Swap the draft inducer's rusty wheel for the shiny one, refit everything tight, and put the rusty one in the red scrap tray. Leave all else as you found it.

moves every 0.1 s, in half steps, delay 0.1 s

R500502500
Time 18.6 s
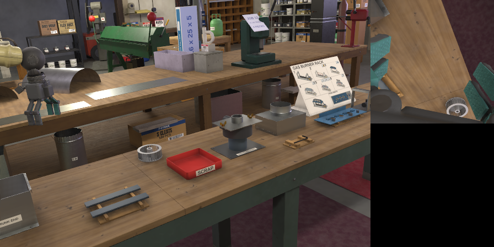C519 R359593555501600500518500598112e251514507

R500498500
R500490500e498486500
R500476502e498472500
R500466502e498462500
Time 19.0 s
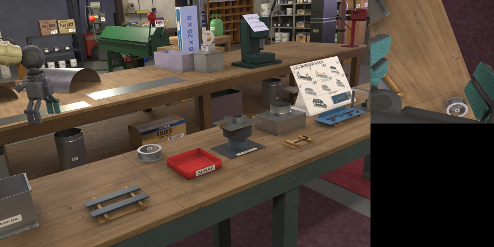C519 R359590555501600500518499598112e251512507

R500458500e496458502
R500452500e496456504
R498456502e496458502
R498462502e498460500
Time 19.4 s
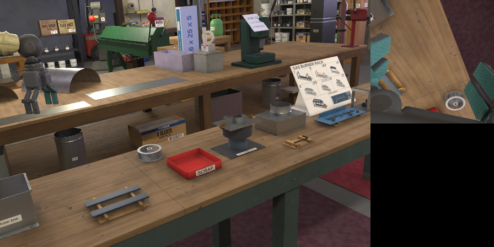C519 R359579555501600500518500598112e250503508

R500464500e498460500
R500462500e498458502
R500464500e500458502
R500462502e498458500
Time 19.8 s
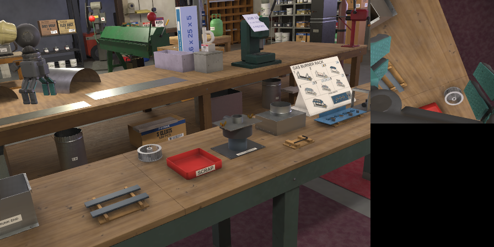C519 R359571555501600500518499598112e250496508

R500460500e498458500
R500462500e498458500
R500462502e498458502
R500462502e498458502
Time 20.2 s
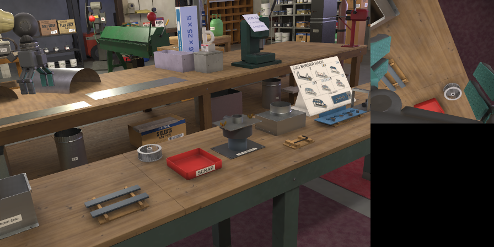C519 R359562555501600500518499598112e250487508

R500464500e498458500
R500464500e498458500
R500468500e500460500
R500476500e500464498
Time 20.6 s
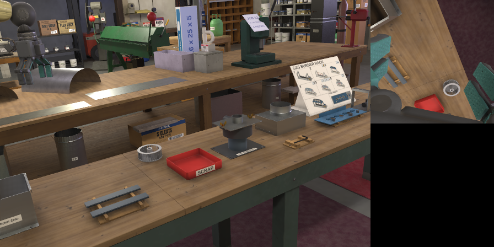C519 R359554555501600500518499598112e250478508

R500490500
hold
hold
hold
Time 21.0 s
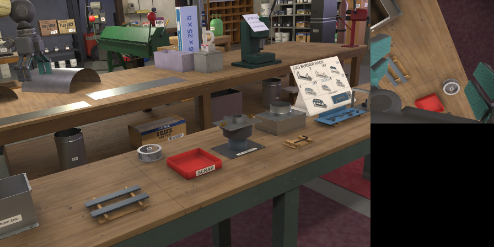C519 R359552555501600500518499598112e251473507

hold
hold
B500500504
B500500514
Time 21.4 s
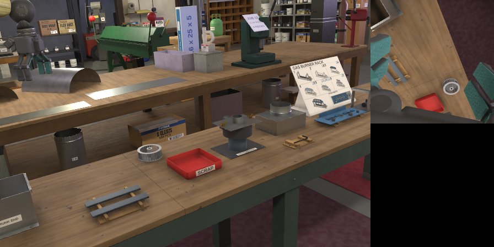C519 R359552555501600500518499598112e251473507

B500500526
R502502506 B500500537
B500500548
R500502504 B500500558
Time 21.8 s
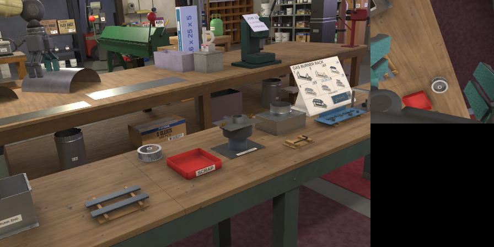C519 R363552571501600501509499600112e258473513

B500500565
R499500504 B500500569
B500500573
B500500576
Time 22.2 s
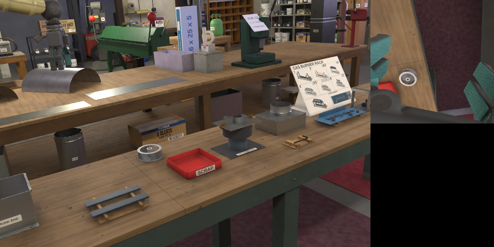C519 R365551609500600501489499599112e274473529

R499502502 B500500575
B500500572
B500500567
B500500561
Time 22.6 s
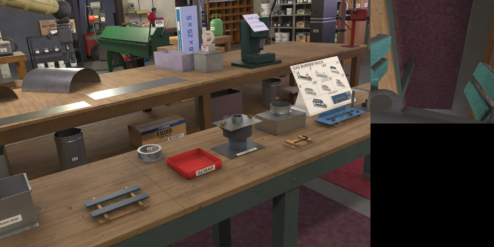C519 R357552655500600500464500593112e290473558

B500500553
B500500543
R500502497 B500500531
B500500520
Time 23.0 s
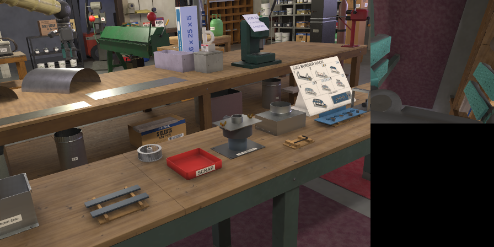C519 R349552678500600500452500588112e295473573

R501500496
R501502496 B502500501
B505500499
B509500500
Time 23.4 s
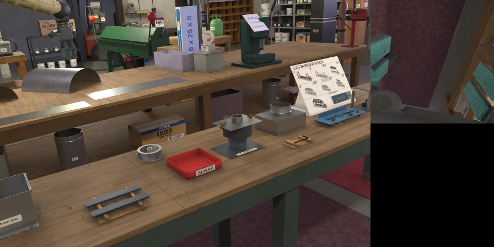C519 R348551680500600501451500587112e296473574

B512500500
B516500500
B519500500
B523500501
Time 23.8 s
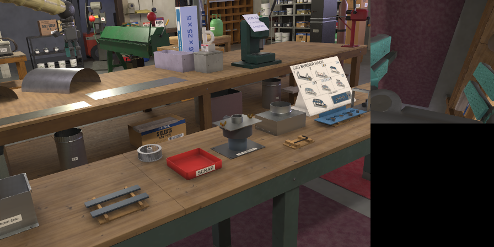C519 R354551684500600501451499587112e302473578

B526500501
B529500501
B533500501
B537500501
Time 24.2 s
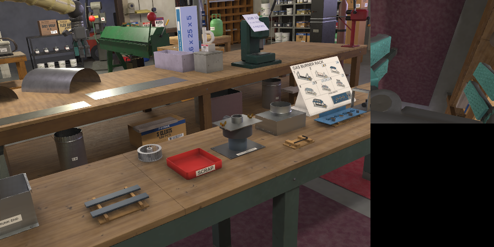C519 R365551691500600501450499587112e314473585

B539500501
B542500501
B545500501
B548500502
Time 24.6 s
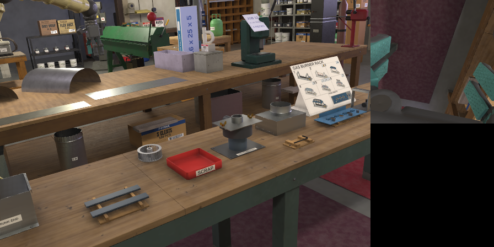C519 R379551699500600501450499587112e326473592

B551500502
B553500502
B556500502
B558500501
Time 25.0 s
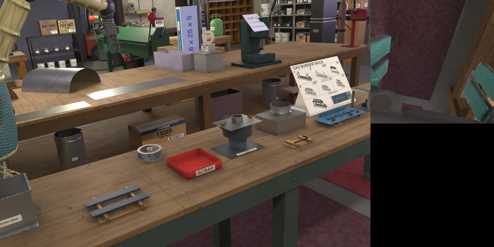C519 R399552712500600501450499586112e345473603

B560500501
B562500502
B564500502
B566500502
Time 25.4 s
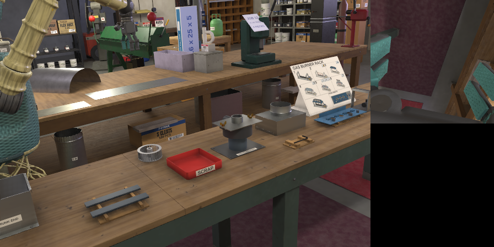C519 R422552726500600501449499586112e368473617

R501502501 B567500502
B568500503
B569500503
B571500502
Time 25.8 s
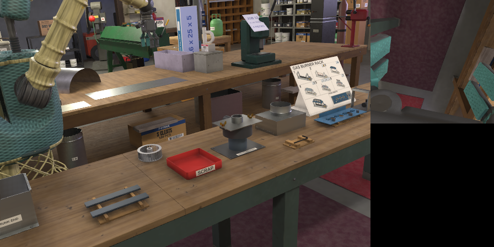C519 R447551742500600501449499586112e394473633

B572500502
B572500502
B573500502
B573500503
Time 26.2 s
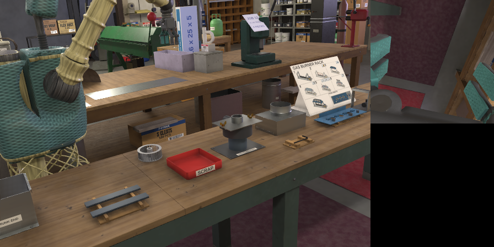C519 R474551760500600501448500586112e422473650

B573501503
B573501502
B573500500
B573500500
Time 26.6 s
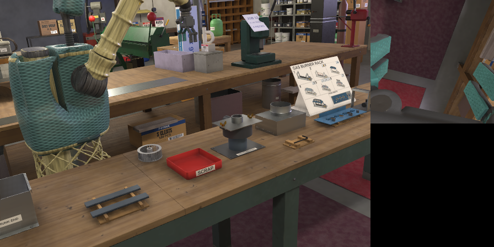C519 R501552778500600501447500585112e450473668

B572500502
B571500502
B570500502
B569500503
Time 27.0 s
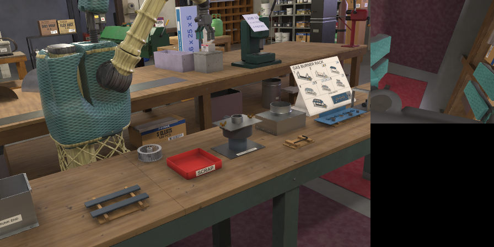C519 R528552795500600501447500585112e477473685

B567500503
B567500502
B565500502
B563500502
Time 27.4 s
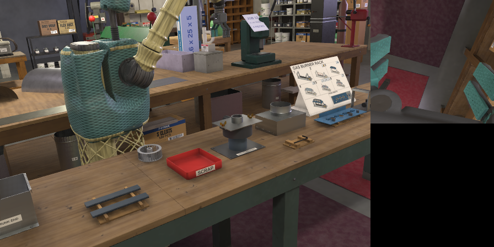C519 R553551812500600501447500585112e503473702

B561500502
B559500502
B556500502
B554500502
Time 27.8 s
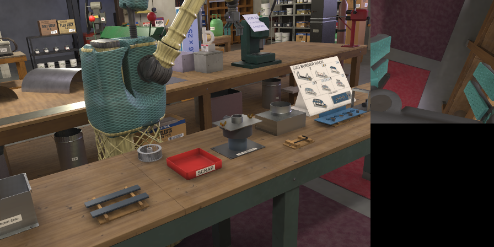C519 R578552829500600501446500584112e532473721

B552500502
B549500501
B547500501
B544500501
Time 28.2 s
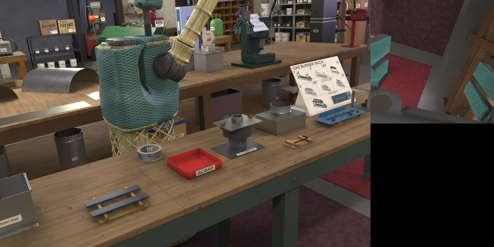C519 R594552841500600501446500584112e546473730

B541500501
B538500501
B535500501
B532500501
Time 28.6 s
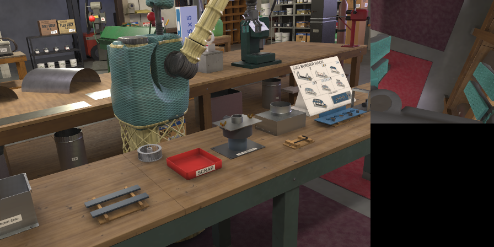C519 R609552851500600501446500584112e562473741

B528501501
B524501501
B521500499
B518500499
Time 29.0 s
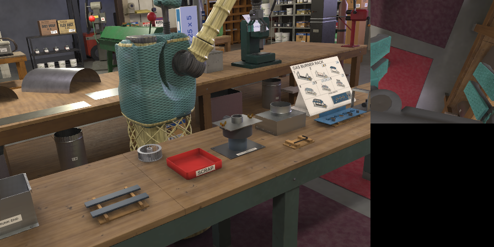C519 R619552858500600501445500584112e573473748

B515500500
B511500500
B507500500
hold
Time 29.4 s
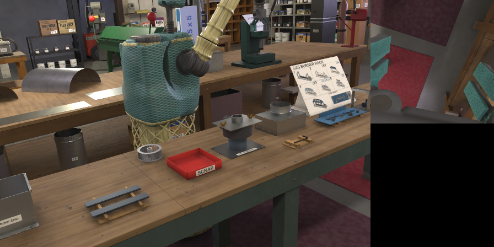C519 R624552861500600501445500584112e578473752

B501500498
B501500493
B501500486
B501500478
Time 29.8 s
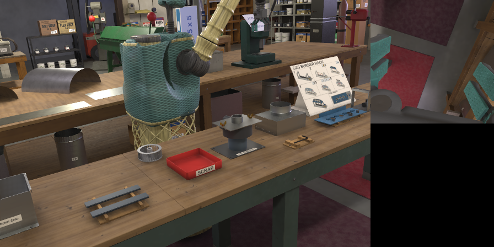C519 R626551859500600501446500584112e579473751

B502500470
R500500497 B503500463
B504500457
B504500451
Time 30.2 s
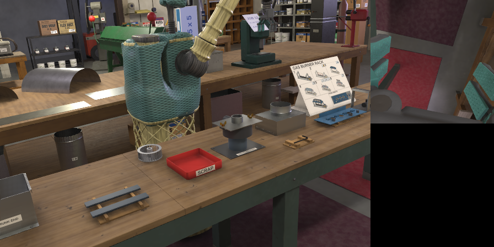C519 R634551843500600501455500589112e577473742

R498502499 B504500445
B505500440
R499502497 B505500435
B505500431
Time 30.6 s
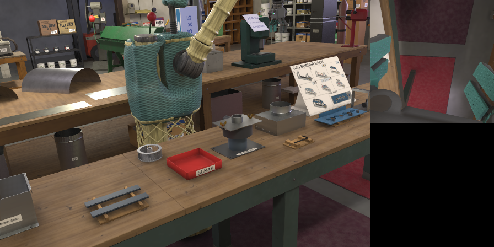C519 R647552808500600501474500597112e570473719

B506500427
B507500424
B507500421
B506500420
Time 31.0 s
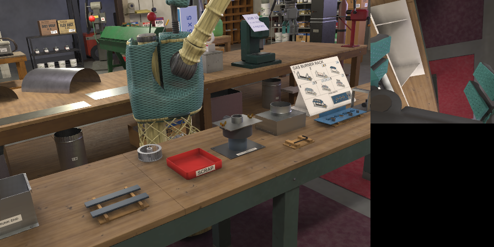C519 R653552766500600501497499600112e557473697

B506500418
R498500500 B507500417
B507500418
B507500419
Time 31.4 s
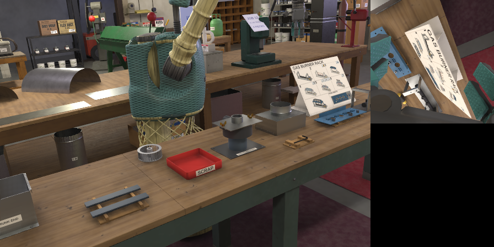C519 R649551725501600501519499598112e543473681

B507500420
B506500422
B506500425
B506500428
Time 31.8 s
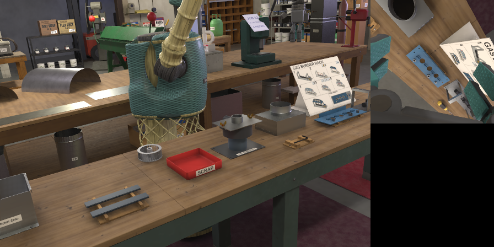C519 R632551679501600500545499589112e515473663

R500502502 B506500432
B506500437
B505500442
R502502504 B504500447
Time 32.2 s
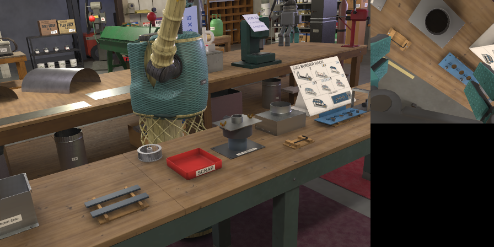C519 R615552652501600500560499580112e499473657

B504500454
B504500461
R503502501 B503500468
B502500475
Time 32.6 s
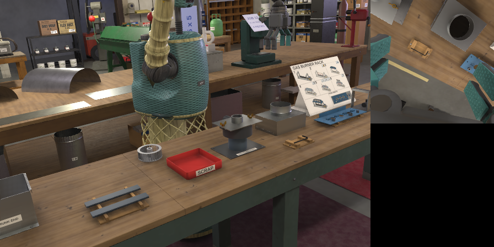C519 R597552632501600500571499571112e481473654

B501500482
R503502505 B501500489
hold
hold
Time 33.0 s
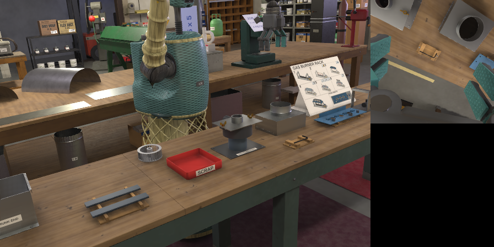C519 R592551628501600500573499568112e477473654

hold
hold
E497502
E479516
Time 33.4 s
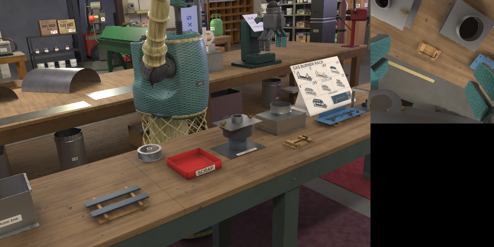C519 R592552628501600500573499568112e477473654

E448539
E416563
E394578
E391581
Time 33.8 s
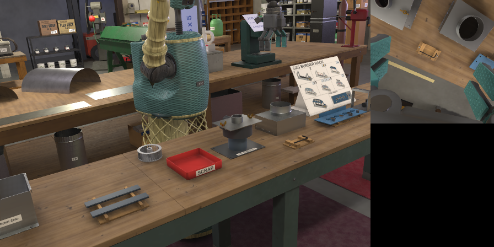C519 R592552628501600500573500568112e477473654

E408568
E441544
hold
R500502500
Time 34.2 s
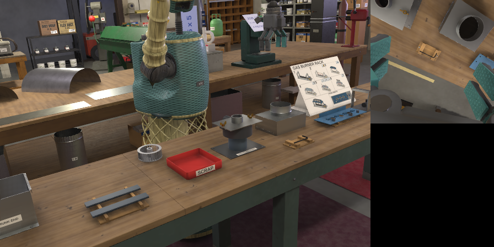C519 R592552628501600500573500568112e477473654

hold
hold
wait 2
R487490495
R472482488500502500460
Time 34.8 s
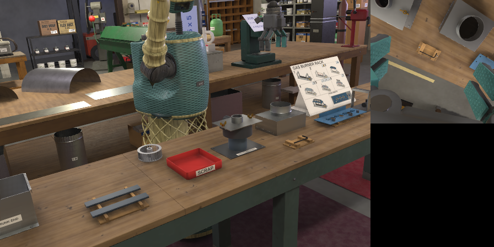C519 R592552628501600500573500568112e477473654

R447492475500504500460
R429512466500506500460
R426538463500508500460e437502482
R433560468499508502469e449508477
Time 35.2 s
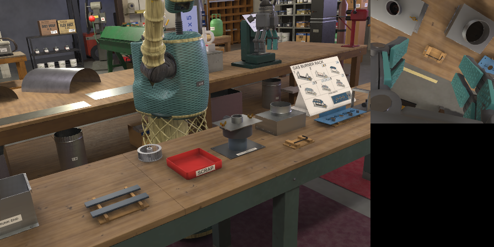C519 R579551621501600500576499565065e464472652

R446578474499508502500
R458588481500510500500
R469594487500510500500
R476598489499510502500e505514480
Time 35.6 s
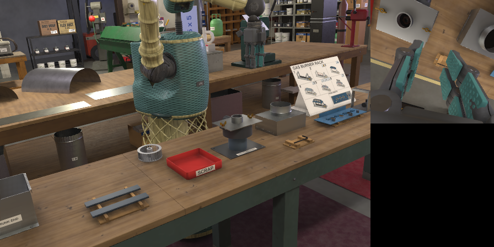C519 R569566616501600500580499561038e459474648

R484600492499508502500
R489600496500508500500
R494596500500508500500
R496588501e526518480
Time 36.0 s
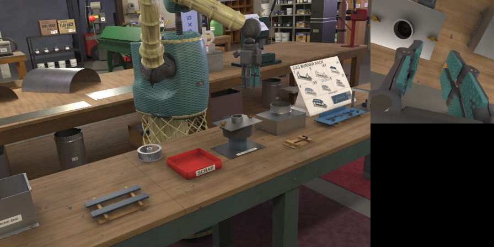C519 R565588614500600500584500555038e462478644

R498568499500502500500e518516481
R498546499500502500500e512510490
R499522502
R501506503
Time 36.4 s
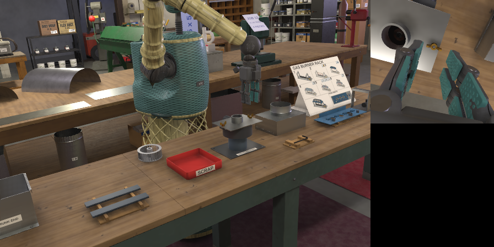C519 R564604614500600500585500552038e468481640

hold
hold
hold
hold
R507516492500500500462
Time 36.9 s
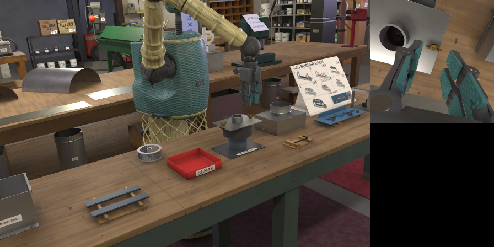C519 R564604614500600500585500552038e468481640

R514532479
R522550468
R525558465
R516552478
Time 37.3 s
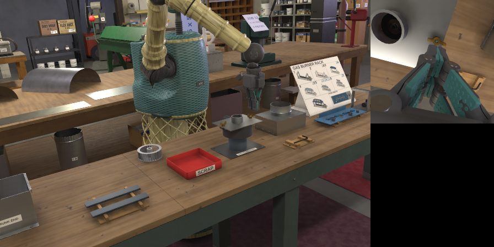C519 R568612609500600500585500552000e473485637

R511540493
R518522515e515506499
R526508535
R509500552
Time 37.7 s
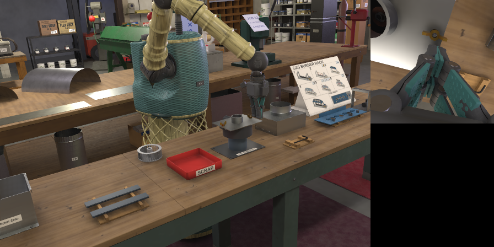C519 R573619610500600500585500552000e481490634

R481498563
R461498567e473466528
R452500557e464468523
R450502527e459478513
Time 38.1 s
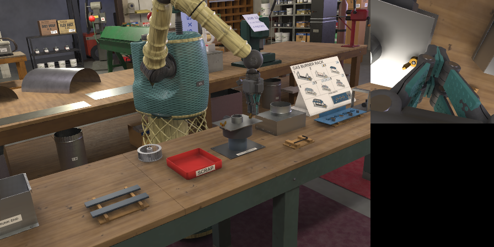C519 R566619623500600500585500552000e478483641

R453502496e453490500
R456502476e453498489
R462502463
R491502448500500500500
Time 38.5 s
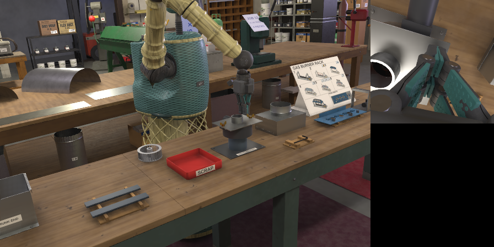C519 R557619621500600500585500553000e471482640

R520502437
R539504433
R547504445e526528475
R549502475
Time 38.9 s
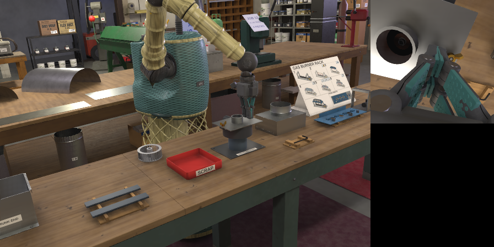C519 R562619607500600500585500553000e471487635

R549500505
R546500527
R539500539
R513502553
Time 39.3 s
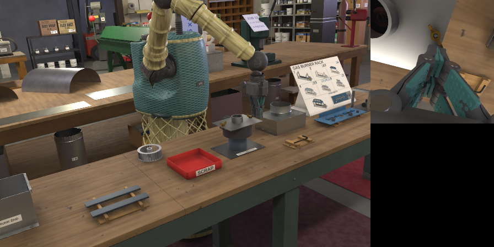C519 R572619609500600500585500553000e479490634

R482500563e489472526
R461500567e472468526
R452500557e465470526
R450502527e459478513
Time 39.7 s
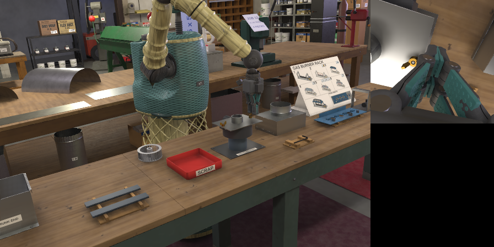C519 R567618622500600499585500553000e480484639

R451502495e454488498
R454502475e453498489
R462502463
R491502448
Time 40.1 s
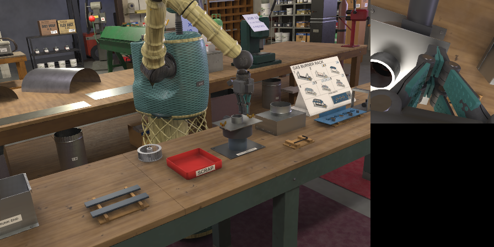C519 R557619621501600500585499553000e471482640

R520502437
R539504433
R546504442e526528475
R549500475e530518487
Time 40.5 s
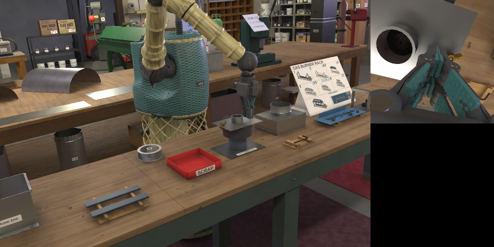C519 R562619607500600500585500553000e471487635

R550500507e537506505
R547500528e537498515
R540500538e529492519
R511502553e510480525
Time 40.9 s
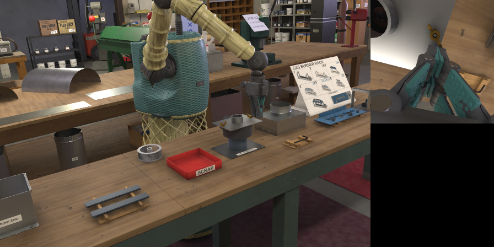C519 R573618610500600500585500553000e481489635

R481502565e490470528
R461500567
R452500557
R450502527
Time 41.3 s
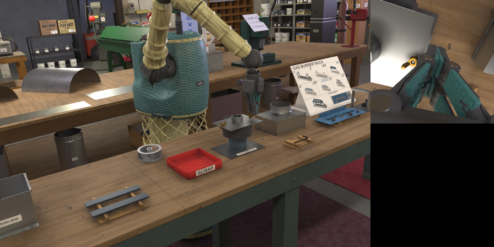C519 R566618624501600499585500553000e478483641

R449502494
R452502474e452500487
R462502463e455506482
R493502449e480514478
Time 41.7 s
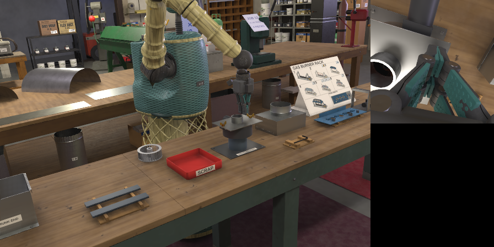C519 R556618619501600500585499553000e469482639

R520502437e503522474
R541504434e518526473
R547504445e529526479
R549500475
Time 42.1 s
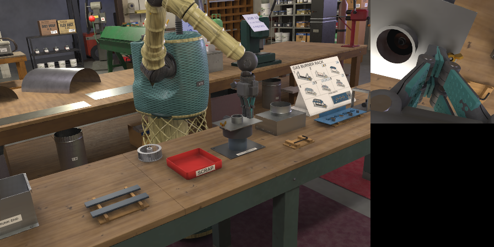C519 R562618607500600500585500553000e471487634

R549500507
R546500527
R540502538
R513502553
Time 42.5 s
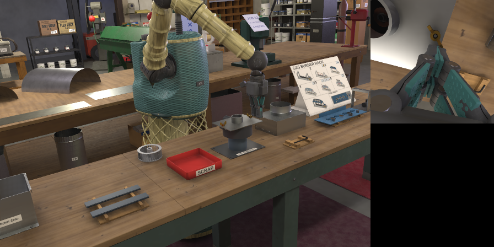C519 R573618610500600500585500553000e481489635

R481500565e486472527
R461498567e470470525
R453500555
R450502527
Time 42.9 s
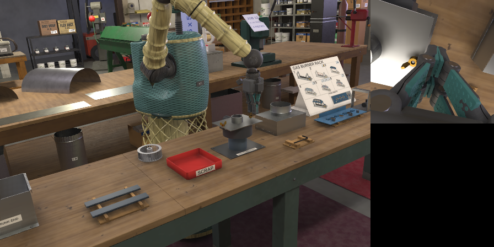C519 R568618622501600499585500553000e479484640

R451502495
R454502475
R462502463
R491502448e477516475
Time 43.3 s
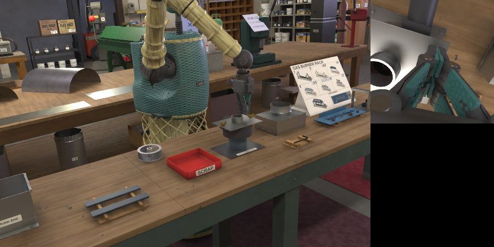C519 R557618621501600500585499553000e471481641

R519502435e499526468
R539504433e518528473
R547504445e529526479
R550502478e535516491
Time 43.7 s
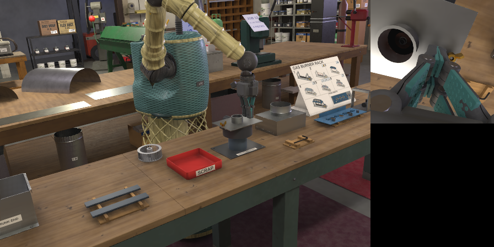C519 R562618607500600500585500553000e471487634

R547500504498500499538
R531500509
R513500507500496500500
R491502520500480500500
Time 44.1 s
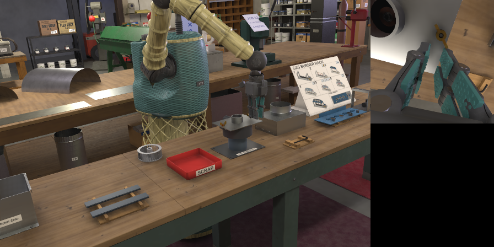C519 R570618607500600500584500554039e478490633

R476502538500464500500
R477500541501456498500
R482502532500458500500e462504488
R488504517500474500500e474504491
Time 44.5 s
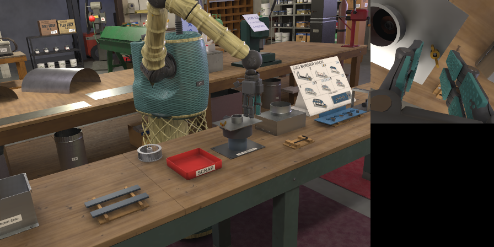C519 R565618614500600500565500576038e472489632

hold
hold
hold
hold
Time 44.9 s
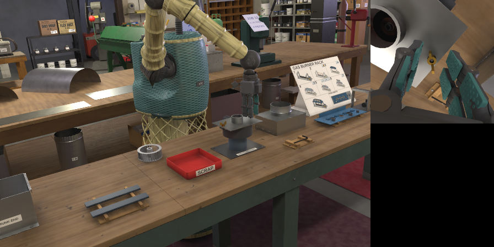C519 R565618615500600500562500579038e470489631

hold
R500502500
R500504500
hold
hold
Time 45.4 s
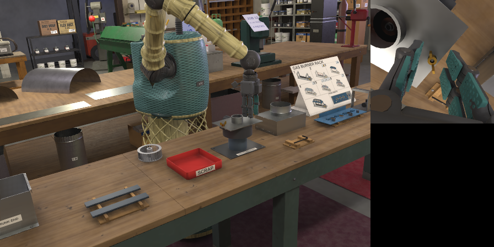C519 R565618615500600500562500579038e470490631

hold
R501502503500452500500
R500502500500412500462e460538456
R499502497500436500500
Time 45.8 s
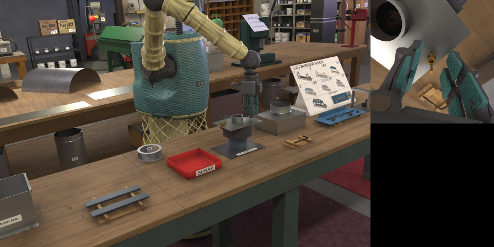C519 R565618615500600500532500595038e467494626

hold
hold
R500502500500500500500
hold
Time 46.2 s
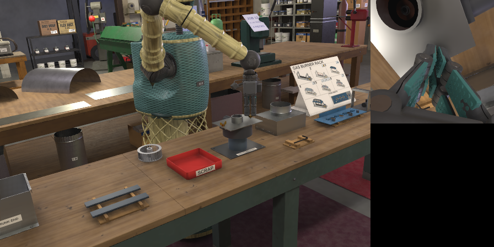C519 R565618615500600500522500597002e465495625

R500502500500494500500
R500502500500454500500
R500502500500410500500e467540461
R500502500500392500500
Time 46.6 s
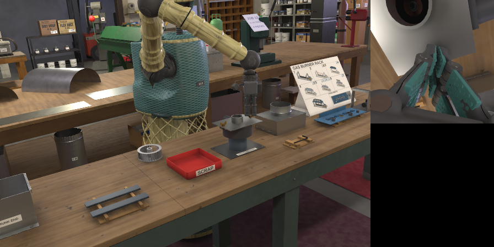C519 R565618615500600500498500600002e464497623

R500502500502390501500e468550459
R502502501502392501500
R502502501500394500500e474544467
R500500500500430500500
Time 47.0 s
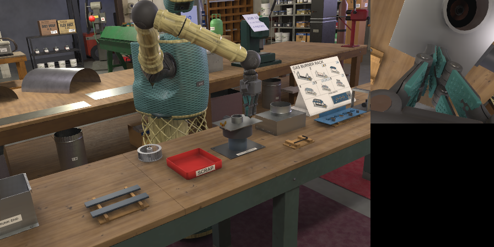C519 R565618615500600500424500565002e458508614

R500496500500474500500
R502494501
R502498501500500500500
hold
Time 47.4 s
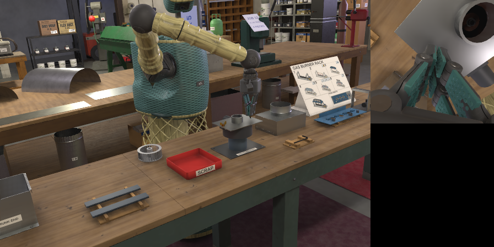C519 R565617615500600500412500547002e456512611

hold
R501486496500502500500
R506472489500506500500
R521474465500516500500
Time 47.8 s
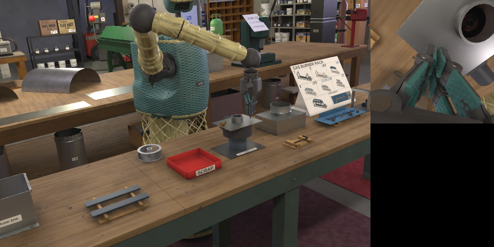C519 R565615614500600500413500548002e455511611

R536488441498528499500e527502501
R546504425500538500500
R547516417500544500500
R546528419498550499500
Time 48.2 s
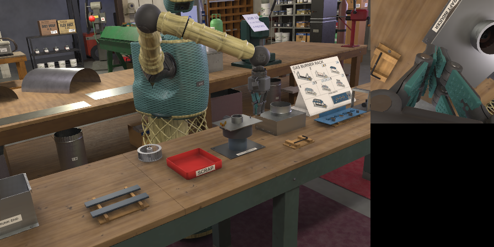C519 R573613600500600501426499568002e461512611

R545540423496554499500e559522496
R542556430496554499500
R534572440498554499500
R527584454498552499500
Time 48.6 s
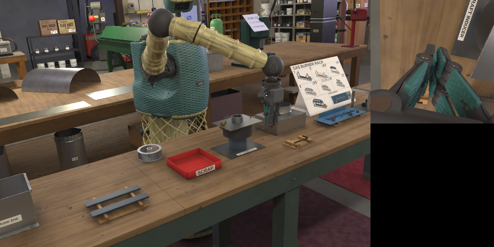C519 R582623584500600501459499591002e474517610

R520592467498548499500e547536493
R511592481498540499500e539536493
R506588489498530499500e530532494
R503568497498518499500e520524497
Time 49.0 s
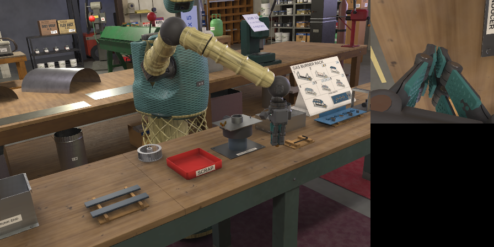C519 R586642577500600501491499600002e486526609

R500544500498508499500e510514497
R499526502
R499516502500500500518
R499510502
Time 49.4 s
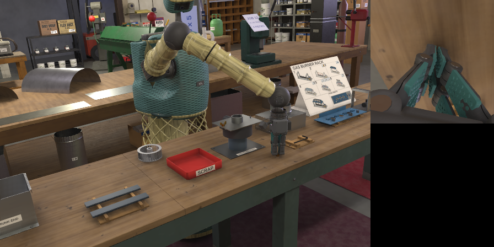C519 R586651576500600500497500600003e489531608

hold
hold
hold
hold
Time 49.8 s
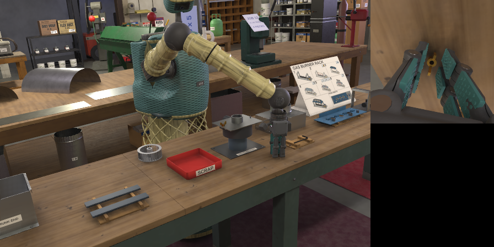C519 R586651576500600500497500600024e490532607

hold
hold
R500480500500502500500
R499458502500506500514
R494432504500514500500
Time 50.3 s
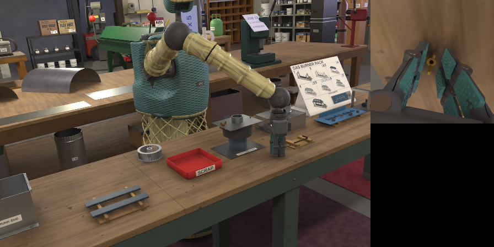C519 R586650576500600500497500600024e489530608

R490416505500522500500e470444519
R478406507500530500500e460436522
R464410511500536500500e453430526
R449418518500540500500e445428529
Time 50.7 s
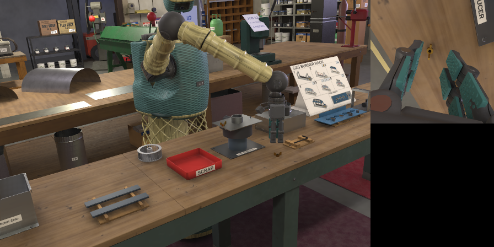C519 R583632578500600500514500599038e483519612

R437426522499544502500e437428533
R425438526501546503500
R416452527502548501500
R409466529500546500500
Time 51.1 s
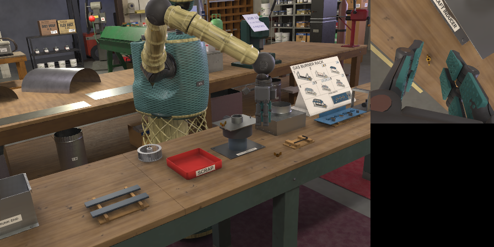C519 R570615582500600500545500589038e470504618

R406474532501544503500e424446539
R403484533501542503500e423454538
R404494531501538503500e426458539
R409504529502532501500e434464536
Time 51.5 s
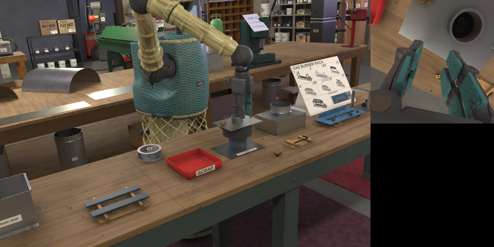C519 R550609589501600500572500569038e453492627

R420512527499526502500e445472529
R449524518499516502500e471486515
R476530506501508503500
R494522500
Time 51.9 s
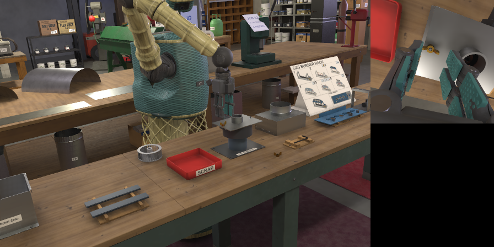C519 R533611594501600499584500554038e442486632

hold
R499500502500500500500
hold
hold
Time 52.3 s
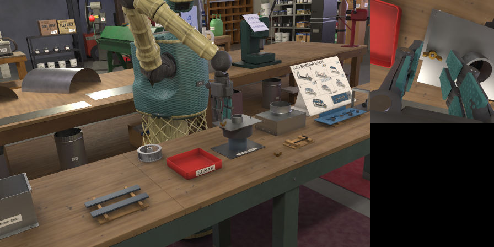C519 R532613594500600500585500553038e442487632

R502504501
R503504503
hold
R502502501
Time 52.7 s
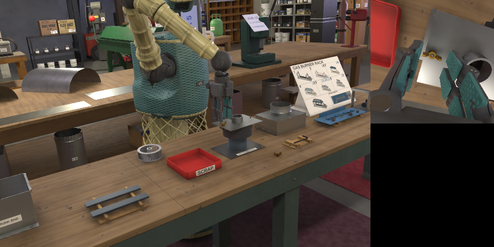C519 R532614595500600500585500553038e443487632

hold
hold
hold
R508504488500500500462
R516508474
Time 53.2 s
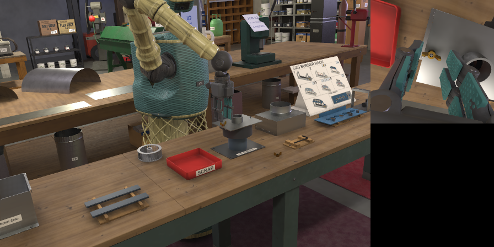C519 R532614595500600500585500553038e443487632

R521512465
R522516463
R513522477e515516486
R508524494e510510491
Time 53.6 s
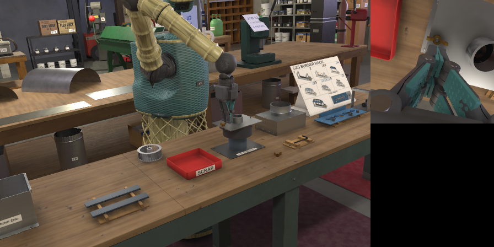C519 R537616587500600500585500553000e448491627

R518516515e516500502
R526506533e521488512
R508502554e505478521
R481498565e484470528
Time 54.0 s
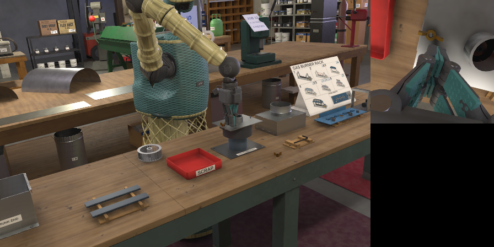C519 R540619590500600500585500553000e452491627

R461500567500500500500e468470531
R454500556e459474530
R452502527e455484520
R453502496e453496507
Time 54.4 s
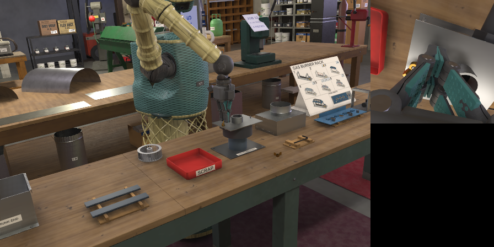C519 R532619604500600499585500553000e445485634

R454502475e454504498
R462502465e460510494
R492500450e485516484
R521502435e511522476
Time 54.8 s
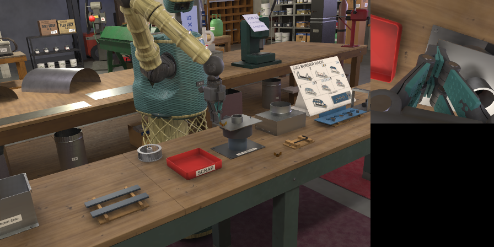C519 R524619599500600500585500553000e438486633

R539504433e530522475
R547504445e538520477
R549500475e541508487
R550500507e540498500
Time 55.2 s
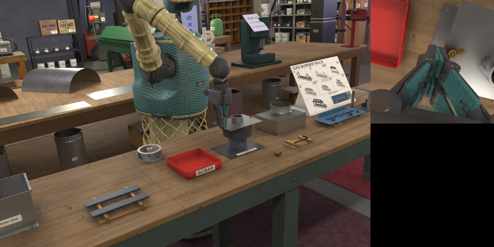C519 R530619586500600501585500553000e444492627

R547500528e535492508
R540500538e529488515
R511500553e507478522
R481502565e484470528
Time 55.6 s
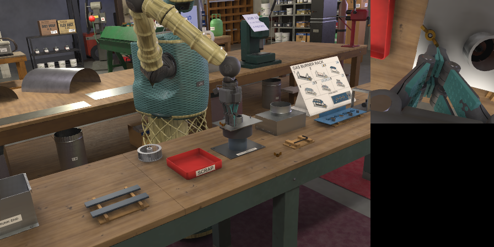C519 R540619590500600500585500553000e452491628

R461500567e468470531
R454500558e458474529
R452502527e453486519
R449502494e450496508
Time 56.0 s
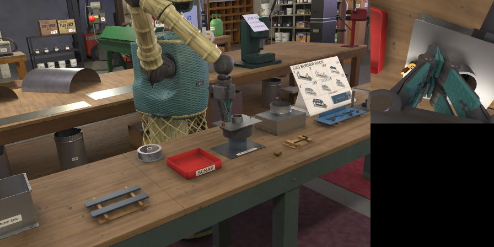C519 R534619603500600499585500553000e447485634

R453502472e452504498
R462502463e460510492
R490502450e486516485
R520502437e511520476
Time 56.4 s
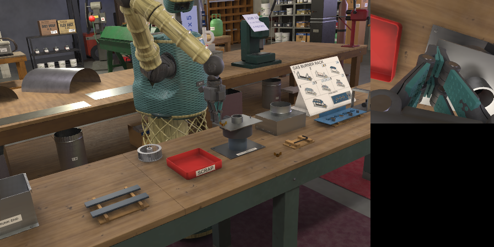C519 R524619599500600500585500553000e438486633

R541502434e530522475
R548504443e540520478
R549502475e541510487
R550500507e540498500
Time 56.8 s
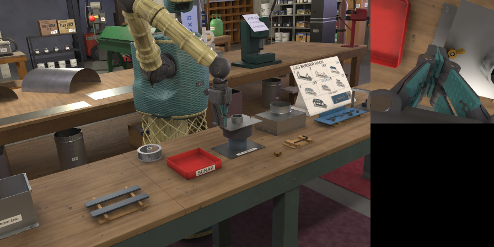C519 R531619586500600501585500553000e444492627

R547500528e537490509
R539500539e529486515
R511500553e505478521
R480500563e482472527
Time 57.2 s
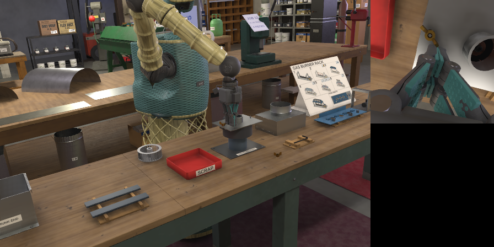C519 R540619590500600500585500553000e452491628

R461500567e468470531
R454500558e459474530
R453502526e453486517
R449502494e451498506
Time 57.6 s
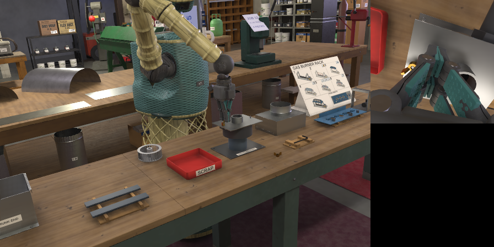C519 R532618604500600499585500553000e445484634

R452502474e451504500
R462502465e462510495
R492502450e486516485
R520502437e513522477
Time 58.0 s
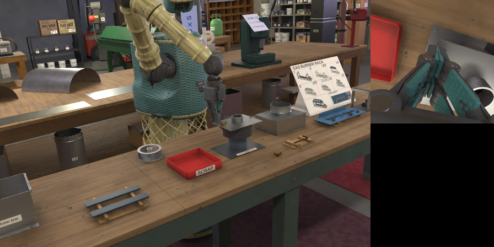C519 R524618599500600500585500553000e438486634

R539502433e531522473
R548504443e539520476
R551502476e543510488
R550502507e540498500
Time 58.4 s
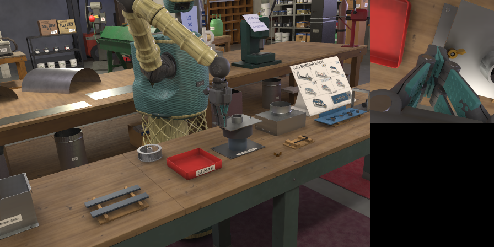C519 R530619586500600501585500553000e443491627

R547500528e535490508
R540500538e529486515
R511500553e506478524
R481500565e481472529
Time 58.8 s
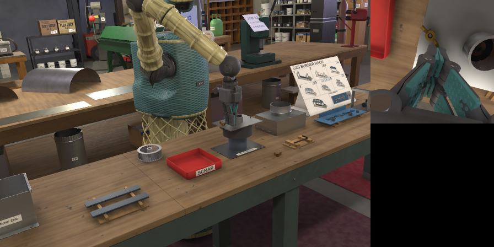C519 R541619591500600500585500553000e452489629

R461500567e466470530
R454500556e459474530
R452502527e453484519
R449502494e451496506
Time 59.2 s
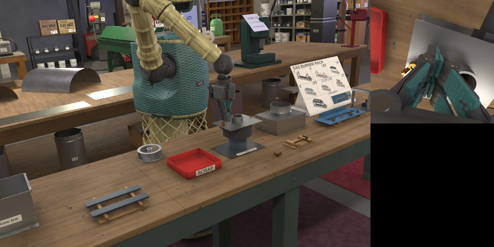C519 R532618604500600499585500553000e445484635

R452502474e452504498
R462502465e460510494
R492500450e486516486
R520502437e513520477
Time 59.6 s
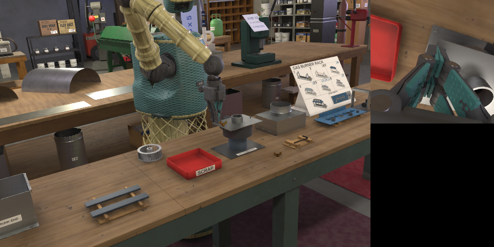C519 R524618599500600500585500553000e438486634

R541504434e531522473
R548504443e539520476
R549500475e540510489
R547500504498500499538e538498501
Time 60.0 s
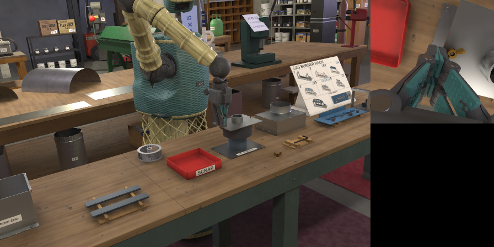C519 R532618585500600501585500553000e446492627

R533500510e524496504
R514502507498496499500e506496502
R491502520500480500500e478496503
R476502538500464500500e456498503
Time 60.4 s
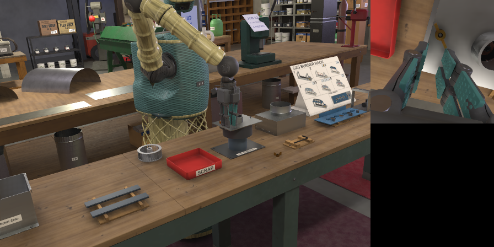C519 R537618586500600500584501554037e449492627

R474500542500456500500
R482500534500458500500
R489502517502476501500
R496504505502492501500
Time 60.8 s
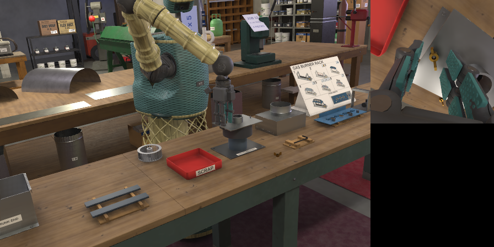C519 R533618594500600499565501576038e441492627

hold
R500502500
hold
hold
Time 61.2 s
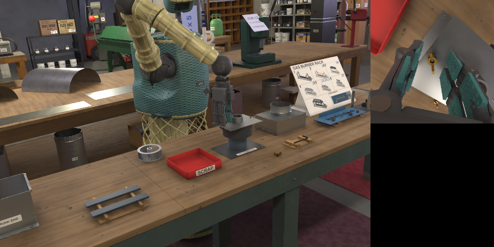C519 R532618594500600500562500579038e440493626

R499500502
R499498502
hold
hold
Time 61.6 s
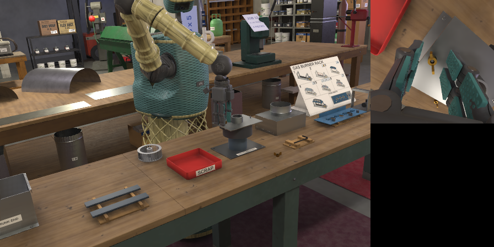C519 R532618595500600500562500579038e440492627

hold
R502502501500456500500
R502502501500418500462e456540469
R498504499500440500500
hold
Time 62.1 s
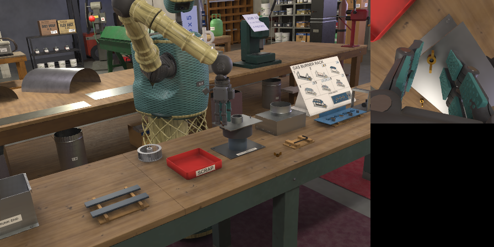C519 R532618595499600500535501594037e436497623

R503500503500498500500
hold
hold
R502500501500494500500
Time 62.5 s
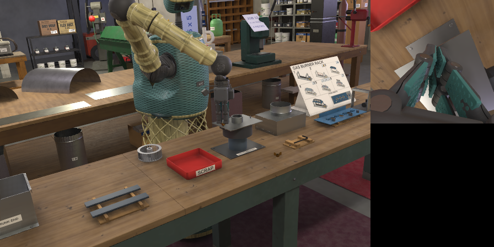C519 R532618595500600500526500597002e434498622

R502500501500454500500
R502500501500412500500e465540475
R502500501502394501500
R504500501503392499500e466548471
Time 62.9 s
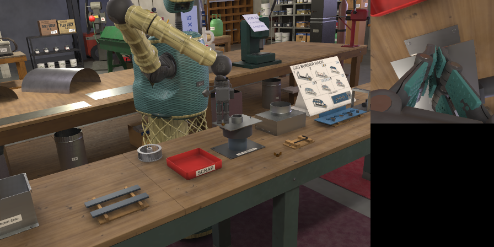C519 R532618594499600499491501600002e430503619

R503500503503394499500
R503500503503394499500e469544478
R501500503502418501500
R501496503500462500500
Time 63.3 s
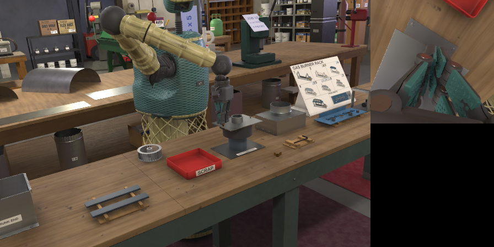C519 R532618594499600500417500556002e423514613

R501494503500490500500
hold
hold
hold
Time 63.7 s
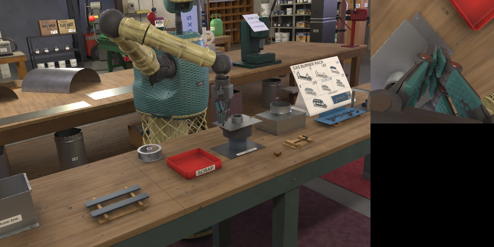C519 R532617594499600500412500547002e423514613

R501486498500504500500
R504472489500508500500
R512476462500516500500e506496500
R517490434500526500500
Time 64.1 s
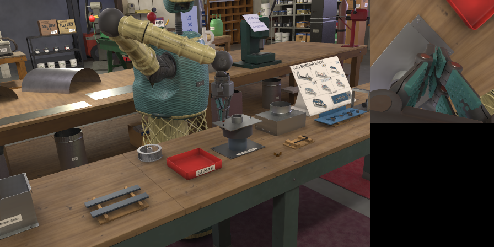C519 R532613592500600500414500551002e423513613

R522504414500536500500
R524514409498544499500
R524526411498550499500e550508486
R522540414498554499500e553516483
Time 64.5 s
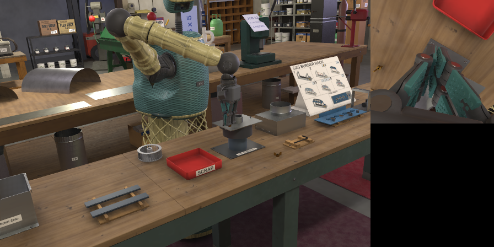C519 R537614573500600501433499574002e431514611

R519558422496556499500e555518484
R517572434496554501500e555522484
R514582450497552501500
R510590465498548499500
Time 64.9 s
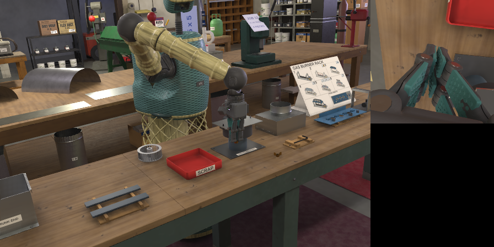C519 R541627557499600501468499595002e443519607

R506592479496540499500
R502586488498530499500e528528487
R501566498498518499500e515524488
R499546502498508499500
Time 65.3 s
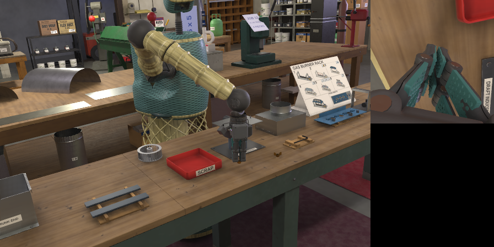C519 R542646552499600500495500600002e453526603

R499526502
R499514502500500500518
R502508501
hold
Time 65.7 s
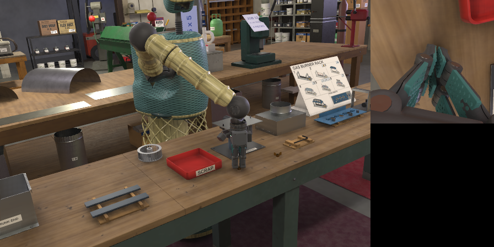C519 R542651552500600500497500600002e455529602

hold
hold
R499504502
hold
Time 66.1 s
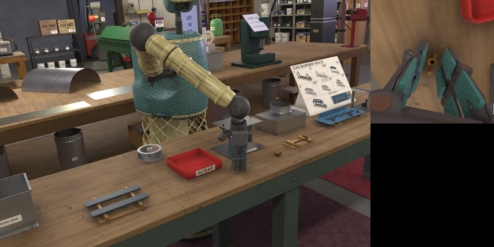C519 R542651552500600500497500600024e455529602

hold
hold
hold
R500482500500502500500
R501458503500504500540
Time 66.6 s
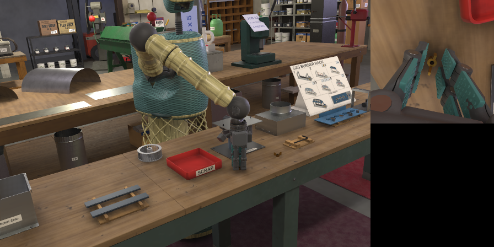C519 R542651552500600500497500600024e455529602

R502432507500514500540
R502416511500524500540e482450526
R504408518500530500525e480442531
R504406529500536500500e485436537
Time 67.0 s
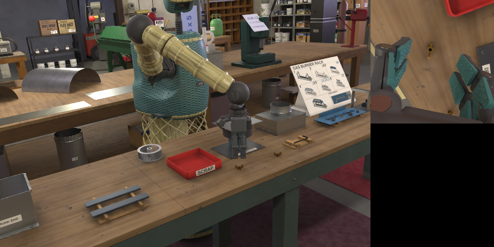C519 R542635554500600500510500599072e452521605

R506410543499540502500e489430543
R507418558499544502500e492430546
R509430569500546500500e497428550
R510444580502546501500e502430554
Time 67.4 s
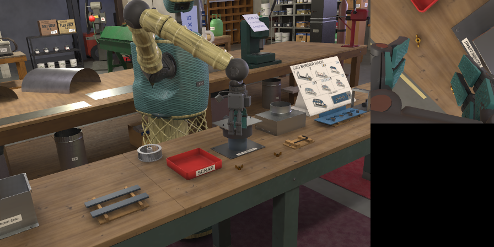C519 R544615564500600499541501591075e450507614

R511456589502546501500e508432556
R511468593500544500500e511436559
R514480598500542500500e515440559
R513490600502538501500e518446555
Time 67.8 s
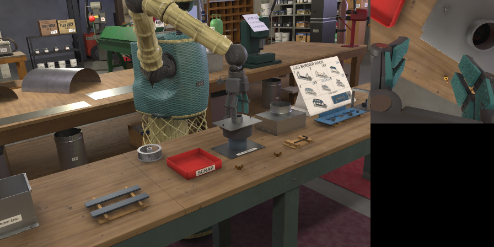C519 R546606584500600499570500572075e451492627

R512502591502532501500e520454550
R510512580500524500500e521466542
R505522551502514501500
R503528522502506501500
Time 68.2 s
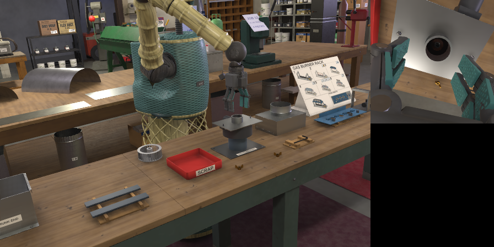C519 R548607603500600499584501554075e456482638

R502524505
hold
R499500502500500500500
hold
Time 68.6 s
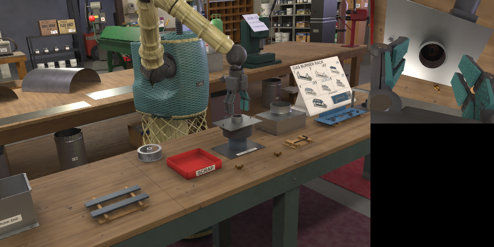C519 R548610605500600500585500553075e459482638

R500504500
R500522500
R499538502
R501544503
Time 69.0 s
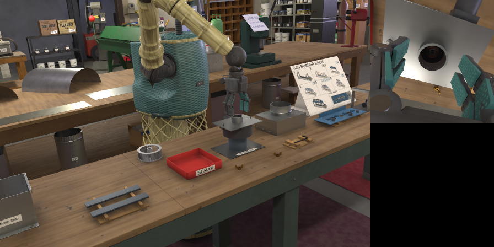C519 R548614605500600500585500553075e461483637

R500540500
R500524500
hold
hold
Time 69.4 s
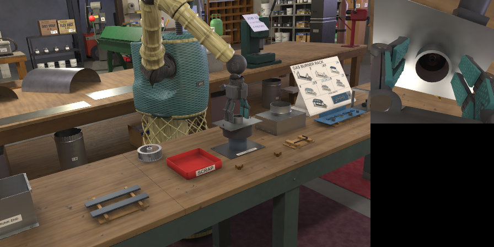C519 R548620605500600500585500553075e464484636

R502500501500502500460
hold
R500502500
hold
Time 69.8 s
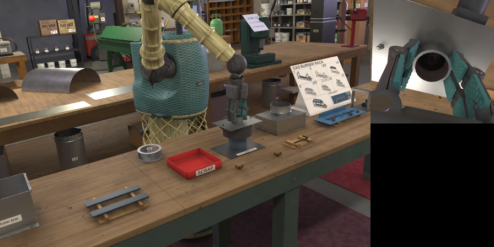C519 R548619605500600500585500552048e464484636

hold
hold
R500482500e480494503
R496464501
R475460506
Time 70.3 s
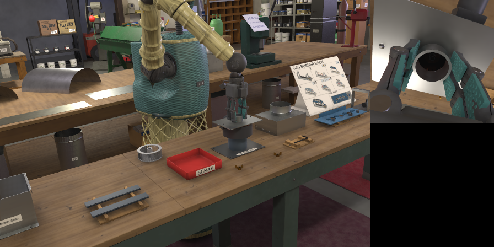C519 R548617605500600500585500552047e463484636

R449466512
R421480518
R402494520e406482524
R395500522e402486524
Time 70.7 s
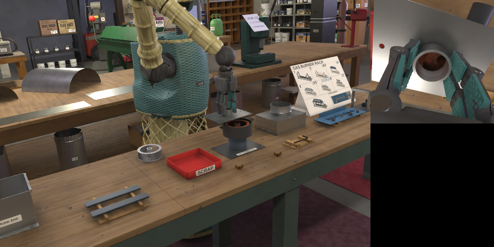C519 R535611607500600500585500552047e450479640

R395500522e404486531
R395500522e404488536
R399500521e408492537
R431500514
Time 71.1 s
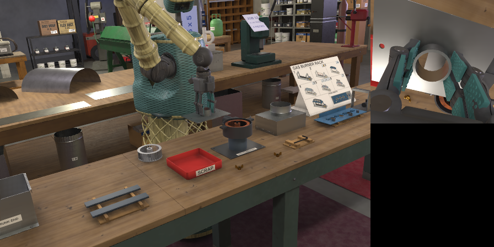C519 R511611612501600500585500552047e429477646

R468502506
R489502502
R490502503
R486502503
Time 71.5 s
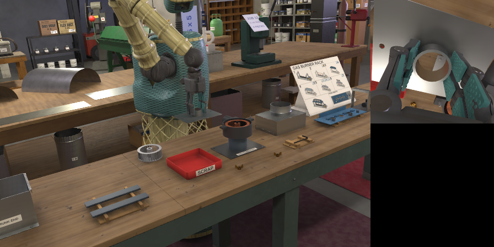C519 R504611613500600500585500552047e421477650

R486502503
R488502504
R490504509502498501500e525474532
R489504513504498501500e580442562
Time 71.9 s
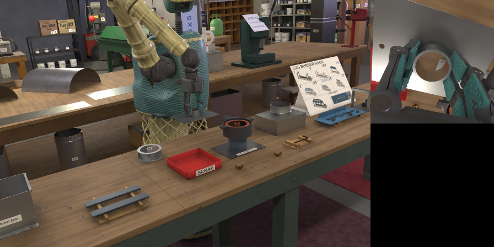C519 R501612614500600500585500552047e419476651

R491500507e612432585
R491494497496502501500e608442585
R487496495e558468557
R485500499498500499500e510488525
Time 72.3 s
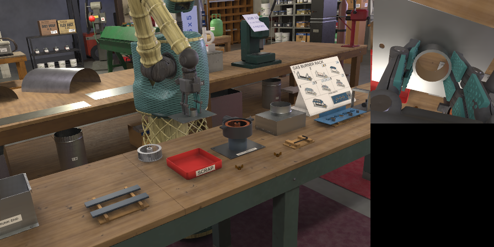C519 R498611615499600500585501552047e442463667

R485504501
R480522503
R467556509
R465586509
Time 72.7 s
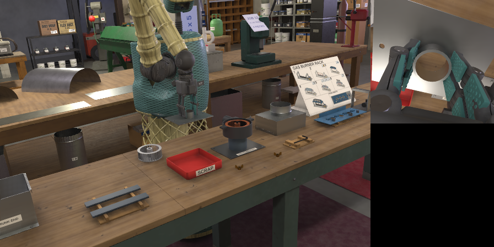C519 R494615615500600500585500552047e441463667

R471602504
R484604503
R492602504
R495586502
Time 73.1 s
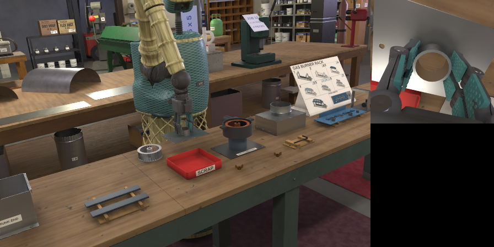C519 R489637616500600500585500552047e452470654

R497562501
R499538502
R501520503
R501510503500500500518
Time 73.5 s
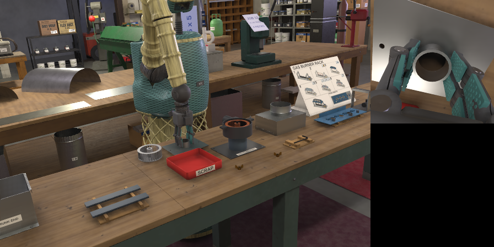C519 R488650616500600500585500552047e464478643

hold
R502502501
R500502500
hold
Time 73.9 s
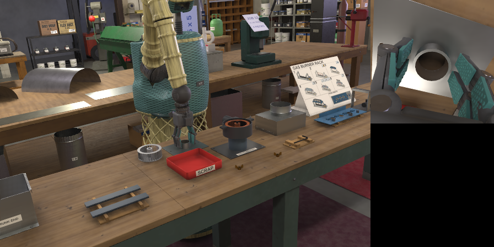C519 R488651616500600500585500552066e466479642

hold
hold
R501482503
R502458501500500500462e455468537
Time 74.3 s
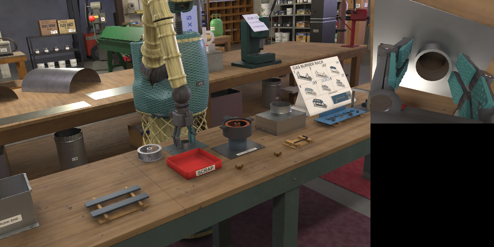C519 R488649616500600500585500552066e464478643

R504436499499506502500e448456556
R513422498499512504500e460450571
R535416498496516505500e482450579
R555416494495520507500e508456577
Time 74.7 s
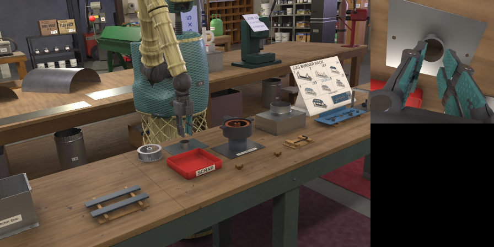C519 R490635616498600499588502547027e458471652

R571428491497522508500e536468566
R585442488497524508500e557480554
R596456488499528508500
R600466487499530510500
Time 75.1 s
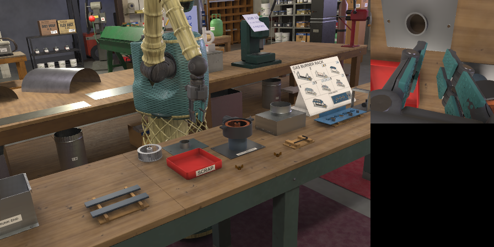C519 R507619614492600497595509530028e466464667

R603474486497530509500
R605482487497532509500
R605488487499534510500
R605492487500534511500
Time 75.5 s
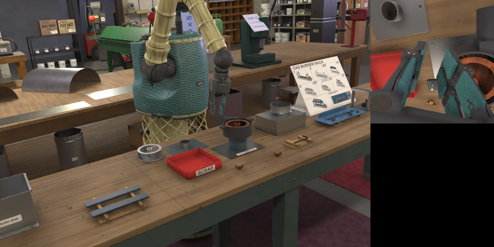C519 R533613611482598499598518503028e494468675

R607494487500534511500
R608498490501534509500e584542502
R606500489501534509500e579548494
R603502486502536511500
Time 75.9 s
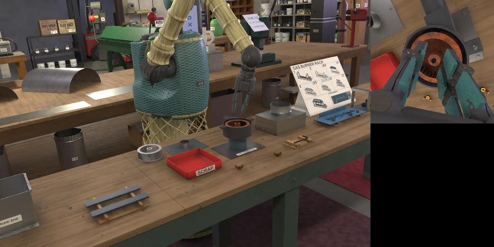C519 R556611608474596506594526477028e515479675

R603506486502536511500
R605510487503536510500
R605512487506534508500e558568468
R605516487506532508500e539570444
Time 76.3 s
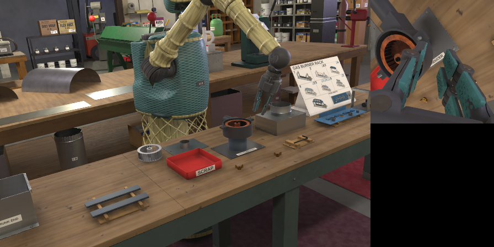C519 R577612605469594515583534456028e529490673

R603522486506532508500e536576441
R601528485506532506500
R600536487506530506500
R596544488504530506500
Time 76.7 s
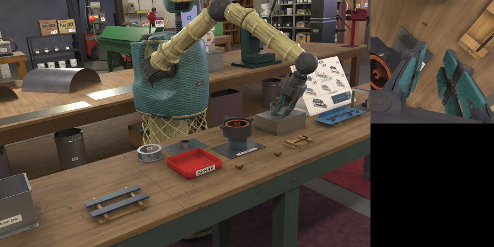C519 R600616603468591528568542439028e540508662

R588556487505528504500
R579568488505524504500
R563582491506522502500
R544588495504518501500
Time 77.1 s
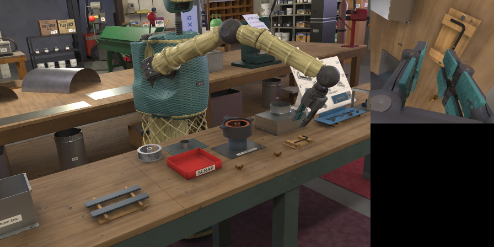C519 R619629600471588538552548429028e550534653

R520574497502512501500
R505552498502508501500
R499526497
R499510497
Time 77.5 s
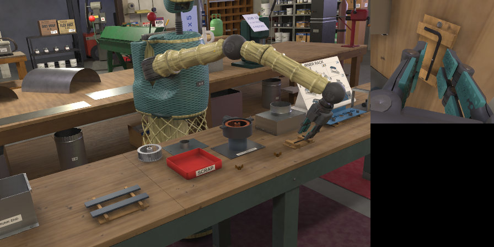C519 R624643600473586543545551427028e553552647

hold
hold
hold
hold
R489516500501500498485
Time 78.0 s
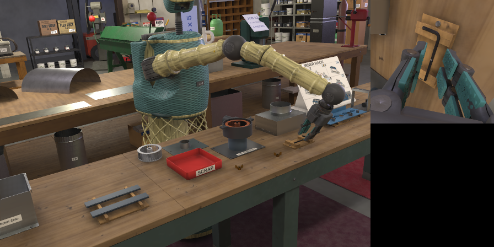C519 R624643600473586542545550426028e553552647

R480530503
R480536508
R488532510
R494522511
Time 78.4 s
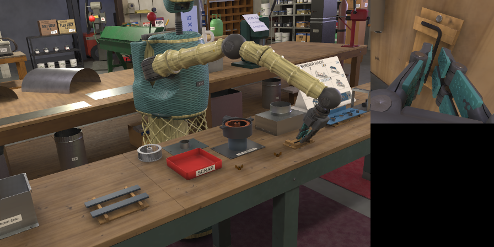C519 R621648600474587543546550427013e552551647

R496512505
hold
R499508502499500502500
R499506502499500502488
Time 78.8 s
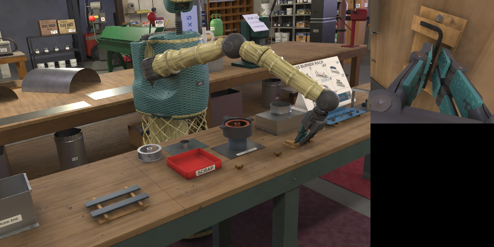C519 R620650601474587542546550426012e553550648

hold
hold
hold
hold
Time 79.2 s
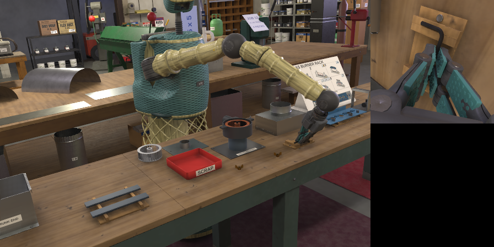C519 R620650602474587542546550426004e553550648

hold
R499506502e492494493
Re481492481
Re477494470
Re474496467
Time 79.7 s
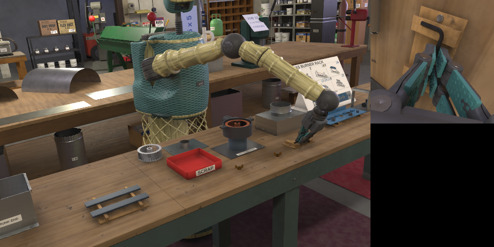C519 R620650602474587542546550426004e551550646

Re473498469
Re473500469
Re474504467
R500504500e475502474
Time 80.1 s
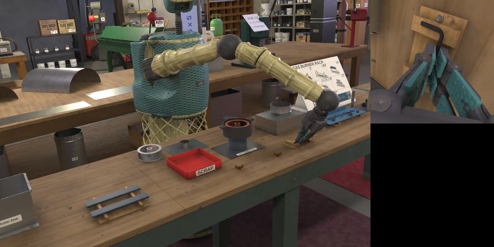C519 R620650602474587542546550426004e546550639

R501498498498500499500e484492486
R502490494491500495500
R507478487476500485500
R512472479460500475500
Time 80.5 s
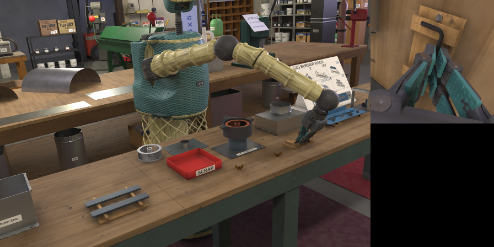C519 R620649601475588540546547425004e542549635

R518472473448500467500
R520482467439500463500e481378559
R518494468437500463500e480396556
R513506475443500465500e489422554
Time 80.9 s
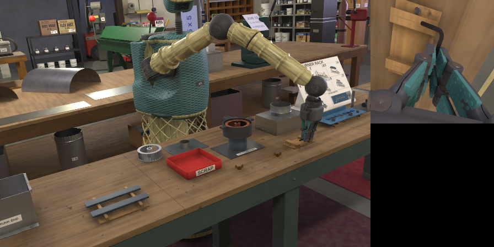C519 R624644595497600505552506415004e538525644

R508514488457498472500e506450553
R504518499474498484500e520474552
R497512509489500494500e513484534
R489504517500502500500e497484509
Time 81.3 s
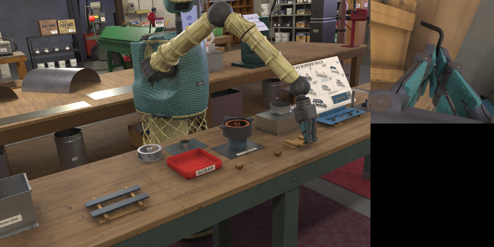C519 R626646592517595473550468420004e539514655

R489498519516500510500e475498470
R489496517529500519500
R491498518538500524500e474532437
R491496518539498522500e482538445
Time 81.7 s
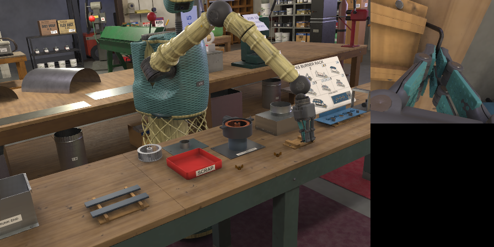C519 R623646596508599485551483416005e536517647

R494492511525498513500e487524466
R496486501e489500490
R501476496e491486501
R503470497500502500500e492482506
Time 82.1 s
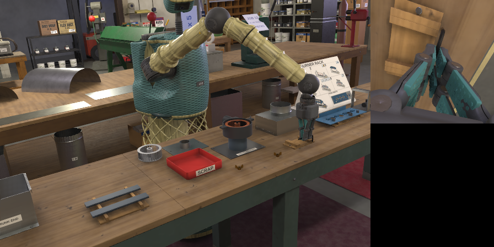C519 R622644598500600500553500415004e534520643

R501482496e494488504
R501496498e497494501
Re497496501
hold
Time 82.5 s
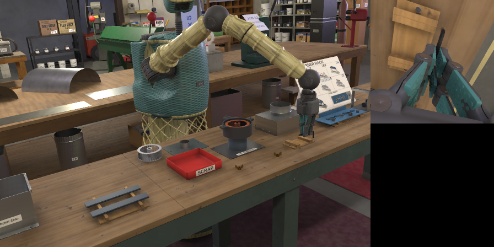C519 R623639597500600500552500415004e533518643

R499500502
R497480501
R493458502500504500500
R476434502500508500500
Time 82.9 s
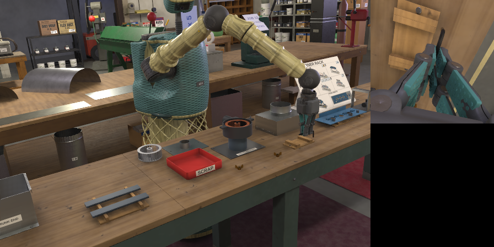C519 R622638597500600500552500415004e532517644

R456422503500510500500e454430515
R437424505500514500500e439420516
R421436508500516500500e434422519
R407450509501518503500e431424522
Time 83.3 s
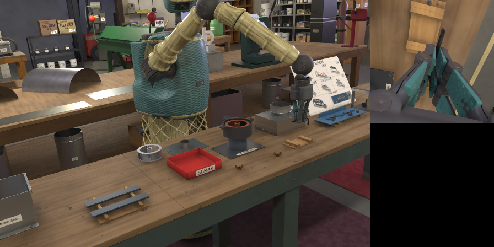C519 R613622598501600499545499411004e523503647

R401460509501518503500e431428522
R397468508499518502500e429434521
R395476509501520503500
R394484511502520501500
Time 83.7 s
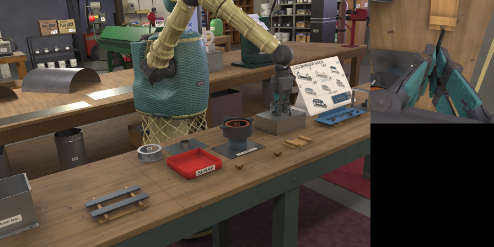C519 R592612600500600499533499406004e508488652

R393488508500520500500
R392490510499520502500
R392494510501518503500e434460523
R392498510501518503500e431464520
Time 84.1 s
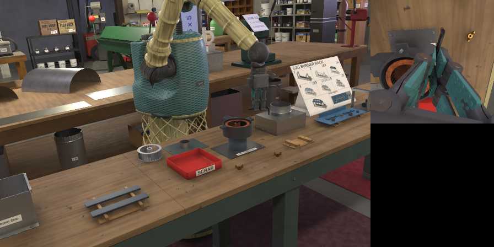C519 R566608602501600499516499401004e490475658

R393500508501516503500e433466521
R399506508499512502500e440472519
R412512509500510500500
R443522505
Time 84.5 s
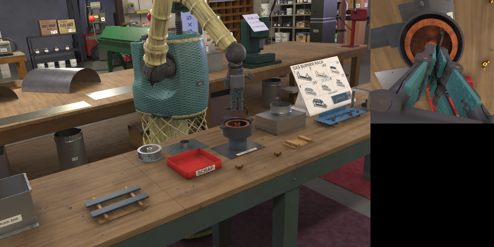C519 R543609605501600500505500400004e476469661

R474528501499504502500
R491522501
hold
hold
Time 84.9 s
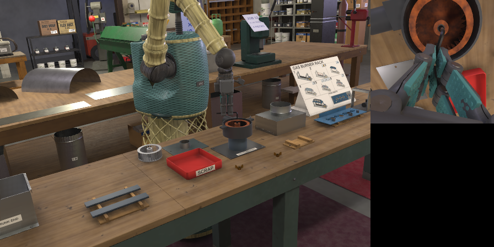C519 R537613605500600500503500400004e476469661

R500502500
hold
hold
R502502501
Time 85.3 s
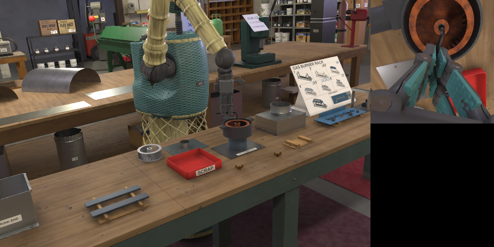C519 R537613605500600499503499400004e477469661

hold
hold
hold
hold
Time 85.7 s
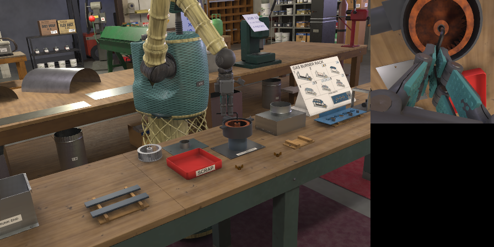C519 R537613605500600499503499400004e477469661

R500504500
R500508500
R500512500
R500512500
R500512500
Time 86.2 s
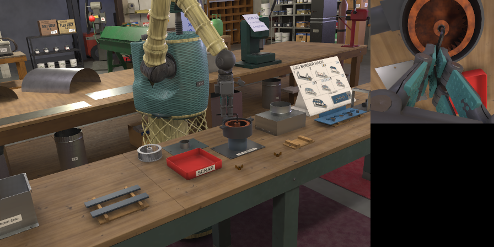C519 R537615605500600499503500400004e478470660

R500512500
R500502500
R502500501
hold
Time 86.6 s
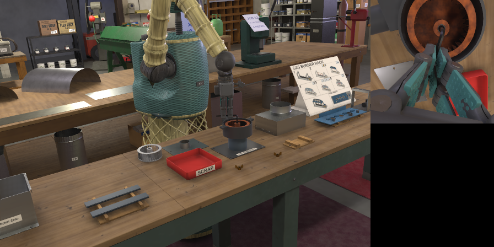C519 R537616605500600500503500400004e478470659

hold
hold
hold
hold
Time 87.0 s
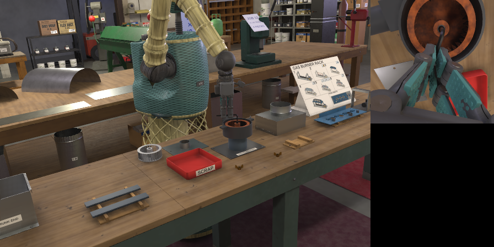C519 R537616605500600499503499400004e478470660

R501504498502492501500
R500504494502482501500
R501506492500476500500
R501506492500474500500
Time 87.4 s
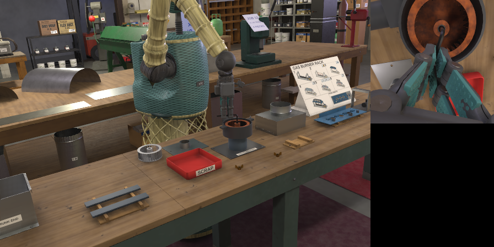C519 R537616603500600500514500401004e476471657

R503506492500474500500
R502506494500474500500
R501506496500476500500
R503506497501474503500
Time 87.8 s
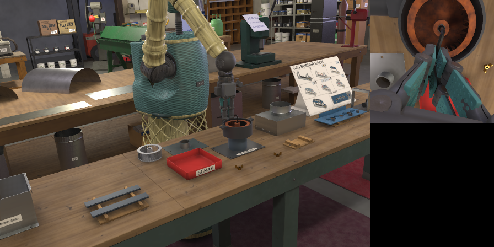C519 R537616601501600499532499405004e473473654

R506506496501474503500
R506508494502474501500
R506508494502478501500
R505506498500486500500
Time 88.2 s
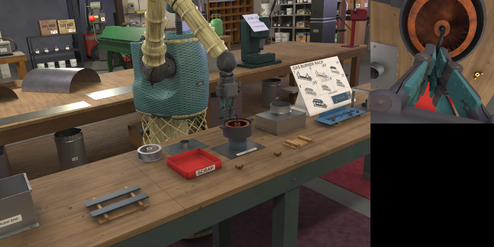C519 R538616599500600500549500413004e470475650

R505506498500490500500
R504506499500492500500
R505506498500492500500
R507506498500492500500
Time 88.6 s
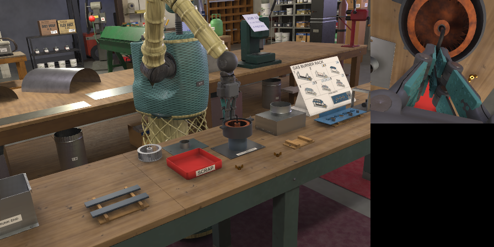C519 R539616599500600500554500416004e470475649

R508506496500488500500
R509506493500480500500
R509506493500476500500
R506506494500476500500
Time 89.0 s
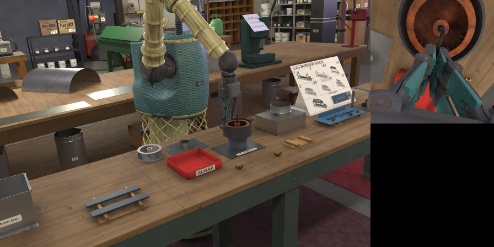C519 R540616597500600500564500423004e468476647

R506506496500476500500
R505506498500476500500
R505506498500474500500
R508506496500474500500
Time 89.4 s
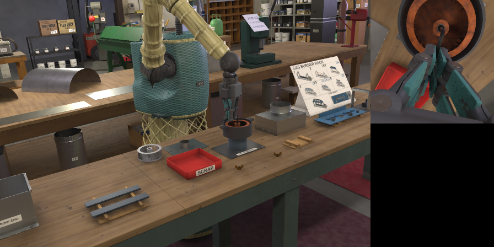C519 R541616596500600500577500436004e466478643

R508506496500474500500
R508506496500474500500
R510506497499474502500
R510504497501474503500
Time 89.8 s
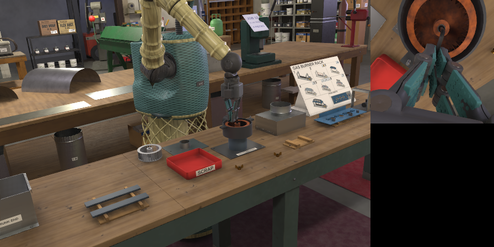C519 R543616595500600499588500453004e464481640

R509506499502476501500
R507506498501476498500
R497502501500502500500
hold
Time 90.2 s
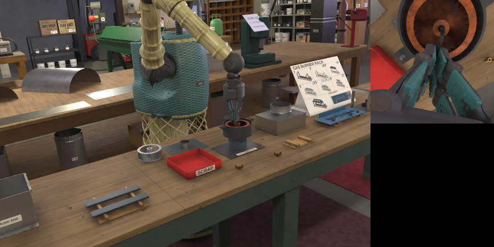C519 R544616594500600501594500465004e463483636

R499500502
hold
hold
R499504502
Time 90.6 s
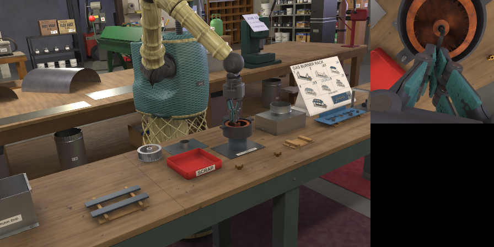C519 R544616594500600500592501462004e464483638

R500506500500498500500
R503506499500488500500
R507506498499478502500
R510506497499472502500e490510486
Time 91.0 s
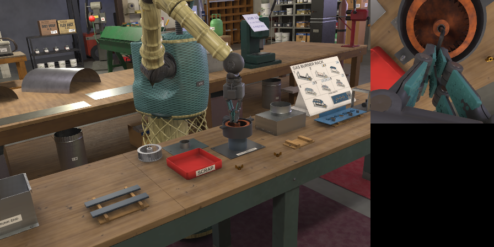C519 R544616594500600501594501466004e463483637

R511506498498468499500e485514482
R511506498498468499500e486512485
R511506498500466500500
R515506499500458500500
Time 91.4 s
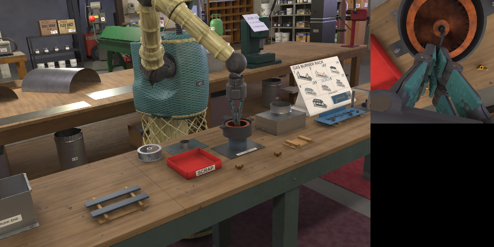C519 R547616593499600501599501486004e462486633

R516506502498452499500
R518506502498450499500
R518506504500450500500e485524476
R517506506501450498500
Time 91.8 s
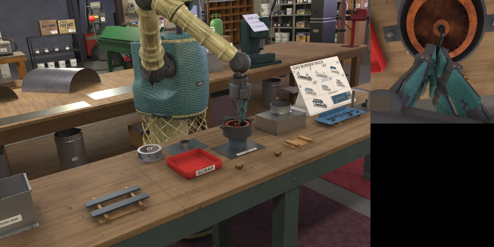C519 R551616593499600500598501521004e461490629

R515506505501454498500
R509502503500472500500
R504496501500490500500
R500488500
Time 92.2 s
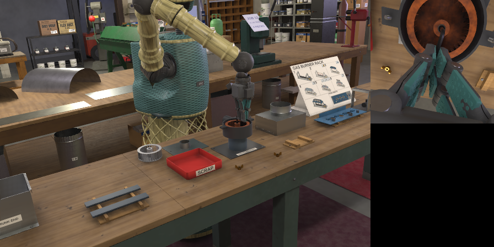C519 R553616594499600500589501546004e458494625

R500484500
hold
hold
R500502500
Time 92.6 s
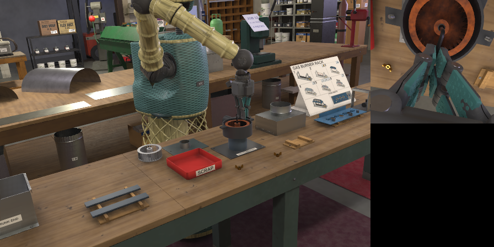C519 R553614594499600500589500546004e457493626

hold
R499500502
hold
hold
R499502502
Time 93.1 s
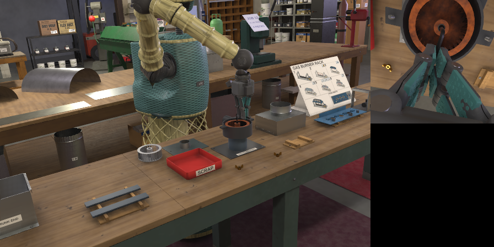C519 R553614594499600500589500546004e457493626

hold
R499500502
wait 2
R514490503497506501500
R534480506496514505500e536484517
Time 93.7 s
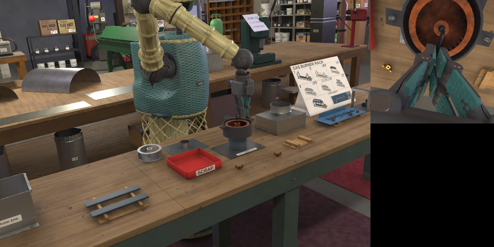C519 R553613594499600500589501545004e458492627

R564484510496526511500
R586496514495538513500
R601502515494548517500
R603506516494556521500e648516544
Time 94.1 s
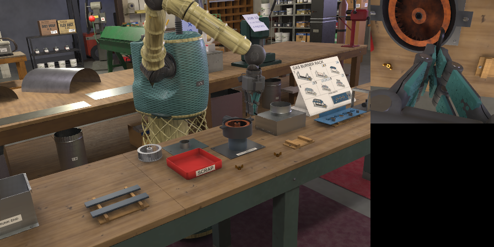C519 R568610597490600498597510523004e483490634

R602512518498562523500
R598518516501564522500
R598526516505566523500
R598532518506566524500e618588508
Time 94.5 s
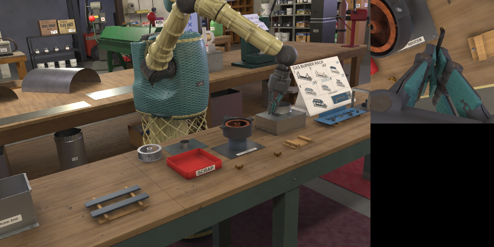C519 R591613600474596507593527476004e515503641

R594544517510564520500e601602496
R586558514512562519500e586614491
R570574512514556515500e566616481
R556584509512550513500e546610478
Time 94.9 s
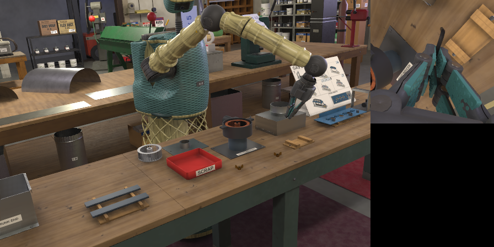C519 R611623604467589530566545440004e535528639

R534584506510540508500
R515576501507528505500
R503558499504516501500
R498540499
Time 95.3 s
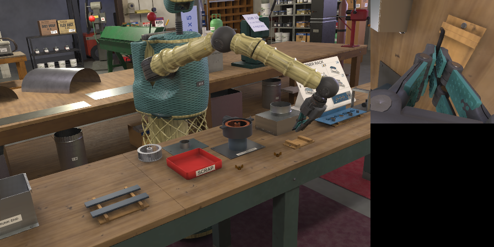C519 R618638605470585544546553429004e540542636

R499524496497500497500
R501514496491500495500
R503512492488500492500
R504516489484500490500
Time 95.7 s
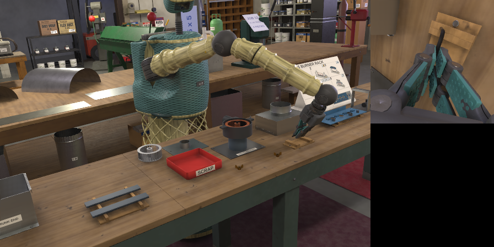C519 R618644605474587542546549426004e540543635

R507522487482500491500
R505526491484500492500
R501524496486500493500
R501518498489500496500
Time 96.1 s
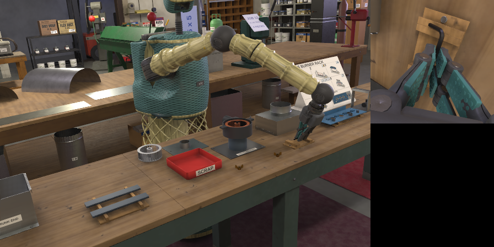C519 R620647602480592534549539422004e539540636

R501510498
R501508498498500499510
R501506498501500498507
R500504500
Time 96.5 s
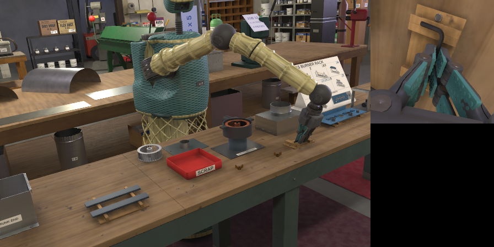C519 R620650602482594529549534420015e540538637

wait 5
R500502500
hold
hold
R502484494
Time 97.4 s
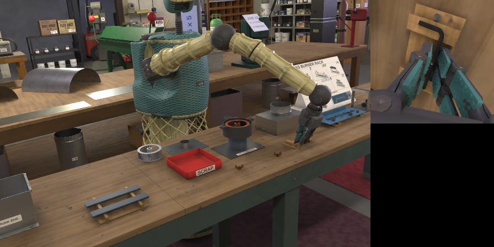C519 R620650602482594529550534420013e539538637

R503464491498502499507
R500442494496510499500e482456504
R489428500496518499500e470434506
R471416503492528497500e453406513
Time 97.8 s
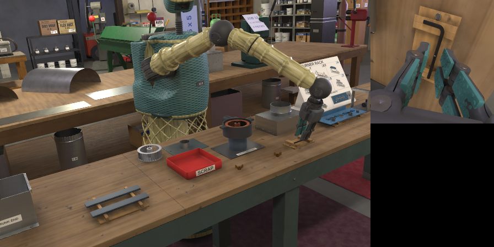C519 R620641600484595529545533417020e538534638

R454414505491536497500e439388521
R434420506491544497500
R420434505488548498500
R410450508487550500500
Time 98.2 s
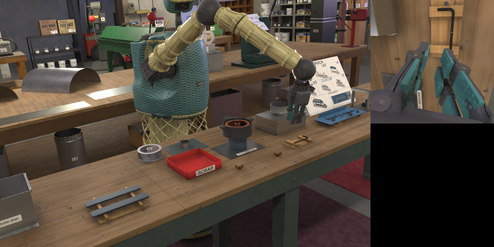C519 R608623602495597525520525405020e525511642

R404460508487552500500
R399470508487552502500
R397478508486554503500e452420568
R397484508485552505500e465432574
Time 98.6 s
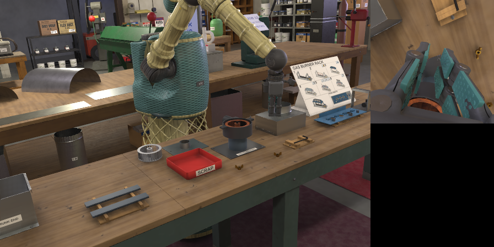C519 R586614603504599515480515403020e511489654

R397488510487550506500e494442593
R397494510489546507500e519454607
R397498510490542509500e522468597
R402504507493536508500e509478569
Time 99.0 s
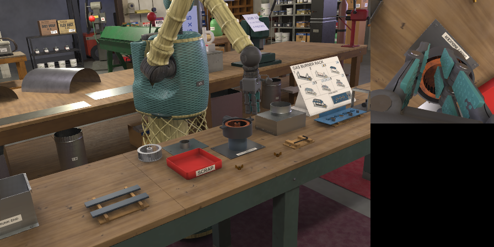C519 R563612605504600504445505417020e508476672

R411512504494530506500e499484544
R441524504496518505500
R475530504499508504500
R496522501
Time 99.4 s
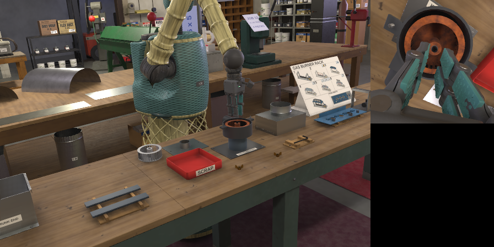C519 R546615607501600500430501429020e508473681

R500510500
hold
hold
hold
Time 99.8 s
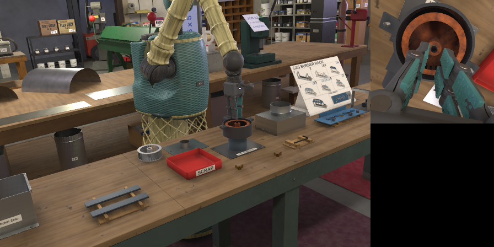C519 R546617607500600500430500429020e510474681

hold
hold
R502502501
hold
hold
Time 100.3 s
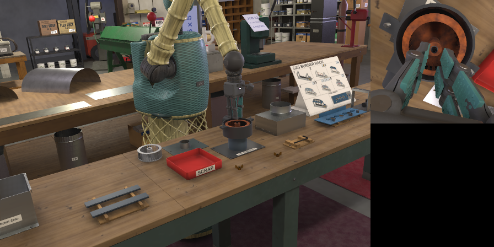C519 R546617606500600500430500429020e510474681

hold
R498512499
R498522499
R500524500
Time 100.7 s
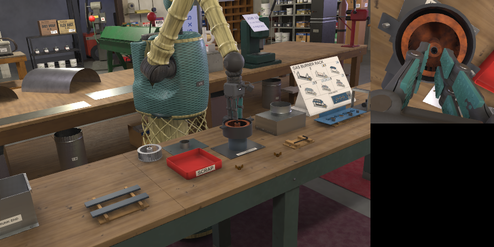C519 R546618606500600500430500429020e510474680

R500520500
R499516502
R500512500
R500506500
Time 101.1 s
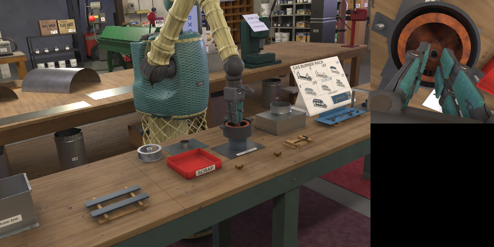C519 R546622606500600500430500429020e512476678

hold
R499500502500502500480
hold
hold
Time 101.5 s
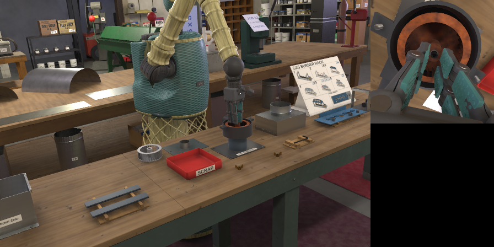C519 R546622607500600500429500429009e512476678

hold
hold
hold
R498502495500450500500e463490474
R494502492500402500500
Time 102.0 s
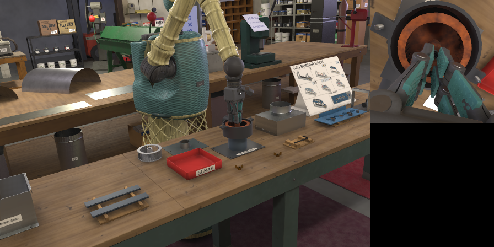C519 R546622607500600500429500429008e512476678

R495502490502388501500e419488435
R498502489502386501500
R501502490501384498500
R503502491501386498500e418506432
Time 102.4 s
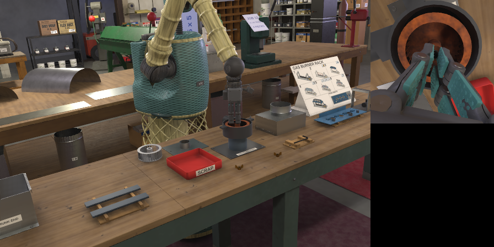C519 R545622604499600500502500400008e497474664

R505502491503386499500e419512430
R507504492503386499500e421520431
R508504494501388498500e424524434
R510504497501386498500e427530436
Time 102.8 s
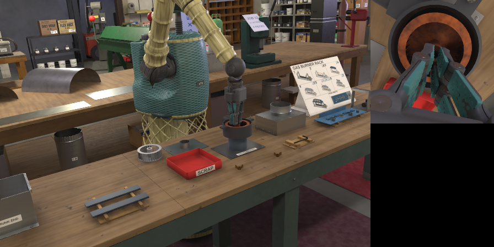C519 R547622602499600500585500447008e477479645

R511504500503386499500e430534435
R512504502503388499500e432540435
R511504506503386499500e435544438
R510504508503386499500e438548442
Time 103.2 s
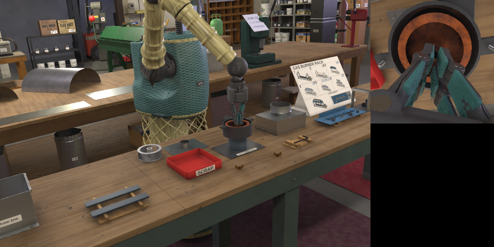C519 R549622602499600500595501532008e464488632

R507504509503386499500e441550445
R507504511503386499500e446550449
R504504512503386499500e450550455
R502504511503386499500e454550458
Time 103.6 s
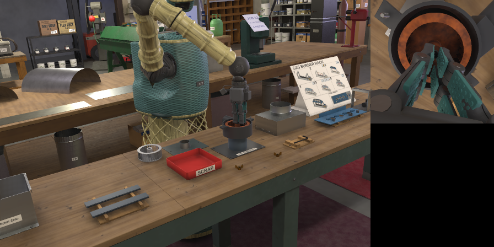C519 R551622603499600499546501589008e456496623

R500504513503386499500e455550460
R498504512504386501500e460550464
R494504511504388501500e462548469
R495504509503390499500e463544472
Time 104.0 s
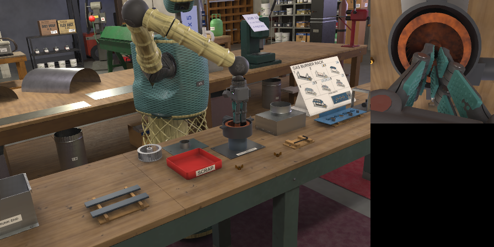C519 R551622606500600499461501592008e447507614

R493504508503394499500e466540475
R492504506502396501500e469538478
R490504503502396501500e473536482
R491504501502394501500e474534484
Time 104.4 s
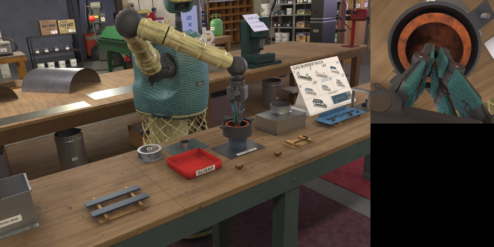C519 R549622607500600499406500534008e440516609

R492504499502396501500e476532485
R492504497502398501500e478532486
R493504495502398501500e479530488
R494504494502398501500e483528489
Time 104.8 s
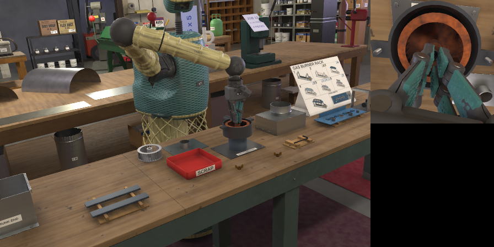C519 R547622607500600500410500456008e435524605

R496504494502406501500e486522491
R499504497500442500500
R500504500500482500512
R502504501
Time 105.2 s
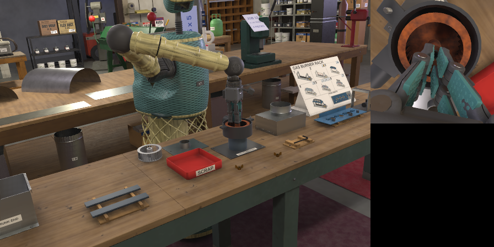C519 R546622606500600500454500411008e431529603

hold
R501502503500500500500
R501502503500506500500
R504502506500542500500
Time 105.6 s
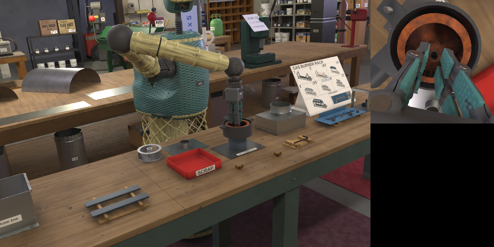C519 R546622606500600500455500411020e432529603

R506502506500580500500e511476510
R507502509498598499500e510472512
R508502507497604501500e516468514
R509500503499604502500e520464516
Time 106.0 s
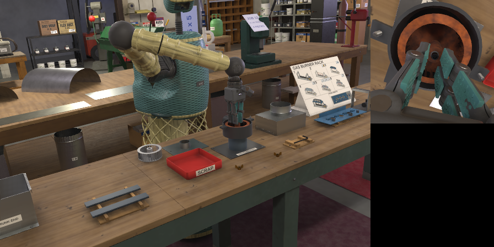C519 R547622607500600500412500453020e435524605

R510502501500604500500e517462517
R510502501498604499500e521460518
R509502499498604499500e522460521
R510502497500604500500e524460521
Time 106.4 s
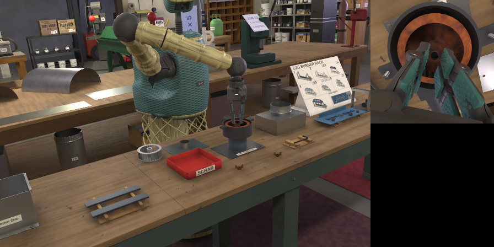C519 R549622607500600500405500530020e441516609

R508500494500608500500e525458524
R506500494499608502500e527456527
R505502493497608501500e527456531
R503502491498610499500e528454534
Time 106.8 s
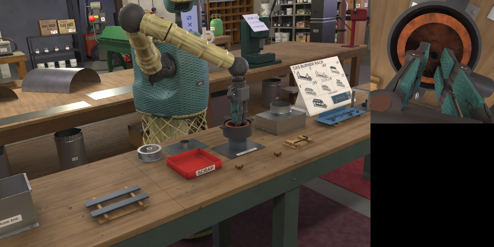C519 R551622606500600500448500585020e445509613

R501500490500612500500e530450536
R499500491500612500500e535450540
R496502492497614501500e535448544
R494502492497614501500
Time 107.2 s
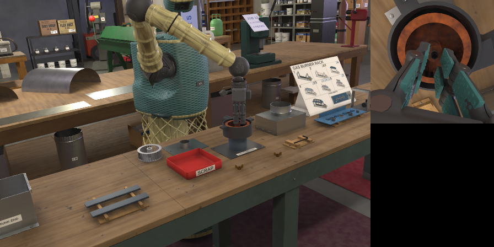C519 R551622604500600500531499595020e453499620

R494500494500614500500
R491500495500614500500e544450556
R490502499499614502500e547452557
R489500500497614501500e552452563
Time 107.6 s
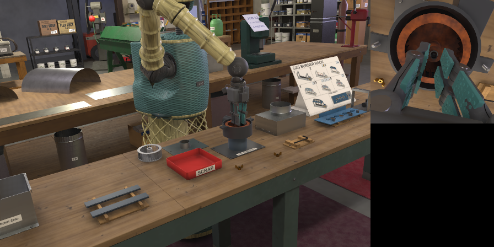C519 R549622602500600500593500537020e463488631

R489500500497612501500
R490500503500612500500
R492502506500614500500e562466569
R493502508497614501500e564470570
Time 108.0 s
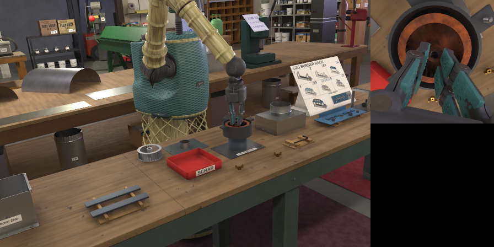C519 R547622602500600501582500443020e480478648

R494500511497614501500
R496500511500614500500
R499502510500614500500e570488572
R500502511499614502500e572494572
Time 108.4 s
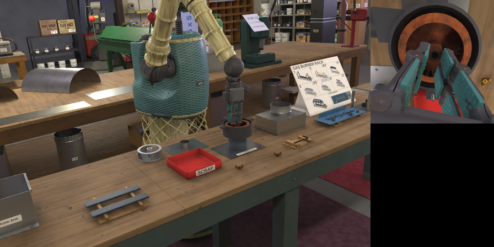C519 R545622604500600500519500402020e492475660

R504502512499612502500e572500572
R505502510497608501480e571504570
R504502506498570499500e545504546
R502502501500524500500
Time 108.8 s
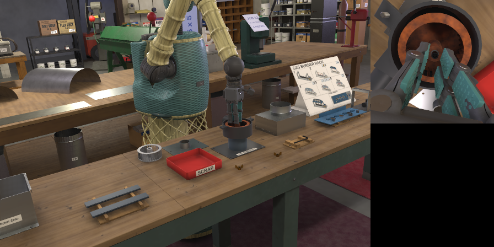C519 R546622606500600500437500422018e508475674

R500502500
hold
hold
hold
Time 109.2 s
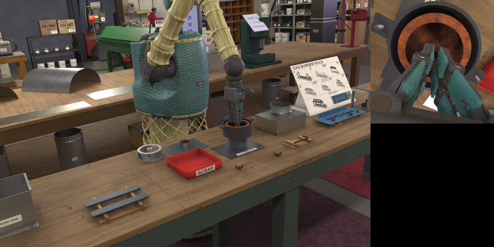C519 R546622606500600500429500429008e511476676

hold
hold
R497502501
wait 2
R497502497500452500500
R494502494500402500500
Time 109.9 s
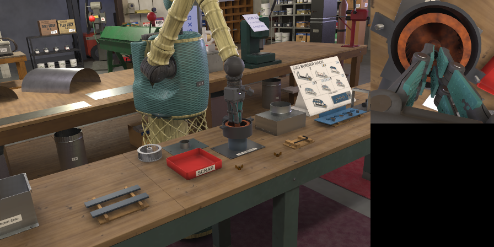C519 R546622606500600500433500426008e508475674

R494502492503386499500e414490433
R497502490502386501500e411496428
R499502491502384501500
R501504492503384499500
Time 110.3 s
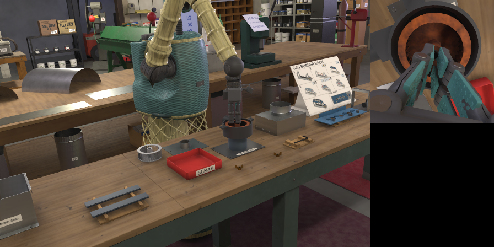C519 R545622605499600499502499400008e495474663

R505504493503386499500e419514430
R506504494503386499500e419522429
R508504496503384499500e421528429
R509504499503384499500
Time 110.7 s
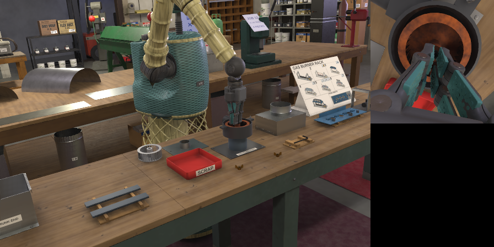C519 R547622602500600499578500438008e480478648

R510504501503384499500e426538433
R509504503503386499500e429544432
R509504505503386499500e432548435
R508504507503384499500e439552440
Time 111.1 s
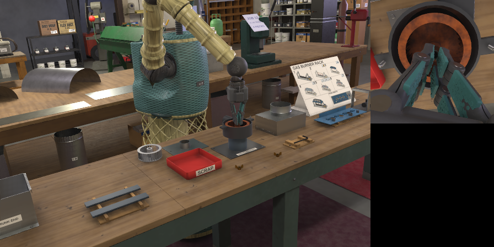C519 R549622602500600499598500520008e465486634

R507504511502386501500e443552446
R505504510502386501500e448552449
R504504512504384499500e451552453
R502504513504386499500e454552458
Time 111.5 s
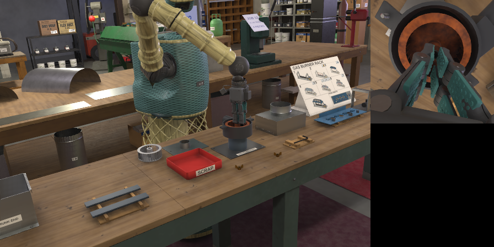C519 R551622603499600499547501588008e455497622

R500504513503388499500e456550463
R497504514502390501500e461548467
R494504511502390501500e462546469
R492504510504392501500e465542473
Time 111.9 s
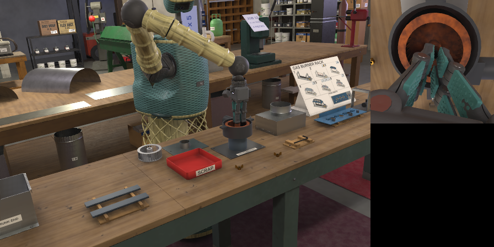C519 R551622606500600499463501593008e446507614

R490504509504392501500e468540476
R491504507504394501500e469538478
R490504505502396501500e471538481
R490504503502396501500e472536484
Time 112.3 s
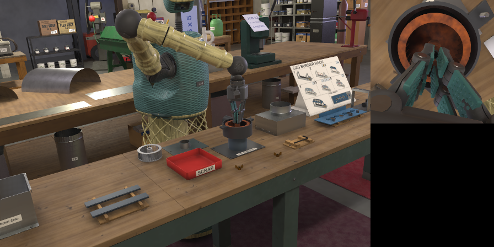C519 R549622607500600499407500536008e440517608

R491504501504398501500e474534484
R490504499504396501500e475532487
R490504499502396501500e477530487
R492504497502398501500e481528489
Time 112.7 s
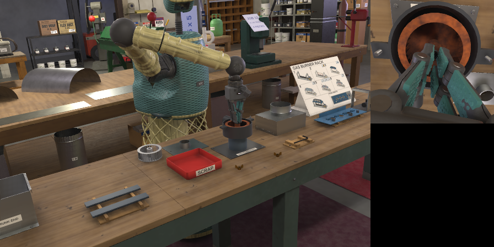C519 R547622607500600500414500449008e433526604

R495504496502404501500e484524490
R496504499502438501500
R499504502502478501512
hold
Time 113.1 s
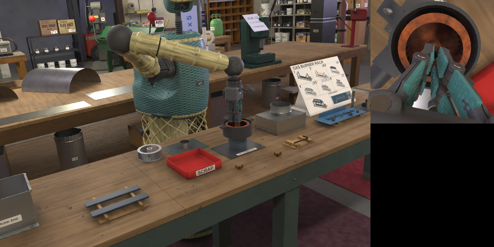C519 R546622606500600500454500411007e431530603

hold
hold
R500502500500506500500
R503502503498540499500
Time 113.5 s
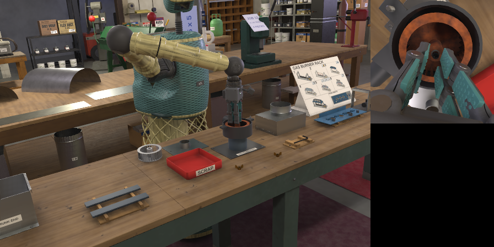C519 R546622606500600500455500411020e431530603

R506502506498578499500e511476510
R507502509500594500500e513474511
R508502507500598500500e517470512
R509500503500602500500e518466515
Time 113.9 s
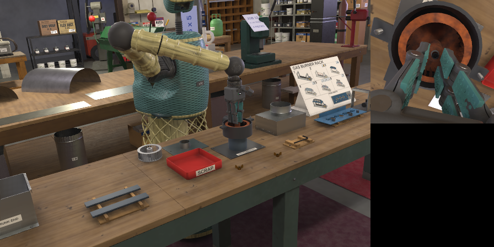C519 R546622607500600500418500442020e433526604

R509502503499602502500e520464516
R510502501499604502500e524464517
R511500500498604499500e522460521
R508502496498604499500e518460521
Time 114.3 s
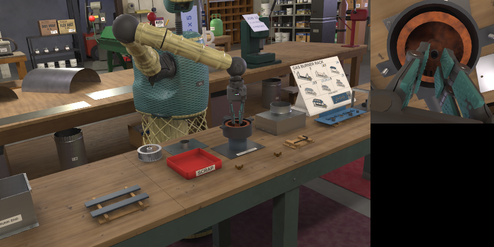C519 R549622607500600500402500517020e439519607

R508500496497606501500
R508502494500606500500e527458525
R507500492500608500500e523460525
R503502491500610500500e528458529
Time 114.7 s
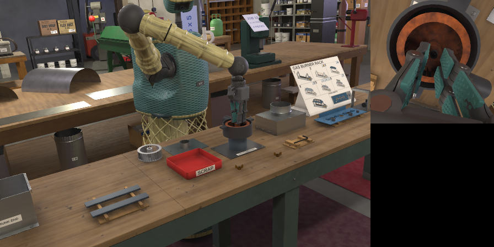C519 R550622606500600500444500583020e444510612

R501500490497610501500e528452534
R499500491497612501500e531450539
R496500492498614499500e533448544
R494502492500614500500
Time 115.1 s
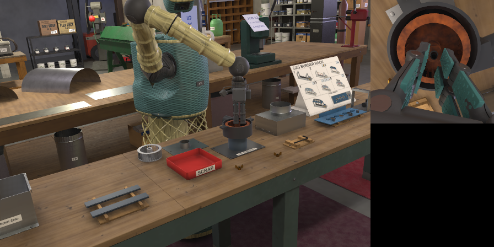C519 R551622604500600500537500593020e453498621

R494500494499614502500e539448550
R493502495497614501500e542448553
R491500497497614501500e547448559
R487500500500614500500e550450562
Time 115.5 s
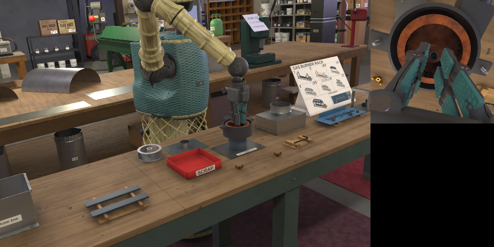C519 R549622602500600500591500541020e461490629

R489502502500614500500e553452566
R490502503497614501500e559458568
R492500506497614501500e562462569
R493500508500614500500e564466570
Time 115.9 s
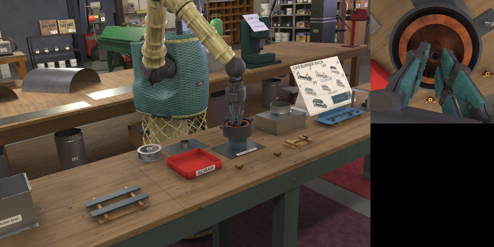C519 R546622603500600500584500446020e477478647

R495500509500614500500e566472570
R495502509499614502500e567478573
R498502512499614502500e571484574
R502502513497612501500e572490572
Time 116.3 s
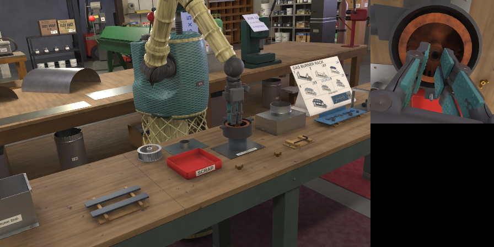C519 R545622604500600500523500403020e489475658

R503502510497614501500
R504502508500612500480
R504502506500578500500
R503502503498532499500
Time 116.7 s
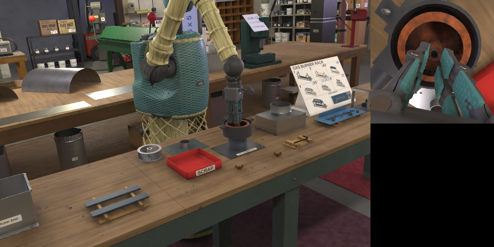C519 R546622606500600500440500420019e506475673

hold
hold
hold
R497500497502450501500e459490473
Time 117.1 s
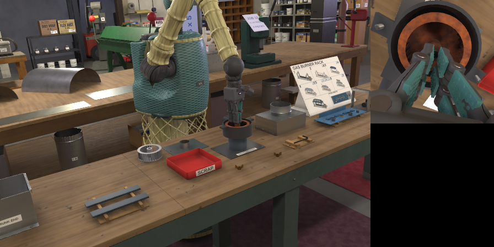C519 R546622607500600500429500429008e509475676

R494500494502402501500e425488443
R495502490503386499500e414490433
R499502491501384498500e414498431
R501502492500384500500e417504434
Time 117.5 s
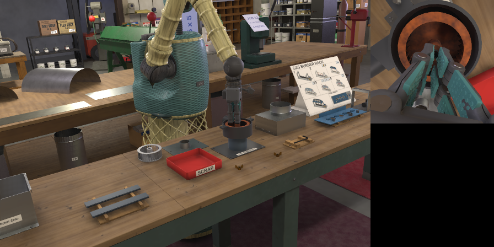C519 R545622605500600500480500402008e498474666

R503502492503386499500e418510432
R506502494503386499500e419518430
R508502496503384499500e419524430
R509502499503384499500
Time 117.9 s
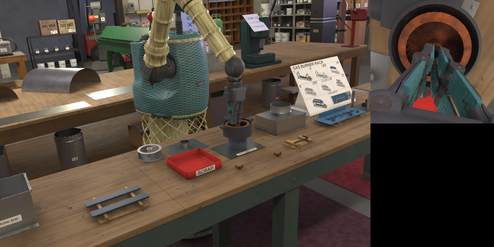C519 R546622603499600500562500422008e482477651

R510504501503386499500e425534431
R511504504503384499500e425542431
R511504506504384499500e430546435
R510504508504386499500e435548438
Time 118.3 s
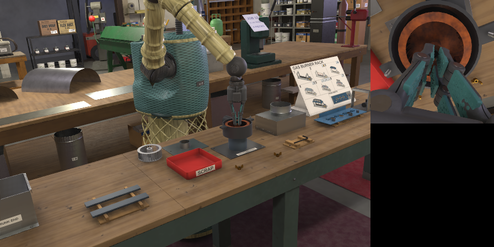C519 R548622602500600499600500499008e467484636

R509504512503386499500e441550440
R506504513503386499500e445552446
R505504515504384499500e448554449
R501504515504386501500e452552455
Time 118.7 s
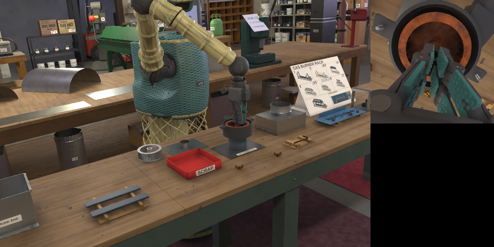C519 R551622603500600499564501576008e456495624

R501504515502386501500e457550459
R497504514502388501500e460548464
R495504513504388501500e463546468
R493504513504390501500e464546470
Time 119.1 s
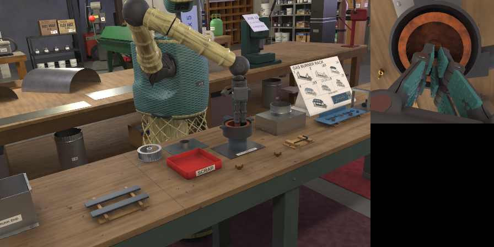C519 R551622605500600499483501599008e448506615

R492504512504392501500e465542475
R490504509504392501500e468540478
R489504507502394501500e469538480
R490504505502396501500e468534482
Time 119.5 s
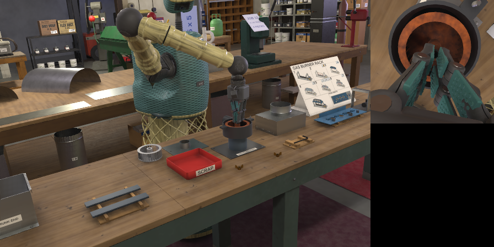C519 R550622607500600499411500545008e439517608

R489504502502396501500e474534484
R489504500502396501500e478534486
R490504499502398501500e477532487
R492504497502400501500e481528489
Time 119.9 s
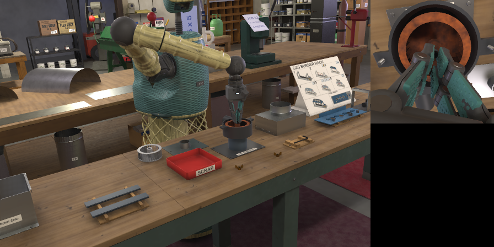C519 R547621607500600499405500468008e434525605

R493504495502400501500e484526490
R495504496502404501500e486526491
R497504497502434501500
R500504500502474501512
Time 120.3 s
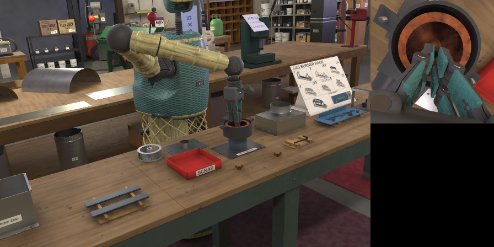C519 R546621606500600500445500416008e431530603

hold
hold
hold
R501502503500504500500
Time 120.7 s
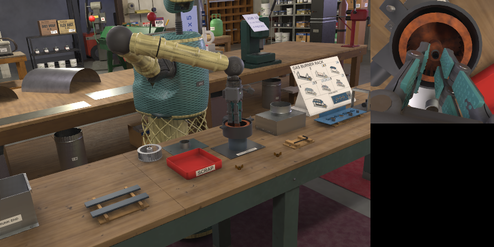C519 R546622606500600500455500411020e431531602

R502502505498536499500
R506502506497574501500e510478508
R508502507499594502500e514474509
R508502507500600500500e514466514
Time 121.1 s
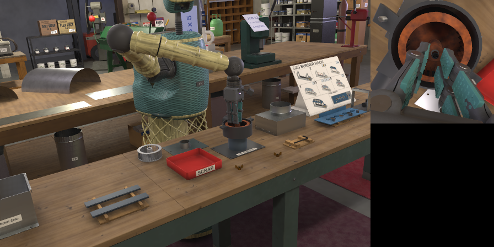C519 R546622607500600500425500433020e433527604

R507502505500600500500e516466514
R509500503498602499500e518466515
R510502501498604499500e519464518
R511502500500604500500e523462519
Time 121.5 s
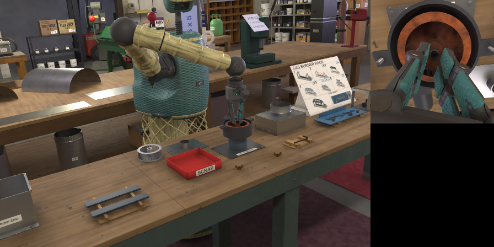C519 R548622608500600500400500495020e436522606

R510500497499604502500e523462519
R508500496499606502500e524460521
R508502494498608499500
R507502492498608499500e524456528
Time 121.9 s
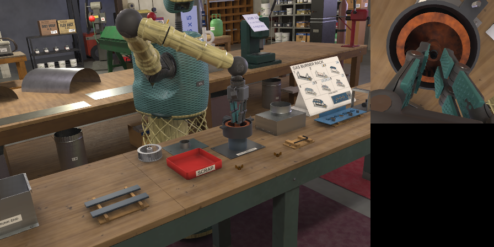C519 R550622607500600500427499569020e442514610

R503500491497608501500e524458528
R501500490499610502500e525456530
R499500491500612500500e528450535
R496502492498614499500e530448541
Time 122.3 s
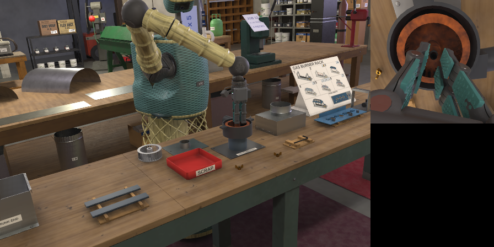C519 R551622605500600500502500600020e448505616

R496500492497614501500
R494500494499614502500e537448550
R493500495498614499500e537450551
R491502497498614499500e542448555
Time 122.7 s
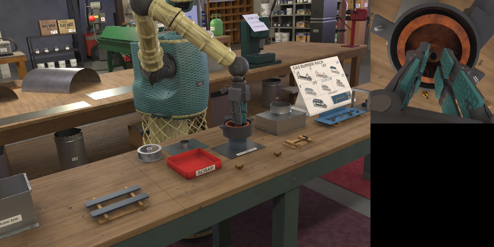C519 R550622603500600500579500562020e457494625

R488502498500614500500e549448560
R489500500499614502500e554452564
R490500503499614502500e559456568
R492500506497614501500e560458570
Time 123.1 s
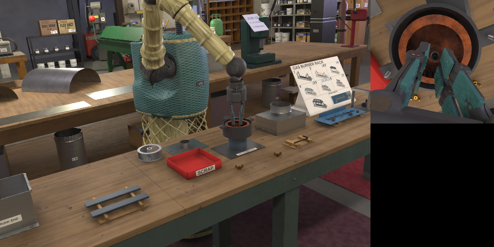C519 R547622602500600500598500479020e468483638

R493502508497614501500
R495502509498614499500
R497500509500614500500e566476570
R496500511500612500500e565482568
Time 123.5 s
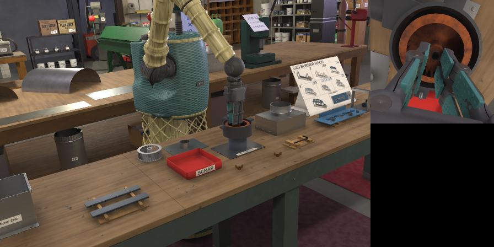C519 R546622604500600500545500411020e484476653

R498502512499612502500e570488572
R502502511499614502500e574494573
R507502511497614501480e574500573
R506502506498582499500e554502556
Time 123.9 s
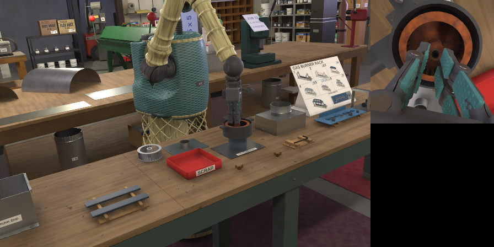C519 R545622606500600501460500408020e500474668

R501502503500534500500e523500525
R500502500500508500500
R500502500500500500500
hold
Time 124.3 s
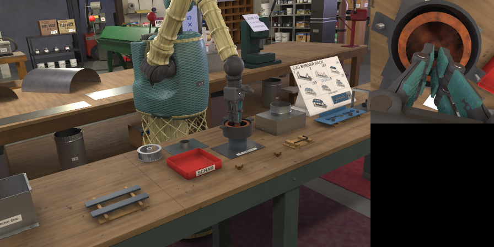C519 R546622607500600500429500430008e507475674

hold
R497502497500450500500
R496502494500402500500e428490447
R497502490503386499500
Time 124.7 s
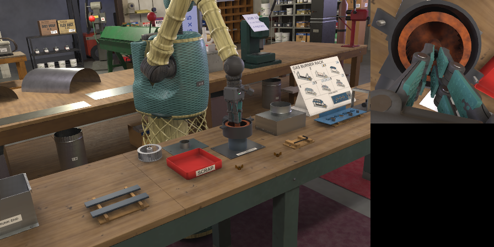C519 R546622606499600499449499414008e501474669

R499502491503384499500
R501502492503384499500e415506429
R505502493503384499500e414514427
R506502494503384499500e416520427
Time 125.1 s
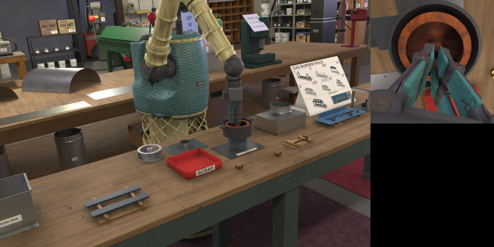C519 R545622604499600500523500403008e488475657

R508504496503384499500e417526428
R511504500503384499500
R510504501503384499500e422538432
R511504504503384499500e423544430
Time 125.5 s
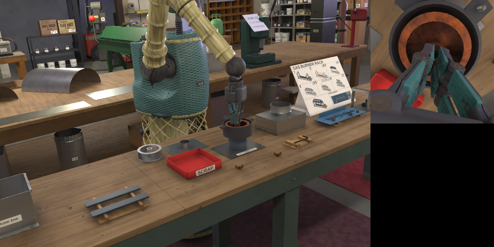C519 R547622602499600499590501456008e473480642

R510504508504384499500e428548434
R509504510504384499500e435550438
R509504512504384499500e440552442
R506504513503384499500e445554446
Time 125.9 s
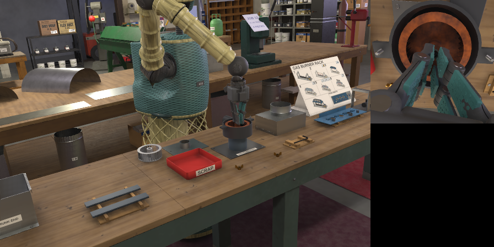C519 R550622602499600499586501551008e457493626

R505504515504386499500e449554452
R503504516504386499500e454552456
R500504517504384499500e457550459
R496504516502386501500e460548464
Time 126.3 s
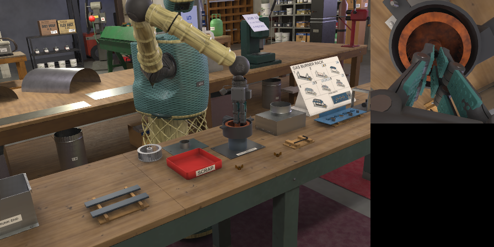C519 R551621604500600499526501596008e450502618

R495504515502390501500e462546469
R493504513504392501500e465544473
R492504512504390501500e468542476
R490504509504392501500e468540478
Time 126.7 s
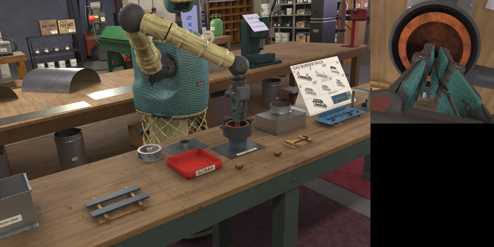C519 R551621606500600499445501583008e444512611

R489504507502394501500e469538480
R490504505502396501500e473536482
R490504503502394501500e474534484
R489504500502396501500e475532487
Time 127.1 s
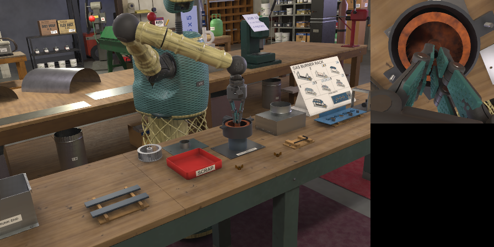C519 R549621608500600499401500517008e438520607

R492504499502398501500e477530487
R492504497502400501500e479530488
R493504495502400501500e480526491
R495504496502404501500e484524492
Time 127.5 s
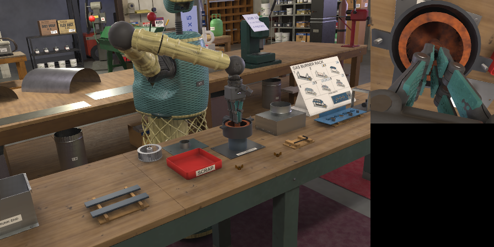C519 R546621607500600500418500442008e433527604

R497500497500434500500
R500496500500474500500
R501494503
hold
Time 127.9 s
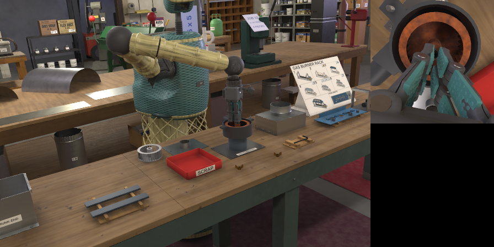C519 R545621606500600500455499411008e431531602

hold
R503482497501502498500
R509468486501508498500
R522474457500518500500
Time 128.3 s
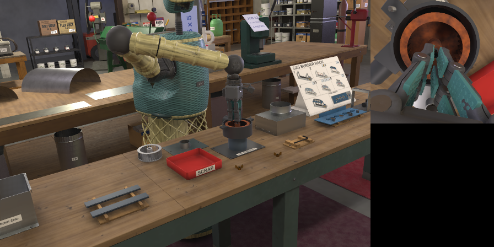C519 R546618605500600500454500411008e430529603

R535492427499528502500e536496496
R543508409499538502500
R545520405498544499500
R543536409498550499500
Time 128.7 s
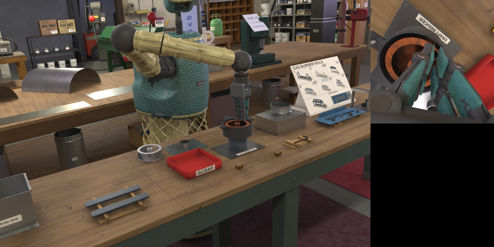C519 R552616591499600501437500422008e437529602

R541550415498552499500e557520489
R535572426496550499500e553530487
R528588440496548499500e551532488
R518596462498542499500e545534488
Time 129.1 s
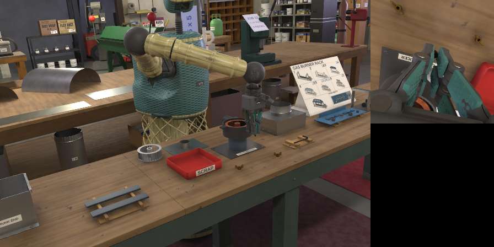C519 R561626573499600501413500451008e451534600

R510596478498534499500e531532490
R503578491496520499500e520526492
R500554500498508499500
R499526502
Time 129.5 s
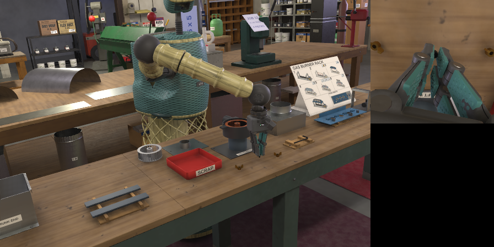C519 R564645566500600500403500474008e459541597

R499508502500502500500
R499502502
hold
hold
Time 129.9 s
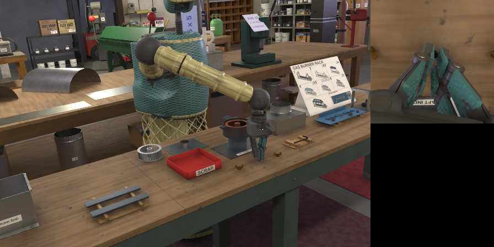C519 R564648566500600500403500476008e459543597

R501506503
R501510503
R500512500
R500512500
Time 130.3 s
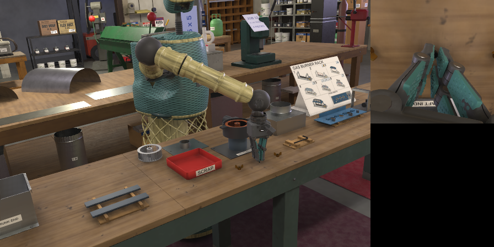C519 R564650567500600500403500476007e460543597

R500502500
hold
hold
hold
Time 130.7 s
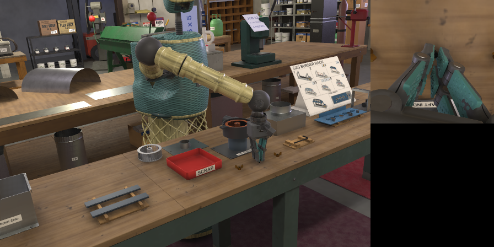C519 R564650566500600500403500476007e460543597

hold
hold
R501502503500500500512
hold
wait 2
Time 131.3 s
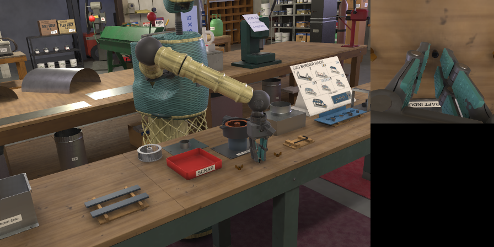C519 R564650567500600500403500476020e460543597

R500500500
R500484500
R499462502500502500516
R498434506500506500500
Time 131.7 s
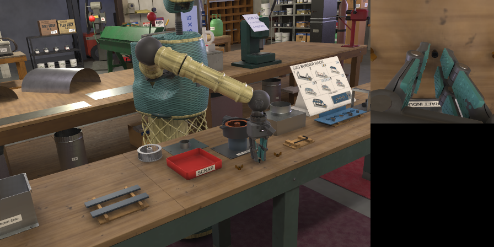C519 R564649566500600500403500476020e460542597

R495412513500510500500e474456514
R491402526500514500500e466448518
R486402540500518500500e462442523
R477414558499520502500e457442525
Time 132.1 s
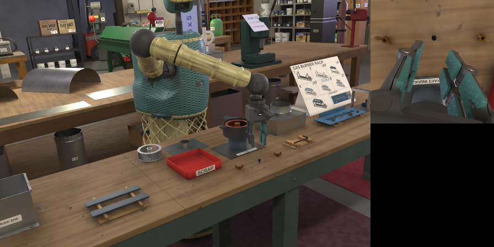C519 R563631569500600500401500483036e454533600

R471430575499520502500e453446526
R465448587500520500500e449454524
R462466595502520501500e449460524
R462486595502518501500e457468521
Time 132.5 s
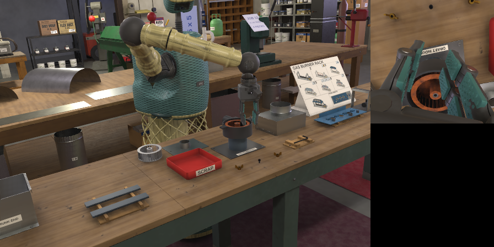C519 R555613588501600499400501500036e441520606

R463500591501514503500e464476517
R472516566501510503500
R485532535
R495530513502502501500
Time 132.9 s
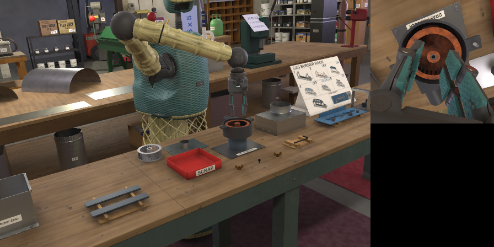C519 R549613603500600499400500509036e436517609

hold
hold
R501502503
hold
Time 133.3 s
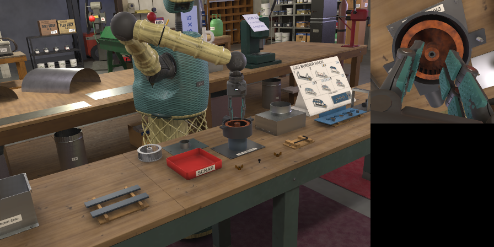C519 R548616605500600500401500510036e436518608

hold
R502502501
hold
R502502501
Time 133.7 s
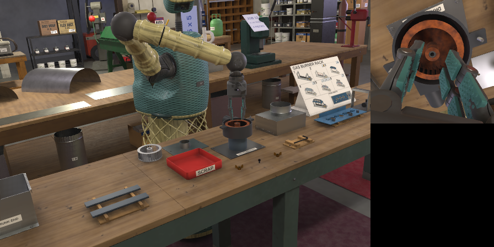C519 R548617605500600500401500510036e436518608

hold
hold
R500522500
R500540500
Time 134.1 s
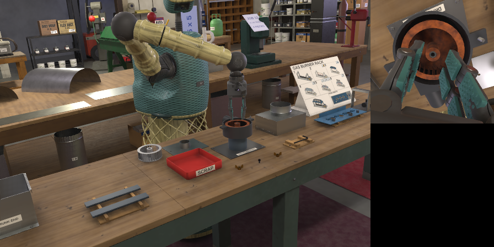C519 R548617605500600500401500510036e437518608

R500544500
R500536500
R499522502
hold
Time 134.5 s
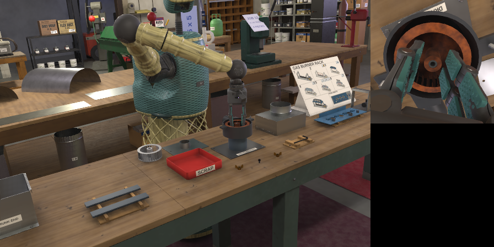C519 R548626605500600500401500510036e439520607

hold
R500500500500500500476
hold
hold
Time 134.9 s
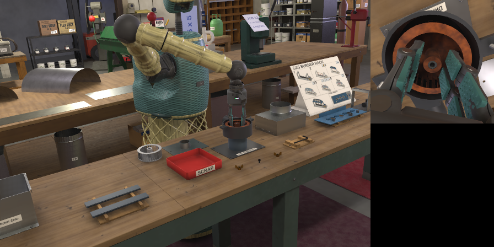C519 R548626605500600500401500510031e439520607

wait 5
R499500502
hold
hold
R499478502e488496504
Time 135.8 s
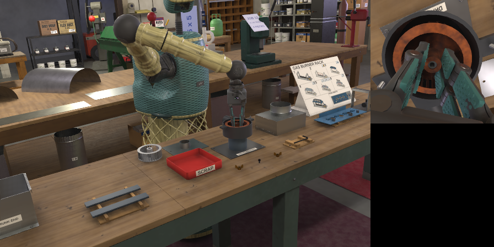C519 R548626605500600500401500510021e439520607

R499456502e480488508
R499442502e481480512
R501436504
R501436520
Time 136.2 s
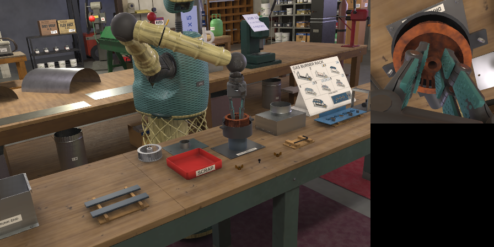C519 R548616605500600500401500510022e436518608

R504442542
R509464571
R511486595e513472517
R510500603e521476514
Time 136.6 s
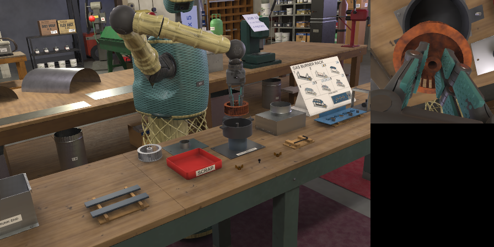C519 R549605617500600500401500510021e435511612

R510508603
R510514603
R510522603
R510530601e548478515
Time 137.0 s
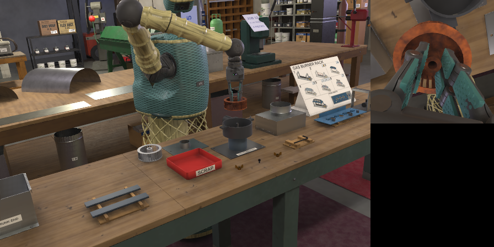C519 R551607639500600499401500510021e442505616

R510538597e555484513
R508552590e562486512
R508564584e571490510
R509576571e578500509
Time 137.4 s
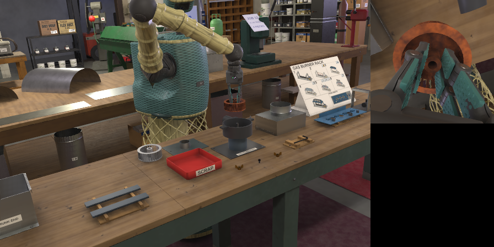C519 R553619662499600499401500510021e460500620

R508588556e579510505
R504594537e575518499
R501590522e565524496
R500572513e546522495
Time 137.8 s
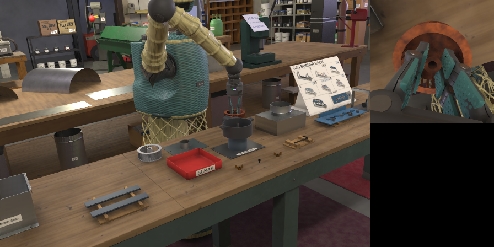C519 R554636671499600500401499510021e474503620

R500552506
R499530502
R500516500500500500512
R500508500
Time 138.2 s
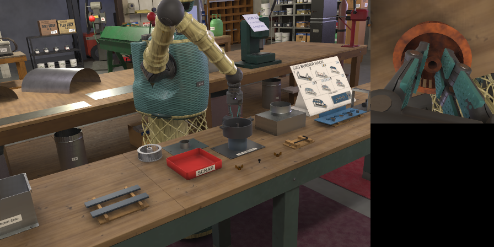C519 R554646672500600500401500510022e484507620

hold
hold
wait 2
R500482500
R498458499500500500503
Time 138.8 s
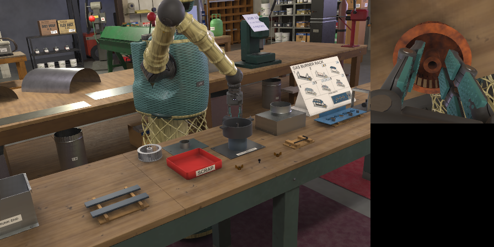C519 R554646672500600500401500510034e484507620

R486438491e430474498
R471430479e405476493
R450436463e380480491
R431448450500500500500e364492489
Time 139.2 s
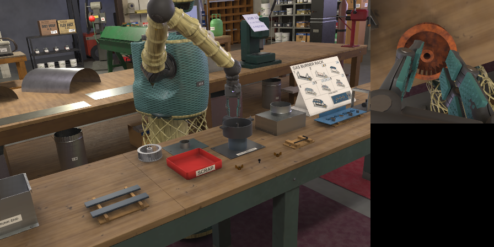C519 R551633669500600500401500510037e471503620

R420462444e357504489
R417472441e357516491
R415482440e357526496
R416486438e358536500
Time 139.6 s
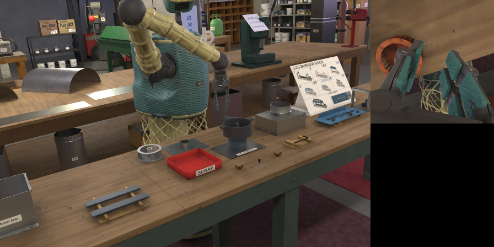C519 R534623657501600500401501510037e440504617

R414490437e360544505
R412492437e361552509
R413496439e363564515
R414498437e365576520
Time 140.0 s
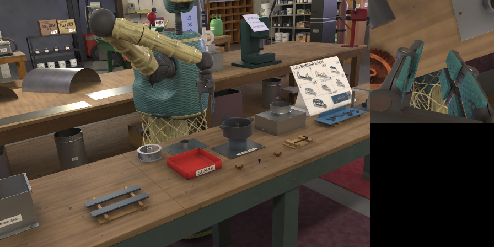C519 R515620644501600501401501510037e408515617

R414500437e373588522
R417500441e383598524
R431502450e407594522
R445504459
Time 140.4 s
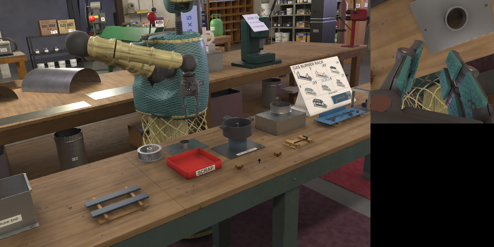C519 R494619629501600501401501510037e374542623

R453504464
R455504467e450612510
R456506469e457640506
R456508467e469638508
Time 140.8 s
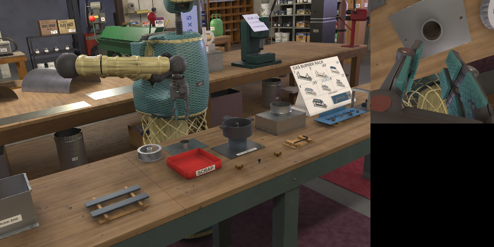C519 R485619622501600500401501510037e364560625

R456506467
R453506466e482608521
R440510455e475604534
R422518444e470596547
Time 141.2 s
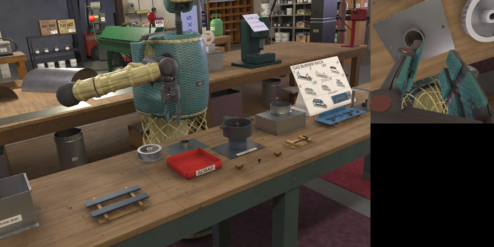C519 R475620615501600500401501510037e358592628

R415524440
R417532441
R429546449
R443558458
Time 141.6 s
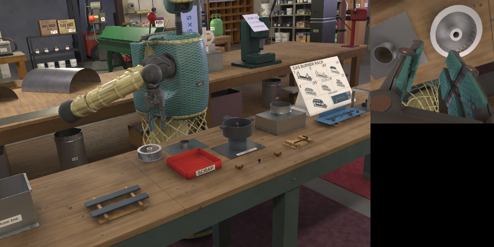C519 R455626601501600501401501510037e352619643

R465554475e484520533
R486544491e485490518
R496524499e492484506
hold
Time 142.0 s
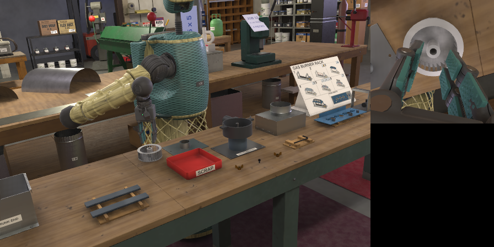C519 R449636596500600501401500510037e348621648

R502500501
hold
R500506500
R501524498e493482502
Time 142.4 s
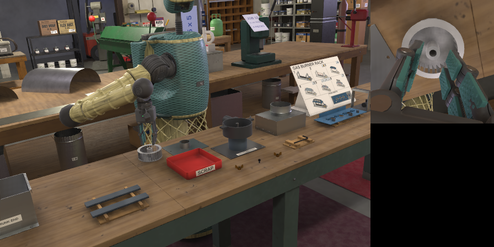C519 R449636596500600500401500510037e348621648

R499540496e485472507
R499544497e484470509
R500538500e487472506
R501522503e492484504
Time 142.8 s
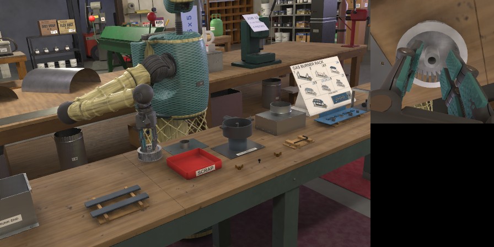C519 R449643595500600500401500510037e346616650

hold
hold
R500502500500500500475
hold
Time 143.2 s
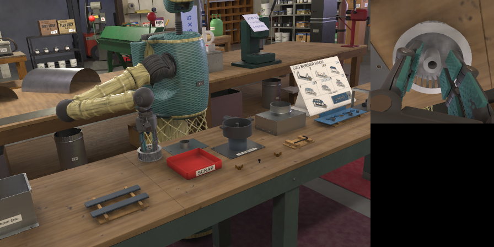C519 R449646596500600500401500510037e345614651

hold
hold
hold
hold
R502480501
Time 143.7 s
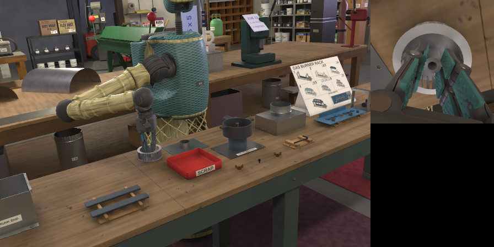C519 R449646595500600500401500510022e345615651

R506456502e502470484
R516432502501500498500e506450472
R528418504501500498500
R547412504
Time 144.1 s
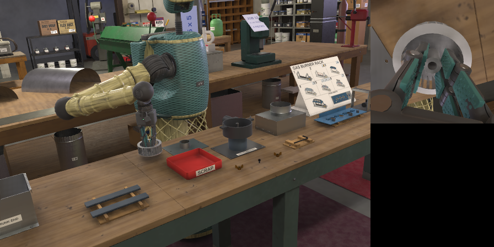C519 R451635596501600500401501510022e346606646

R566420507499500497500
R578432507499500496500
R586444510
R592454510499500496500
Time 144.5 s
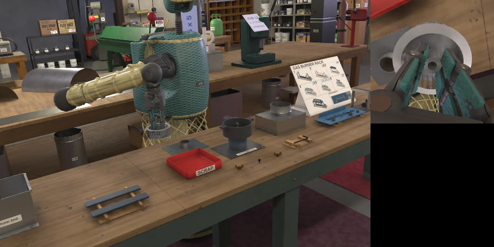C519 R463620597503600499401503510022e352594635

R598464510499500496500
R600470510499500496500
R602476511500500494500
R602482511500500494500
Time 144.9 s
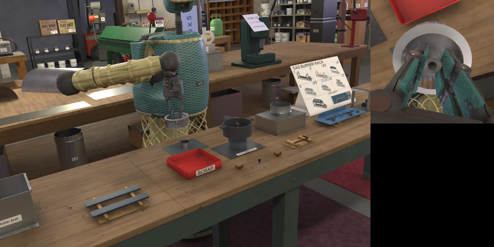C519 R484611599504600499401504510022e365572622

R602486511499500496500
R605490510499500496500
R607494511498500493500
R605496510
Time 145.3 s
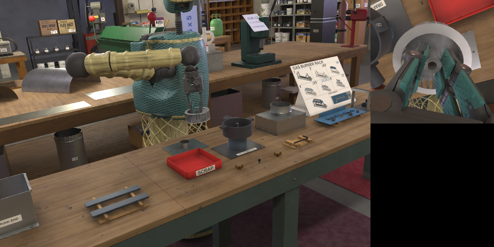C519 R507607601507600499401507510022e383552612

R605498510499500496500
R605500510499500496500
R603504509499500496500
R590514509499500496500
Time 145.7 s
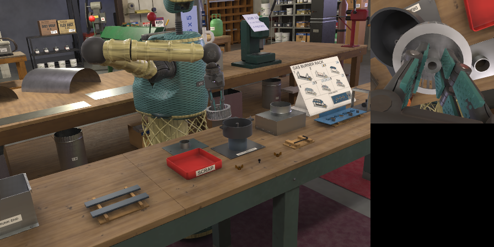C519 R530606604510600499401510510022e405538606

R572524507499500496500
R540534502e536504489
R513536498
R500526500
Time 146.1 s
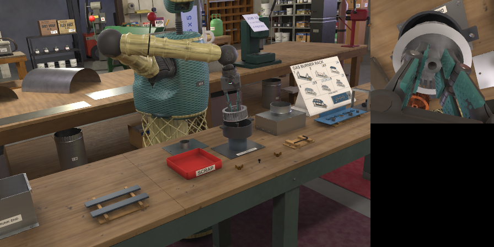C519 R546610605511599499401511510022e421534603

hold
hold
hold
R500502500
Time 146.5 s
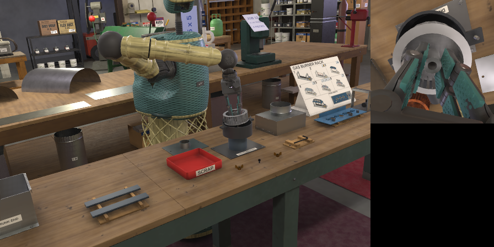C519 R546613605512599499401512510022e421535603

R500506500
R500510500
R500512500
R500512500
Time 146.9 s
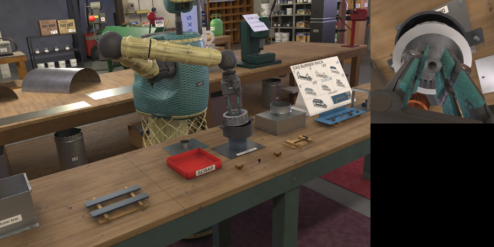C519 R546615605512599499401512510022e421535602

R502508501
R506506502
R508504501
R510506501
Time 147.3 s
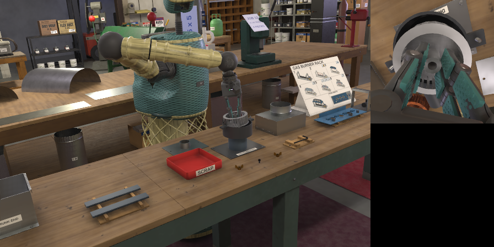C519 R546616605512599499401512510022e422535602

R510506501501500503500
R508504501501500504500
R508502503500500506500
R508502503501500509500
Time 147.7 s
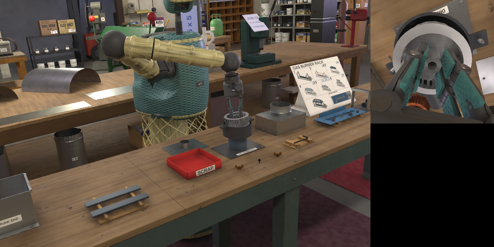C519 R547617605508600499401509510022e426534602

R506504502501500509500
R504506501502500507500
R501508503502500505500
R499510502
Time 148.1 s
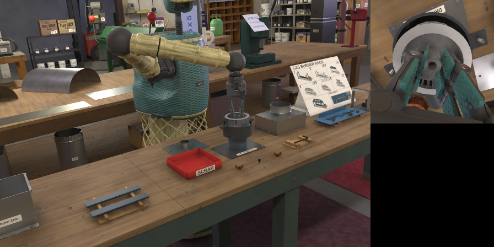C519 R548617605501600499401501510022e431532602

R499508502
hold
hold
R499514502e499506497
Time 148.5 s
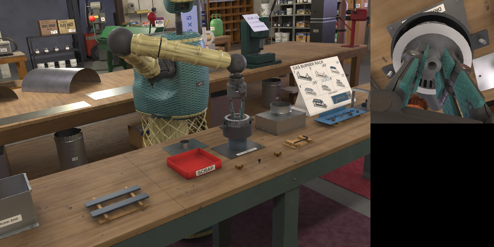C519 R548619605500600500401500510022e432532602

R499528502e502512494
R499534502e502512494
R499530502
R499520502
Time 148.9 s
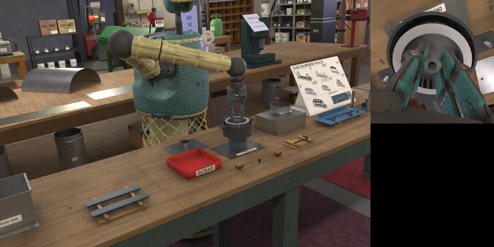C519 R548623604500600500401500510022e433535601

R499512502
R499508502
hold
hold
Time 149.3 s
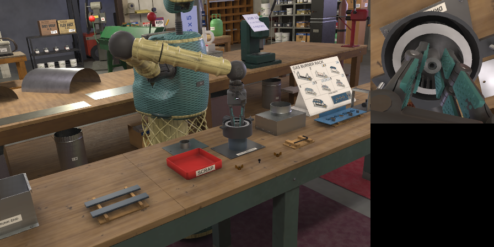C519 R548626604500600500401500510022e433536600

R500500500
hold
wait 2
R499502502500500500512
hold
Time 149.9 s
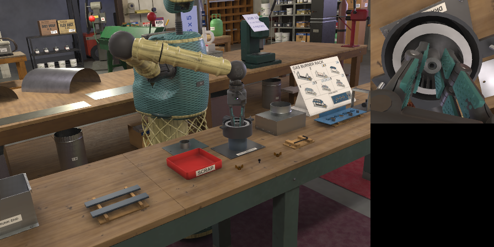C519 R548626604500600500401500510022e433536600

hold
hold
R502494501
R501476503
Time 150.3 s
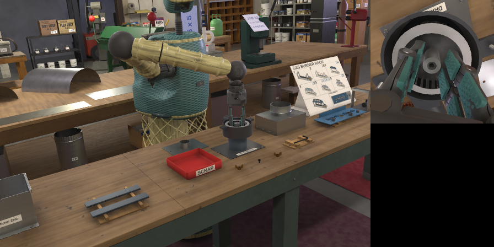C519 R548626604500600501401500510034e433535600

R505464493498496499488
R513464471498486499500
R522476444499474502500e514502497
R532492418501462503500e527514490
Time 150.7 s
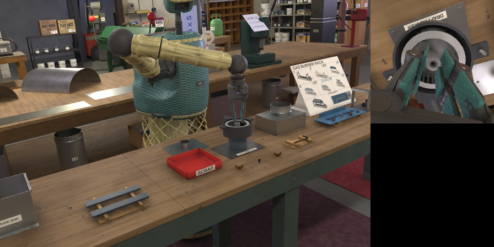C519 R550618600501600500400501503022e433533601

R537506403502452501500e538520488
R540516400500444500500e543524488
R538530407498442499500e543532486
R532554418498442499500
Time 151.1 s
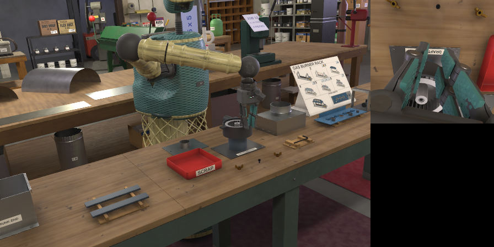C519 R558620579500600501406500465022e441538598

R524578434499446497500
R517592457499454497500
R510590478498464499500e521542488
R505570493498478499500e510536491
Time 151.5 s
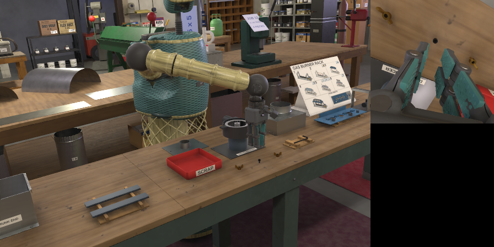C519 R563639566500600501428500431022e451550594

R500546500498490499500
R499520502
hold
hold
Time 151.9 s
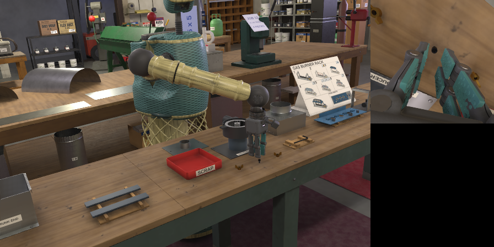C519 R563645566500600500431500428022e452553594

hold
R497512501
R498524499
R500526500
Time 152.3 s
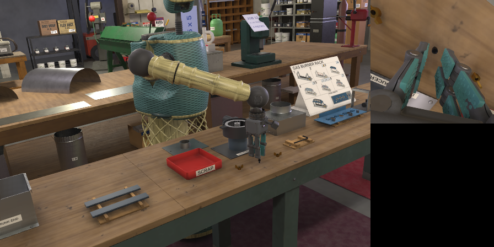C519 R562646566500600500431500428022e452553594

R500522500
R499516502
R501510503
hold
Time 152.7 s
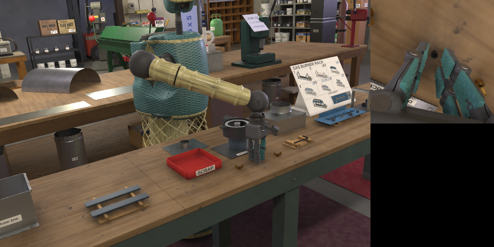C519 R562650565500600500431500428022e452555593

hold
R500502500500500500478
hold
hold
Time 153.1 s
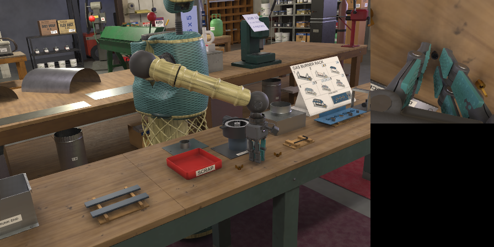C519 R563651565500600500431500428010e453555593

hold
hold
hold
R499482502500498500500
R499460502
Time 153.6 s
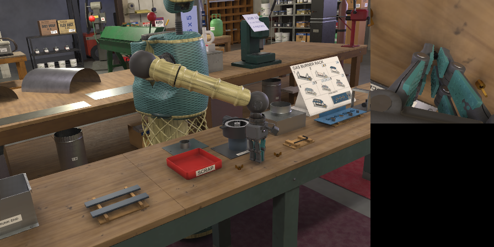C519 R562650565500600500431500428008e453555593

R499436508500496500500e483472507
R497420514500492500500e476468508
R489412524500488500500e469462510
R485412535500486500500e468458512
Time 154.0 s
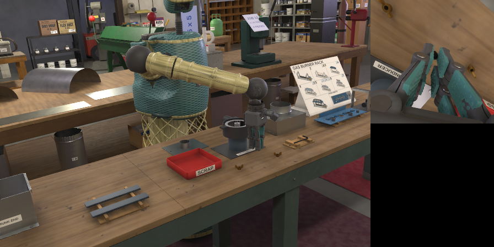C519 R562635567500600500434500425008e449550594

R482422551502486501500e464462512
R477434564501486503500e459466513
R469450576501484503500e457472512
R466462583502484501500e454478511
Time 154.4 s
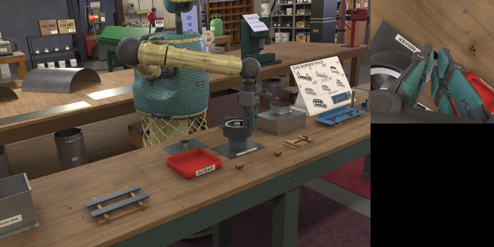C519 R556617582500600499445500417008e438541598

R465476587502486501500e456484510
R466488590502488501500e461488509
R468504582502490501500e468496507
R474514567502492501500e475500504
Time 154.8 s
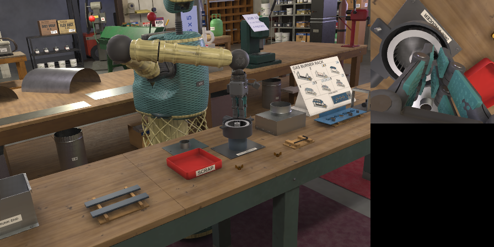C519 R548614601501600499453500412008e429539600

R483528541e487506500
R494532517502498501500
R498524506
hold
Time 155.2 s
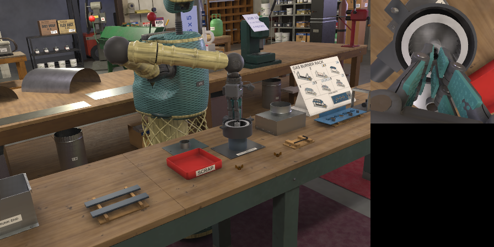C519 R546619606500600500455500411008e428540599

hold
R502500501
hold
hold
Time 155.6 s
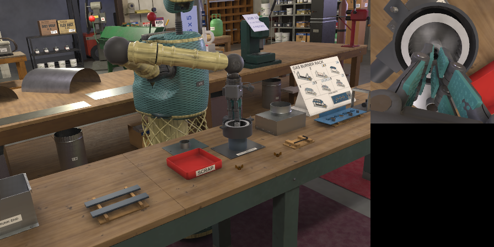C519 R546619606500600500455501411008e428541599

R500504500
R500508500
R500512500
R500512500
R500512500
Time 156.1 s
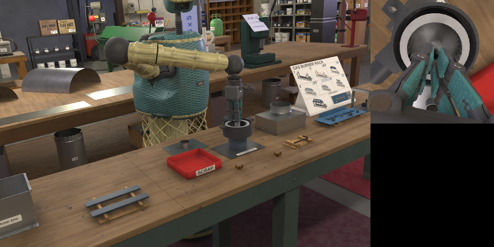C519 R546620606500600500455501411008e428541599

R500512500
R499510502
hold
hold
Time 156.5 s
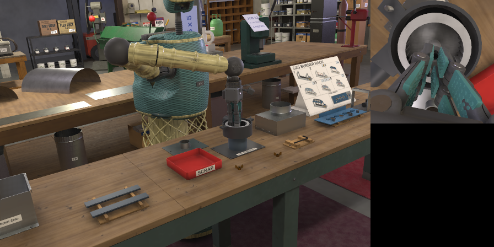C519 R545622606500600500455500411008e428542599

R503502503499542502500e504492501
R506500506499584502500
R508500507498600499500e510476508
R509500505498600499500e510478508
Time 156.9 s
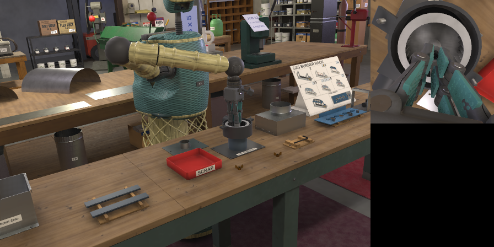C519 R546622606500600500429500429008e429540599

R509500503500600500500e513476507
R510500501500600500500e513474507
R511500500497600501500e514474507
R510500497497602501500e514474509
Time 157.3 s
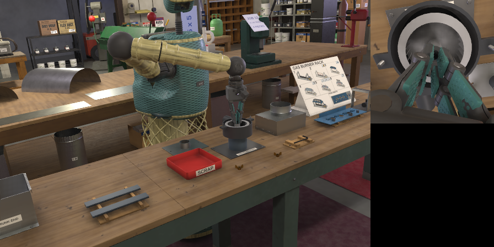C519 R548622607500600501400500498008e432535600

R510500497498604499500e513472511
R508500494498602499500e513470511
R506500494497604501500e513470511
R505500493497604501500e510470512
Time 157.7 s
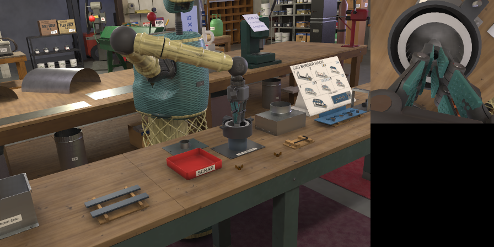C519 R550622607500600500428500570008e436530602

R503500492498604499500e510468514
R501500492500604500500e509466516
R499500491499604502500e511466517
R498500493499604502500e511466517
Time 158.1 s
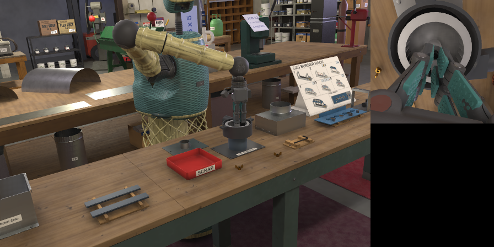C519 R551622604501600501500499600008e438524604

R496500494497604501500
R493500495497604501500e508462520
R492500497499606502500e506464519
R490500499499608502500e510460525
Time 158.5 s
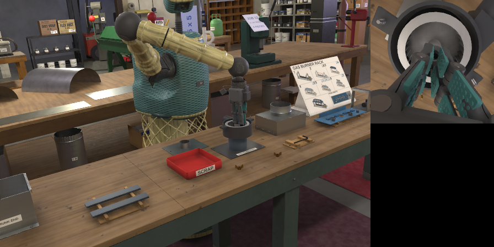C519 R550622602501600500578500562008e441515609

R491500501499608502500e513454528
R490500503499608502500e514452531
R490500505499608502500e518450534
R492500506499610502500e521448537
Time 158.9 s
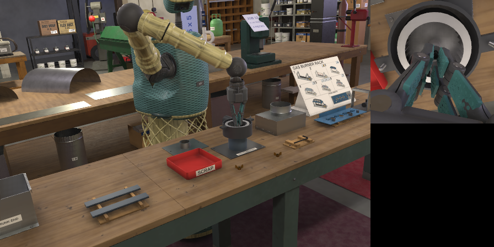C519 R548622602500600500600500494008e443508613

R493500508499610502500e526444541
R492500510500608500500e533442546
R494498511500610500500e539440552
R496498511499612502500e546442557
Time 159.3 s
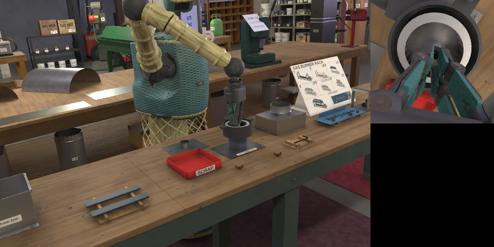C519 R546622603501600500562500422008e449497622

R499498510499594502500e542452549
R502498507500566500500e531464539
R502498507500550500500e538462543
R502498507500546500500e566448570
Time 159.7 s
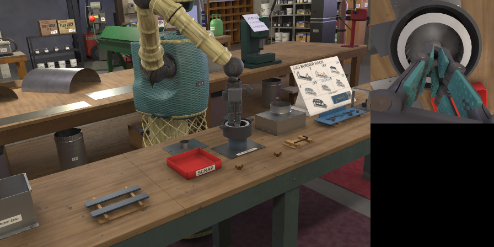C519 R545622605500600500497500400008e459487631

R502498505499546502500e590442592
R502498505497550501500e603448603
R502498505497554501500e610458607
R502498505497556501500e611470606
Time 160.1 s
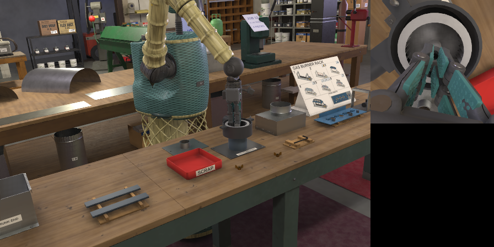C519 R546622606500600501461501408008e477477648

R505498504497554501500e606482602
R503496503497536501500e570492572
R502496501497514501511
hold
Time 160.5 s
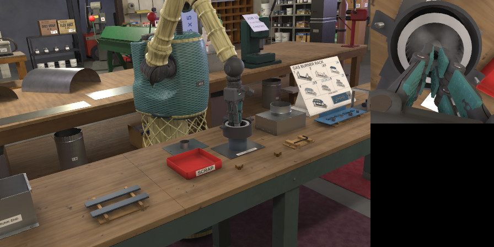C519 R546623607500600500430500429008e498474666

hold
hold
R500504500500496500500
R496504499502460501500
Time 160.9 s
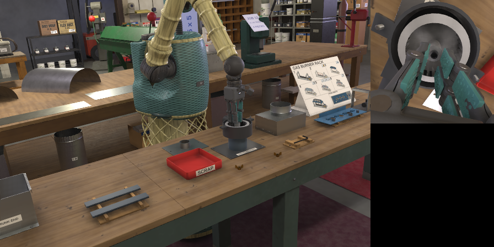C519 R546622606500600499429500429020e499474668

R495502496502414501500
R495502490503392499500e420502437
R498502489501386498500e414510431
R500502489500386500500e416516432
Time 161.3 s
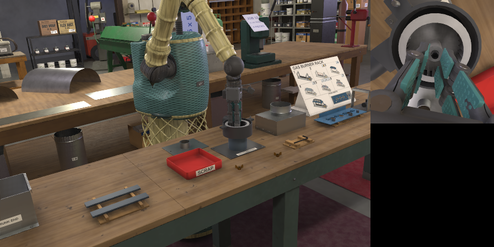C519 R546622605500600500476500403020e489475658

R503502492500386500500e420522433
R505502491500386500500e424528433
R507502492502386501500e428536434
R508502494502386501500e431540437
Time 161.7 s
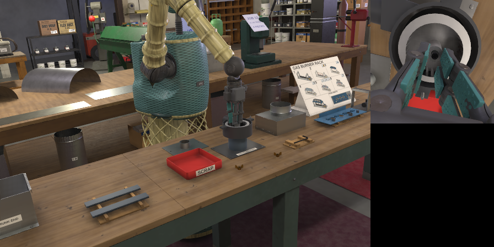C519 R546622603500600500560500420020e472480643

R510504497501388498500e435544438
R511502498501388498500e440548442
R513502500502386501500e447550447
R511504504502386501500e452552449
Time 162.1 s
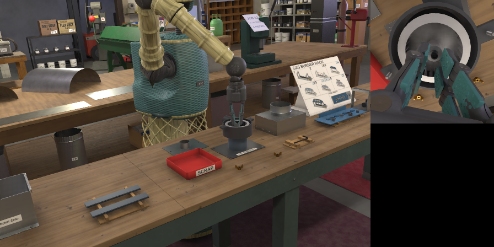C519 R548622602500600500600500495020e459490629

R511502506500386500500e457550455
R508502507500386500500e460548458
R507502511502386501500e465546462
R505502510503388499500e467544469
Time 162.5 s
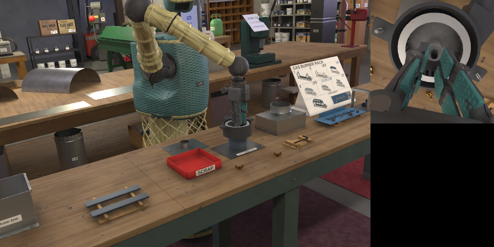C519 R550622603500600500567500574020e450502618

R503504510501390498500e470542472
R500502511500390500500e471540475
R500502513500392500500e474538478
R498504512502394501500e475536480
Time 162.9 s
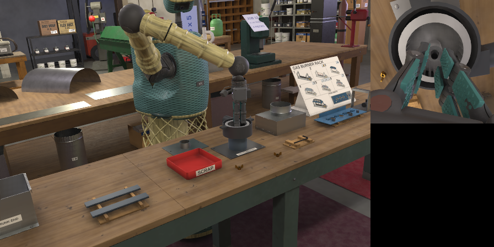C519 R551622605500600500489500599020e444512611

R495502509502396501500e474532482
R494502506500396500500e474532484
R492502506501396498500e473530486
R492502506502396501500e475530487
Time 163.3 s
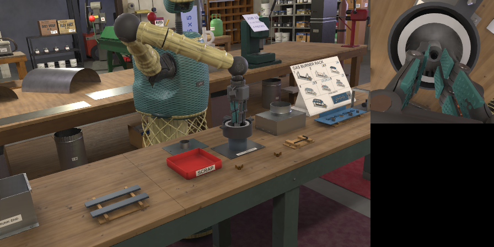C519 R549622607500600500414500552020e437522606

R492500504502396501500e477530487
R491502501502396501500
R491502497500398500500
R491502497500400500500e480526491
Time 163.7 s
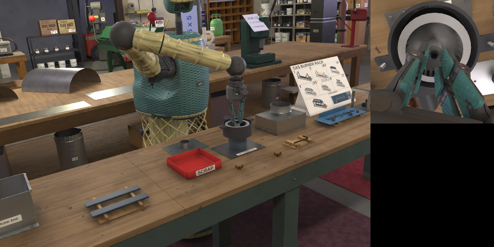C519 R548622607500600500401500485020e434527604

R492502497501400498500e478530490
R494504494500400500500e482524491
R495502496502420501480e489518494
R498502499502460501500
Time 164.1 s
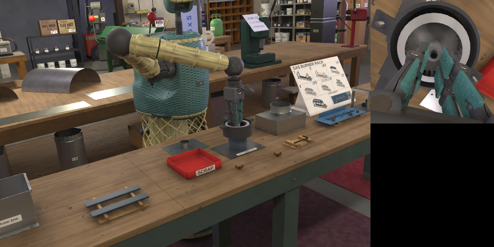C519 R546622606500600500440500420020e430533602

R502502501500490500500
hold
hold
hold
R503502503498542499500
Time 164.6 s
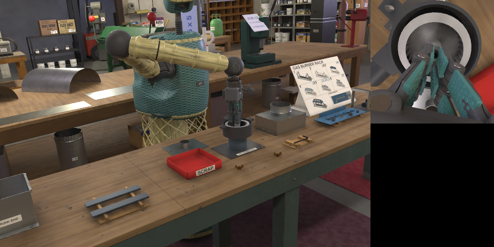C519 R545622606500600500455500411008e430534601

R506502506498586499500e510478508
R509502505500600500500e514474509
R509502503500600500500e515470512
R509502503498602499500e517470512
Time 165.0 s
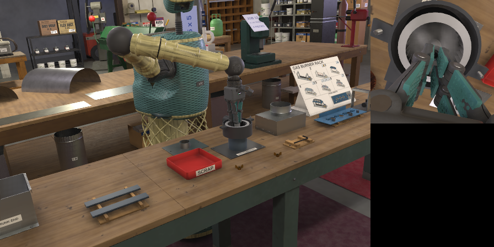C519 R546622607500600500417500444008e432531602

R510502501497602501500e517468512
R509502499500604500500e519468513
R510502497498604499500e518464515
R508502494497604501500e517462517
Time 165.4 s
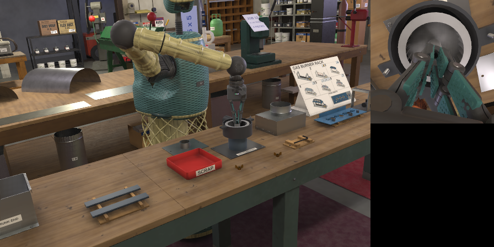C519 R549622607500600500402500519008e436525605

R506502494499604502500e521464518
R507502492497604501500e520462520
R503502491497606501500e520458522
R501502490498608499500e521456525
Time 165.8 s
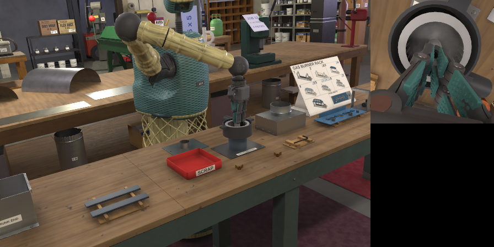C519 R551622606500600500445500583008e441518608

R499502491497610501500e522454527
R499502491499610502500e523454530
R496502492499610502500e524452534
R494502494497612501500
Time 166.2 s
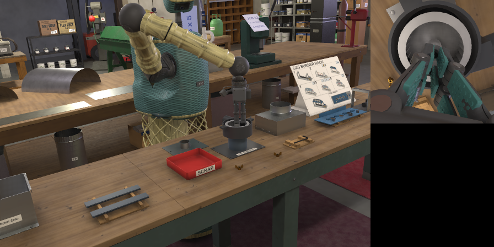C519 R551622604501600501525499597008e446509613

R491502495497614501500e530446541
R491502497499614502500e532448541
R490502499499614502500e536444549
R489502502499614502500e542444555
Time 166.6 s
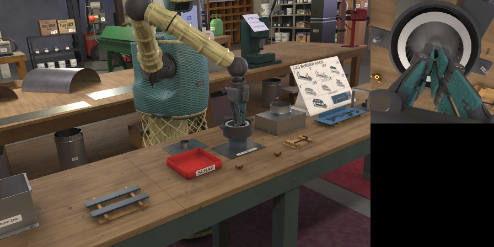C519 R549622602501600500590499543008e452498621

R488502504499614502500e547444559
R489502507499614502500e554444562
R491502507499614502500e559448566
R492502510499614502500e564452570
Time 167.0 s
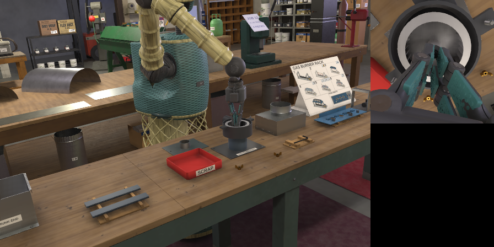C519 R547622602501600500591499458008e462487633

R494502511499614502500e567456573
R496502511499614502500e571462574
R500502513499614502500e573468575
R502502511499614502500e575474576
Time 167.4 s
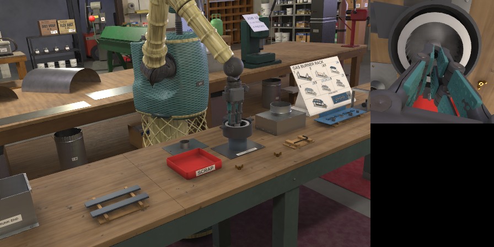C519 R545622604501600500514500401008e481476651

R503502510499604502500e569482569
R504502508499588502500e559488560
R504502506500576500500
R505502504498556499500e550494550
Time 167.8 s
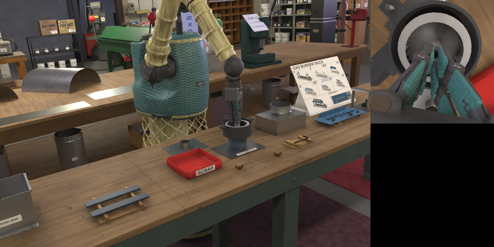C519 R546622606500600500449500414008e492474661

R504502501497524501512
hold
R501502498500498500500
R498502499
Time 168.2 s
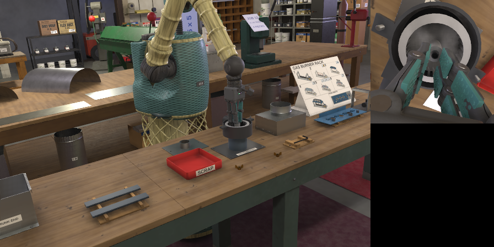C519 R546622607500600500429500429020e499474667

hold
R498502499500468500500
R496502494500422500500
R495502490502394501500e424502441
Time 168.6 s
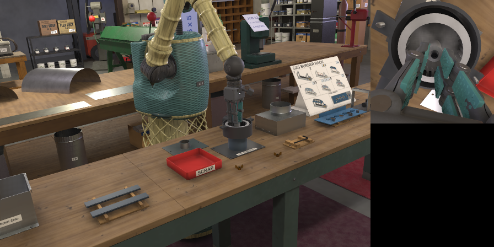C519 R546622606500600500437500423020e497474666

R497500490502386501500e416508432
R500502489500386500500e418514432
R503502492500388500500e422522434
R505502491503388499500e422528434
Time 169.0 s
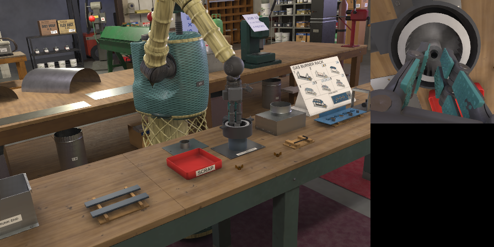C519 R546622604500600500516500401020e481476651

R505504491503386499500e426534433
R506504494500386500500e430538435
R510502495500386500500e435544438
R511502498500388500500e440548442
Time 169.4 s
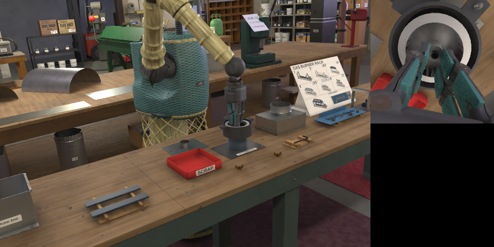C519 R547622602500600500591500459020e462487633

R513502500502388501500e446550444
R511502504503386499500e452550449
R511502506503386499500e455548454
R508502507500386500500e460550458
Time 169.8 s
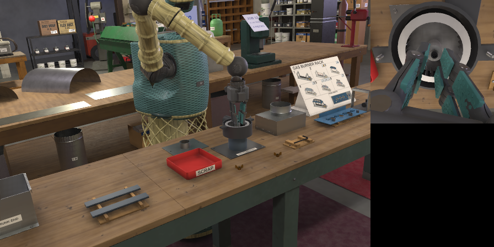C519 R549622602500600500594500534020e454496623

R507504509500386500500e464548464
R505504510500388500500e467544467
R503502510502390501500e470542470
R502502511503390499500e471540475
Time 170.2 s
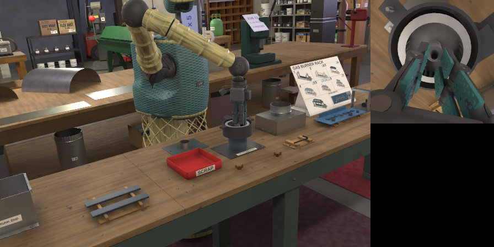C519 R551622604500600499524501597020e446509613

R500504511503392499500e472538477
R496502511500394500500e473536480
R495502509500394500500e474534482
R495502509500396500500e476532483
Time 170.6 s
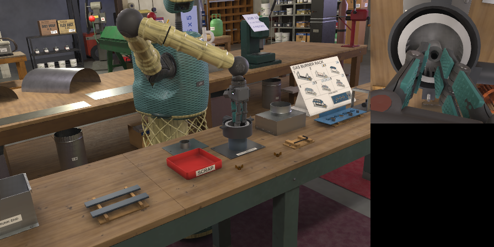C519 R550622606500600500454500589020e441516609

R494502506500396500500e476532485
R492504506502396501500e477530487
R490502503502396501500e475532487
R491502501502396501500
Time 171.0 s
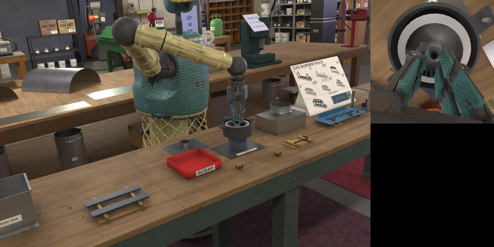C519 R548622607500600500402500518020e435525604

R492502499501398498500
R492502499500400500500e479524493
R491502497500400500500e480528491
R494502494502402501500e484524492
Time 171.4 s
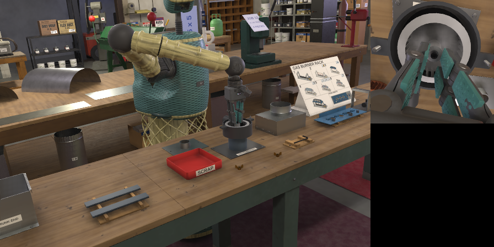C519 R546622607500600499418500443020e431532602

R496502494502414501480e487518493
R499502497500450500500
hold
hold
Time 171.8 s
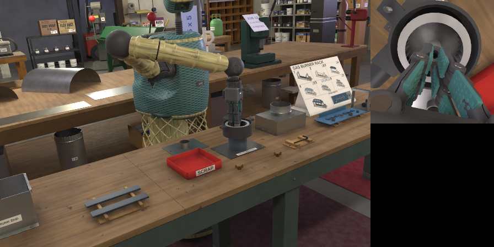C519 R546622606500600500455500411008e430534601

R500502500
hold
hold
R501502503500542500500
R504502506500586500500e509476510
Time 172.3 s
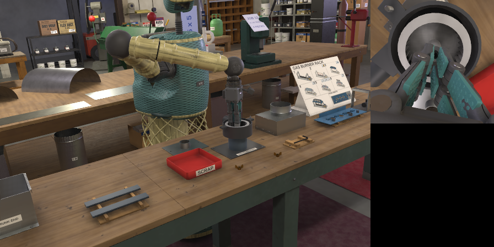C519 R546622606500600500444500417008e430533601

R506502506499600502500
R509502505499600502500e516472510
R509502503497602501500e516474510
R510502501498602499500e515470512
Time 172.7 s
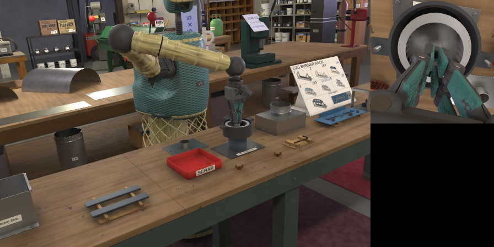C519 R547622607500600500405500470008e433529603

R509502499498604499500e516466514
R510502497498604499500e518464515
R508502496500604500500e519464518
R506502494499604502500
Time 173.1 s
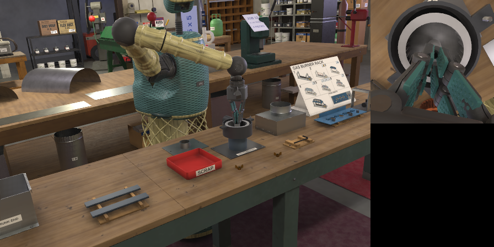C519 R549622607500600500412500547008e437523605

R506502494497604501500e520462520
R505502493497606501500e519464519
R503502491498608499500e520460522
R501502492499608502500e520454526
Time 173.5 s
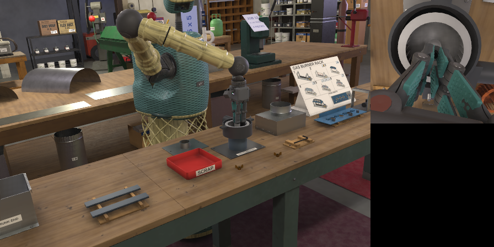C519 R551622605500600500473500596008e442515609

R499502491499608502500e523454530
R496502492497610501500e524452534
R494502494497612501500
R491502495499614502500e528446540
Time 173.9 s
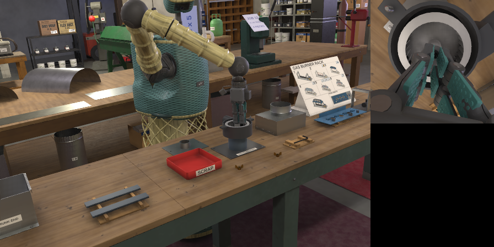C519 R551622603501600500554500584008e447506615

R491502497499616502500e531446543
R490502499499614502500e537444550
R489502500499614502500e542442553
R489502502499614502500e547442559
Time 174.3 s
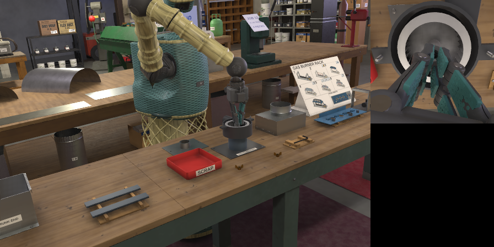C519 R549622602501600500599499512008e454495624

R490502505499614502500e552444563
R491502507499614502500e557448567
R493502508499614502500e562452569
R494502511499614504500e567456573
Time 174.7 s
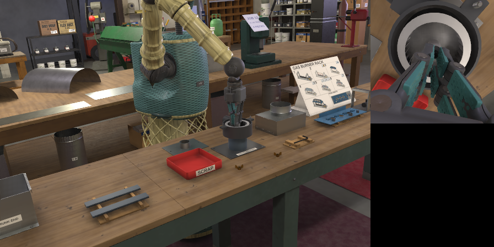C519 R546622602501600500572499431008e466484636

R496502511499612502500e571462574
R498502512499614502500e573466575
R500502511499614502500e576474574
R503502510499602502500e569482569
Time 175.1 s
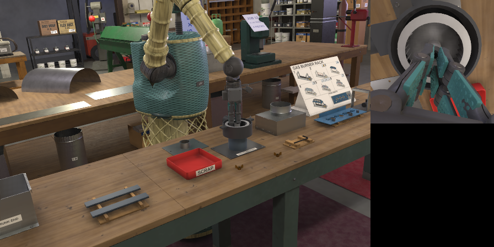C519 R545622605501600500492500400008e481476651

R504502508499588502500e558488559
R504502506499578502500
R503500503500554500500e550494550
R502500501500524500512
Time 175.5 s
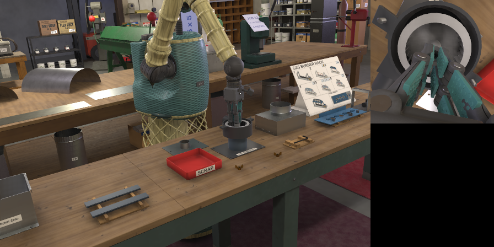C519 R546622606500600500433501425008e495474664

hold
hold
hold
hold
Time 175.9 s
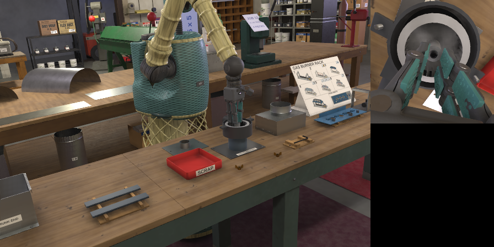C519 R546622606500600500429501429020e499474667

R498502499499470502500
R495502496500422500500e443498458
R494502492501394498500
R496502488501386498500e415508434
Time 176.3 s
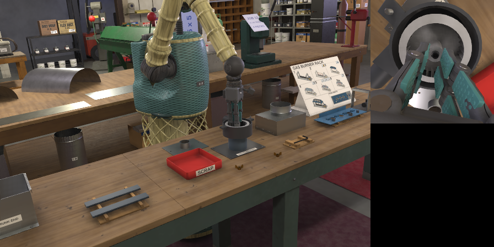C519 R545622605500600500472500404020e490474659

R500502489500384500500e417516430
R503502491500386500500e421522431
R505502491500386500500e424528433
R505502491502386501500e426534433
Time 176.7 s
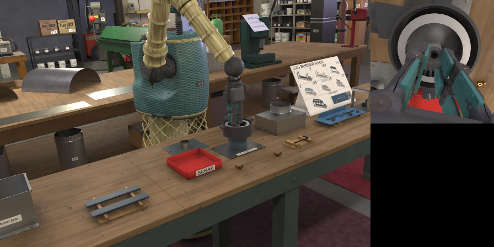C519 R546622603500600500547500412020e477478647

R508502494502388501500e429540436
R510504495500388500500e435544438
R511504498501386498500e438546442
R511502500503386499500e443548446
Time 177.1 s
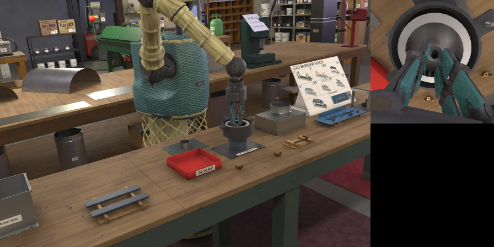C519 R548622602500600500598500480020e462487633

R509502503502386501500e451550448
R511502506500386500500e455550454
R510502508500386500500e462548459
R507504509502386501500e465548462
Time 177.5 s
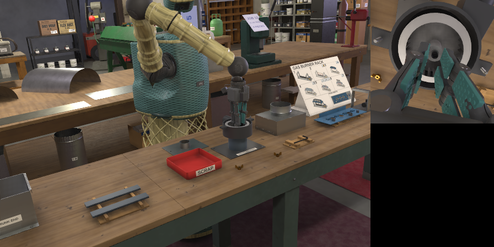C519 R550622602500600500578500562020e452499621

R507502511503388499500e467546467
R505504510501390498500e468542471
R500502511500390500500e471540475
R498502512500392500500e472538477
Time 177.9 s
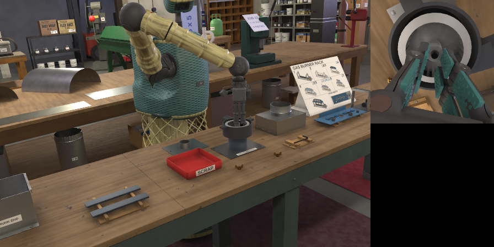C519 R551622604500600500503500600020e445509613

R497502509502392501500e473536480
R495502509502394501500e474534482
R495504509500396500500e476532483
R494502506501396498500e476530485
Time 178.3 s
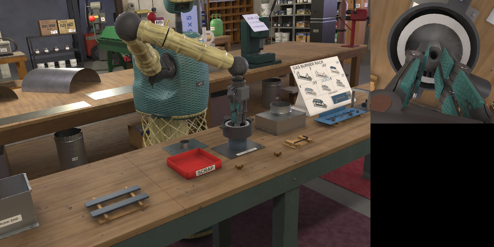C519 R550622606500600499422500563020e439520607

R492502506502396501500e475530487
R490502503502396501500e477530487
R491502501502396501500e476528489
R492502499501398498500e477524492
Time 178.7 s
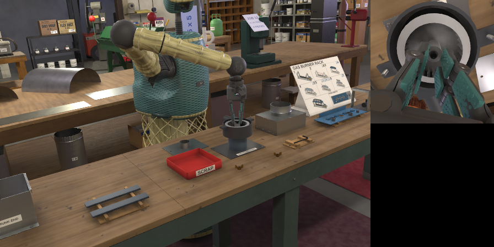C519 R548622607500600500400500498020e435525604

R492502499500400500500e480524491
R492502497500400500500e482524491
R494502494500400500500e483522494
R496502494502414501480e487522493
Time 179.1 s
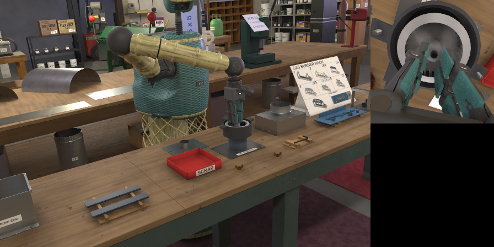C519 R546622606500600500430500429020e431531602

R497502497502452501500
hold
hold
hold
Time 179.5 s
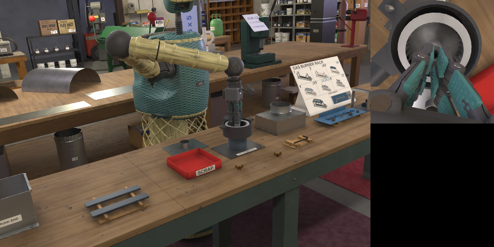C519 R545622606500600500455500411008e430535601

hold
R503502503498542499500
R504502506498586499500
R507502505497600501500e514472509
R509502503499602502500e516474510
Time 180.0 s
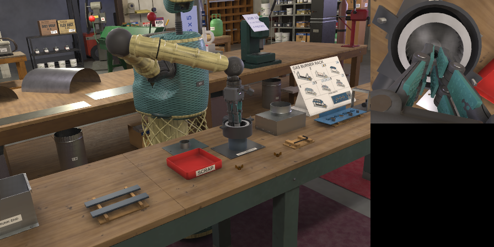C519 R546622607501600500430501429008e431532602

R510502501500602500500e517470512
R511502500498604499500e517466512
R509502499497606501500e519464513
R510502497497606501500e520464516
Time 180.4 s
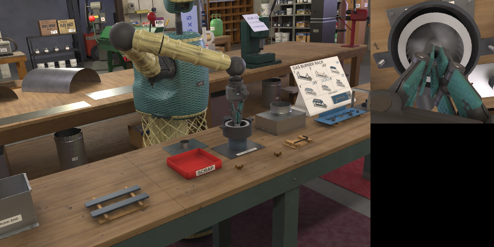C519 R548622607500600501400500498008e435526604

R508502494497608501500e519462518
R506502494497606501500e519462519
R505502491497606501500e518458521
R503502491497608501500e522458523
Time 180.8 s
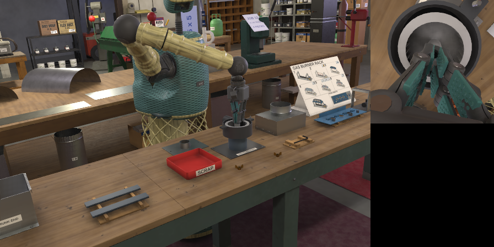C519 R550622607500600500429500570008e439520607

R501502490497610501500e523456525
R500502489497612501500e522454527
R497502490499612502500e523452530
R494502492499612502500e526448535
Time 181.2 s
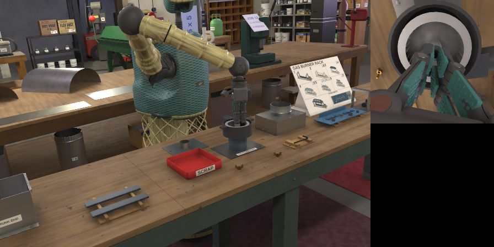C519 R551622604501600500503500600008e444511611

R494502494497614501500e529446538
R491502495497616501500e532446541
R489502496499616502500e534444546
R488502498499618502500e539442552
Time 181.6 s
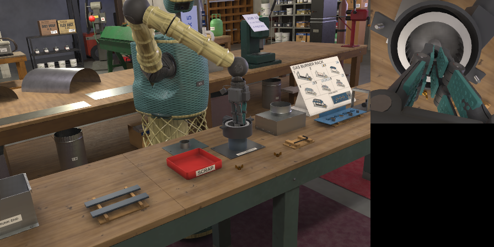C519 R550622602501600500578499563008e450501618

R487502500499618502500e544442556
R489502502499616502500e549442560
R490502505499616504500e555444564
R491502507501614503500e559448566
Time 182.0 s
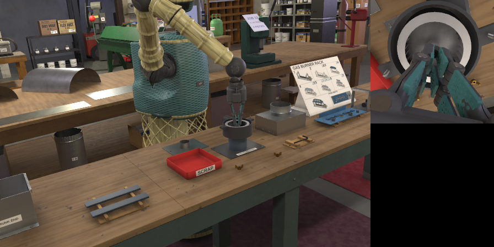C519 R548622602501600500598499479008e459489629

R492502510499614502500e562450569
R494502511499616502500e567454573
R496502511499616502500e571462574
R498502512499614502500e573468575
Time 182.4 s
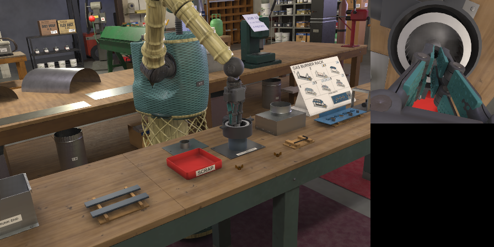C519 R546622603501600500546500411008e473480644

R500502511499614502500e575474576
R503502510499604502500e567482567
R504502508500590500500
R502502505500578500500
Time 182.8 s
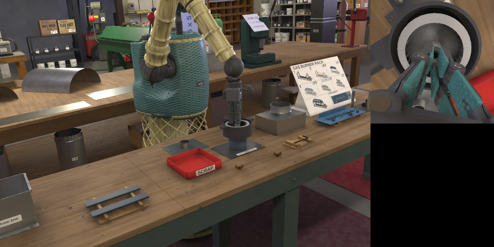C519 R546622606500600500464500407008e489475658

R503500503498554499500e548494551
R502500501497524501500
hold
hold
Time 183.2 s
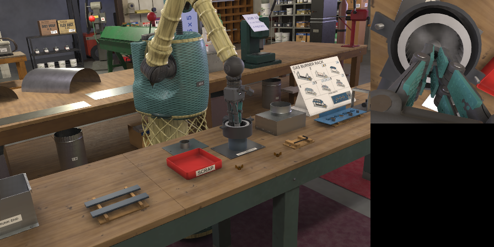C519 R546622606500600500430500429008e499474667

R498500499500500500512
hold
hold
R500502500
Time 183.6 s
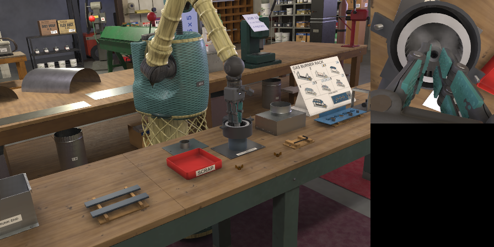C519 R546622606500600500429500429020e499474667

R502500501
R502486501500498500500e501490522
R511472500501496498508e509488535
R537470498503490497500e523496532
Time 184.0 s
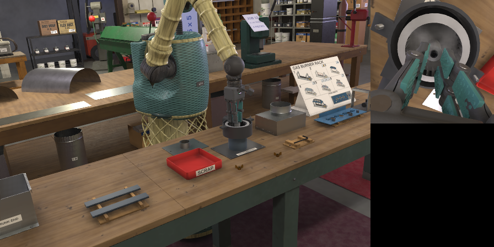C519 R546621606500600500430500429020e500473669

R561480494506480496500e538508520
R584494490509470493500e549524505
R598502488513462492500e540532478
R601506490516458491500e520538445
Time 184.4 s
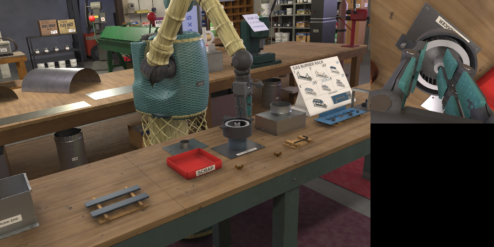C519 R562616605504600506444507417028e510478671

R600510489516454491500e507544428
R600512489518450492500e509554421
R599514491522448493500
R600520489521448495500
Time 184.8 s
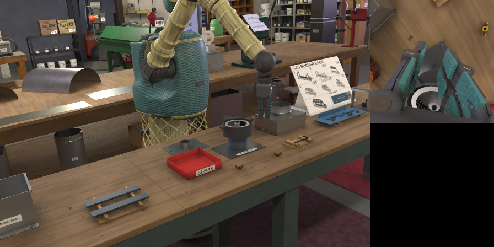C519 R581617603505598518473519406028e513487658

R598526488520448497500
R594532491522450499500
R592538493521452501500
R586550492518454502500
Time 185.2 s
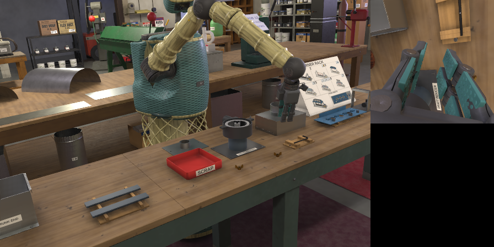C519 R603621600495594535512535407028e524508644

R577564492516456504500
R560576494513464505500
R541578498509472505500
R522562499505480504500
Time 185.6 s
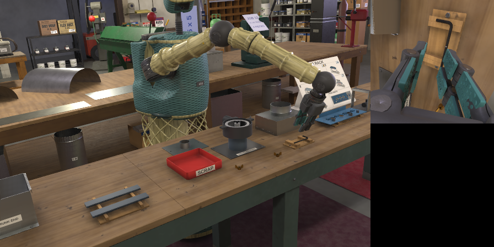C519 R619634598480588542539547421028e540538638

R506544500504488501500
R500522500
hold
hold
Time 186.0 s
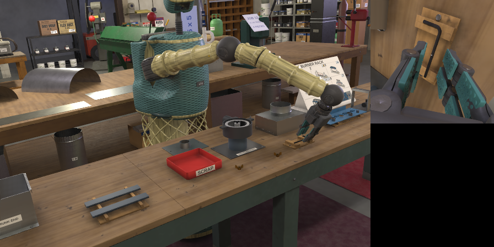C519 R622643598473586543546550427028e545552637

hold
R495516507500502500485
R491530514
R491532514
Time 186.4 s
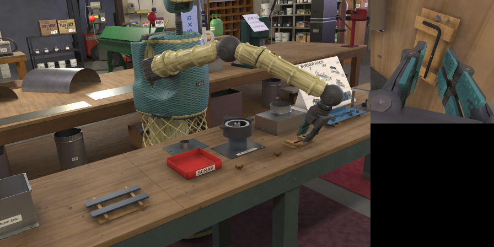C519 R622646599474586543545550426020e545552638

R492528512
R495520509
R498512506
R499508504
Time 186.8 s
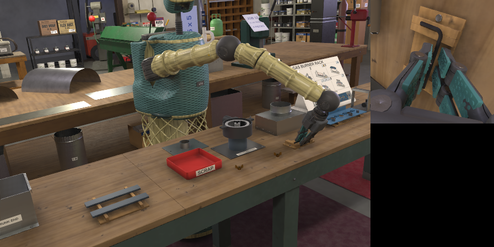C519 R620650601474587543545550426013e545551638

hold
R499508504500500500487
hold
hold
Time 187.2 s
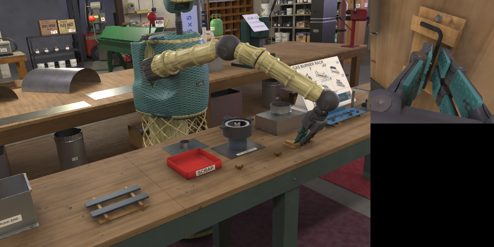C519 R620650601475587543545550426008e545550637

hold
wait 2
R501498498498498499500
R503490497494498498500
R506480489479498488500e485434512
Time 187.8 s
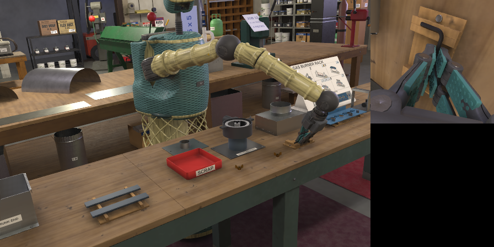C519 R620650601474587542546549426004e545550638

R511474483464500476500
R516470474450500467500
R520478469441500464500
R521492471437500463500
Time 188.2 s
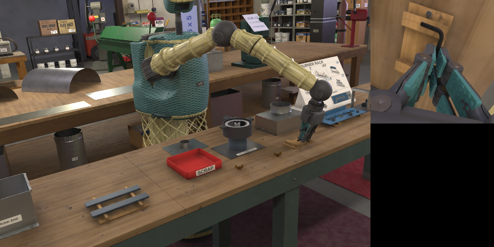C519 R622645598489597519552522417004e541532643

R516504474441500464500e500418572
R509510482453500470500e504448554
R504516495471500481500
R498516506484500490500
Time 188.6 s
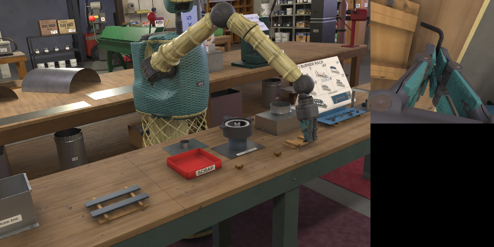C519 R626645592514597478551474418004e542515657

R492508516496500499500
R489498519512500508500
R487494519526500516500
R489498517537500522500
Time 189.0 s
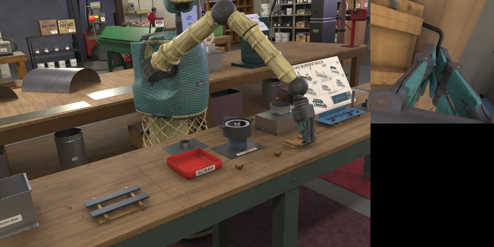C519 R624646595515595474550470419004e543513661

R489498517540500525500
R494494511528498516500
R497488503513500507500
R500478500
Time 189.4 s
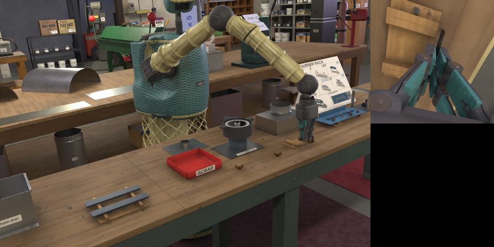C519 R622645598501600499553498415004e538519649

R503470497500500500500e487484500
R504478495
R501492496
R500500500
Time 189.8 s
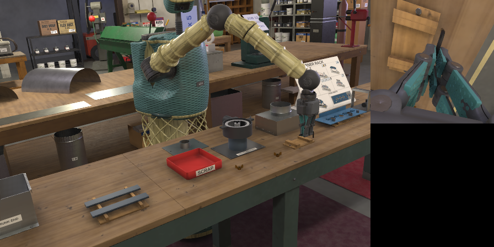C519 R623640597500600500553500415004e537517649

hold
hold
R497488501500496500500
R496466501500492500500
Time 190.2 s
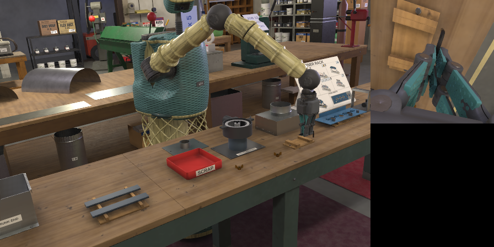C519 R623639597500600500553500415004e537517649

R483440500500484500500
R467422499500474500500
R446418498500466500500e429432491
R427428497502460501500
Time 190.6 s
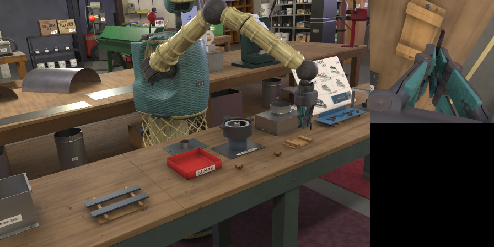C519 R619627597500600499563499422004e530509650

R413444494502456501500
R405458493501454503500
R398468495501452503500
R393476496502450501500e391456472
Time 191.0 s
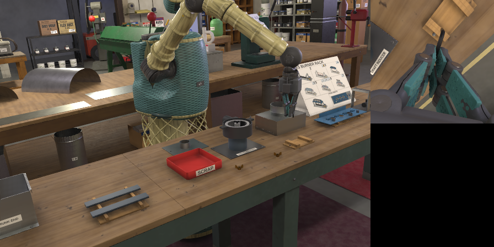C519 R598613596500600499587499451004e505492645

R391484495502450501500e388466468
R394490494501452503500e391474472
R394494494501454503500e392480476
R393496496499458502500e392482480
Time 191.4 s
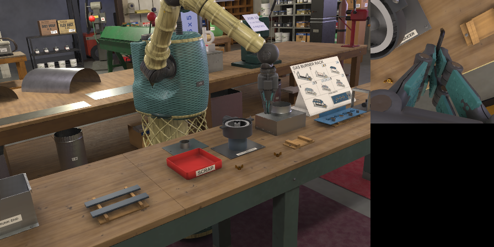C519 R577609595501600500598499482004e487487640

R395504496499464502500
R404512495502470501500
R431522497501480503500
R463530497501488503500
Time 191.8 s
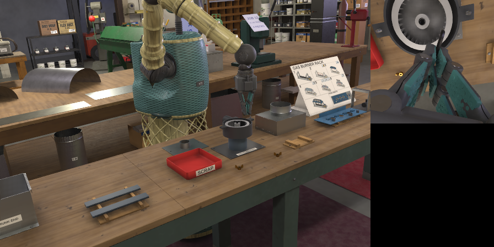C519 R554609594501600500599499511004e465485635

R489524500
R497512501
hold
hold
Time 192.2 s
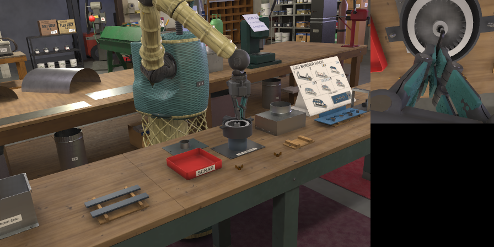C519 R550614594500600500599500516004e462486634

hold
R503506499
R501510498
R501512498
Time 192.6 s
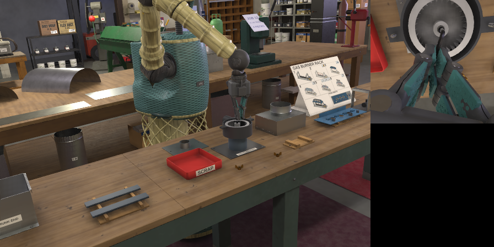C519 R549614594500600500599500516004e462486634

R500512500
R502512501
R502512501
R500502500
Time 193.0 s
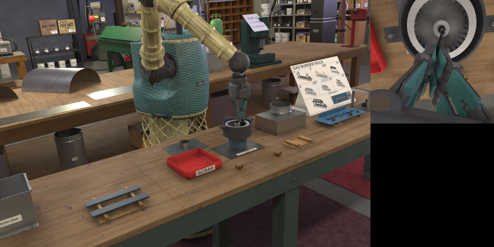C519 R550616593500600501599500516004e463487633

hold
R499502502
hold
hold
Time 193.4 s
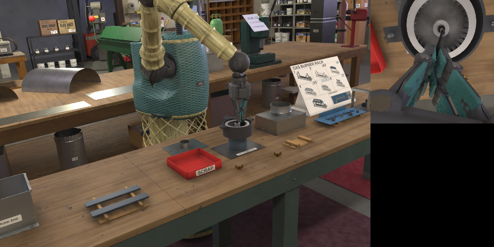C519 R550616593500600500599500516003e463487633

hold
hold
R497502501498508499500
R493504502498518499500
R491506501500522500500
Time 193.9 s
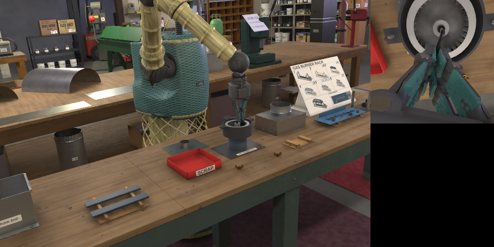C519 R549616593501600500599499511003e464486634

R491504501499524502500
R489506500499526502500
R489506500499524502500
R487506502499524502500
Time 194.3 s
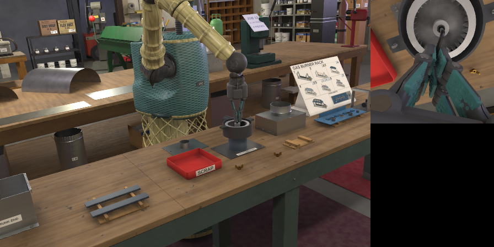C519 R547616593500600500600500490003e466483637

R486504503497526501500
R488504504497524501500
R492504506499524502500
R494504504501524503500
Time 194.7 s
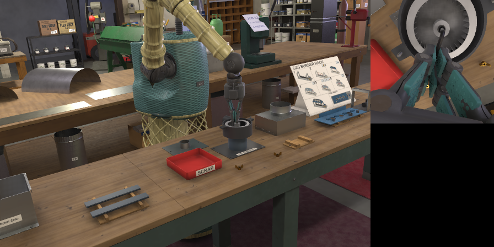C519 R545616594501600500596499474004e467481640

R494504504499526502500
R496504505497522501500
R502502501500492500500
R504502499
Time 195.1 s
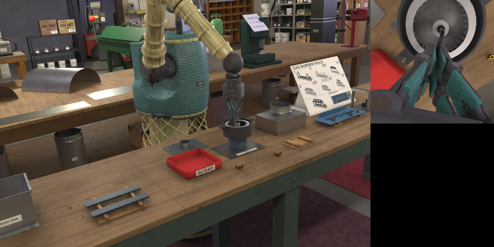C519 R544616594500600500592500462004e470479643

hold
hold
hold
R499500502500502500500
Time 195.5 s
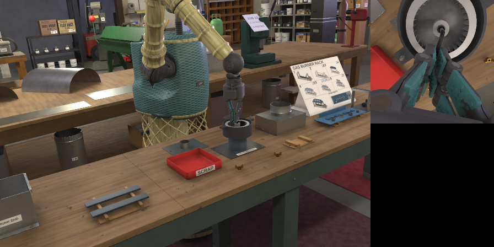C519 R544617594500600500594500467003e469480642

R497504501502508501500
R497506503500512500500
R497508503500512500500
R494508504500512500500
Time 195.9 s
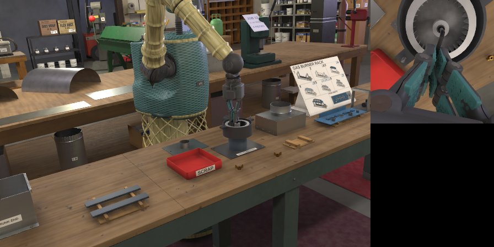C519 R544617594501600501592500460003e470479643

R494506504499514502500
R494506504499516502500
R496506505499516502500
R494506506499516502500
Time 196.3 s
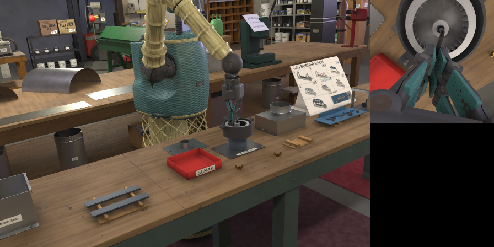C519 R543617595501600501588500453004e471479644

R496506505499512502500
R496508505499510502500
hold
R496506505497508501500
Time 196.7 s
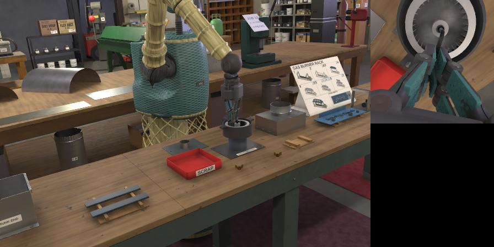C519 R542617595501600501585500448004e472478645

R496506505497508501500
R496506505499508502500
R496506505499508502500
R496506505499508502500
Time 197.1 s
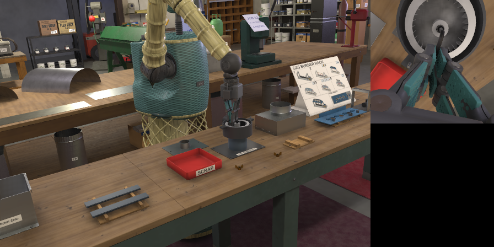C519 R542617595501600500584499445004e472477647

R496506505499508502500
R496506505499508502500
R496506505499508502500
R496506505499510502500
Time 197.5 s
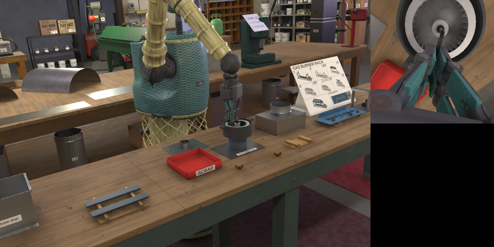C519 R542617595501600500582499442004e473477647

R495506507499512502500
R495506507499514502500
R495506507499516502500
R495506509499518502500
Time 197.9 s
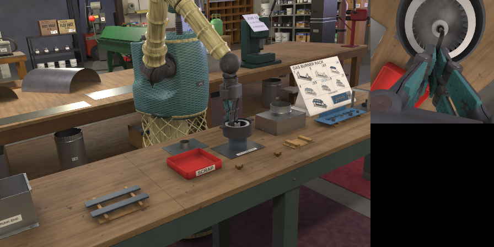C519 R541617596501600500578499438004e474476649

R499502502500500500500
hold
hold
hold
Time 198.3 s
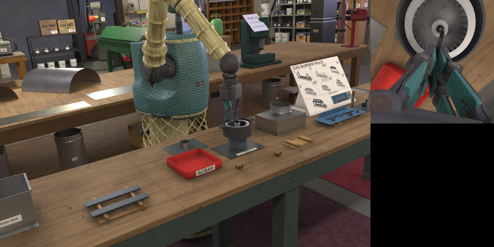C519 R541617596502600500579499439004e474476648

hold
R503502499500490500500
R506500496500480500500
R505496498500486500500
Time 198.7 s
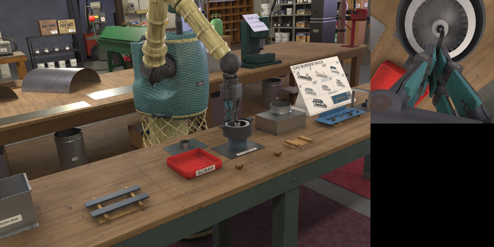C519 R542617595501600500582499443003e473476648

R502492501
R500486500
R500486500
R500492500
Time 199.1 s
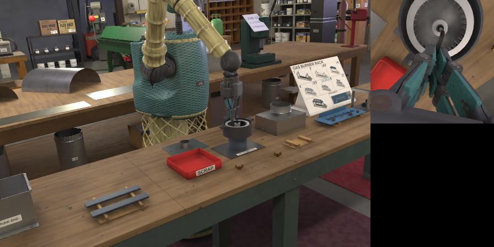C519 R542614595502600500584499446003e472476648

hold
hold
R516490502501500503500
R535480504502502505500e517500506
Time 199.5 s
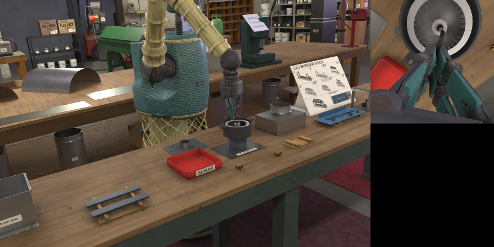C519 R542613595501600500584499446003e471476648

R563486508506506508500
R585496511507510509500
R597502514509514512500
R601504515510514514500
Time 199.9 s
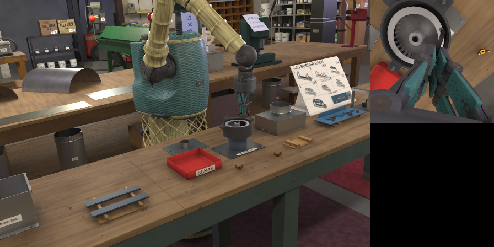C519 R557610597495600505581507442003e482478649

R603508514512516515500e596546494
R602512513514518515500e593556489
R600518512514518515500e591564488
R599522514514516515500
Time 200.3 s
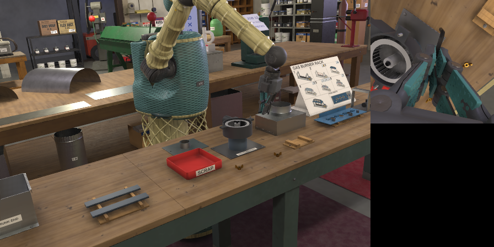C519 R580612600484597516571523433003e505489648

R599526514516518514500
R597534514516518514500
R591546512516516514500
R585556511515516512500
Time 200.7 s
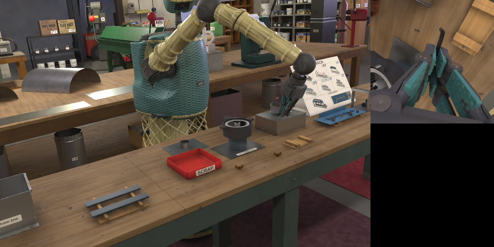C519 R602618603475592530558539429003e525508645

R573570511514516509500
R557580508512514508500
R535582504511510506500e529592479
R516576502508508503500e514568479
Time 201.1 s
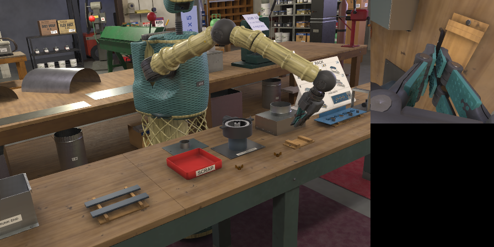C519 R618635605471585544546552428003e542539640

R504556501e507538486
R500538500
R501522498494500498500
R502516494493500495500
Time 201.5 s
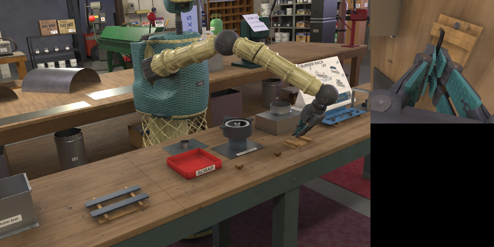C519 R618644605472585545545553428003e543545638

R503512491489500494500
R506516489484500492500
R506522489482500491500
R505524493482500491500
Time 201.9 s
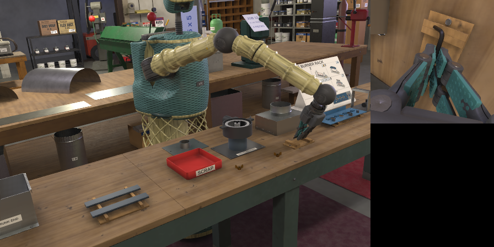C519 R620646603478590537548543423004e543541640

R502524494486500493500
R501518496489500494500
R501512498
R500508500498500499510
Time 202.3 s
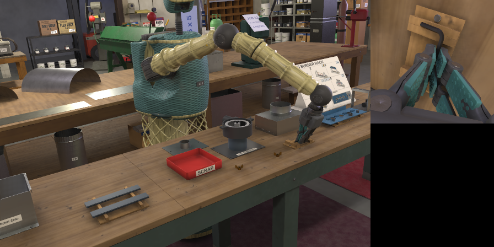C519 R620650602482594530549535420004e543538641

R500506500498500499507
hold
hold
hold
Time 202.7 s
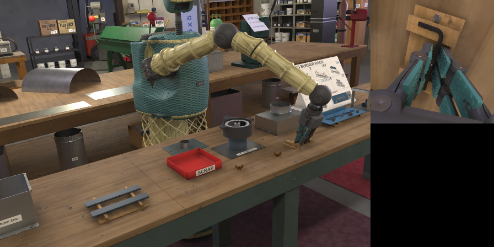C519 R620650602482594529549534420012e543538641

hold
R504488495
R505468491500498500540
R498446493500494500540
R487432500498490499540
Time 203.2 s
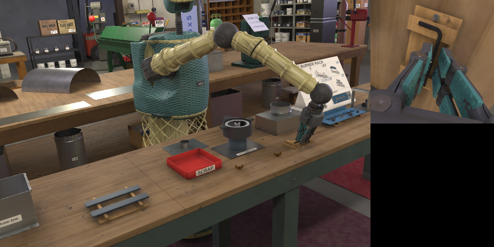C519 R621647601482594529550534420013e543537642

R469422504496484499540
R449420507497480497523e452406515
R429428509497476497500e438400512
R416440508497474497500
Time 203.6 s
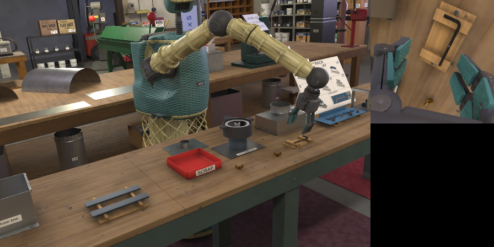C519 R614631602480595525559532426075e536521645

R409454510497472497500
R405464511497470497500
R400472511497470497500
R399478510498468495500e416426508
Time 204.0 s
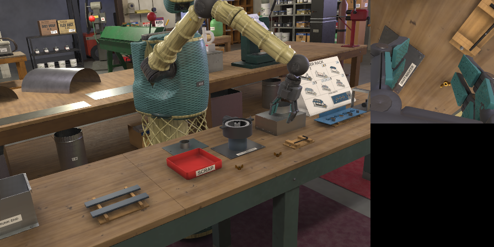C519 R592619604479596516577526441075e517497649

R396484512496466494500e411432506
R396486512496464494500e408438507
R398490512498464495500
R398494512499464496500
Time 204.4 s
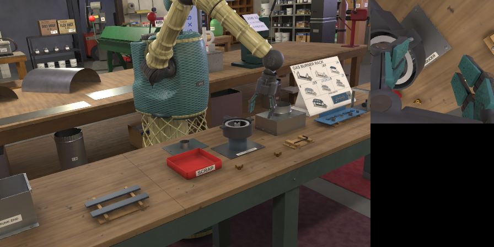C519 R572615606481598509589521460075e502486650

R396498512500464494500
R398498512498464493500e394464500
R398500512498464493500
R398502512500466494500
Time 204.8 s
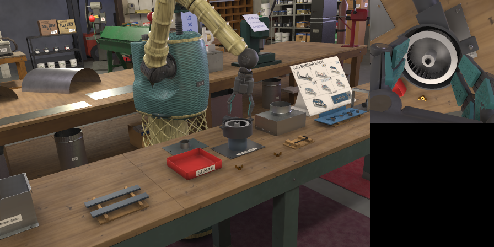C519 R549614609485599502598515486075e480477650

R398506512502466494500
R398510512502466494500e384488497
R400514513502468494500e382496496
R400518513502470494500e386500499
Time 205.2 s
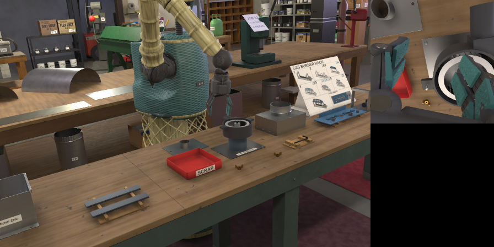C519 R523615612491600499598509516075e450473649

R402524514502470494500e391506501
R404532512502472494500e398512500
R409544512501476496500e413518494
R418556511503478497500
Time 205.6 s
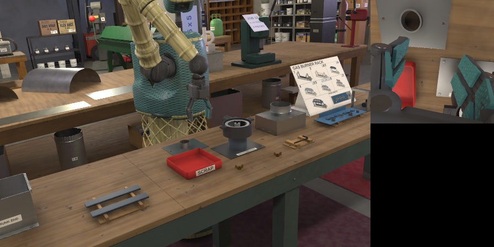C519 R504620614497600499593504536075e432475648

R437570509503480499500
R456578505501482498500
R478566503500488500500e511522470
R492546504500494500500e514516478
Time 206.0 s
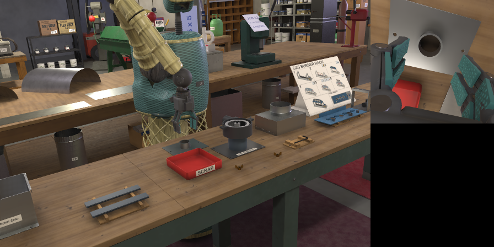C519 R489635616500600500586500550075e424481642

R499524502
hold
hold
hold
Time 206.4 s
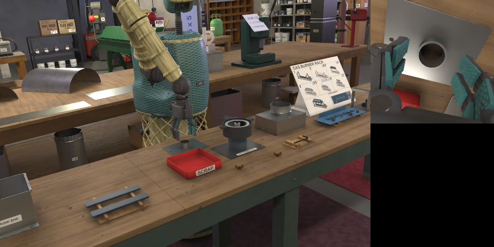C519 R488641616500600500585500553075e427484638

R500524500
R500544500
R500548500
R500540500
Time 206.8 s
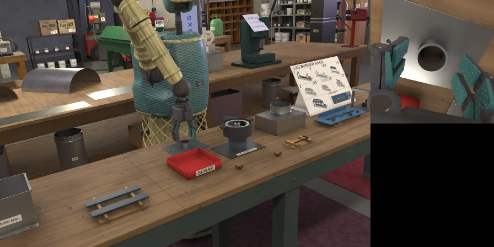C519 R488645616500600500585500552075e433485636

R499524502e510508489
R499510502e492502499
Re490498505
R499502502500500500460
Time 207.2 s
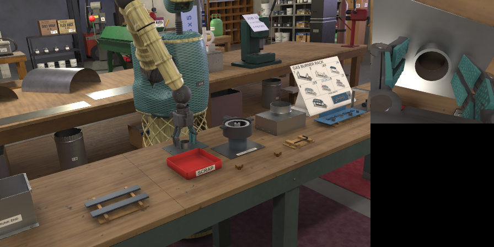C519 R488651616500600500585500552075e438487632

hold
hold
hold
hold
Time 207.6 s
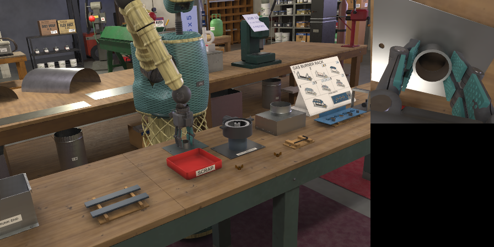C519 R488651616500600500585500552047e438487632

hold
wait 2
R502480501
R502456501
R502430501
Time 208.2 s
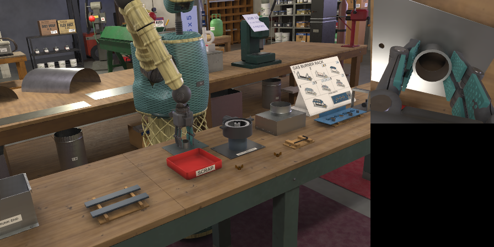C519 R488649616500600500585500552047e436486633

R504410499e410474557
R511400500e408476561
R513402498e433474561
R516422497e503452569
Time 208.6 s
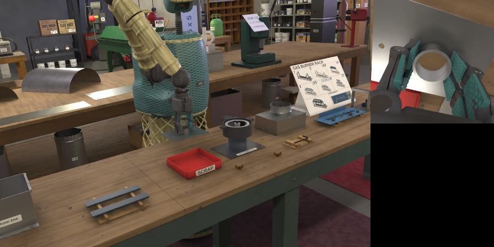C519 R489631616500600500585500553047e419481644

R518444498e573430581
R522456497e604426590
R520456497e607436592
R534462493e585460565
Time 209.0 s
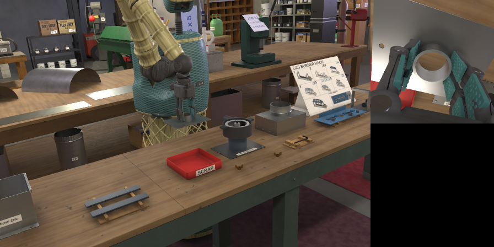C519 R493615616500600500585500553047e437465665

R558474487e556486522
R581488482
R596498481
R602500481
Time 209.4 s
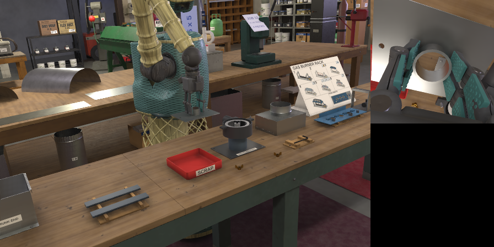C519 R505610613499600500585500552047e448463667

R605500480
R603502480
R603504480
R600506483e557522478
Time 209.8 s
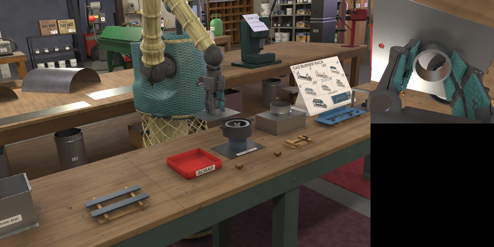C519 R528610609499600500585501553047e465467661

R593508484
R567516486
R532526493
R511522498
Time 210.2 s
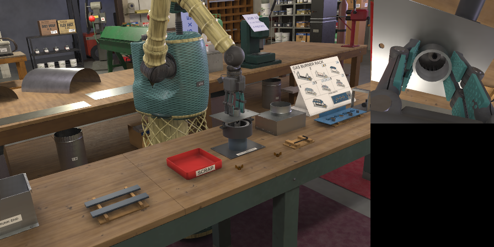C519 R548613605499600500585500553047e480473656

hold
R498502499
hold
hold
hold
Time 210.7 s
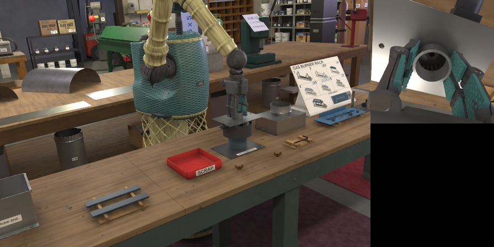C519 R548615605500600500585500553047e481474655

R499502502
R501506503
R499510502
R500512500
R500512500
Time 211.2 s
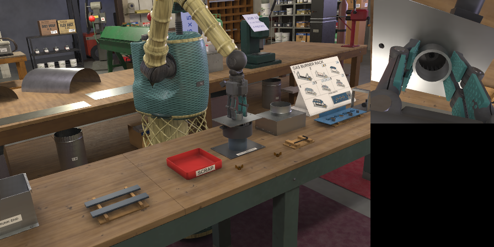C519 R548616605500600500585500553047e481474655

R500512500
R499510502
R501510503
R502512501
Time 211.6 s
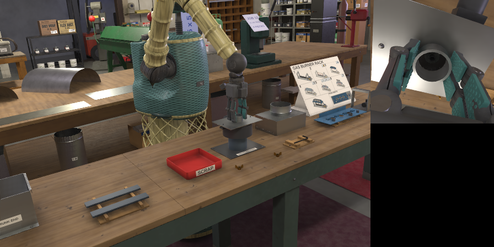C519 R548619605500600500585500552047e482475654

R500510500
R500500500
hold
hold
hold
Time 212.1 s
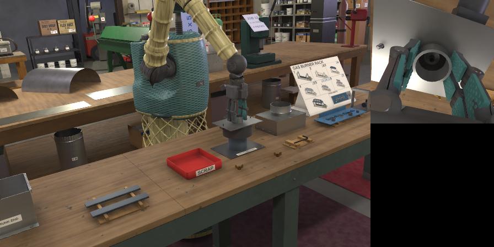C519 R548620605500600500585500552047e483476653

hold
hold
R499500502500500500518
R499502502
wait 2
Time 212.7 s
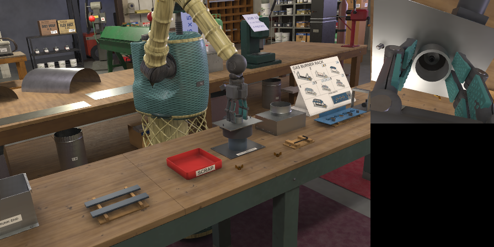C519 R548620605500600500585500552065e483476653

hold
R500490500
R500472500500500500464
R501450498500496500500
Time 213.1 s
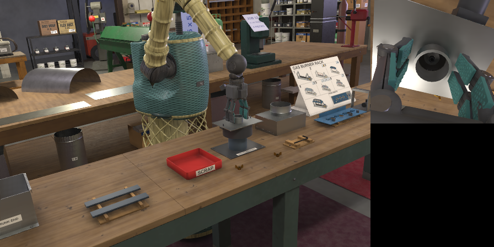C519 R548618605500600500585500552066e482474654

R501434492500490500500
R497434471500482500500
R493442442500474500500
R491464418500468500500
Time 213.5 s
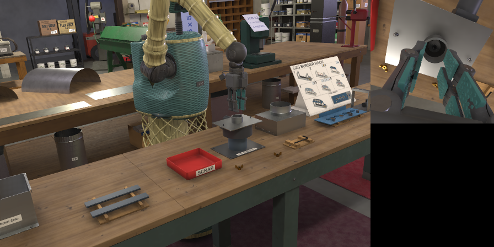C519 R548605602500600500581500559029e475472656

R489490405500464500500
R491512401500462500500
R491522401500460500500e472554424
R491534407500456500500e476560424
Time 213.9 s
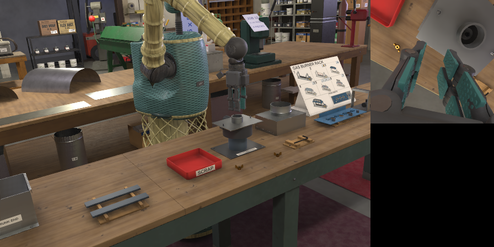C519 R546602579500600500559500581030e465482638

R491548414500456500500e483562428
R492564423498458499500e492564433
R493578436498460499500e496564441
R495588449498460499500e501564445
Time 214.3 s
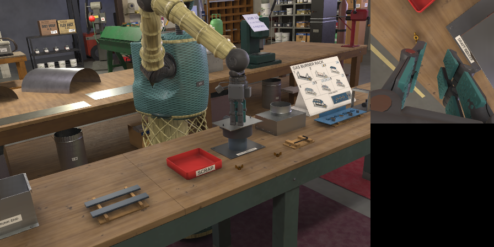C519 R543613560500600501530499595030e463497623

R496594463498462499500e502560452
R499596478498468499500e506554460
R500594489498474499500
R501578496498482499500
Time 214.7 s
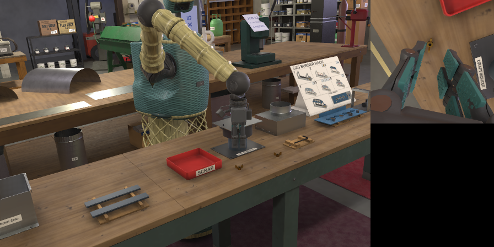C519 R543631553499600501506500600030e464508614

R502556501498490499500
R501530503
R501512503
hold
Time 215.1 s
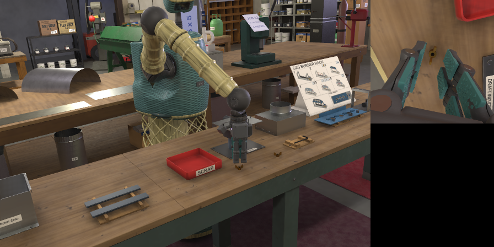C519 R543643552499600500497500600030e467515611

hold
R499502502500500500488
R499514502
R501526503
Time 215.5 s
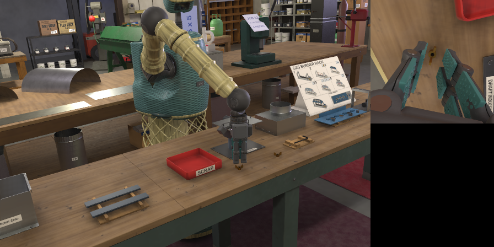C519 R543644552500600500497500600019e467515610

R501532503
R502528501
R500518500
R499510502
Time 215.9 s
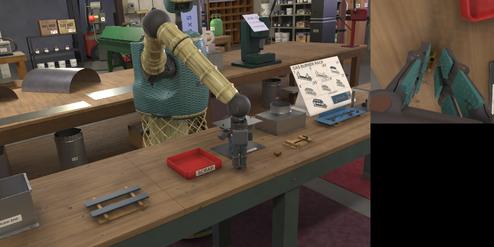C519 R543650552500600500497500600018e469518609

hold
hold
R502500501500502500482
hold
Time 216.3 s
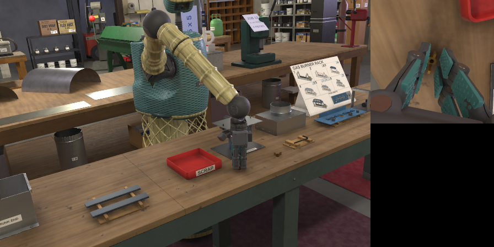C519 R543650553500600500497500600017e469518609

hold
hold
hold
hold
R499482502
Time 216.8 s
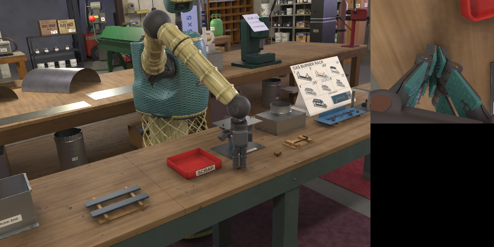C519 R543650553500600500498500600002e469518609

R499460502
R500434506e471464517
R498416512e464454523
R494406521
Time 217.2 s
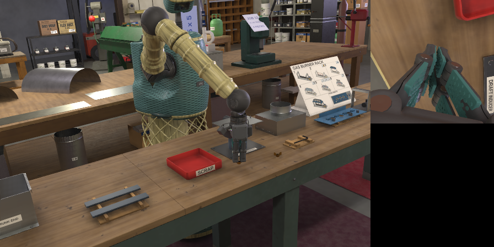C519 R543642553500600499498500600002e466514611

R492408533
R489416549
R487424561
R482438574502500501500
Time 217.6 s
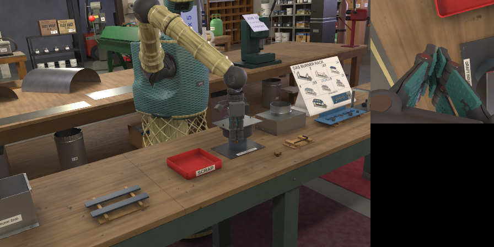C519 R540620562500600499497501600002e457497622

R480454586
R477470594e458452546
R477484594
R477500587
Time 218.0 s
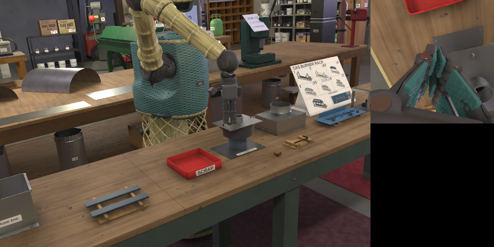C519 R536611578500600499497501600002e450488630

R482512574
R489526547
R498532518
R501524503
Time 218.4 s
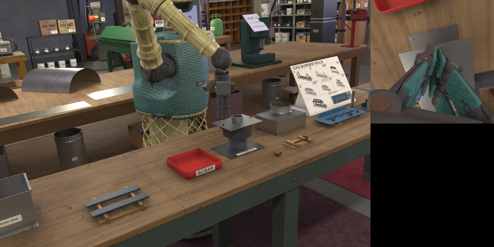C519 R532612594500600499497501600002e448483636

hold
R499500502
hold
hold
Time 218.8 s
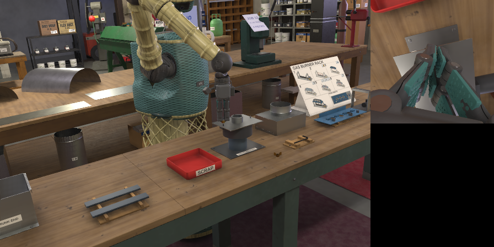C519 R532615594500600500497500600002e449483635

R500506500
R499510502
R499512502
R500512500
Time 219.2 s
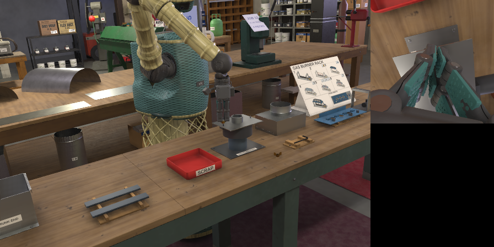C519 R532616594500600500497500600002e449484635

R500512500
R502510501
R501506503
hold
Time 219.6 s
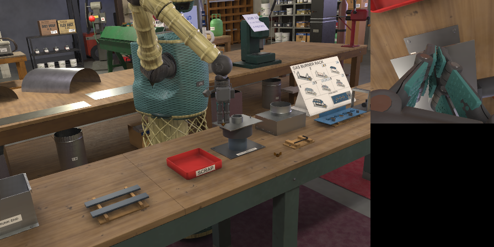C519 R532618594500600500497500600002e450484634

hold
R500502500500538500500
R500502500500576500500e540470538
R501500503497590501500
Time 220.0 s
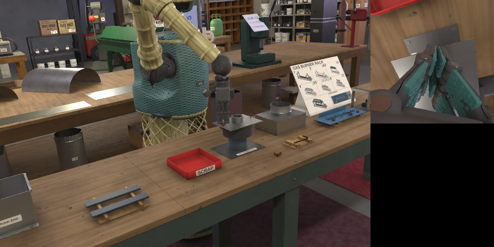C519 R532618594500600501517499599002e455481638

R501500503497592501500
R499500502500592500500
R499500502500584500510e552476544
R499500502499552502500
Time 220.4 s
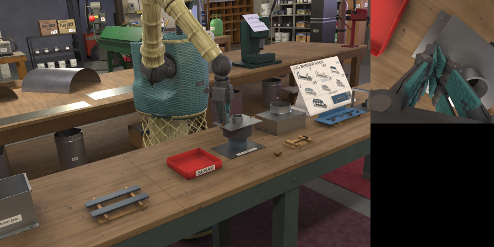C519 R532618594501600501576499565003e468476648

hold
hold
R501500498
R502486501
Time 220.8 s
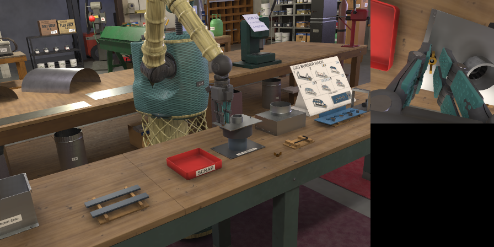C519 R532618594500600500585500553016e470475649

R505476504500500500484
R522484516
R540502525
R532518518
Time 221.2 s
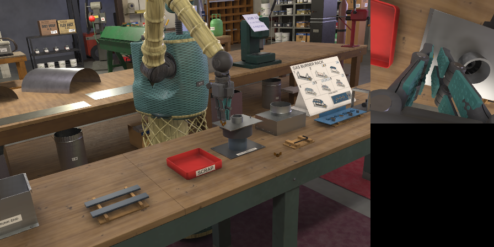C519 R534614596500600500585500553000e470473651

R514524503
R511518470e504516478
R518508445e501524467
R502504446e490516473
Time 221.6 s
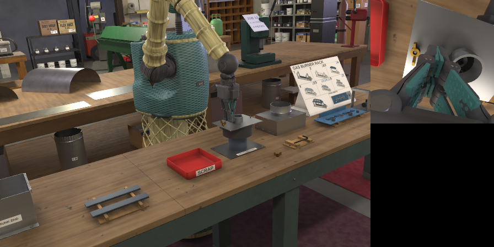C519 R539618594500600500585500553000e475478647

R476502460e476506483
R456500474e465498492
R450500486498500499500e461492501
R450502516e464480517
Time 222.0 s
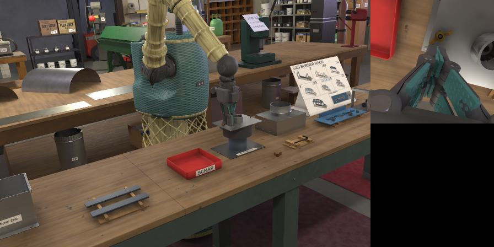C519 R534618585500600501585500553000e469479644

R453502547e467472533
R459500566e473468541
R471500568
R499502555
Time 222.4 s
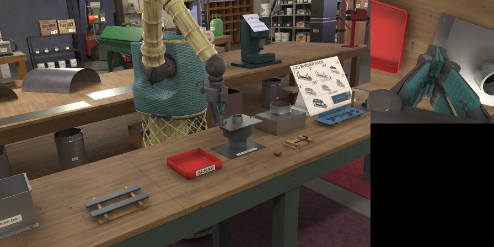C519 R525618594500600500585500553000e465474649

R528502542
R544502531
R549502518
R550502486
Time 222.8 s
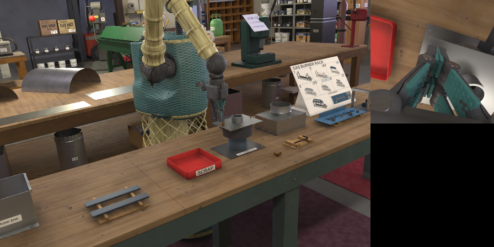C519 R529618603500600500585500552000e469471655

R548504454
R543504435
R531502432
R501502445
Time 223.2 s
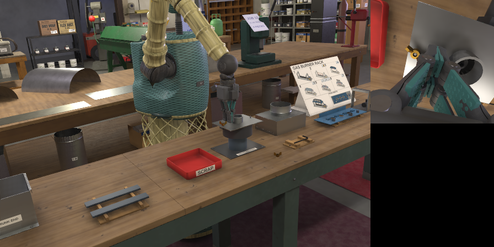C519 R540618594499600500585500552000e476478648

R472502460e469508478
R457502472
R450502484
R450502516
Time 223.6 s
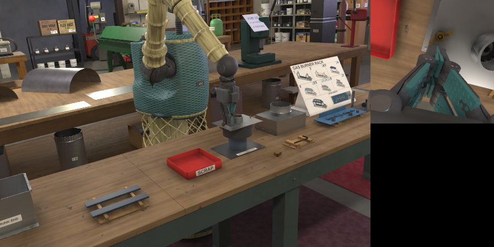C519 R535618586500600500585500552000e472479644

R453500549
R457498565
R471500568
R499502555
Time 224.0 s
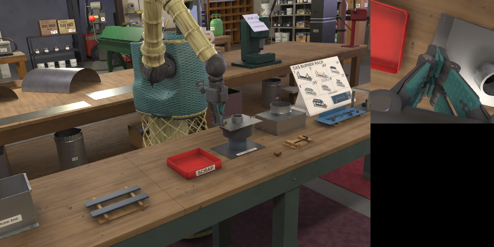C519 R525618594500600500585500553000e465474649

R528502542
R544502531e523496513
R549502518e525502502
R550504484e526512488
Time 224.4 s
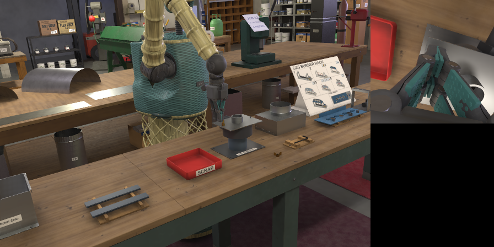C519 R529618603500600500585500552000e469471655

R548504454e522522474
R543504435
R528502434
R501502445
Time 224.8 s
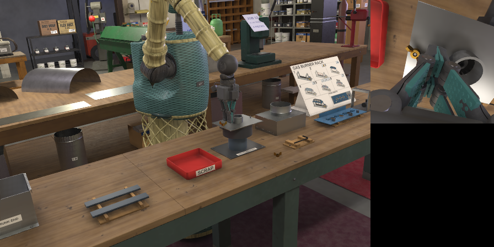C519 R539618595499600500585500553000e475476649

R474502459
R457502472
R450500484
R450500516
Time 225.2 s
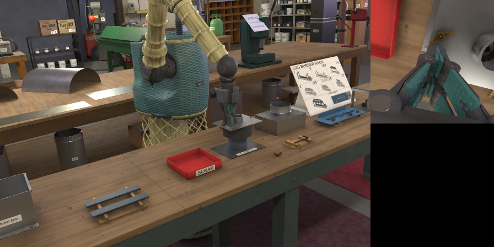C519 R535618586500600500585500552000e472479644

R453502549
R459500566e471468539
R471500568e477470541
R499502557e499478533
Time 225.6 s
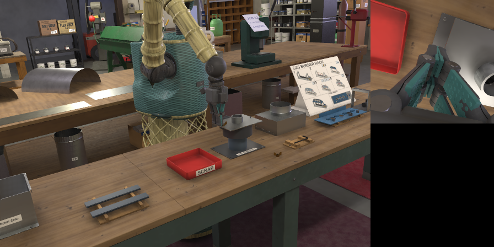C519 R525618594500600500585500553000e465474649

R528502542
R544502531
R549502518
R550502486
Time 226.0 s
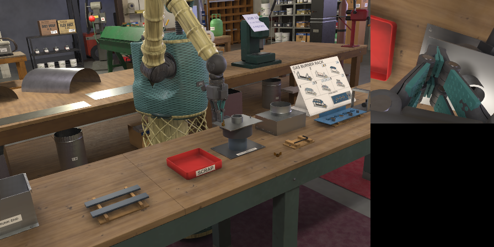C519 R529618603500600500585500553000e469472654

R548504454
R543504435
R531502432
R501502445
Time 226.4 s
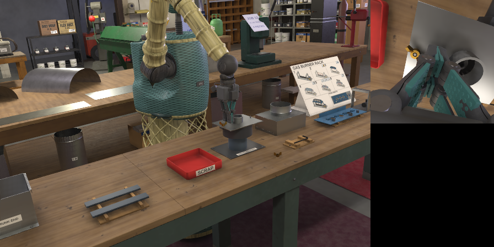C519 R540618593499600500585500553000e476478647

R472502460
R457502472
R450502484e456494497
R450502516e457482512
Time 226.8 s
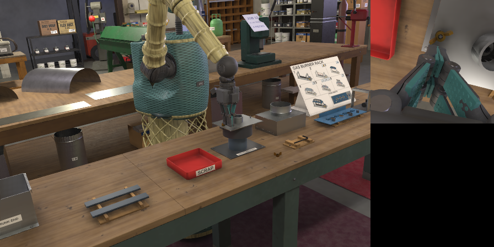C519 R535618586500600500585500553000e472479644

R452500546e465472532
R459498566e474466542
R471500570e483468543
R499502557e500478534
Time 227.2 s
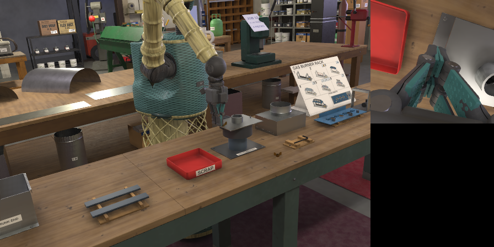C519 R525618593500600500585500553000e465474649

R524504540500500500538
R521502525
R510502508502502501500
R513502481502520501500
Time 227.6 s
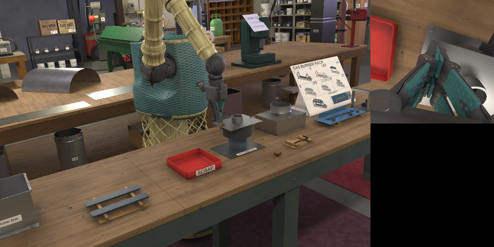C519 R527619603500600499585500552000e467471654

R522504461500536500500
R526504456500544500500
R526502458498544499500
R515504471498528499500
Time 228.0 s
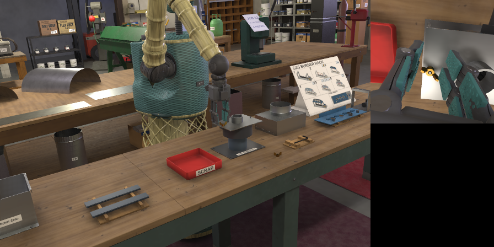C519 R530618598500600501595500532037e474473654

R505502493
hold
hold
R500504500500454500500
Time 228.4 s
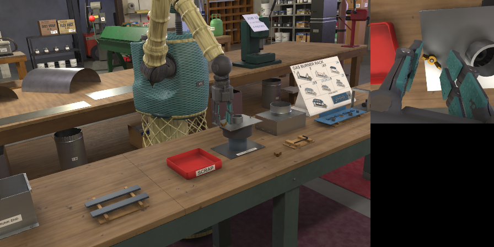C519 R532618595500600500598500520038e477474654

R500502500500408500500
R498502499500394500500e414520448
R500502500500392500500
R502502501502392501500
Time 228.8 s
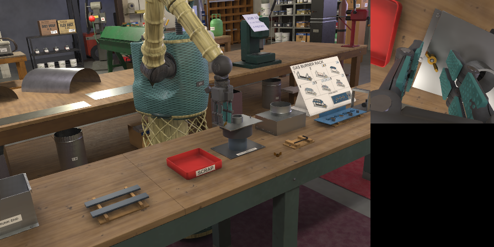C519 R532618594500600500573500569038e466477646

R502502501502400501462
R500502500501438498500
hold
R501502503500498500500
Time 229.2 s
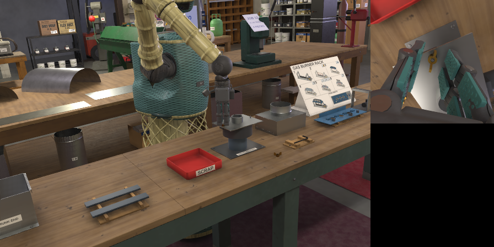C519 R532618594500600500513500599024e452483636

hold
hold
R502502501500508500500
R502502501500544500500
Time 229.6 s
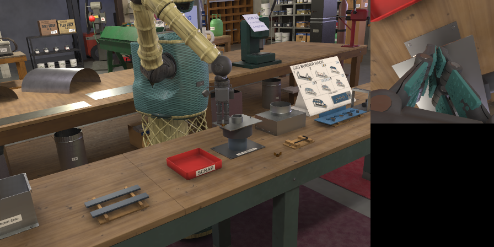C519 R532618594500600500512500599002e452483636

R502502501500586500500
R502502501497604501500e567462556
R502502501497608501500
R502502501499610502500
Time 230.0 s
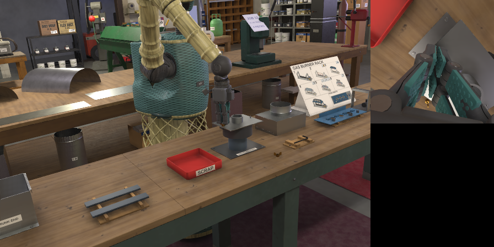C519 R532619594500600500558500581003e462478643

R502502501499610502500
R502502501499612502500
R502502501499614502500
R501502503497614501500e576490559
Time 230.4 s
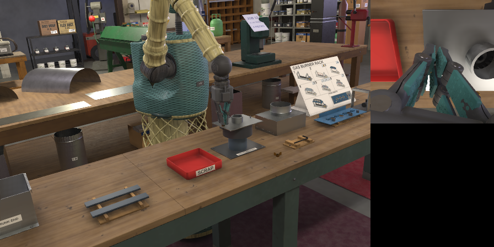C519 R532618594500600500599500516006e478474654

R501502503497612501500
R502502501500612500500
R500502500500614500500
R500502500497614501500
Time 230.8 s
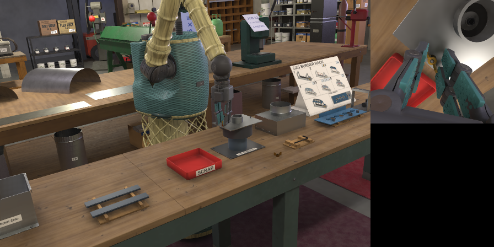C519 R532618595500600500580500440025e494473665

R500502500497610501500
R494504506501594503500
R486504521504578501500
R486504522504572501500
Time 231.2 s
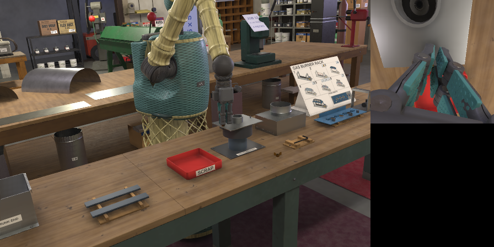C519 R534618592501600498515498401006e511477676

R489506526505564504500
R499502508503538503500
R497504508504514501500
hold
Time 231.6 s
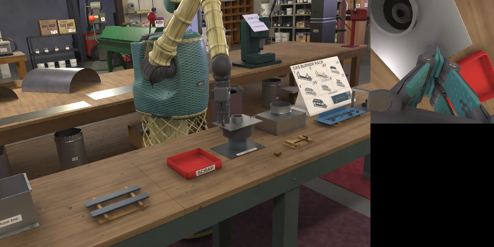C519 R532618594500600499472499404000e521480681

hold
R499500502500500500500
hold
hold
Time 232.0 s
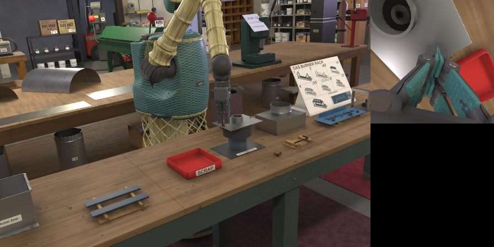C519 R532618594501600499470499405000e521480682

hold
R500502500500500500500
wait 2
R499502502
hold
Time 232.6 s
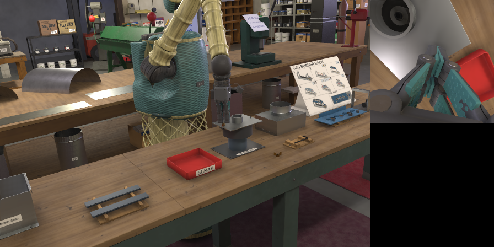C519 R533618593501600498470499405000e521480682

R499502502500500500538
hold
hold
hold
hold
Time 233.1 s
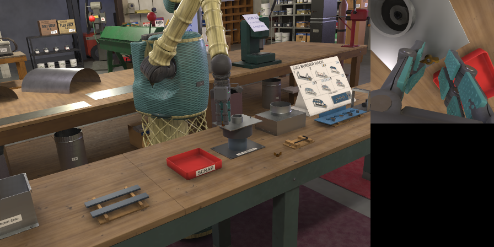C519 R532618593501600498470499405036e521480682

hold
hold
hold
R499494504503482503500
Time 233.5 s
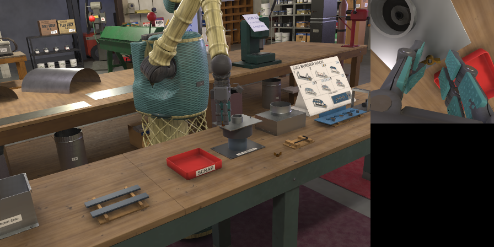C519 R532618594501600499469499405035e521480682

R497486508503462503500
R497486503502436501500
R497492501500414500500
R500500500500404500500
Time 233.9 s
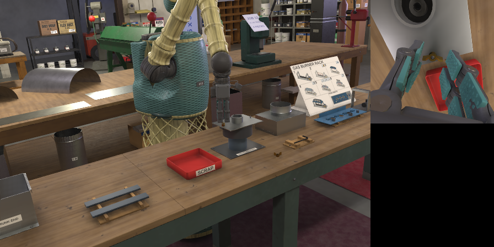C519 R532615594500600500516500401037e511475678

R502502501502402501500
R502502501502400501500
R500500500501400498500
R500502500501402498500e415488453
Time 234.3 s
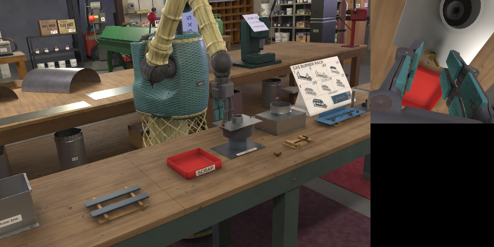C519 R532615595499600500574500433038e500472671

R499502502502402501500
R500502500502402501500
R500502500501408498500
R500502500501444498500
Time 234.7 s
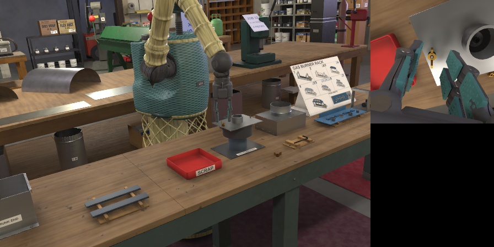C519 R532615594500600500600500502038e483472660

R500502500500482500500
hold
hold
R499518502500500500482
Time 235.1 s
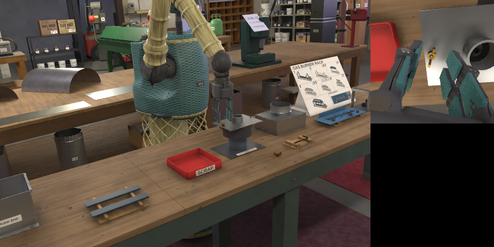C519 R532615594500600500598500518038e477472657

R499530502500498500462
R499524502
hold
hold
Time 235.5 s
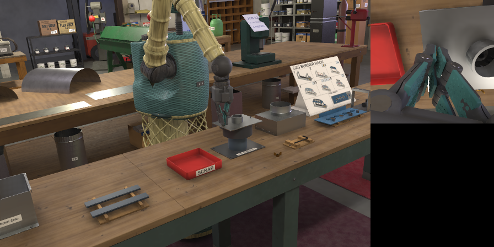C519 R532619594500600500598500520003e479474655

R501500503500504500500
R501500503500516500500
R501500503500530500500
R501500503500542500500
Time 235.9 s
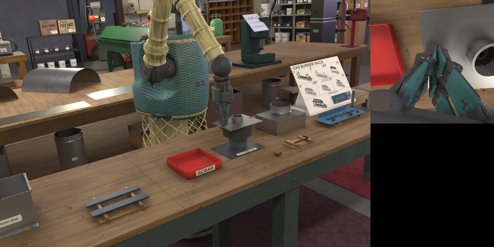C519 R532619594500600500599500515003e479474655

R502500501500546500500e525494524
R502502501500546500500
R502502501500544500500
R502502501500532500500
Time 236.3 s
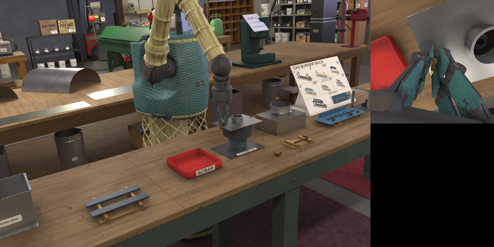C519 R532619595500600500599500488011e484473658

hold
hold
R502502501500510500517
hold
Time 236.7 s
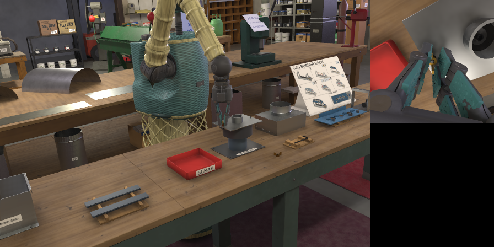C519 R532619595500600500598500481013e486473660

hold
hold
hold
hold
hold
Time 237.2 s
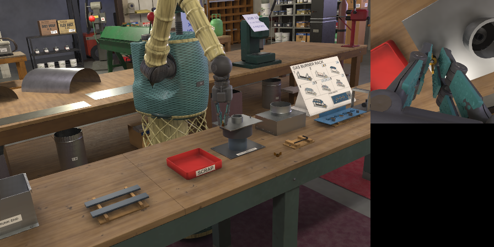C519 R532619595500600500598500480023e487473660

hold
R498498499
R500484500500498500500
R506468500500492500500
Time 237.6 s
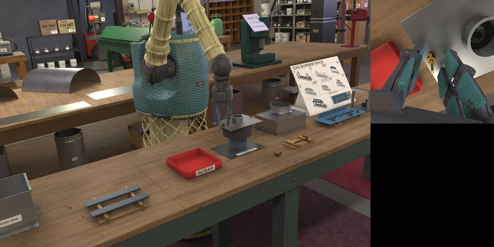C519 R532618594500600500598500478030e486472661

R528462493500480500500
R553468483500466500500
R575486474500452500500
R587502470500438500500e505532451
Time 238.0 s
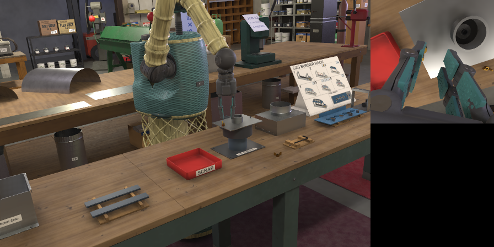C519 R538611593500600500600500493030e485472661

R592512469500428500500e507540439
R594516470500424500500e511546434
R591522471501420498500e512554432
R589530470501418498500e515560433
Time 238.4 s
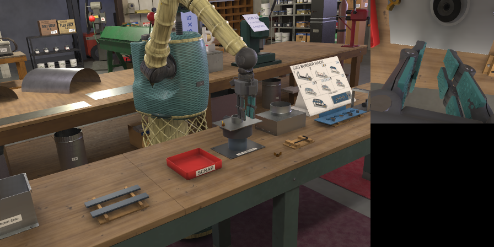C519 R558612586499600500590501544030e488481648

R584542473501418498500
R580554473501420498500
R569570478501424498500
R557580484499430497500
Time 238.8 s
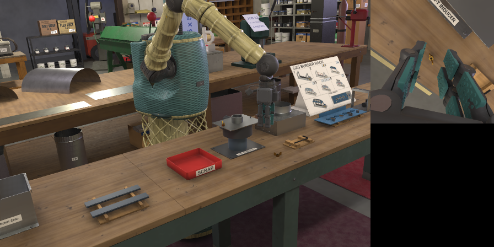C519 R577620580499600501547500588030e494497633

R536586489499442497500
R521582495501454498500
R509566499501472498500
R502546501499488497500
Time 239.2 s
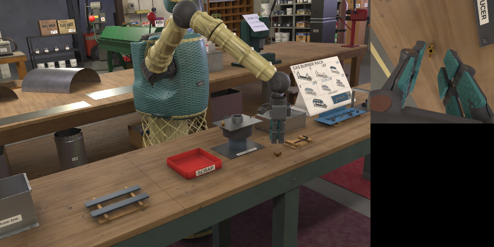C519 R586639577499600501501499600030e500515622

R499524502
R499508502498498499500
hold
R500500500500500500500
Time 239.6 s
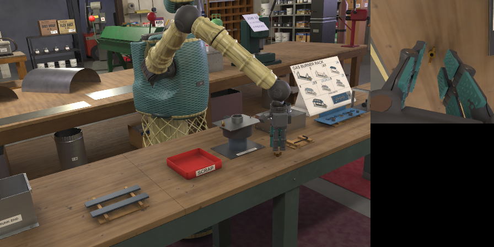C519 R586644577500600500497500600030e501516621

R500502500500500500488
R502514501
R502526501e501514492
R502532501e501514492
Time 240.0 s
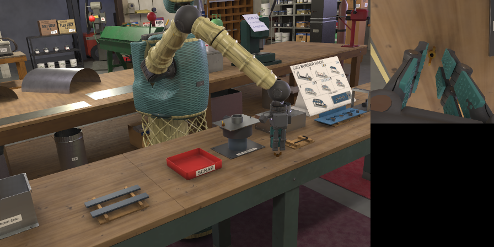C519 R586644577500600500497500600018e501516621

R500528500
R502518501
R502510501
hold
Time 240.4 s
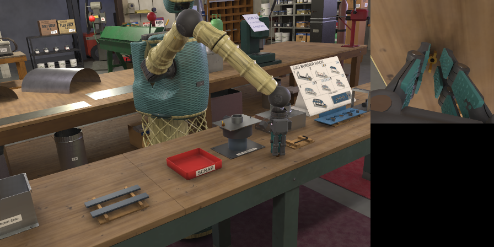C519 R587650576500600500497500600018e503520619

hold
R499502502500500500482
hold
hold
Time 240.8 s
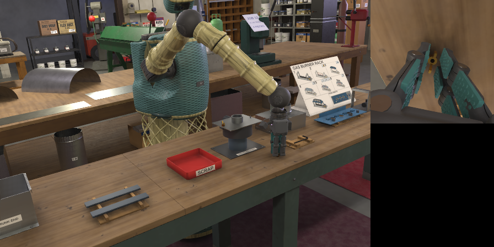C519 R587650576500600500497500600018e503520619

hold
hold
hold
R500482500
R499460502
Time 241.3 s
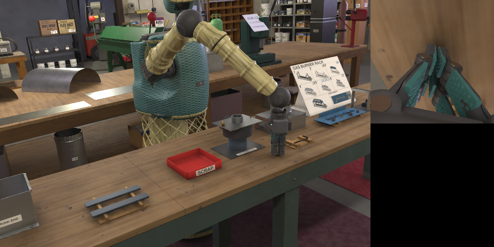C519 R587650576500600500497500600002e503520619

R497432508
R493416513
R489406519
R483408530
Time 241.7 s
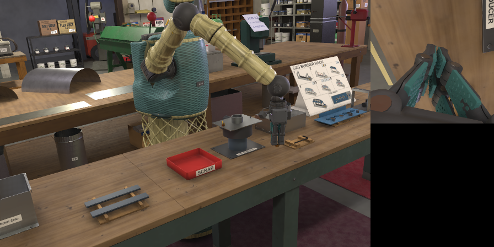C519 R586637578500600500497500600002e498511623

R476414542e451436531
R469424557
R461440569
R457454578
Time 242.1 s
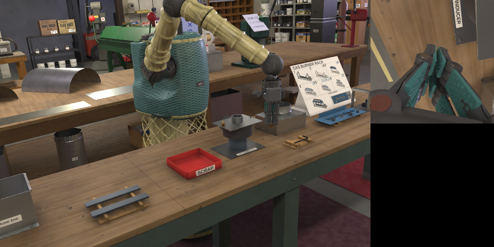C519 R580618587500600499497501600002e488497630

R455470584
R453484585502502501500
R455500579
R460514569e474472525
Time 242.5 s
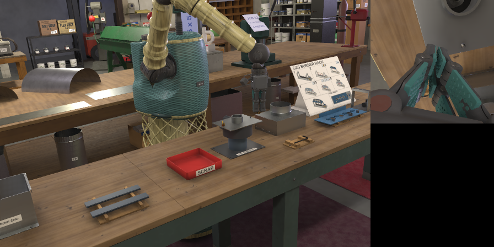C519 R570610605501600499497501600002e479484640

R476526542
R492532516
R499524504
R500510500
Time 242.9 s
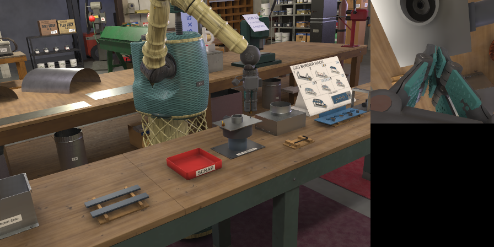C519 R565614615500600500498500600002e477481643

hold
hold
R502504501
R501508503
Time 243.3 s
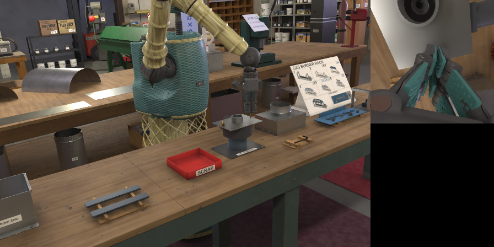C519 R565615615500600500498500600002e477482643

R501510503
R499512502
R500512500
R500512500
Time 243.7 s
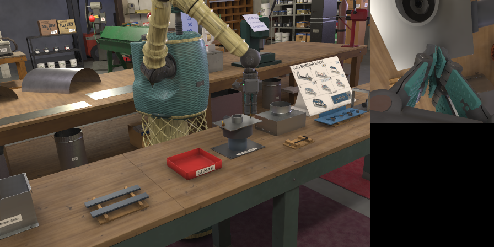C519 R565617615500600500498500600002e478482642

R500510500
hold
hold
R499504502500538500500
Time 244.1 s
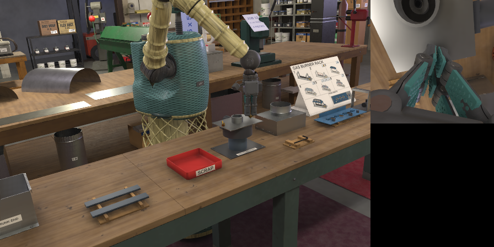C519 R565618615500600500498500600002e479483642

R499502502500576500500
R501500503497590501500
R501500503497592501500
R501500503500592500500e544478560
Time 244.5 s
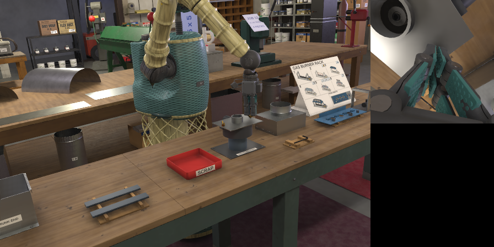C519 R565618615500600500550500587002e486479651

R499500502500586500510
R499500502499552502500
R502500501499518502500
hold
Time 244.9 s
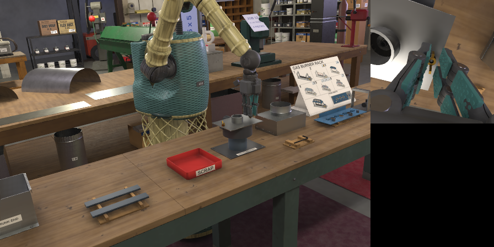C519 R565618615500600500585500553016e495476661

R498500499
R499486502
R505476504498500499484
R522486514
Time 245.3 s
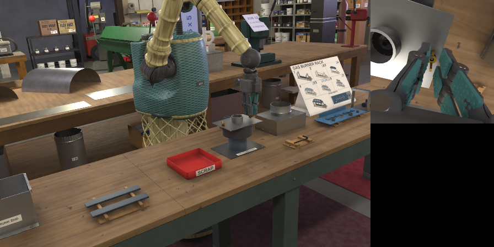C519 R565615615500600500585500552015e495474663

R540502525
R531518520
R514526503
R511518470
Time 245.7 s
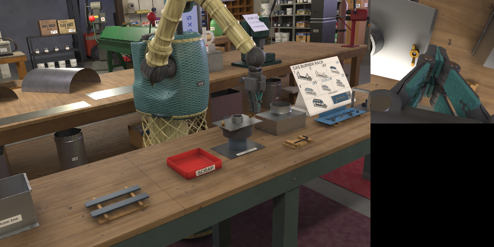C519 R571617619500600499585501552000e499475665

R518506443
R502504446e486516463
R476502460e470504472
R454500473e465492485
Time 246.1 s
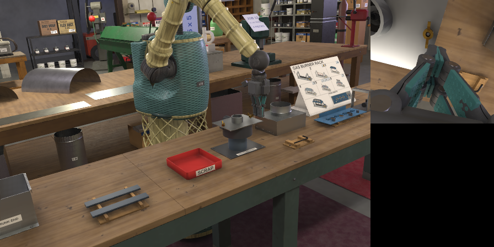C519 R572618608500600500585500552000e500480658

R450500486
R452502517
R453502547
R457500565
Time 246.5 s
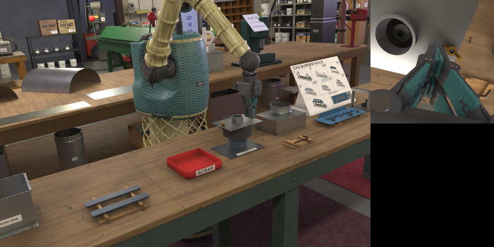C519 R562618608501600500585500552000e493477657

R469500568
R499502555
R528504542
R544504531
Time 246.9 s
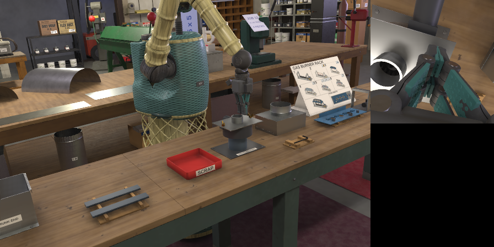C519 R559618622500600499586500552000e493472666

R550502516502498501500
R550502484
R548502454
R542502436
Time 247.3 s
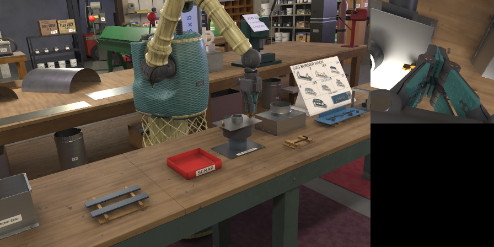C519 R568618621500600500585500552000e498474666

R530504434
R501502445
R474502459
R457502472e462492482
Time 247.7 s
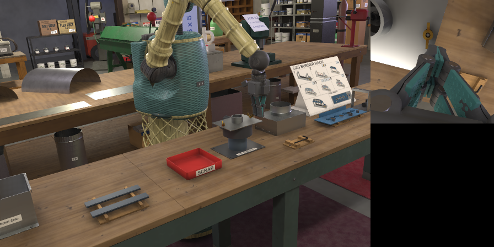C519 R572618608500600500585500552000e501480658

R450502484
R450502516
R452500546
R457500565
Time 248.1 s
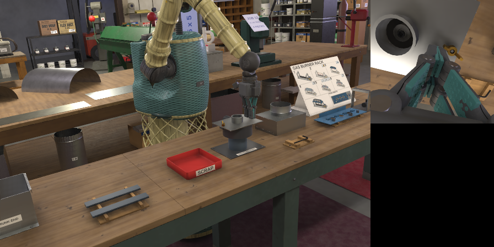C519 R561618608500600500585500552000e493477656

R471500568
R499502557
R528502542
R544504531
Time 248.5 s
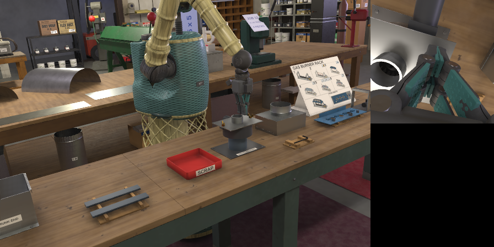C519 R558618621500600499585500552000e491472665

R550502516
R550502484
R548502454
R542504436
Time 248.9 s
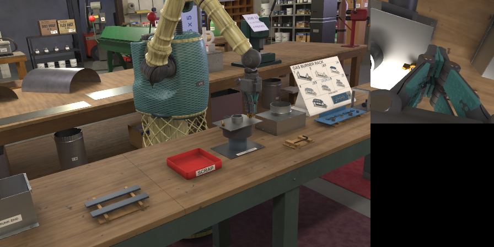C519 R568618621500600500585501552000e498474666

R531504432
R501502445e486514467
R472500458e470502477
R455502471e464492487
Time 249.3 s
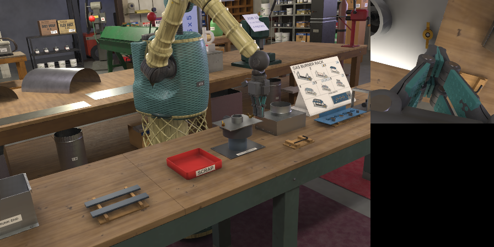C519 R572618608500600500585500552000e500480658

R450502484e463486495
R452502517
R453500549
R457500565
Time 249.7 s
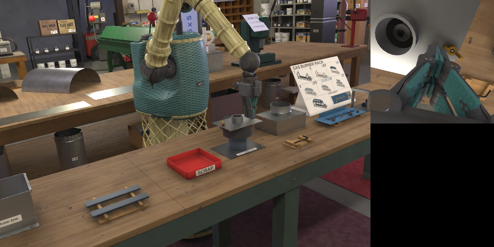C519 R561618608500600500585500552000e493478656

R471500568
R499502555
R528502542
R544504531
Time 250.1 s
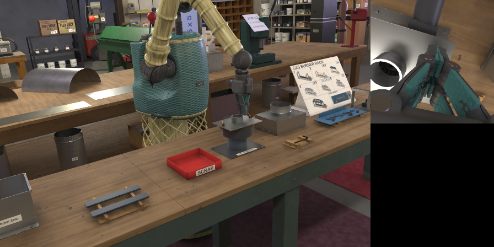C519 R558618621500600499585500552000e491472665

R549502518
R550502486
R548502454
R543504435
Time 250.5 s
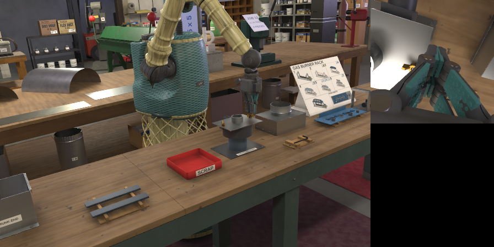C519 R570618620500600500585500552000e500476665

R529504432
R501502445e487514466
R474500461
R455502471
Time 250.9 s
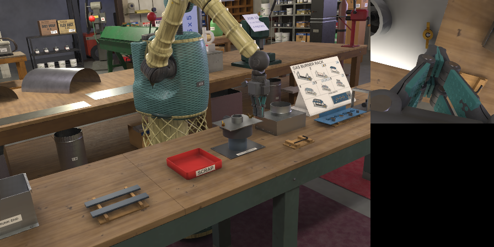C519 R572618608500600500585500552000e500480658

R450502484
R452502517
R453500547
R457500565
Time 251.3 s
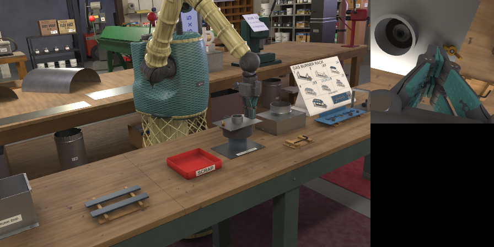C519 R562619608500600500585500552000e493478656

R469500568
R499502557
R524502540500500500538
R521504525
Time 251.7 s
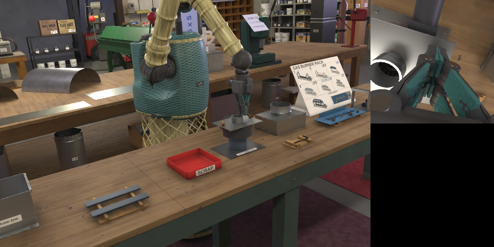C519 R558618621500600499585500552000e491472665

R510502508502504501500
R513502481502520501500
R522502461500536500500
R526504463500542500500
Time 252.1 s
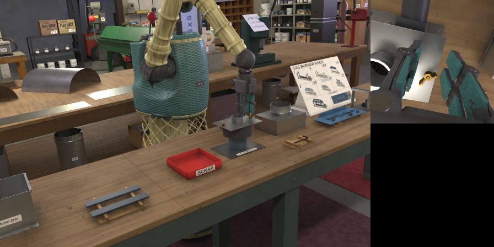C519 R562619619500600500592500539038e497474667

R521502471500542500500e526508505
R509500482498526499500
R502502494498508499500
hold
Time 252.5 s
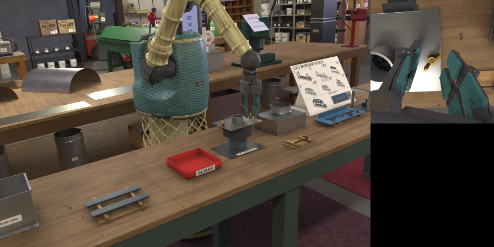C519 R565619615500600500598500520038e501475667

hold
R500502500500548500500
R501502498500590500462
R504500501500566500500
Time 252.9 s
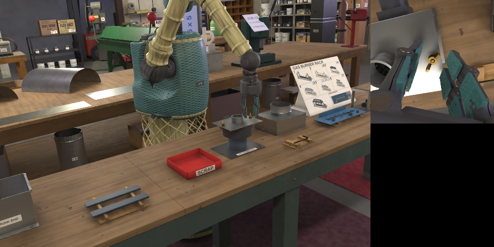C519 R565619615500600500599500486038e508475674

R501500503500522500500
hold
hold
R501502496
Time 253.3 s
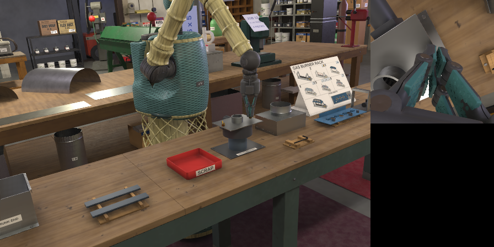C519 R565618615500600500597500476002e509475676

R501502496498506499500
R501502496498540499500
R501502496498576499500
R501502496497588501500
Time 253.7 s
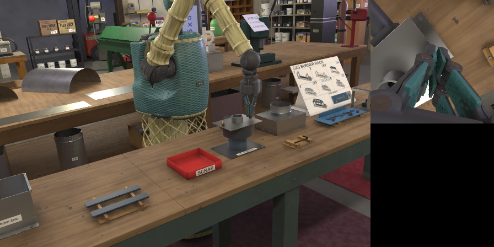C519 R565619615500600500590500456002e511476678

R501502498497590501500e543510552
R499502497497588501500e521504529
R499502497497586501500e510500519
R498502499499582502500e501498509
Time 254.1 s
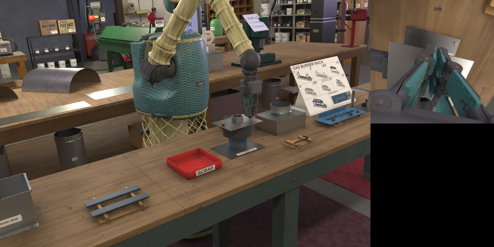C519 R565619615501600500541500409002e519478686

R498502499499574502500e497498503
R498502499499568502500e498496506
R497502501499568502500e505498510
R497502501499552502500e502500511
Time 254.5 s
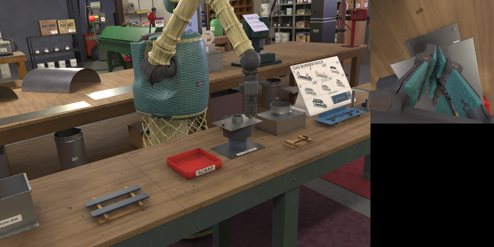C519 R565619615501600500486500401002e519478686

hold
hold
hold
R500502500500500500500
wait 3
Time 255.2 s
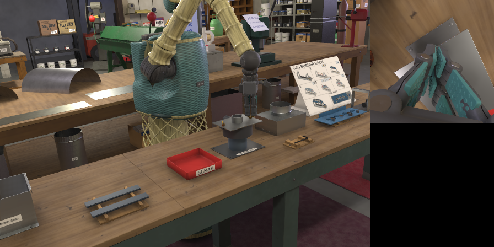C519 R565619615501600500471500404002e520478687

hold
hold
hold
hold
R500502500500500500524
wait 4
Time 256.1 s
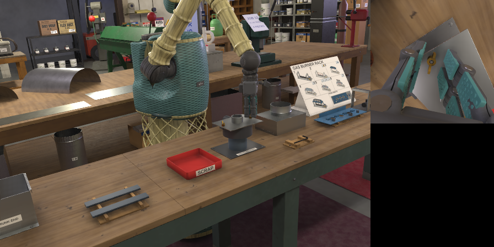C519 R565619614501600500471500404030e520478687

R499490504
R498472506499500502506
R494468528499492502500
R490476558500480500500
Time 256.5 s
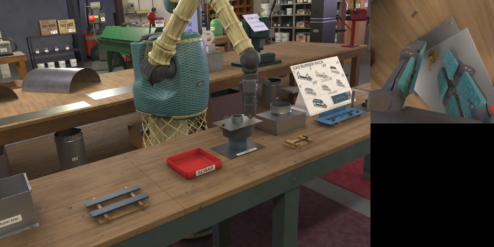C519 R565616615500600500471500404030e519477689

R484490581502470501500
R483500596502460501500
R483506600500452500500e448464532
R483510602500448500500e445468523
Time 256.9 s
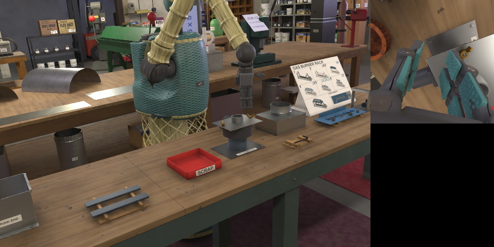C519 R561613634500600499498499400036e509468700

R481518601503446499500e453474519
R481526600503446499500e461480514
R483536594502448501500e473488503
R483548589502450501500
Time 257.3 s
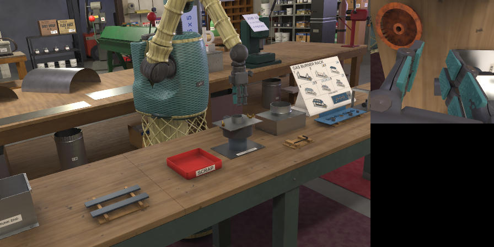C519 R558616654501600499533499406036e503465703

R487564572502456501500
R491576554502464501500
R495570532502474501500
R500552513502486501500
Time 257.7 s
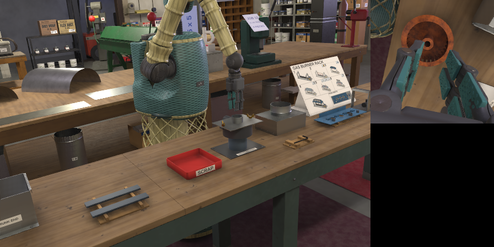C519 R554631671500600499565500424036e509469699

R499530504
R498512499
hold
R500502500
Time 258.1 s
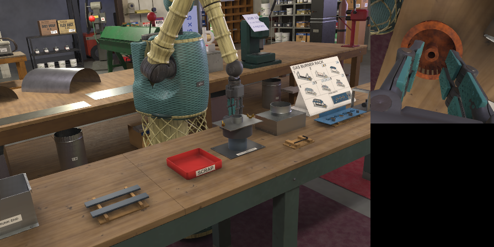C519 R554636672500600500568500426036e512471696

hold
R499518502
R497538501
R497546501
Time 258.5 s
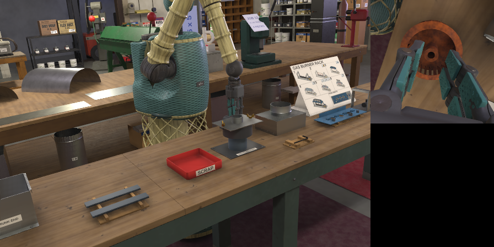C519 R554638672500600500567500426036e513471696

R500544500
R499530502
hold
R500502500
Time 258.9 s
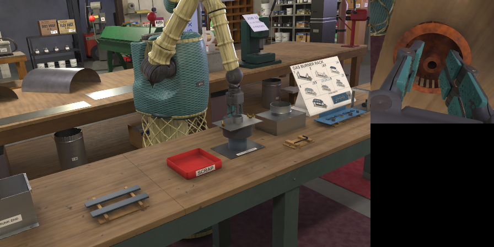C519 R554646672499600500567500426036e520477692

R500502500501498498476
R500502500
R500502500500500500500
hold
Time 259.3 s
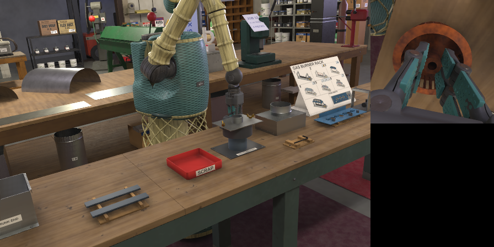C519 R554646672500600500568500427021e520477691

hold
hold
R500480500
R499456497e453464524
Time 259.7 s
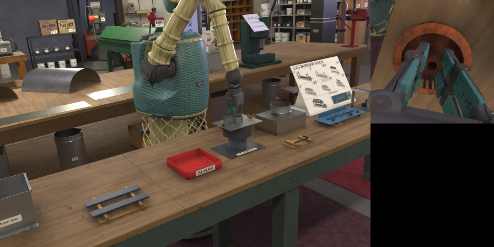C519 R554646672500600500568500427021e519476692

R494430492e430452528
R490412481e412444532
R484406469e403446527
R478412456e405456517
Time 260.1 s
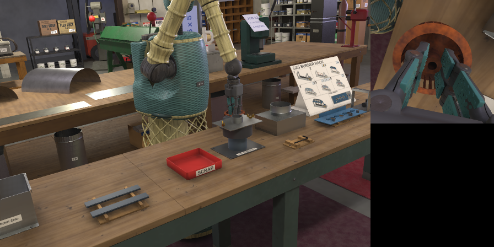C519 R553632670500600500568500427021e507468696

R470422441e411464506
R464432430e418472496
R460444422e428480487
R456454416e437486480
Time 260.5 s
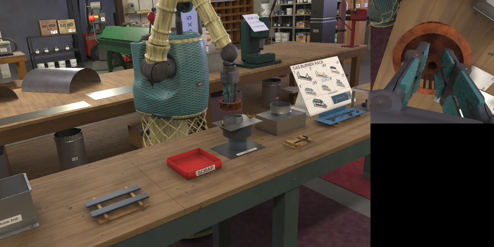C519 R546613657501600500568500427021e488460697

R455464412e446492474
R455472407e451496470
R451482406e457502466
R451486406e460504462
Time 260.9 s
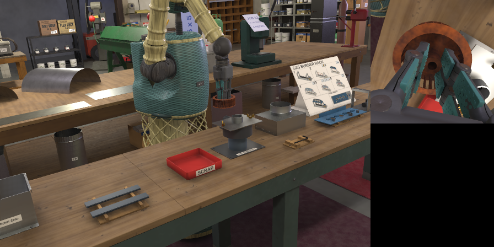C519 R536604638501600501568500427021e475458689

R451490406e464506459
R452494404e467508456
R450500403e470512453
R450504403e471514451
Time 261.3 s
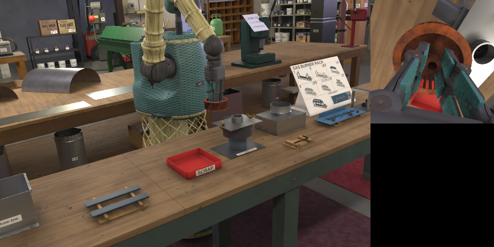C519 R524601615501600501568500427021e465461675

R452508404e473518450
R452510404e476520449
R450516403e477524445
R451526406e480528442
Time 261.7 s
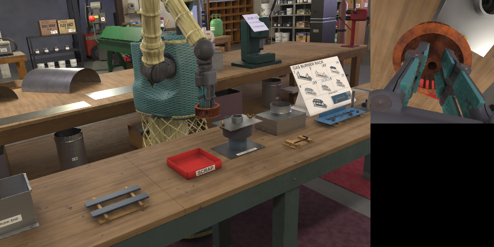C519 R515602597501600501568500427021e460465666

R454536409e484532439
R456546414e487536436
R460562422e494542434
R464578434e500546434
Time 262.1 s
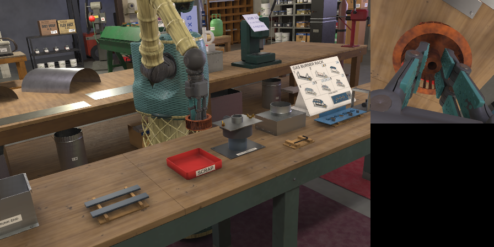C519 R504609577500600501568500427021e456472651

R475588451e509546439
R486590469e515544446
R493572485e515532463
R498550495e510520478
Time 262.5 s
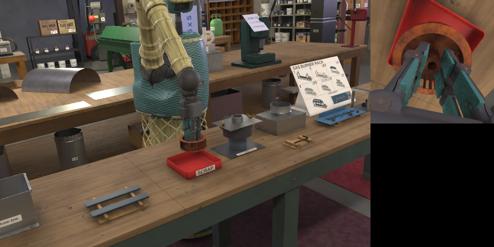C519 R498627565500600501568500427021e457483636

R499526502e505508491
Re502500501
hold
hold
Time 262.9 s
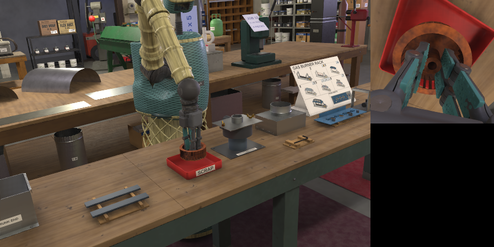C519 R498634565500600500568500427021e459487633

R501522498
R501542498
R501550498
R500544500
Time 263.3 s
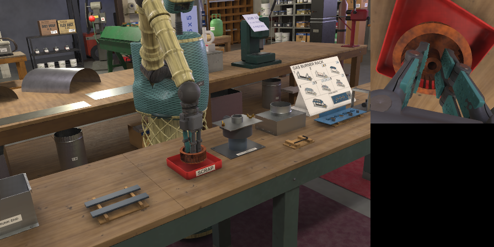C519 R498639564500600500568500427021e461490629

R499528502
R499516502498500499515e497504497
Re496498501
R502502501500500500500
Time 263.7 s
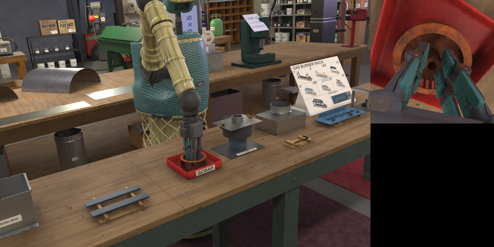C519 R498645564500600500568499427033e462493627

hold
hold
hold
R499484502
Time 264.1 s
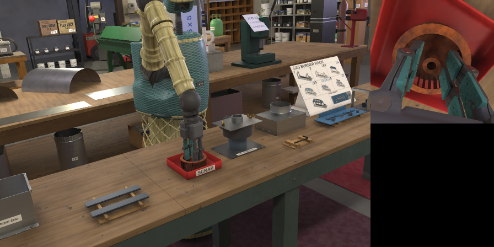C519 R498645564500600500568500427036e462493627

R499466504500500500540
R496444511500500500540e478462537
R493430521500500500540e472452549
R490424528e470446559
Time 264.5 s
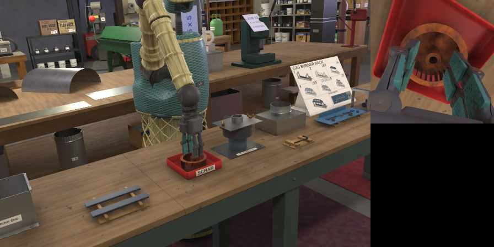C519 R497636566501600500568499427072e458486634

R489422536e469446563
R489426536e469450563
R489434532e471456558
R492452523e478470543
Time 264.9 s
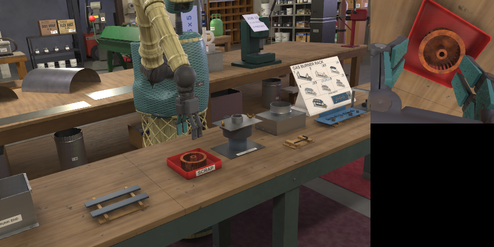C519 R495619573501600499568499427079e452475647

R495470515e485480531
R497486508e492490516
Re497494508
hold
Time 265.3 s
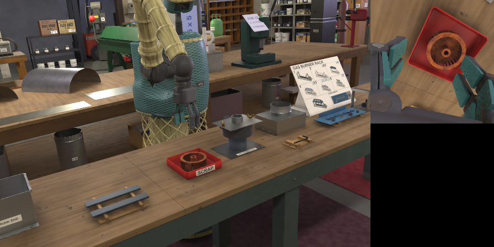C519 R493612576501600500568499427079e450472651

hold
hold
hold
hold
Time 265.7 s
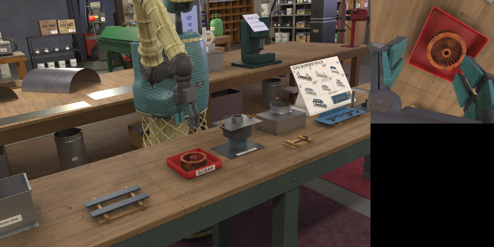C519 R493612576501600500568499427079e450472650

hold
hold
hold
hold
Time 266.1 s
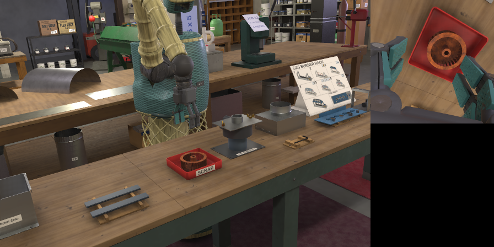C519 R493612576501600500568499427079e450473650

hold
hold
hold
hold
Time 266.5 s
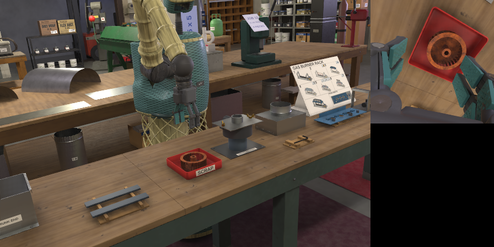C519 R493612576501600500568499427079e450473650

done
